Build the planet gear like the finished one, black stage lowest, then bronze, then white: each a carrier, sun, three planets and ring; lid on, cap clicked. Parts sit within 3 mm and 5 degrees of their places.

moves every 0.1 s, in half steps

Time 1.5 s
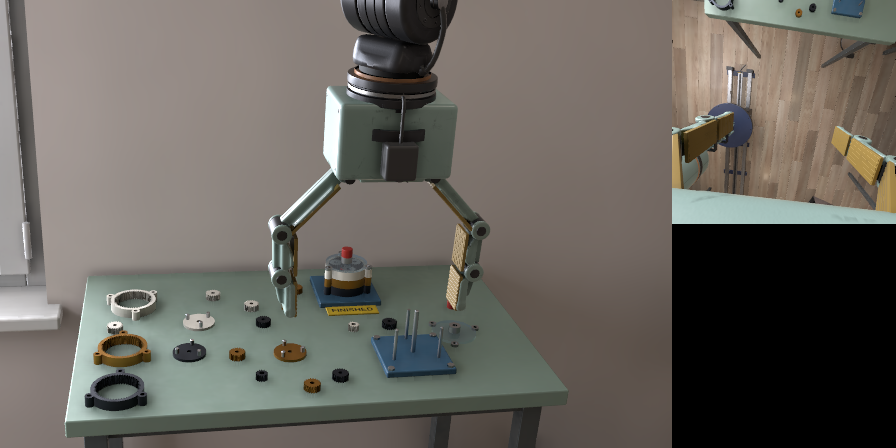C522 R515613468500600500598500518176e459441412

hold
B503500500
B510500500
B520500500
B530500500
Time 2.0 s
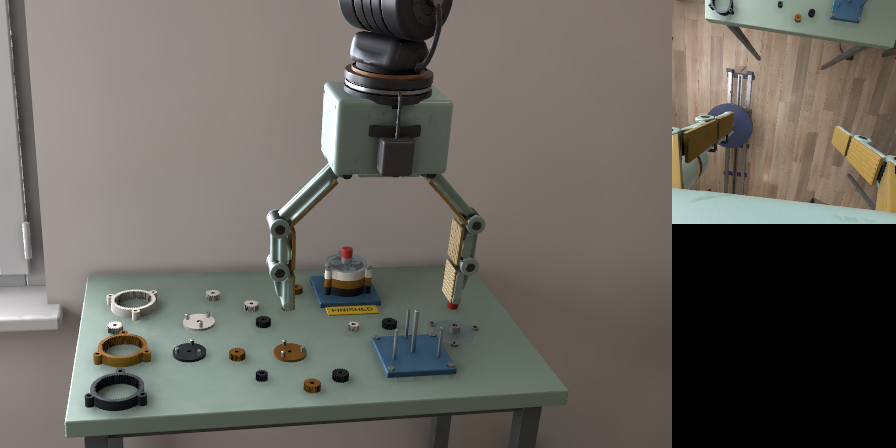C522 R514613474500600501598500518176e458441415

B539500500
B547500500
B553500501
B559500501
B562500500
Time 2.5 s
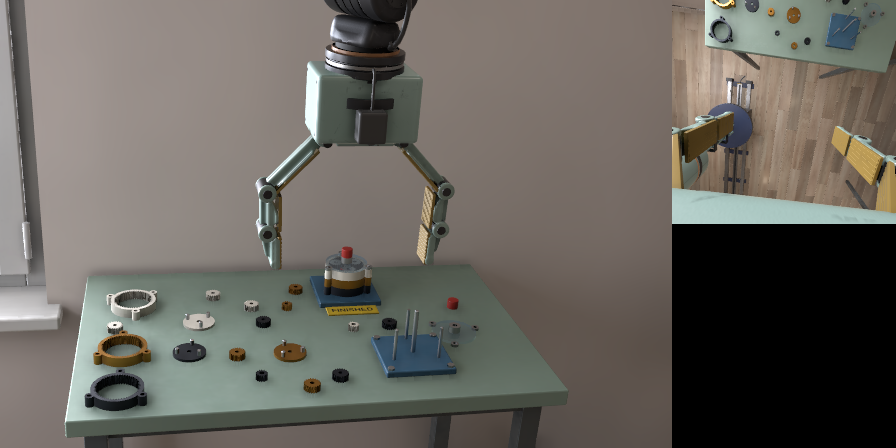C522 R509613501500600500598500518176e453441441

B564501500
B564501500
B563499501
B560499501
B555501500
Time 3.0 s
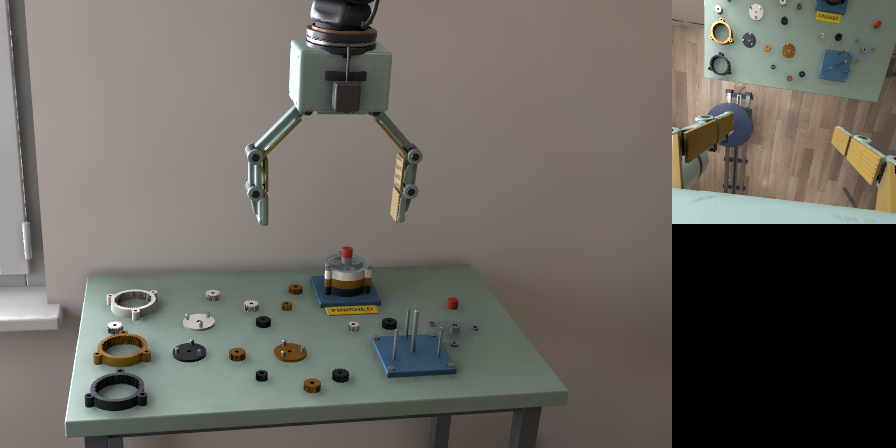C522 R503613535500600500598500518176e447441475

B549501500
B542500500
B533499500
B524500500
B514501500
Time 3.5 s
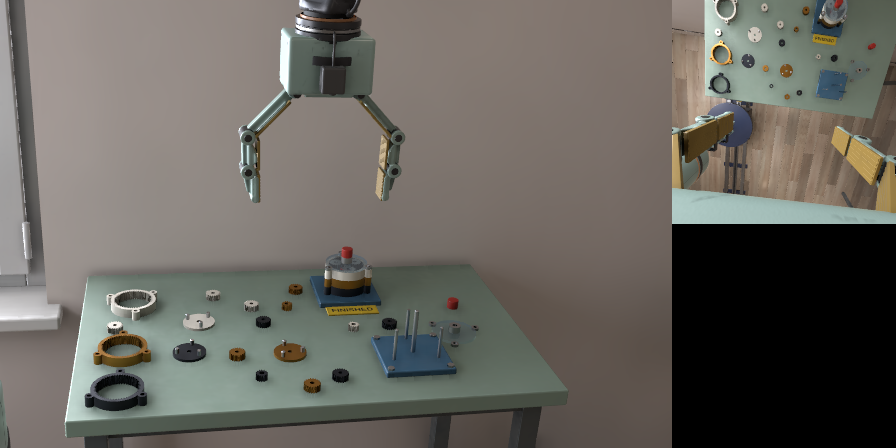C522 R499613553500600499598500518176e443442496

hold
hold
hold
hold
hold
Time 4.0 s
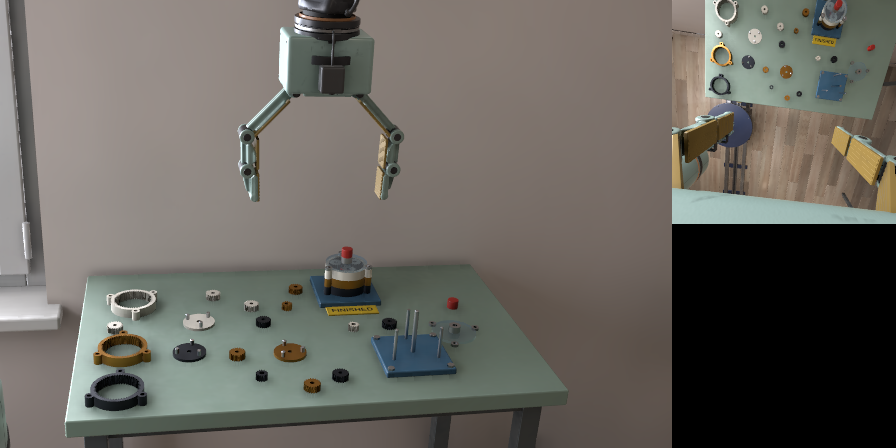C522 R499613553500600500598500518176e443441497

hold
R485516506500502500460
R472534515500504500460
R455550527500504500460
R440558533500504500460
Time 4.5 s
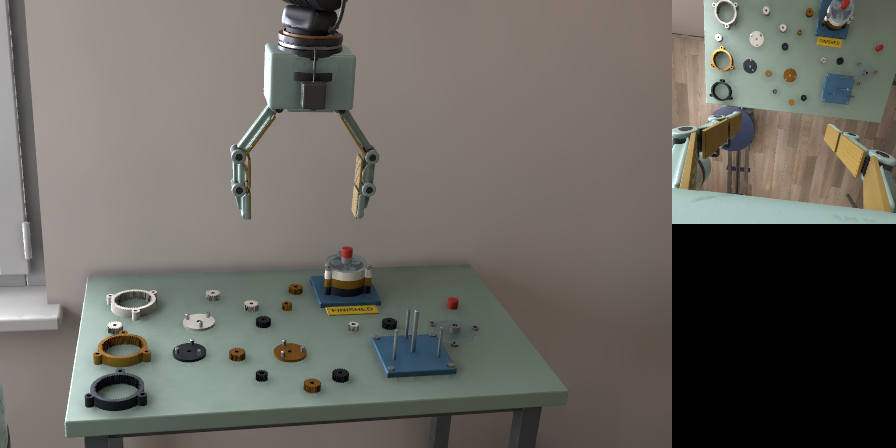C522 R492621557500600500599500516148e443444502

R430560540500506500460
R426560541502506499460
R426556541503506501460
R425556538503506501461
R428560541503508501500
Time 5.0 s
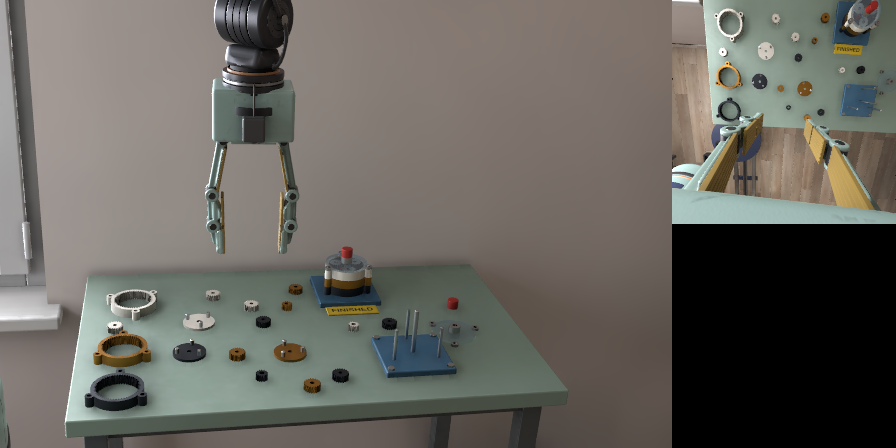C522 R472637568501600499600499509075e439450517

R427564539502508504500
R433568536502506504500
R437574535503506503500
R444578531503506501500
R451584528503506501500
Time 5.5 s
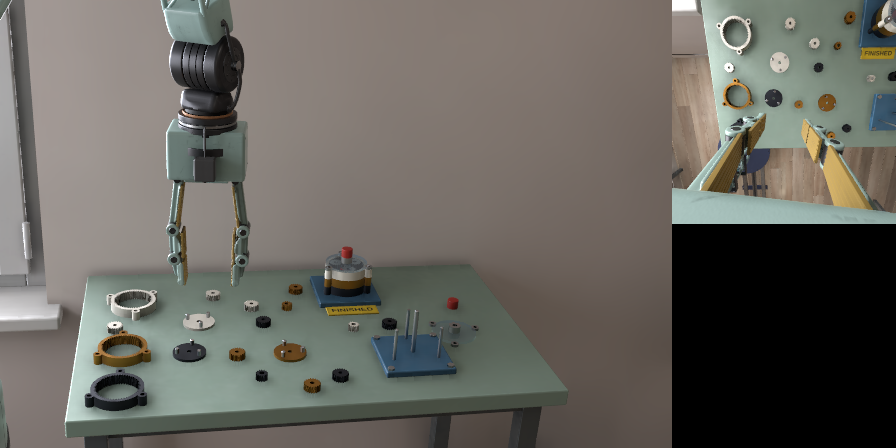C522 R455657578501600499600499503073e435462537

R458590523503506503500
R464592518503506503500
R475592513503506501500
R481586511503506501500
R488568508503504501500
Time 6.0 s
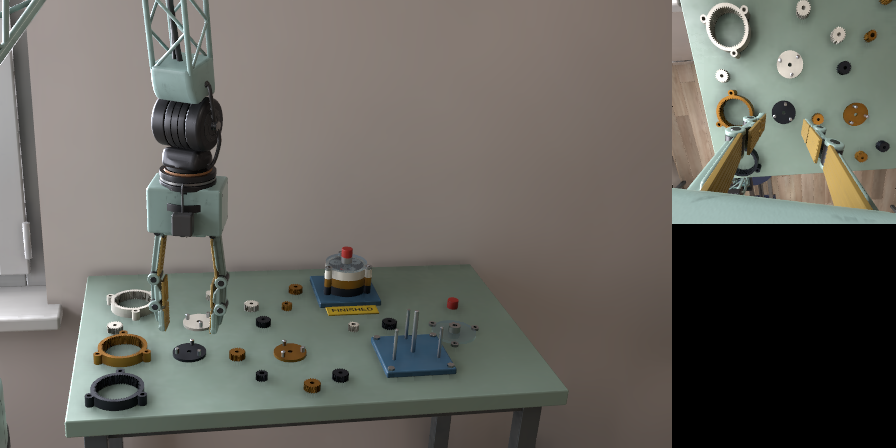C522 R447681582500600499600500497073e436481556

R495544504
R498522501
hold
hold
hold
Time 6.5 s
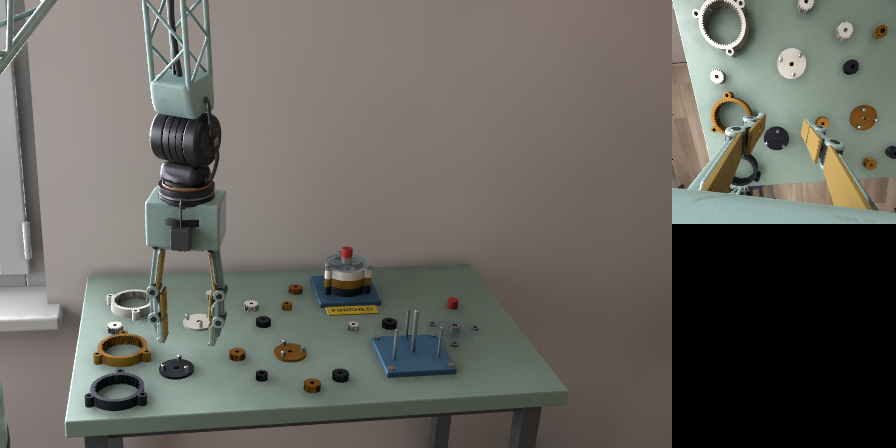C522 R447686582500600500600500497073e437486560

hold
R497498484
R493494464500502500500
R488492448
R486494445
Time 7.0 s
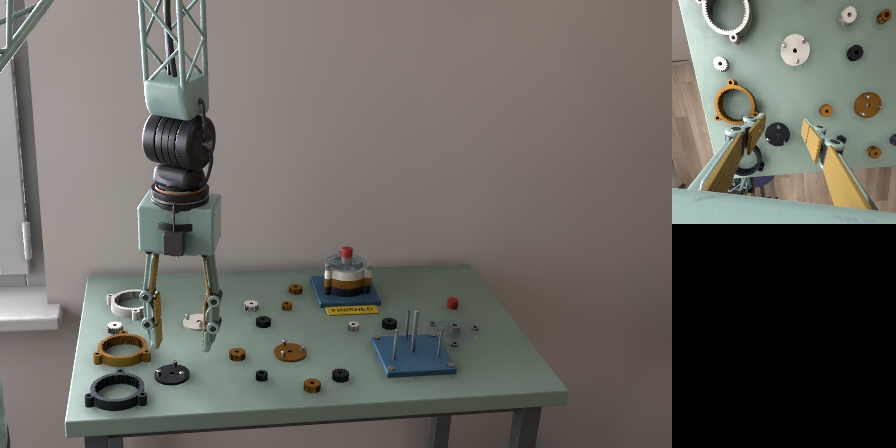C522 R445685574500600500600500496073e437484558

R489502455
R493508468
R495508483
hold
hold
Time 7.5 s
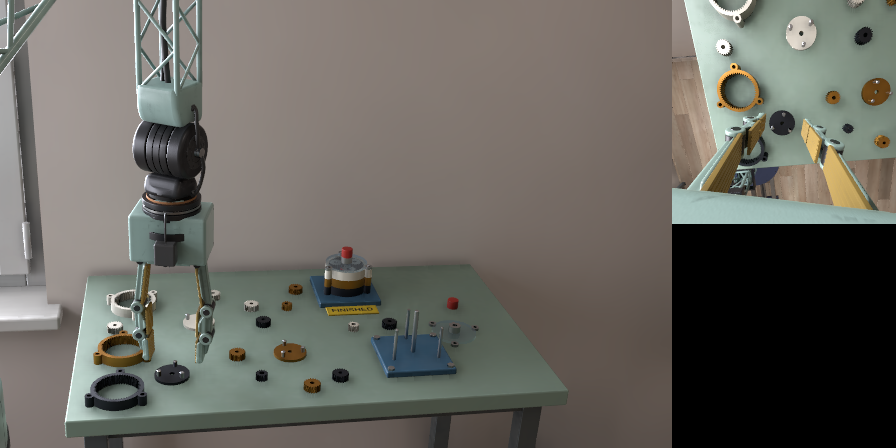C522 R443686568500600500600500496073e438484557

hold
R499498492
R496496482500498500500
R496498480
R495502485500498500500
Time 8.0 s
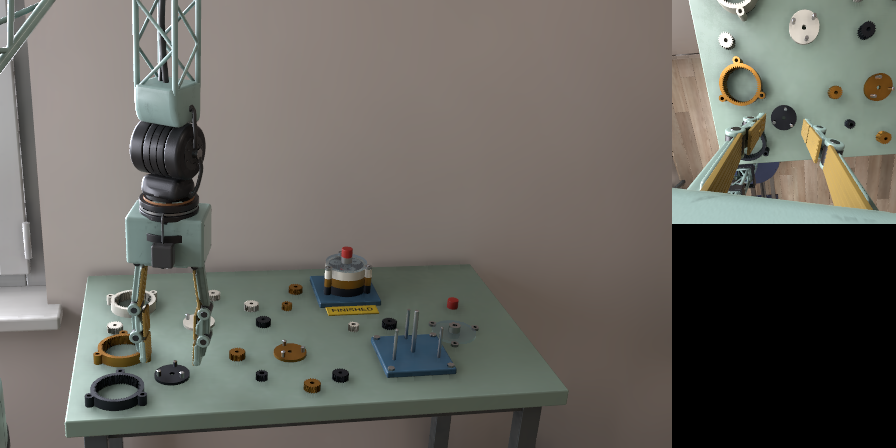C522 R443685565500600500600500497073e439483556

hold
R499502498
hold
hold
R502512499
R502524499
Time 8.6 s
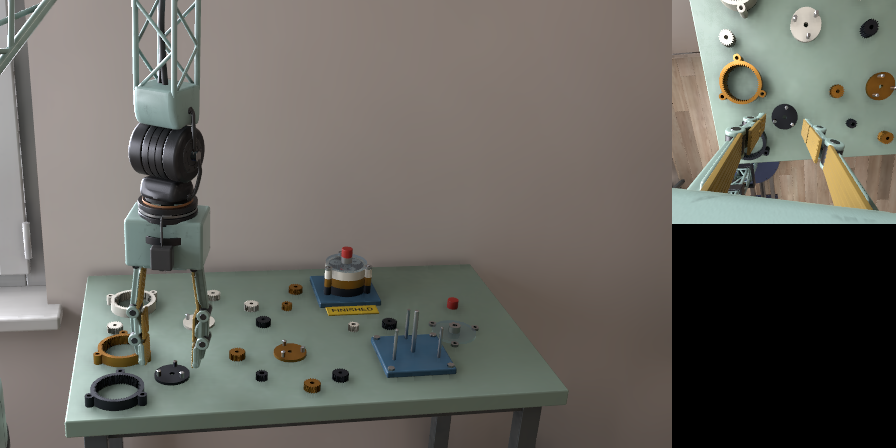C522 R442686564500600500600500498072e439484557

R502530499
R500526500
R500520500
R500516500
hold
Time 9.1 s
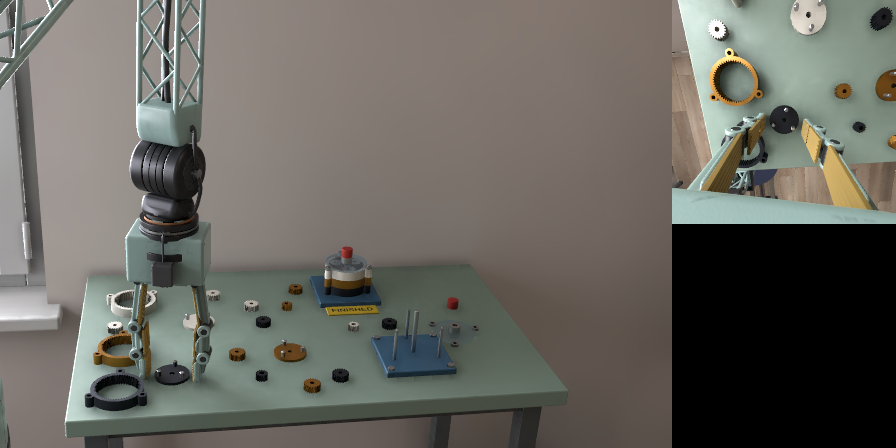C522 R443693564500600500600500498073e441490561

R500502500
hold
R500500500500500500468
hold
hold
hold
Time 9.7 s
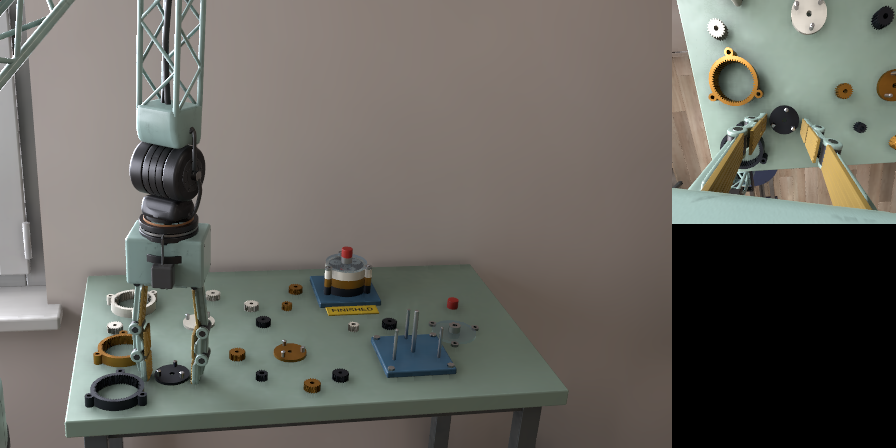C522 R443693564500600500600500498062e441491561

hold
hold
hold
hold
R500488500
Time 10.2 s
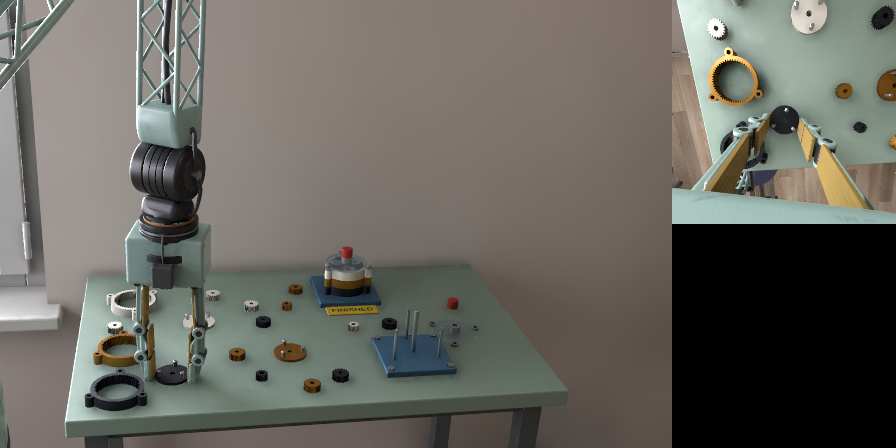C522 R443693564500600500600500498056e441491561

R503464501500502500500
R517442503500508500500
R543428509500516500500
R568430516498520501500
R584438522498522501500
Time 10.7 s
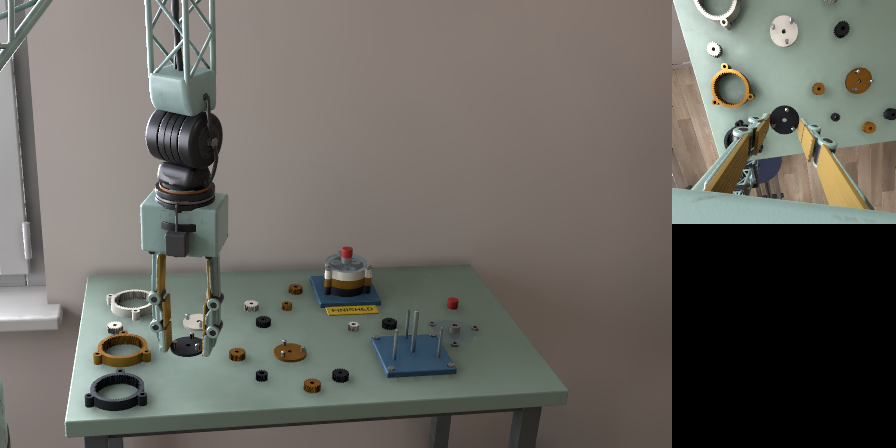C522 R451678566500600500599500488056e443477549

R596452523500524500500
R602460523499524498500
R602466523501522497500
R603470524500522496500
R605476524500522496500
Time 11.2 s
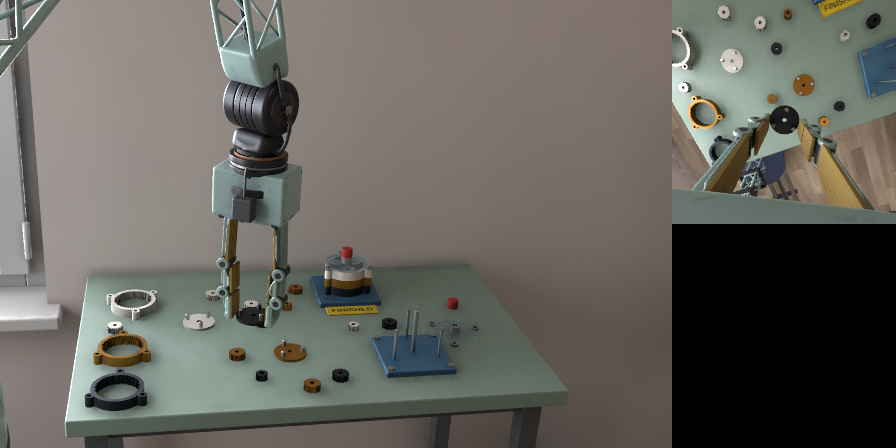C522 R477667572498600499594501466056e454473538

R605480524501522497500
R605484525503524497500
R605486525502524495500
R605490525500522496500
R607494525500522496500
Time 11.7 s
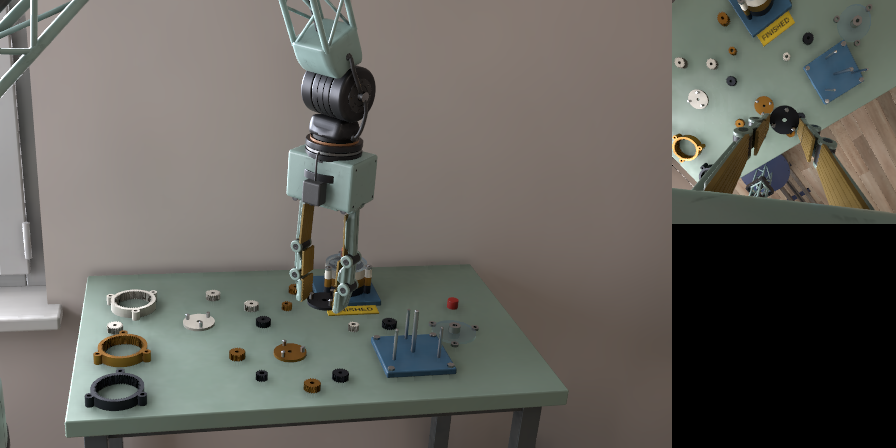C522 R506663579498600499585501447056e467478533

R607500525501522497500
R605504525503522497500
R603508524502522495500
R598514524502522495500
R583518520502518495500
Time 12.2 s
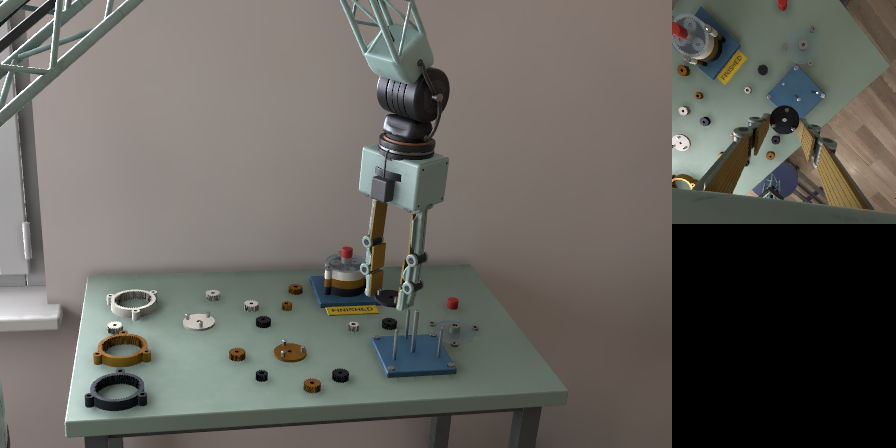C522 R534664585497600499571501430056e481490533

R562518516
R535510509502502495500
R512504503
hold
hold
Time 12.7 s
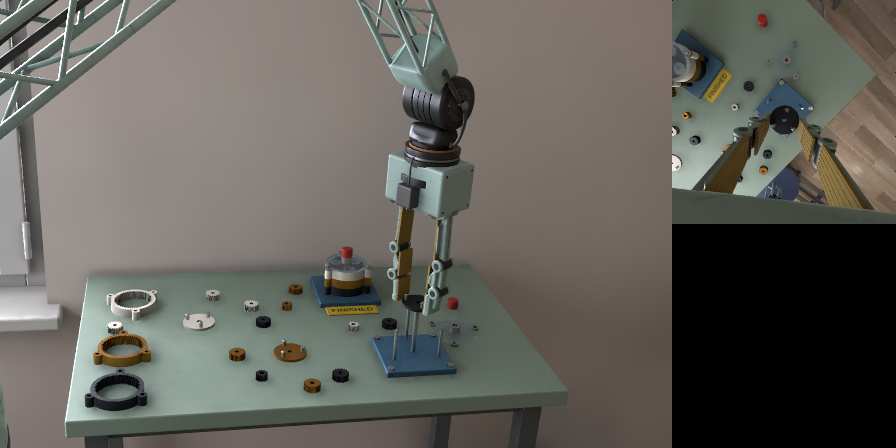C522 R543666587499600500569500427056e486495533

hold
R499510503
R500520504
R501522502
R500516500
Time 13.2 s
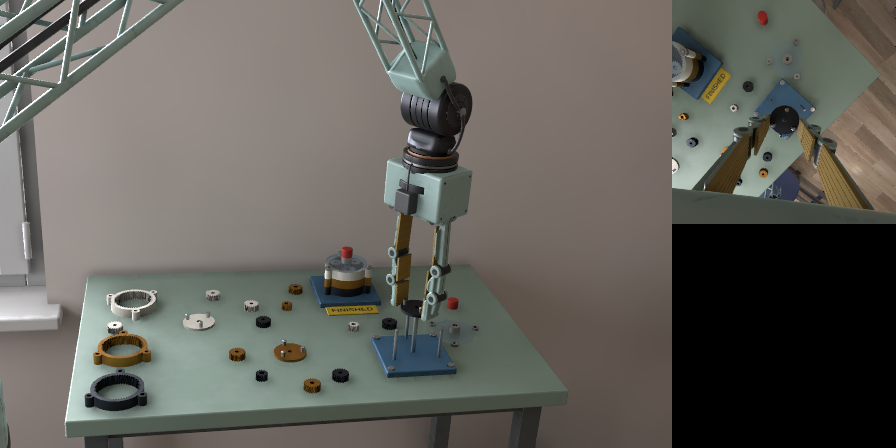C522 R543670588499600499569500427056e486497534

R500522500
R500536500
R500550500
R500556500502502499500
R500558500
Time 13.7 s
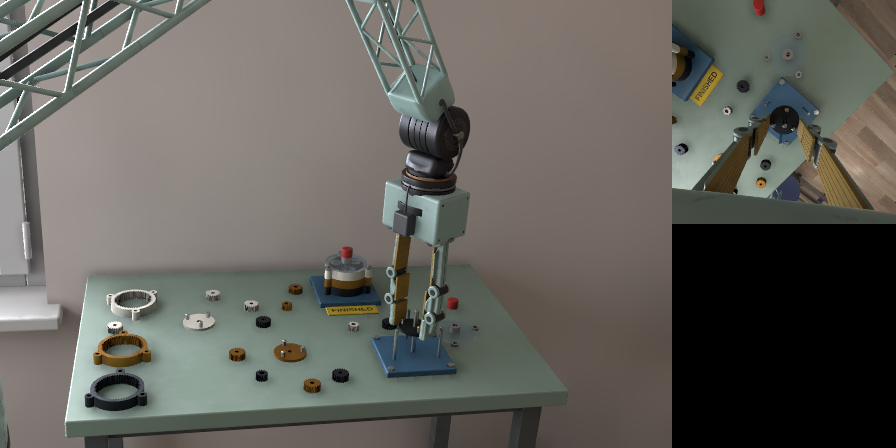C522 R543680588499600499568500427056e489504537

R500556500
R500542500
R500528500
R500512500
hold
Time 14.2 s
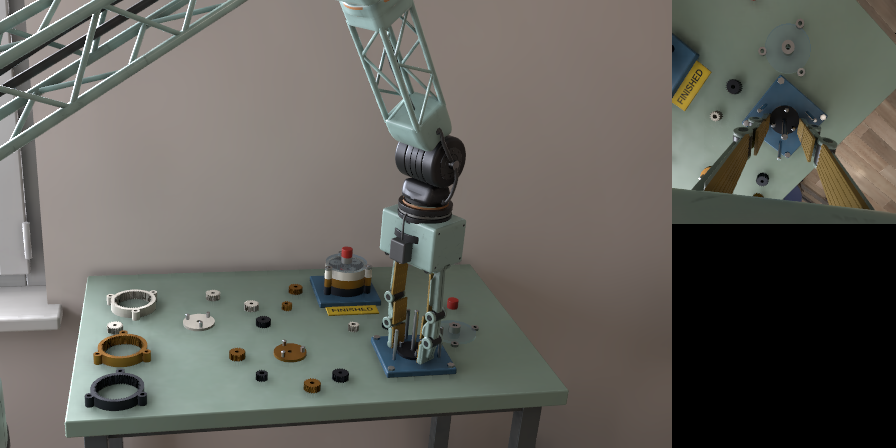C522 R543690588500600500568500427056e492511539

hold
hold
R500502500500500500510
R500502500500500500506
hold
hold
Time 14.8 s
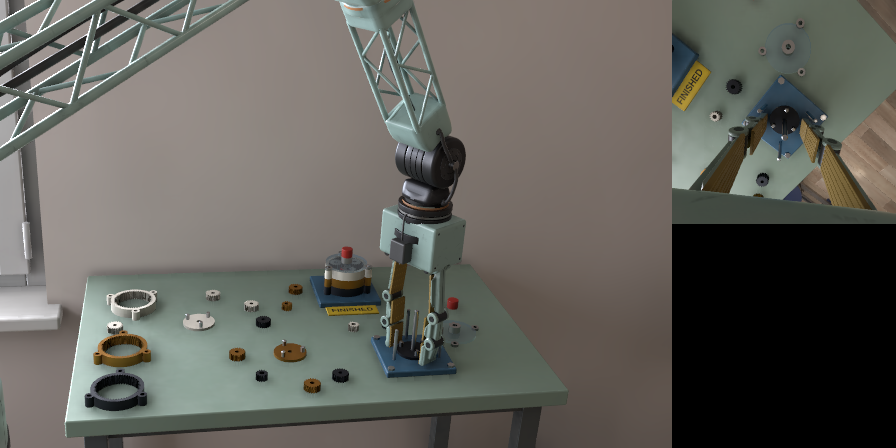C522 R543690588500600500568500427063e492511539

R498486501
R500462500
R500432500
R500408500
R484406494498500501468
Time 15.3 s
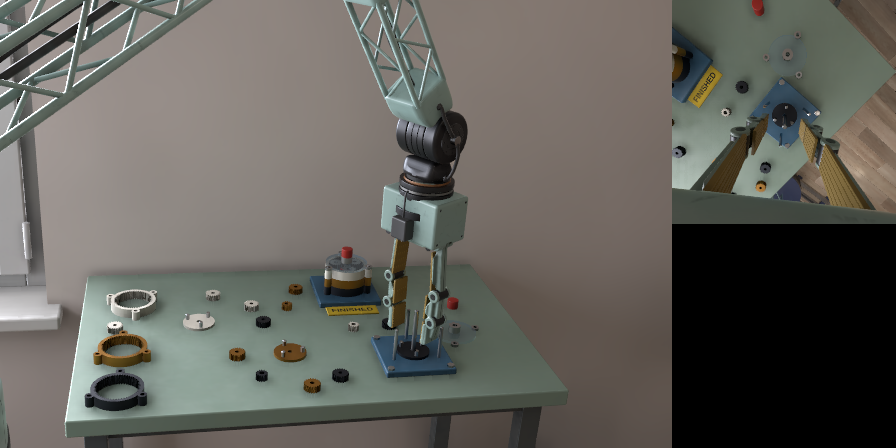C522 R543677588500600501568500427063e488501536

R459420486
R430452476499502503500
R407484469
R397506465499502503500
R392518465496502502500
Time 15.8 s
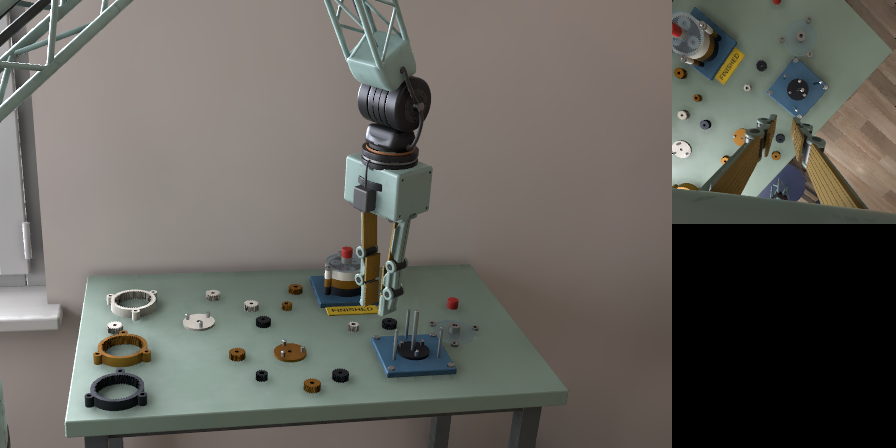C522 R524667582501600502567501426031e476485532

R394524464497504503500
R397528465497504503500
R399532464
R400538466497502503500
R404544466
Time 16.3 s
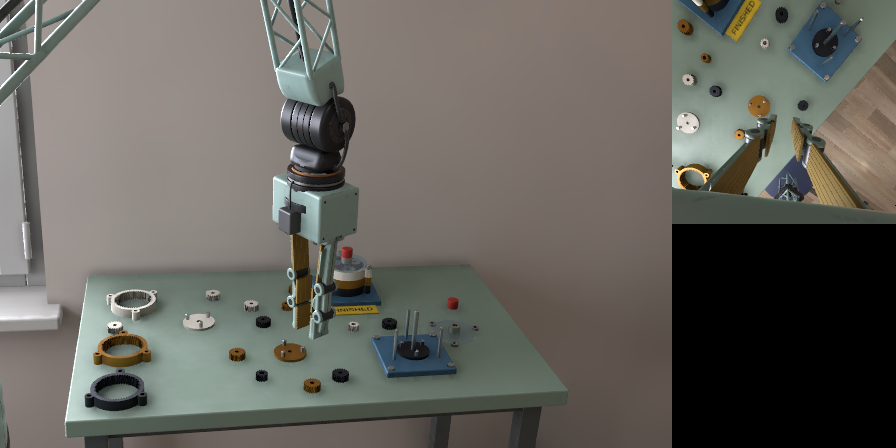C522 R496675572501600501565500424031e467481537

R410548470499504503500
R428548475
R453544484
R476530491
R491512495
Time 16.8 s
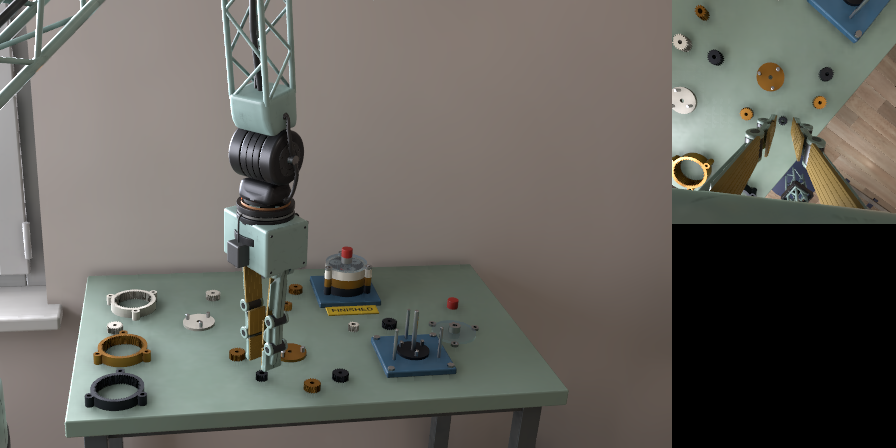C522 R480686566501600501563500423031e463486545

R497502499499500503500
hold
R500500500
R500508500
R501520502
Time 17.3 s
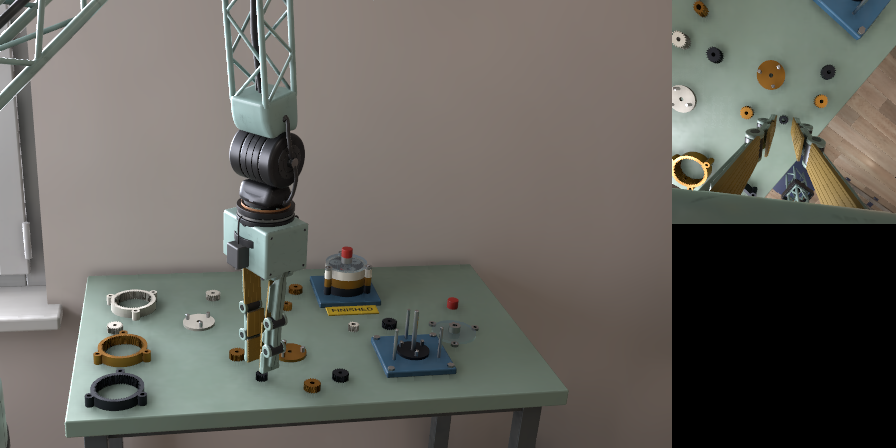C522 R479687566500600500563500423031e464487545

R502528504
R501526502
R500516500
hold
R500500500
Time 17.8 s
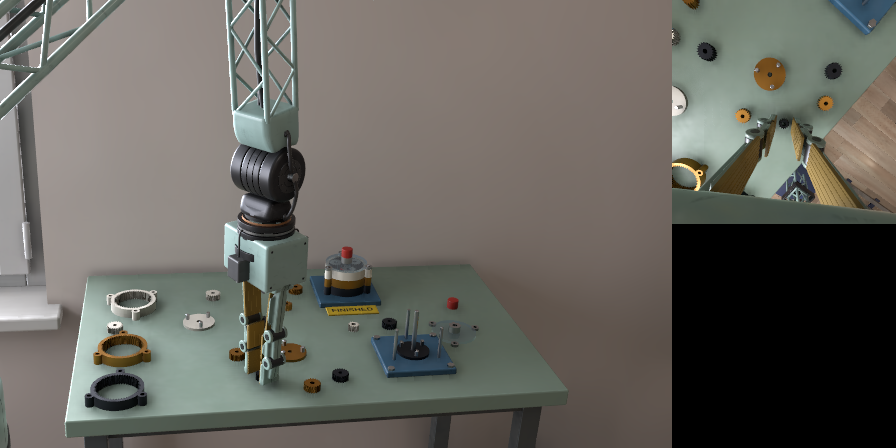C522 R479692566500600500563500423031e466492548

R500500500500500500469
hold
hold
hold
hold
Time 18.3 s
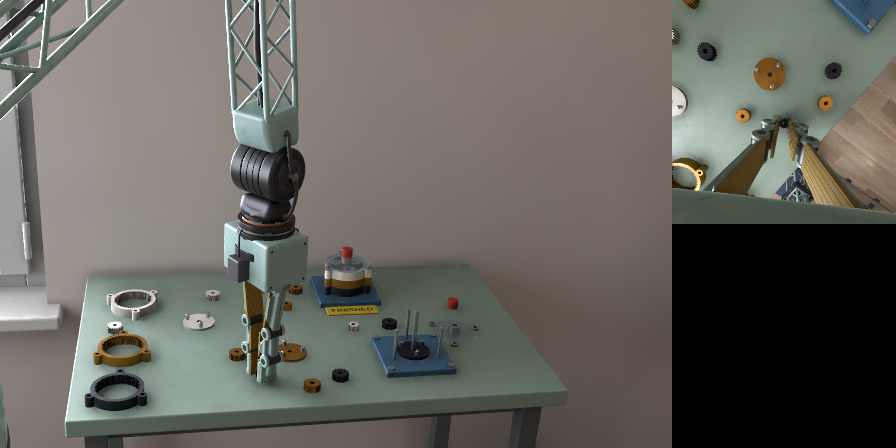C522 R479692566500600500563500423016e466492548

hold
hold
hold
R500496500
R501476502
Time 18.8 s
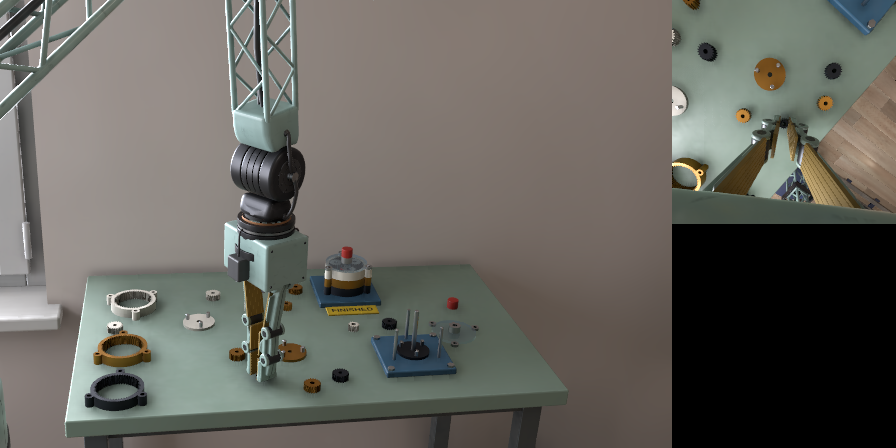C522 R479691566500600500563500423015e466491548

R505450502
R526428508
R549422517
R572430525
R587442529
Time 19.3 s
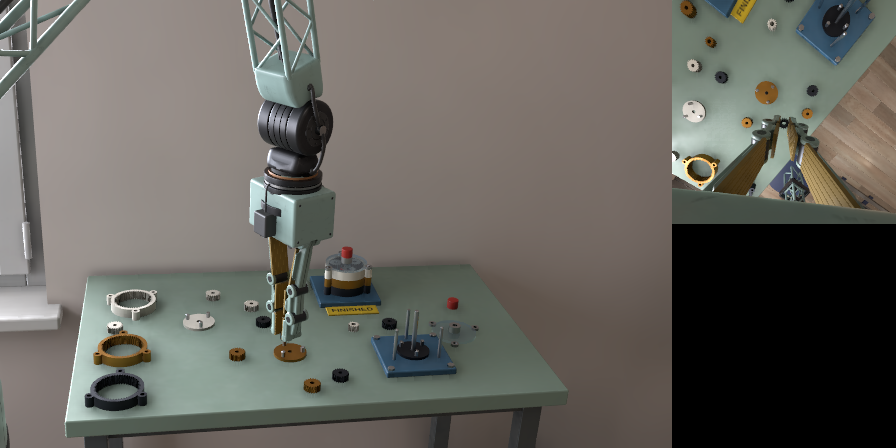C522 R491673571499600500563500423015e464479538

R598454533500498500500
R600464534
R603472535
R606480536
R606486536
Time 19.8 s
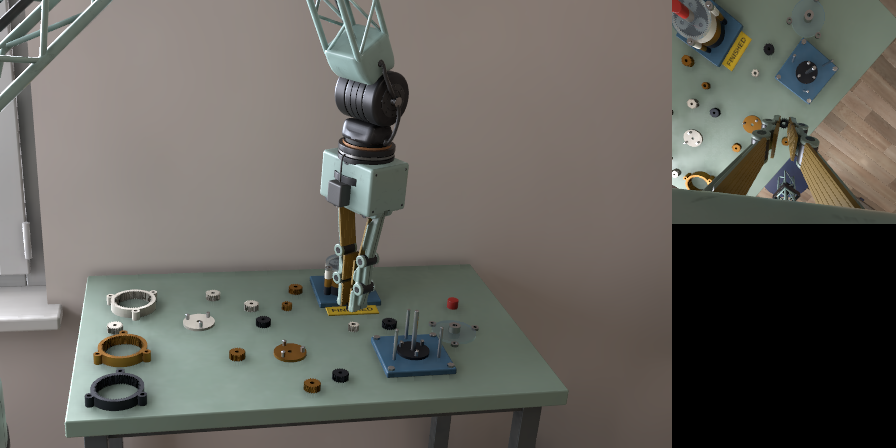C522 R519664580498600499564501423015e473482532

R606494536
R604500537502498495500
R595506532
R575510526
R549512517503500497500
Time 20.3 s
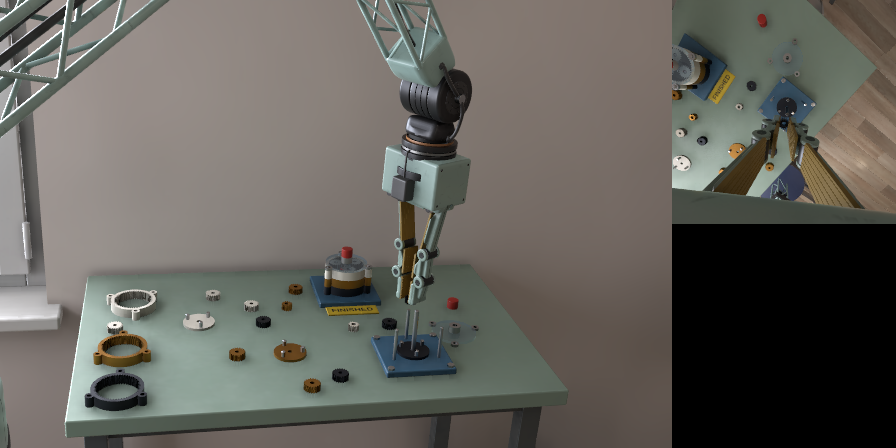C522 R542664589498600499565501424015e484494533

R526508508
hold
hold
hold
R498510501
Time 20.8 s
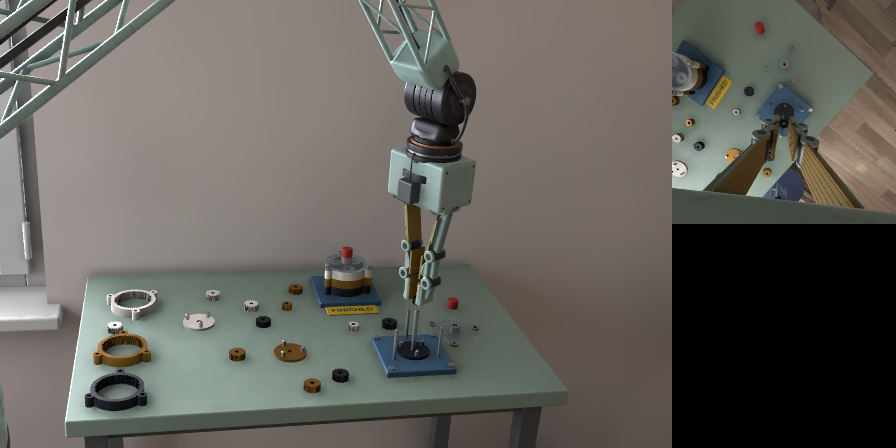C522 R544665589500600500565500424015e485495533

R498520501
R500522500
R500516500
R500520500
R500532500
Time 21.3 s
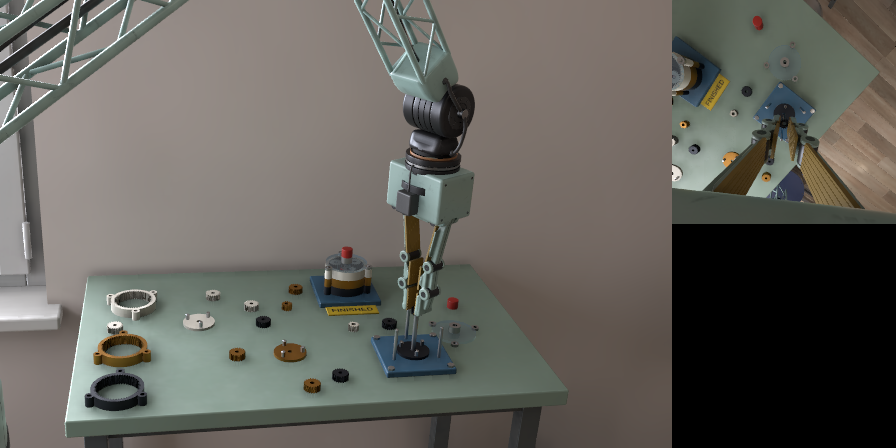C522 R544671589499600500565501424015e487498535

R500546500
R500552500
R500554500
R500550500
R500536500
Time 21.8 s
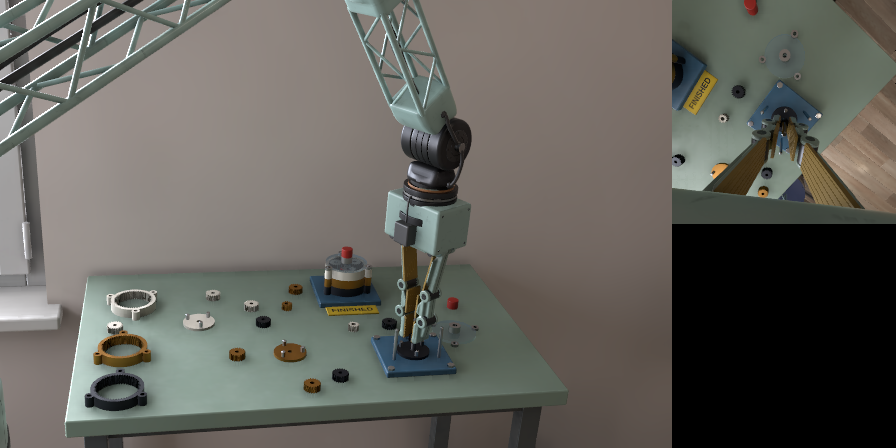C522 R544685589499600500565500424015e491507538

R500524500
R500512500
hold
hold
R500500500500500500510
R500500500500500500505
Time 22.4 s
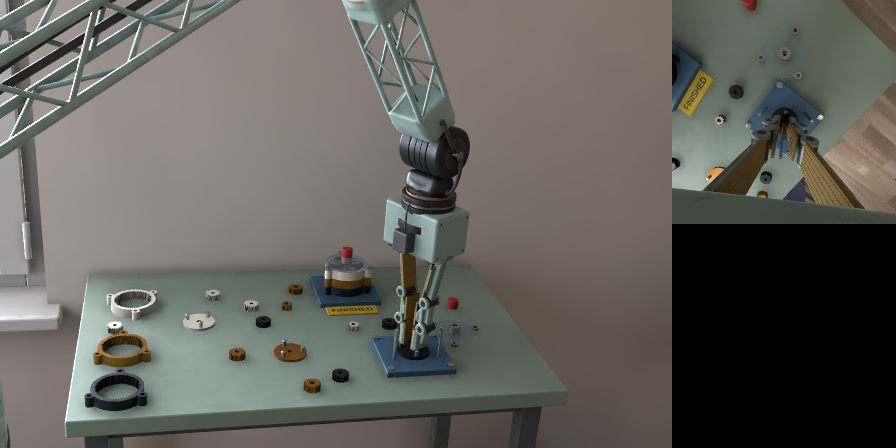C522 R544687589499600500565500424015e491510539

hold
hold
R500492500
R500470500
R500444500
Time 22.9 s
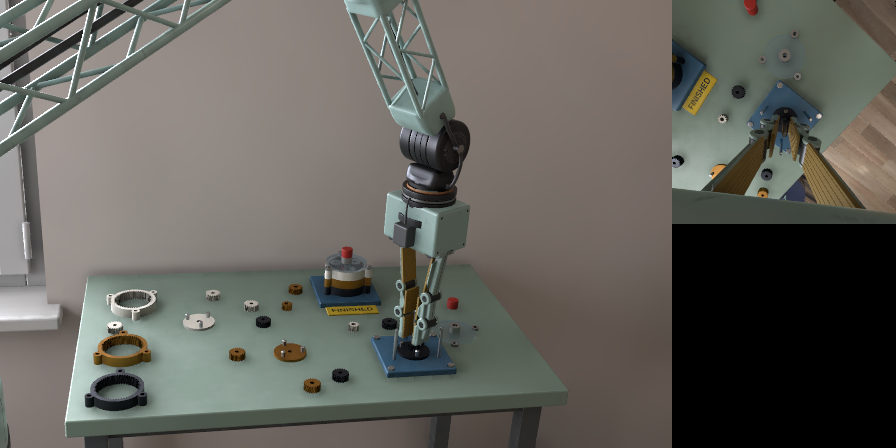C522 R544682589500600500565500424021e491507538

R500420500
R497418508498494501518
R493428523498482501500
R487458545498472501500
R484490562498468501500
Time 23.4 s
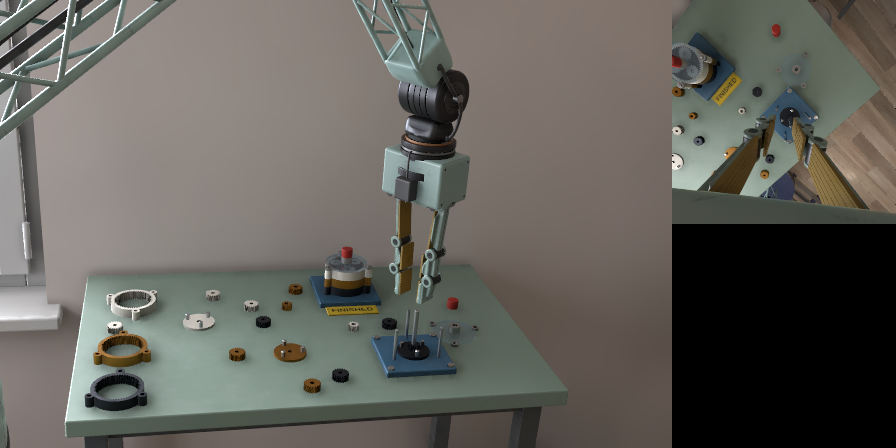C522 R543665596500600500575500434039e484496536

R482514573498466501500
R481530572500466500500
R481542565501466502500
R485550559503466501500
R488556551502466499500
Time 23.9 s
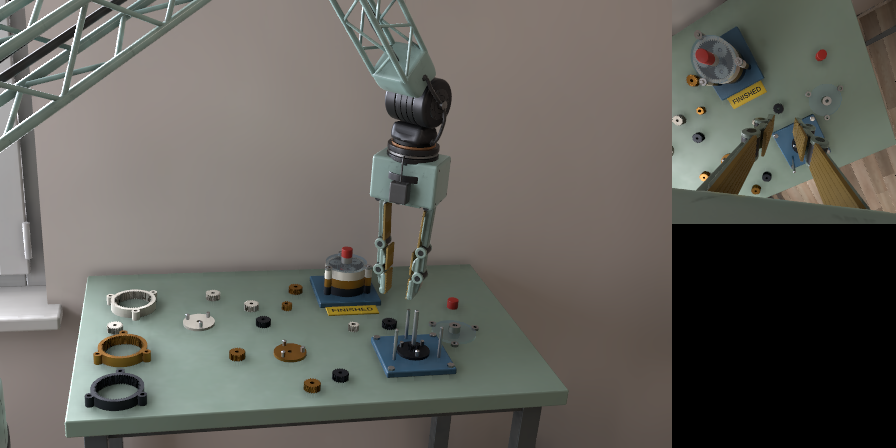C522 R538675613499600498592500462039e482509548

R487558539504468498500
R492554527504476498500
R498544516504484498500
R499528507
R498510501502498499500
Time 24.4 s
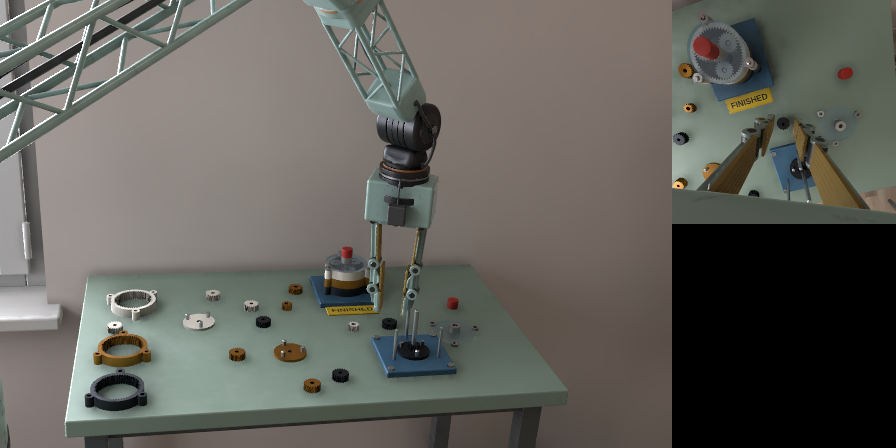C522 R537686619500600499597500477039e482520554

hold
hold
R499514503502500499500
R500528504
R500532504
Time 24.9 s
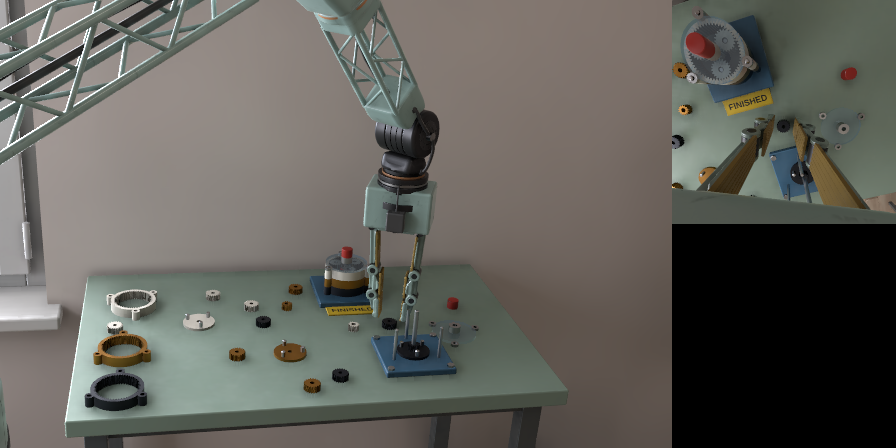C522 R536690619500600499597500478039e482522555

R501522502
R500510500
hold
hold
R500498500500500500461
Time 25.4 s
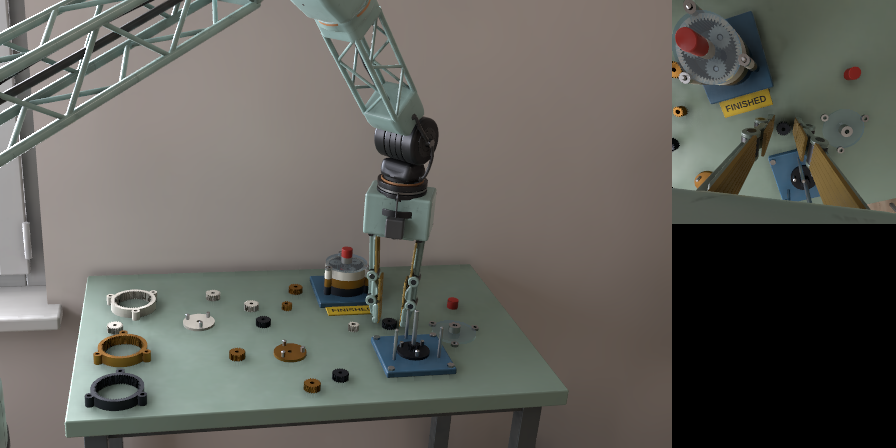C522 R536692619500600500597500477039e483524556

R500500500
hold
hold
hold
hold
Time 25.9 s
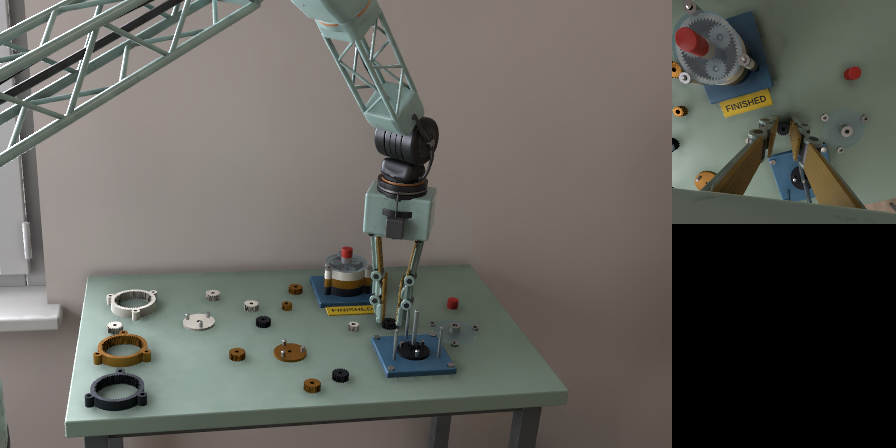C522 R536692619500600500597500477023e483524556

R500496500
R500478500500498500500
R501454497500496500500
R506430489500488500500
R513418475501482502500
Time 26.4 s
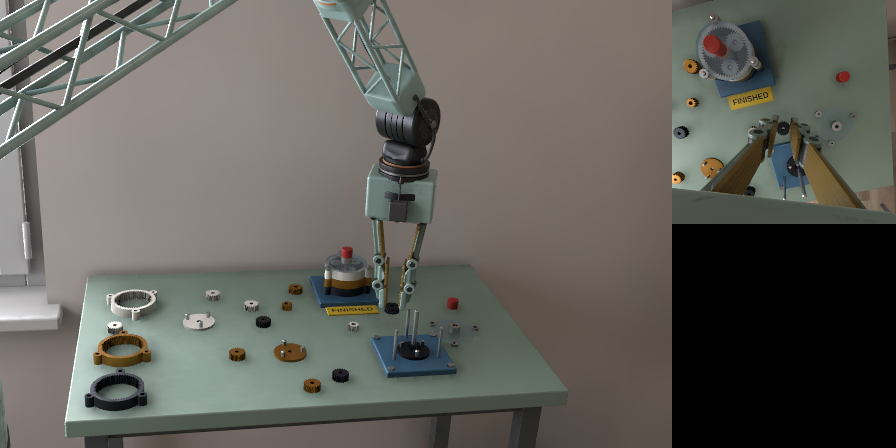C522 R537681618501600501599499484023e481517553

R524418455499478503500
R533432437499478503500
R540454428496480502500
R539472426496482502500
R532488440498486501500
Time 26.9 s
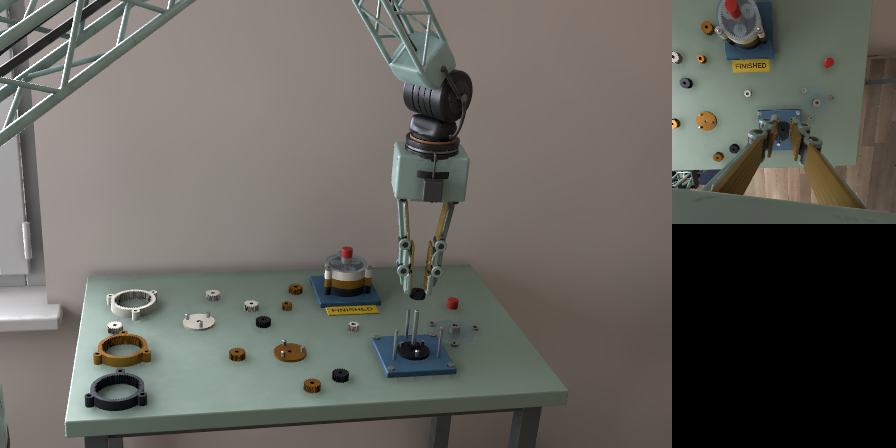C522 R546667600500600501600500503023e485502540

R523500459498492501500
R512502482497496499500
R502500495
R499500498497500499500
R500500500
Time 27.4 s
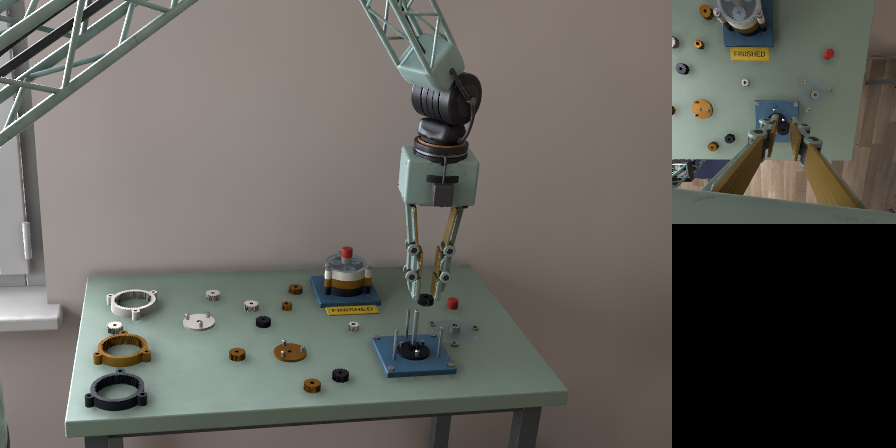C522 R548667597500600500600500505023e487501537

hold
R500502500
R500516496
R500534491
R500552491
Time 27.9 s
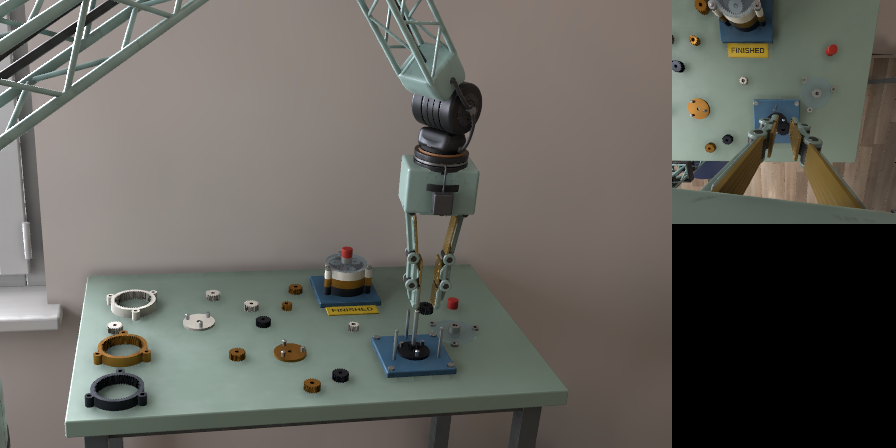C522 R549672595499600500600501505023e488503538

R500558496
R500554500
R500544500
R501530502
R500520500
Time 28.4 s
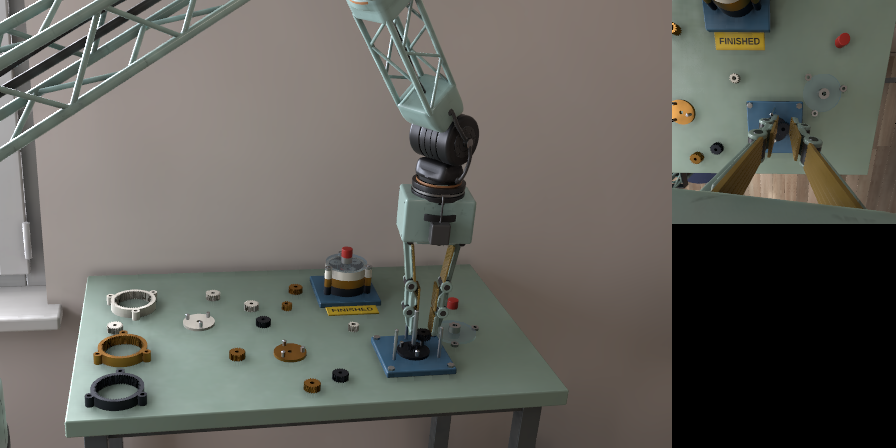C522 R549684595499600500600501505023e491512541

R499516498
R499514498
R499508498
hold
R500500500
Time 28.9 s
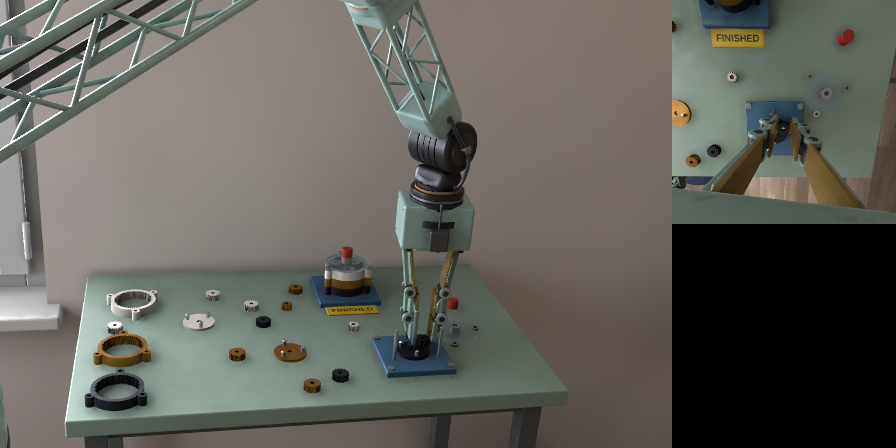C522 R548686595500600500600500505023e492513541

hold
R500500500500500500510
R500500500500500500506
hold
hold
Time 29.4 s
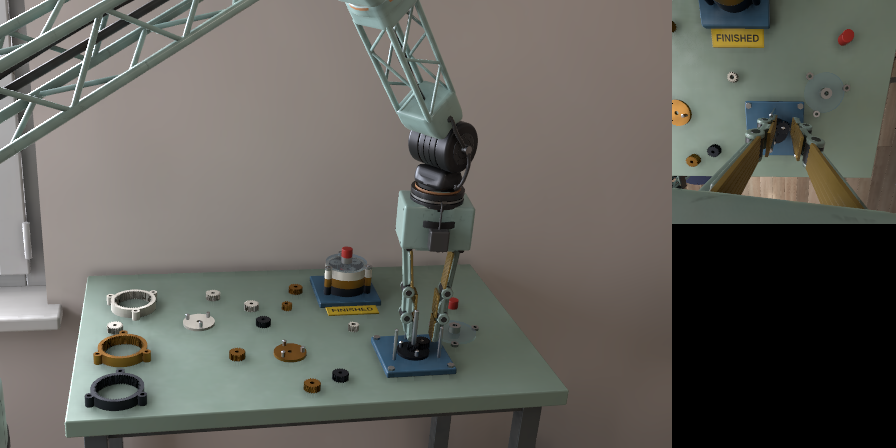C522 R548686595500600500600500505030e492514541

R500498500
R500480500
R500456500
R500430500
R494418496500498500509
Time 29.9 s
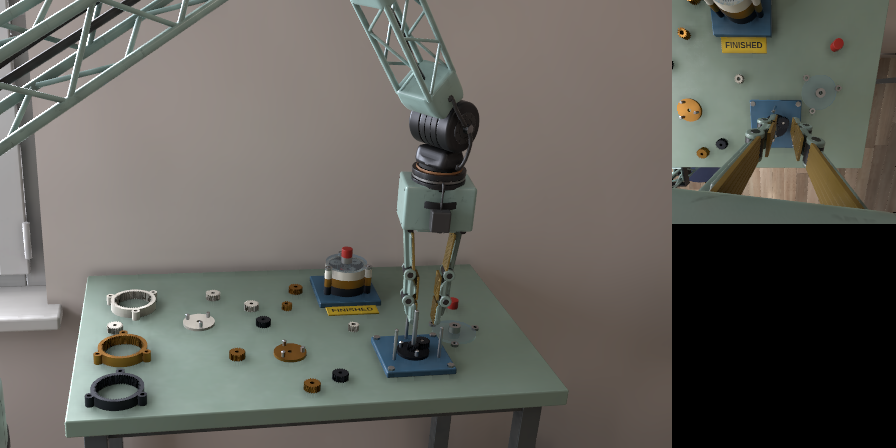C522 R548675595500600500600500505030e490507539

R476428480500494500500
R453448462498490501500
R435478448498488501500
R426498441499486503500
R422512438497486503500
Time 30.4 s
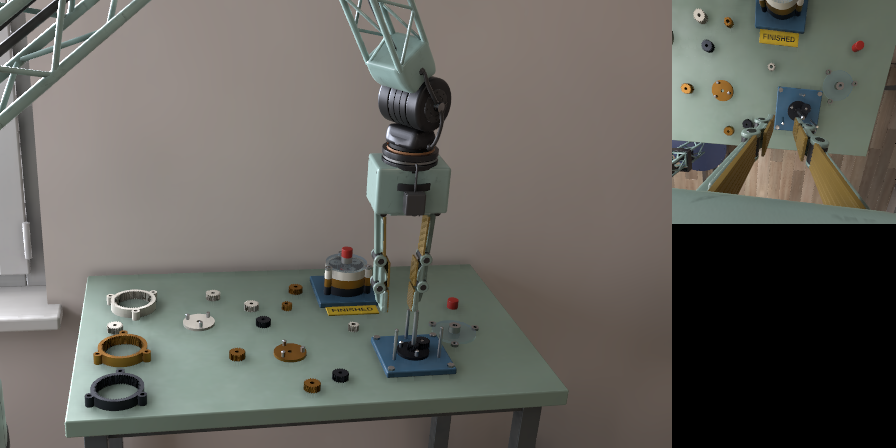C522 R533667583501600501599499516039e482490532

R423522440497486503500
R425536444497486503500
R433546447497486503500
R445560454497486503500
R456564465497486503500
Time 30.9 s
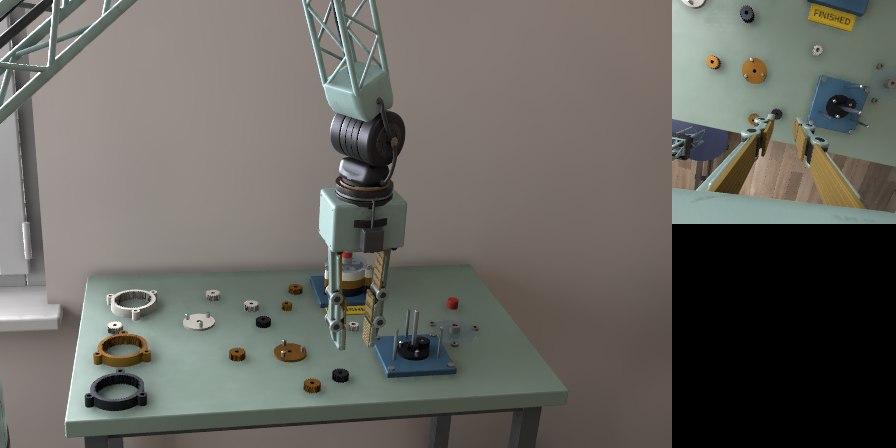C522 R516679569500600501596499529039e479487532

R473556479
R487540490498496501500
R496520495
R500506500
hold
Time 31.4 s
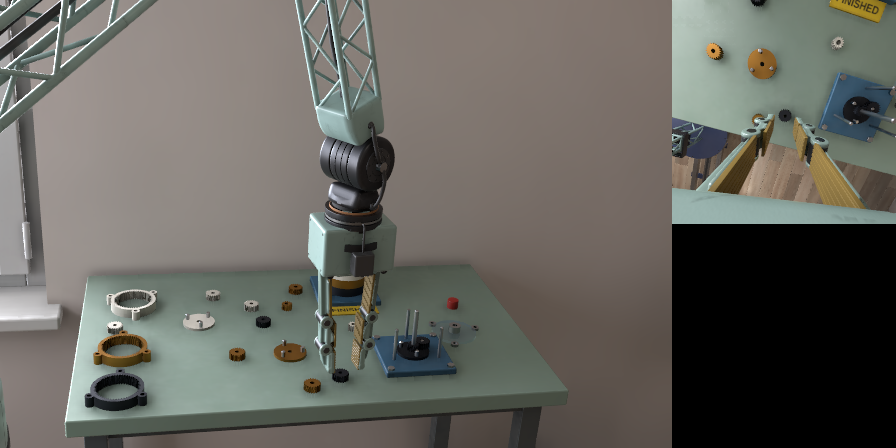C522 R513686567500600500595500532039e481492535

R500500500
R500502500
R500514500
R501526502
R501530502
R498522501
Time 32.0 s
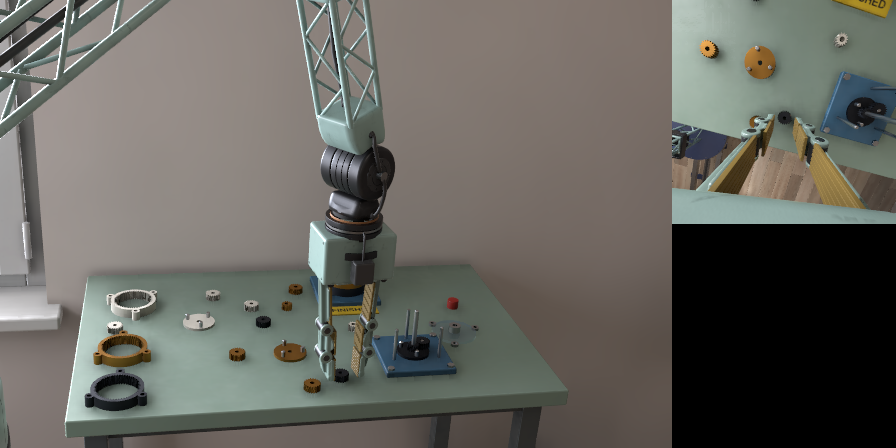C522 R513691567500600500595500532039e483496537

R498510501
hold
hold
R500500500500500500461
hold
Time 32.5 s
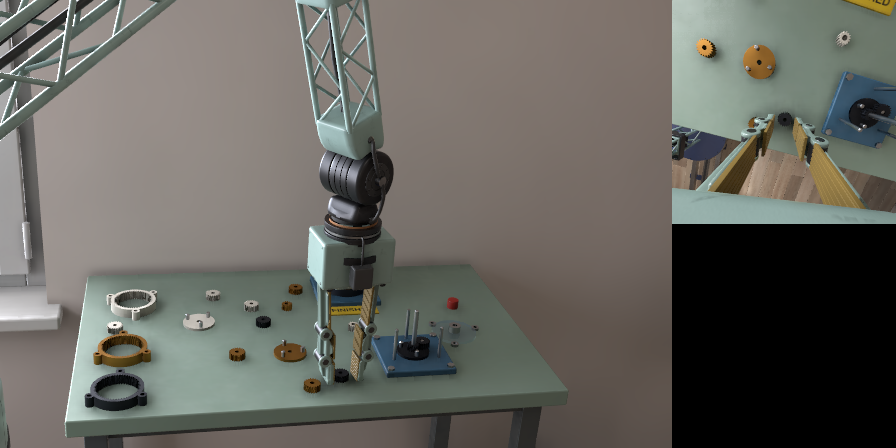C522 R513692567500600500595500532035e483497537

hold
hold
hold
hold
R500498500
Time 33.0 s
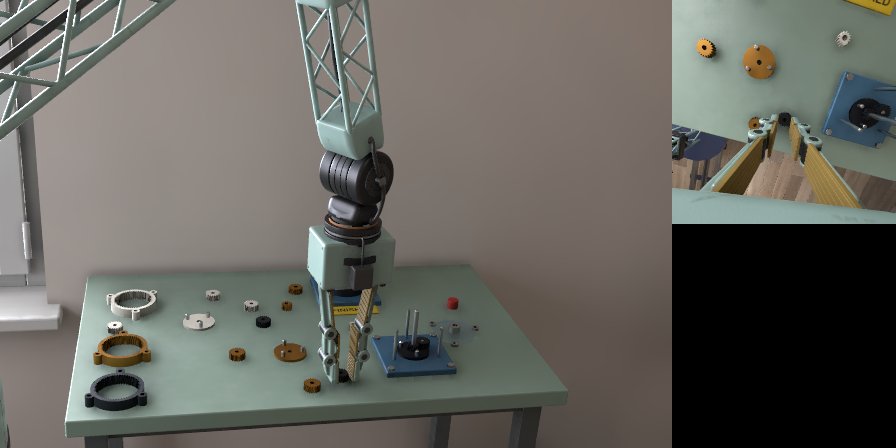C522 R513692567500600500595500532024e483497537

R502480499500498500500
R502460499500494500500
R505446502500482500500
R514444507500472500500
R528444514499468503500
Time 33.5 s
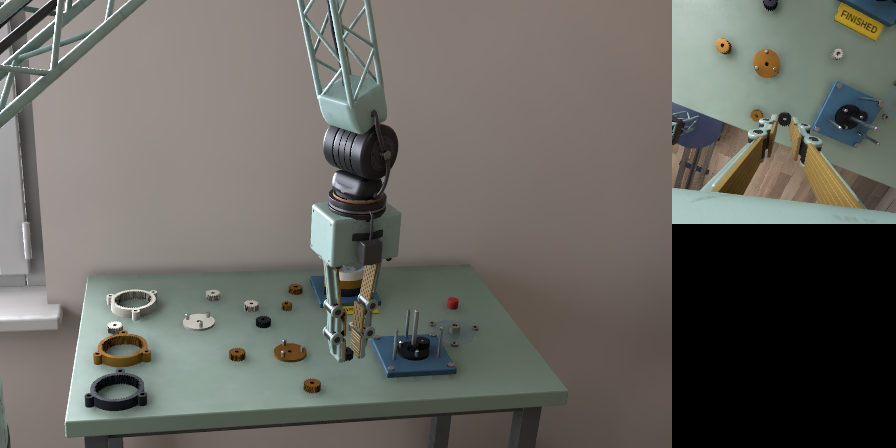C522 R515680568500600500589500546024e480489533

R537446519499466503500
R547456523500466500500
R553464525499466498500
R555472526499466498500
R558478527502466499500
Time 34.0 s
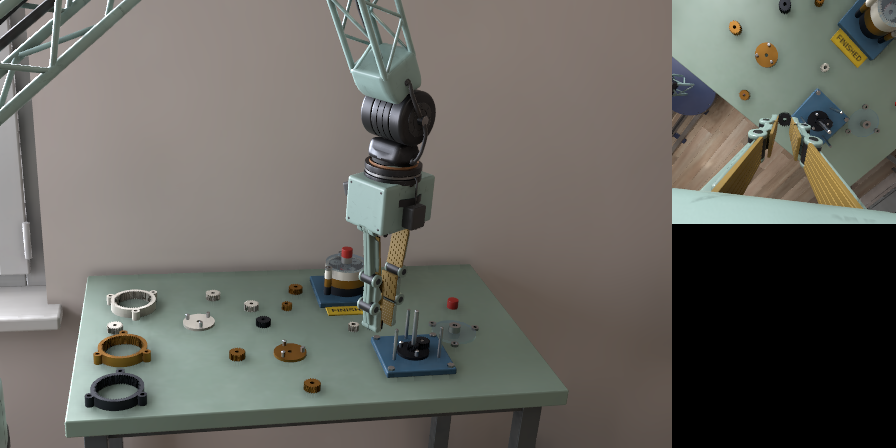C522 R528669575499600499569502572024e481487530

R559484529502464499500
R560486528502466499500
R559492529501468497500
R553498525503470497500
R542502521503478497500
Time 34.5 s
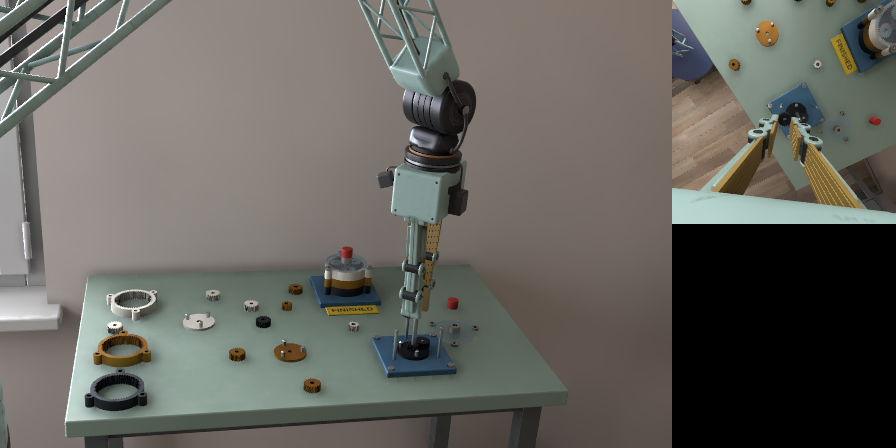C522 R544667582499600499544501590024e486493530

R531500515501488497500
R517500508501496497500
hold
hold
hold
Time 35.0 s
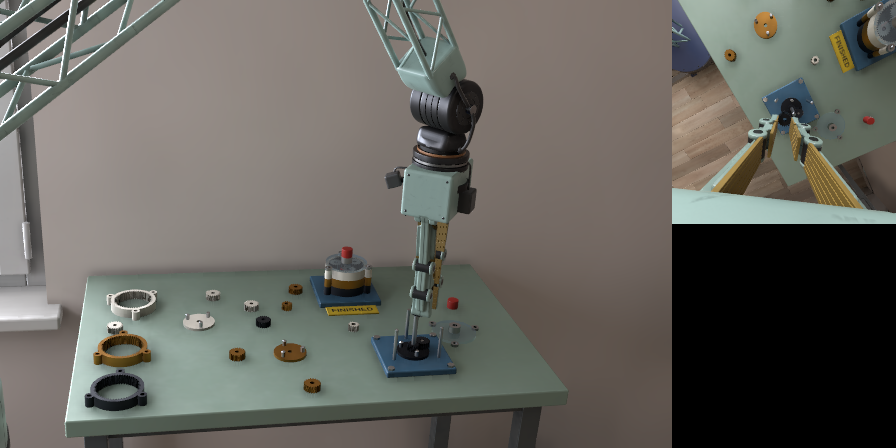C522 R547667583500600500541500591024e488495531

R504518498
R507536495
R505554498
R502558499
R500554500
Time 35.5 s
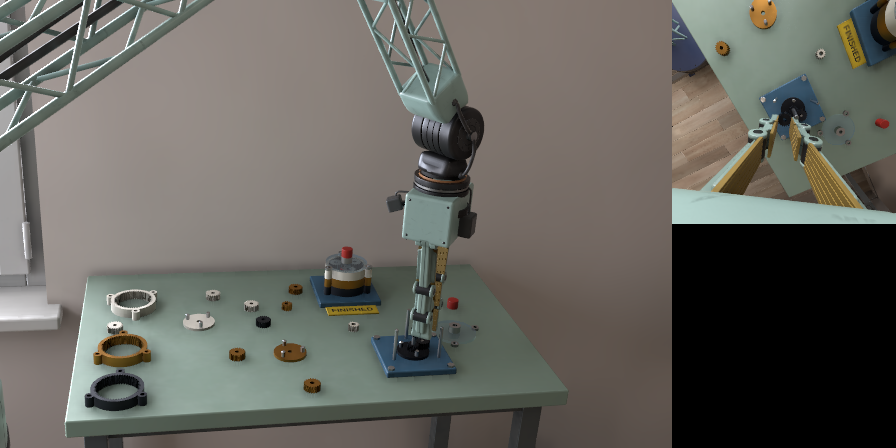C522 R548679583499600499541501591024e491502533

R499544498
R499530498
R500520500
R499514503
R499514503
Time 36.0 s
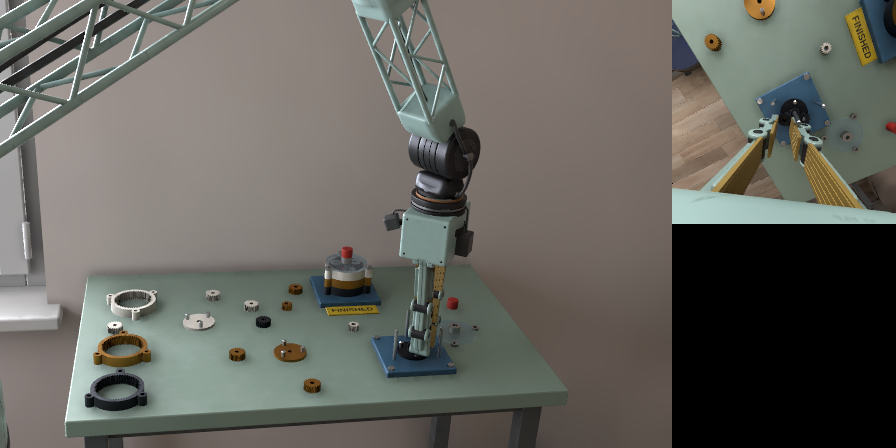C522 R548686583500600500541500591024e494507535

R501510502
hold
hold
R498500501500500500510
R498500501500500500505
hold
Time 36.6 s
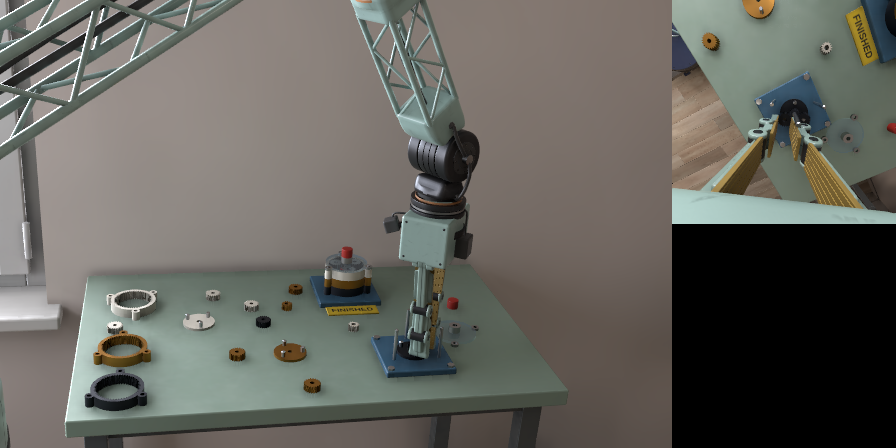C522 R548686583500600500541500591024e494508535

hold
R500498500
R500478500
R500452500
R500424500
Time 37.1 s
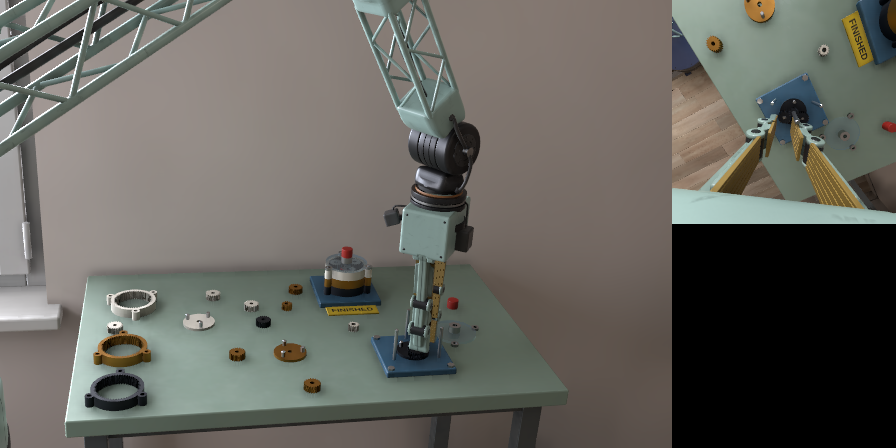C522 R547681583500600500541500591029e492505534

R496410502500502500510
R467426515498512501500
R432454530498524501500
R409482542498530501500
R403500543499532503500
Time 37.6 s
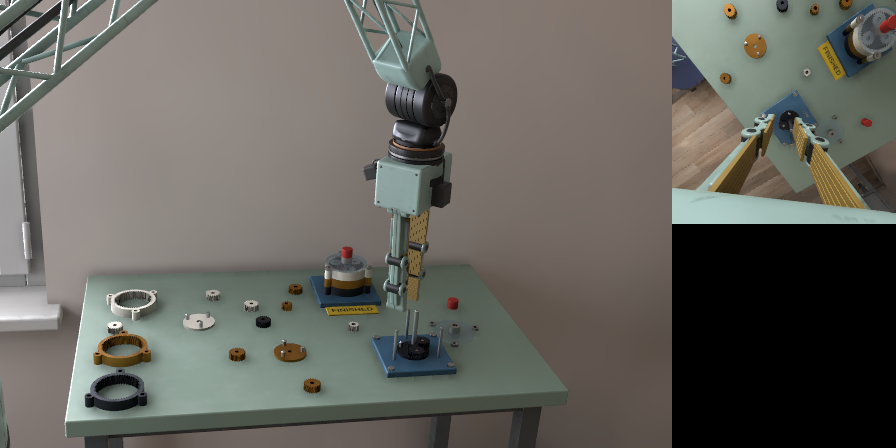C522 R535666588501600500555500584039e481491535

R404510545499532503500
R401516544499530503500
R403520543501530502500
R405522542501532502500
R405526542501532502500
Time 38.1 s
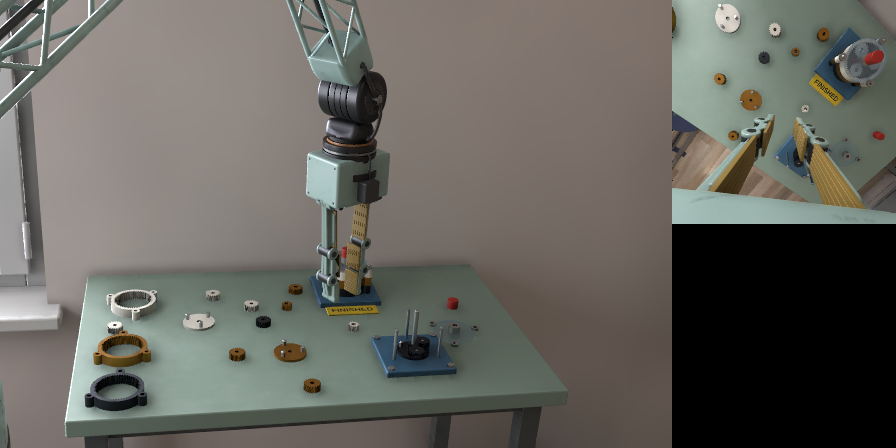C522 R509670600501600500577499563039e466490546

R405528542501530502500
R409532541502530504500
R410536538502530504500
R416540537502530504500
R424544536501528502500
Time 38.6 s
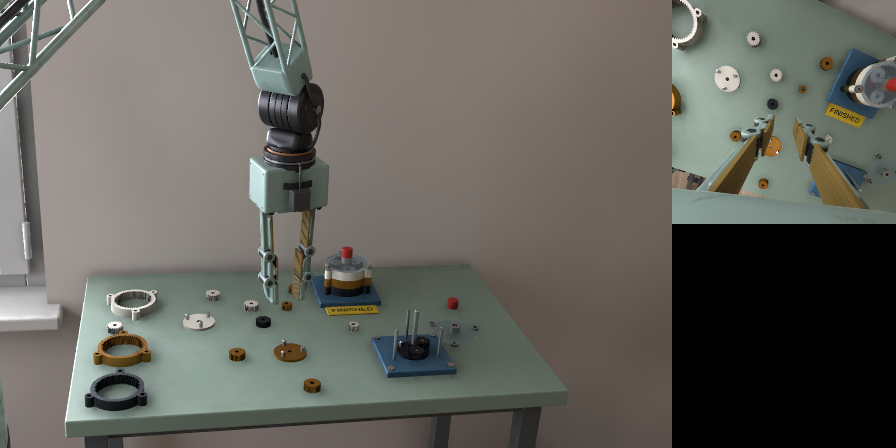C522 R484679611501600499592500538039e453494558

R445540524501518502500
R467532515501508502500
R487516506
R496506502503500503500
hold
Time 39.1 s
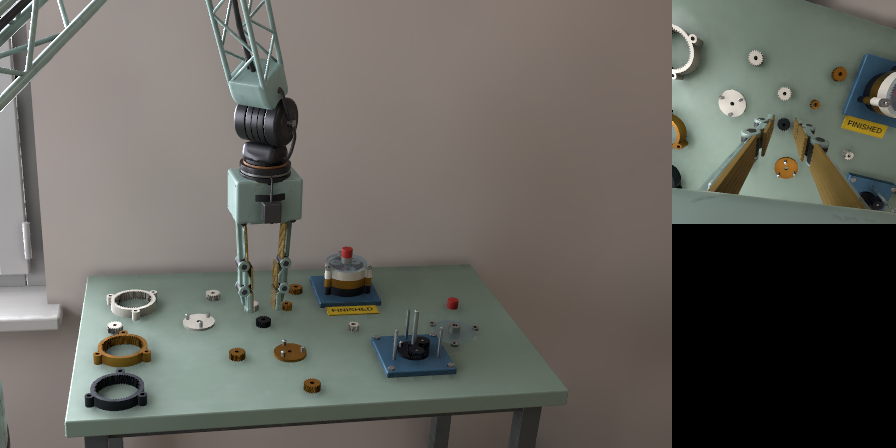C522 R476686615500600499595500530039e449499563

hold
R501514502
R501528502
R501530502
R501520502
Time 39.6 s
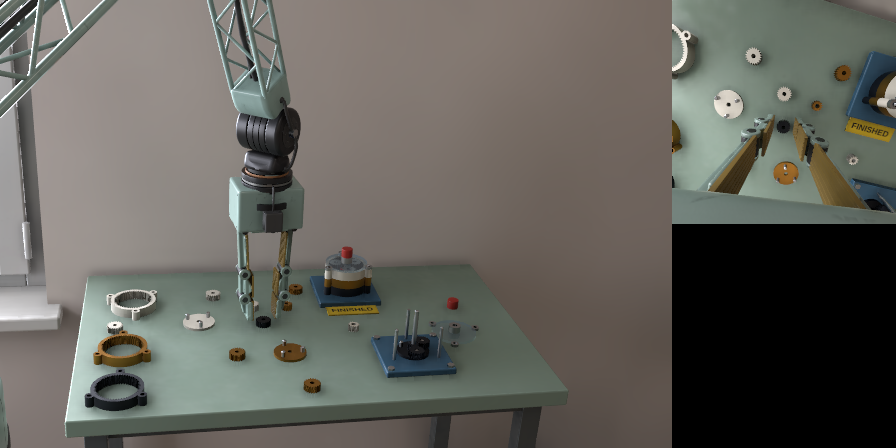C522 R476691615499600500595501530039e451502565

R500510500
hold
hold
R500500500500500500461
hold
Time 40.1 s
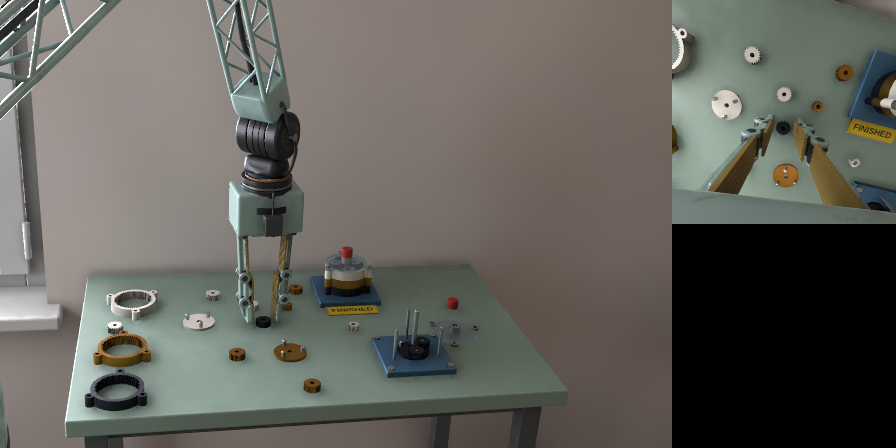C522 R476692615500600500595500530039e451503565

hold
hold
hold
hold
R500496500
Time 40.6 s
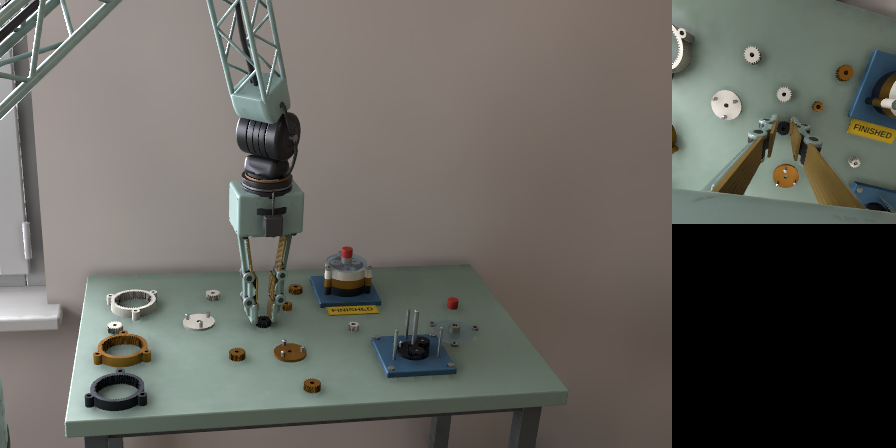C522 R476692615499600500595500530023e451503565

R500476500
R504454498
R525434491
R548428485498498501500
R570436475
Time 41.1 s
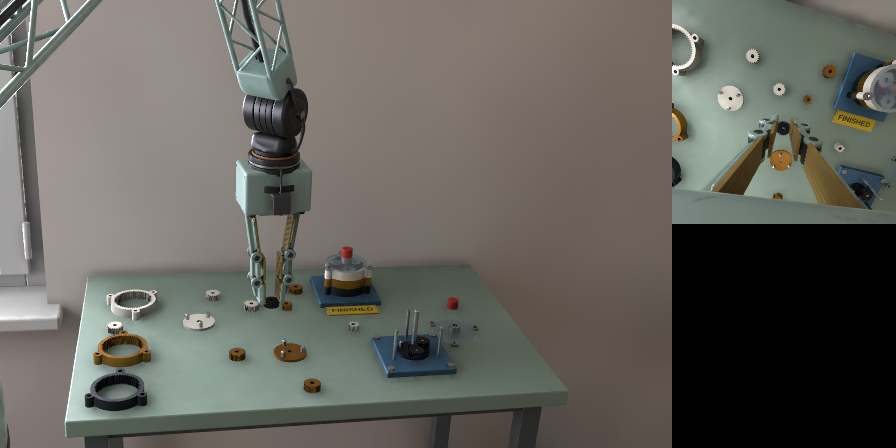C522 R481679614500600500595500531023e451494559

R586450471498498501500
R595464469500498500500
R597472468499498498500
R597478468499498498500
R597484468499498498500
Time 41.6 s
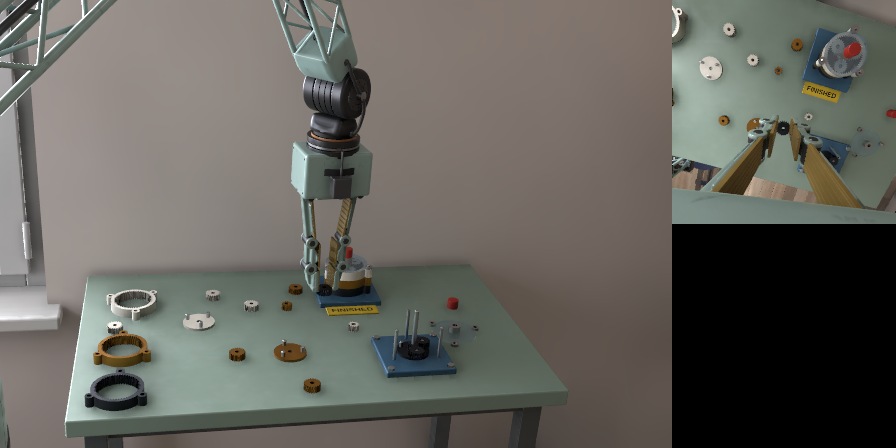C522 R506669605498600500594501533023e465491547

R598488465499498498500
R598490465500498496500
R595494469500498496500
R586498473
R566502477499498498500
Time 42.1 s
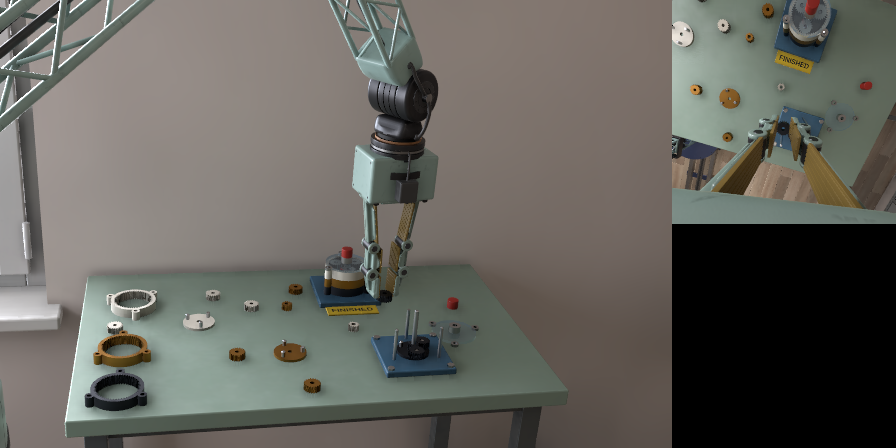C522 R532667597498600500594501535023e479494539

R545502484
R523500492
hold
hold
R498500501499500498500
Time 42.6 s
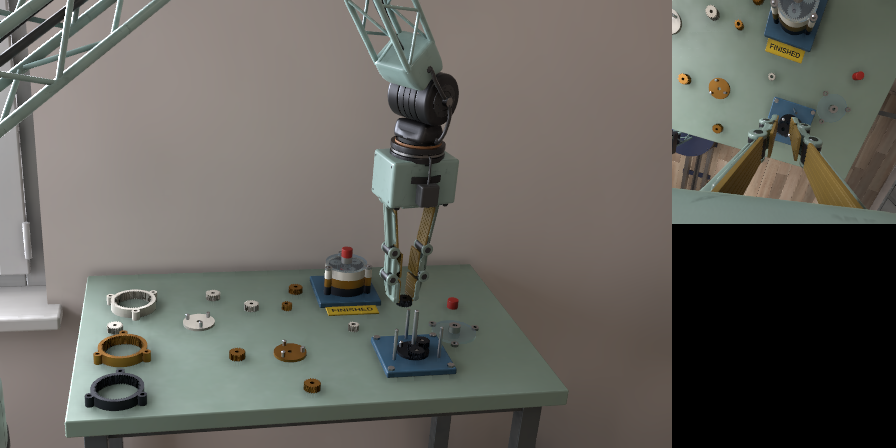C522 R538667594499600500594500535023e482496537

hold
hold
R500516496
R503536492
R504554494
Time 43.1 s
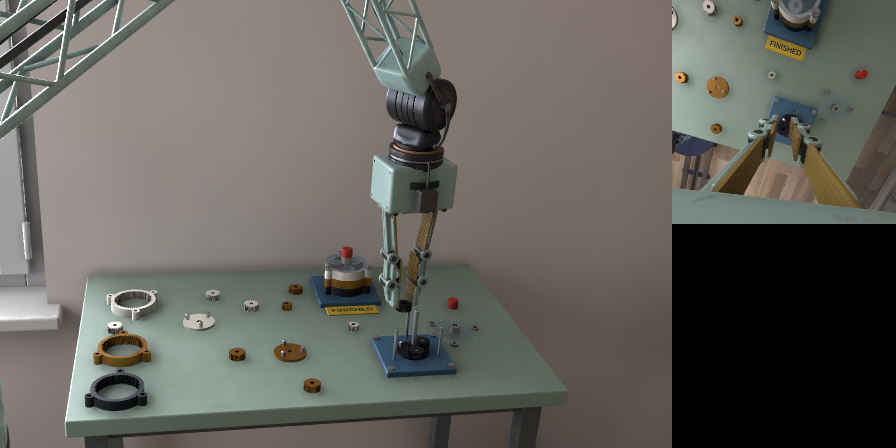C522 R538671593500600500594500535023e483498538

R501558497
R500554500
R500544500
R498530501
R498520501
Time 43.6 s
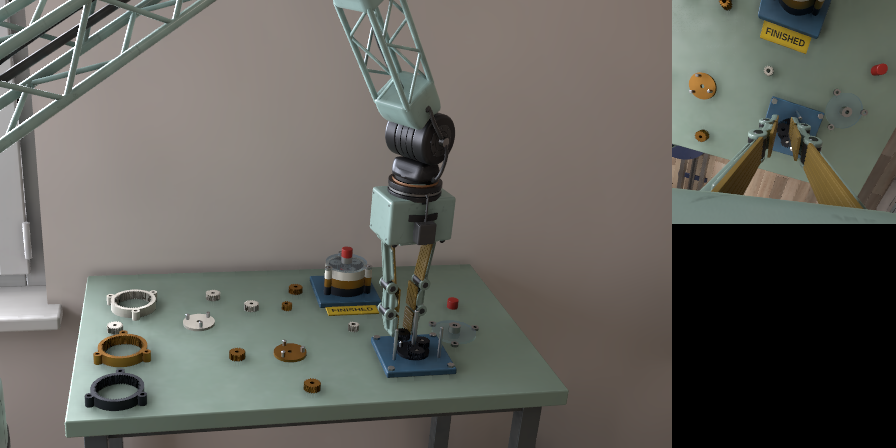C522 R538684593499600500594501535023e487507541

R500516500
R504514498
R504510498
hold
R500500500
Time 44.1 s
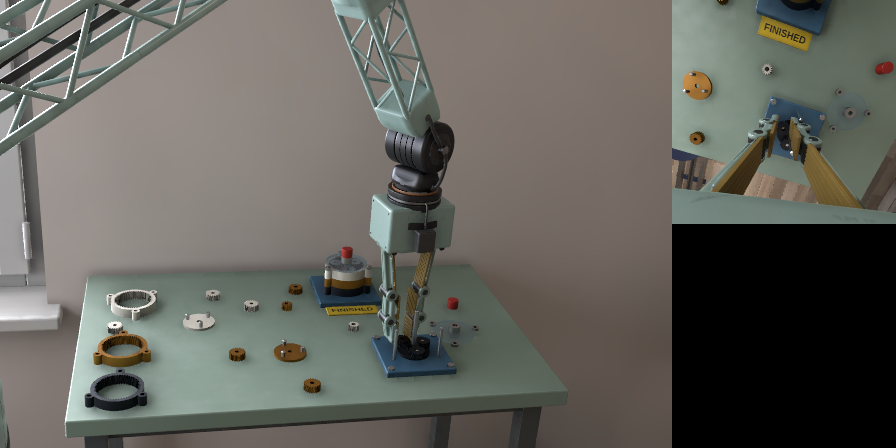C522 R539686593500600500594500535023e488509542

hold
R500500500500500500510
R500500500500500500506
hold
hold
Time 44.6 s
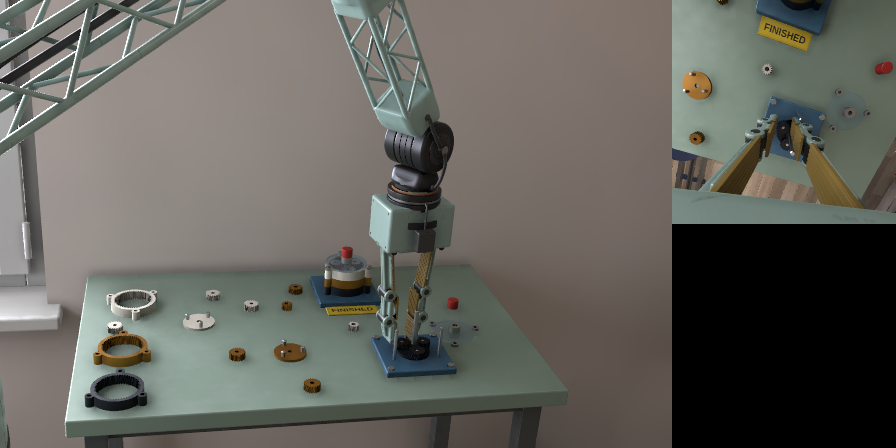C522 R539686593500600500594500535029e488508542

R500498500
R500476500
R500448500
R497418499
R492406497500500500540
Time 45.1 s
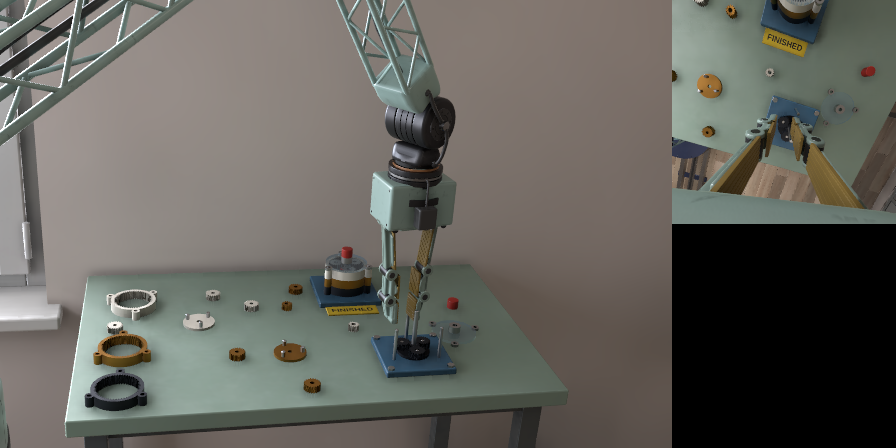C522 R538674593500600501594499535030e485501539

R456428485498502501540
R419460470498504501540
R398488462498506501540
R393496460499506503540
R393504460497506503540
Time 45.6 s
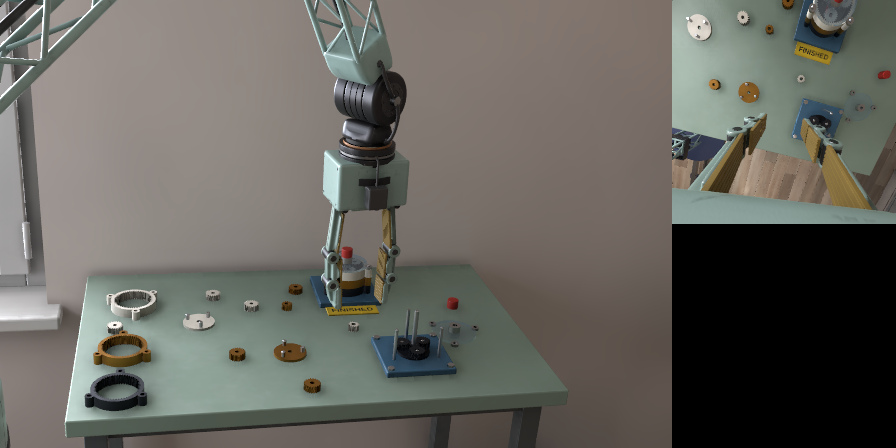C522 R516666584501600501595498531077e472484535

R393508460497506503528
R393510460497504503500
R394510459497504503500
R393514462498506505500
R393516462498506505500
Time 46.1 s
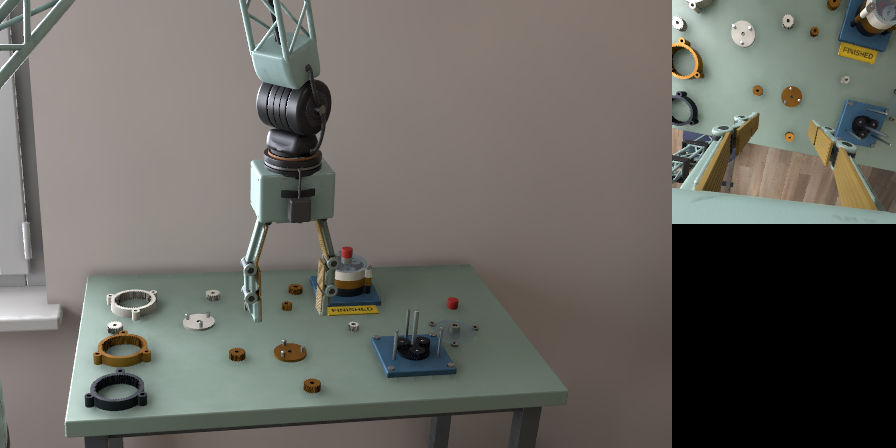C522 R487668574501600501597498526098e460475536

R395516461497504503500
R394516459497504503500
R395520461497506503500
R397522460497506503500
R395522461497504503500
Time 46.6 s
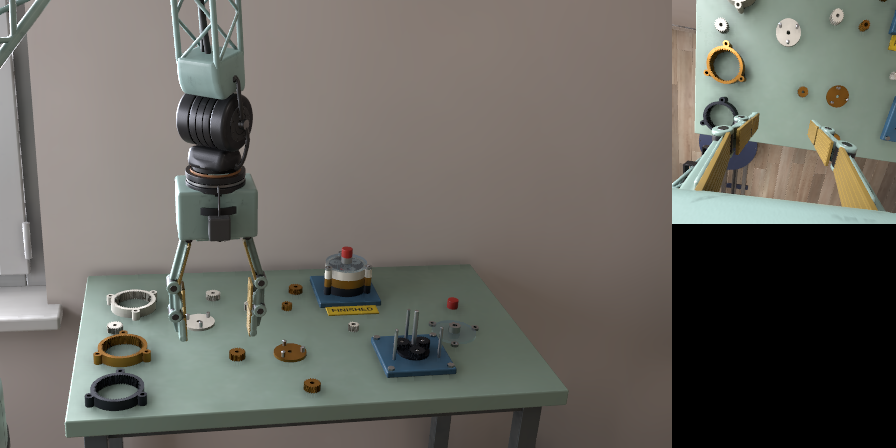C522 R458673563501600501598498521098e447473542

R400524461497504503500
R412524465497504503500
R425524470497504503500
R428524471498504501500
R419530470498504501500
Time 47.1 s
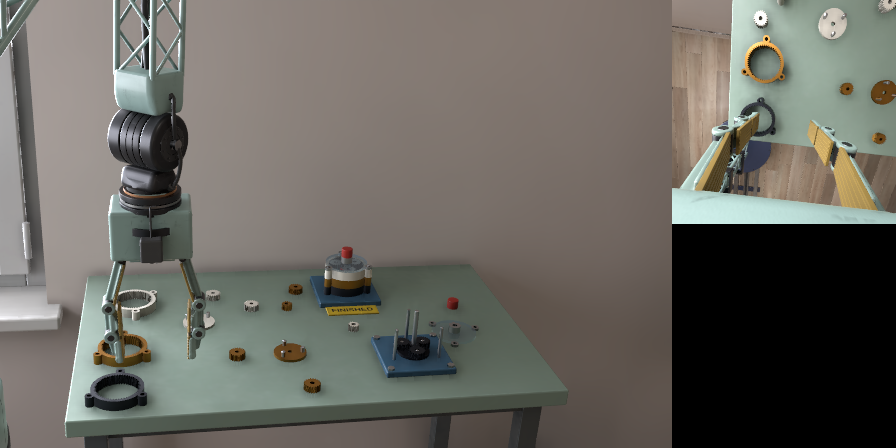C522 R436679555501600501599499517098e436476552

R417534471499504503500
R437534477
R459528486500502504500
R482516493
hold
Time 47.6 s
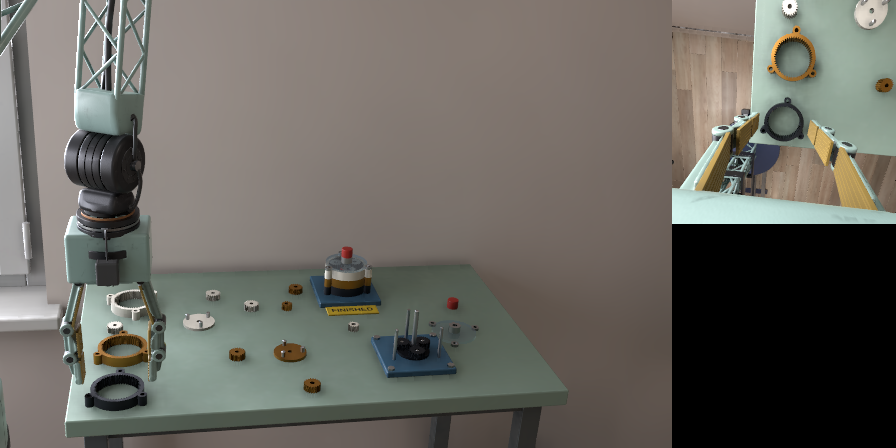C522 R423686550500600500599500515098e427484562

hold
R500500500
R500502500
R500510500
R501520502
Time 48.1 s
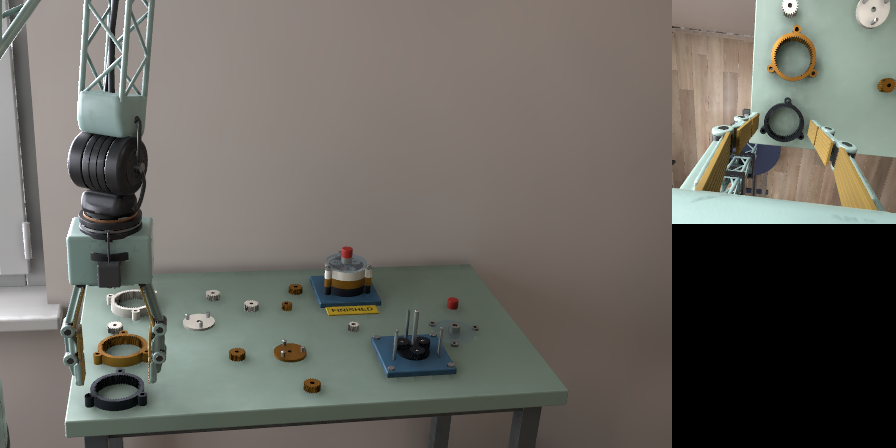C522 R424687550499600500599501515097e428485562

R501526502
R500524500
R500516500
R500512500
hold
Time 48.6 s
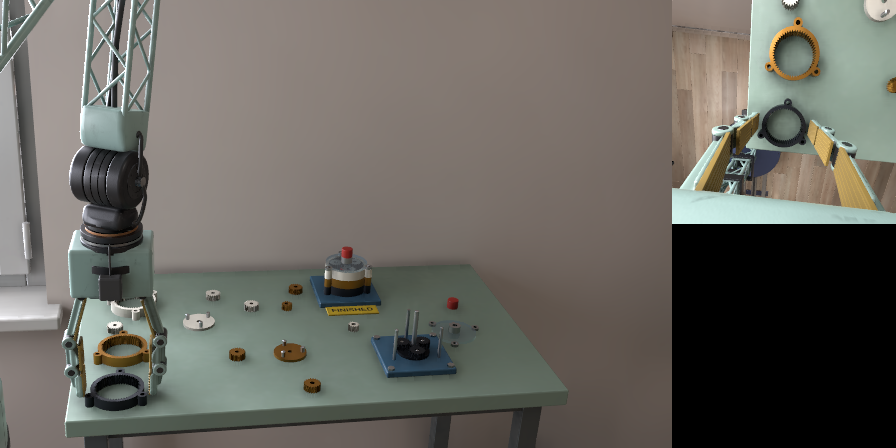C522 R424693550499600500599501515097e430491566

hold
R500498500500500500468
hold
hold
hold
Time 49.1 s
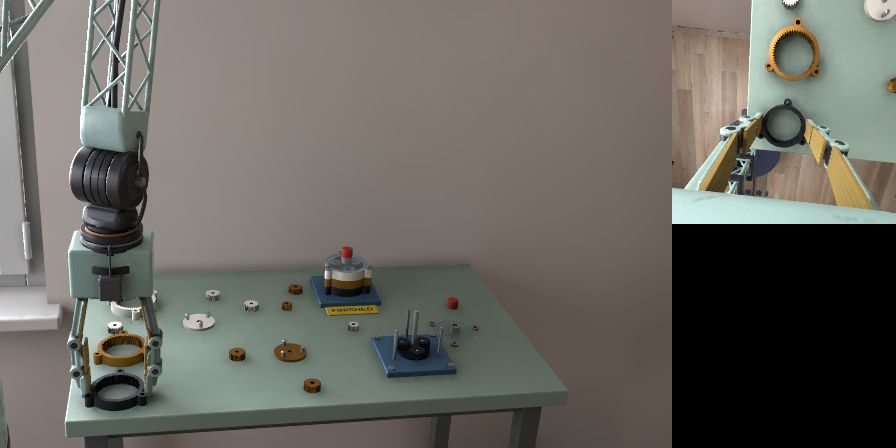C522 R424692550499600500599501515082e430491566

hold
hold
hold
R501486502
R503464501
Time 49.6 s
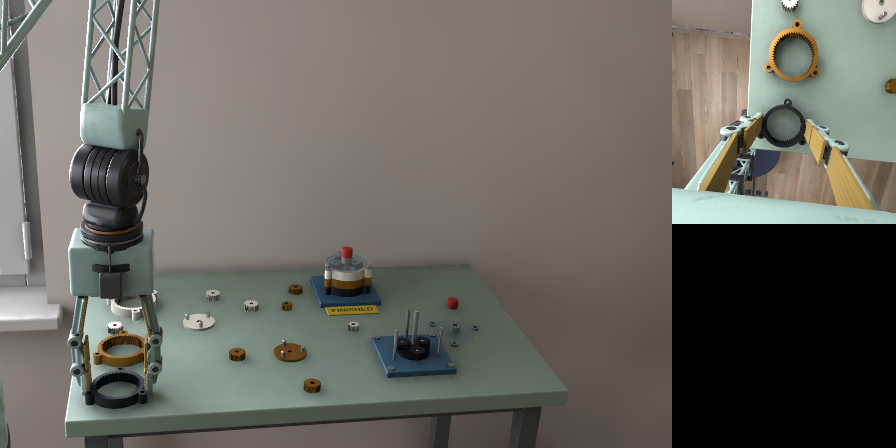C522 R424690551499600500599501515082e429490566

R519442504
R548428514
R573432522498498501500
R588444531
R589458533501498497500
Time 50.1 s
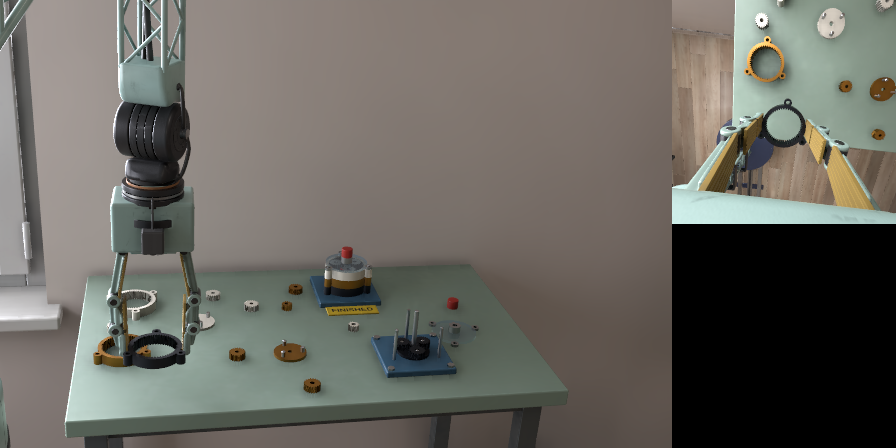C522 R440675555499600499599501516082e436473549

R584466531
R585466534
R594470535
R600474532502498499500
R603478531
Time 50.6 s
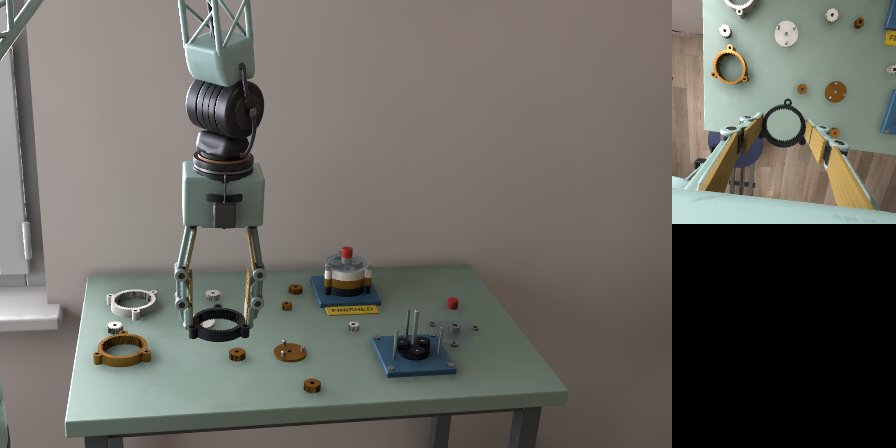C522 R465667564498600499598502518082e447469538

R604480533
R602484533
R602486533500498496500
R602488533
R602490533
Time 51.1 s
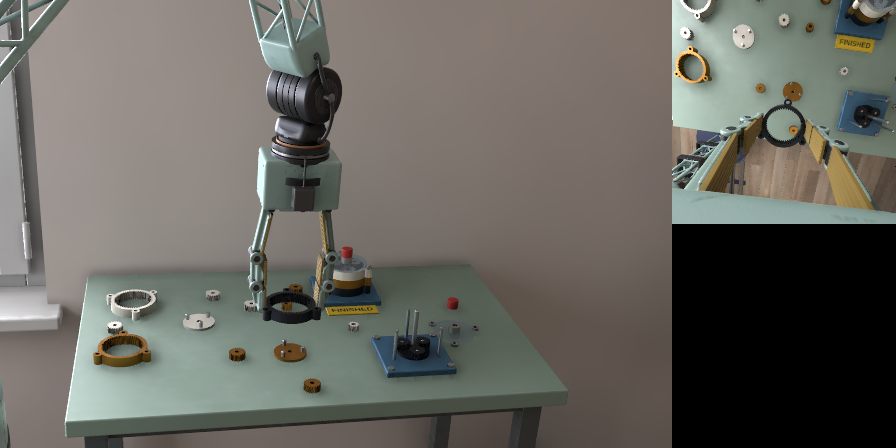C522 R493663573498600499598503519082e460472533

R602492533502498495500
R603496535
R602500533
R602502533
R602506533503498497500
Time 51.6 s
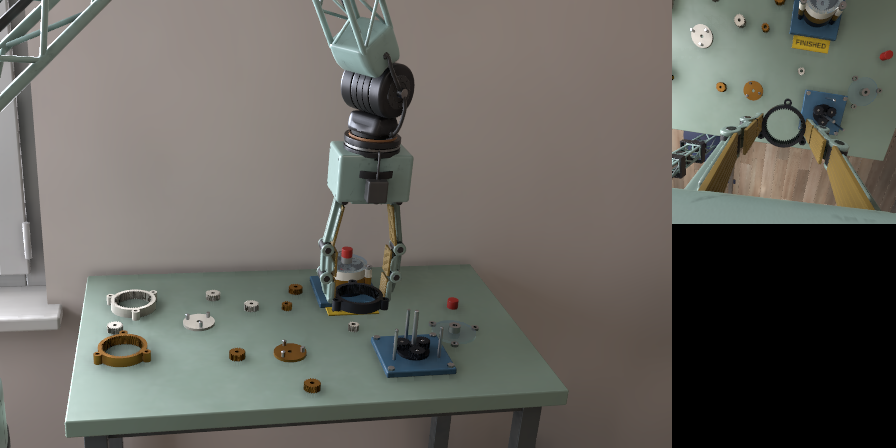C522 R521662582498600499598502520082e473481532

R600508534
R598512533
R587516529
R565516524
R542512516
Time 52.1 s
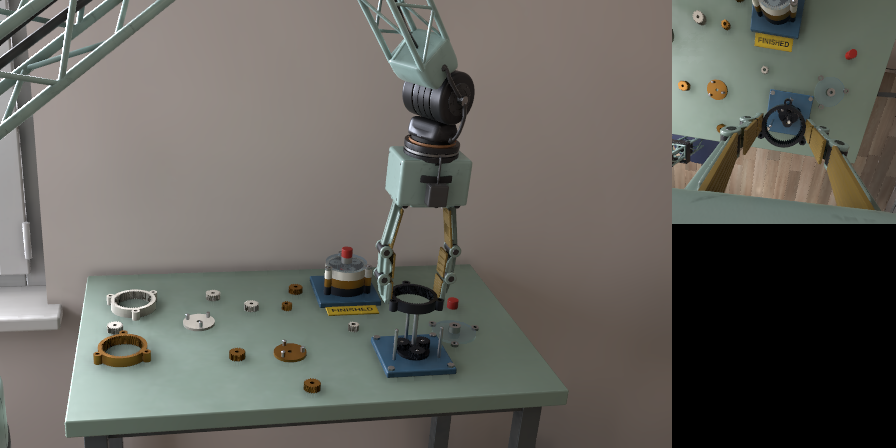C522 R543665590498600499598503520082e485495534

R518504505
hold
hold
hold
R498516501
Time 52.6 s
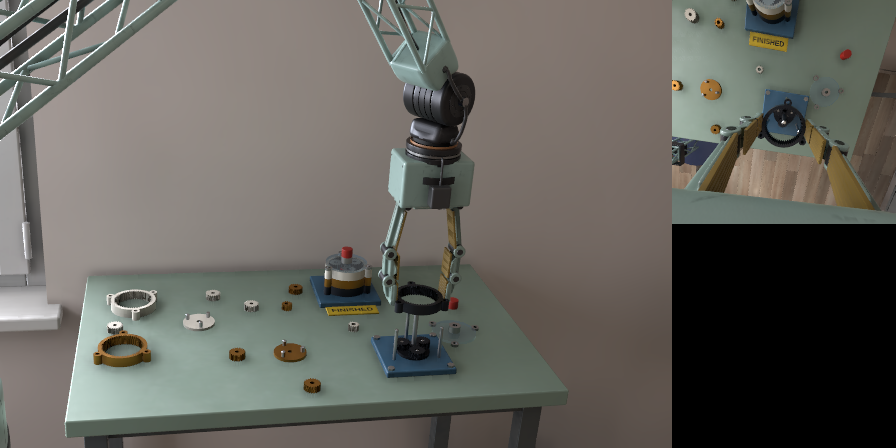C522 R544666590500600500598500521082e485495534

R500532500
R501538502500498500500
R500530500
R500522500
R500516500
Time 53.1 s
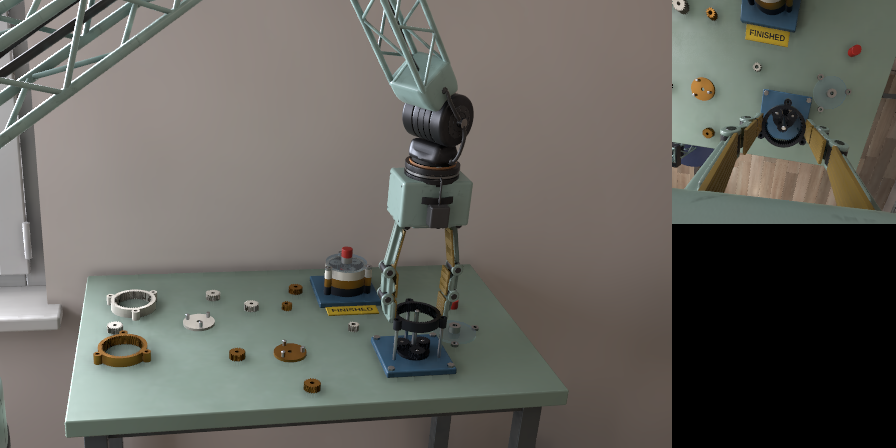C522 R544674590499600500598501521082e488501536

R500518500
R500526500
R500536500
R500538500
R500530500
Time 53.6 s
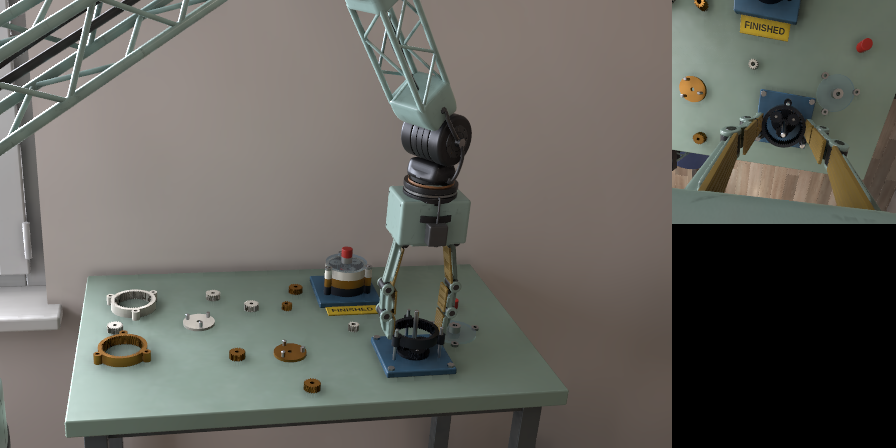C522 R544683590499600500598501521082e490507538

R500522500
R500518500
R500516500
R500518500
R500518500
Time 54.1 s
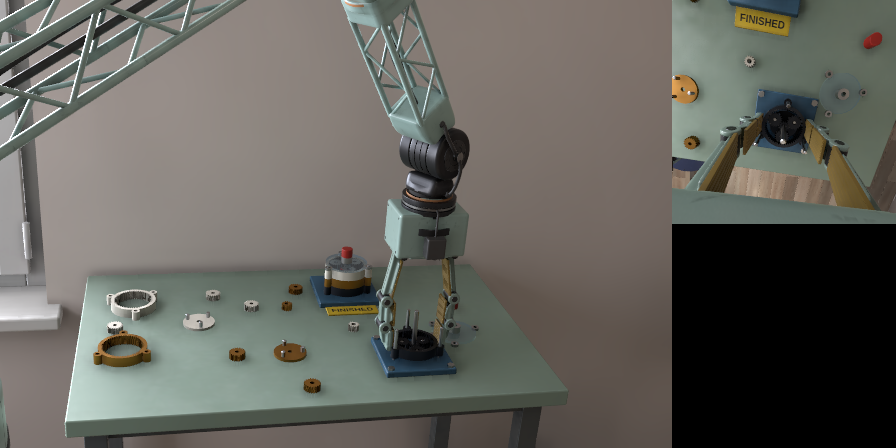C522 R544688590499600500598501521082e492511540

R500512500
hold
hold
hold
R500502500500500500510
R500502500499500498505
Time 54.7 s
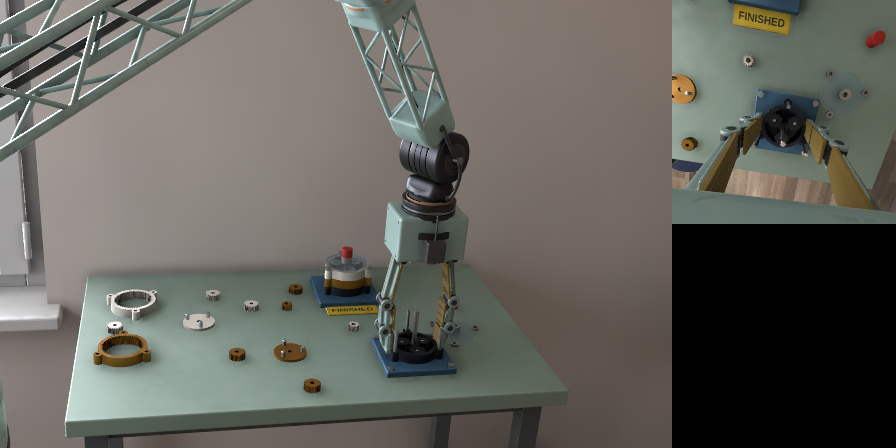C522 R544689590499600500598501521082e492512540

hold
hold
R499496498
R497476499
R500450500
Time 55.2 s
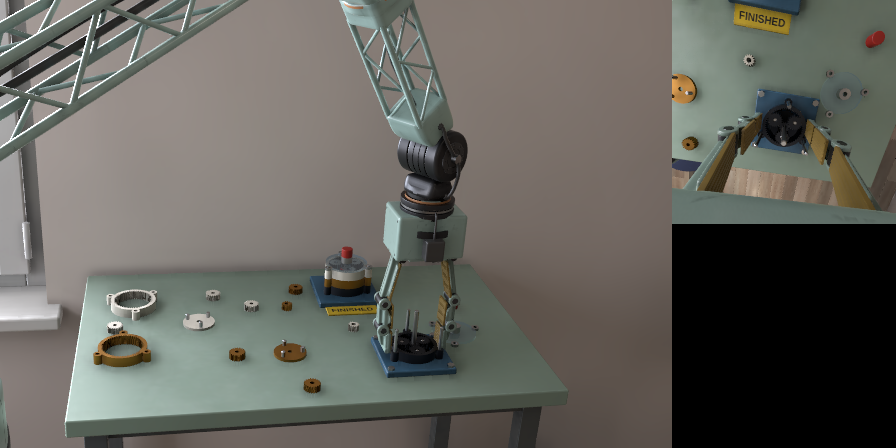C522 R544688590500600500598500521087e491510540

R501420502
R496404500501500502485
R470416496499496503500
R441440496498492501500
R412476495498488501500
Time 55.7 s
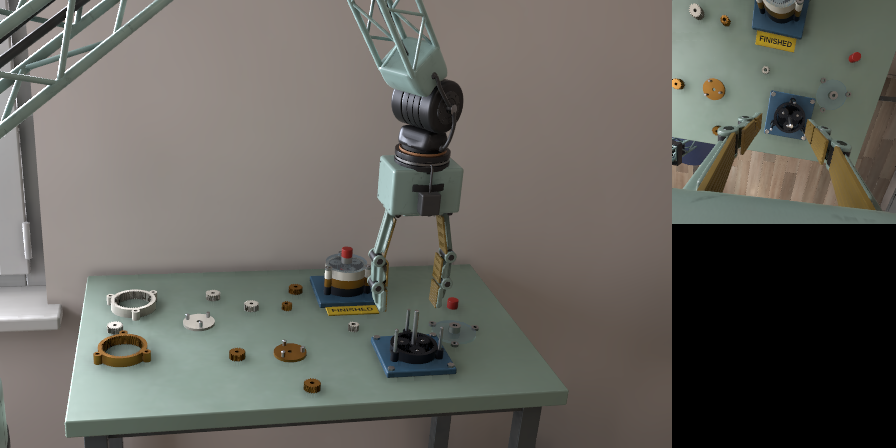C522 R538667589500600501597499524087e483493535

R396502493498486501500
R394522492499486503500
R394530492497486503500
R397536491497486503500
R400544492498486505500
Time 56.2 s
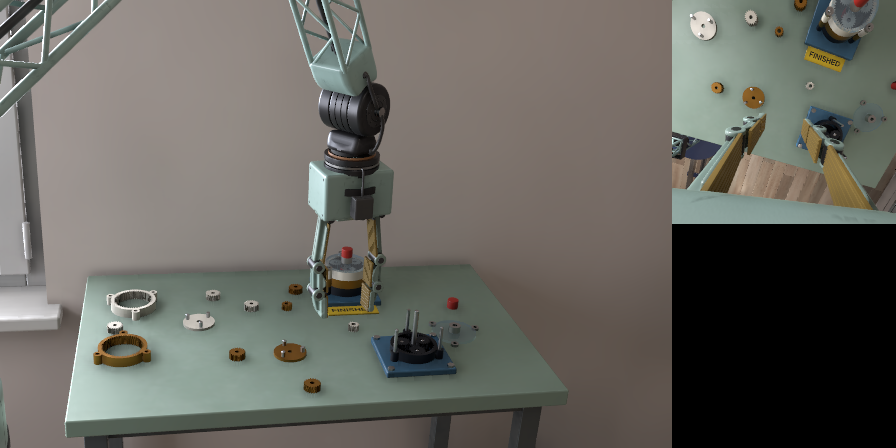C522 R510672587502600500593498537072e470487540

R407550493500486504500
R421554494499488503500
R441548495499490503500
R466538498
R486520498
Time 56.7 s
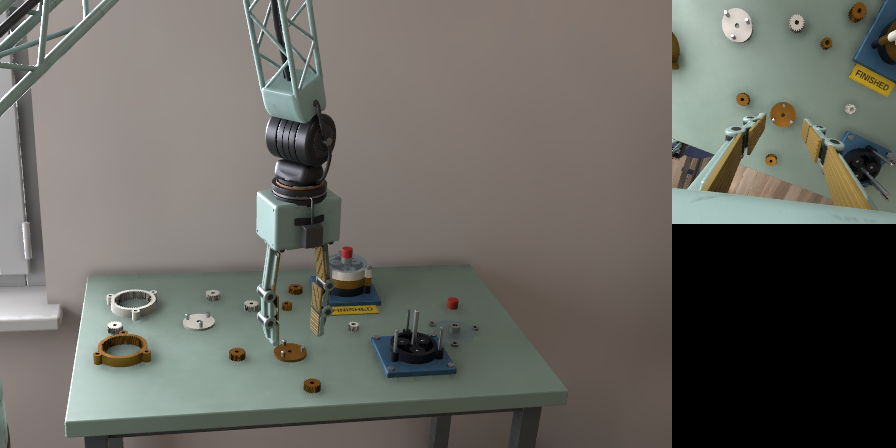C522 R492685586501600500589499546072e464492549

R497506499
hold
hold
R501512502
R501524502
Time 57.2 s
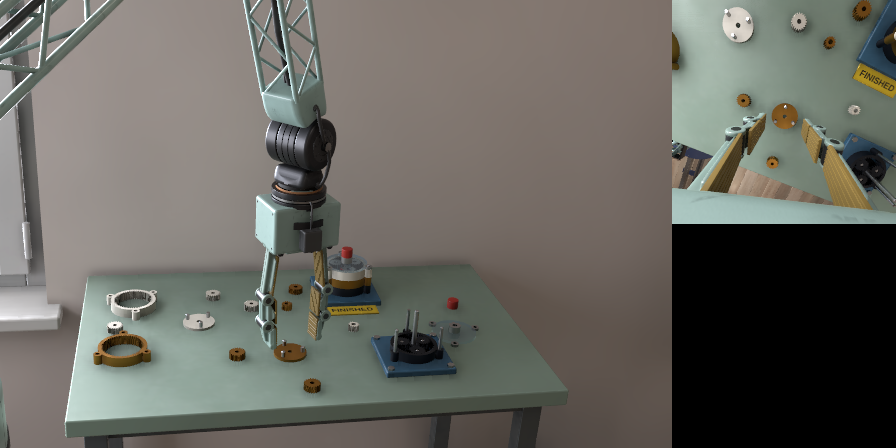C522 R491686586500600500589500545072e465493549

R501530502
R500528500
R500520500
R500514500
R500508500
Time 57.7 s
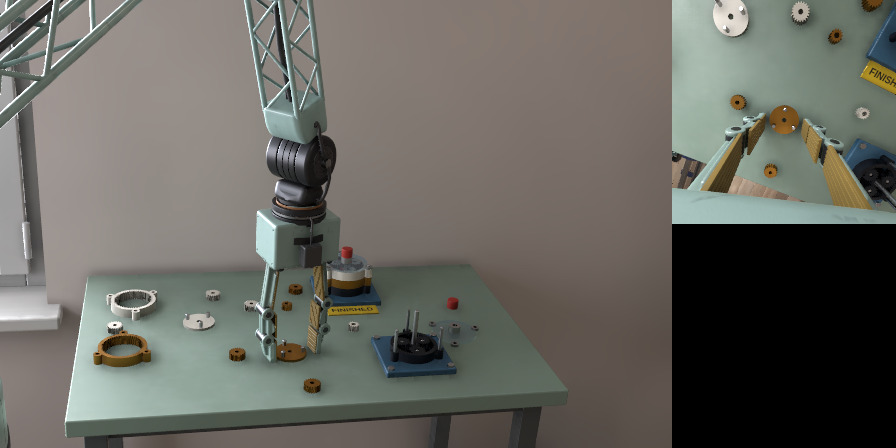C522 R491693586500600500589501545072e467498552

hold
hold
R497498499500500500468
hold
R500500500
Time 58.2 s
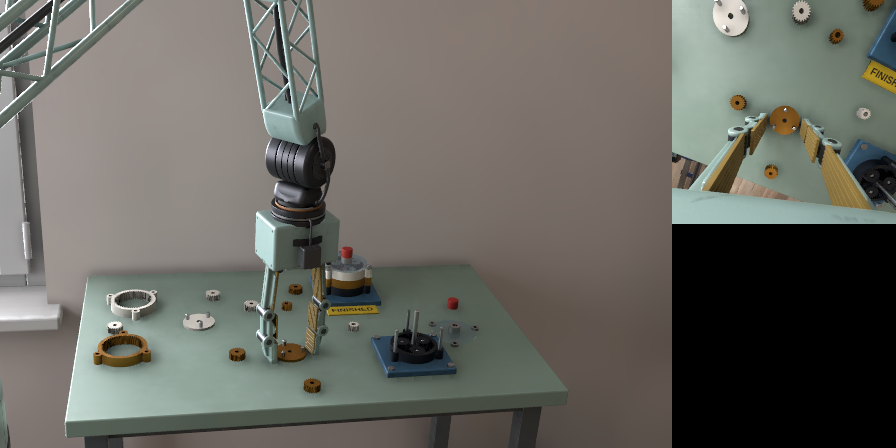C522 R491693586500600500589500545060e467498552

hold
hold
hold
R500498500500498500500
R500476500500496500500
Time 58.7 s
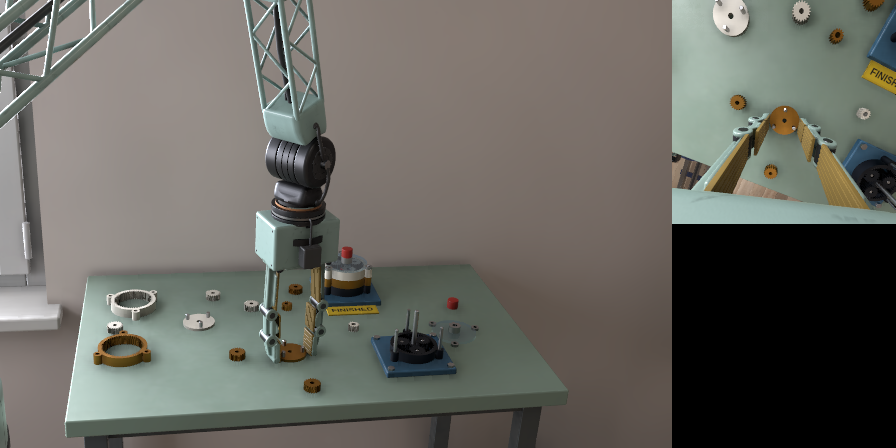C522 R491693586500600500589500546056e467498552

R504450500500492500500
R524426500500482500500
R547416503500472500500
R571422503499466503500
R587434503498466501500
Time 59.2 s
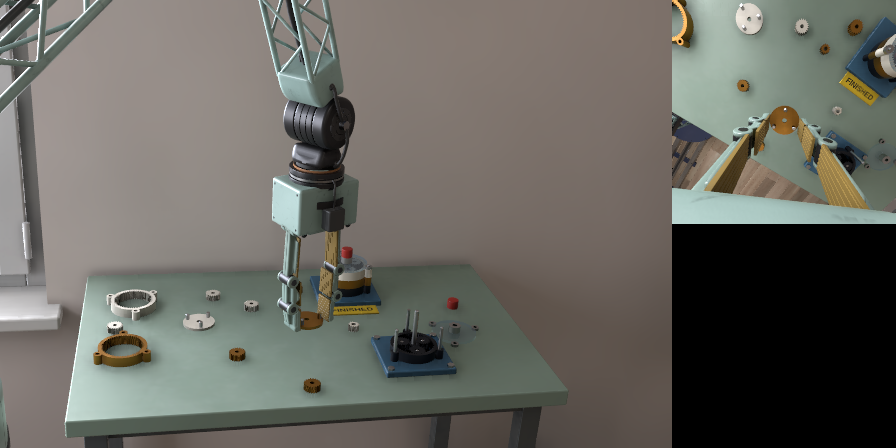C522 R500675587500600500578500563056e466486543

R600452504500466500500
R603462505501466497500
R608474507501464497500
R609482504501464497500
R606494503501466497500
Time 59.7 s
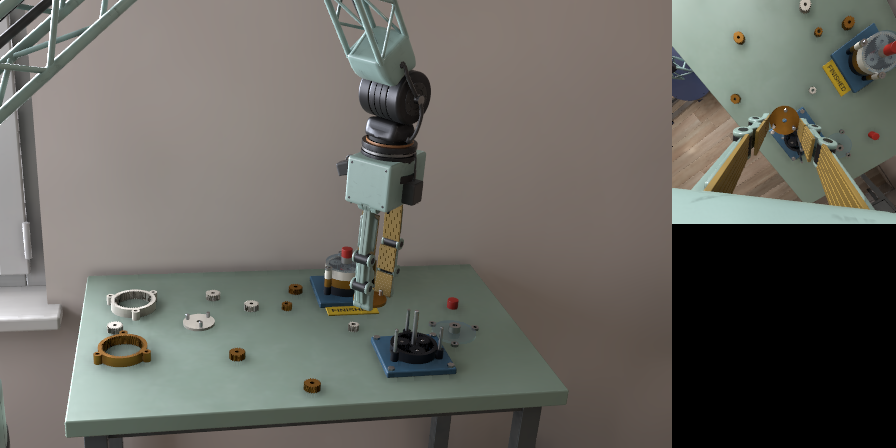C522 R528665588498600499553502585056e478489535

R598500505502470495500
R579508505502480495500
R552512503502488495500
R524508500
R507502501
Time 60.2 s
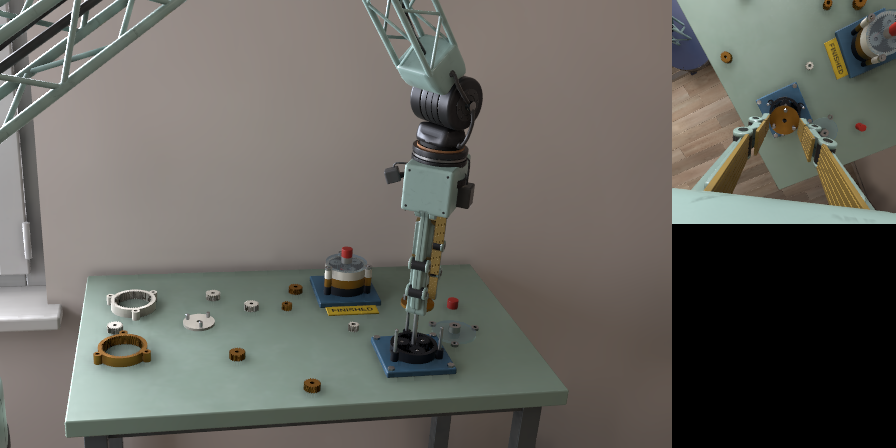C522 R546667588499600500537501593056e487497533

hold
hold
R498510501
R498518501
R498524501
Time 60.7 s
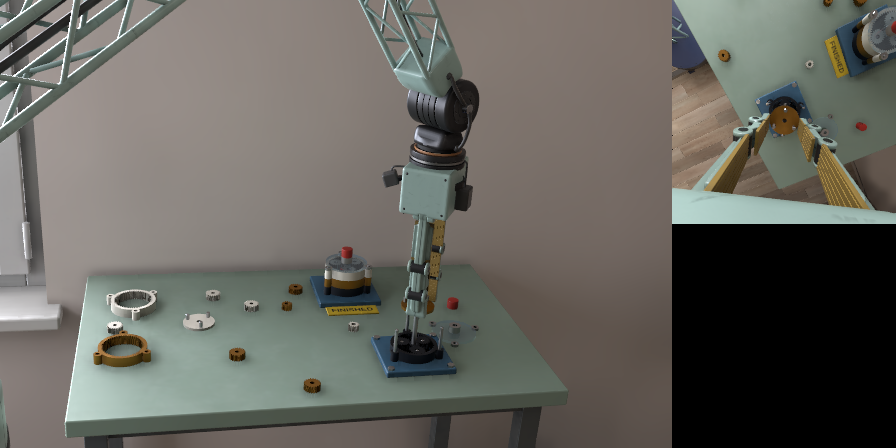C522 R546669589500600500538500593056e487498534

R499522498
R500530500
R500542500
R500554500
R500556500
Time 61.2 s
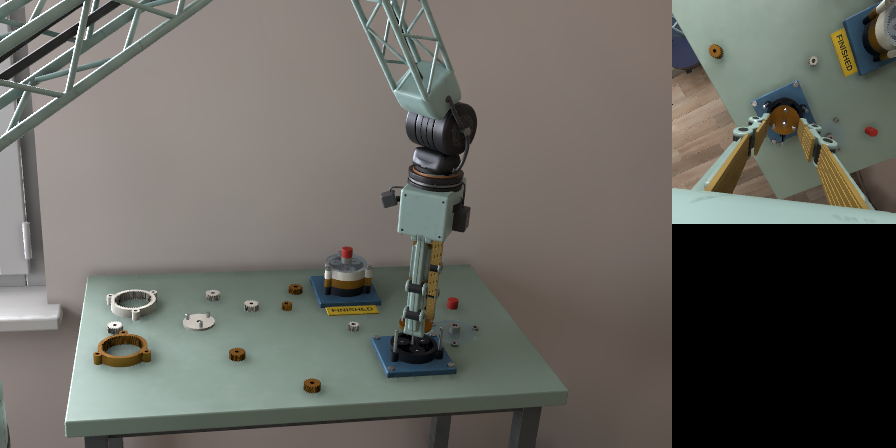C522 R546679588500600500538501593056e490505536

R500546500
R500530500
R500514500
hold
hold
R500502500500500500510
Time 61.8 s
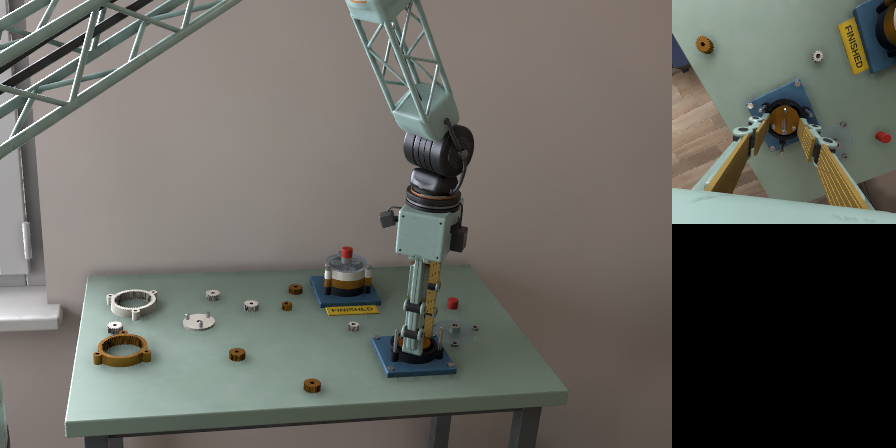C522 R546686589500600500538500593056e492509538

R500502500500500500505
hold
hold
R500488500
R500464500
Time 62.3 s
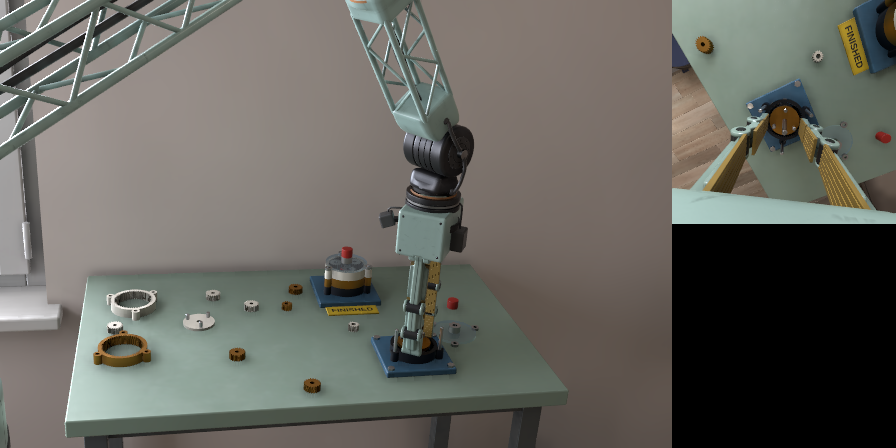C522 R546686589500600500538500593062e492509538

R500432500
R498408501
R478414514498502501469
R443446539498506501500
R417482559498508501500
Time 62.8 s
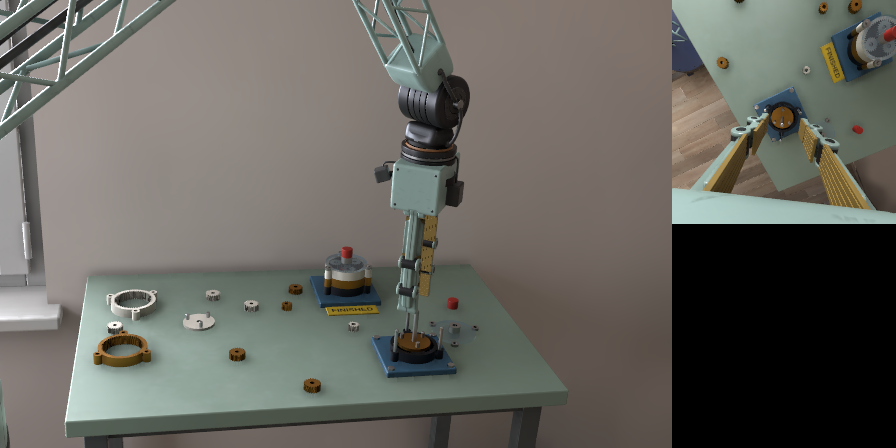C522 R541666592500600501539499592058e483495536

R408502565498508501500
R408512563499508503500
R408520563501506502500
R409526562501506502500
R409528562501508502500
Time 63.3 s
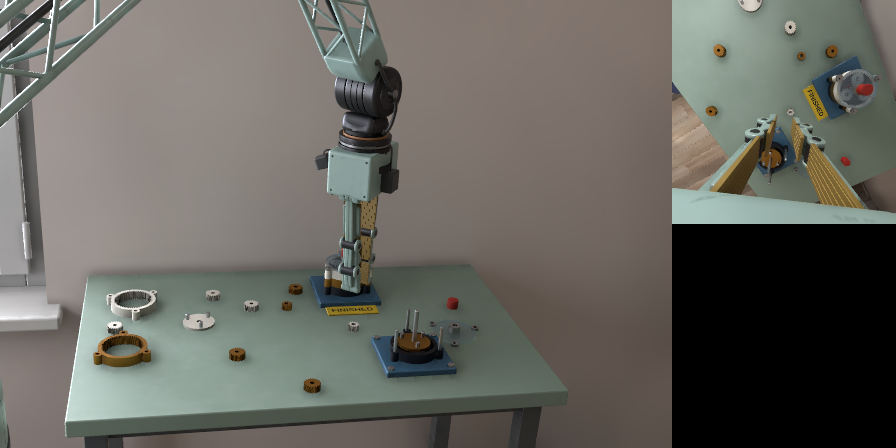C522 R516669609501600499546500589031e469495549

R414532562501508502500
R414536562501508502500
R417542559501506502500
R421548553503506501500
R436546544503506501500
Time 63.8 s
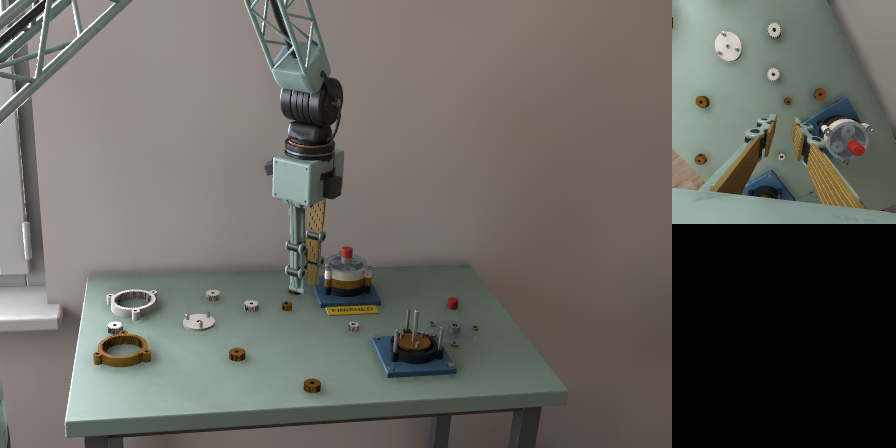C522 R493680626501600499552501585031e456503563

R458540528
R479528516503502503500
R493512505
hold
hold
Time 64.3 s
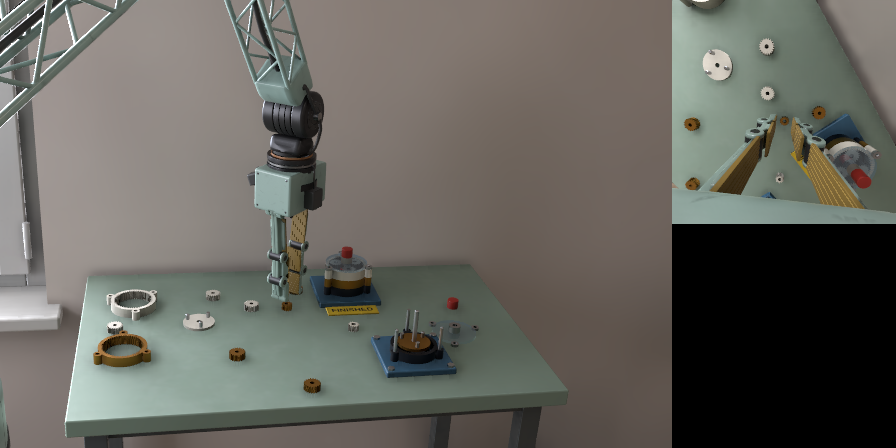C522 R487686630500600499554500584031e453508567

hold
hold
R500514500
R501528502
R501532502
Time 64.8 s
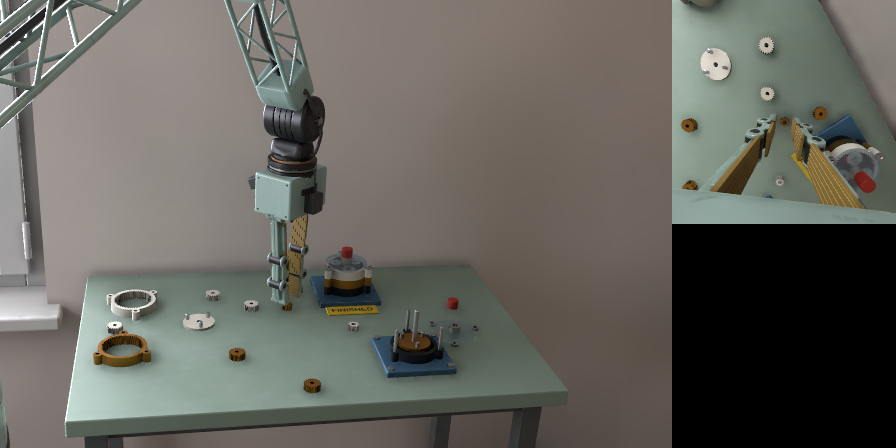C522 R487689630500600500554500584031e454510568

R501520502
R500508500
R500504500
hold
R500500500500500500469
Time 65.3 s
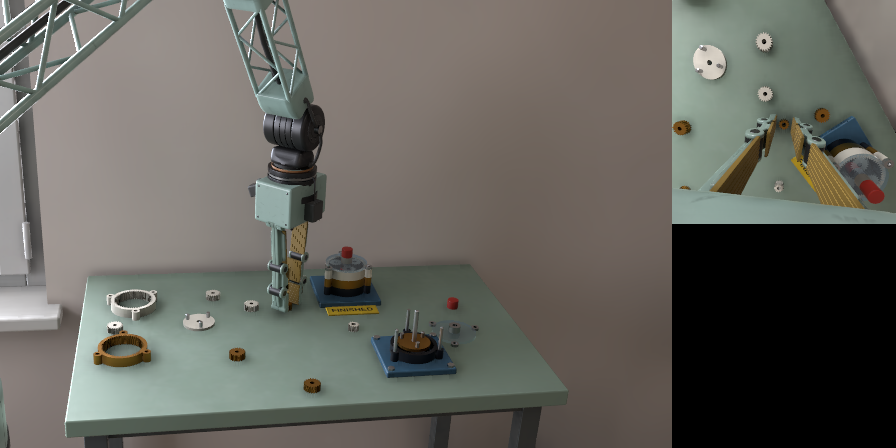C522 R487692630500600500554500584031e455512569

hold
hold
hold
hold
hold
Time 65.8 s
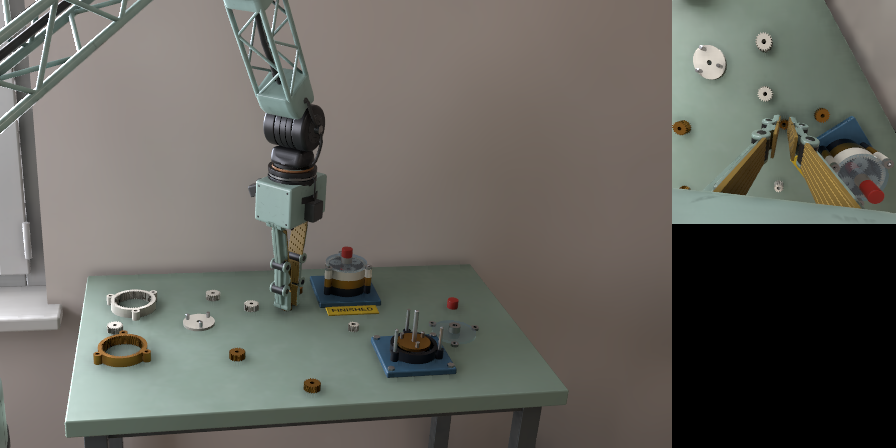C522 R487692630500600500554500584015e455512569

R500496500
R500478500
R503458497500498500500
R516436486500496500500
R533426476500494500500
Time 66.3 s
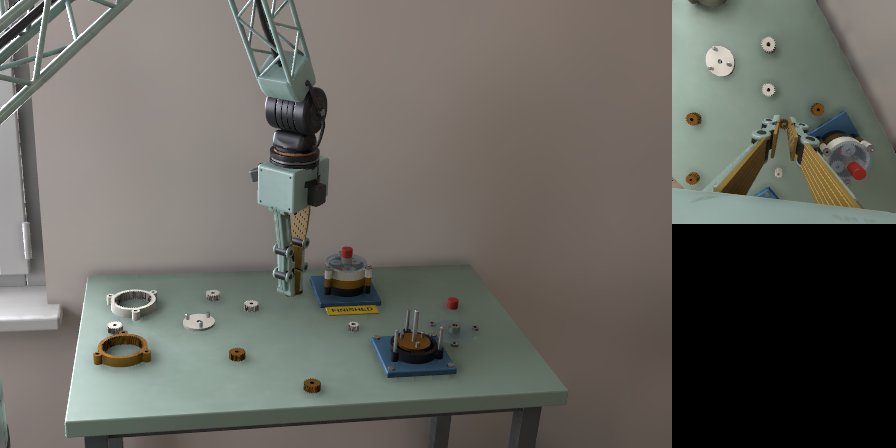C522 R489682628501600501552499585015e454505565

R552430464498494501500
R566442456498494501500
R574454450498494501500
R574462445498494501500
R579470445498494501500
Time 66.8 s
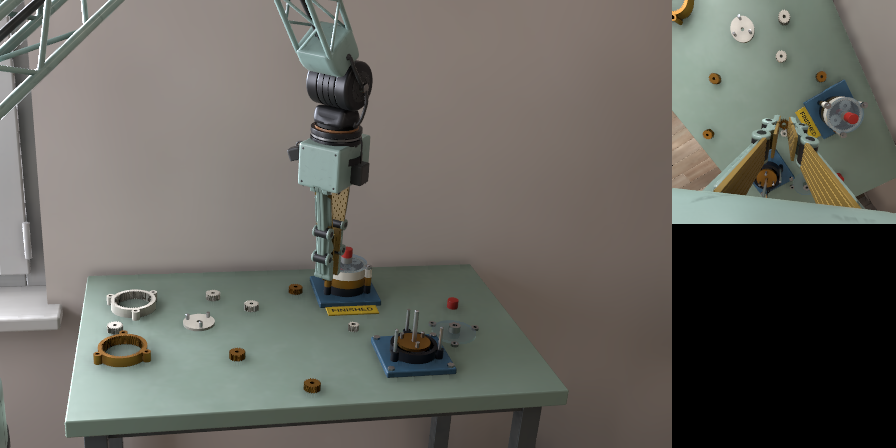C522 R508668615499600501547499588015e463494552

R580476445497492499500
R581482442497492499500
R580484443499494498500
R580490445499494498500
R580496443497494499500
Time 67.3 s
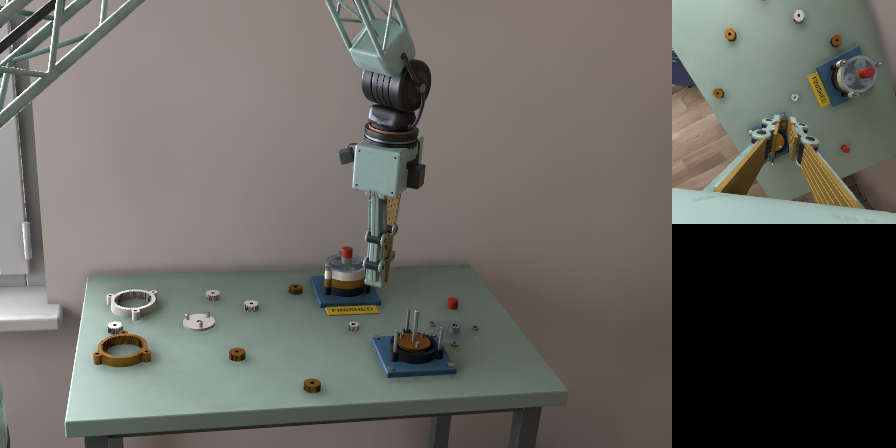C522 R530664600499600501541500591015e475492541

R578502444497494497500
R572506451498494496500
R554508463
R535510476499498498500
R517506488
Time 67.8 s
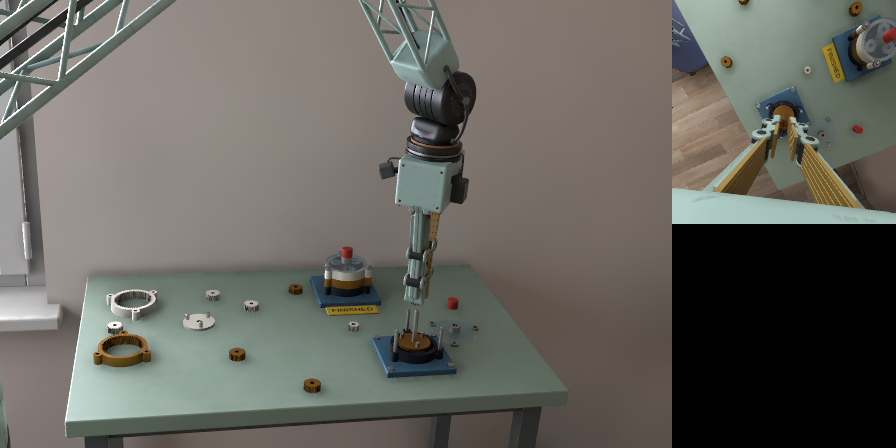C522 R544665589499600500537500593015e485495533

hold
hold
hold
R500510500
R500520500
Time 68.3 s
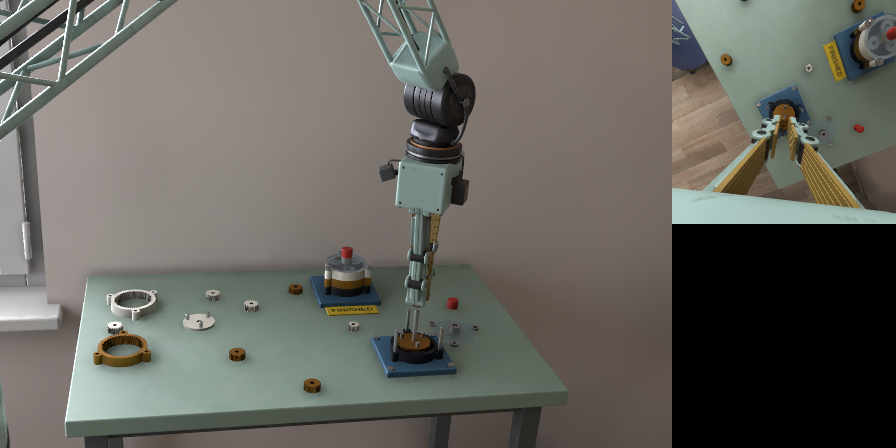C522 R544667589500600500537501593015e486496534

R500522500
R500518500
R499524498
R500538500
R500548500
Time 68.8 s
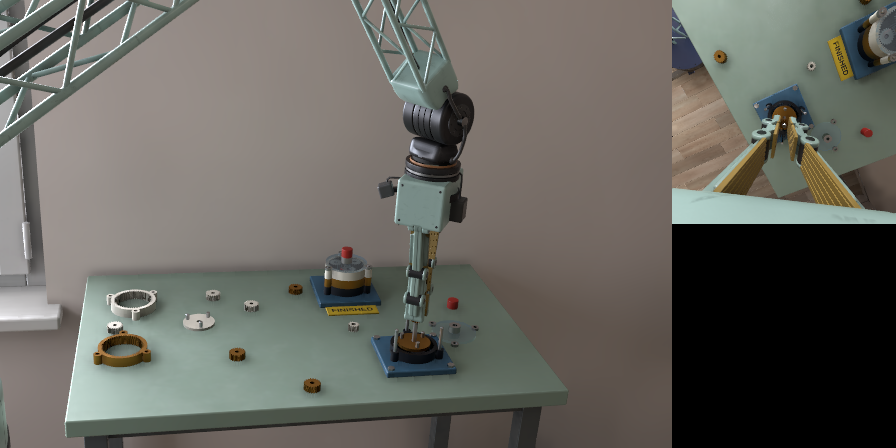C522 R544675589499600499537501593015e488501536

R500550500
R500542500
R500530500
R500512500
hold
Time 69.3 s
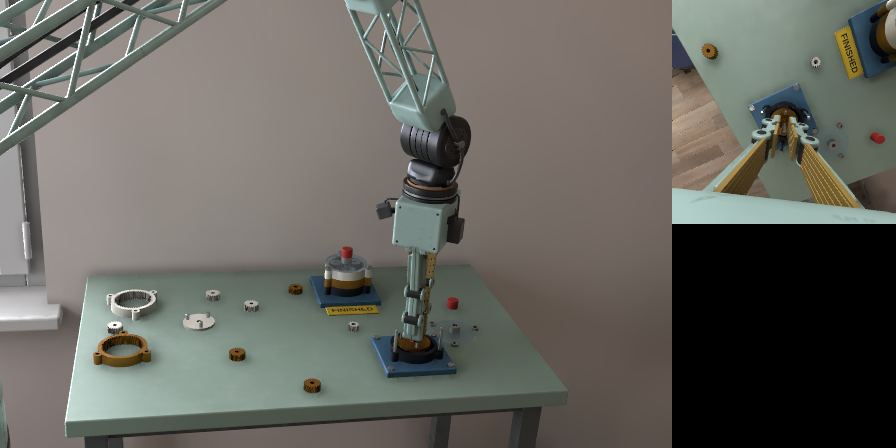C522 R545683589500600500537500593015e490507538

hold
R500500500500500500510
R500500500500500500505
hold
hold
R500498500
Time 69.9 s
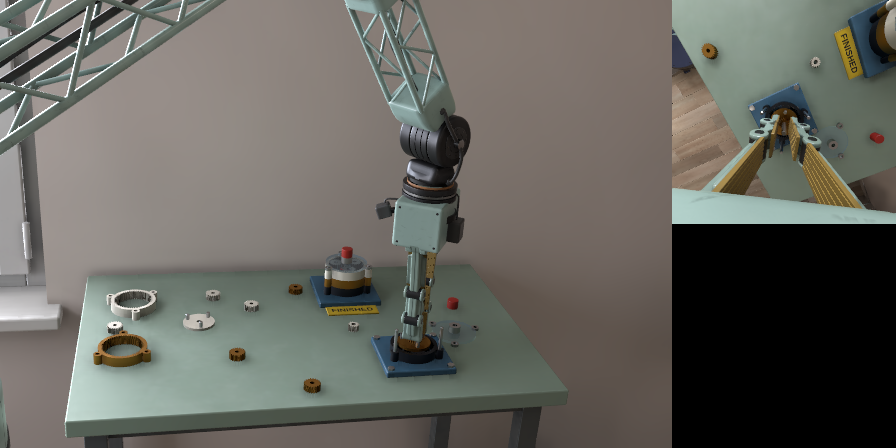C522 R545682589500600500537500593021e490507538

R500480500
R498456501
R497430497
R488420492500500500518
R460442474
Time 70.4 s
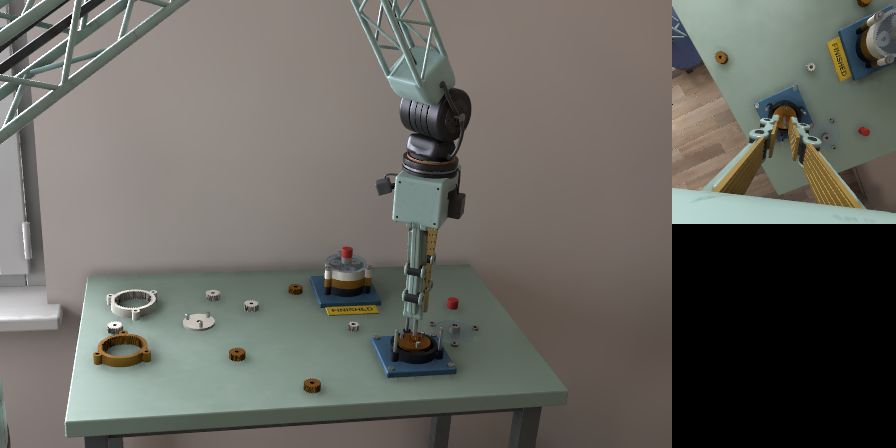C522 R543669589500600500537499593021e486496534

R432476456
R419504446
R417516445
R417526445497498503500
R417534447
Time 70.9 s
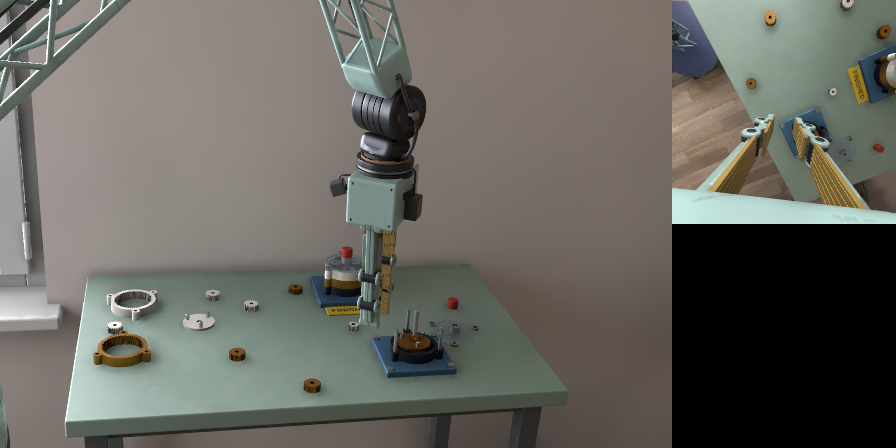C522 R523669575501600501537499593039e478484530

R421540450
R423542451
R431548454
R441550461
R460544474
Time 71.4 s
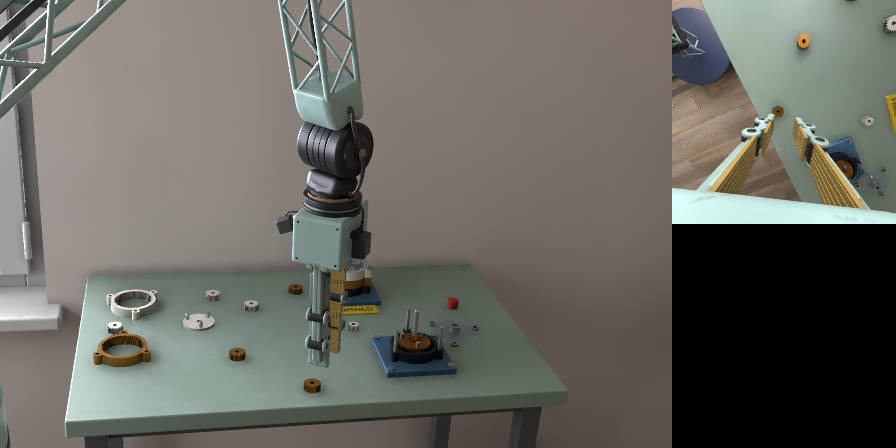C522 R504681562501600501536499593039e476485534

R476534485
R490520493
R497506499
hold
hold
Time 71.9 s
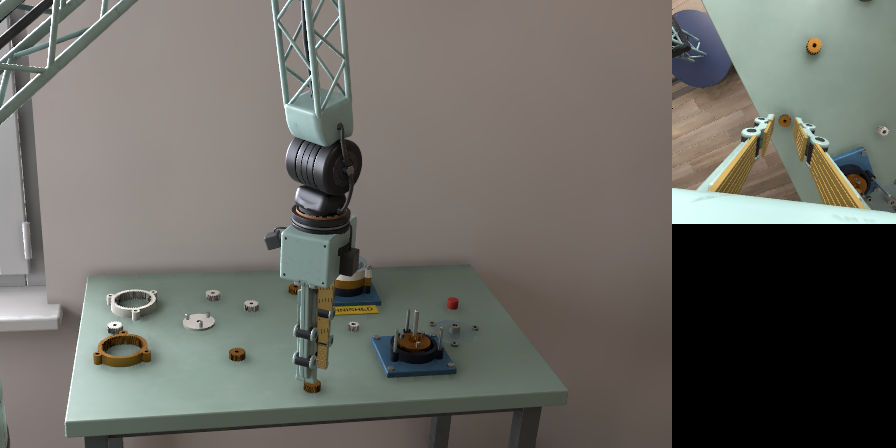C522 R500686560500600500536500593039e477488536

R501510502
R501520502
R501526502
R500522500
R500516500
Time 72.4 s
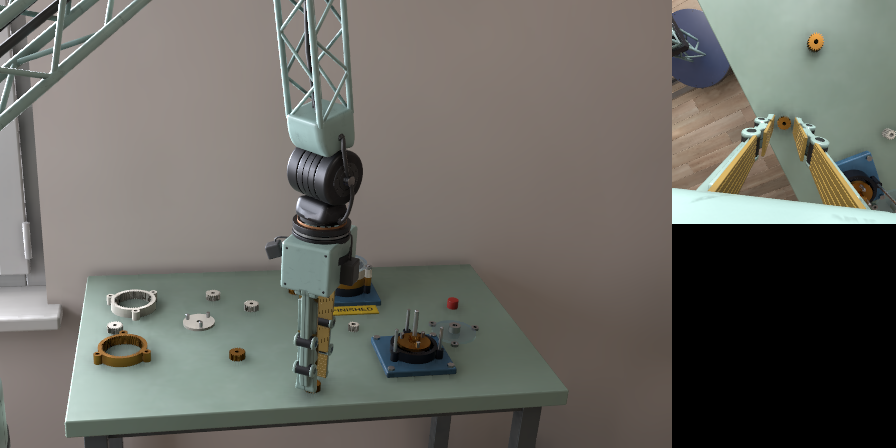C522 R501691561499600499536501593039e479492538

R500512500
R500506500
hold
R500500500500498500461
hold
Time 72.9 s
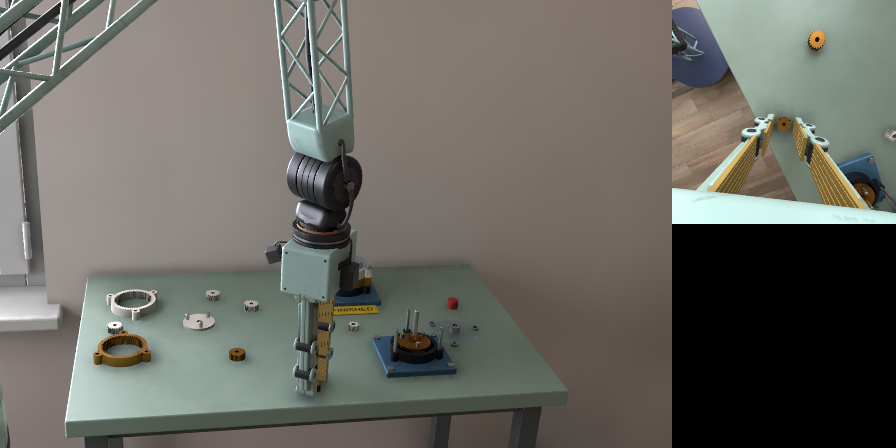C522 R501692561500600500536501593039e479494538

hold
hold
hold
hold
R500496500
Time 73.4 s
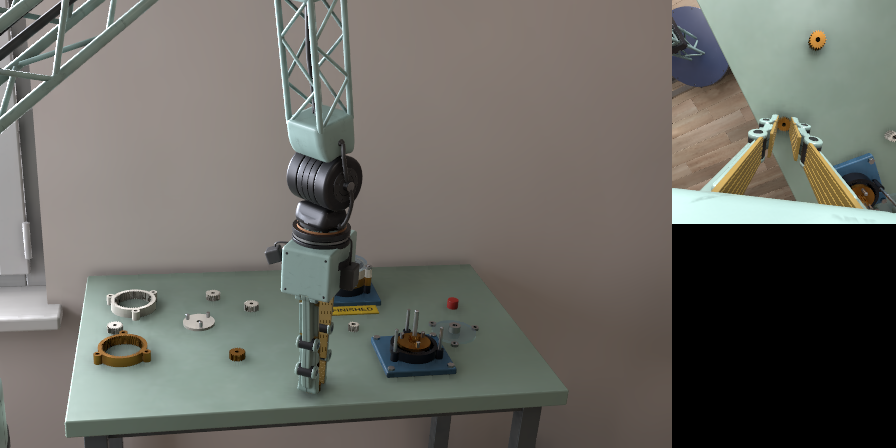C522 R501692561499600500536501593023e479494538

R500478500
R503458501
R514436511
R528426525500500500500
R546430539
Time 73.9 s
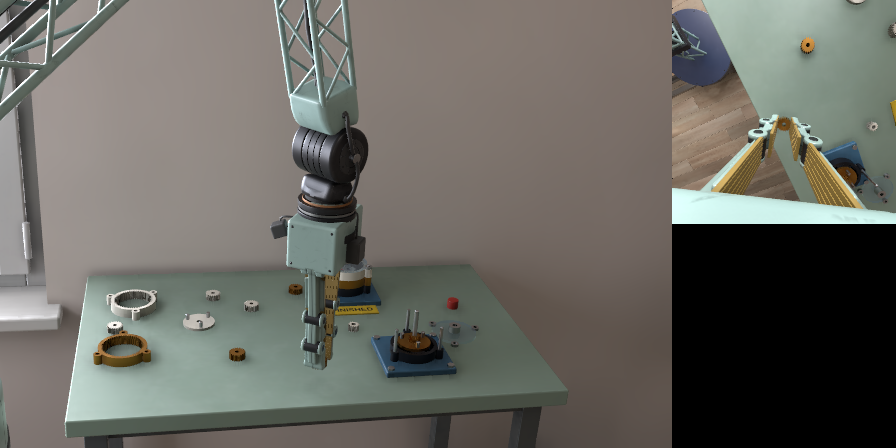C522 R504680563500600500536500593023e475484533

R559444550500498500500
R570458559
R573468562
R574478563501498497500
R576484563
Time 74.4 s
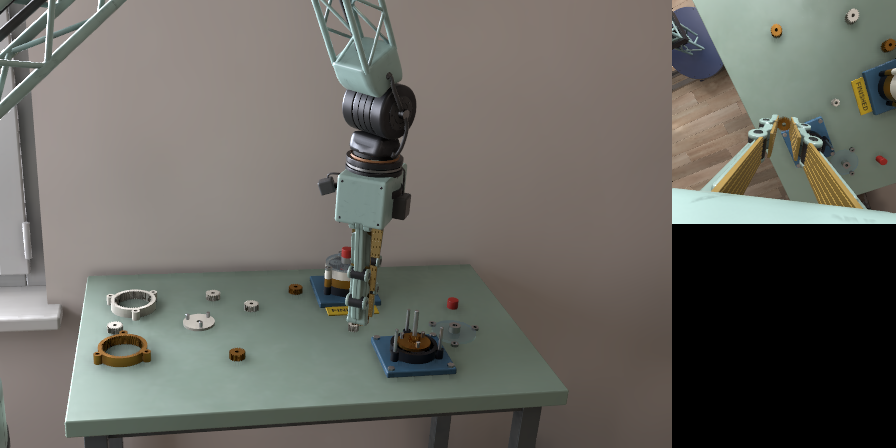C522 R521668578499600499534502594023e477485533

R572492560
R566496554
R552500543
R535502528
R517502514503498497500
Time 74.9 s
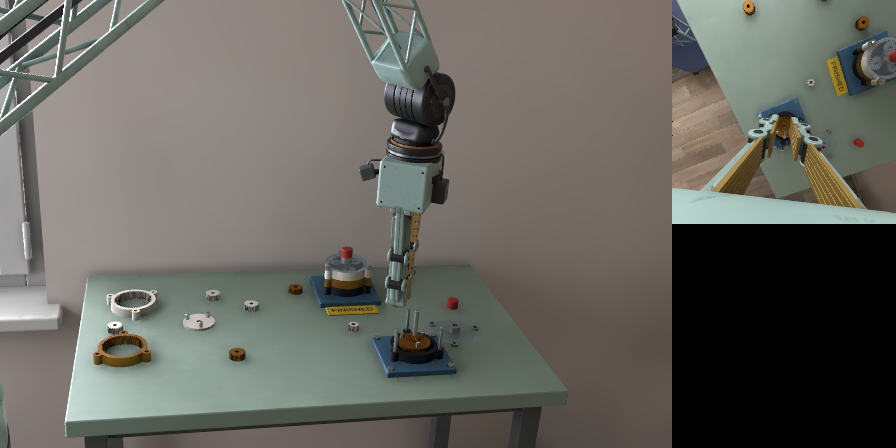C522 R537667591499600499534502594023e482494536

hold
hold
hold
hold
hold
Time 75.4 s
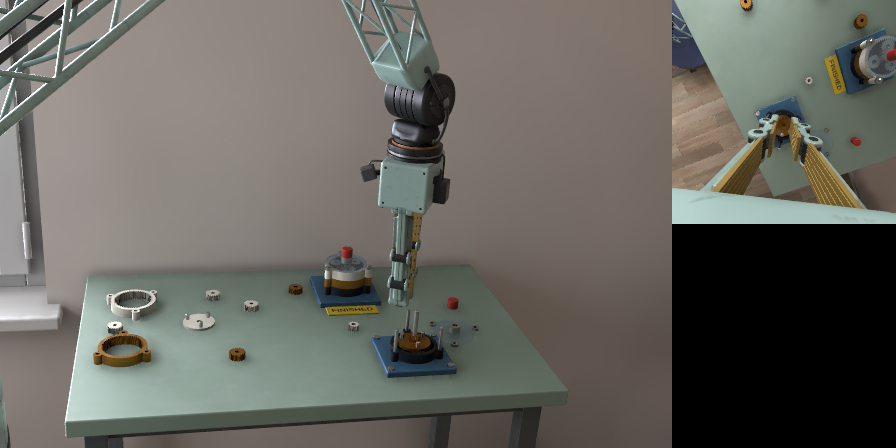C522 R537667592500600499533500594023e482494536

R507516497
R515532495
R514548496
R504548498
R498542501
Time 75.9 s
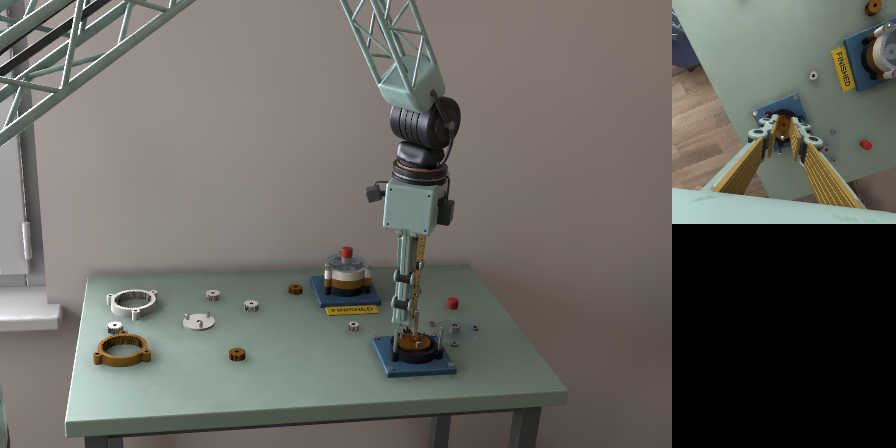C522 R540677591499600499533501594023e486501538

R498530501
R500520500502500499500
R500518500
R502518499
R502518499
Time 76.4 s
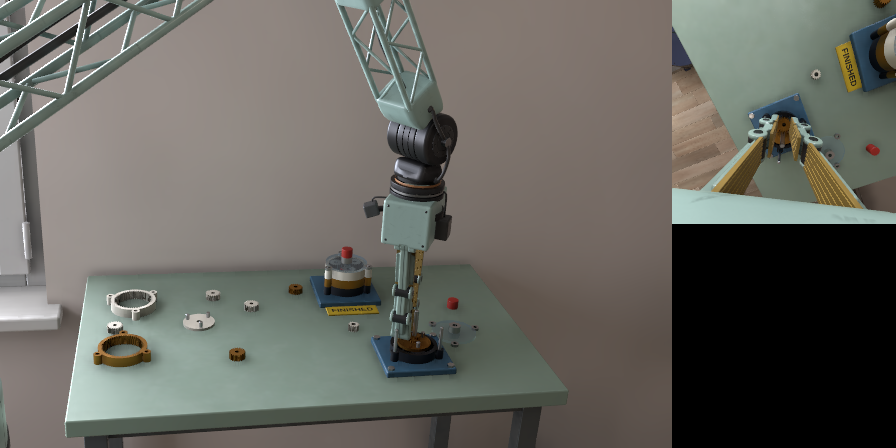C522 R540683591500600500533500594023e488505540

hold
hold
hold
R500502500500500500510
R500500500500500500506
hold
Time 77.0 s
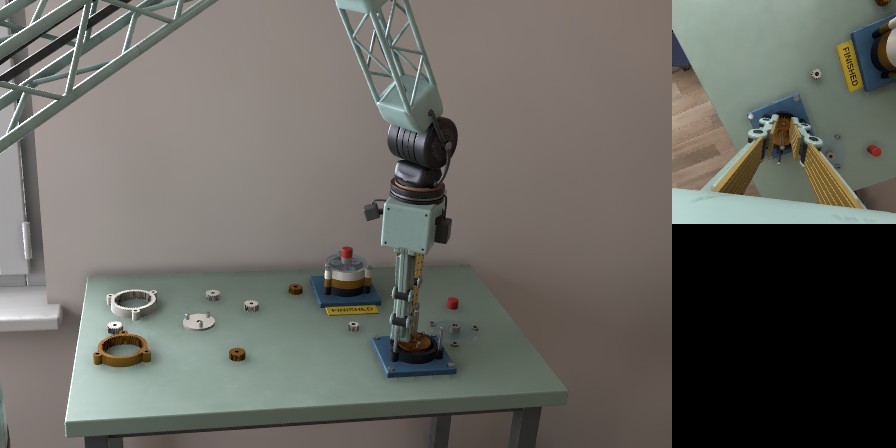C522 R540684591500600500533500594027e488506540

hold
R500498500
R500478500
R500452500
R496422500500504500500
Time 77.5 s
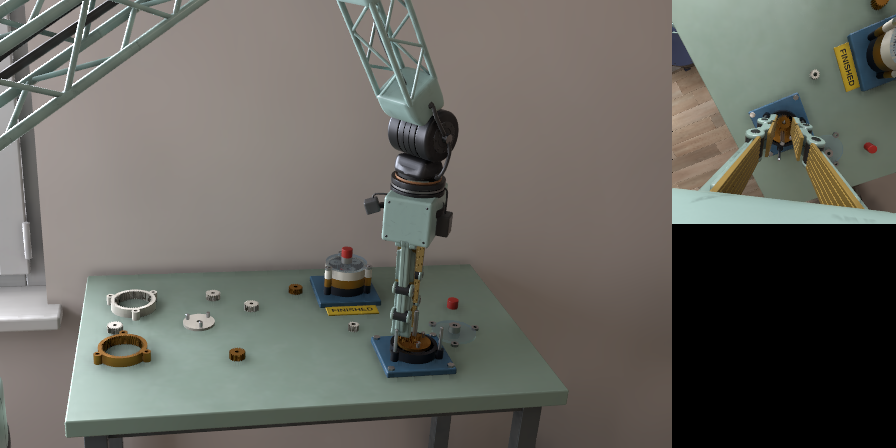C522 R540679591500600500533500594030e487502538

R484416498498510501509
R453440492498520501500
R423472488498532501500
R407496487498538501500
R406506485499538503500
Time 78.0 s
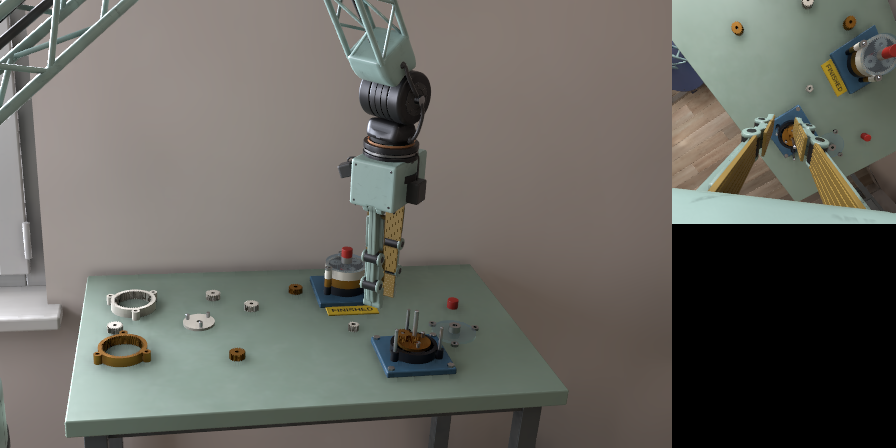C522 R525666589501600501553499585039e476488536

R406512485499536503500
R406516485499536503500
R407520487499538503500
R408522486497538503500
R410524485497536503500
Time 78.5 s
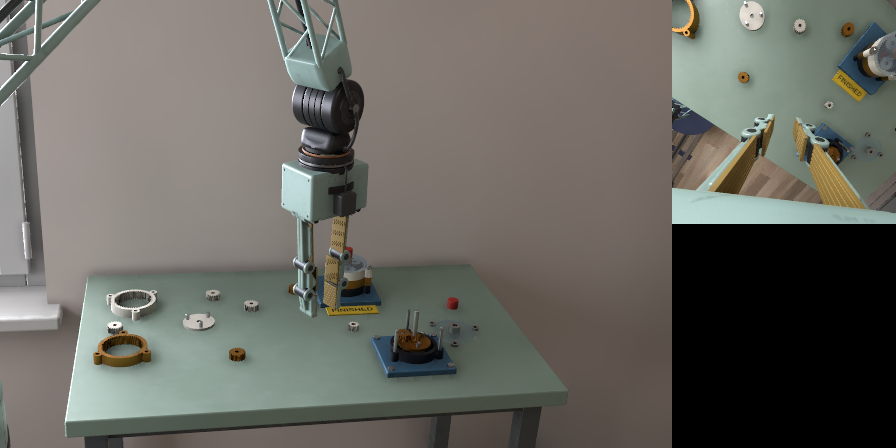C522 R500670585501600500579499561039e464482540

R408528486499536503500
R410532485500538504500
R413536486500536504500
R420540487499534503500
R429542488499532503500
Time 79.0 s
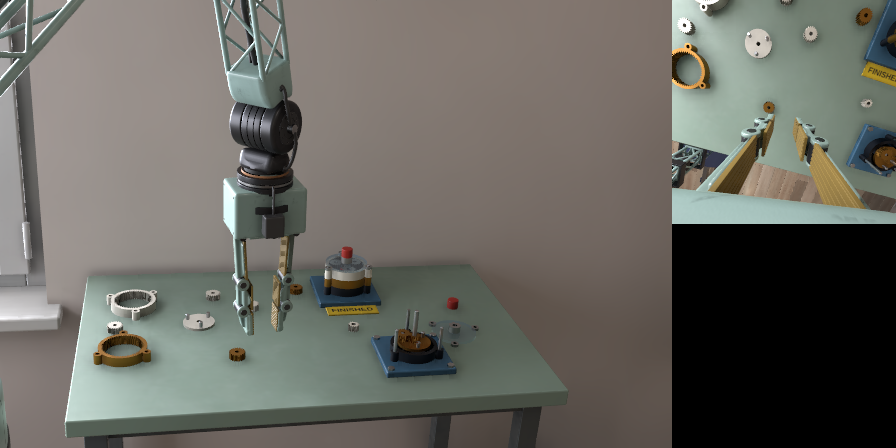C522 R476679581501600500595499531039e455483548

R448538490499522503500
R469532494499512503500
R484518498
hold
R502498499501500502500
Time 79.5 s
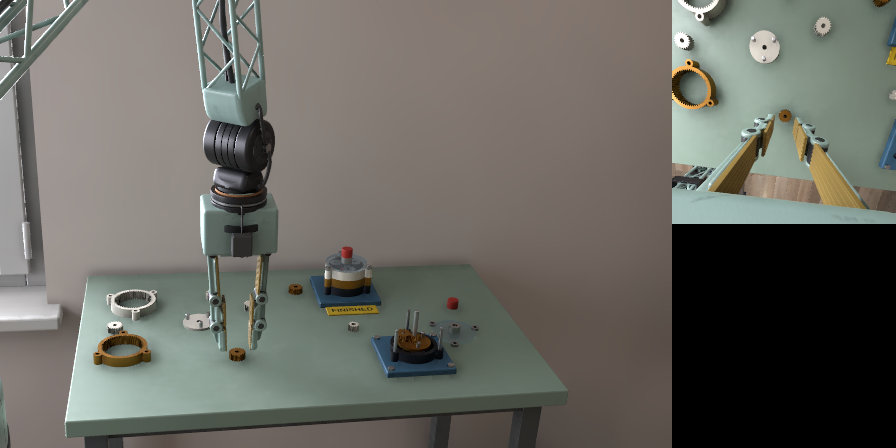C522 R468686580500600500598500520039e452488553

hold
hold
R499510503
R500520504
R501524502
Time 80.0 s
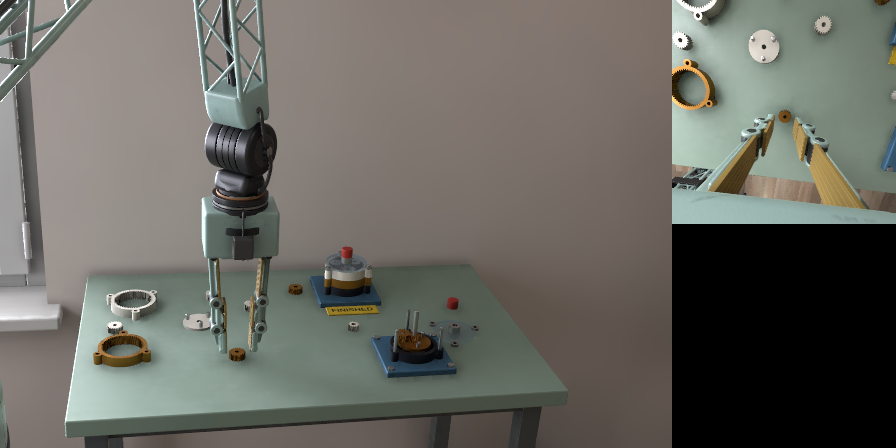C522 R468688580500600500598500519039e453489554

R500522500
R499518498
R500512500
hold
hold
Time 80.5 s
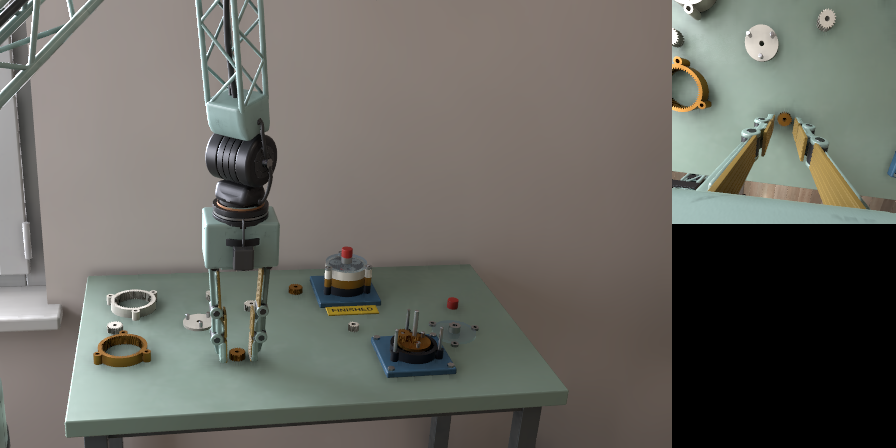C522 R468692580500600500598500519039e454493556

R500502500500500500462
hold
R500500500
hold
hold
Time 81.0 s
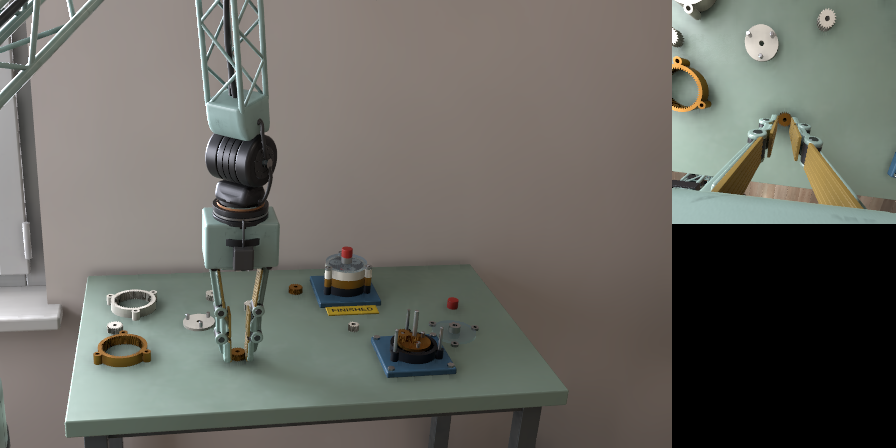C522 R468692580500600500598500519024e454493556

hold
R500496500
R500476500
R506452499
R526432499500502500500
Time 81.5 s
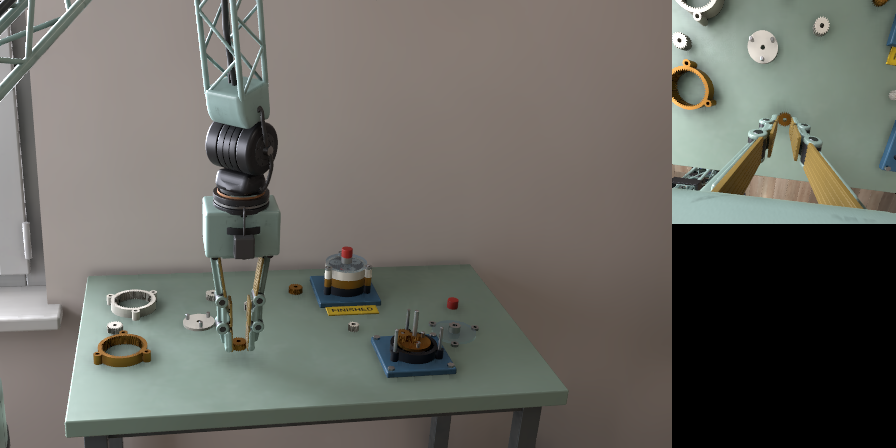C522 R469685580500600500598500519023e453488554

R552426503500504500500
R574430504499504503500
R589442504498504501500
R598454505
R603462505499504498500
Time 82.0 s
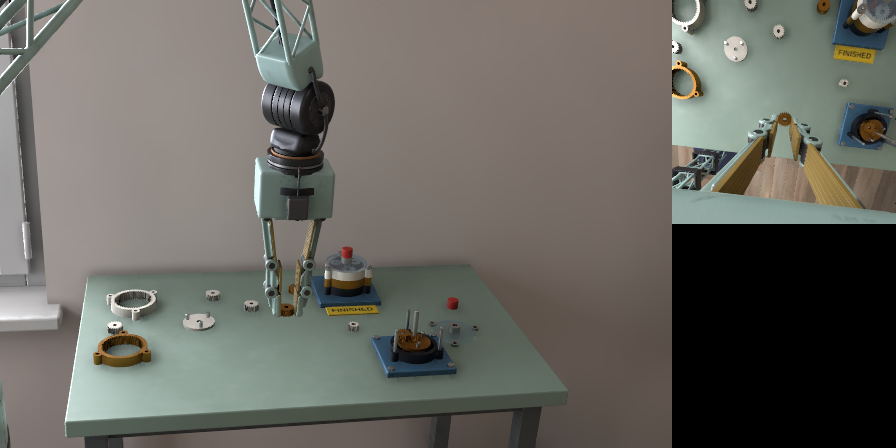C522 R491669581499600500599501516023e460479540

R605468504
R606476503501504497500
R606482503
R607488505500504496500
R607494505500504496500
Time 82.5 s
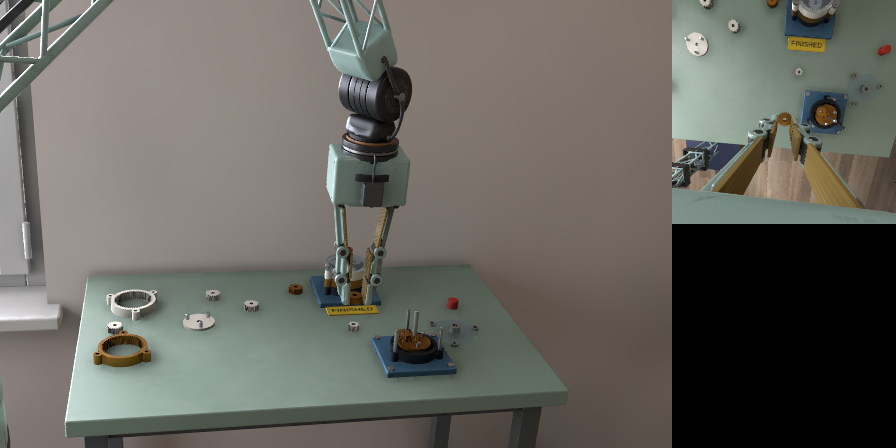C522 R520663582498600500599502512023e473482533

R607502505500504496500
R603510505
R594518504502504495500
R571520503
R548518500
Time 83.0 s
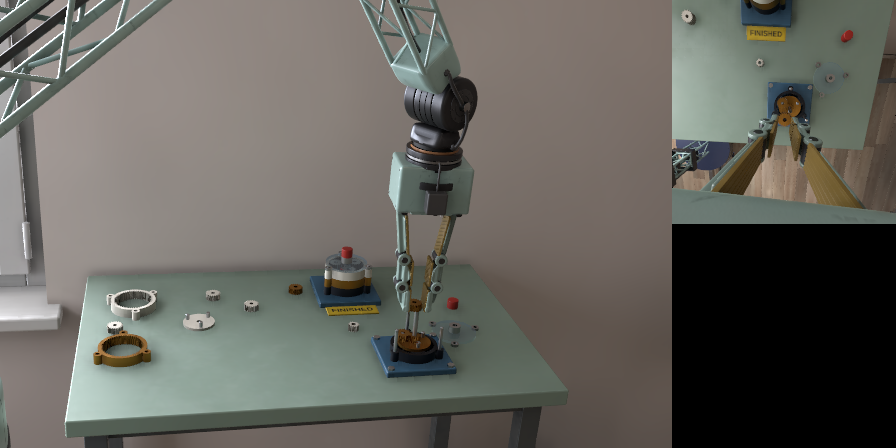C522 R544666583498600500600502510023e486493531

R522510501
R504504500
R498500501499500498500
hold
hold
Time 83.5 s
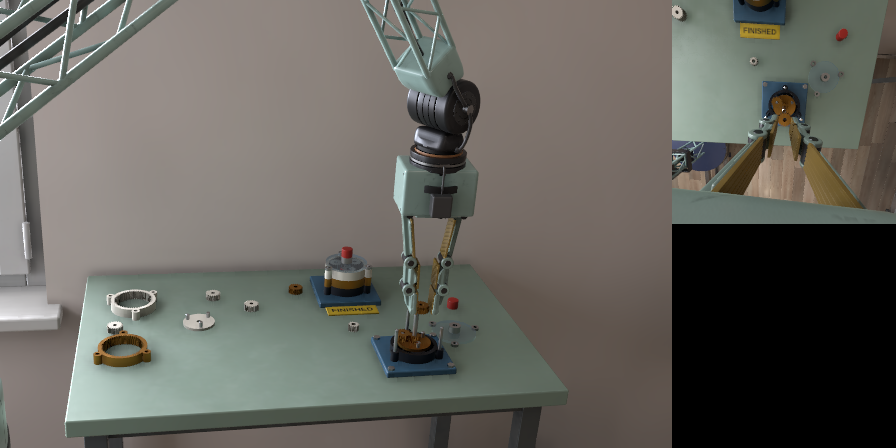C522 R546667583500600500600500510023e487494531

hold
hold
R500514491
R502530484
R501546488
R500550496
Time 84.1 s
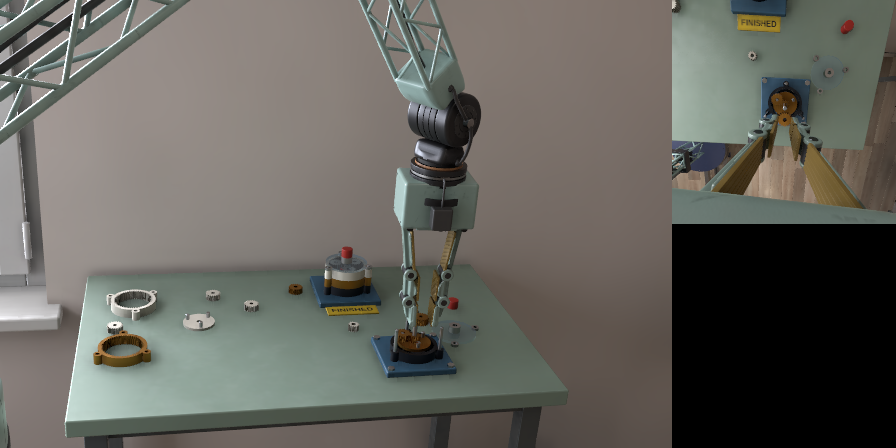C522 R546673581500600500600501510023e490498531

R500544500
R500532500
R500518500
R501516502
R501518502
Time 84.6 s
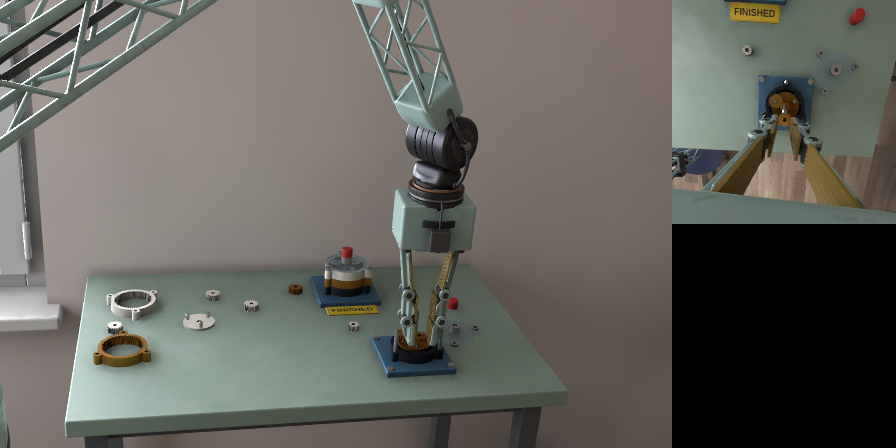C522 R546681581500600500600500510023e492503534

R498518501
R498512501
hold
hold
R500500500500500500510
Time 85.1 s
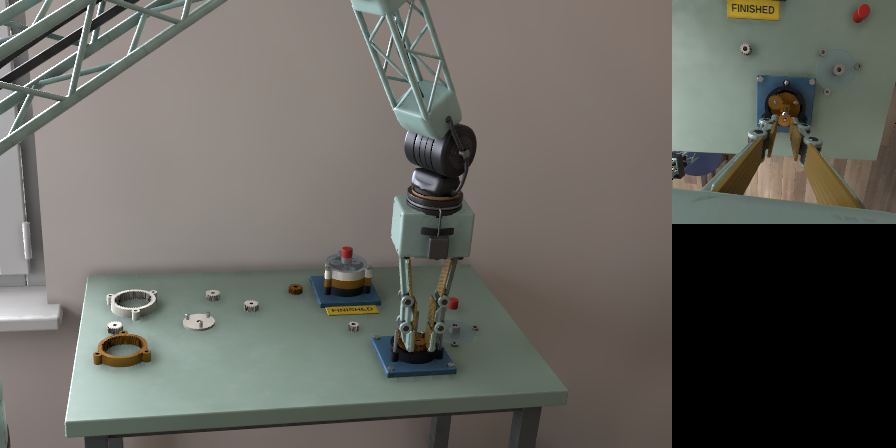C522 R546684582500600500600500510023e493505534

R500500500500500500506
hold
hold
R500498500
R498476501
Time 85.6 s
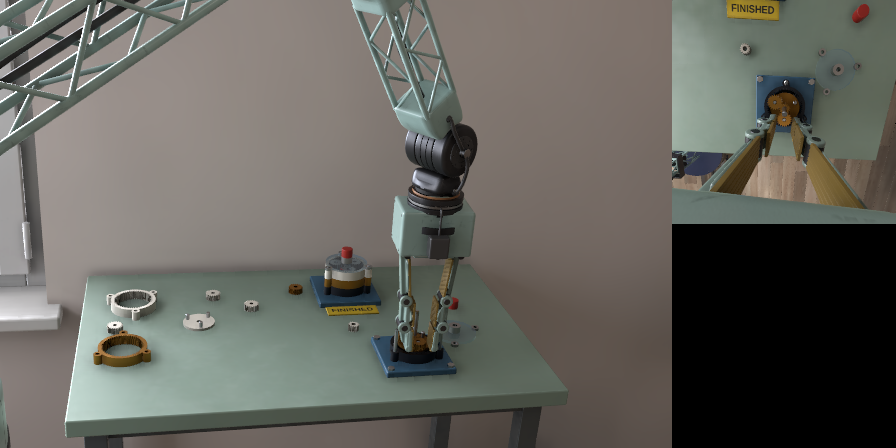C522 R546683582500600500600500510030e493505534

R498450501
R493422505500504500500
R486416517500510500509
R465428544500520500500
R443448569499532503500
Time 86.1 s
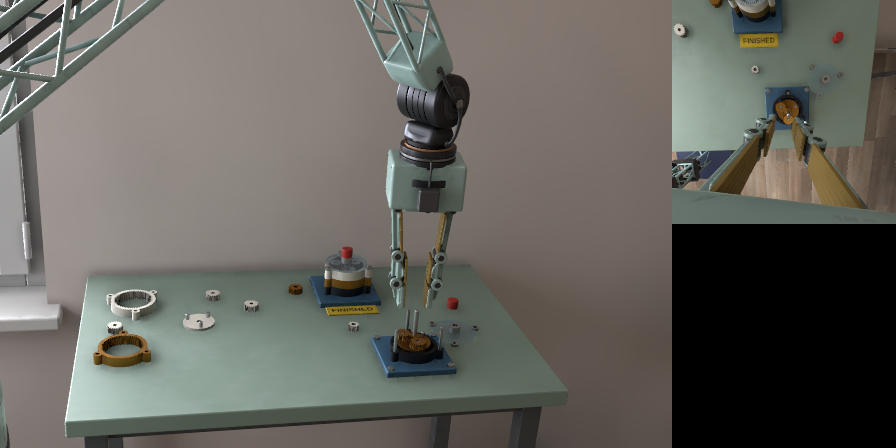C522 R541664588501600501600499499039e485492532

R432466583499536503500
R433472585498536501500
R430478584500536500500
R428486584501538502500
R430492584501536502500
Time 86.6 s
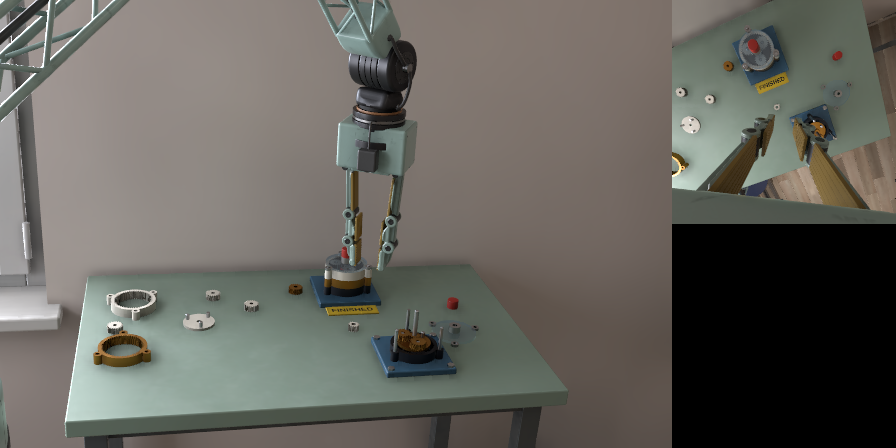C522 R522658611501600499593499464038e470490543

R430496584501536502500
R429506586503536501500
R430514584503536501500
R432526583503536501500
R435540579503536501500
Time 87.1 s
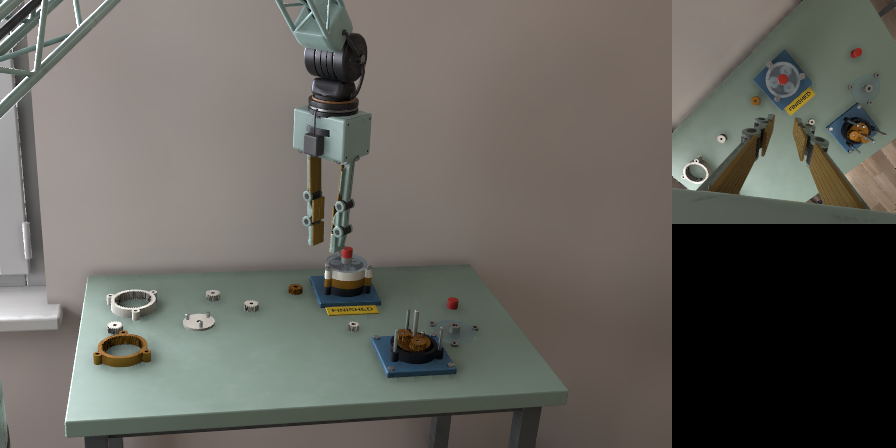C522 R503662633501600499575499434038e458497557

R440554572503536501500
R447568563503536501500
R459582551504534500500
R470586535504532500500
R483572521504522500500
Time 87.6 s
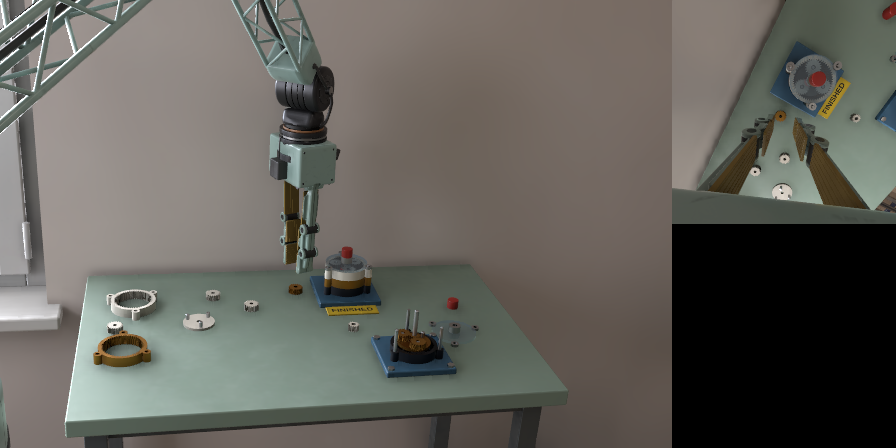C522 R491681647500600498551498414039e452514571

R493554510504510500500
R499526503
hold
hold
hold
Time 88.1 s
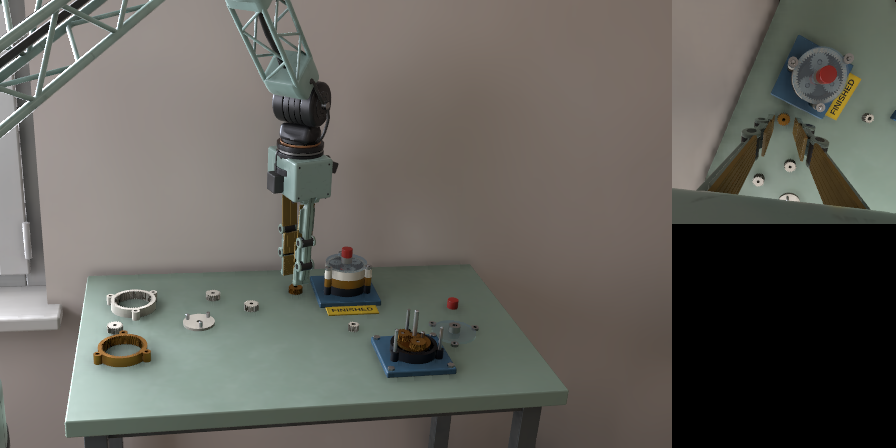C522 R490686648500600500549500413039e452518573

hold
hold
R502502499
hold
hold
hold
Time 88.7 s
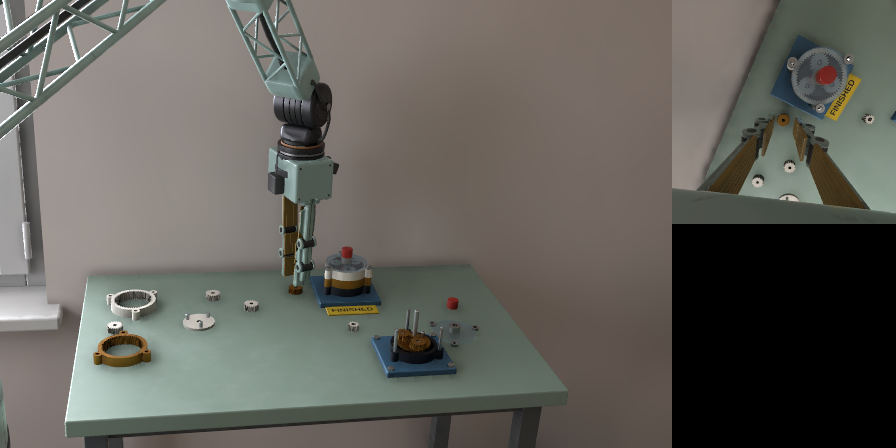C522 R491686648500600500549500413039e453519573

R501514502
R501528502500502500500
R501532502
R500522500
R500510500
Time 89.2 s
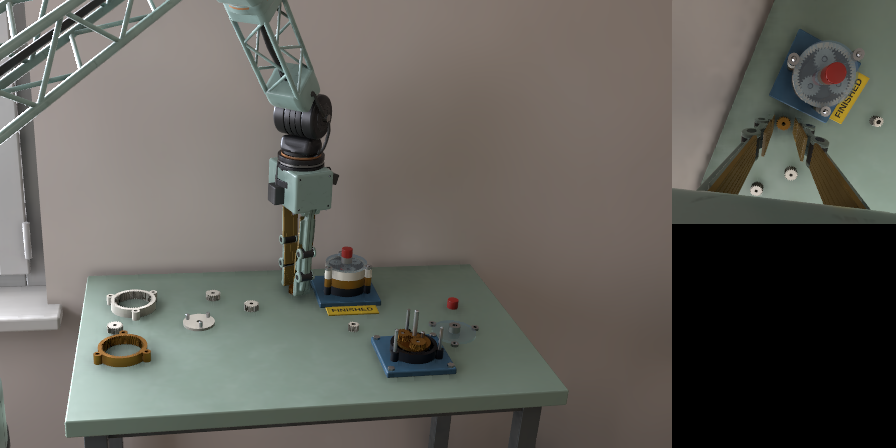C522 R491692648500600500548500412038e453523575

hold
hold
R500500500500500500462
hold
hold
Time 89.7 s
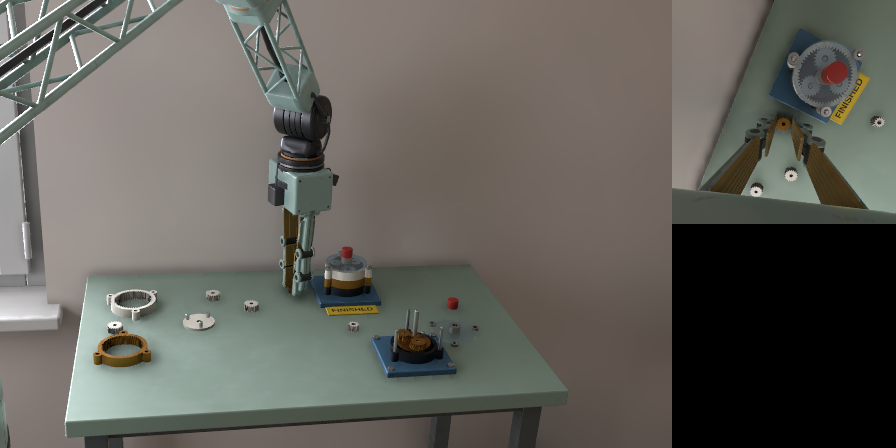C522 R491692648500600500548500412025e454523575

hold
hold
hold
R500486500
R500464500500498500500
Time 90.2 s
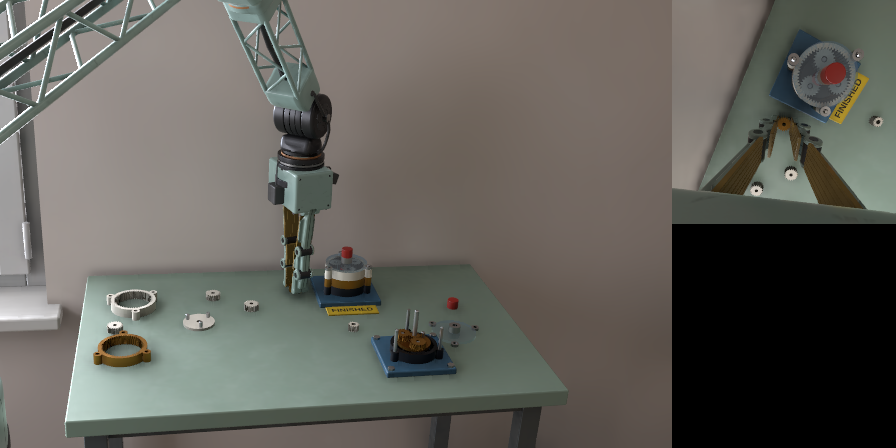C522 R491690648500600500548500412023e453522574

R503434497
R509412491500496500500
R522404480499494503500
R536406467499494503500
R550420456496494502500
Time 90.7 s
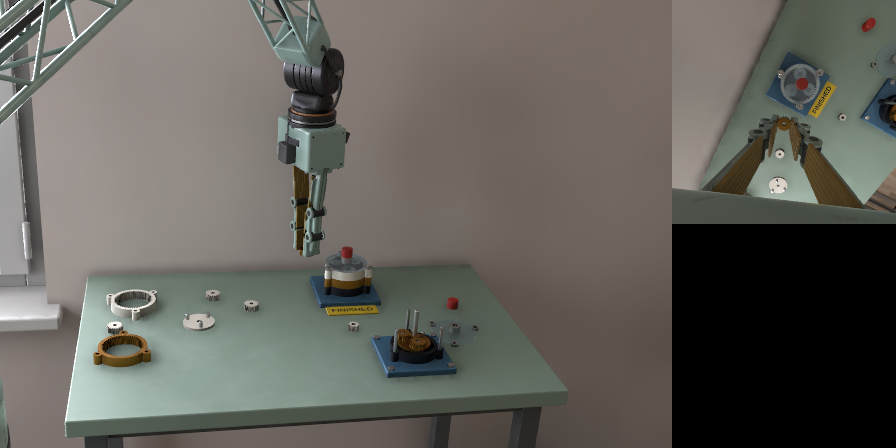C522 R496667643500600502552501415023e453505566

R562434442496494502500
R572454435498492501500
R578470430498492501500
R578484428498494501500
R579492428497494499500
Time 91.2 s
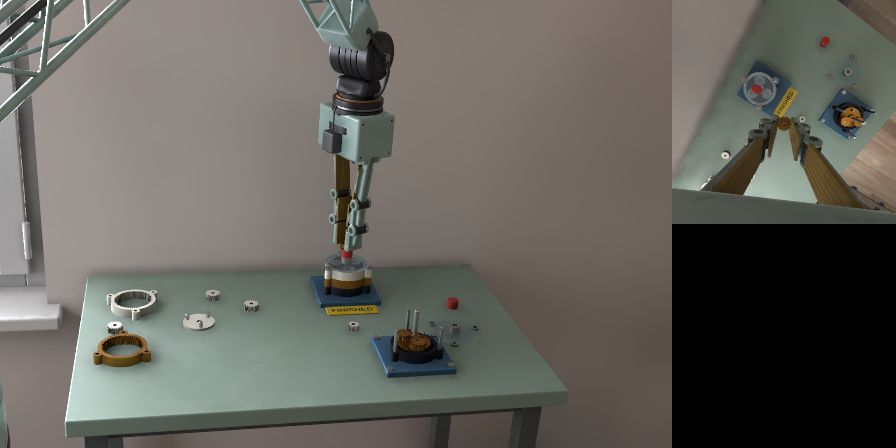C522 R516657625499600501558502418023e464496552

R581500427497494499500
R581510427497494499500
R579518428497494499500
R578522428498494496500
R576524429498494496500
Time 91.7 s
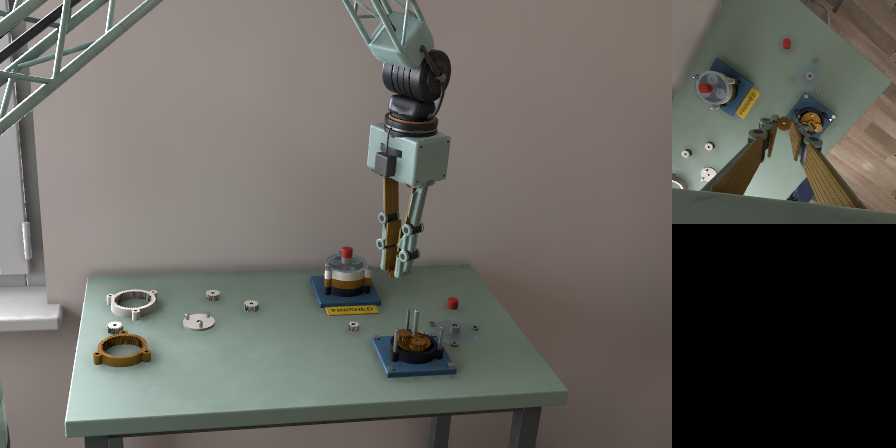C522 R538661605499600501563501422023e478496542

R571530433499494498500
R562528446499496498500
R544524461
R524514476
hold
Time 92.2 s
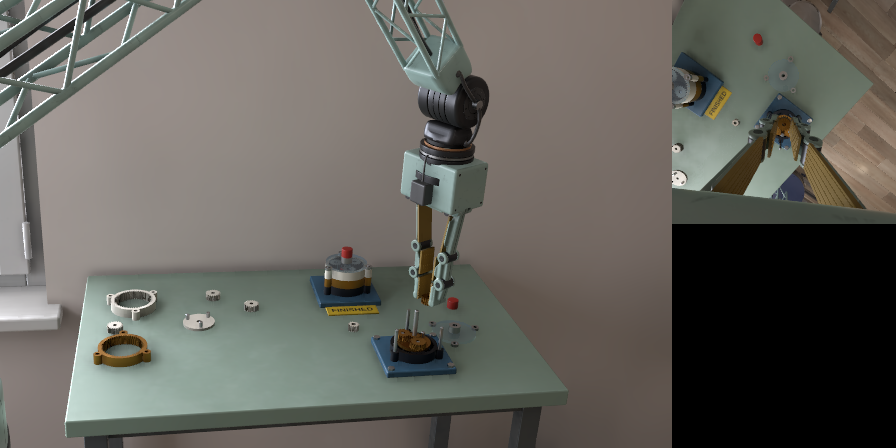C522 R550667594499600501565501424023e488501535

R502500499
hold
hold
R494514496
R488530492500498500500
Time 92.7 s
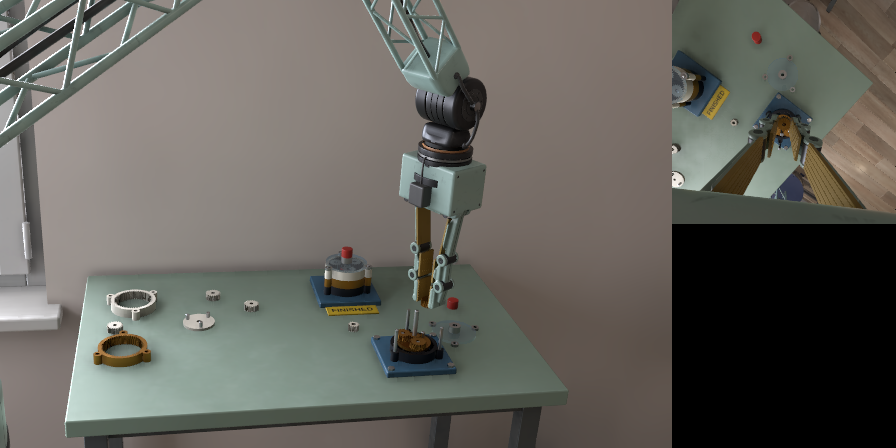C522 R549669593500600500565500424023e488501536

R490546493
R497550497500500500500
R500544500
R500532500
R499518498
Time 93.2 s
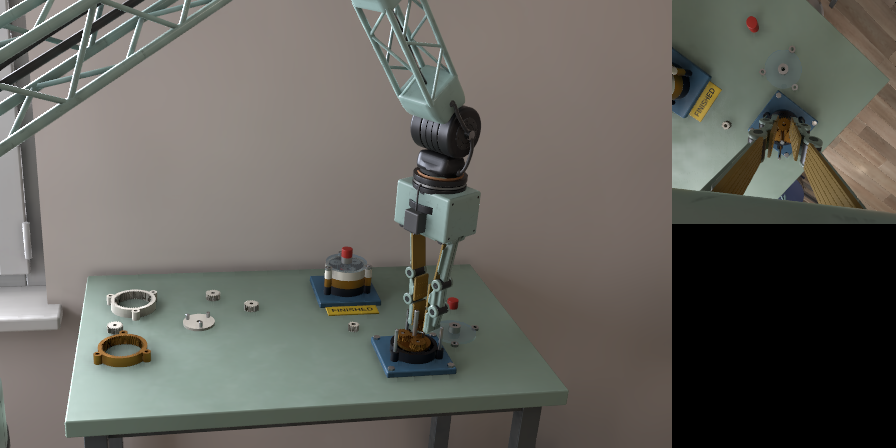C522 R549680593500600500565500424023e491508538

R500518500
R500518500
R497516499
R499510498
hold
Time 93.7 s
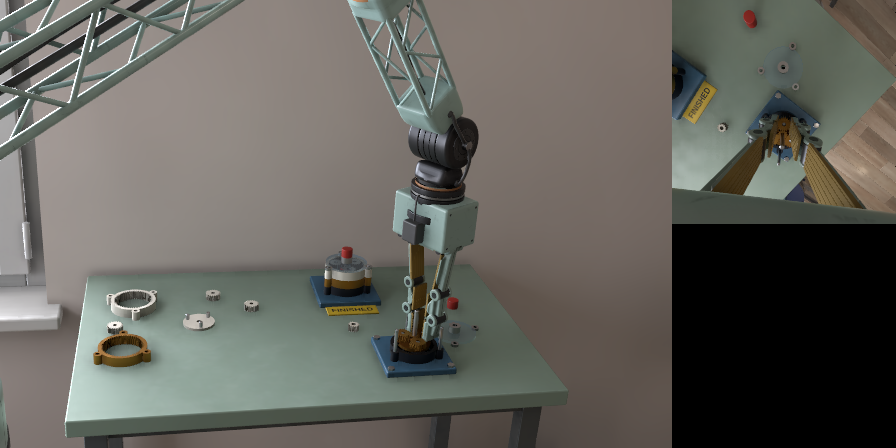C522 R548684593500600500565500424023e492510539

R500500500
hold
R500500500500500500510
R500500500500500500505
hold
hold
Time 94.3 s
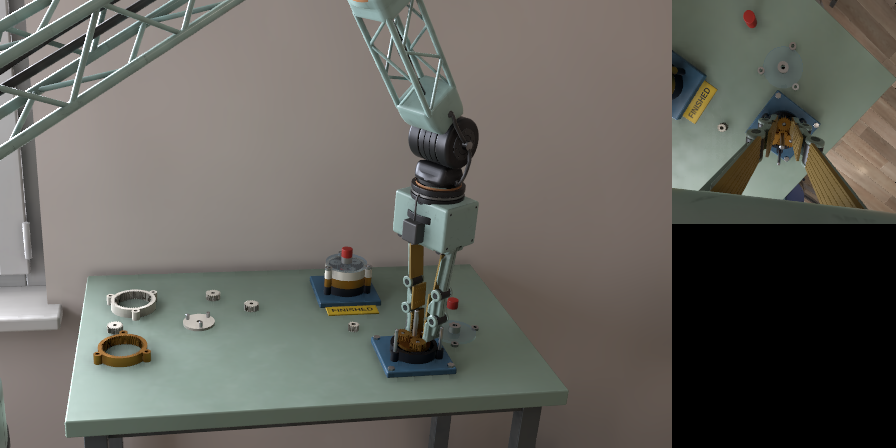C522 R548684593500600500565500424028e492510539

R500496500
R500476500
R500450500
R496422500
R484414498500500500540
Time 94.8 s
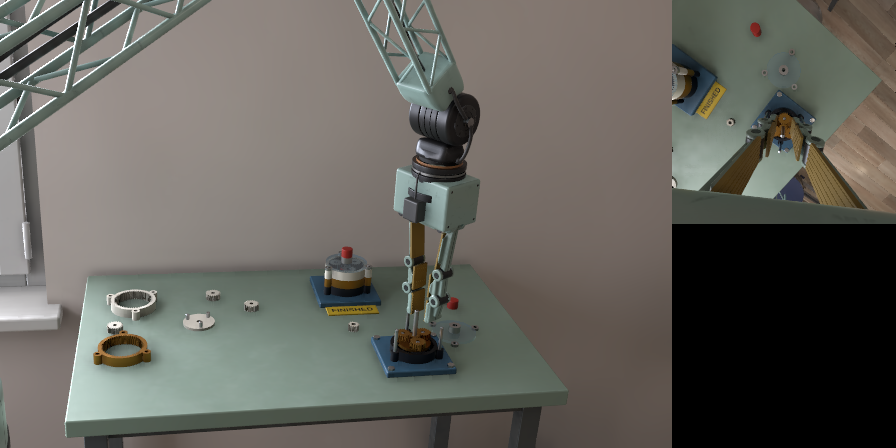C522 R548672593500600501565500424029e489503537

R450432496498500501540
R413460492498500501540
R396484492498500501540
R390494490499498503540
R390502490499498503536
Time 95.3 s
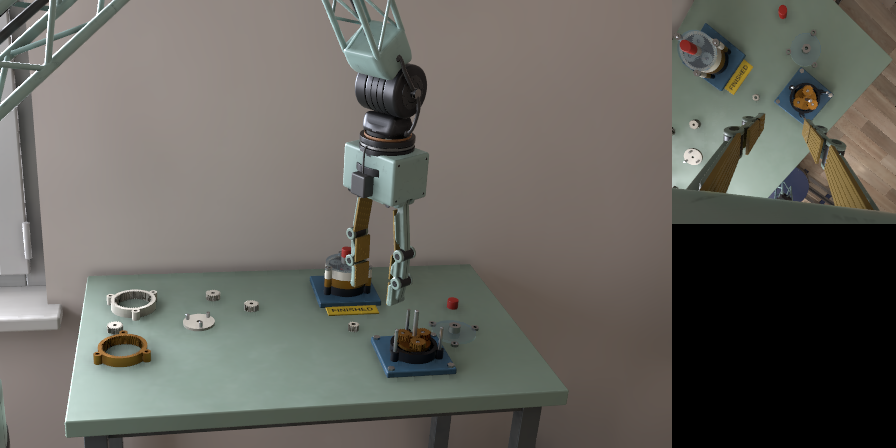C522 R524664590501600501566500425083e475487536

R390506490
R389508490
R392510489
R392514489
R390514490
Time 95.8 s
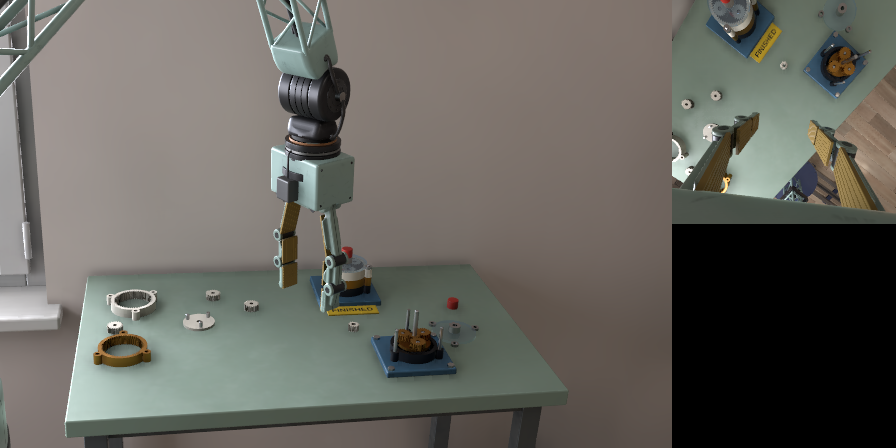C522 R494666587502600501566500425098e461479540

R393514491
R393516491498498505500
R393518491
R393520491
R393522491
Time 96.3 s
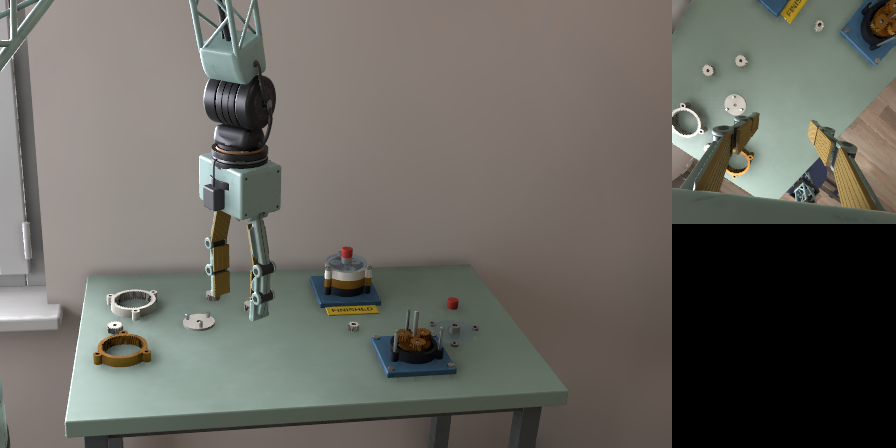C522 R465671585501600501566500425098e446476546

R395522490
R395522490499498503500
R395526490
R395530490
R397532489
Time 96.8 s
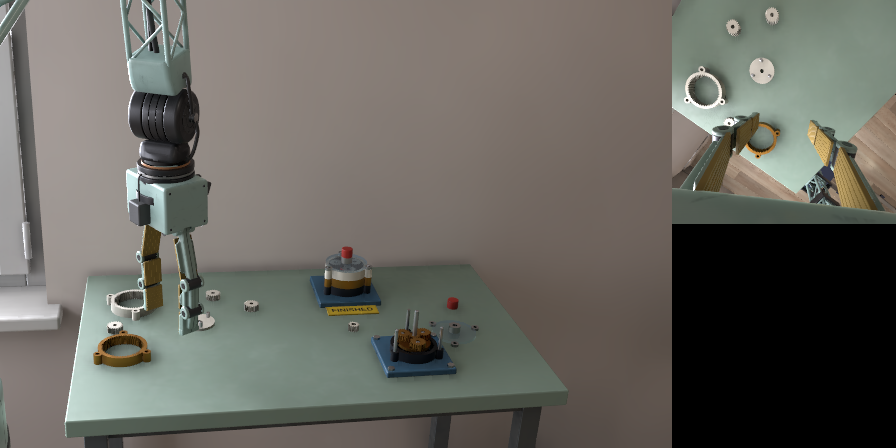C522 R437678582501600501567500425098e429478556

R402534491
R411536491
R436534493
R459526496
R483514501
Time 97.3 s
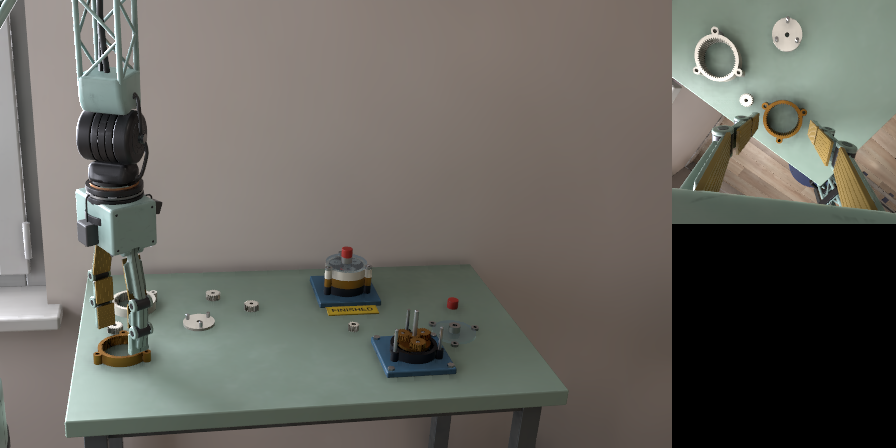C522 R418686580500600500567500426098e415484565

hold
hold
R501500502
hold
R501510502
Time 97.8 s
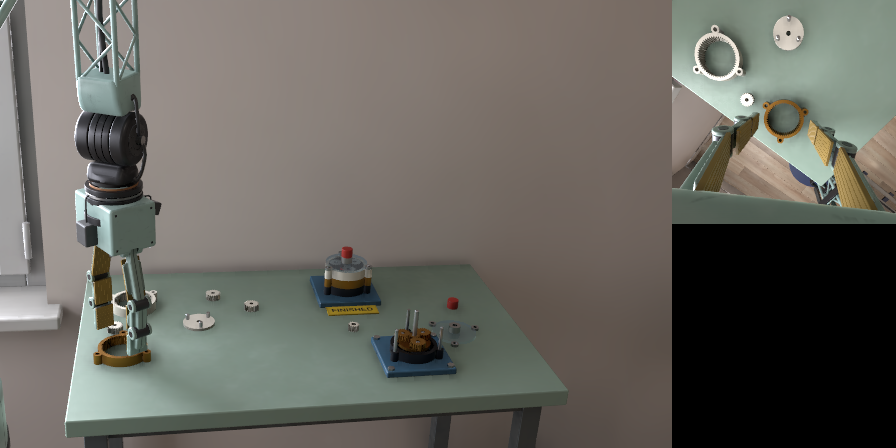C522 R418686580500600500567500426098e415484566

R501520502
R501524502
R501522502
R501518502
R498514501
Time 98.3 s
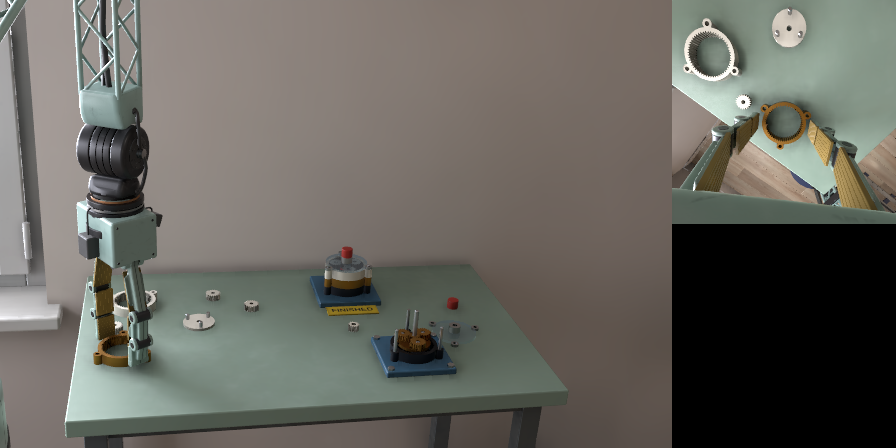C522 R418692581500600500567500426098e416490569

hold
hold
R502500499
R500500500500500500468
R500500500
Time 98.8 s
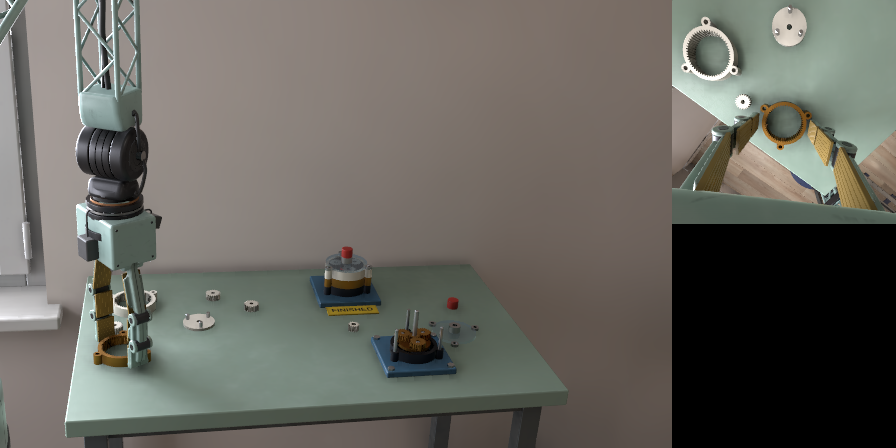C522 R418693581500600500567500426098e416490570

hold
hold
hold
hold
R500496500
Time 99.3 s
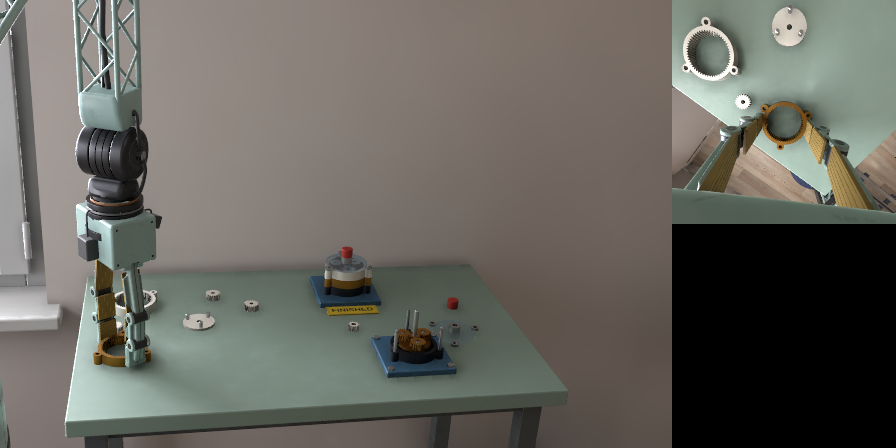C522 R418692581500600500567500426082e416490570

R500478500
R506454499
R533434501
R562428506
R584436507
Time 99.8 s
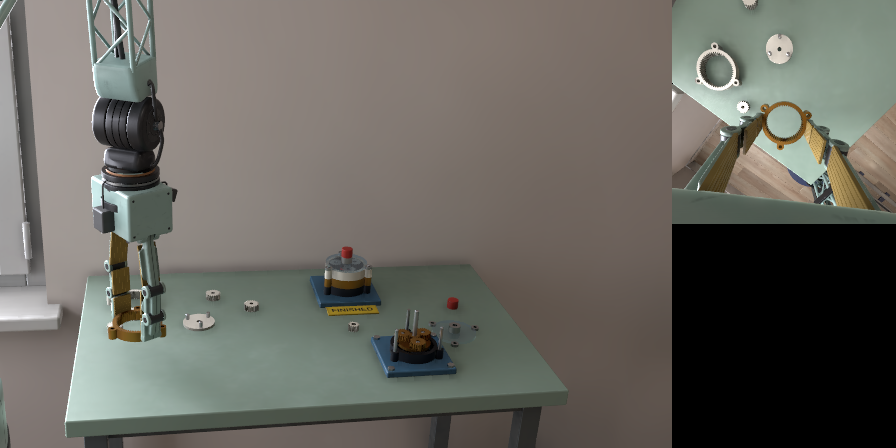C522 R427678581500600500567500426082e419479560

R593448507
R601460506
R605464506
R606470508
R606474508
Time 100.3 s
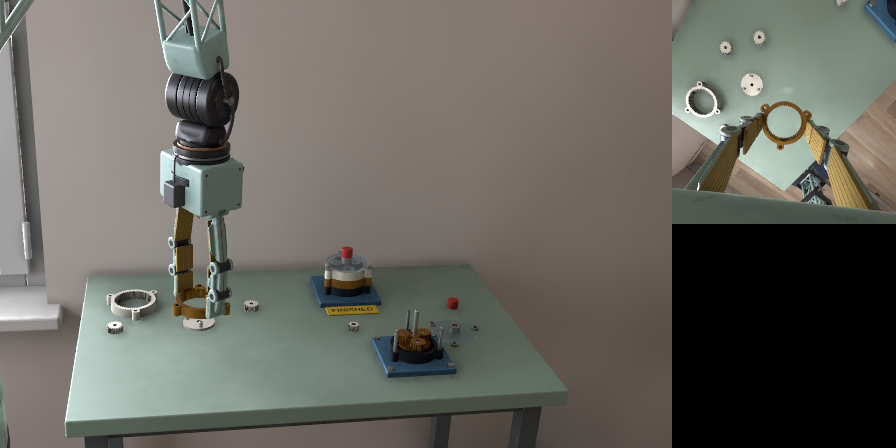C522 R454668583498600500567501426082e437473548

R606476508
R607478505
R608482507
R608486507
R606488508
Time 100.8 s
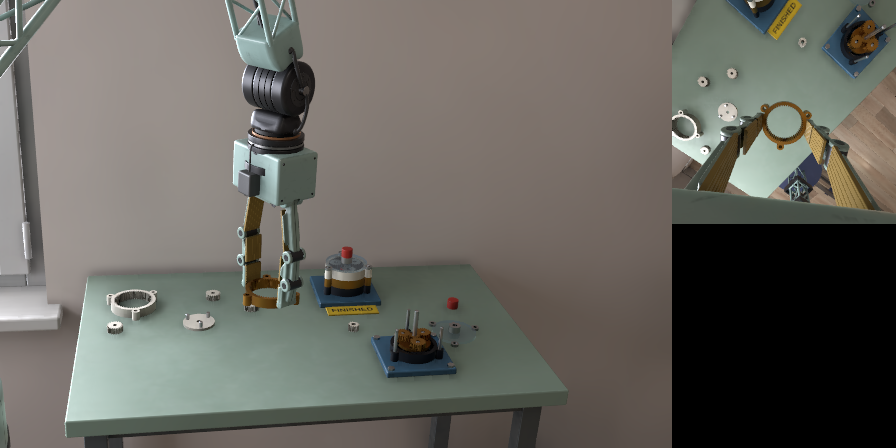C522 R483663585498600500567501426082e452474540

R606490508
R608492507
R608494507
R608496507
R606500508
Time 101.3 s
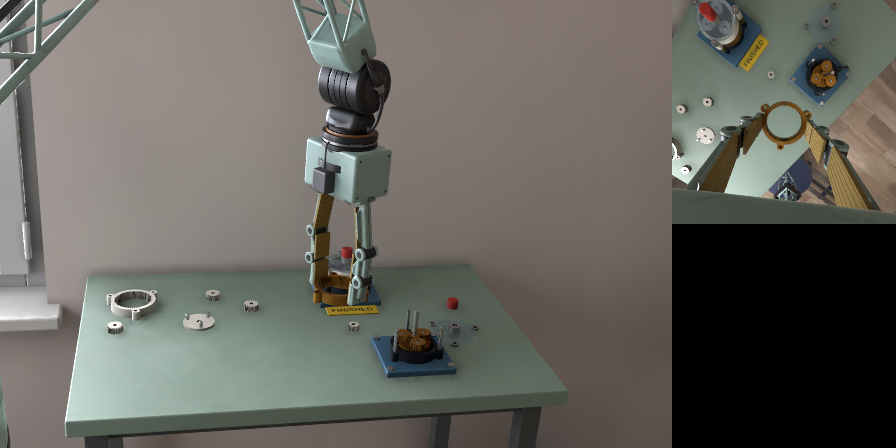C522 R512662587498600500567501426082e467480536

R609504509
R608508507
R602512507
R593514507
R573514507
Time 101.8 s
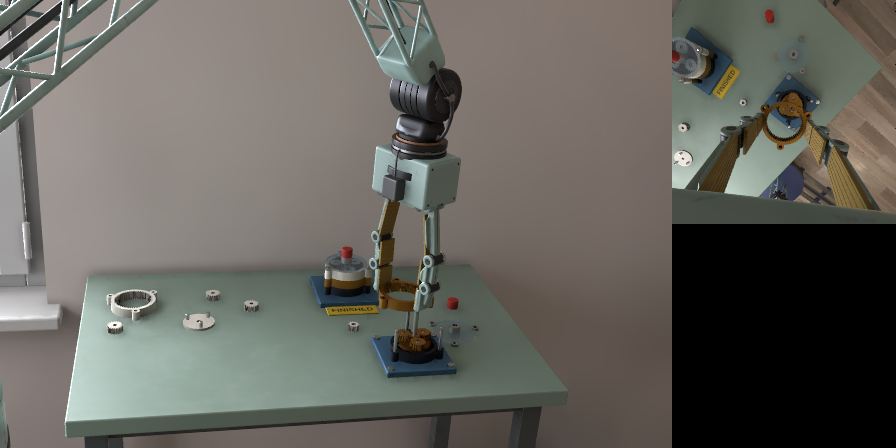C522 R539664588498600499567501426082e482492533

R548512505
R523506503
hold
R497498499
hold
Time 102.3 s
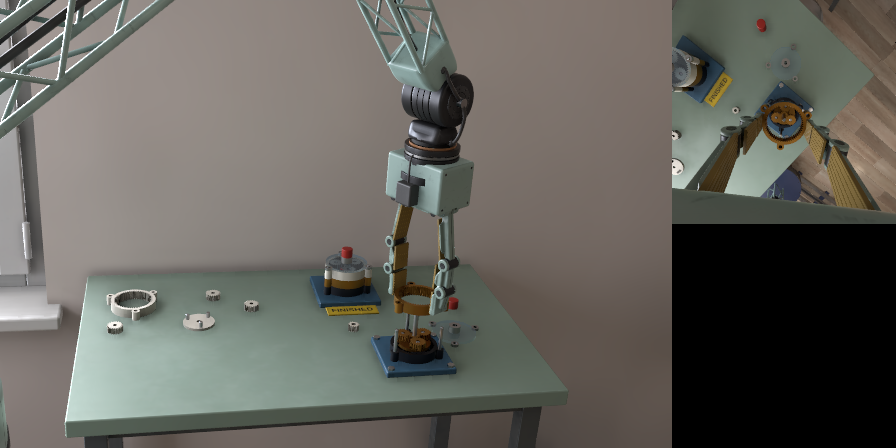C522 R544666589500600500567500426082e485495533

R500498500
hold
R501508502
R500524500
R500534500
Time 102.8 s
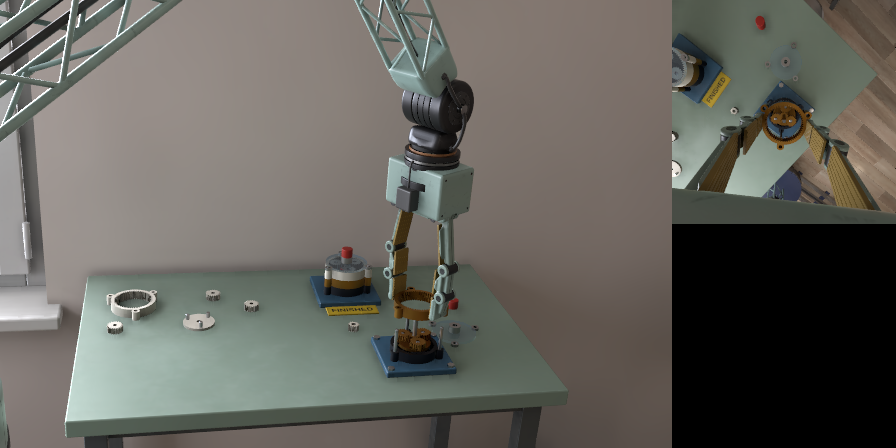C522 R544669589500600500567500426082e486497534

R500532500
R500524500
R500520500
R500518500
R500522500
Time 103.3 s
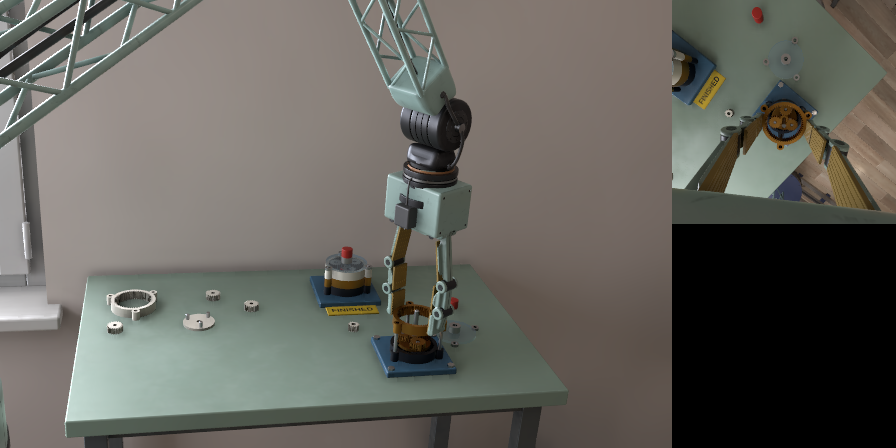C522 R544676589500600500567500426082e488501536

R500524500
R500524500
R500520500
R500516500
R500516500
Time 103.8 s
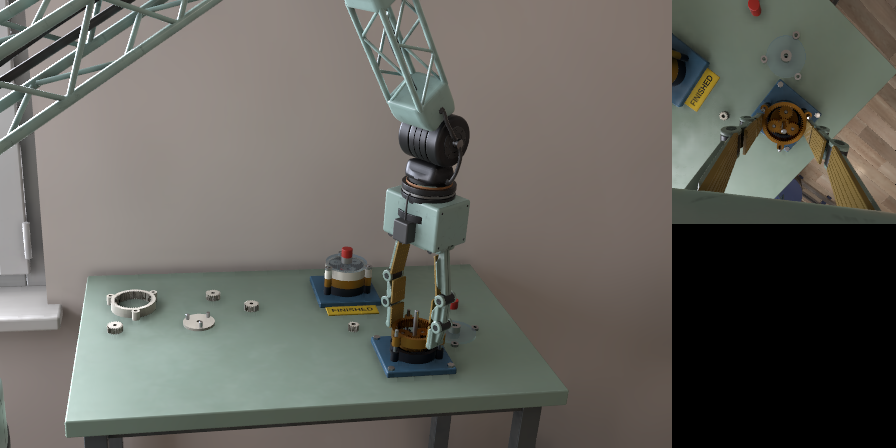C522 R544682589500600500567500426082e490506538

R500518500
R500518500
hold
hold
hold
R500502500500500500510
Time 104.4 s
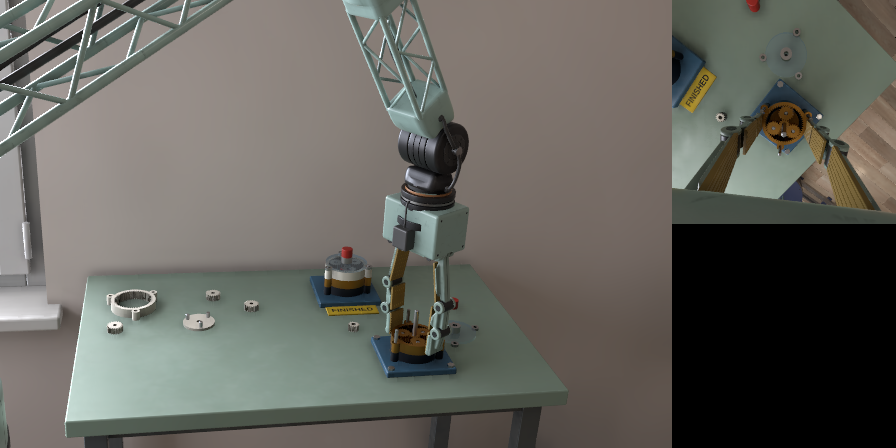C522 R544685589500600500567500426082e491508538

R500502500500500500505
hold
hold
hold
hold
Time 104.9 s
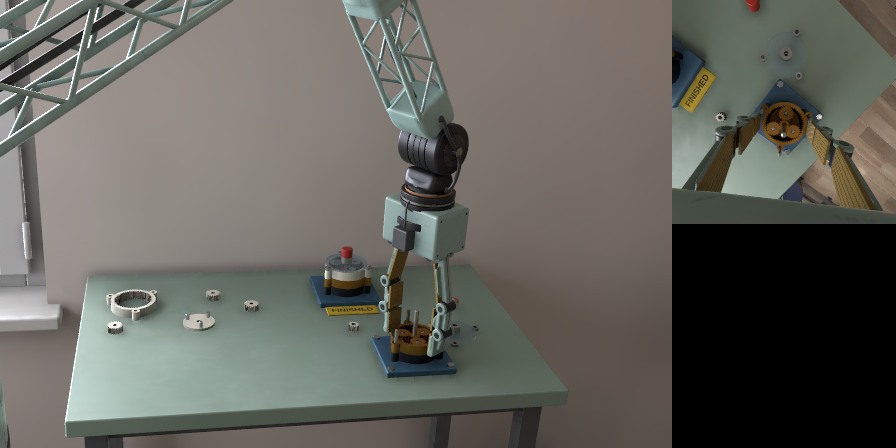C522 R544685589500600500567500426087e491508539

hold
hold
R500496500
R500478500
R500454500
R499426498
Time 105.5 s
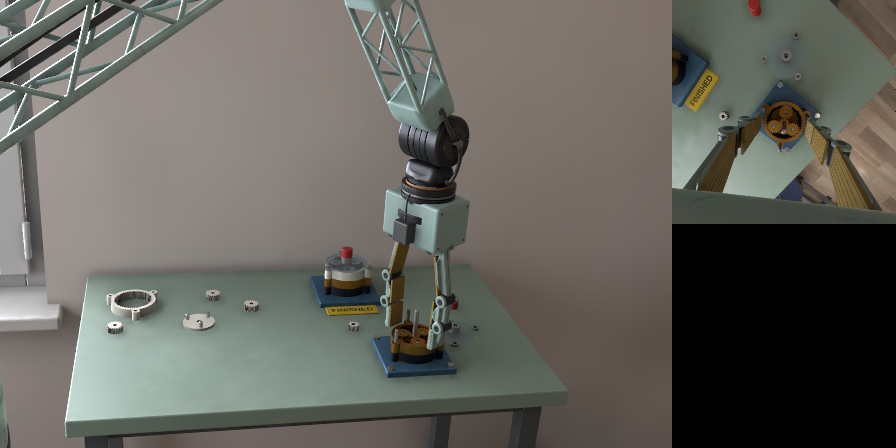C522 R544681589500600500567500426087e489505537

R492414501500500500485
R460432509
R425460518
R402486521496498502500
R398498521
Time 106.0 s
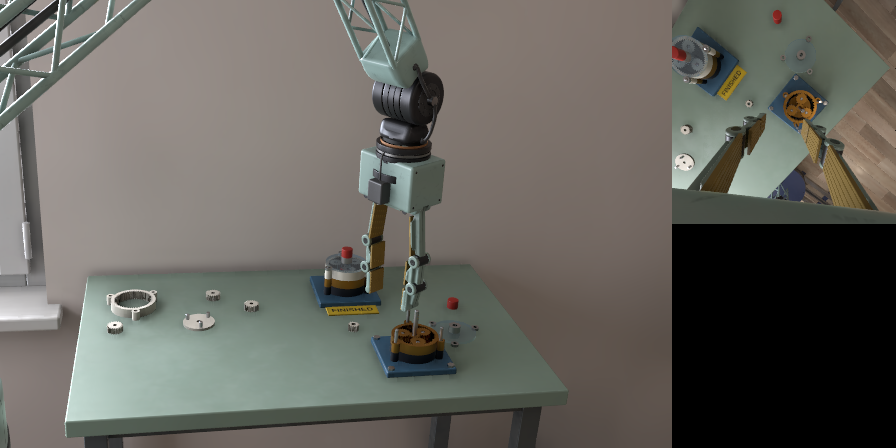C522 R530666592501600501567500426072e478490537

R399506523499498503500
R399510523
R398510521499498503500
R400512520499498503500
R400514522
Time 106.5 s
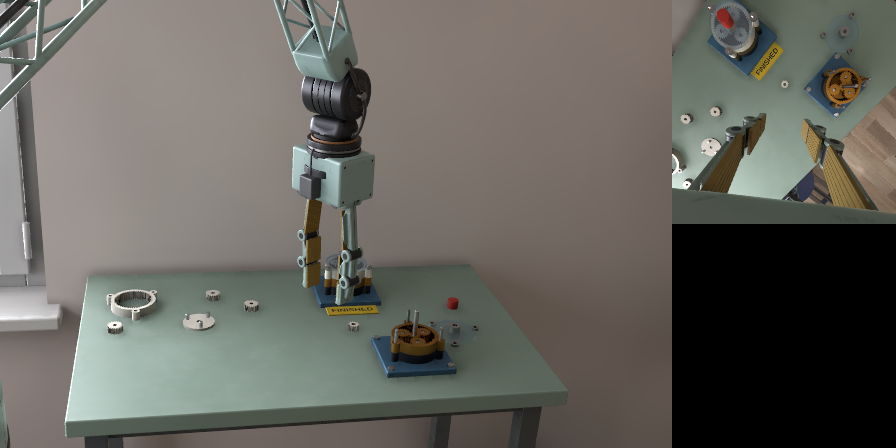C522 R503668598501600500568499427072e463486545

R400516522
R400520520500498504500
R402522521
R402522521501498502500
R400524520501498502500
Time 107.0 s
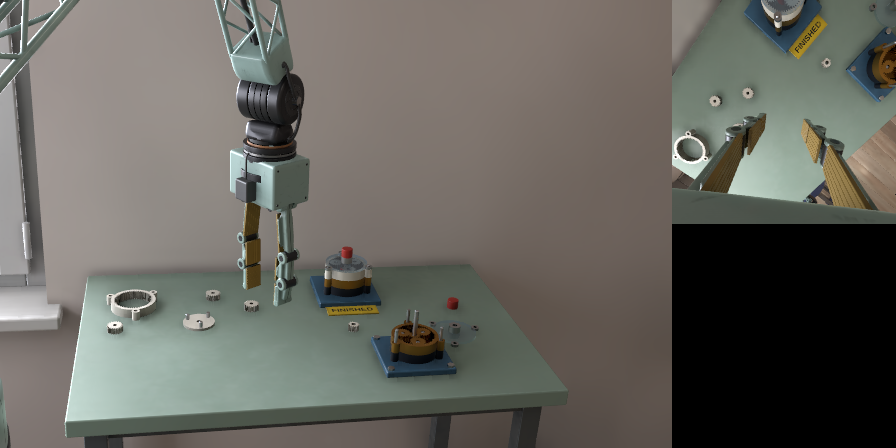C522 R476674604501600500569499428072e448485554

R402526520
R406532520500498504500
R410534520
R420536518
R442532513
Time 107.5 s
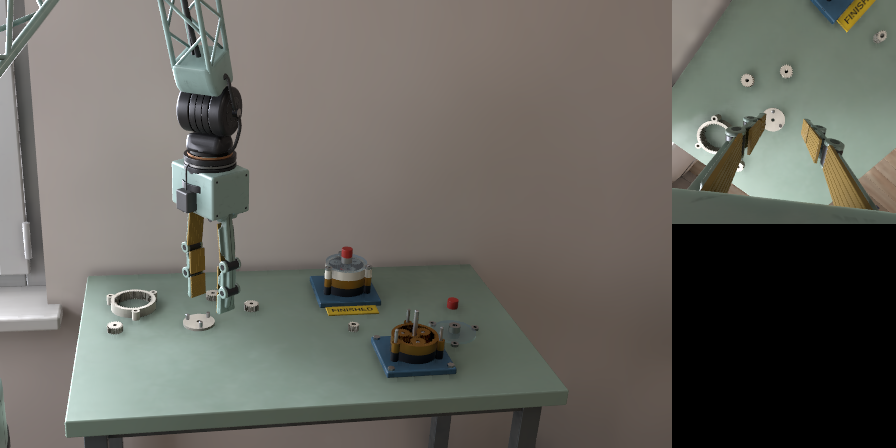C522 R451682609501600500570499429072e433490564

R464528507
R484516503
hold
hold
hold
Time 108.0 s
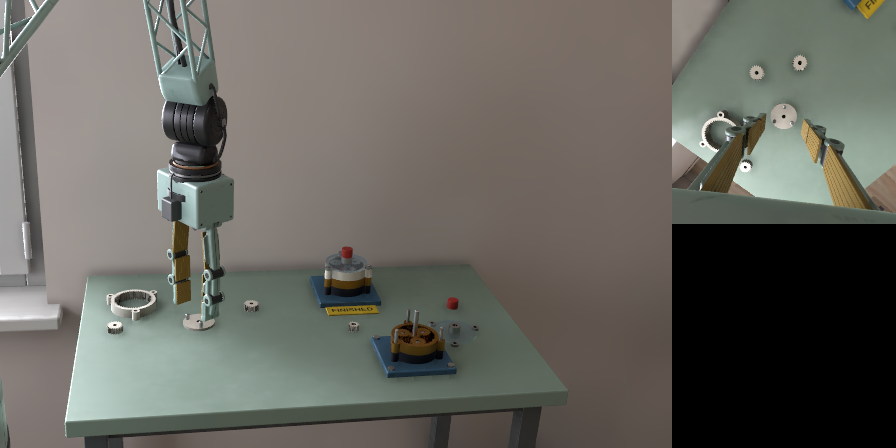C522 R446686610500600500570500429072e431492567

R499512503500498500500
R500522504
R500530504
R500528500
R500520500
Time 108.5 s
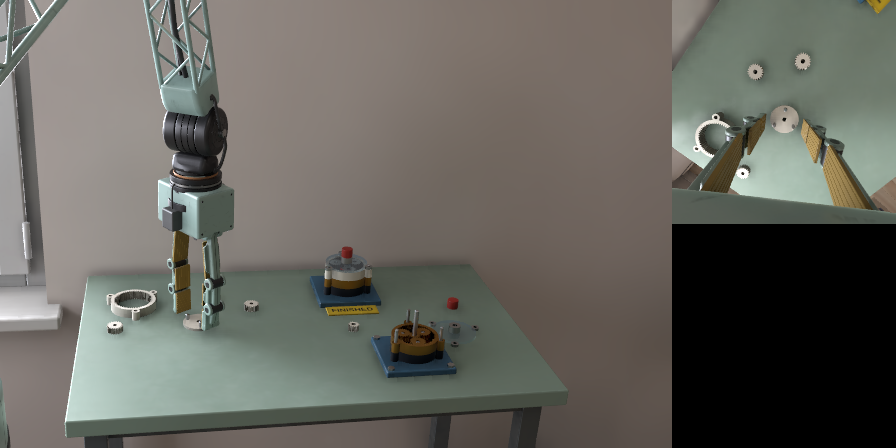C522 R446691610500600499571500429072e432497570

R500514500
hold
R500504500
hold
R500500500500500500468
hold
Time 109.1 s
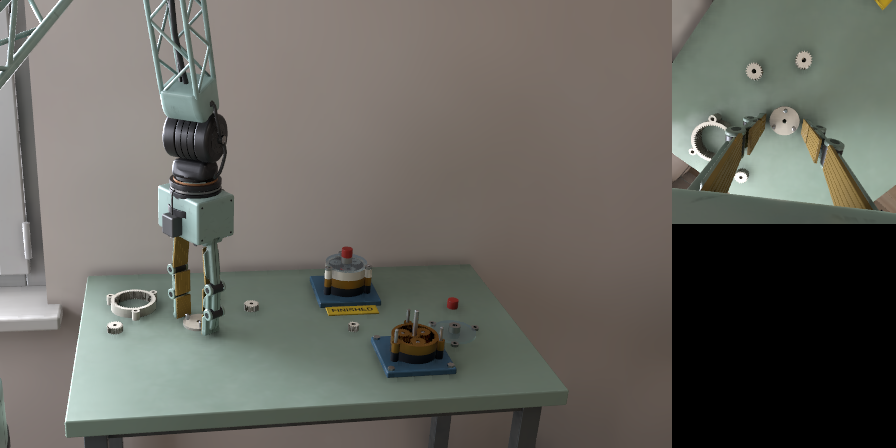C522 R446693610500600500571500429072e432498571

hold
hold
hold
hold
R500496500
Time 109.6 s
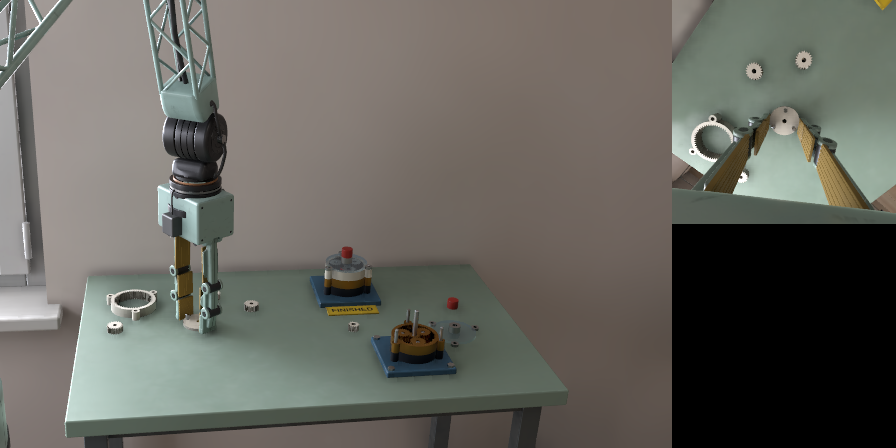C522 R446693610500600500571500429056e432498571

R502478499
R506454499
R527434492500502500500
R552428488
R573434483499504503500
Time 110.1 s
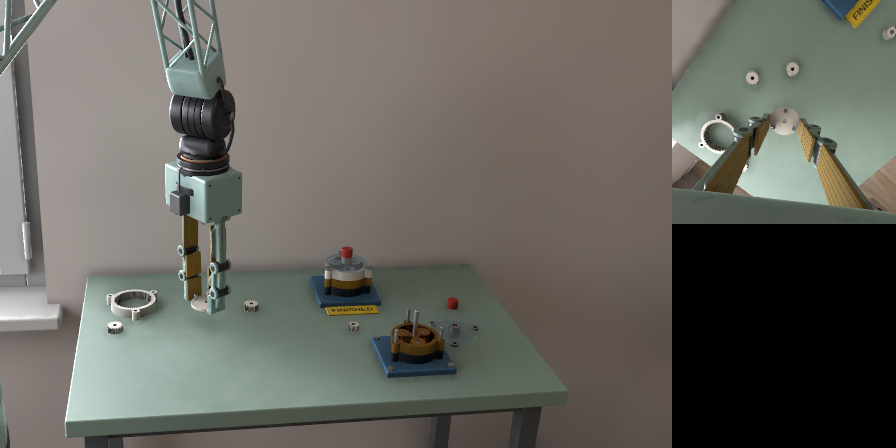C522 R452680609500600501570500429056e434488563

R588446481
R596456479497504499500
R596464479499504498500
R598468479499504498500
R601472477
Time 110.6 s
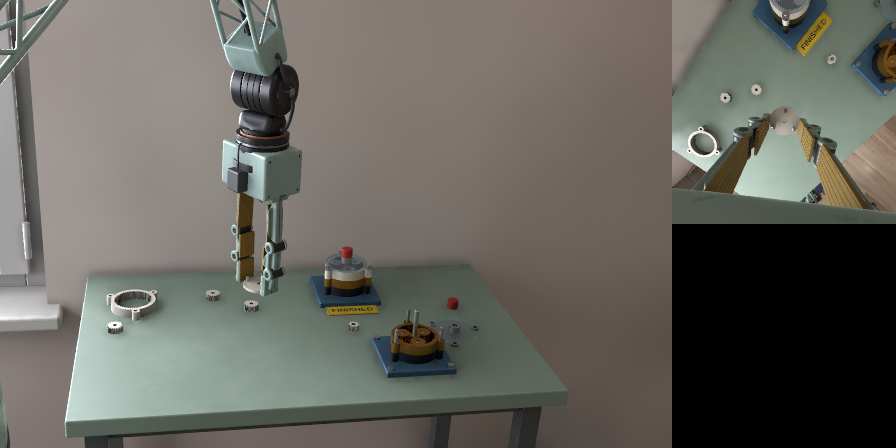C522 R477668603499600500567501426056e449482551

R601478477498504496500
R601482477
R601484477500504496500
R603488476501504497500
R603492476499504498500
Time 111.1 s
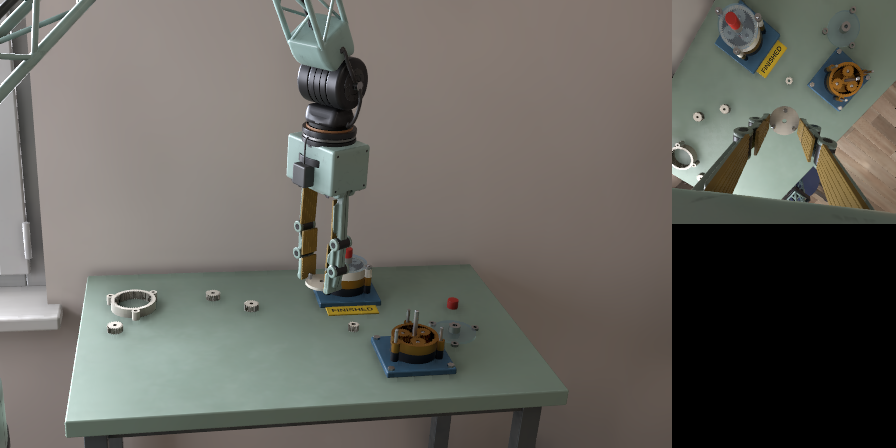C522 R505663597499600500565501424056e464483542

R604496478499504498500
R604500478
R603506476500504496500
R598514479
R590516480500504496500
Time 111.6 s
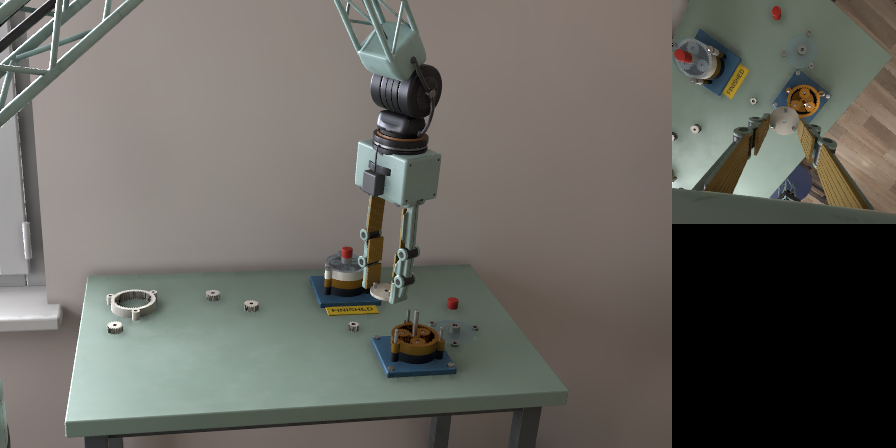C522 R532664591498600500563501422056e479491535

R570516484
R546514490
R520508496
hold
hold
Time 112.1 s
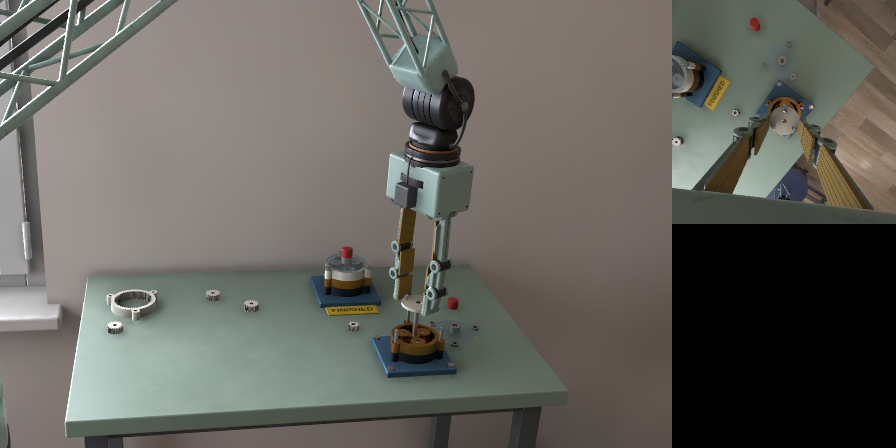C522 R543667588499600500562500421056e486495533

hold
hold
hold
R501510502
R501518502
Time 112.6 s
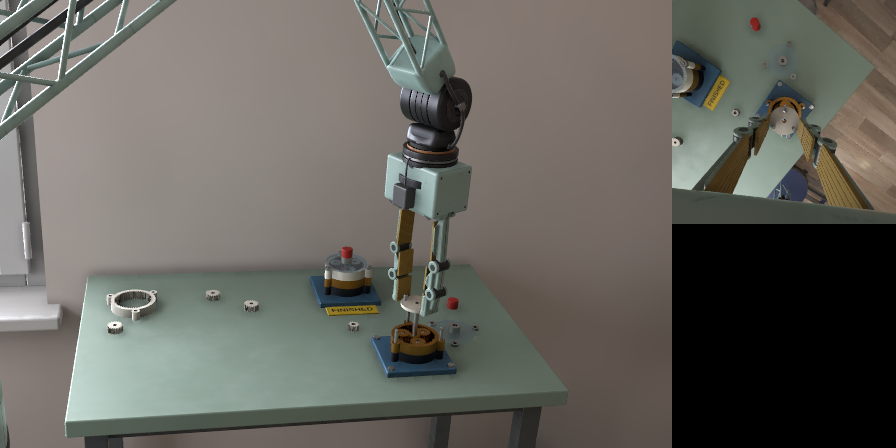C522 R543668588500600500562500421056e485496534

R500520500
R500516500
R500522500
R500532500
R500540500
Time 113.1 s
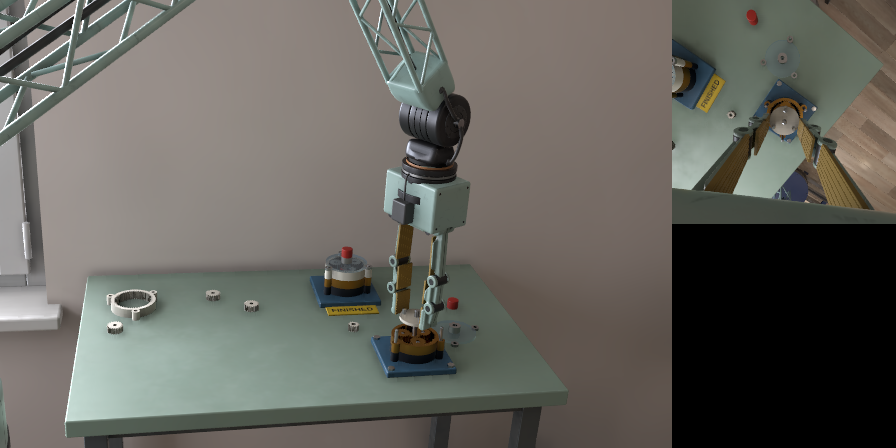C522 R543675588500600500562500421056e487500535

R500542500
R500536500
R500526500
R500512500
R500504500
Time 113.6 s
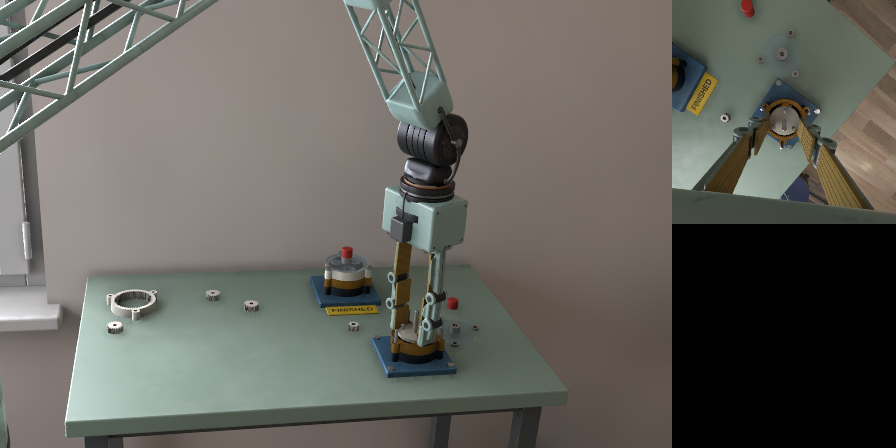C522 R543682588500600500562500421056e490505537

hold
hold
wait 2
R500502500500500500510
R500502500500500500506
hold
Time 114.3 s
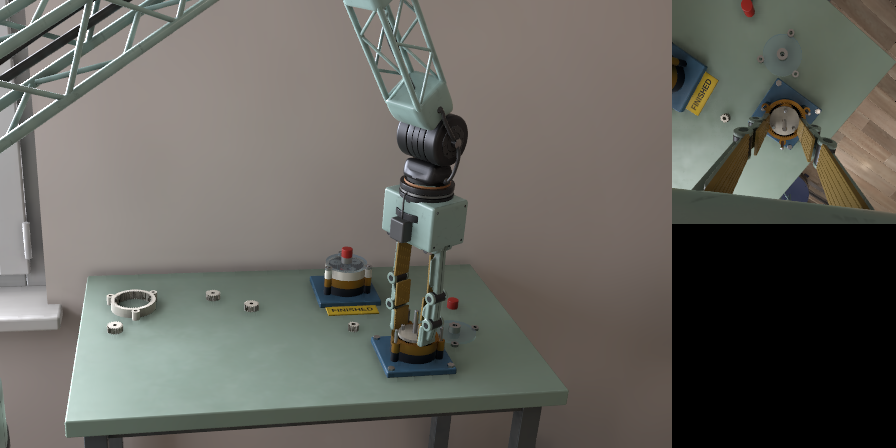C522 R543682588500600500562500421057e490505538

hold
hold
hold
R500490500
R500470500
R500444500500498500500
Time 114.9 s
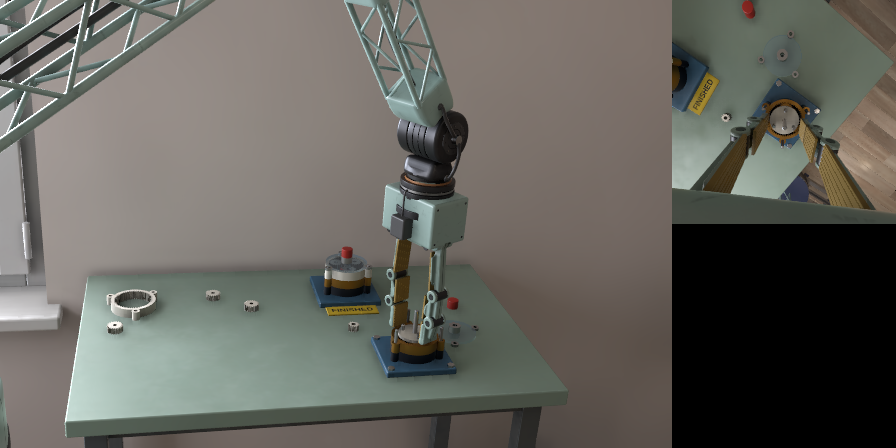C522 R543679588500600500562500421062e489503537

R498424501500494500500
R486430513500486500469
R465454529498474501500
R451486542498468501500
R444510547498466501500
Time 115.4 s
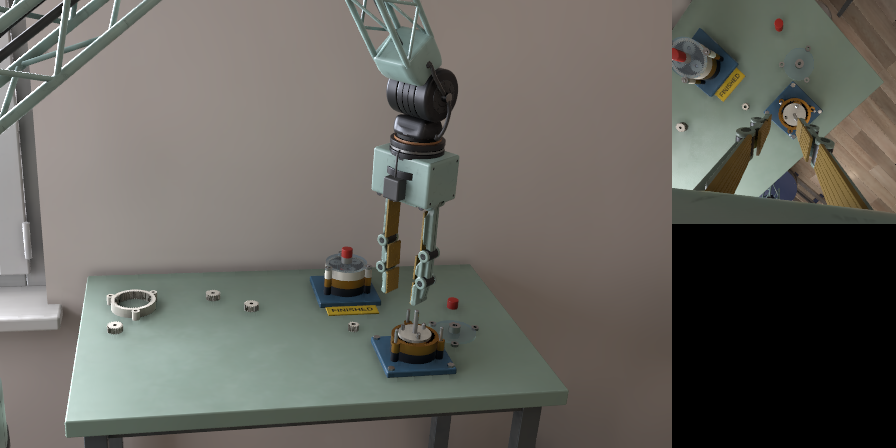C522 R537665594501600500574500433044e481493536

R446524546499464503500
R448532545501464502500
R452540541501466502500
R455546537500466500500
R464552531502466499500
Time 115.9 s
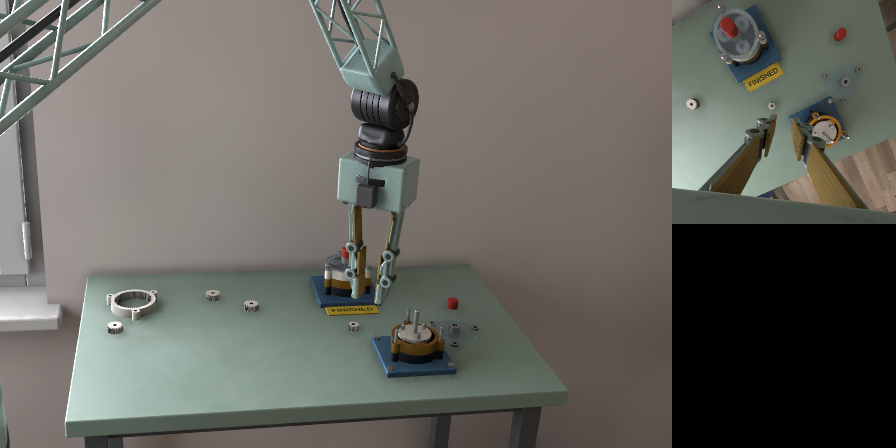C522 R523674605500600499592500461031e475500547

R471556524503468501500
R480548515503474501500
R487542510503484501500
R494524507502492499500
R498508501
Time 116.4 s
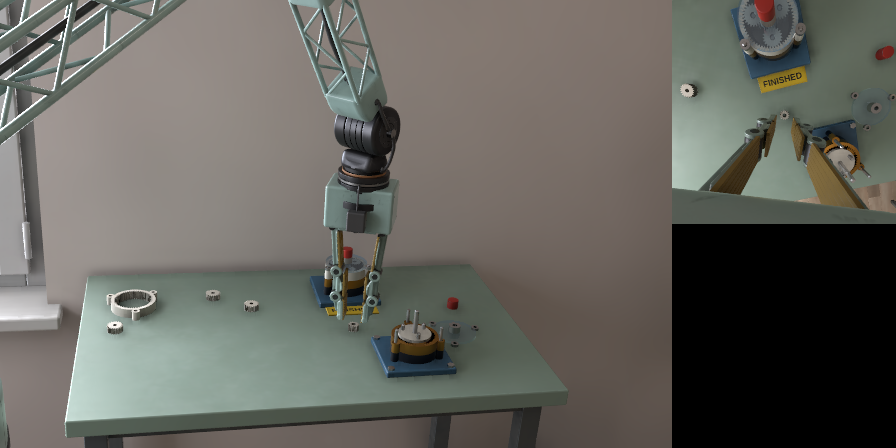C522 R518686609500600500598500481031e474508553

R500502500
hold
hold
R501514502
R500528504501500502500
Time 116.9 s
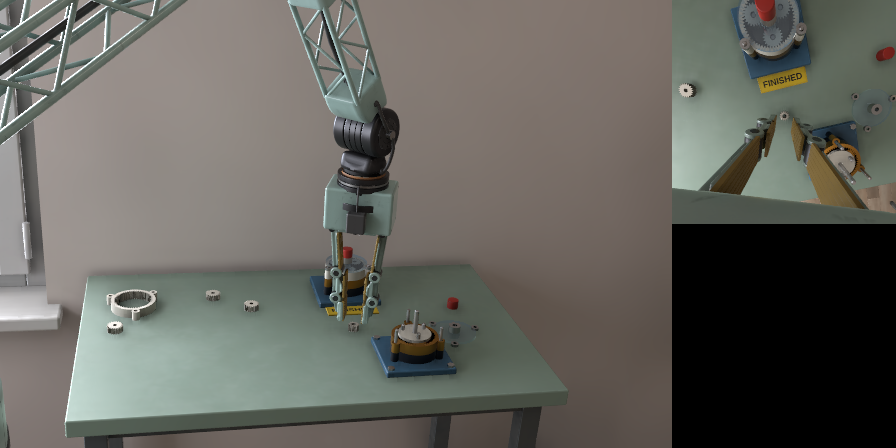C522 R518687609500600500598500481031e475508553

R500532504
R501520502
R499508498
hold
hold
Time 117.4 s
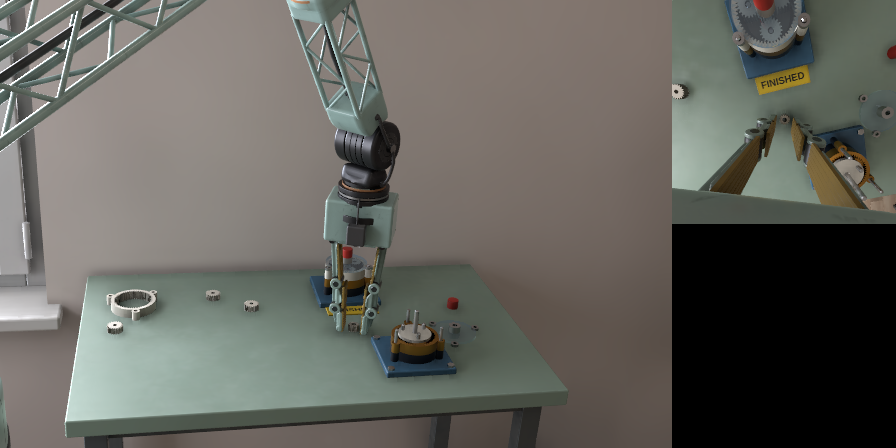C522 R519692610499600500598501481031e476512555

R500500500500500500469
hold
hold
hold
hold
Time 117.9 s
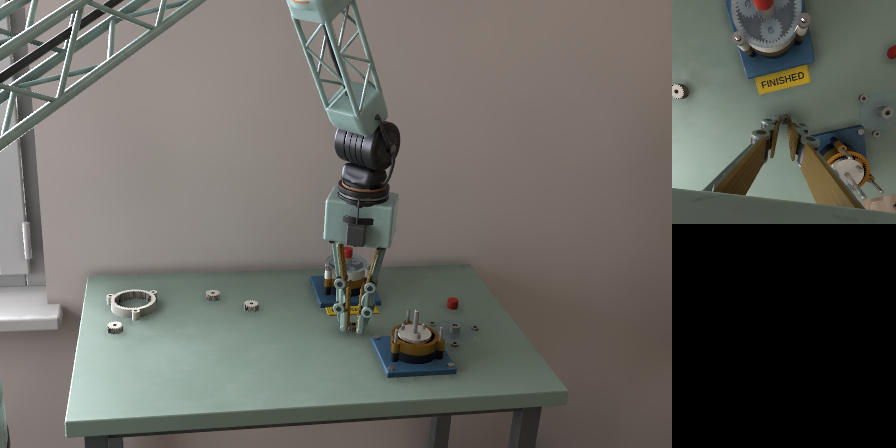C522 R519692610499600500598501481016e476512555

hold
R500496500
R500478500
R502456499500496500500
R511430491500488500500
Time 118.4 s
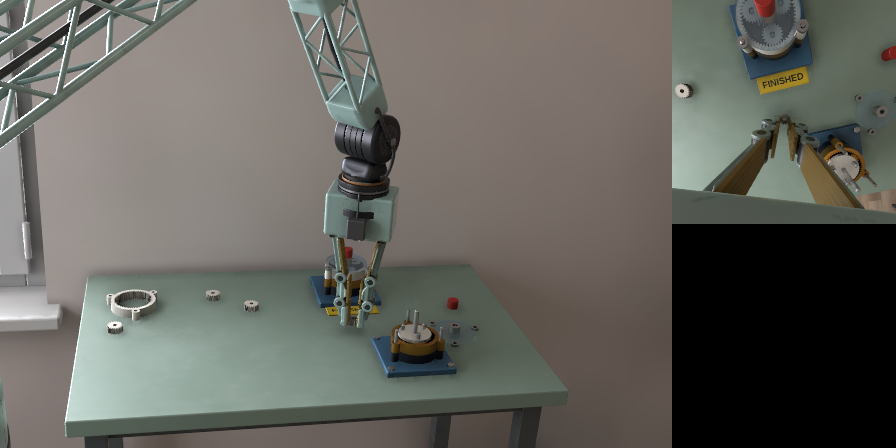C522 R519687610500600501598500482015e475509553

R522416481500480500500
R536416467498478501500
R549426457496478502500
R562442446496476502500
R570456441498476501500
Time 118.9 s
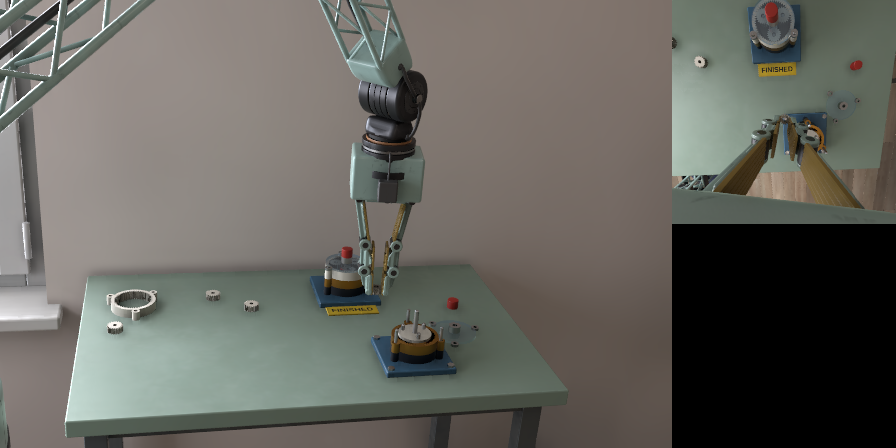C522 R529667600500600500600500503015e477495541

R572476440500478500500
R566494442498480501500
R550506456497486499500
R534510472498492496500
R516508486
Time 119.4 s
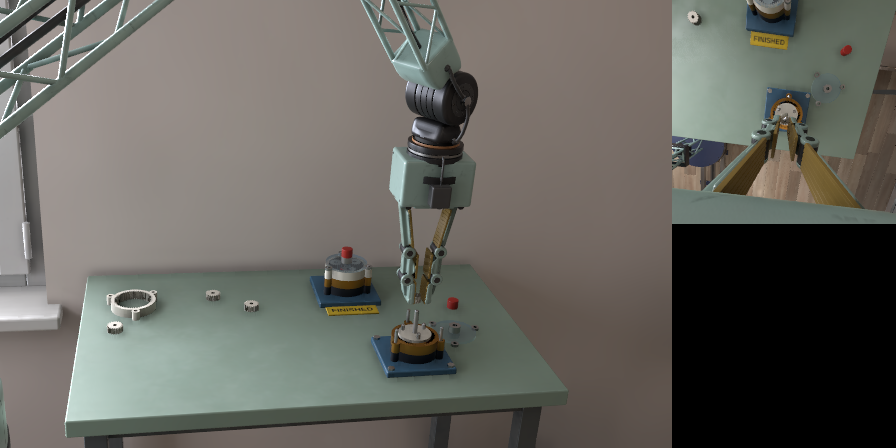C522 R544665587499600501598501518015e486494532

R505504496
hold
hold
hold
R500510500
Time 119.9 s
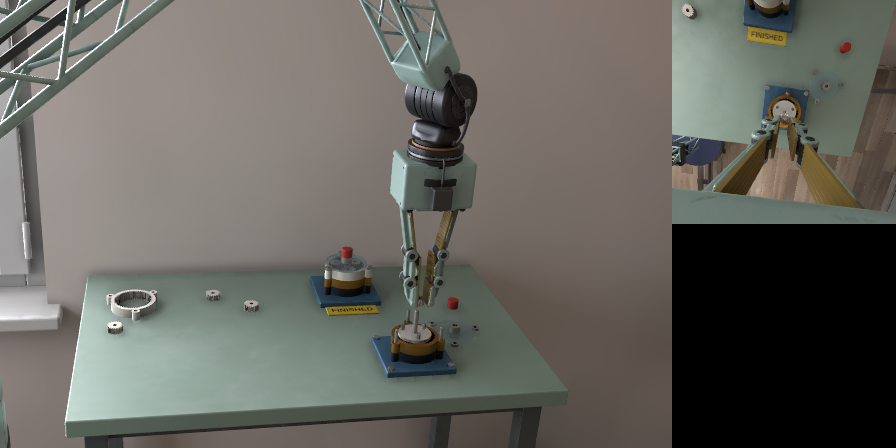C522 R545665587500600500598500518015e486494532

R500518500
R500520500
R500514500
R501518502
R500528500
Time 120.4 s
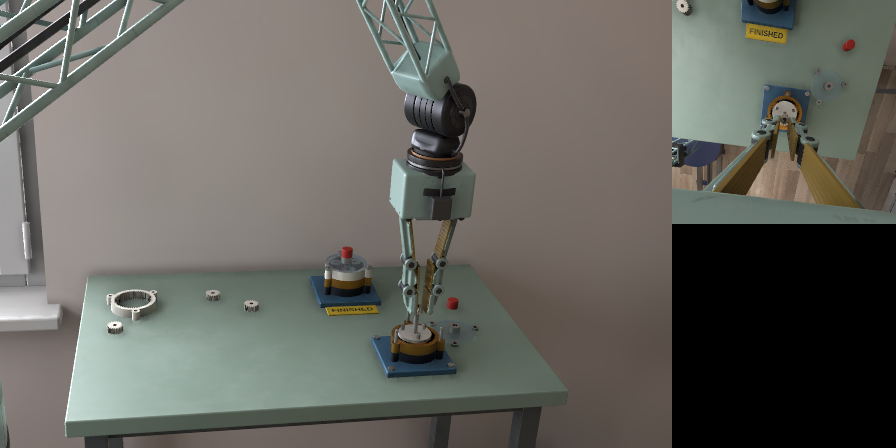C522 R545670587500600500598500518015e487497533

R500538500
R500540500
R500534500
R500524500
hold
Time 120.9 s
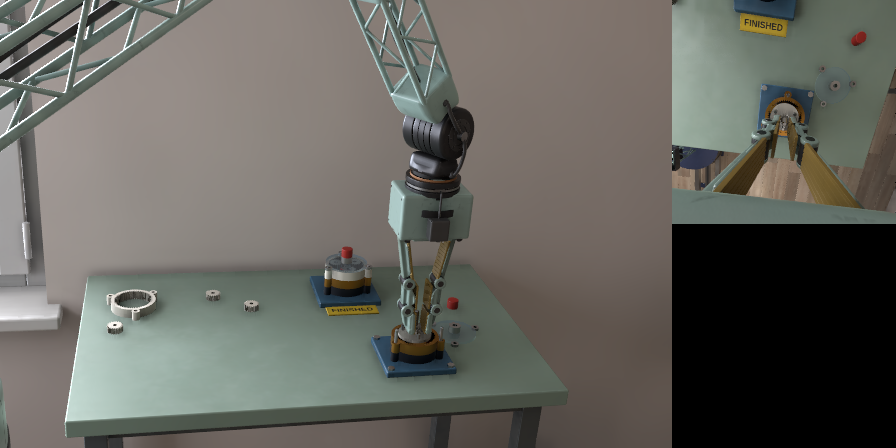C522 R545679587500600500598500518015e490503536

R500504500
hold
hold
R500500500500500500510
R500500500500500500505
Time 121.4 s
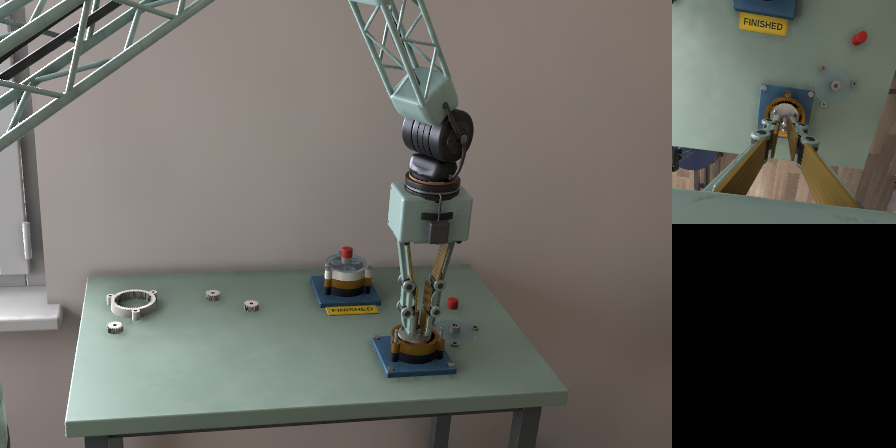C522 R545679587500600500598500518020e490504536

hold
hold
hold
hold
R500496500
R500478500
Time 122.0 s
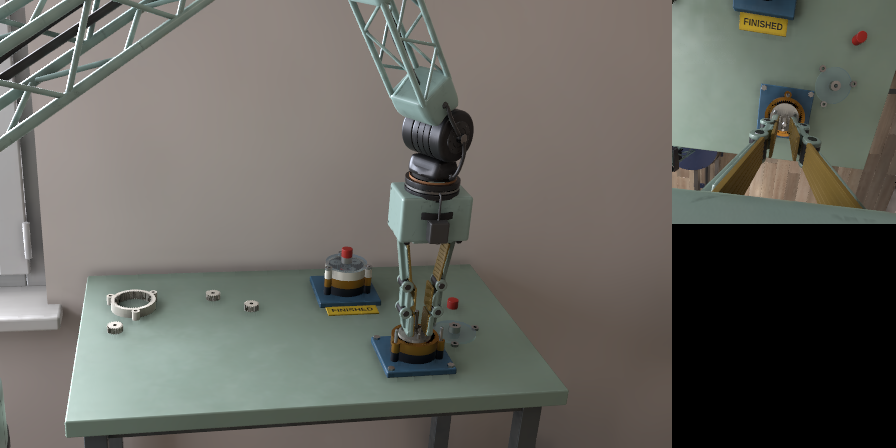C522 R545679587500600500598500518021e490503536

R496456502500500500518
R481438511
R461438522
R435460536
R417486545499502503500
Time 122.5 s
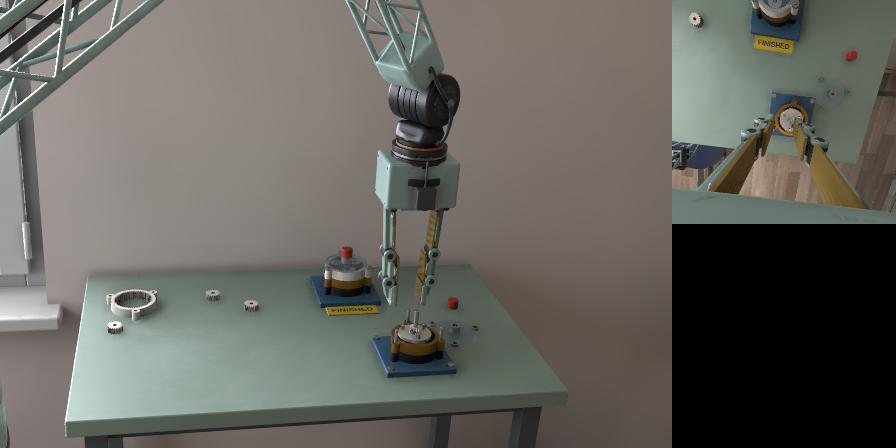C522 R537666591501600501598499518039e481493535

R407506552
R407510552
R409512551
R408516549501502502500
R408520549
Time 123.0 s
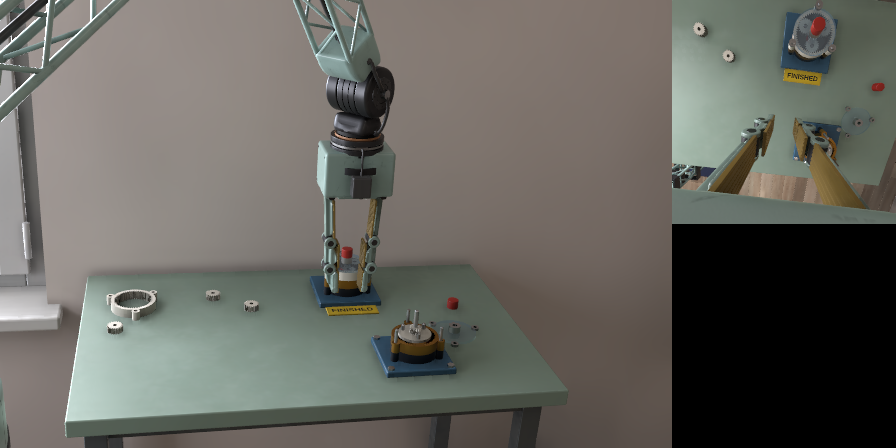C522 R512669605500600500599500517039e467491547

R409520551
R408524549
R410528549501502502500
R410530549
R412534548
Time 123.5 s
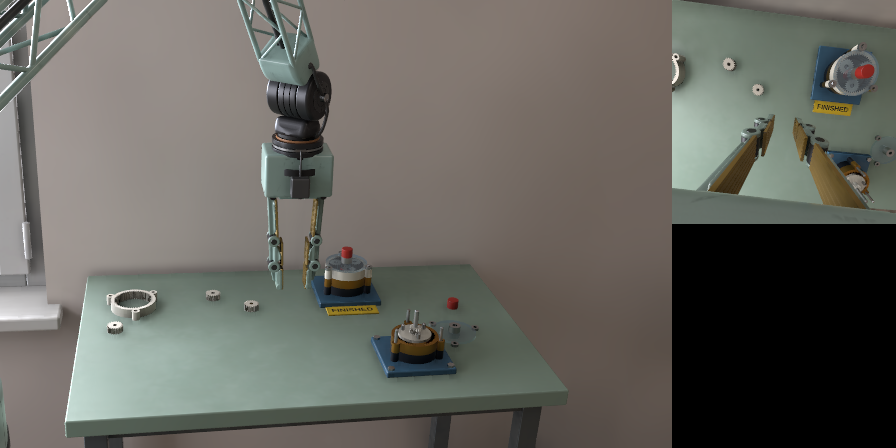C522 R487675619501600500599499515039e453495559

R419538545
R428542541
R448538530
R466532517
R485516506
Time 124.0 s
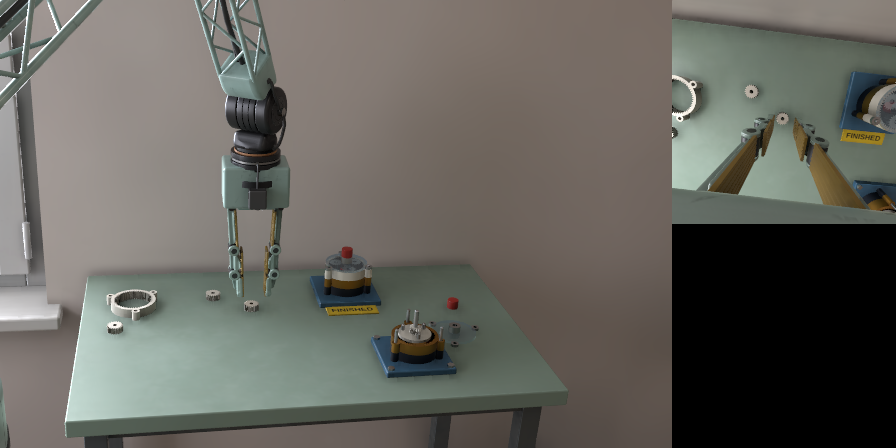C522 R471685628501600499599499515039e443502569

hold
R500500500501502502500
R502500499
hold
R500500500
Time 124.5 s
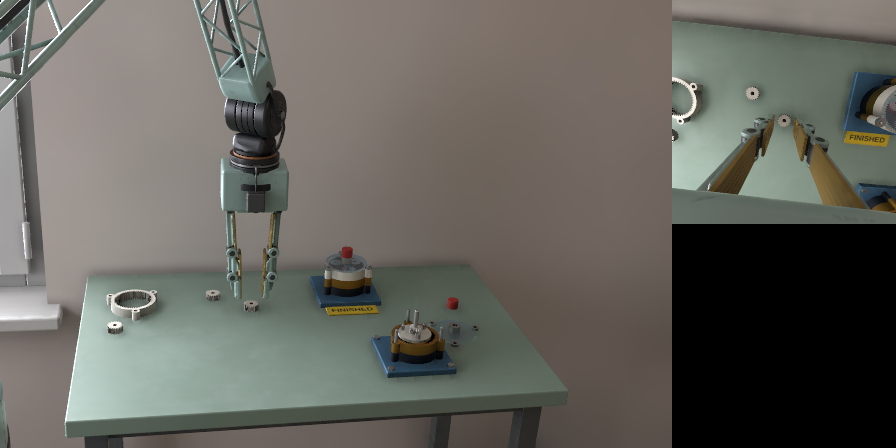C522 R470686628500600500599500515039e444503569

R501510502
R501520502
R501526502
R501522502
R501518502
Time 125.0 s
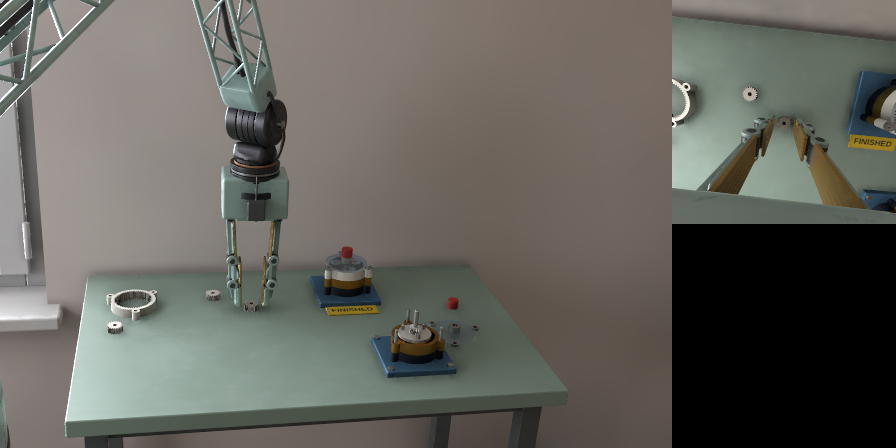C522 R470691628500600500599500515039e444507571

R500514500
hold
hold
hold
R500500500500498500461
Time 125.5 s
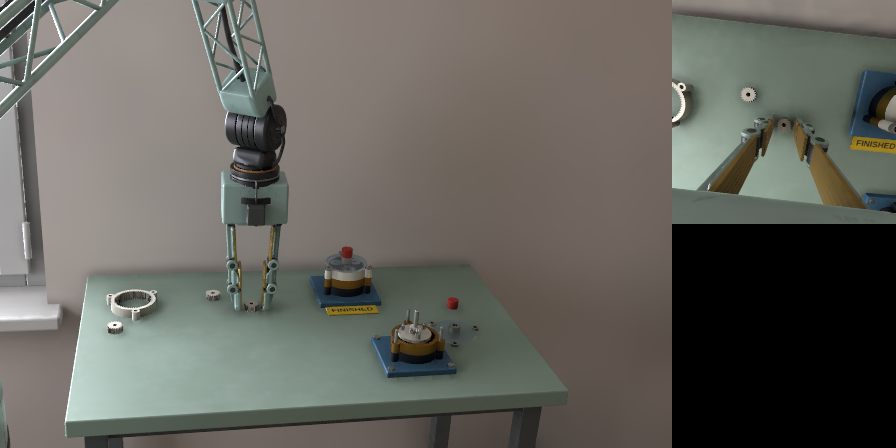C522 R470692628500600500599500515039e445508571

hold
hold
hold
hold
hold
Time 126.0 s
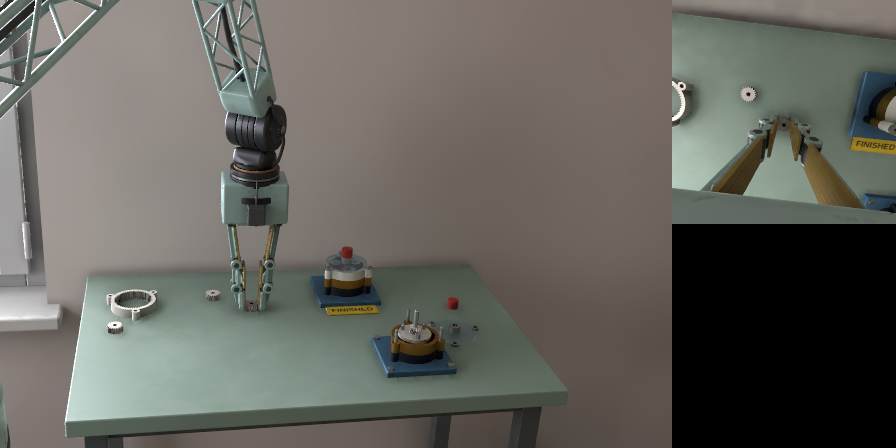C522 R470693628500600500599500515024e445508571

R500496500
R500478500
R505456498
R523436488
R544428476
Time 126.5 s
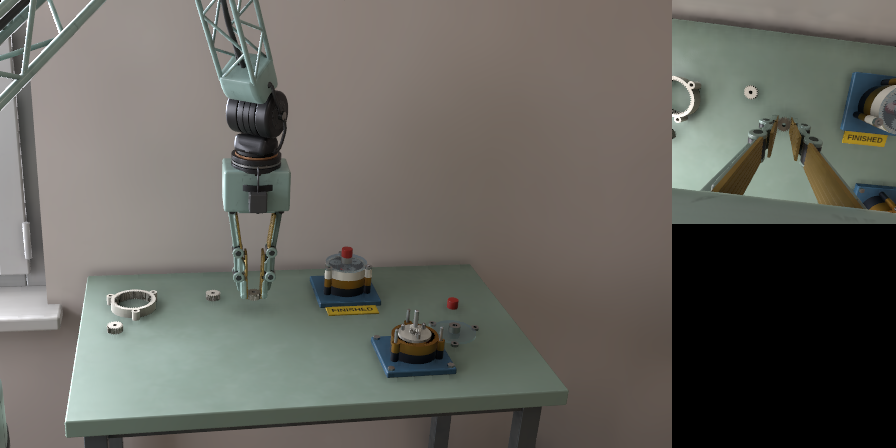C522 R472684627500600501599499516023e444501567

R563432463
R574442459
R582454457498498501500
R584462454
R588470452
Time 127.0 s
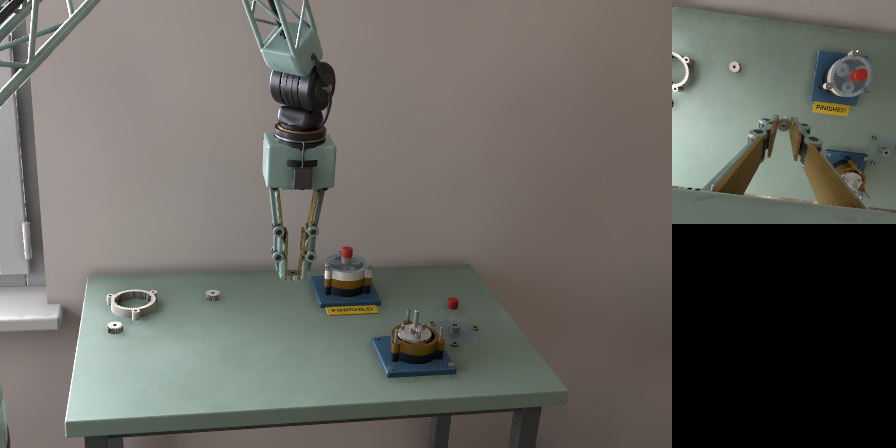C522 R492669616499600501599501517023e455491554

R587474450
R589478449
R589482449499498498500
R590488451
R592494451
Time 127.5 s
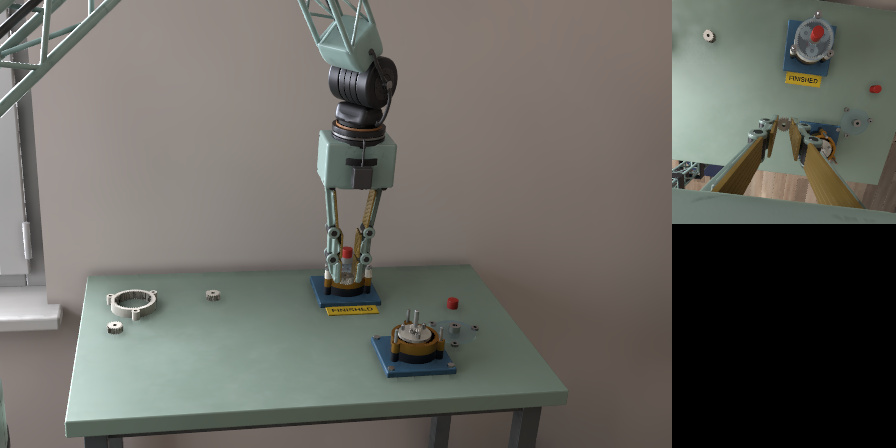C522 R516663603498600501598501517023e469489543

R592498451
R589504450498498496500
R586510453
R577516457
R560516467
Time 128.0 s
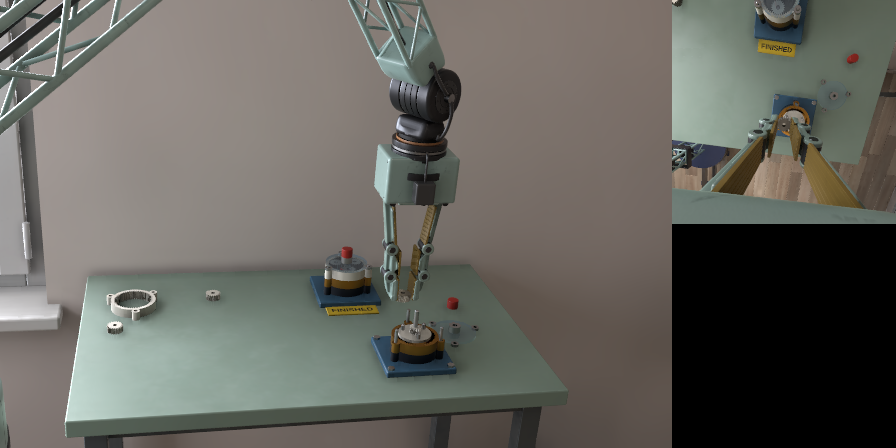C522 R540665590498600500598501518023e483494534

R539514478
R519510489
hold
hold
hold
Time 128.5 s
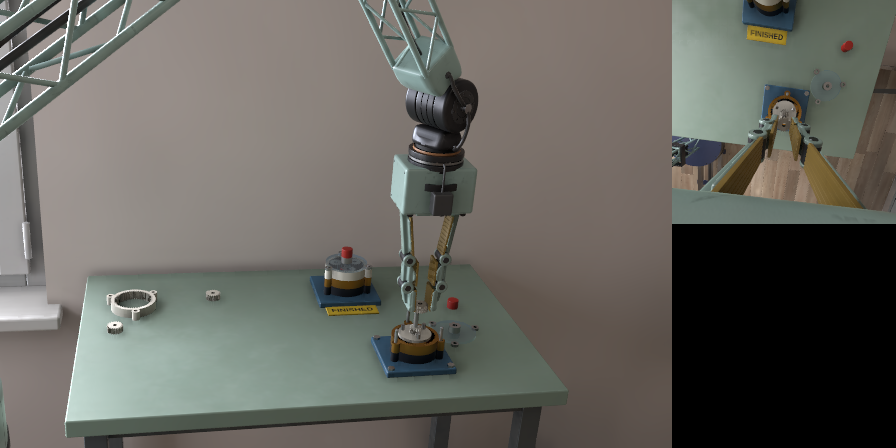C522 R545667587500600500598500518023e487495532

hold
hold
R502510490
R504522481
R504534485
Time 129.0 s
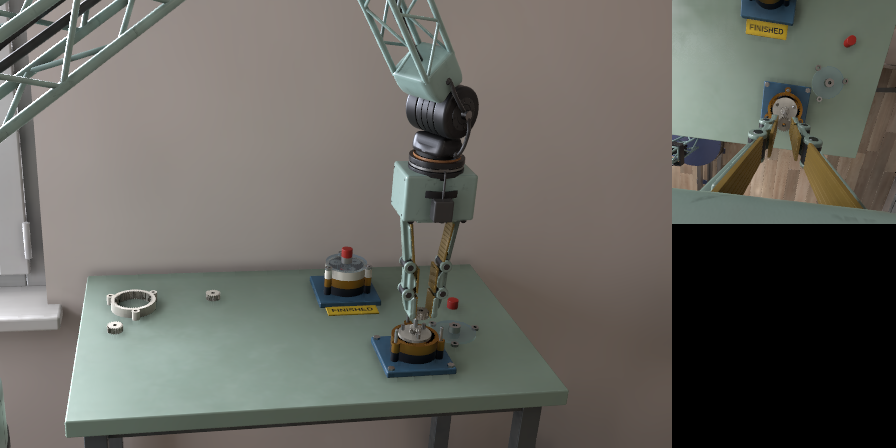C522 R546670584500600500598500518023e488496532

R501536493
R499532498
R499524498
R500516500
R501514502
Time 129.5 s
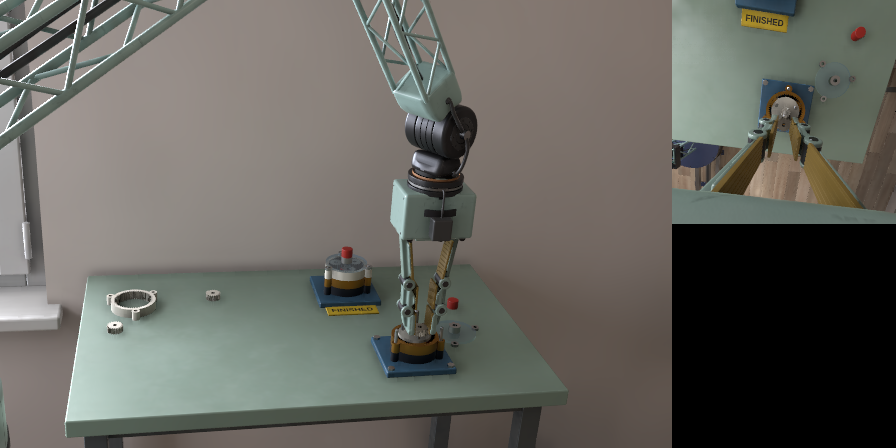C522 R546677584500600500598500518023e490501534

R499516503
R498516501
R500512500
R500504500
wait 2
R500502500500500500510
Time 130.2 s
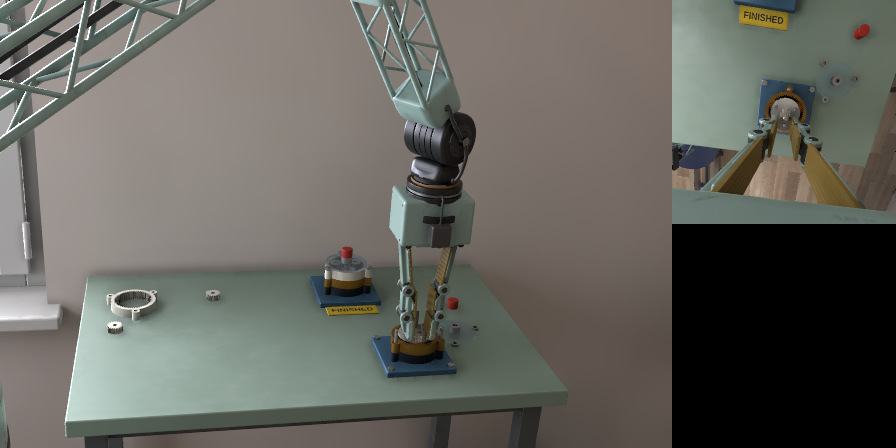C522 R546680584500600500598500518023e491503535

R500502500500500500505
hold
hold
R500486500
R500464500
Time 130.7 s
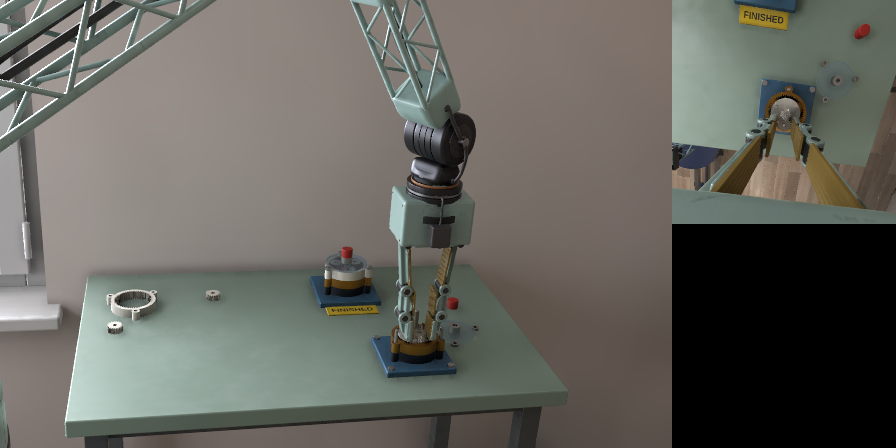C522 R546679584500600500598500518029e491503534

R493440503500500500510
R479426512
R455434527
R429460542498502501500
R411488551499504503500
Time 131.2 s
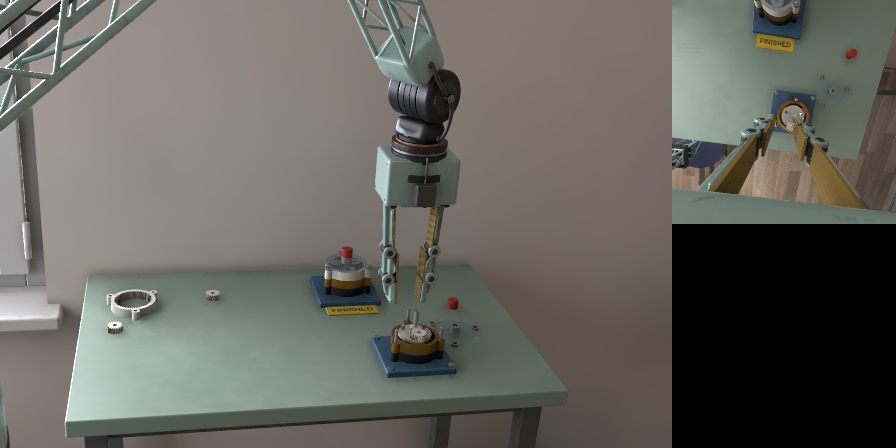C522 R536664589501600500598499518039e481491534

R404500554
R405504553499502503500
R405510553499502503500
R407512552501504502500
R408514549
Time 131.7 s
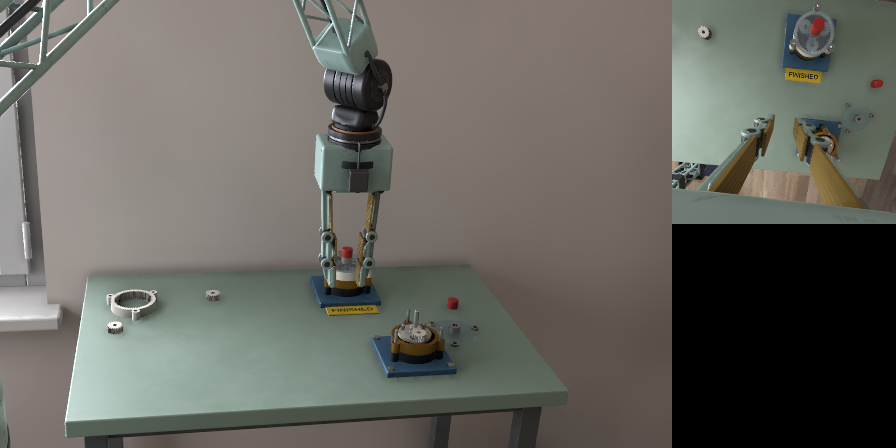C522 R511665604500600500599500514039e466488545

R407516552501502502500
R407518552501502502500
R407520552501502502500
R408524549501502502500
R409526551502502504500
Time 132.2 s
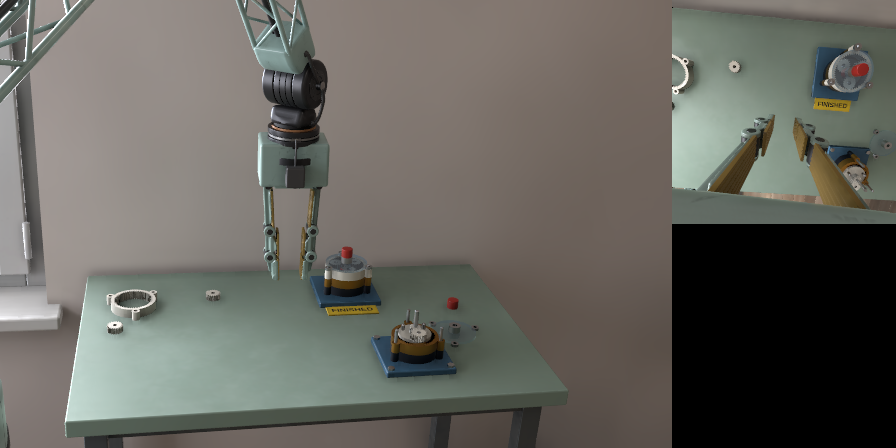C522 R486670618501600499599499512039e451491557

R409526551502504504500
R411528551
R411532551503502501500
R414536547503502501500
R419538545
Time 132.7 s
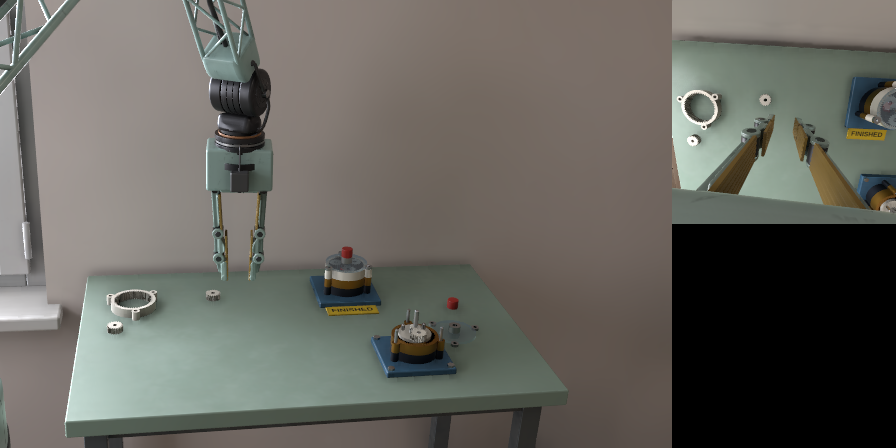C522 R461679631501600499600499509039e436497568

R436538537501502502500
R456534524
R476522515503500503500
R489510505
hold
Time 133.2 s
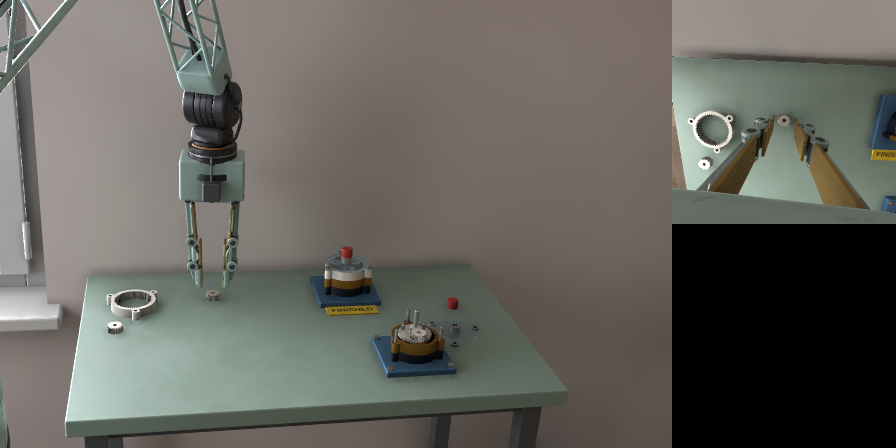C522 R450686637500600499600500509039e430504575

hold
R502500499
R501506502
R501516502
R501524502
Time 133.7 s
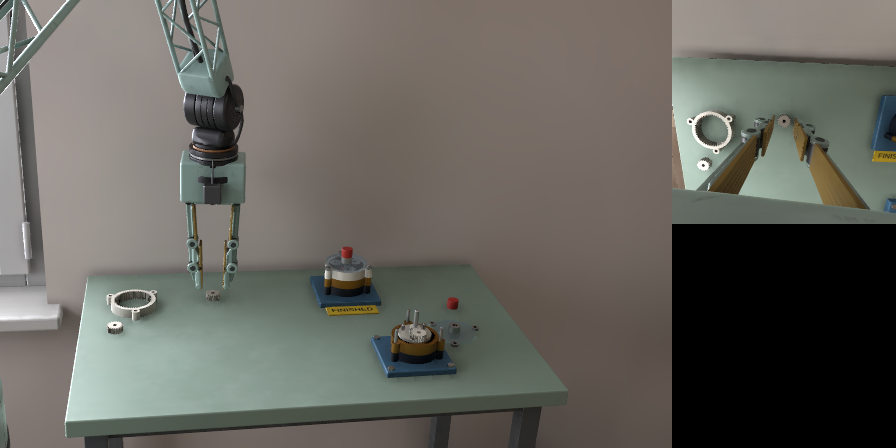C522 R451687637500600500600500509039e430505575

R501524502
R500520500
R500516500
R500512500
R500504500
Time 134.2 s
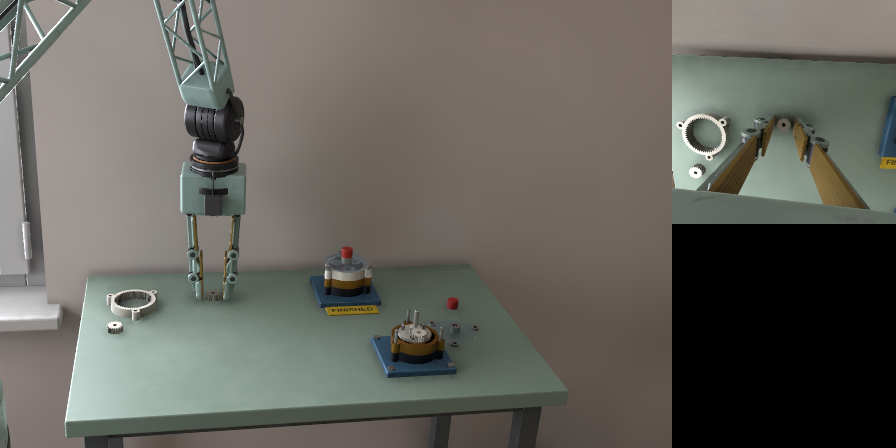C522 R451693638500600500600500509039e431509577

hold
R500498500500502500461
hold
R500500500500500500500
hold
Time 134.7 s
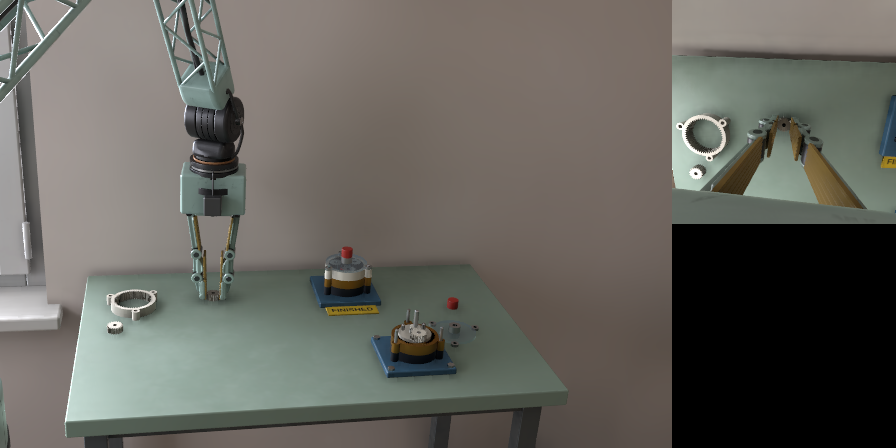C522 R451692638500600500600500508024e431509577

hold
hold
R500496500
R502476499500502500500
R509452496500506500500
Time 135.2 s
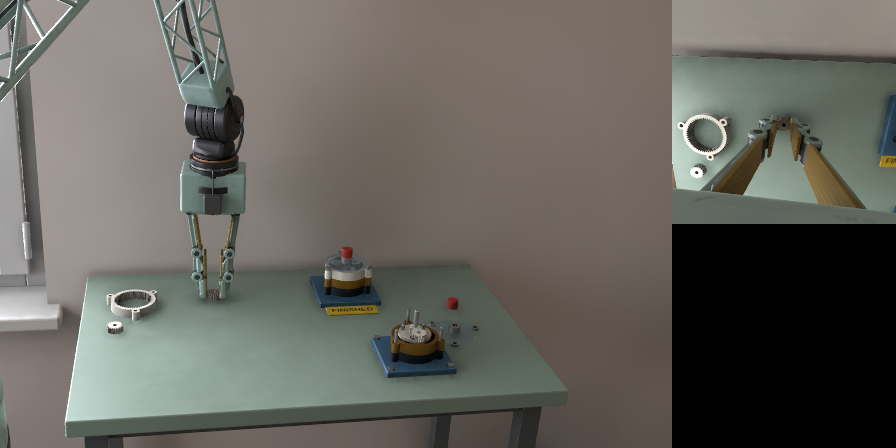C522 R451691638500600500600500508024e431507576

R533434485500514500500
R561432475498520501500
R583440465498524501500
R594454460498526501500
R600464458498526501500
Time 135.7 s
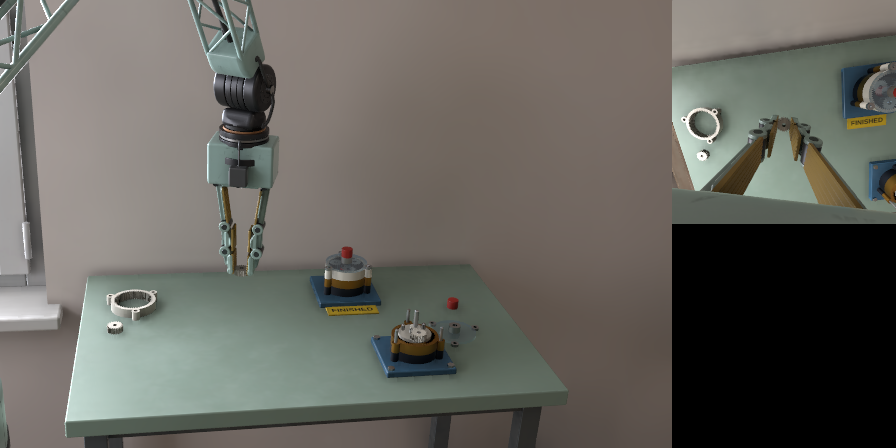C522 R467674630499600501599501489024e440495565

R600470458497526499500
R600476458497526499500
R601480457499526498500
R603482456499526498500
R603484456499526498500
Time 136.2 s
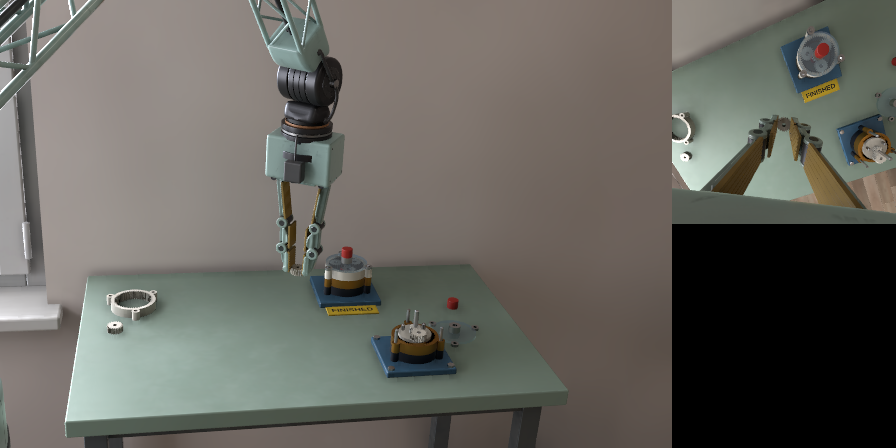C522 R495668619498600501594502465024e457492554

R601488457498526496500
R601490457498526496500
R603492456498526496500
R605496456499524498500
R603498456499524498500
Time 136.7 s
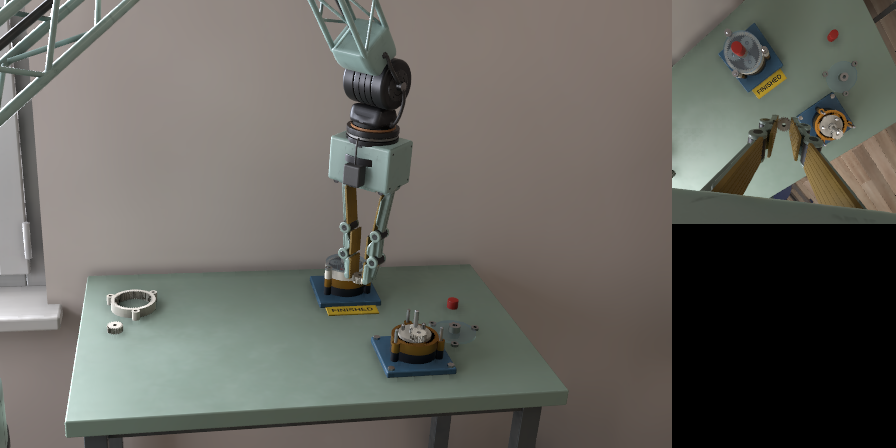C522 R523665607499600501582501443024e473494544

R603502456499526498500
R600506458500526496500
R592508461500522496500
R570508471500514496500
R548508479
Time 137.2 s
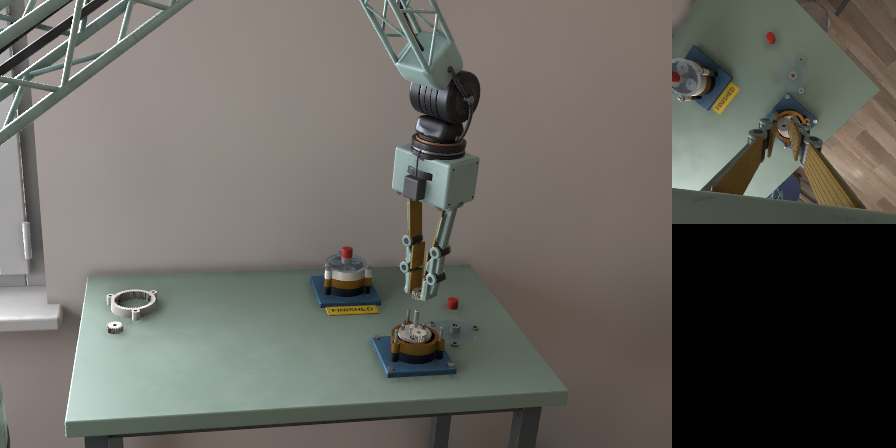C522 R548666596498600501569502428024e487501536

R524504489498502496500
hold
hold
hold
hold
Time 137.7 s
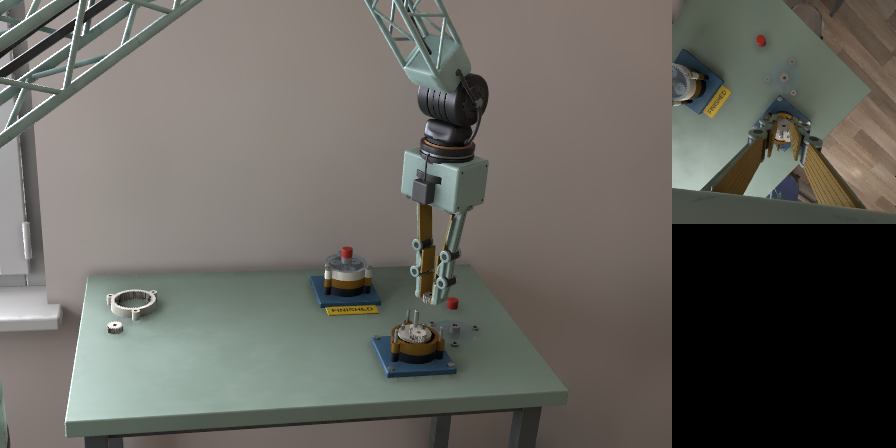C522 R551667595500600500568500427024e488501536

hold
R492512492
R486524489
R489536490
R496538495
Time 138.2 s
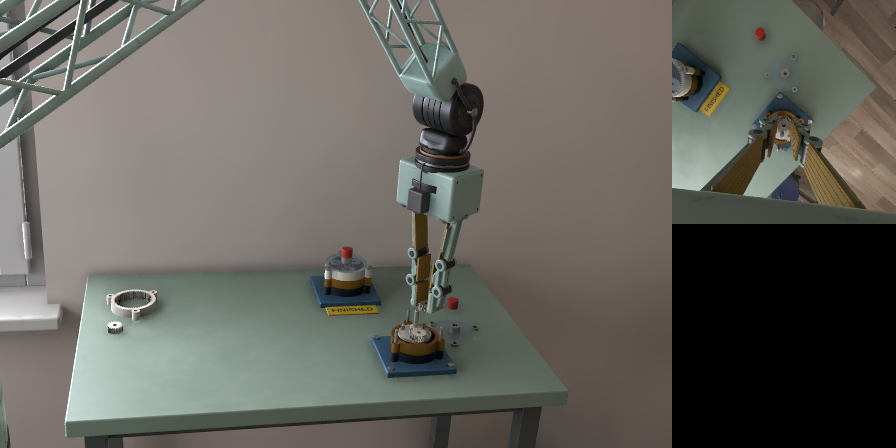C522 R549671593500600500568500427024e489502536

R500532500
R500522500
R498514501
R498514501
R499516498
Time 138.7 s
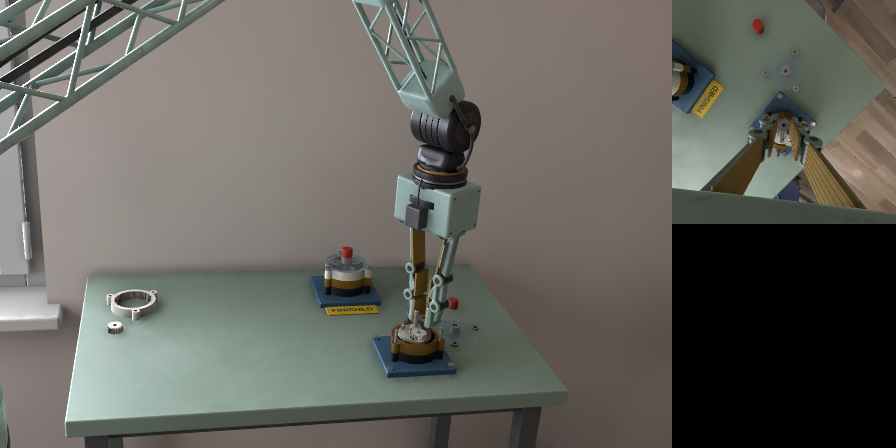C522 R549678593500600500568500427024e490506538

R499516498
R500512500
hold
R500502500
hold
R500502500500500500510
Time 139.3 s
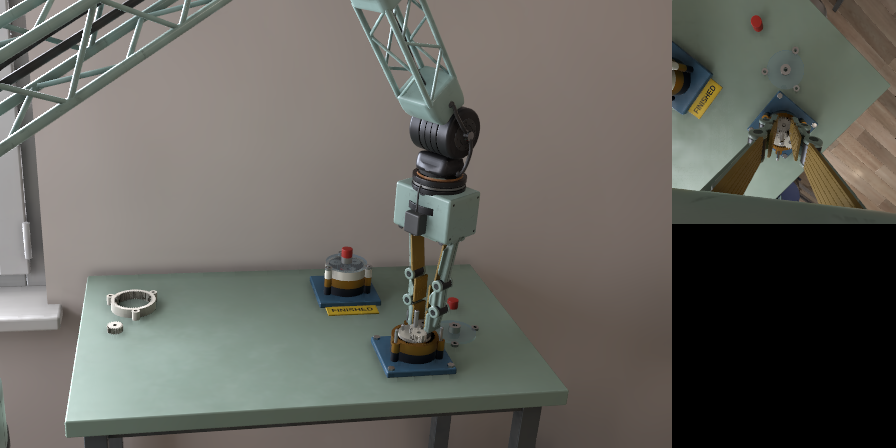C522 R549680593500600500568500427024e491508538

R500502500500500500505
hold
hold
R500496500
R500474500
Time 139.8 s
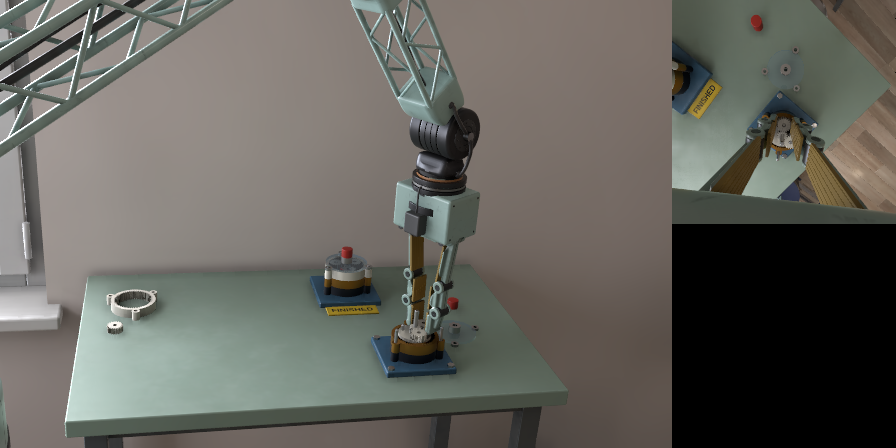C522 R549680593500600500568500427029e491508538

R496450500500500500510
R478430501
R457428502
R427448504498498501500
R401476504498496501500
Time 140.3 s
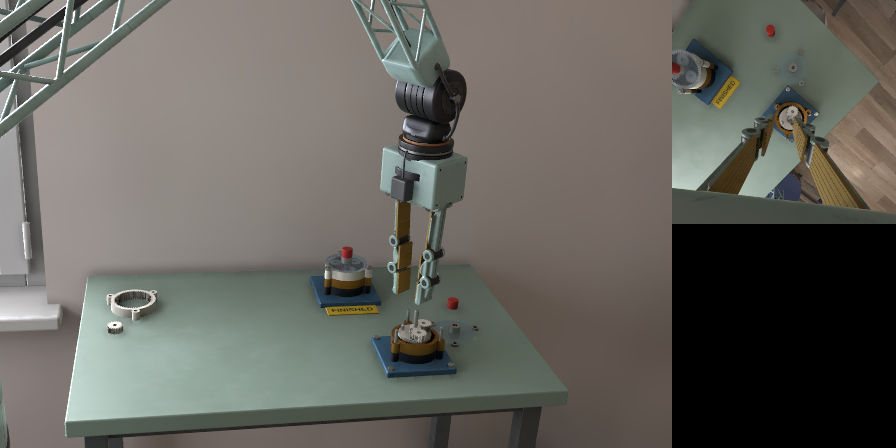C522 R540664593501600501569500427039e482494536

R390494507
R389498506499496503500
R391504505
R390508507
R387508506497498503500
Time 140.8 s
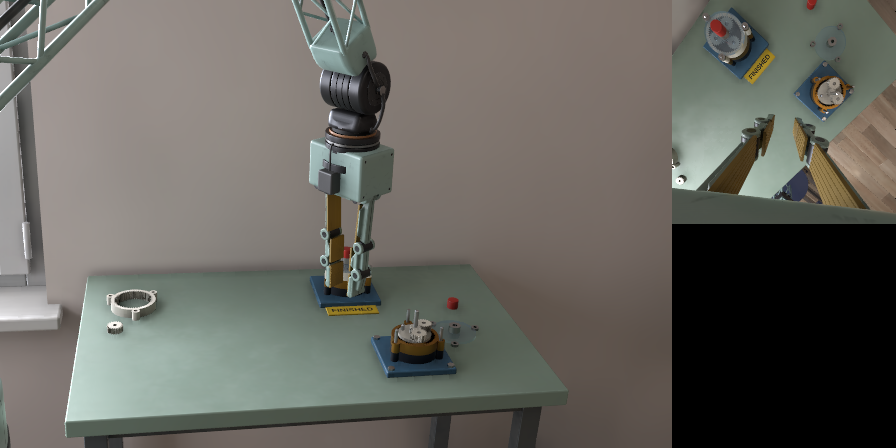C522 R510664595501600501571500429039e466484540

R389508506499496503500
R391512505500496504500
R391516505500496504500
R391516507
R389514506499498503500
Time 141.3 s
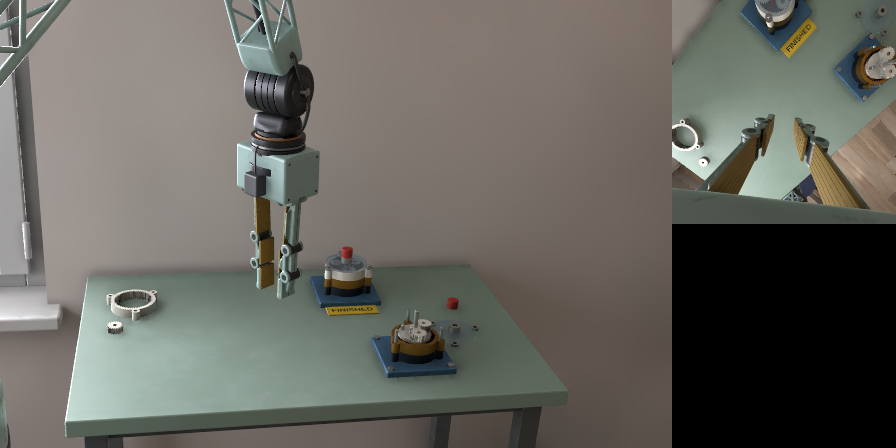C522 R480668596501600501573500431039e450479547

R389516506499496503500
R391520507
R391520507500498504500
R393522506500496504500
R392524504
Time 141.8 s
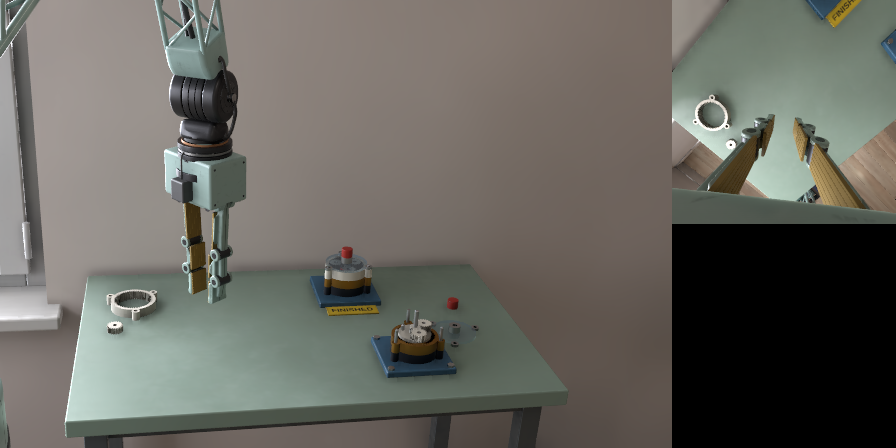C522 R450673598501600501575500433039e432479556

R391526507499498503500
R391526507499496503500
R393528506
R399534505500498504500
R408536504500498504500
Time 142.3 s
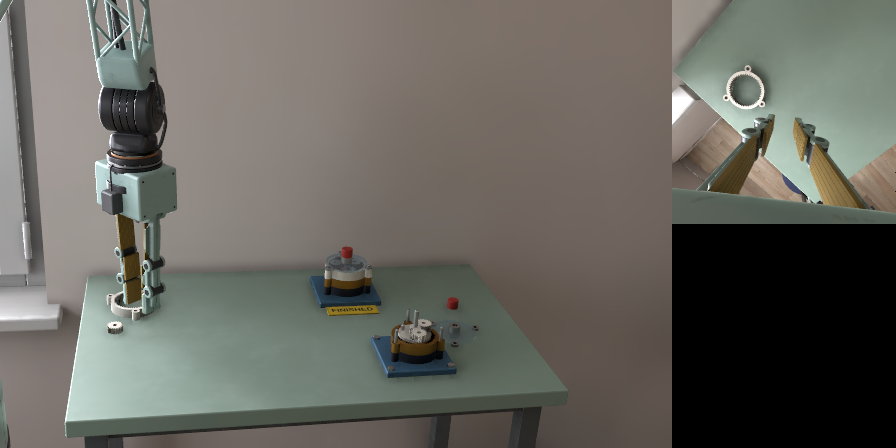C522 R421680599501600500576499435039e413483565

R432534504
R455526502
R478516501
hold
hold
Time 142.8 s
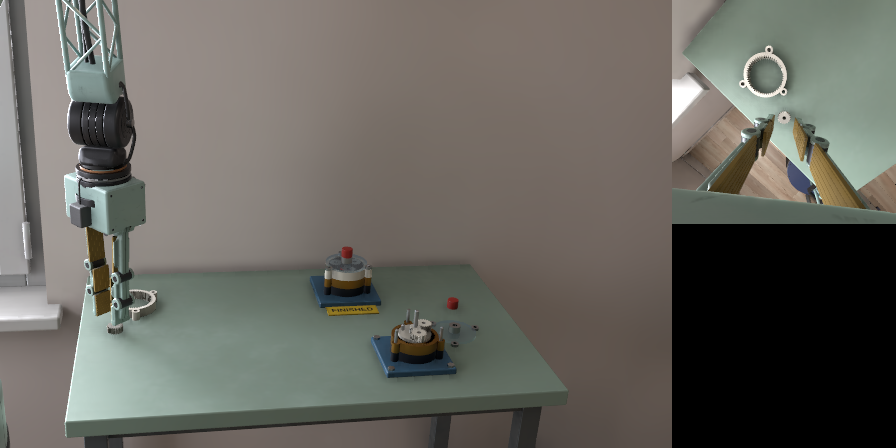C522 R410686600500600500577500436039e405487570

hold
R501510502
R502520504500498500500
R502526504
R500524500
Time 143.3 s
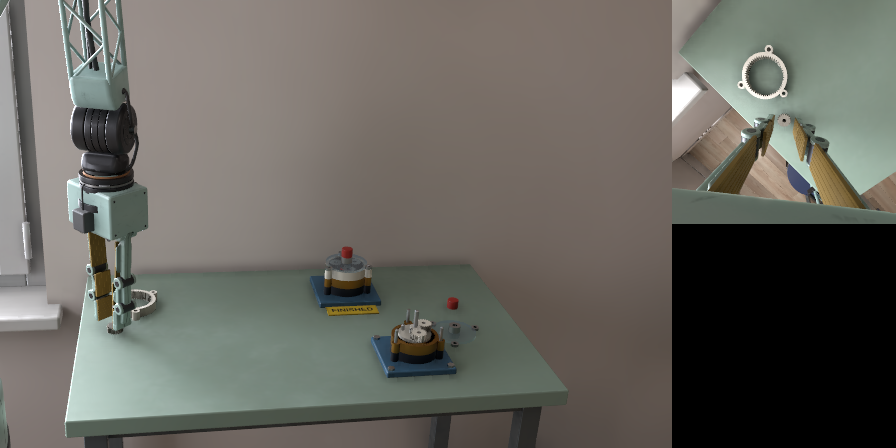C522 R410689600500600500577500436039e406490572

R500520500
R500514500
hold
hold
R500500500
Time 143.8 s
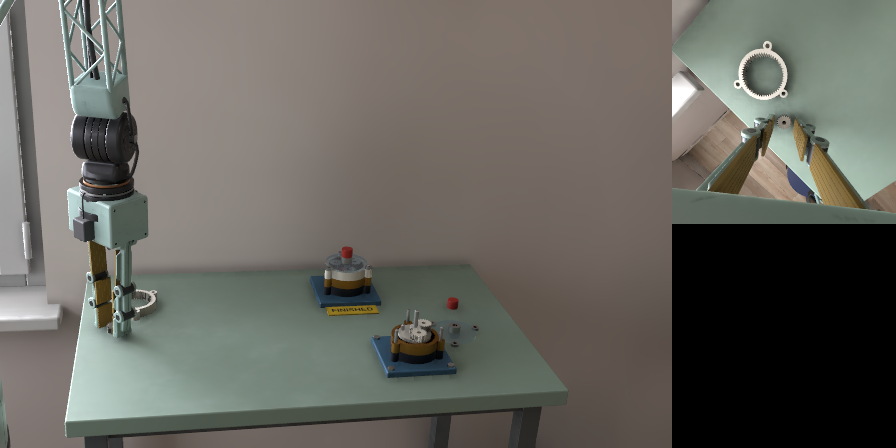C522 R410692600500600500577500436039e406493574

R500500500500500500461
hold
hold
hold
hold
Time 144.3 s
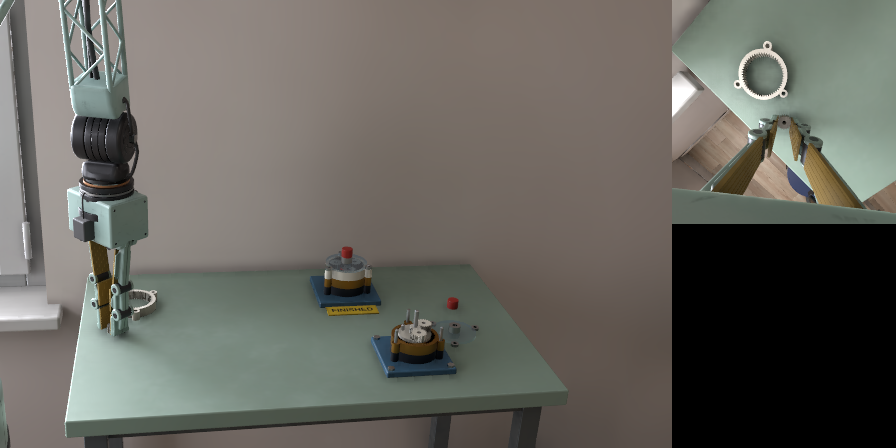C522 R410692600500600500577500436024e406493574

hold
R500496500
R503476501500502500500
R509452500500506500500
R536434497500512500500
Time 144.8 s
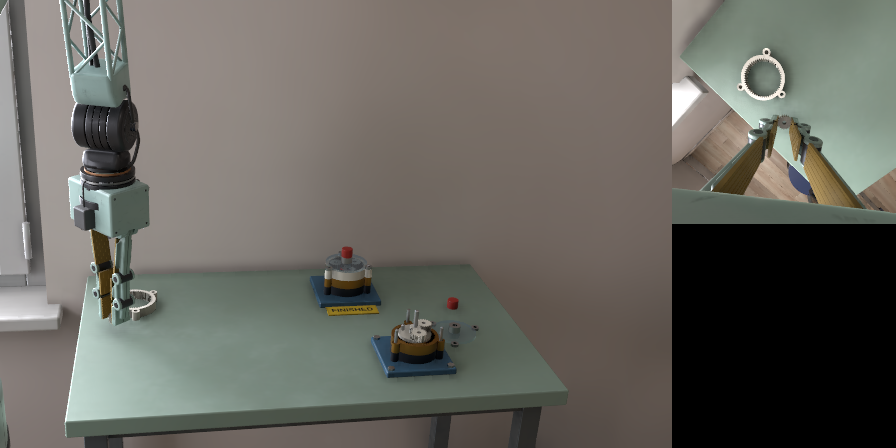C522 R412685600500600501575500434023e406488570

R565430493500518500500
R587438494499522503500
R598448494498524501500
R602458494497524499500
R606462492499524498500
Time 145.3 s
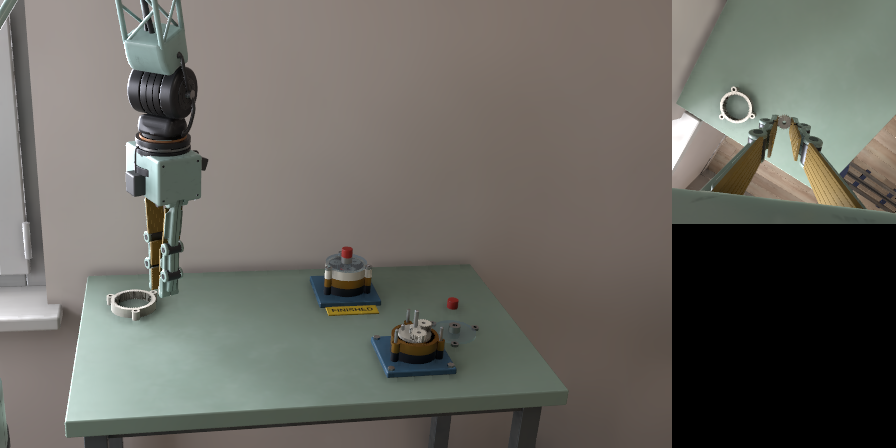C522 R436670599498600501560502420023e422477557

R608468492498524496500
R609470493498524496500
R608474492498524496500
R610478493500524496500
R612482492500524496500
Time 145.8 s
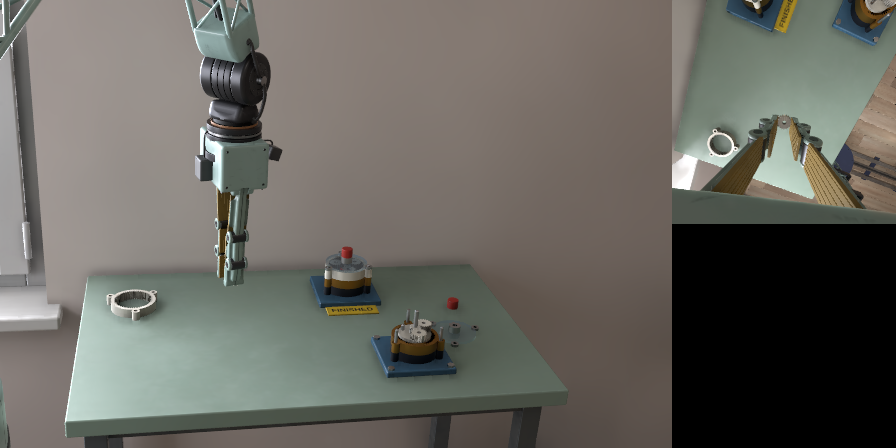C522 R466663596499600501540501408023e440474548

R610484493499524498500
R612488492499524498500
R612492492500524496500
R610494493500524496500
R610496493500522496500
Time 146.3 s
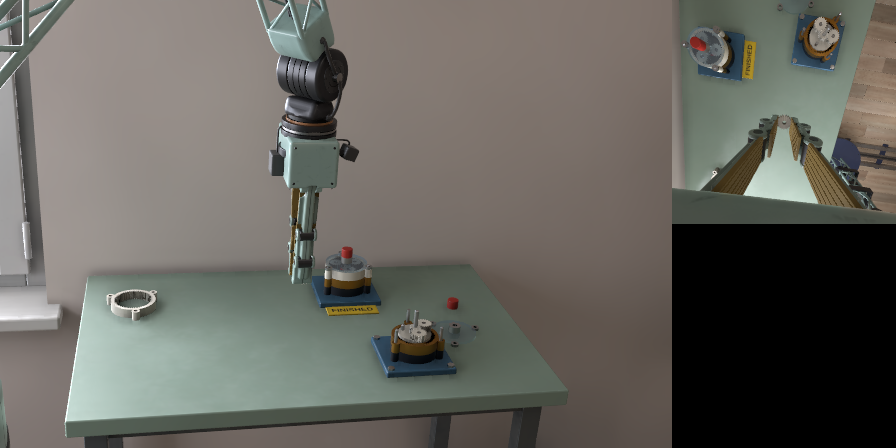C522 R496660594498600500518501402023e457477541

R612502492500522496500
R612506492500524496500
R612510492500524496500
R610516493501524497500
R607522494501524497500
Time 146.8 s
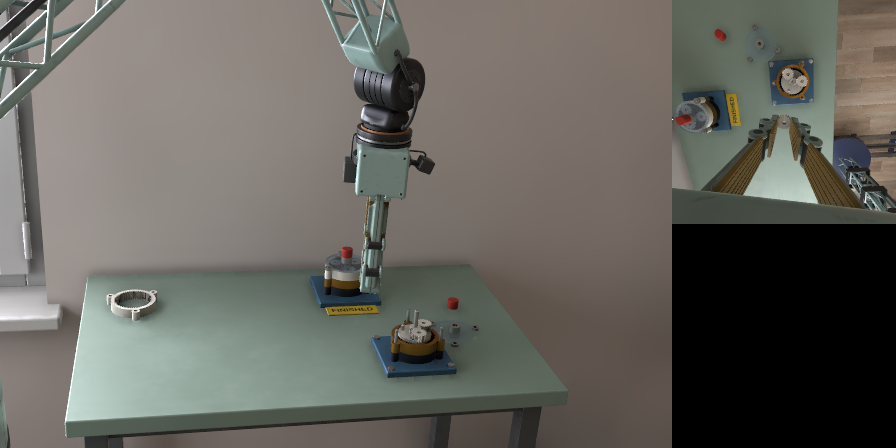C522 R526662592498600500496500400023e474486536

R598528494500520496500
R575526495500512496500
R549520498
R522510499502502495500
R505504502
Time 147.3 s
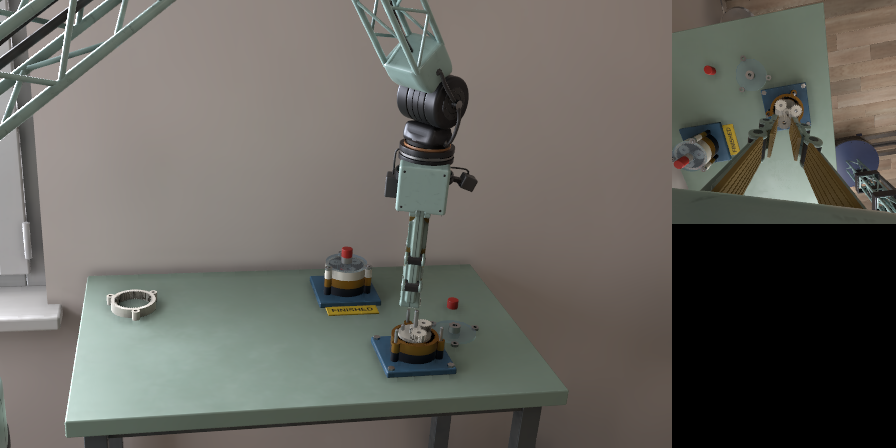C522 R541667591499600501487500401023e484496535

R498500501
hold
hold
hold
R498500501
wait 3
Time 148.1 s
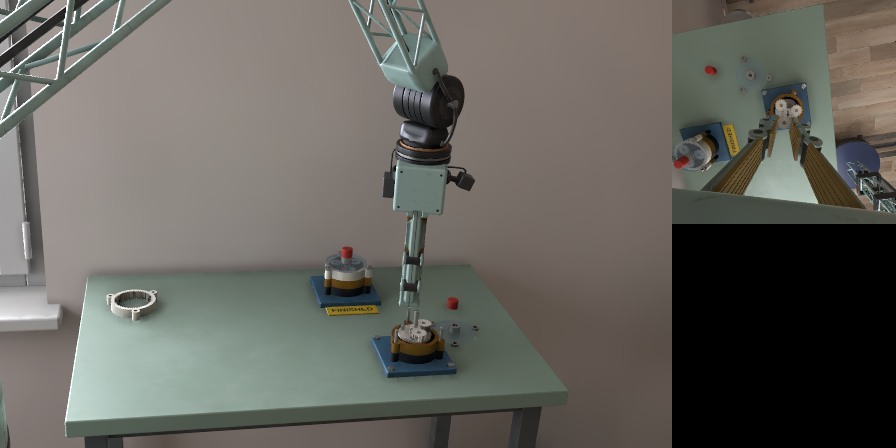C522 R541667591500600501488501401023e484495535

R490512502
R481524502
R484534503
R494536501
R500532500
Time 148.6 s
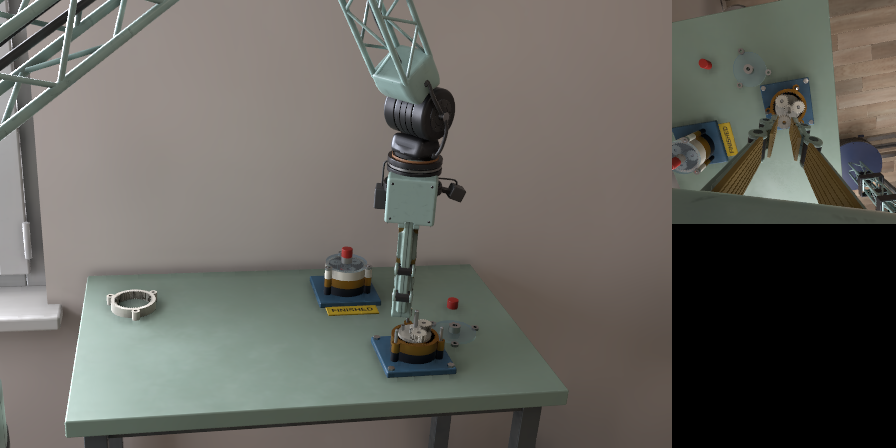C522 R538673592501600500488500401023e484498538

R499524498
R499514498
R500514500
R502516499
R502516499
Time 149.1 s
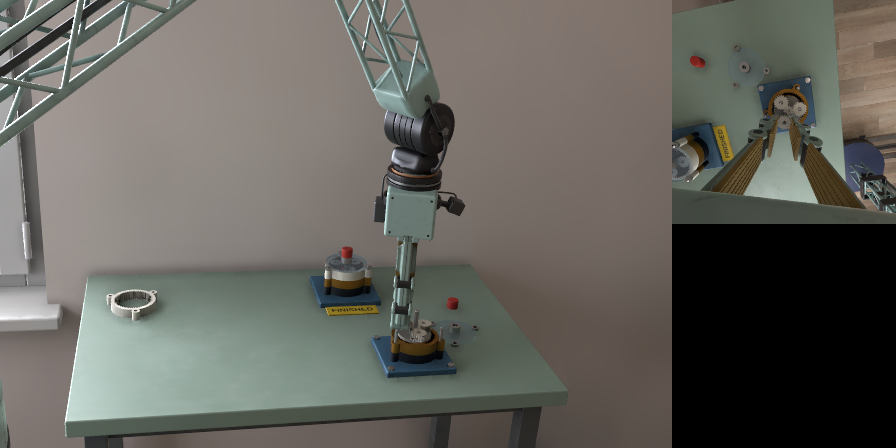C522 R538679591500600500488500401023e486502539

R500510500
hold
hold
hold
R500502500500500500510
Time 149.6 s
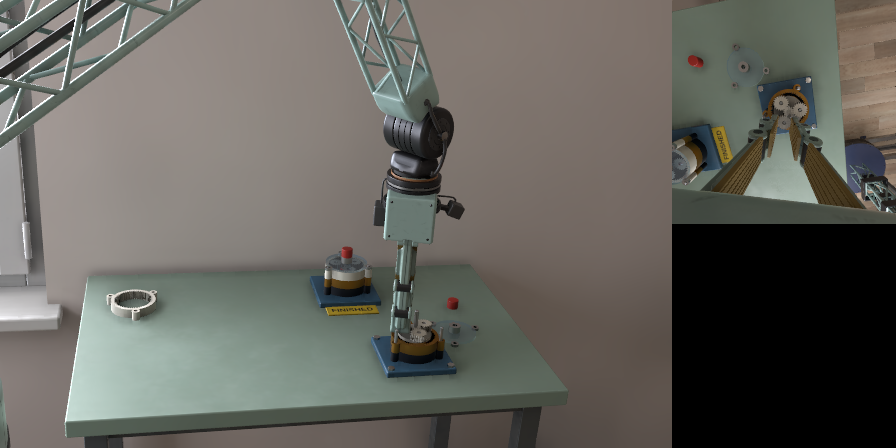C522 R538680591500600501488501401023e486503539

R500502500500500500505
hold
hold
R500486500
R500462500
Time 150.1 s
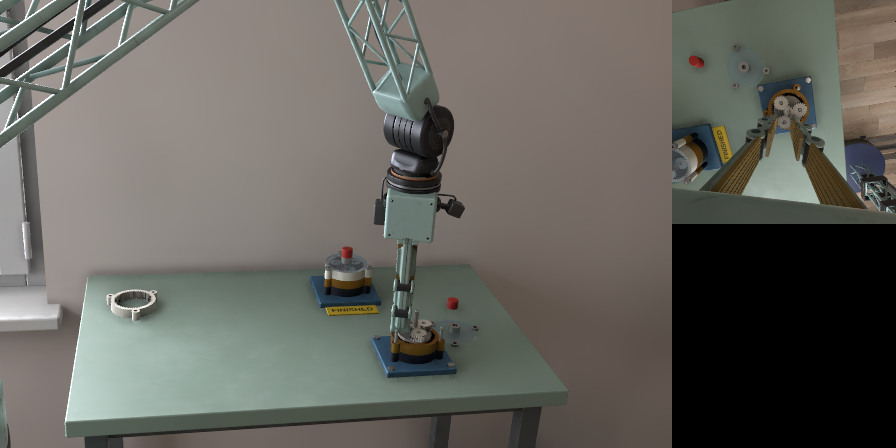C522 R538678591500600501488501401029e486502539

R488444503500496500540
R465442511500492500540
R436458518498486501540
R410480525498480501540
R397498528498478501540
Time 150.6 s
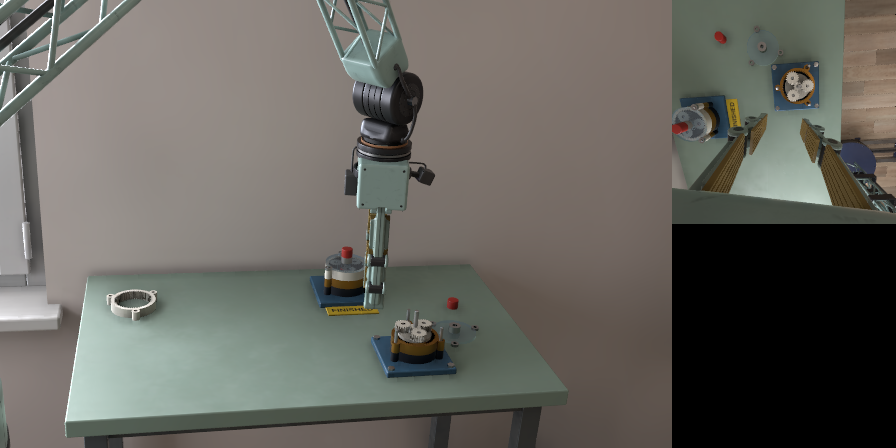C522 R523668596501600501500501400075e475491539

R393504530498476501530
R393506530499476503500
R392508528499478503500
R395508529499478503500
R395508529499476503500
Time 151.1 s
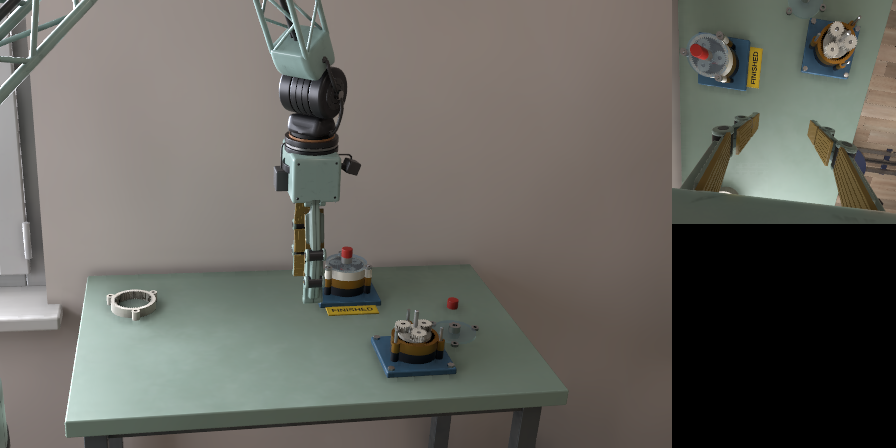C522 R494669604502600500522500402097e459486548

R395510529500476504500
R392512528500478504500
R395512529501478502500
R394514527501478502500
R394514527500478504500
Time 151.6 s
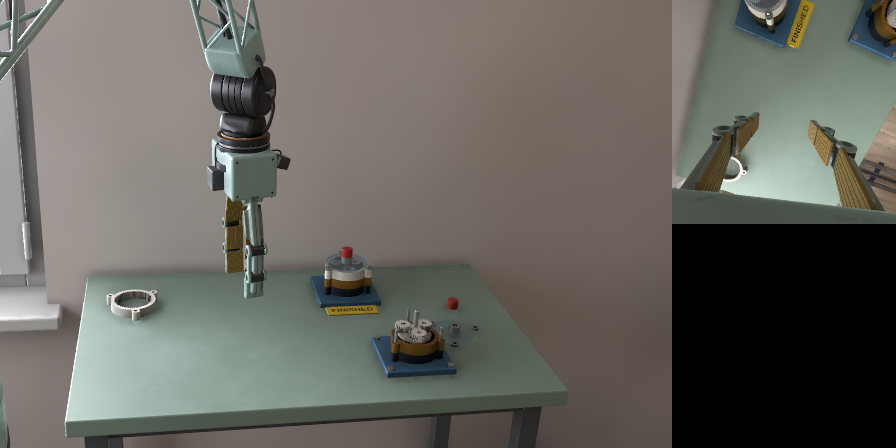C522 R465673611502600500542500409097e441485557

R395514529500478504500
R395518529502476504500
R394520527501476502500
R397520528501478502500
R395522529502478504500
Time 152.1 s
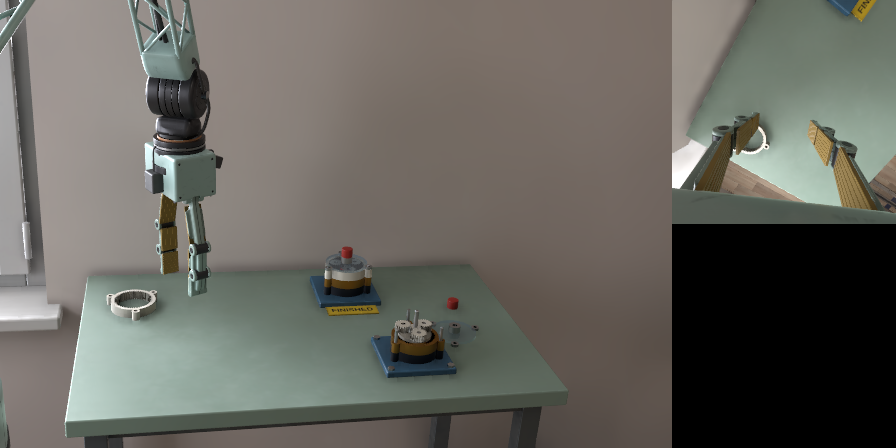C522 R436678619501600500561499421097e423488566

R398526528500478504500
R404532525499478503500
R422534521501484502500
R446530515502492504500
R471518509
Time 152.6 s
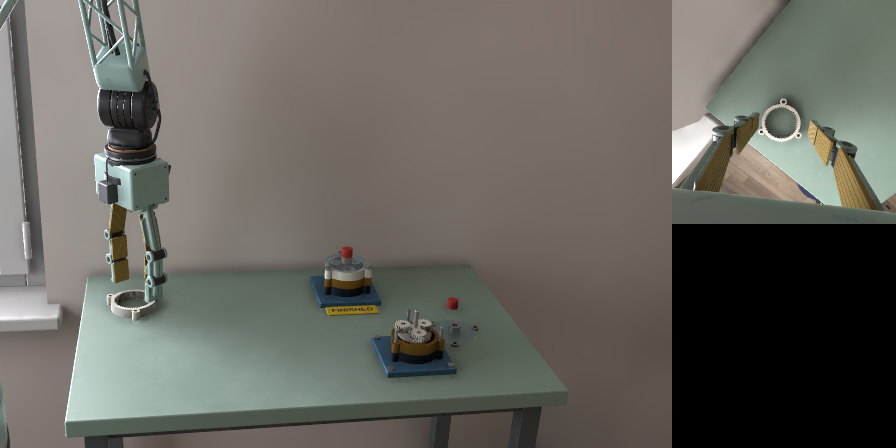C522 R416686624501600499572499430097e407494574

R488508503
R498502501
hold
hold
hold
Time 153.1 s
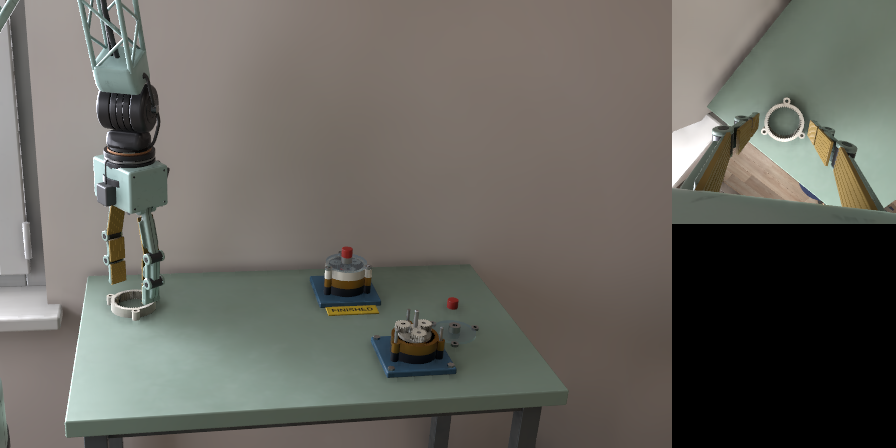C522 R415686625500600500571500430097e407495575

hold
R502498499
hold
hold
hold
R500512500
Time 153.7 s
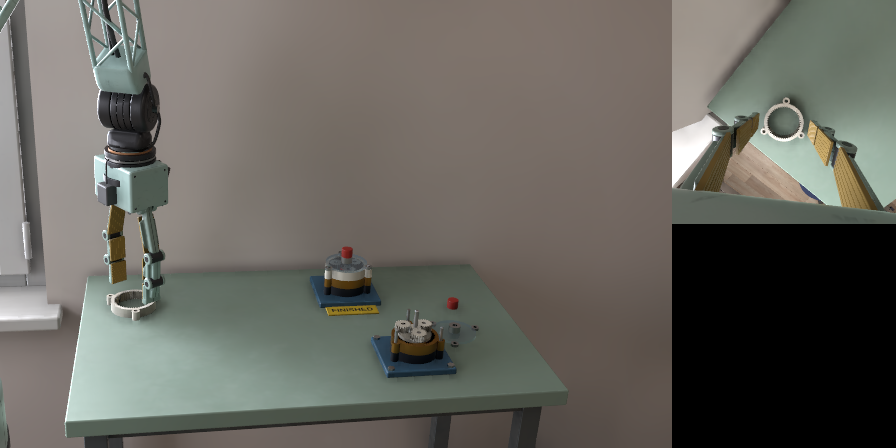C522 R415686625500600500571500430097e407495574

R500520500
R500526500
R500522500
R500518500502498499500
R500514500
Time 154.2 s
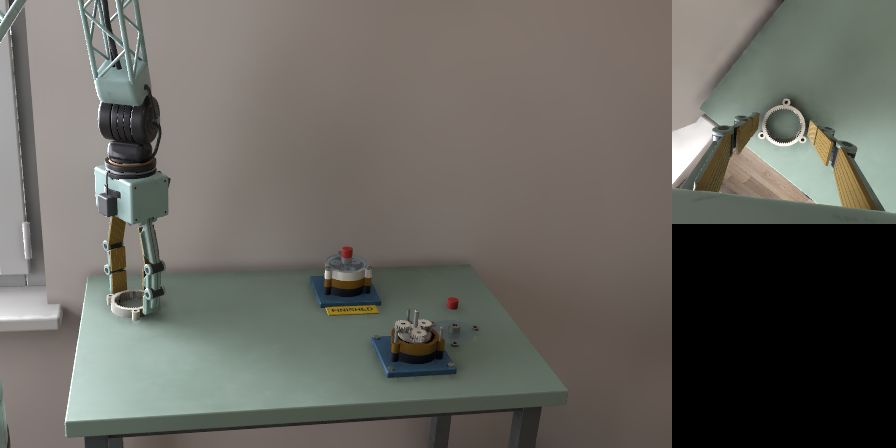C522 R415692625500600500572500430097e408499577

hold
hold
hold
R500500500500500500468
hold
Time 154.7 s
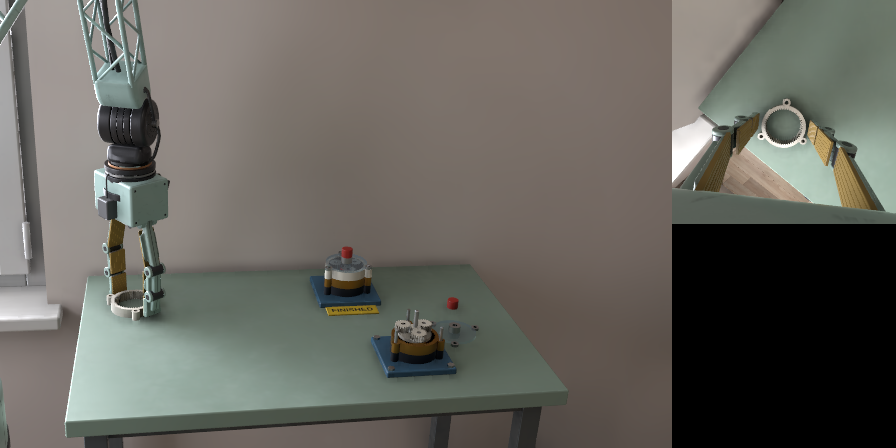C522 R415692625500600501572501431095e408500578

hold
hold
hold
hold
R500496500
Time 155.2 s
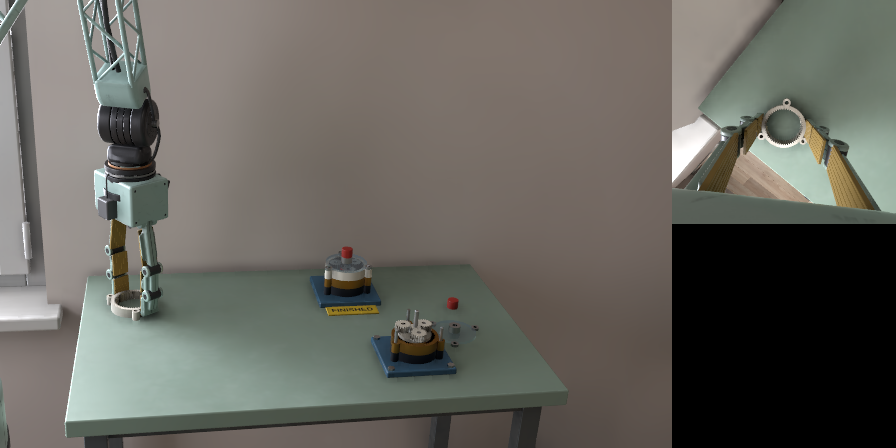C522 R415692625500600501572501431081e408500578

R500478500
R505456498500496500500
R529438491498490501500
R557434486498484501500
R578442479498482501500
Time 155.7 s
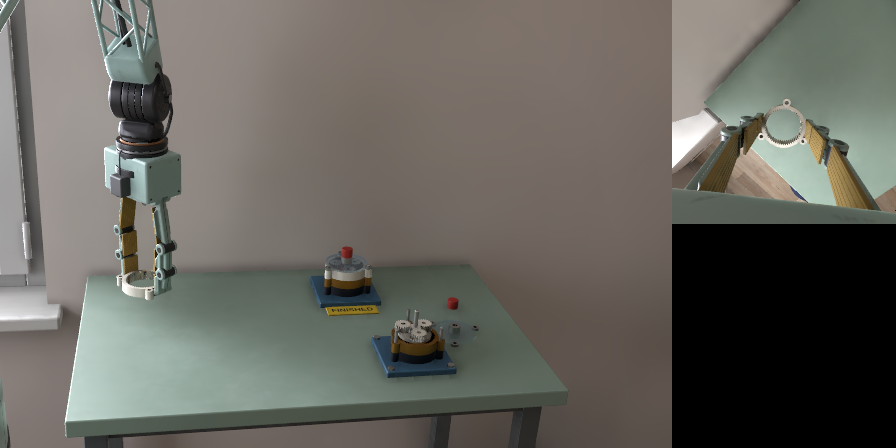C522 R423679622500600501578501437081e411490571

R591450477500480500500
R596460475499480498500
R595466473497480499500
R596474475497480497500
R600476473498480496500
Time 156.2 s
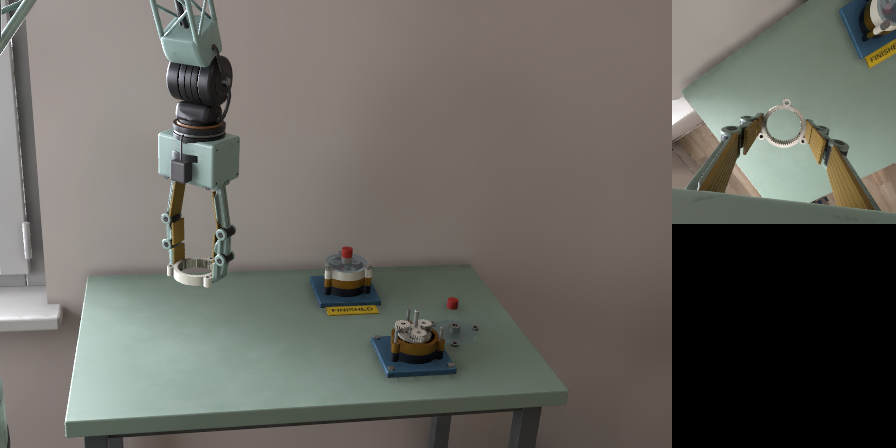C522 R449669615499600500589501454081e428483560

R600478473499480498500
R600478473499480498500
R601482475499480498500
R600486473498482496500
R602488472500480496500
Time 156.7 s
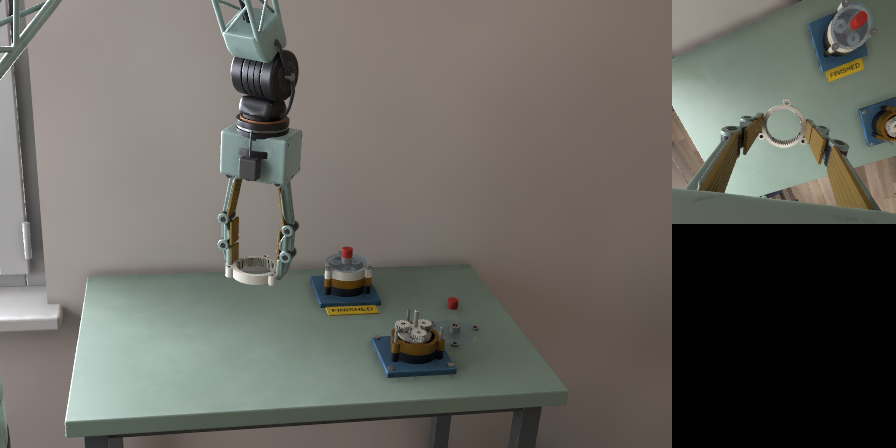C522 R476664608498600500596502471081e445481552

R602488472500480496500
R600490473499480498500
R601492475499480498500
R602496472498480496500
R602498472500482496500
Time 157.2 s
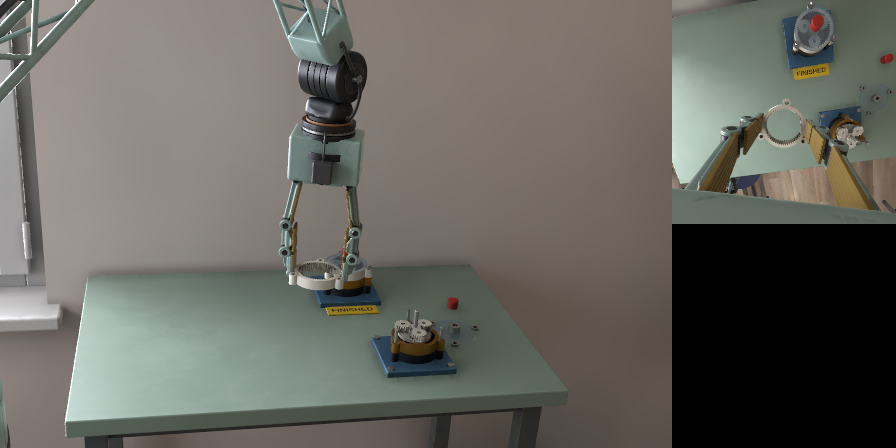C522 R504662601498600500600502491081e461483544

R602500472501482497500
R602502472501480497500
R602504474501480497500
R601508475500480496500
R596512475500482496500
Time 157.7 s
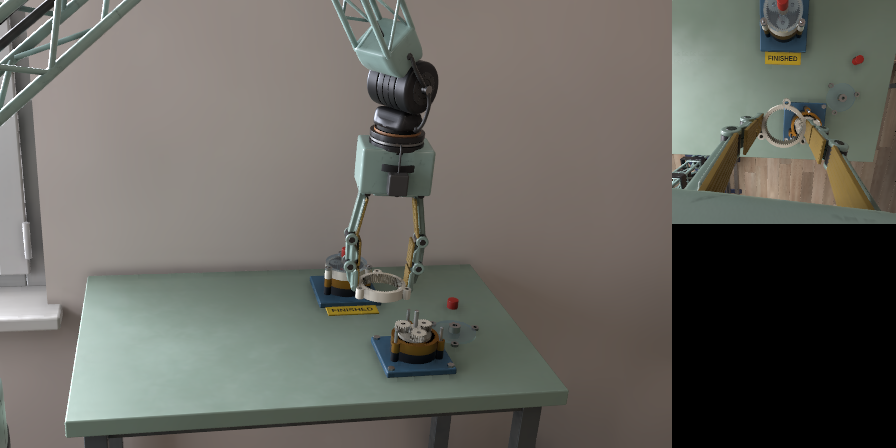C522 R531663593498600500600502509081e477490537

R588516476500484496500
R566514482500490496500
R545510489
R522506495
R506502499499500498500
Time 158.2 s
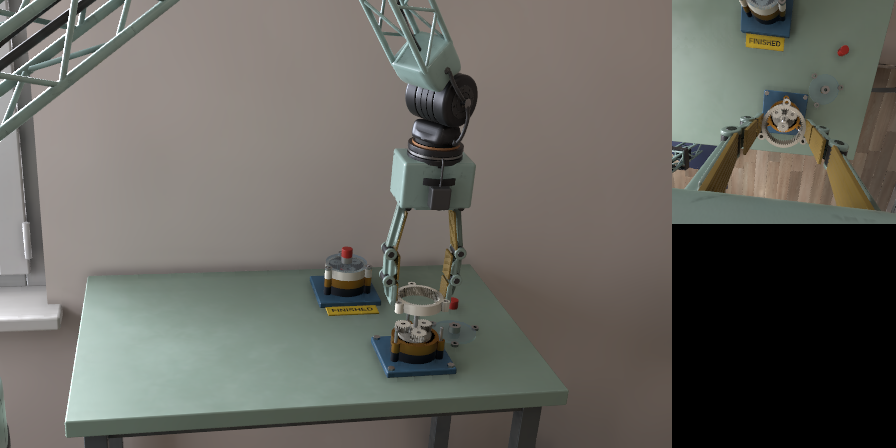C522 R545666590499600500599501516081e486496533

hold
hold
hold
hold
R500516500
R498532501500498500500
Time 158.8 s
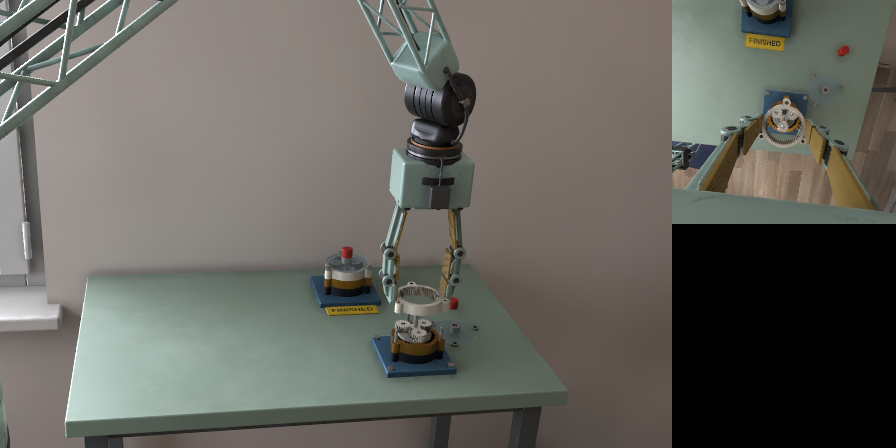C522 R544667590499600500599501516081e486497534

R499538503
R500532500
R500524500
R500518500
R500512500
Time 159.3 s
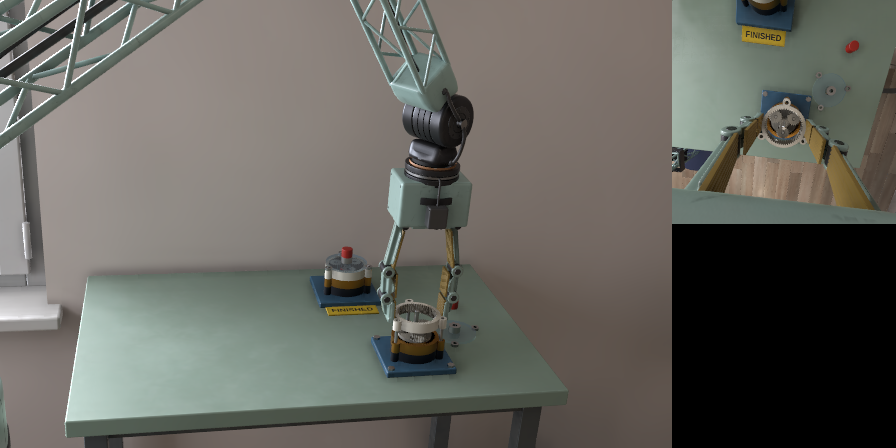C522 R544675590499600500599501517081e488502536

R500514500
R500516500
R500518500
R500520500
R500520500
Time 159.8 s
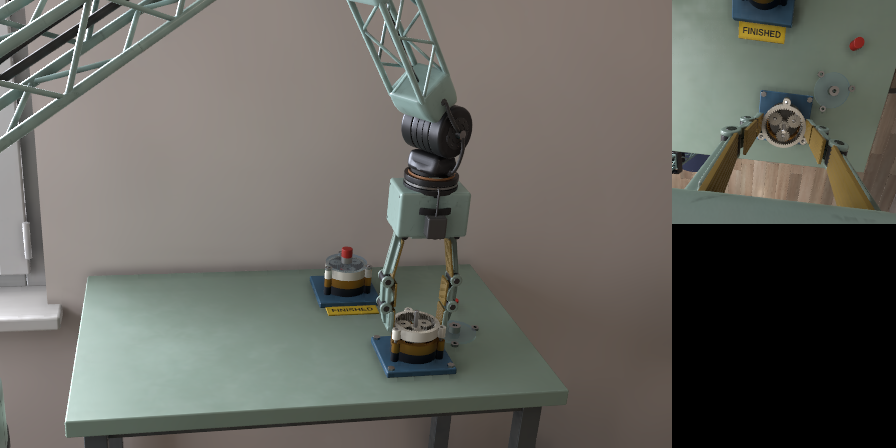C522 R544679590499600500599501517081e489505538

R500512500
hold
hold
hold
R500500500500500500510
R500500500500500500506
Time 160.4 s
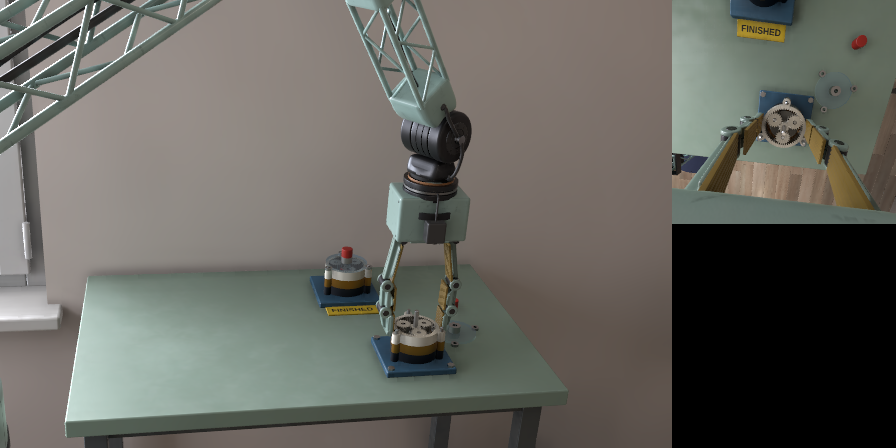C522 R544681590499600500599501517081e490506538

hold
hold
R501488502
R501466502
R504440505500502500460
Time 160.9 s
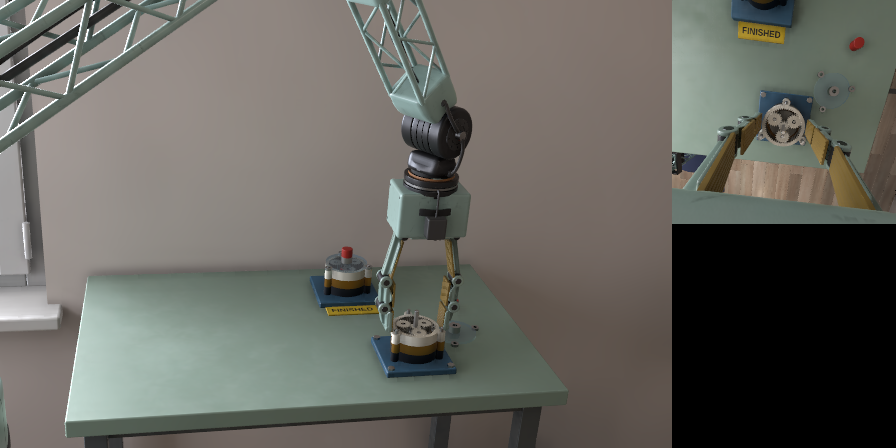C522 R544678590499600500599501517088e489504537

R512424512500504500460
R530440533500508500460
R553478555500510500471
R566522569498512501500
R568548570498514501500
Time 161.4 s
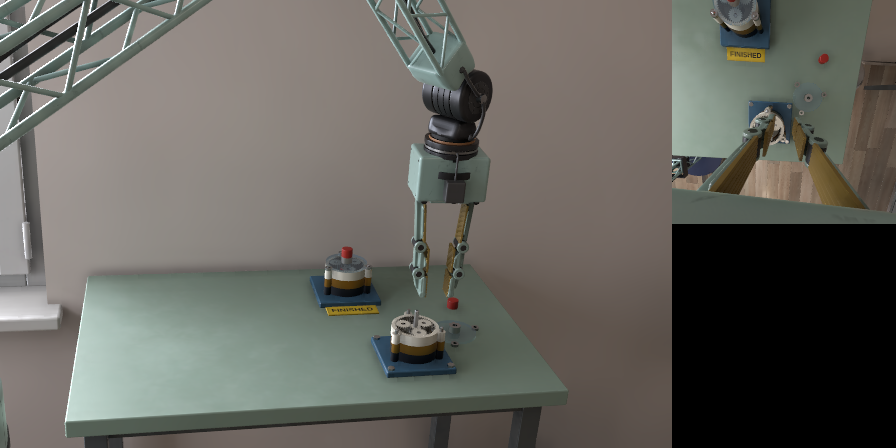C522 R555667601499600500600501509036e490507539

R558562562502514499500
R549576551503512497500
R533574536505510496500
R519560522505506496500
R510538509
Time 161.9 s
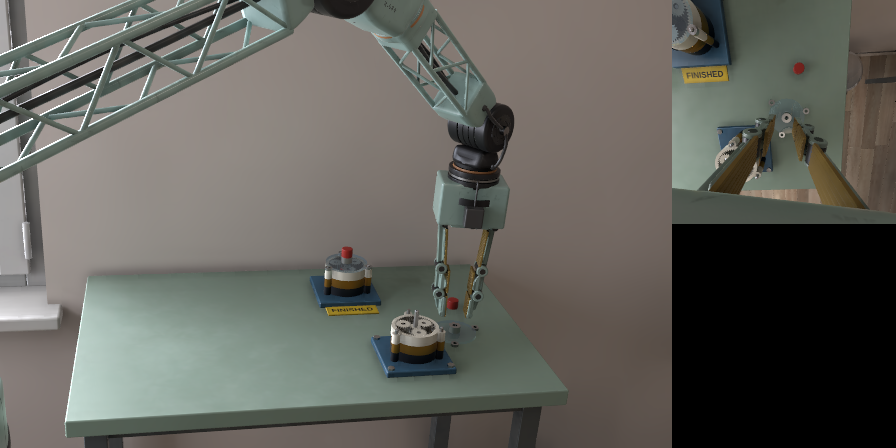C522 R566684613498600499600502499036e497532546

R503518503
hold
hold
hold
hold
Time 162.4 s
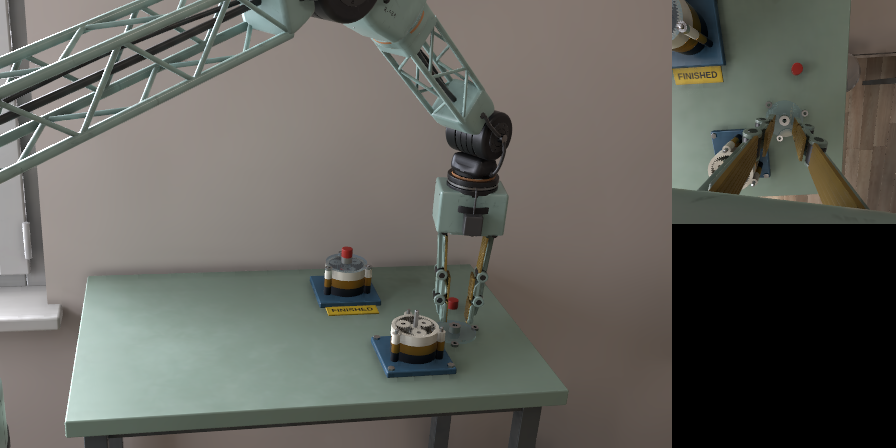C522 R566686613500600500600500499036e497532546

hold
R500502500
hold
hold
hold
R501514502500502500500
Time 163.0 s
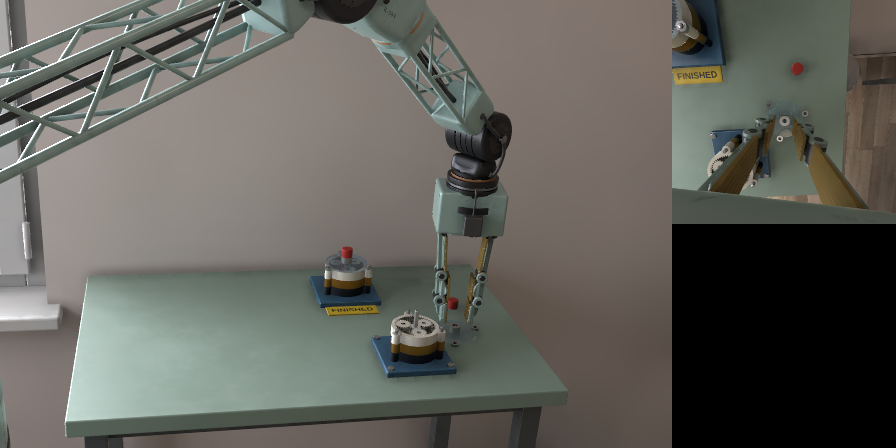C522 R566686613500600500600500499036e497532546

R502528504
R500532504
R501522502
R500510500
hold
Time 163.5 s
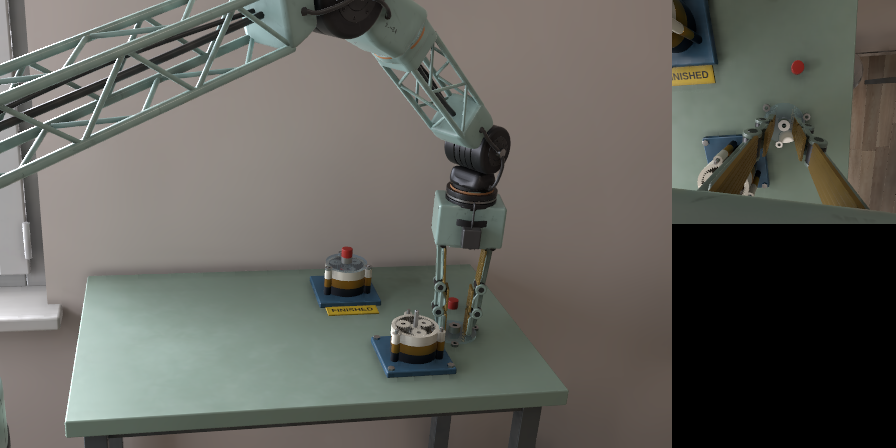C522 R566692613500600500600500498036e498537548

hold
R500498500500500500464
hold
R500500500
hold
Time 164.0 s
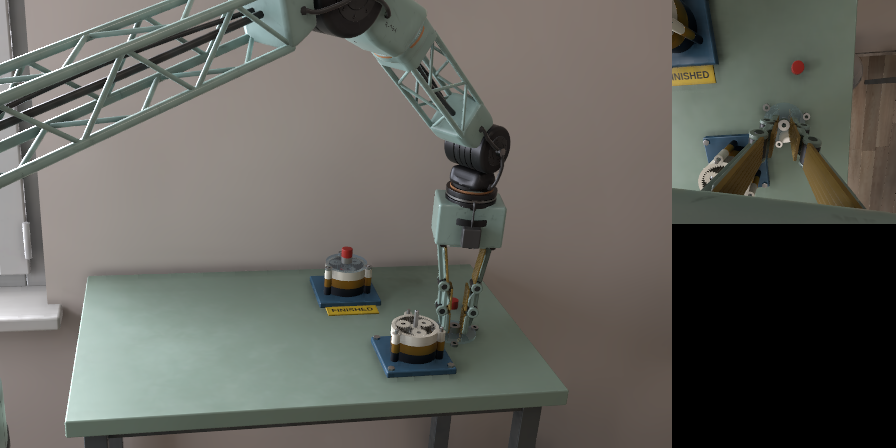C522 R566692613500600500600500498021e498537548

hold
hold
R500498500
R500480500500502500500
R499456498500508500500
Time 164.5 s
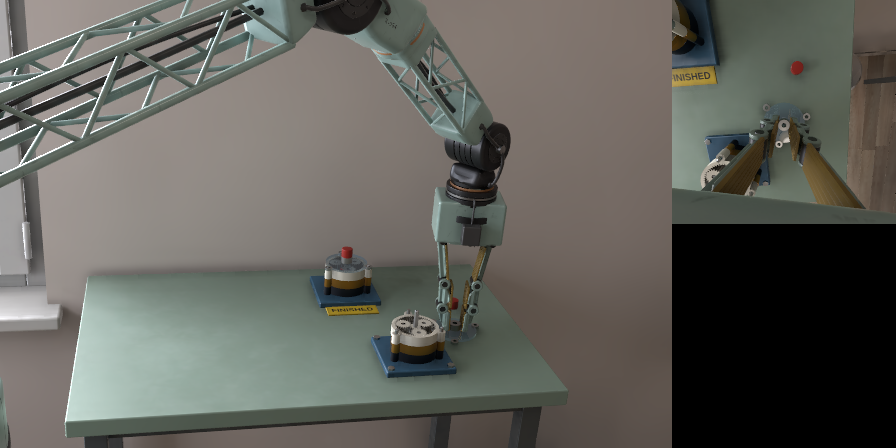C522 R566689614500600500600500497020e498536547

R495436493500520500500
R488432488498530501500
R480432478498536501500
R473434468499536503500
R465442461499536503500
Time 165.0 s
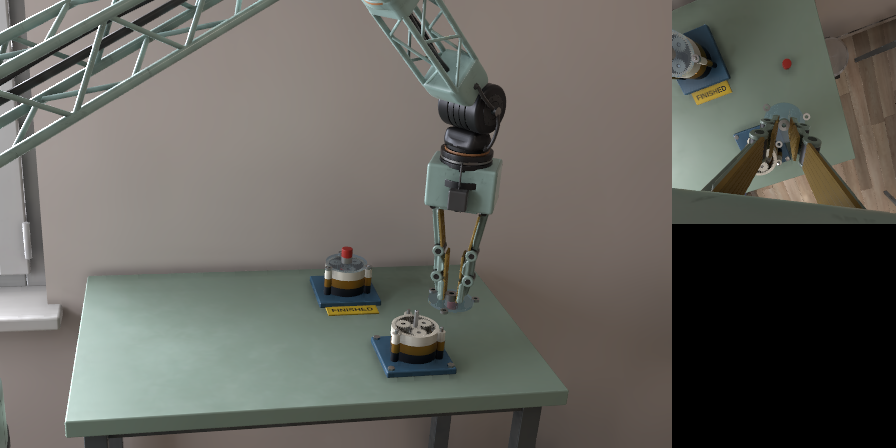C522 R561672608501600502595499467020e493518543

R461450456497538503500
R457462451497538503500
R452470447497536503500
R452484445497536503500
R456496450497534503500
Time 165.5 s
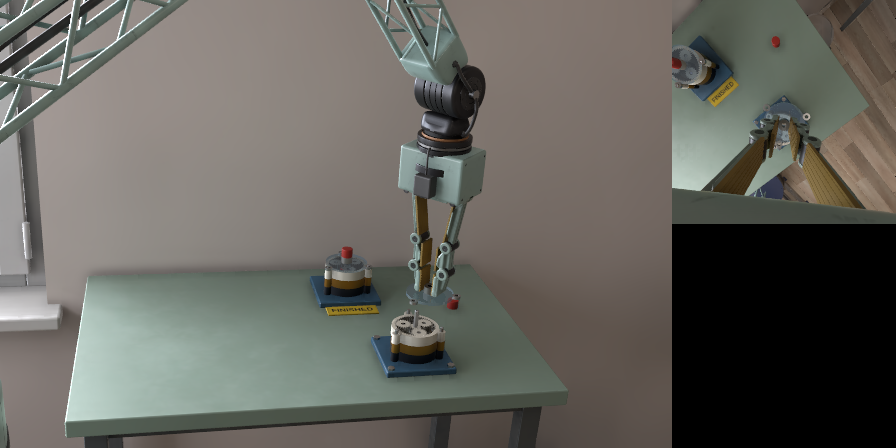C522 R549664594501600502577500437020e487498535

R465508461497524503500
R474512472497514503500
R487508486
hold
hold
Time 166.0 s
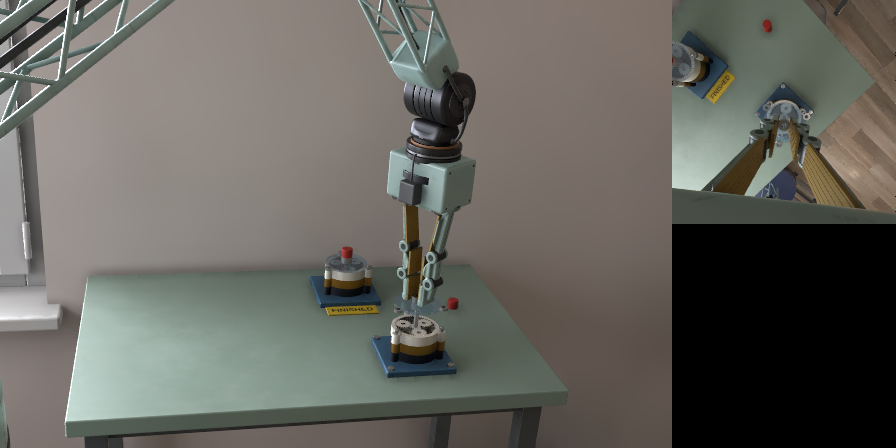C522 R544665589500600500571501430020e485495533

hold
R500510500
R500518500
R500520500
R500516500
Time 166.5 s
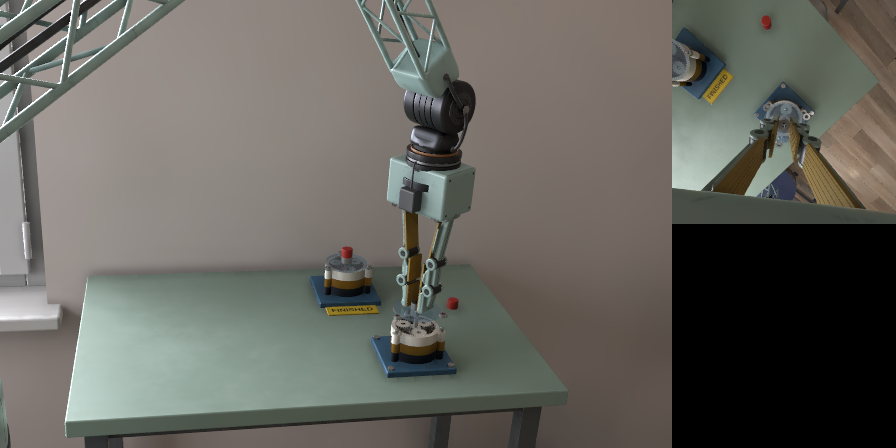C522 R544669589499600500571500430020e486497534

R500520500
R500526500
R500524500
R500516500
R500514500
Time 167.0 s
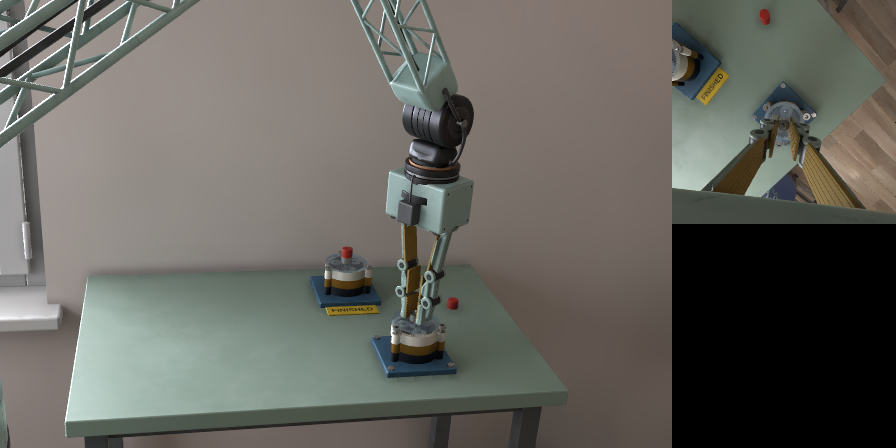C522 R544674589500600500571500430020e488501536

R500514500
R500510500
hold
hold
R500502500500500500510
R500502500500500500505
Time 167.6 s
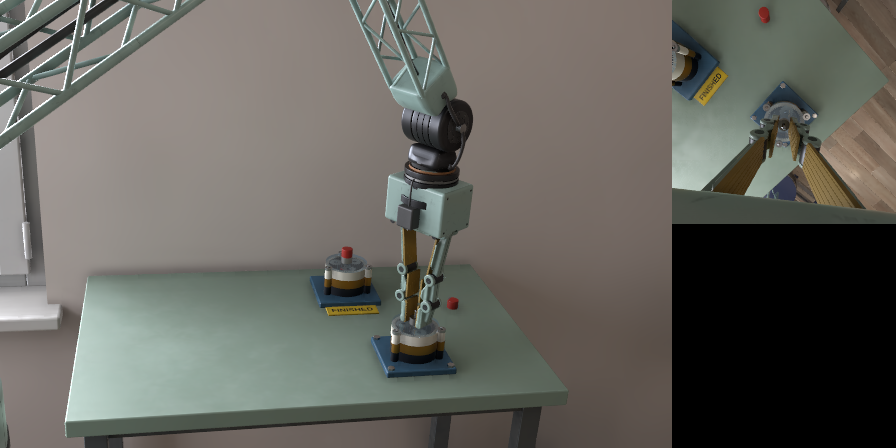C522 R544676589500600500571500430021e488502536

hold
hold
R500486500
R500462500
R508448518500500500510
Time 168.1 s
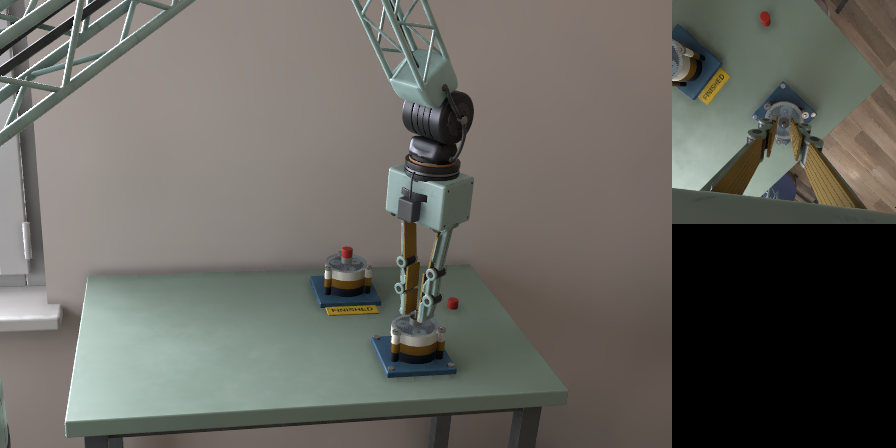C522 R545671589500600501571500430026e487500535

R525454550
R538478580
R544502594
R549518601
R549532601
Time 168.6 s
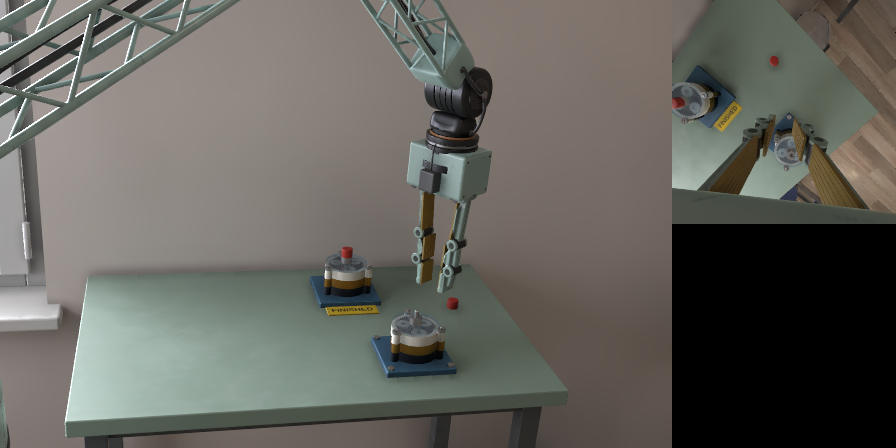C522 R555668612498600499571500430036e489512543

R548540599
R547544597
R542548591
R538552580
R532552567
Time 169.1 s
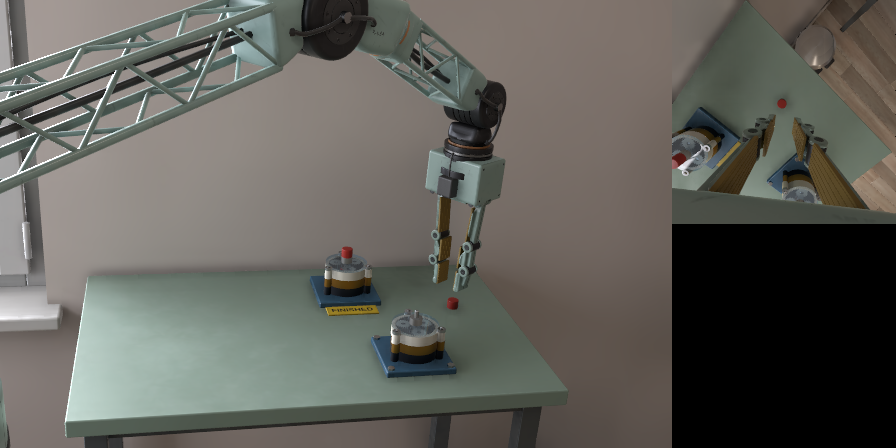C522 R566679635498600498571500430036e494546555

R524550549
R515540528
R508522514
hold
hold
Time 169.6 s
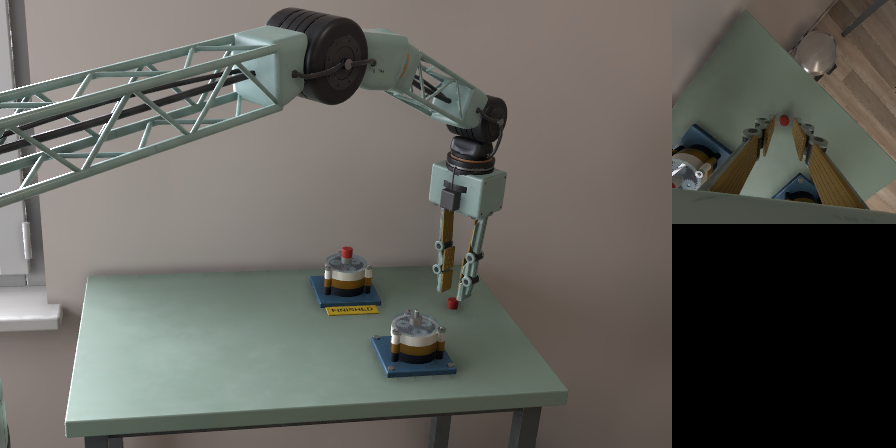C522 R569686640499600500571500430036e495562558

R500508500
R500522500
R500528500
R501524502
R501516502
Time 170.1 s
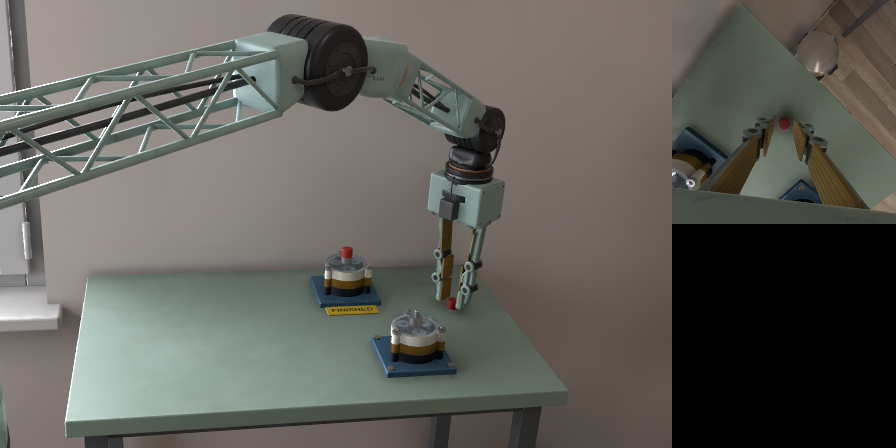C522 R569691640500600500571500430036e495564558

R500512500
R500508500
hold
hold
R500500500499500498464
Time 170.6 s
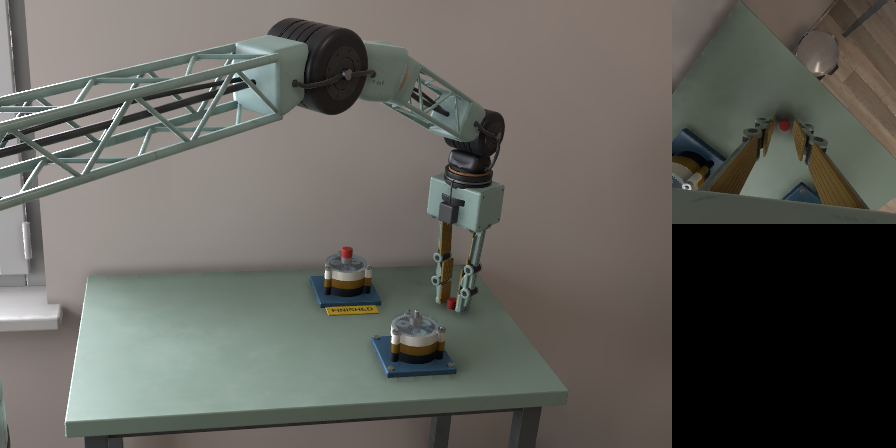C522 R569693640500600500571500430036e495566559

hold
hold
hold
hold
hold
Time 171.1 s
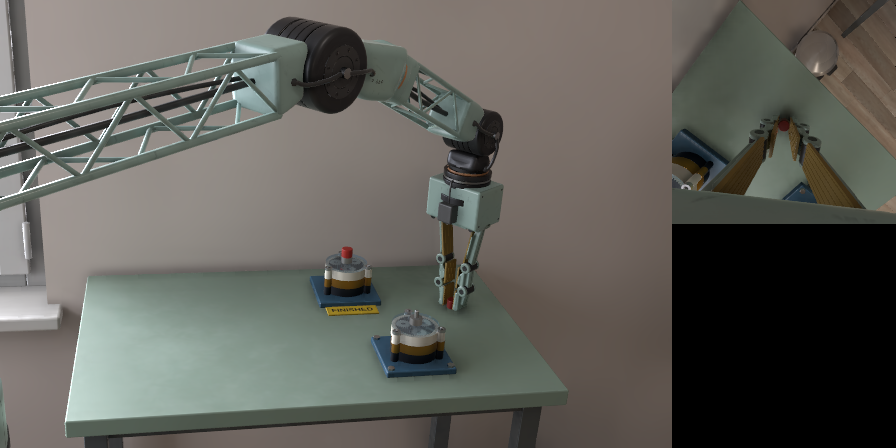C522 R569693640500600500571500430020e495565559

R499494498
R499474498
R498450495
R491430480
R482422464
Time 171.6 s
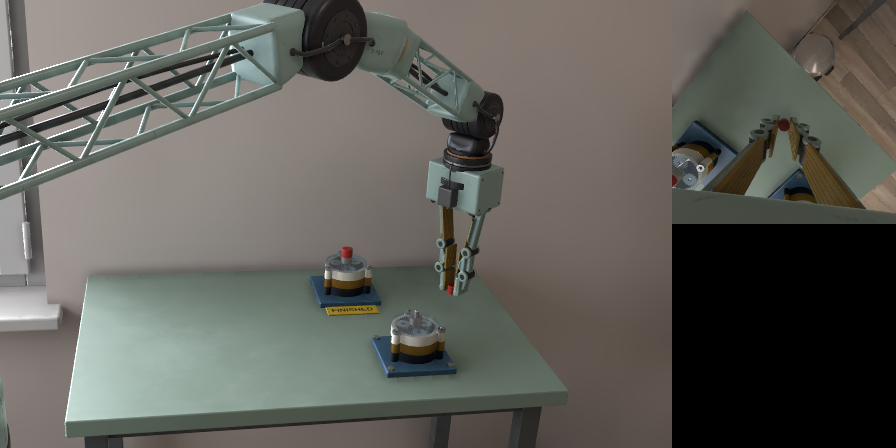C522 R568682637501600501571500430020e494554557

R474426446
R467438431
R462450420
R458456411
R453464405
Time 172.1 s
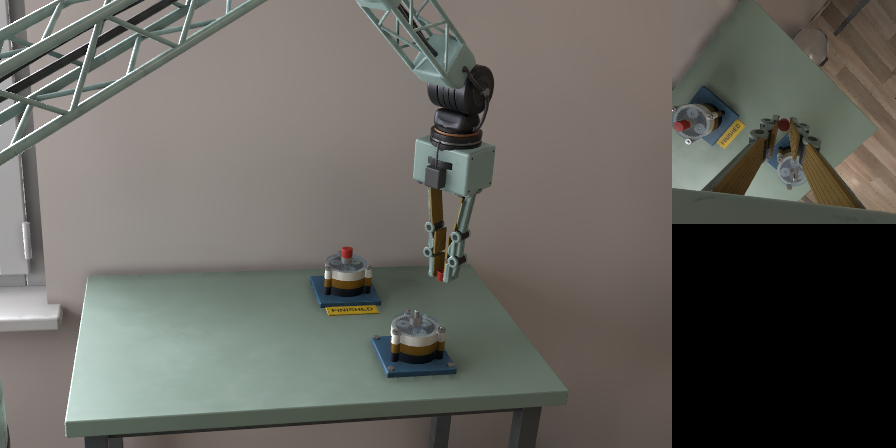C522 R558667617502600502571500430020e489518547

R452474401
R453486403
R455496404
R461506417
R470510437
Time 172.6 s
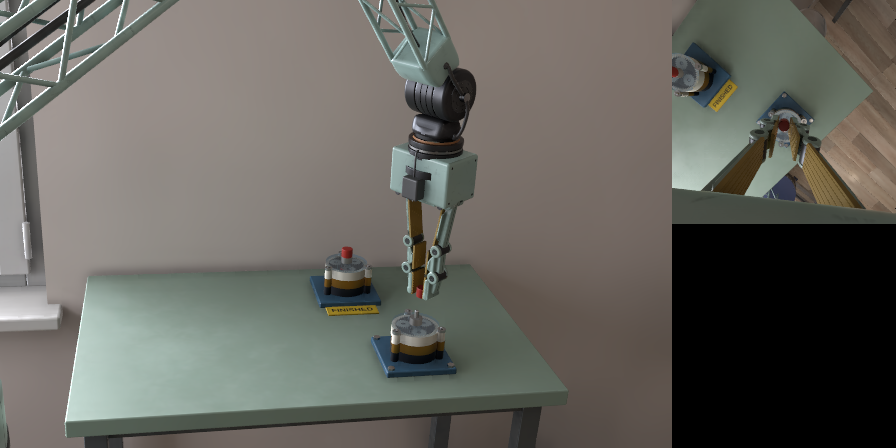C522 R546665592502600502571500430020e485496535

R481510462
R494506485497500503500
hold
hold
hold
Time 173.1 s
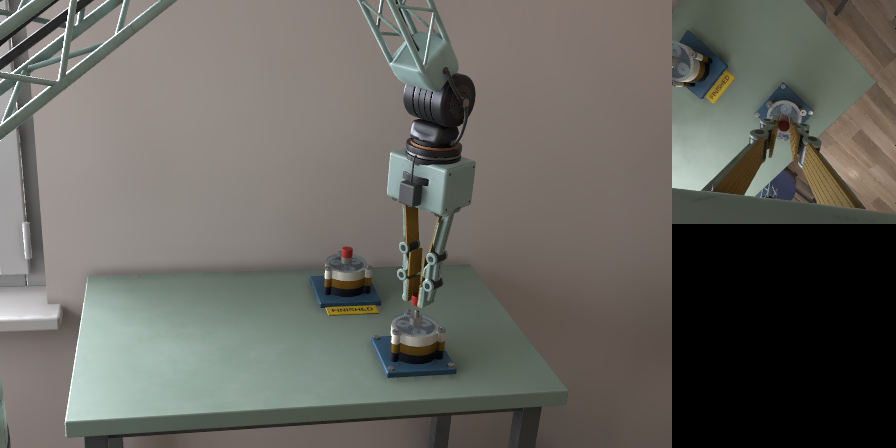C522 R544666589500600500571500430020e486495533

R500510500
R500520500
R500522500
R500516500
R500516500
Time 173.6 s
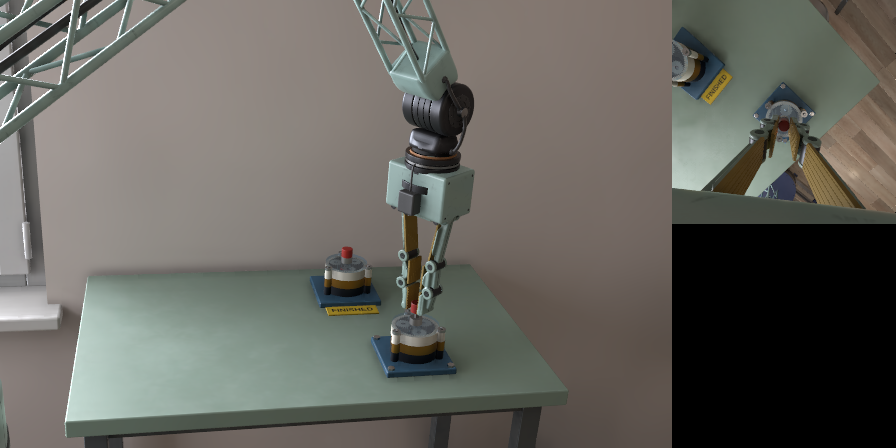C522 R545670589500600500571500430020e487498534

R500520500
R500514500
R500504500
hold
hold
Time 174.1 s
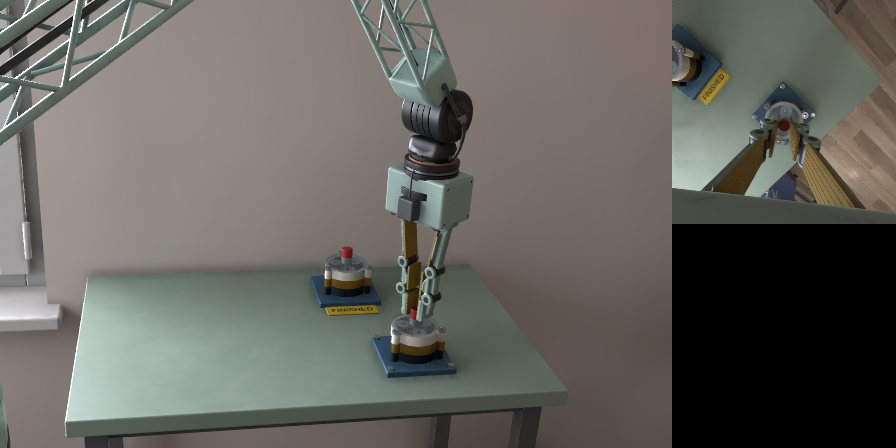C522 R545672589500600500571500430020e487499535

R500506500
R500512500
R500516500
R500522500
R500528500
R500532500
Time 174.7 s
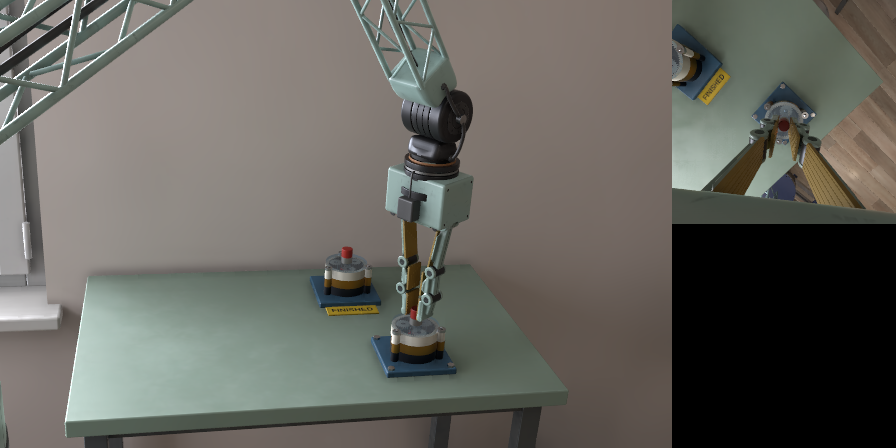C522 R545672589500600500572500430020e488500535

R500534500
hold
hold
hold
R500522500
R500514500
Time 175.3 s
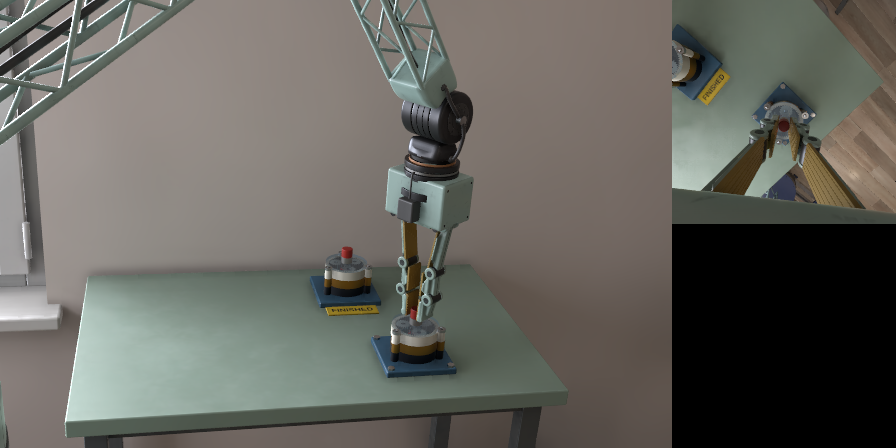C522 R545673589500600501571500430020e488500535

R500506500
R500500500
R500498500
hold
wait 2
R500500500500500500510
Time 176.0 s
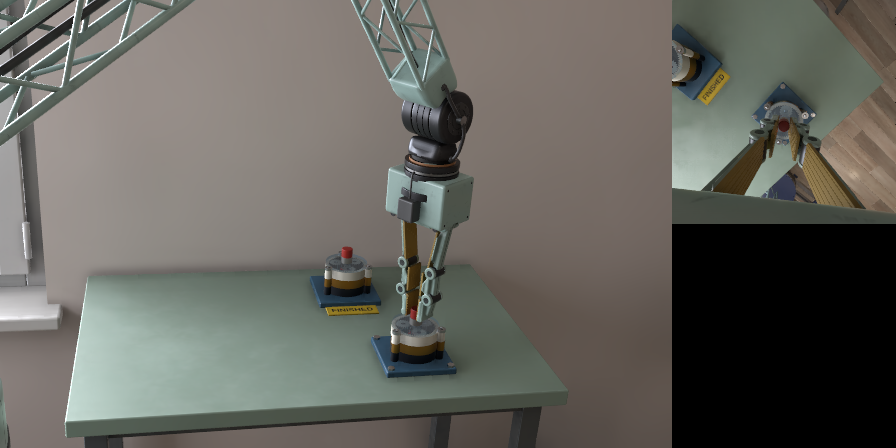C522 R545673589500600500571500430020e487500535

hold
hold
hold
R500498500500500500529
R500482500
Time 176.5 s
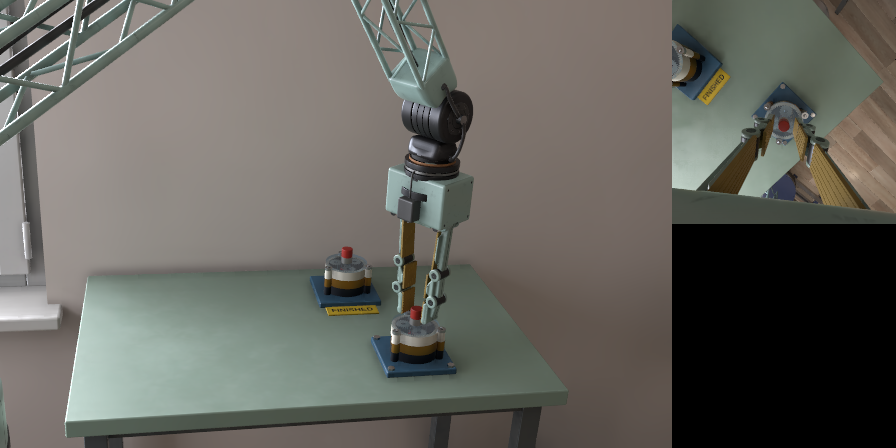C522 R545672589500600500572500430046e487499535

R497464499
R496444495
R493434494
R488430488
R480432478
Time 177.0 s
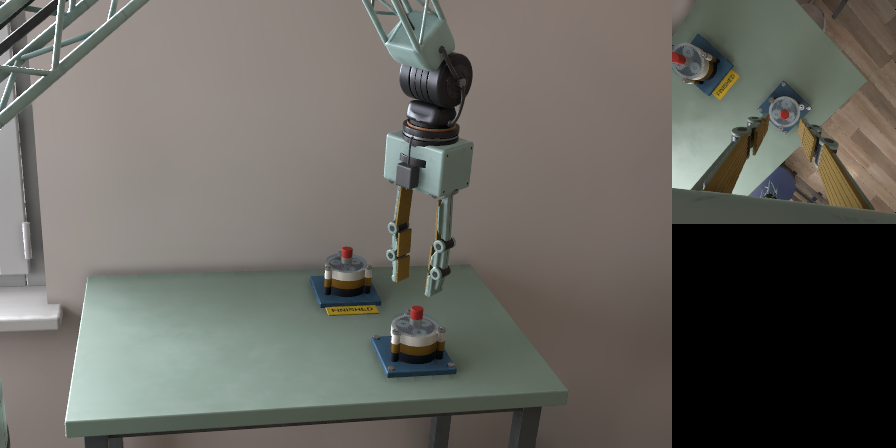C522 R542656587501600501572500430060e482489530

R473442473
R470448472
R473464475
R480476480
R491490489
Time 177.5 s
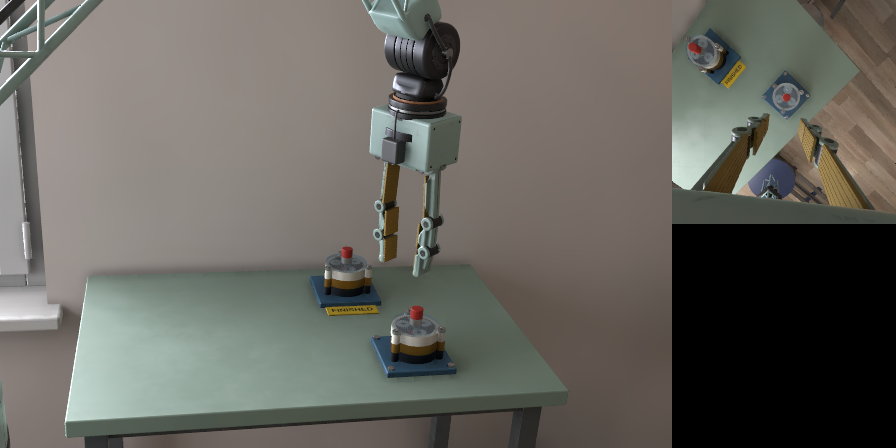C522 R536645581501600501572500430060e475476524

hold
R500500500
hold
hold
hold
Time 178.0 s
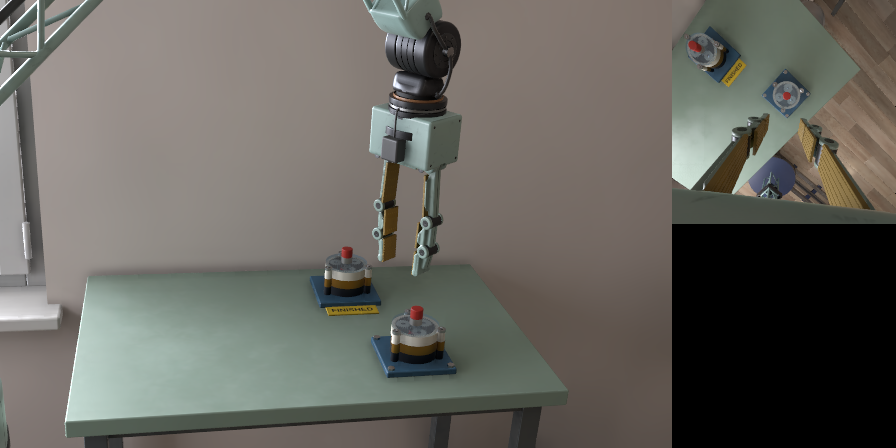C522 R536645580500600500572500430060e475476523

hold
hold
hold
hold
hold
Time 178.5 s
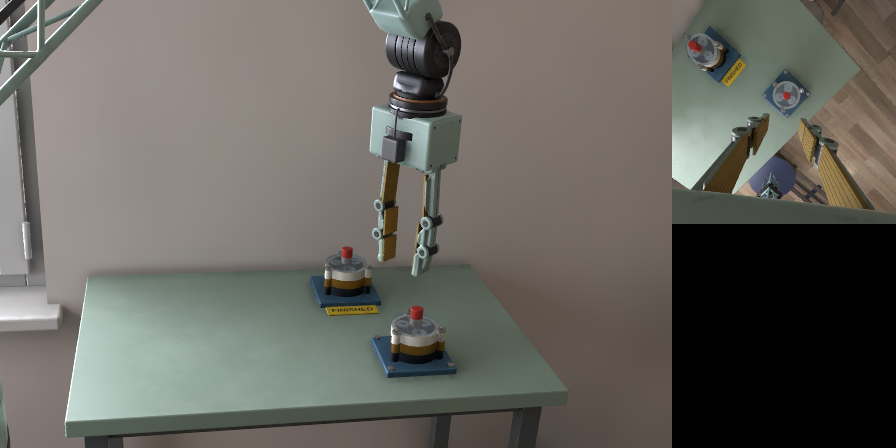C522 R536645580500600500572500430060e475476524

done
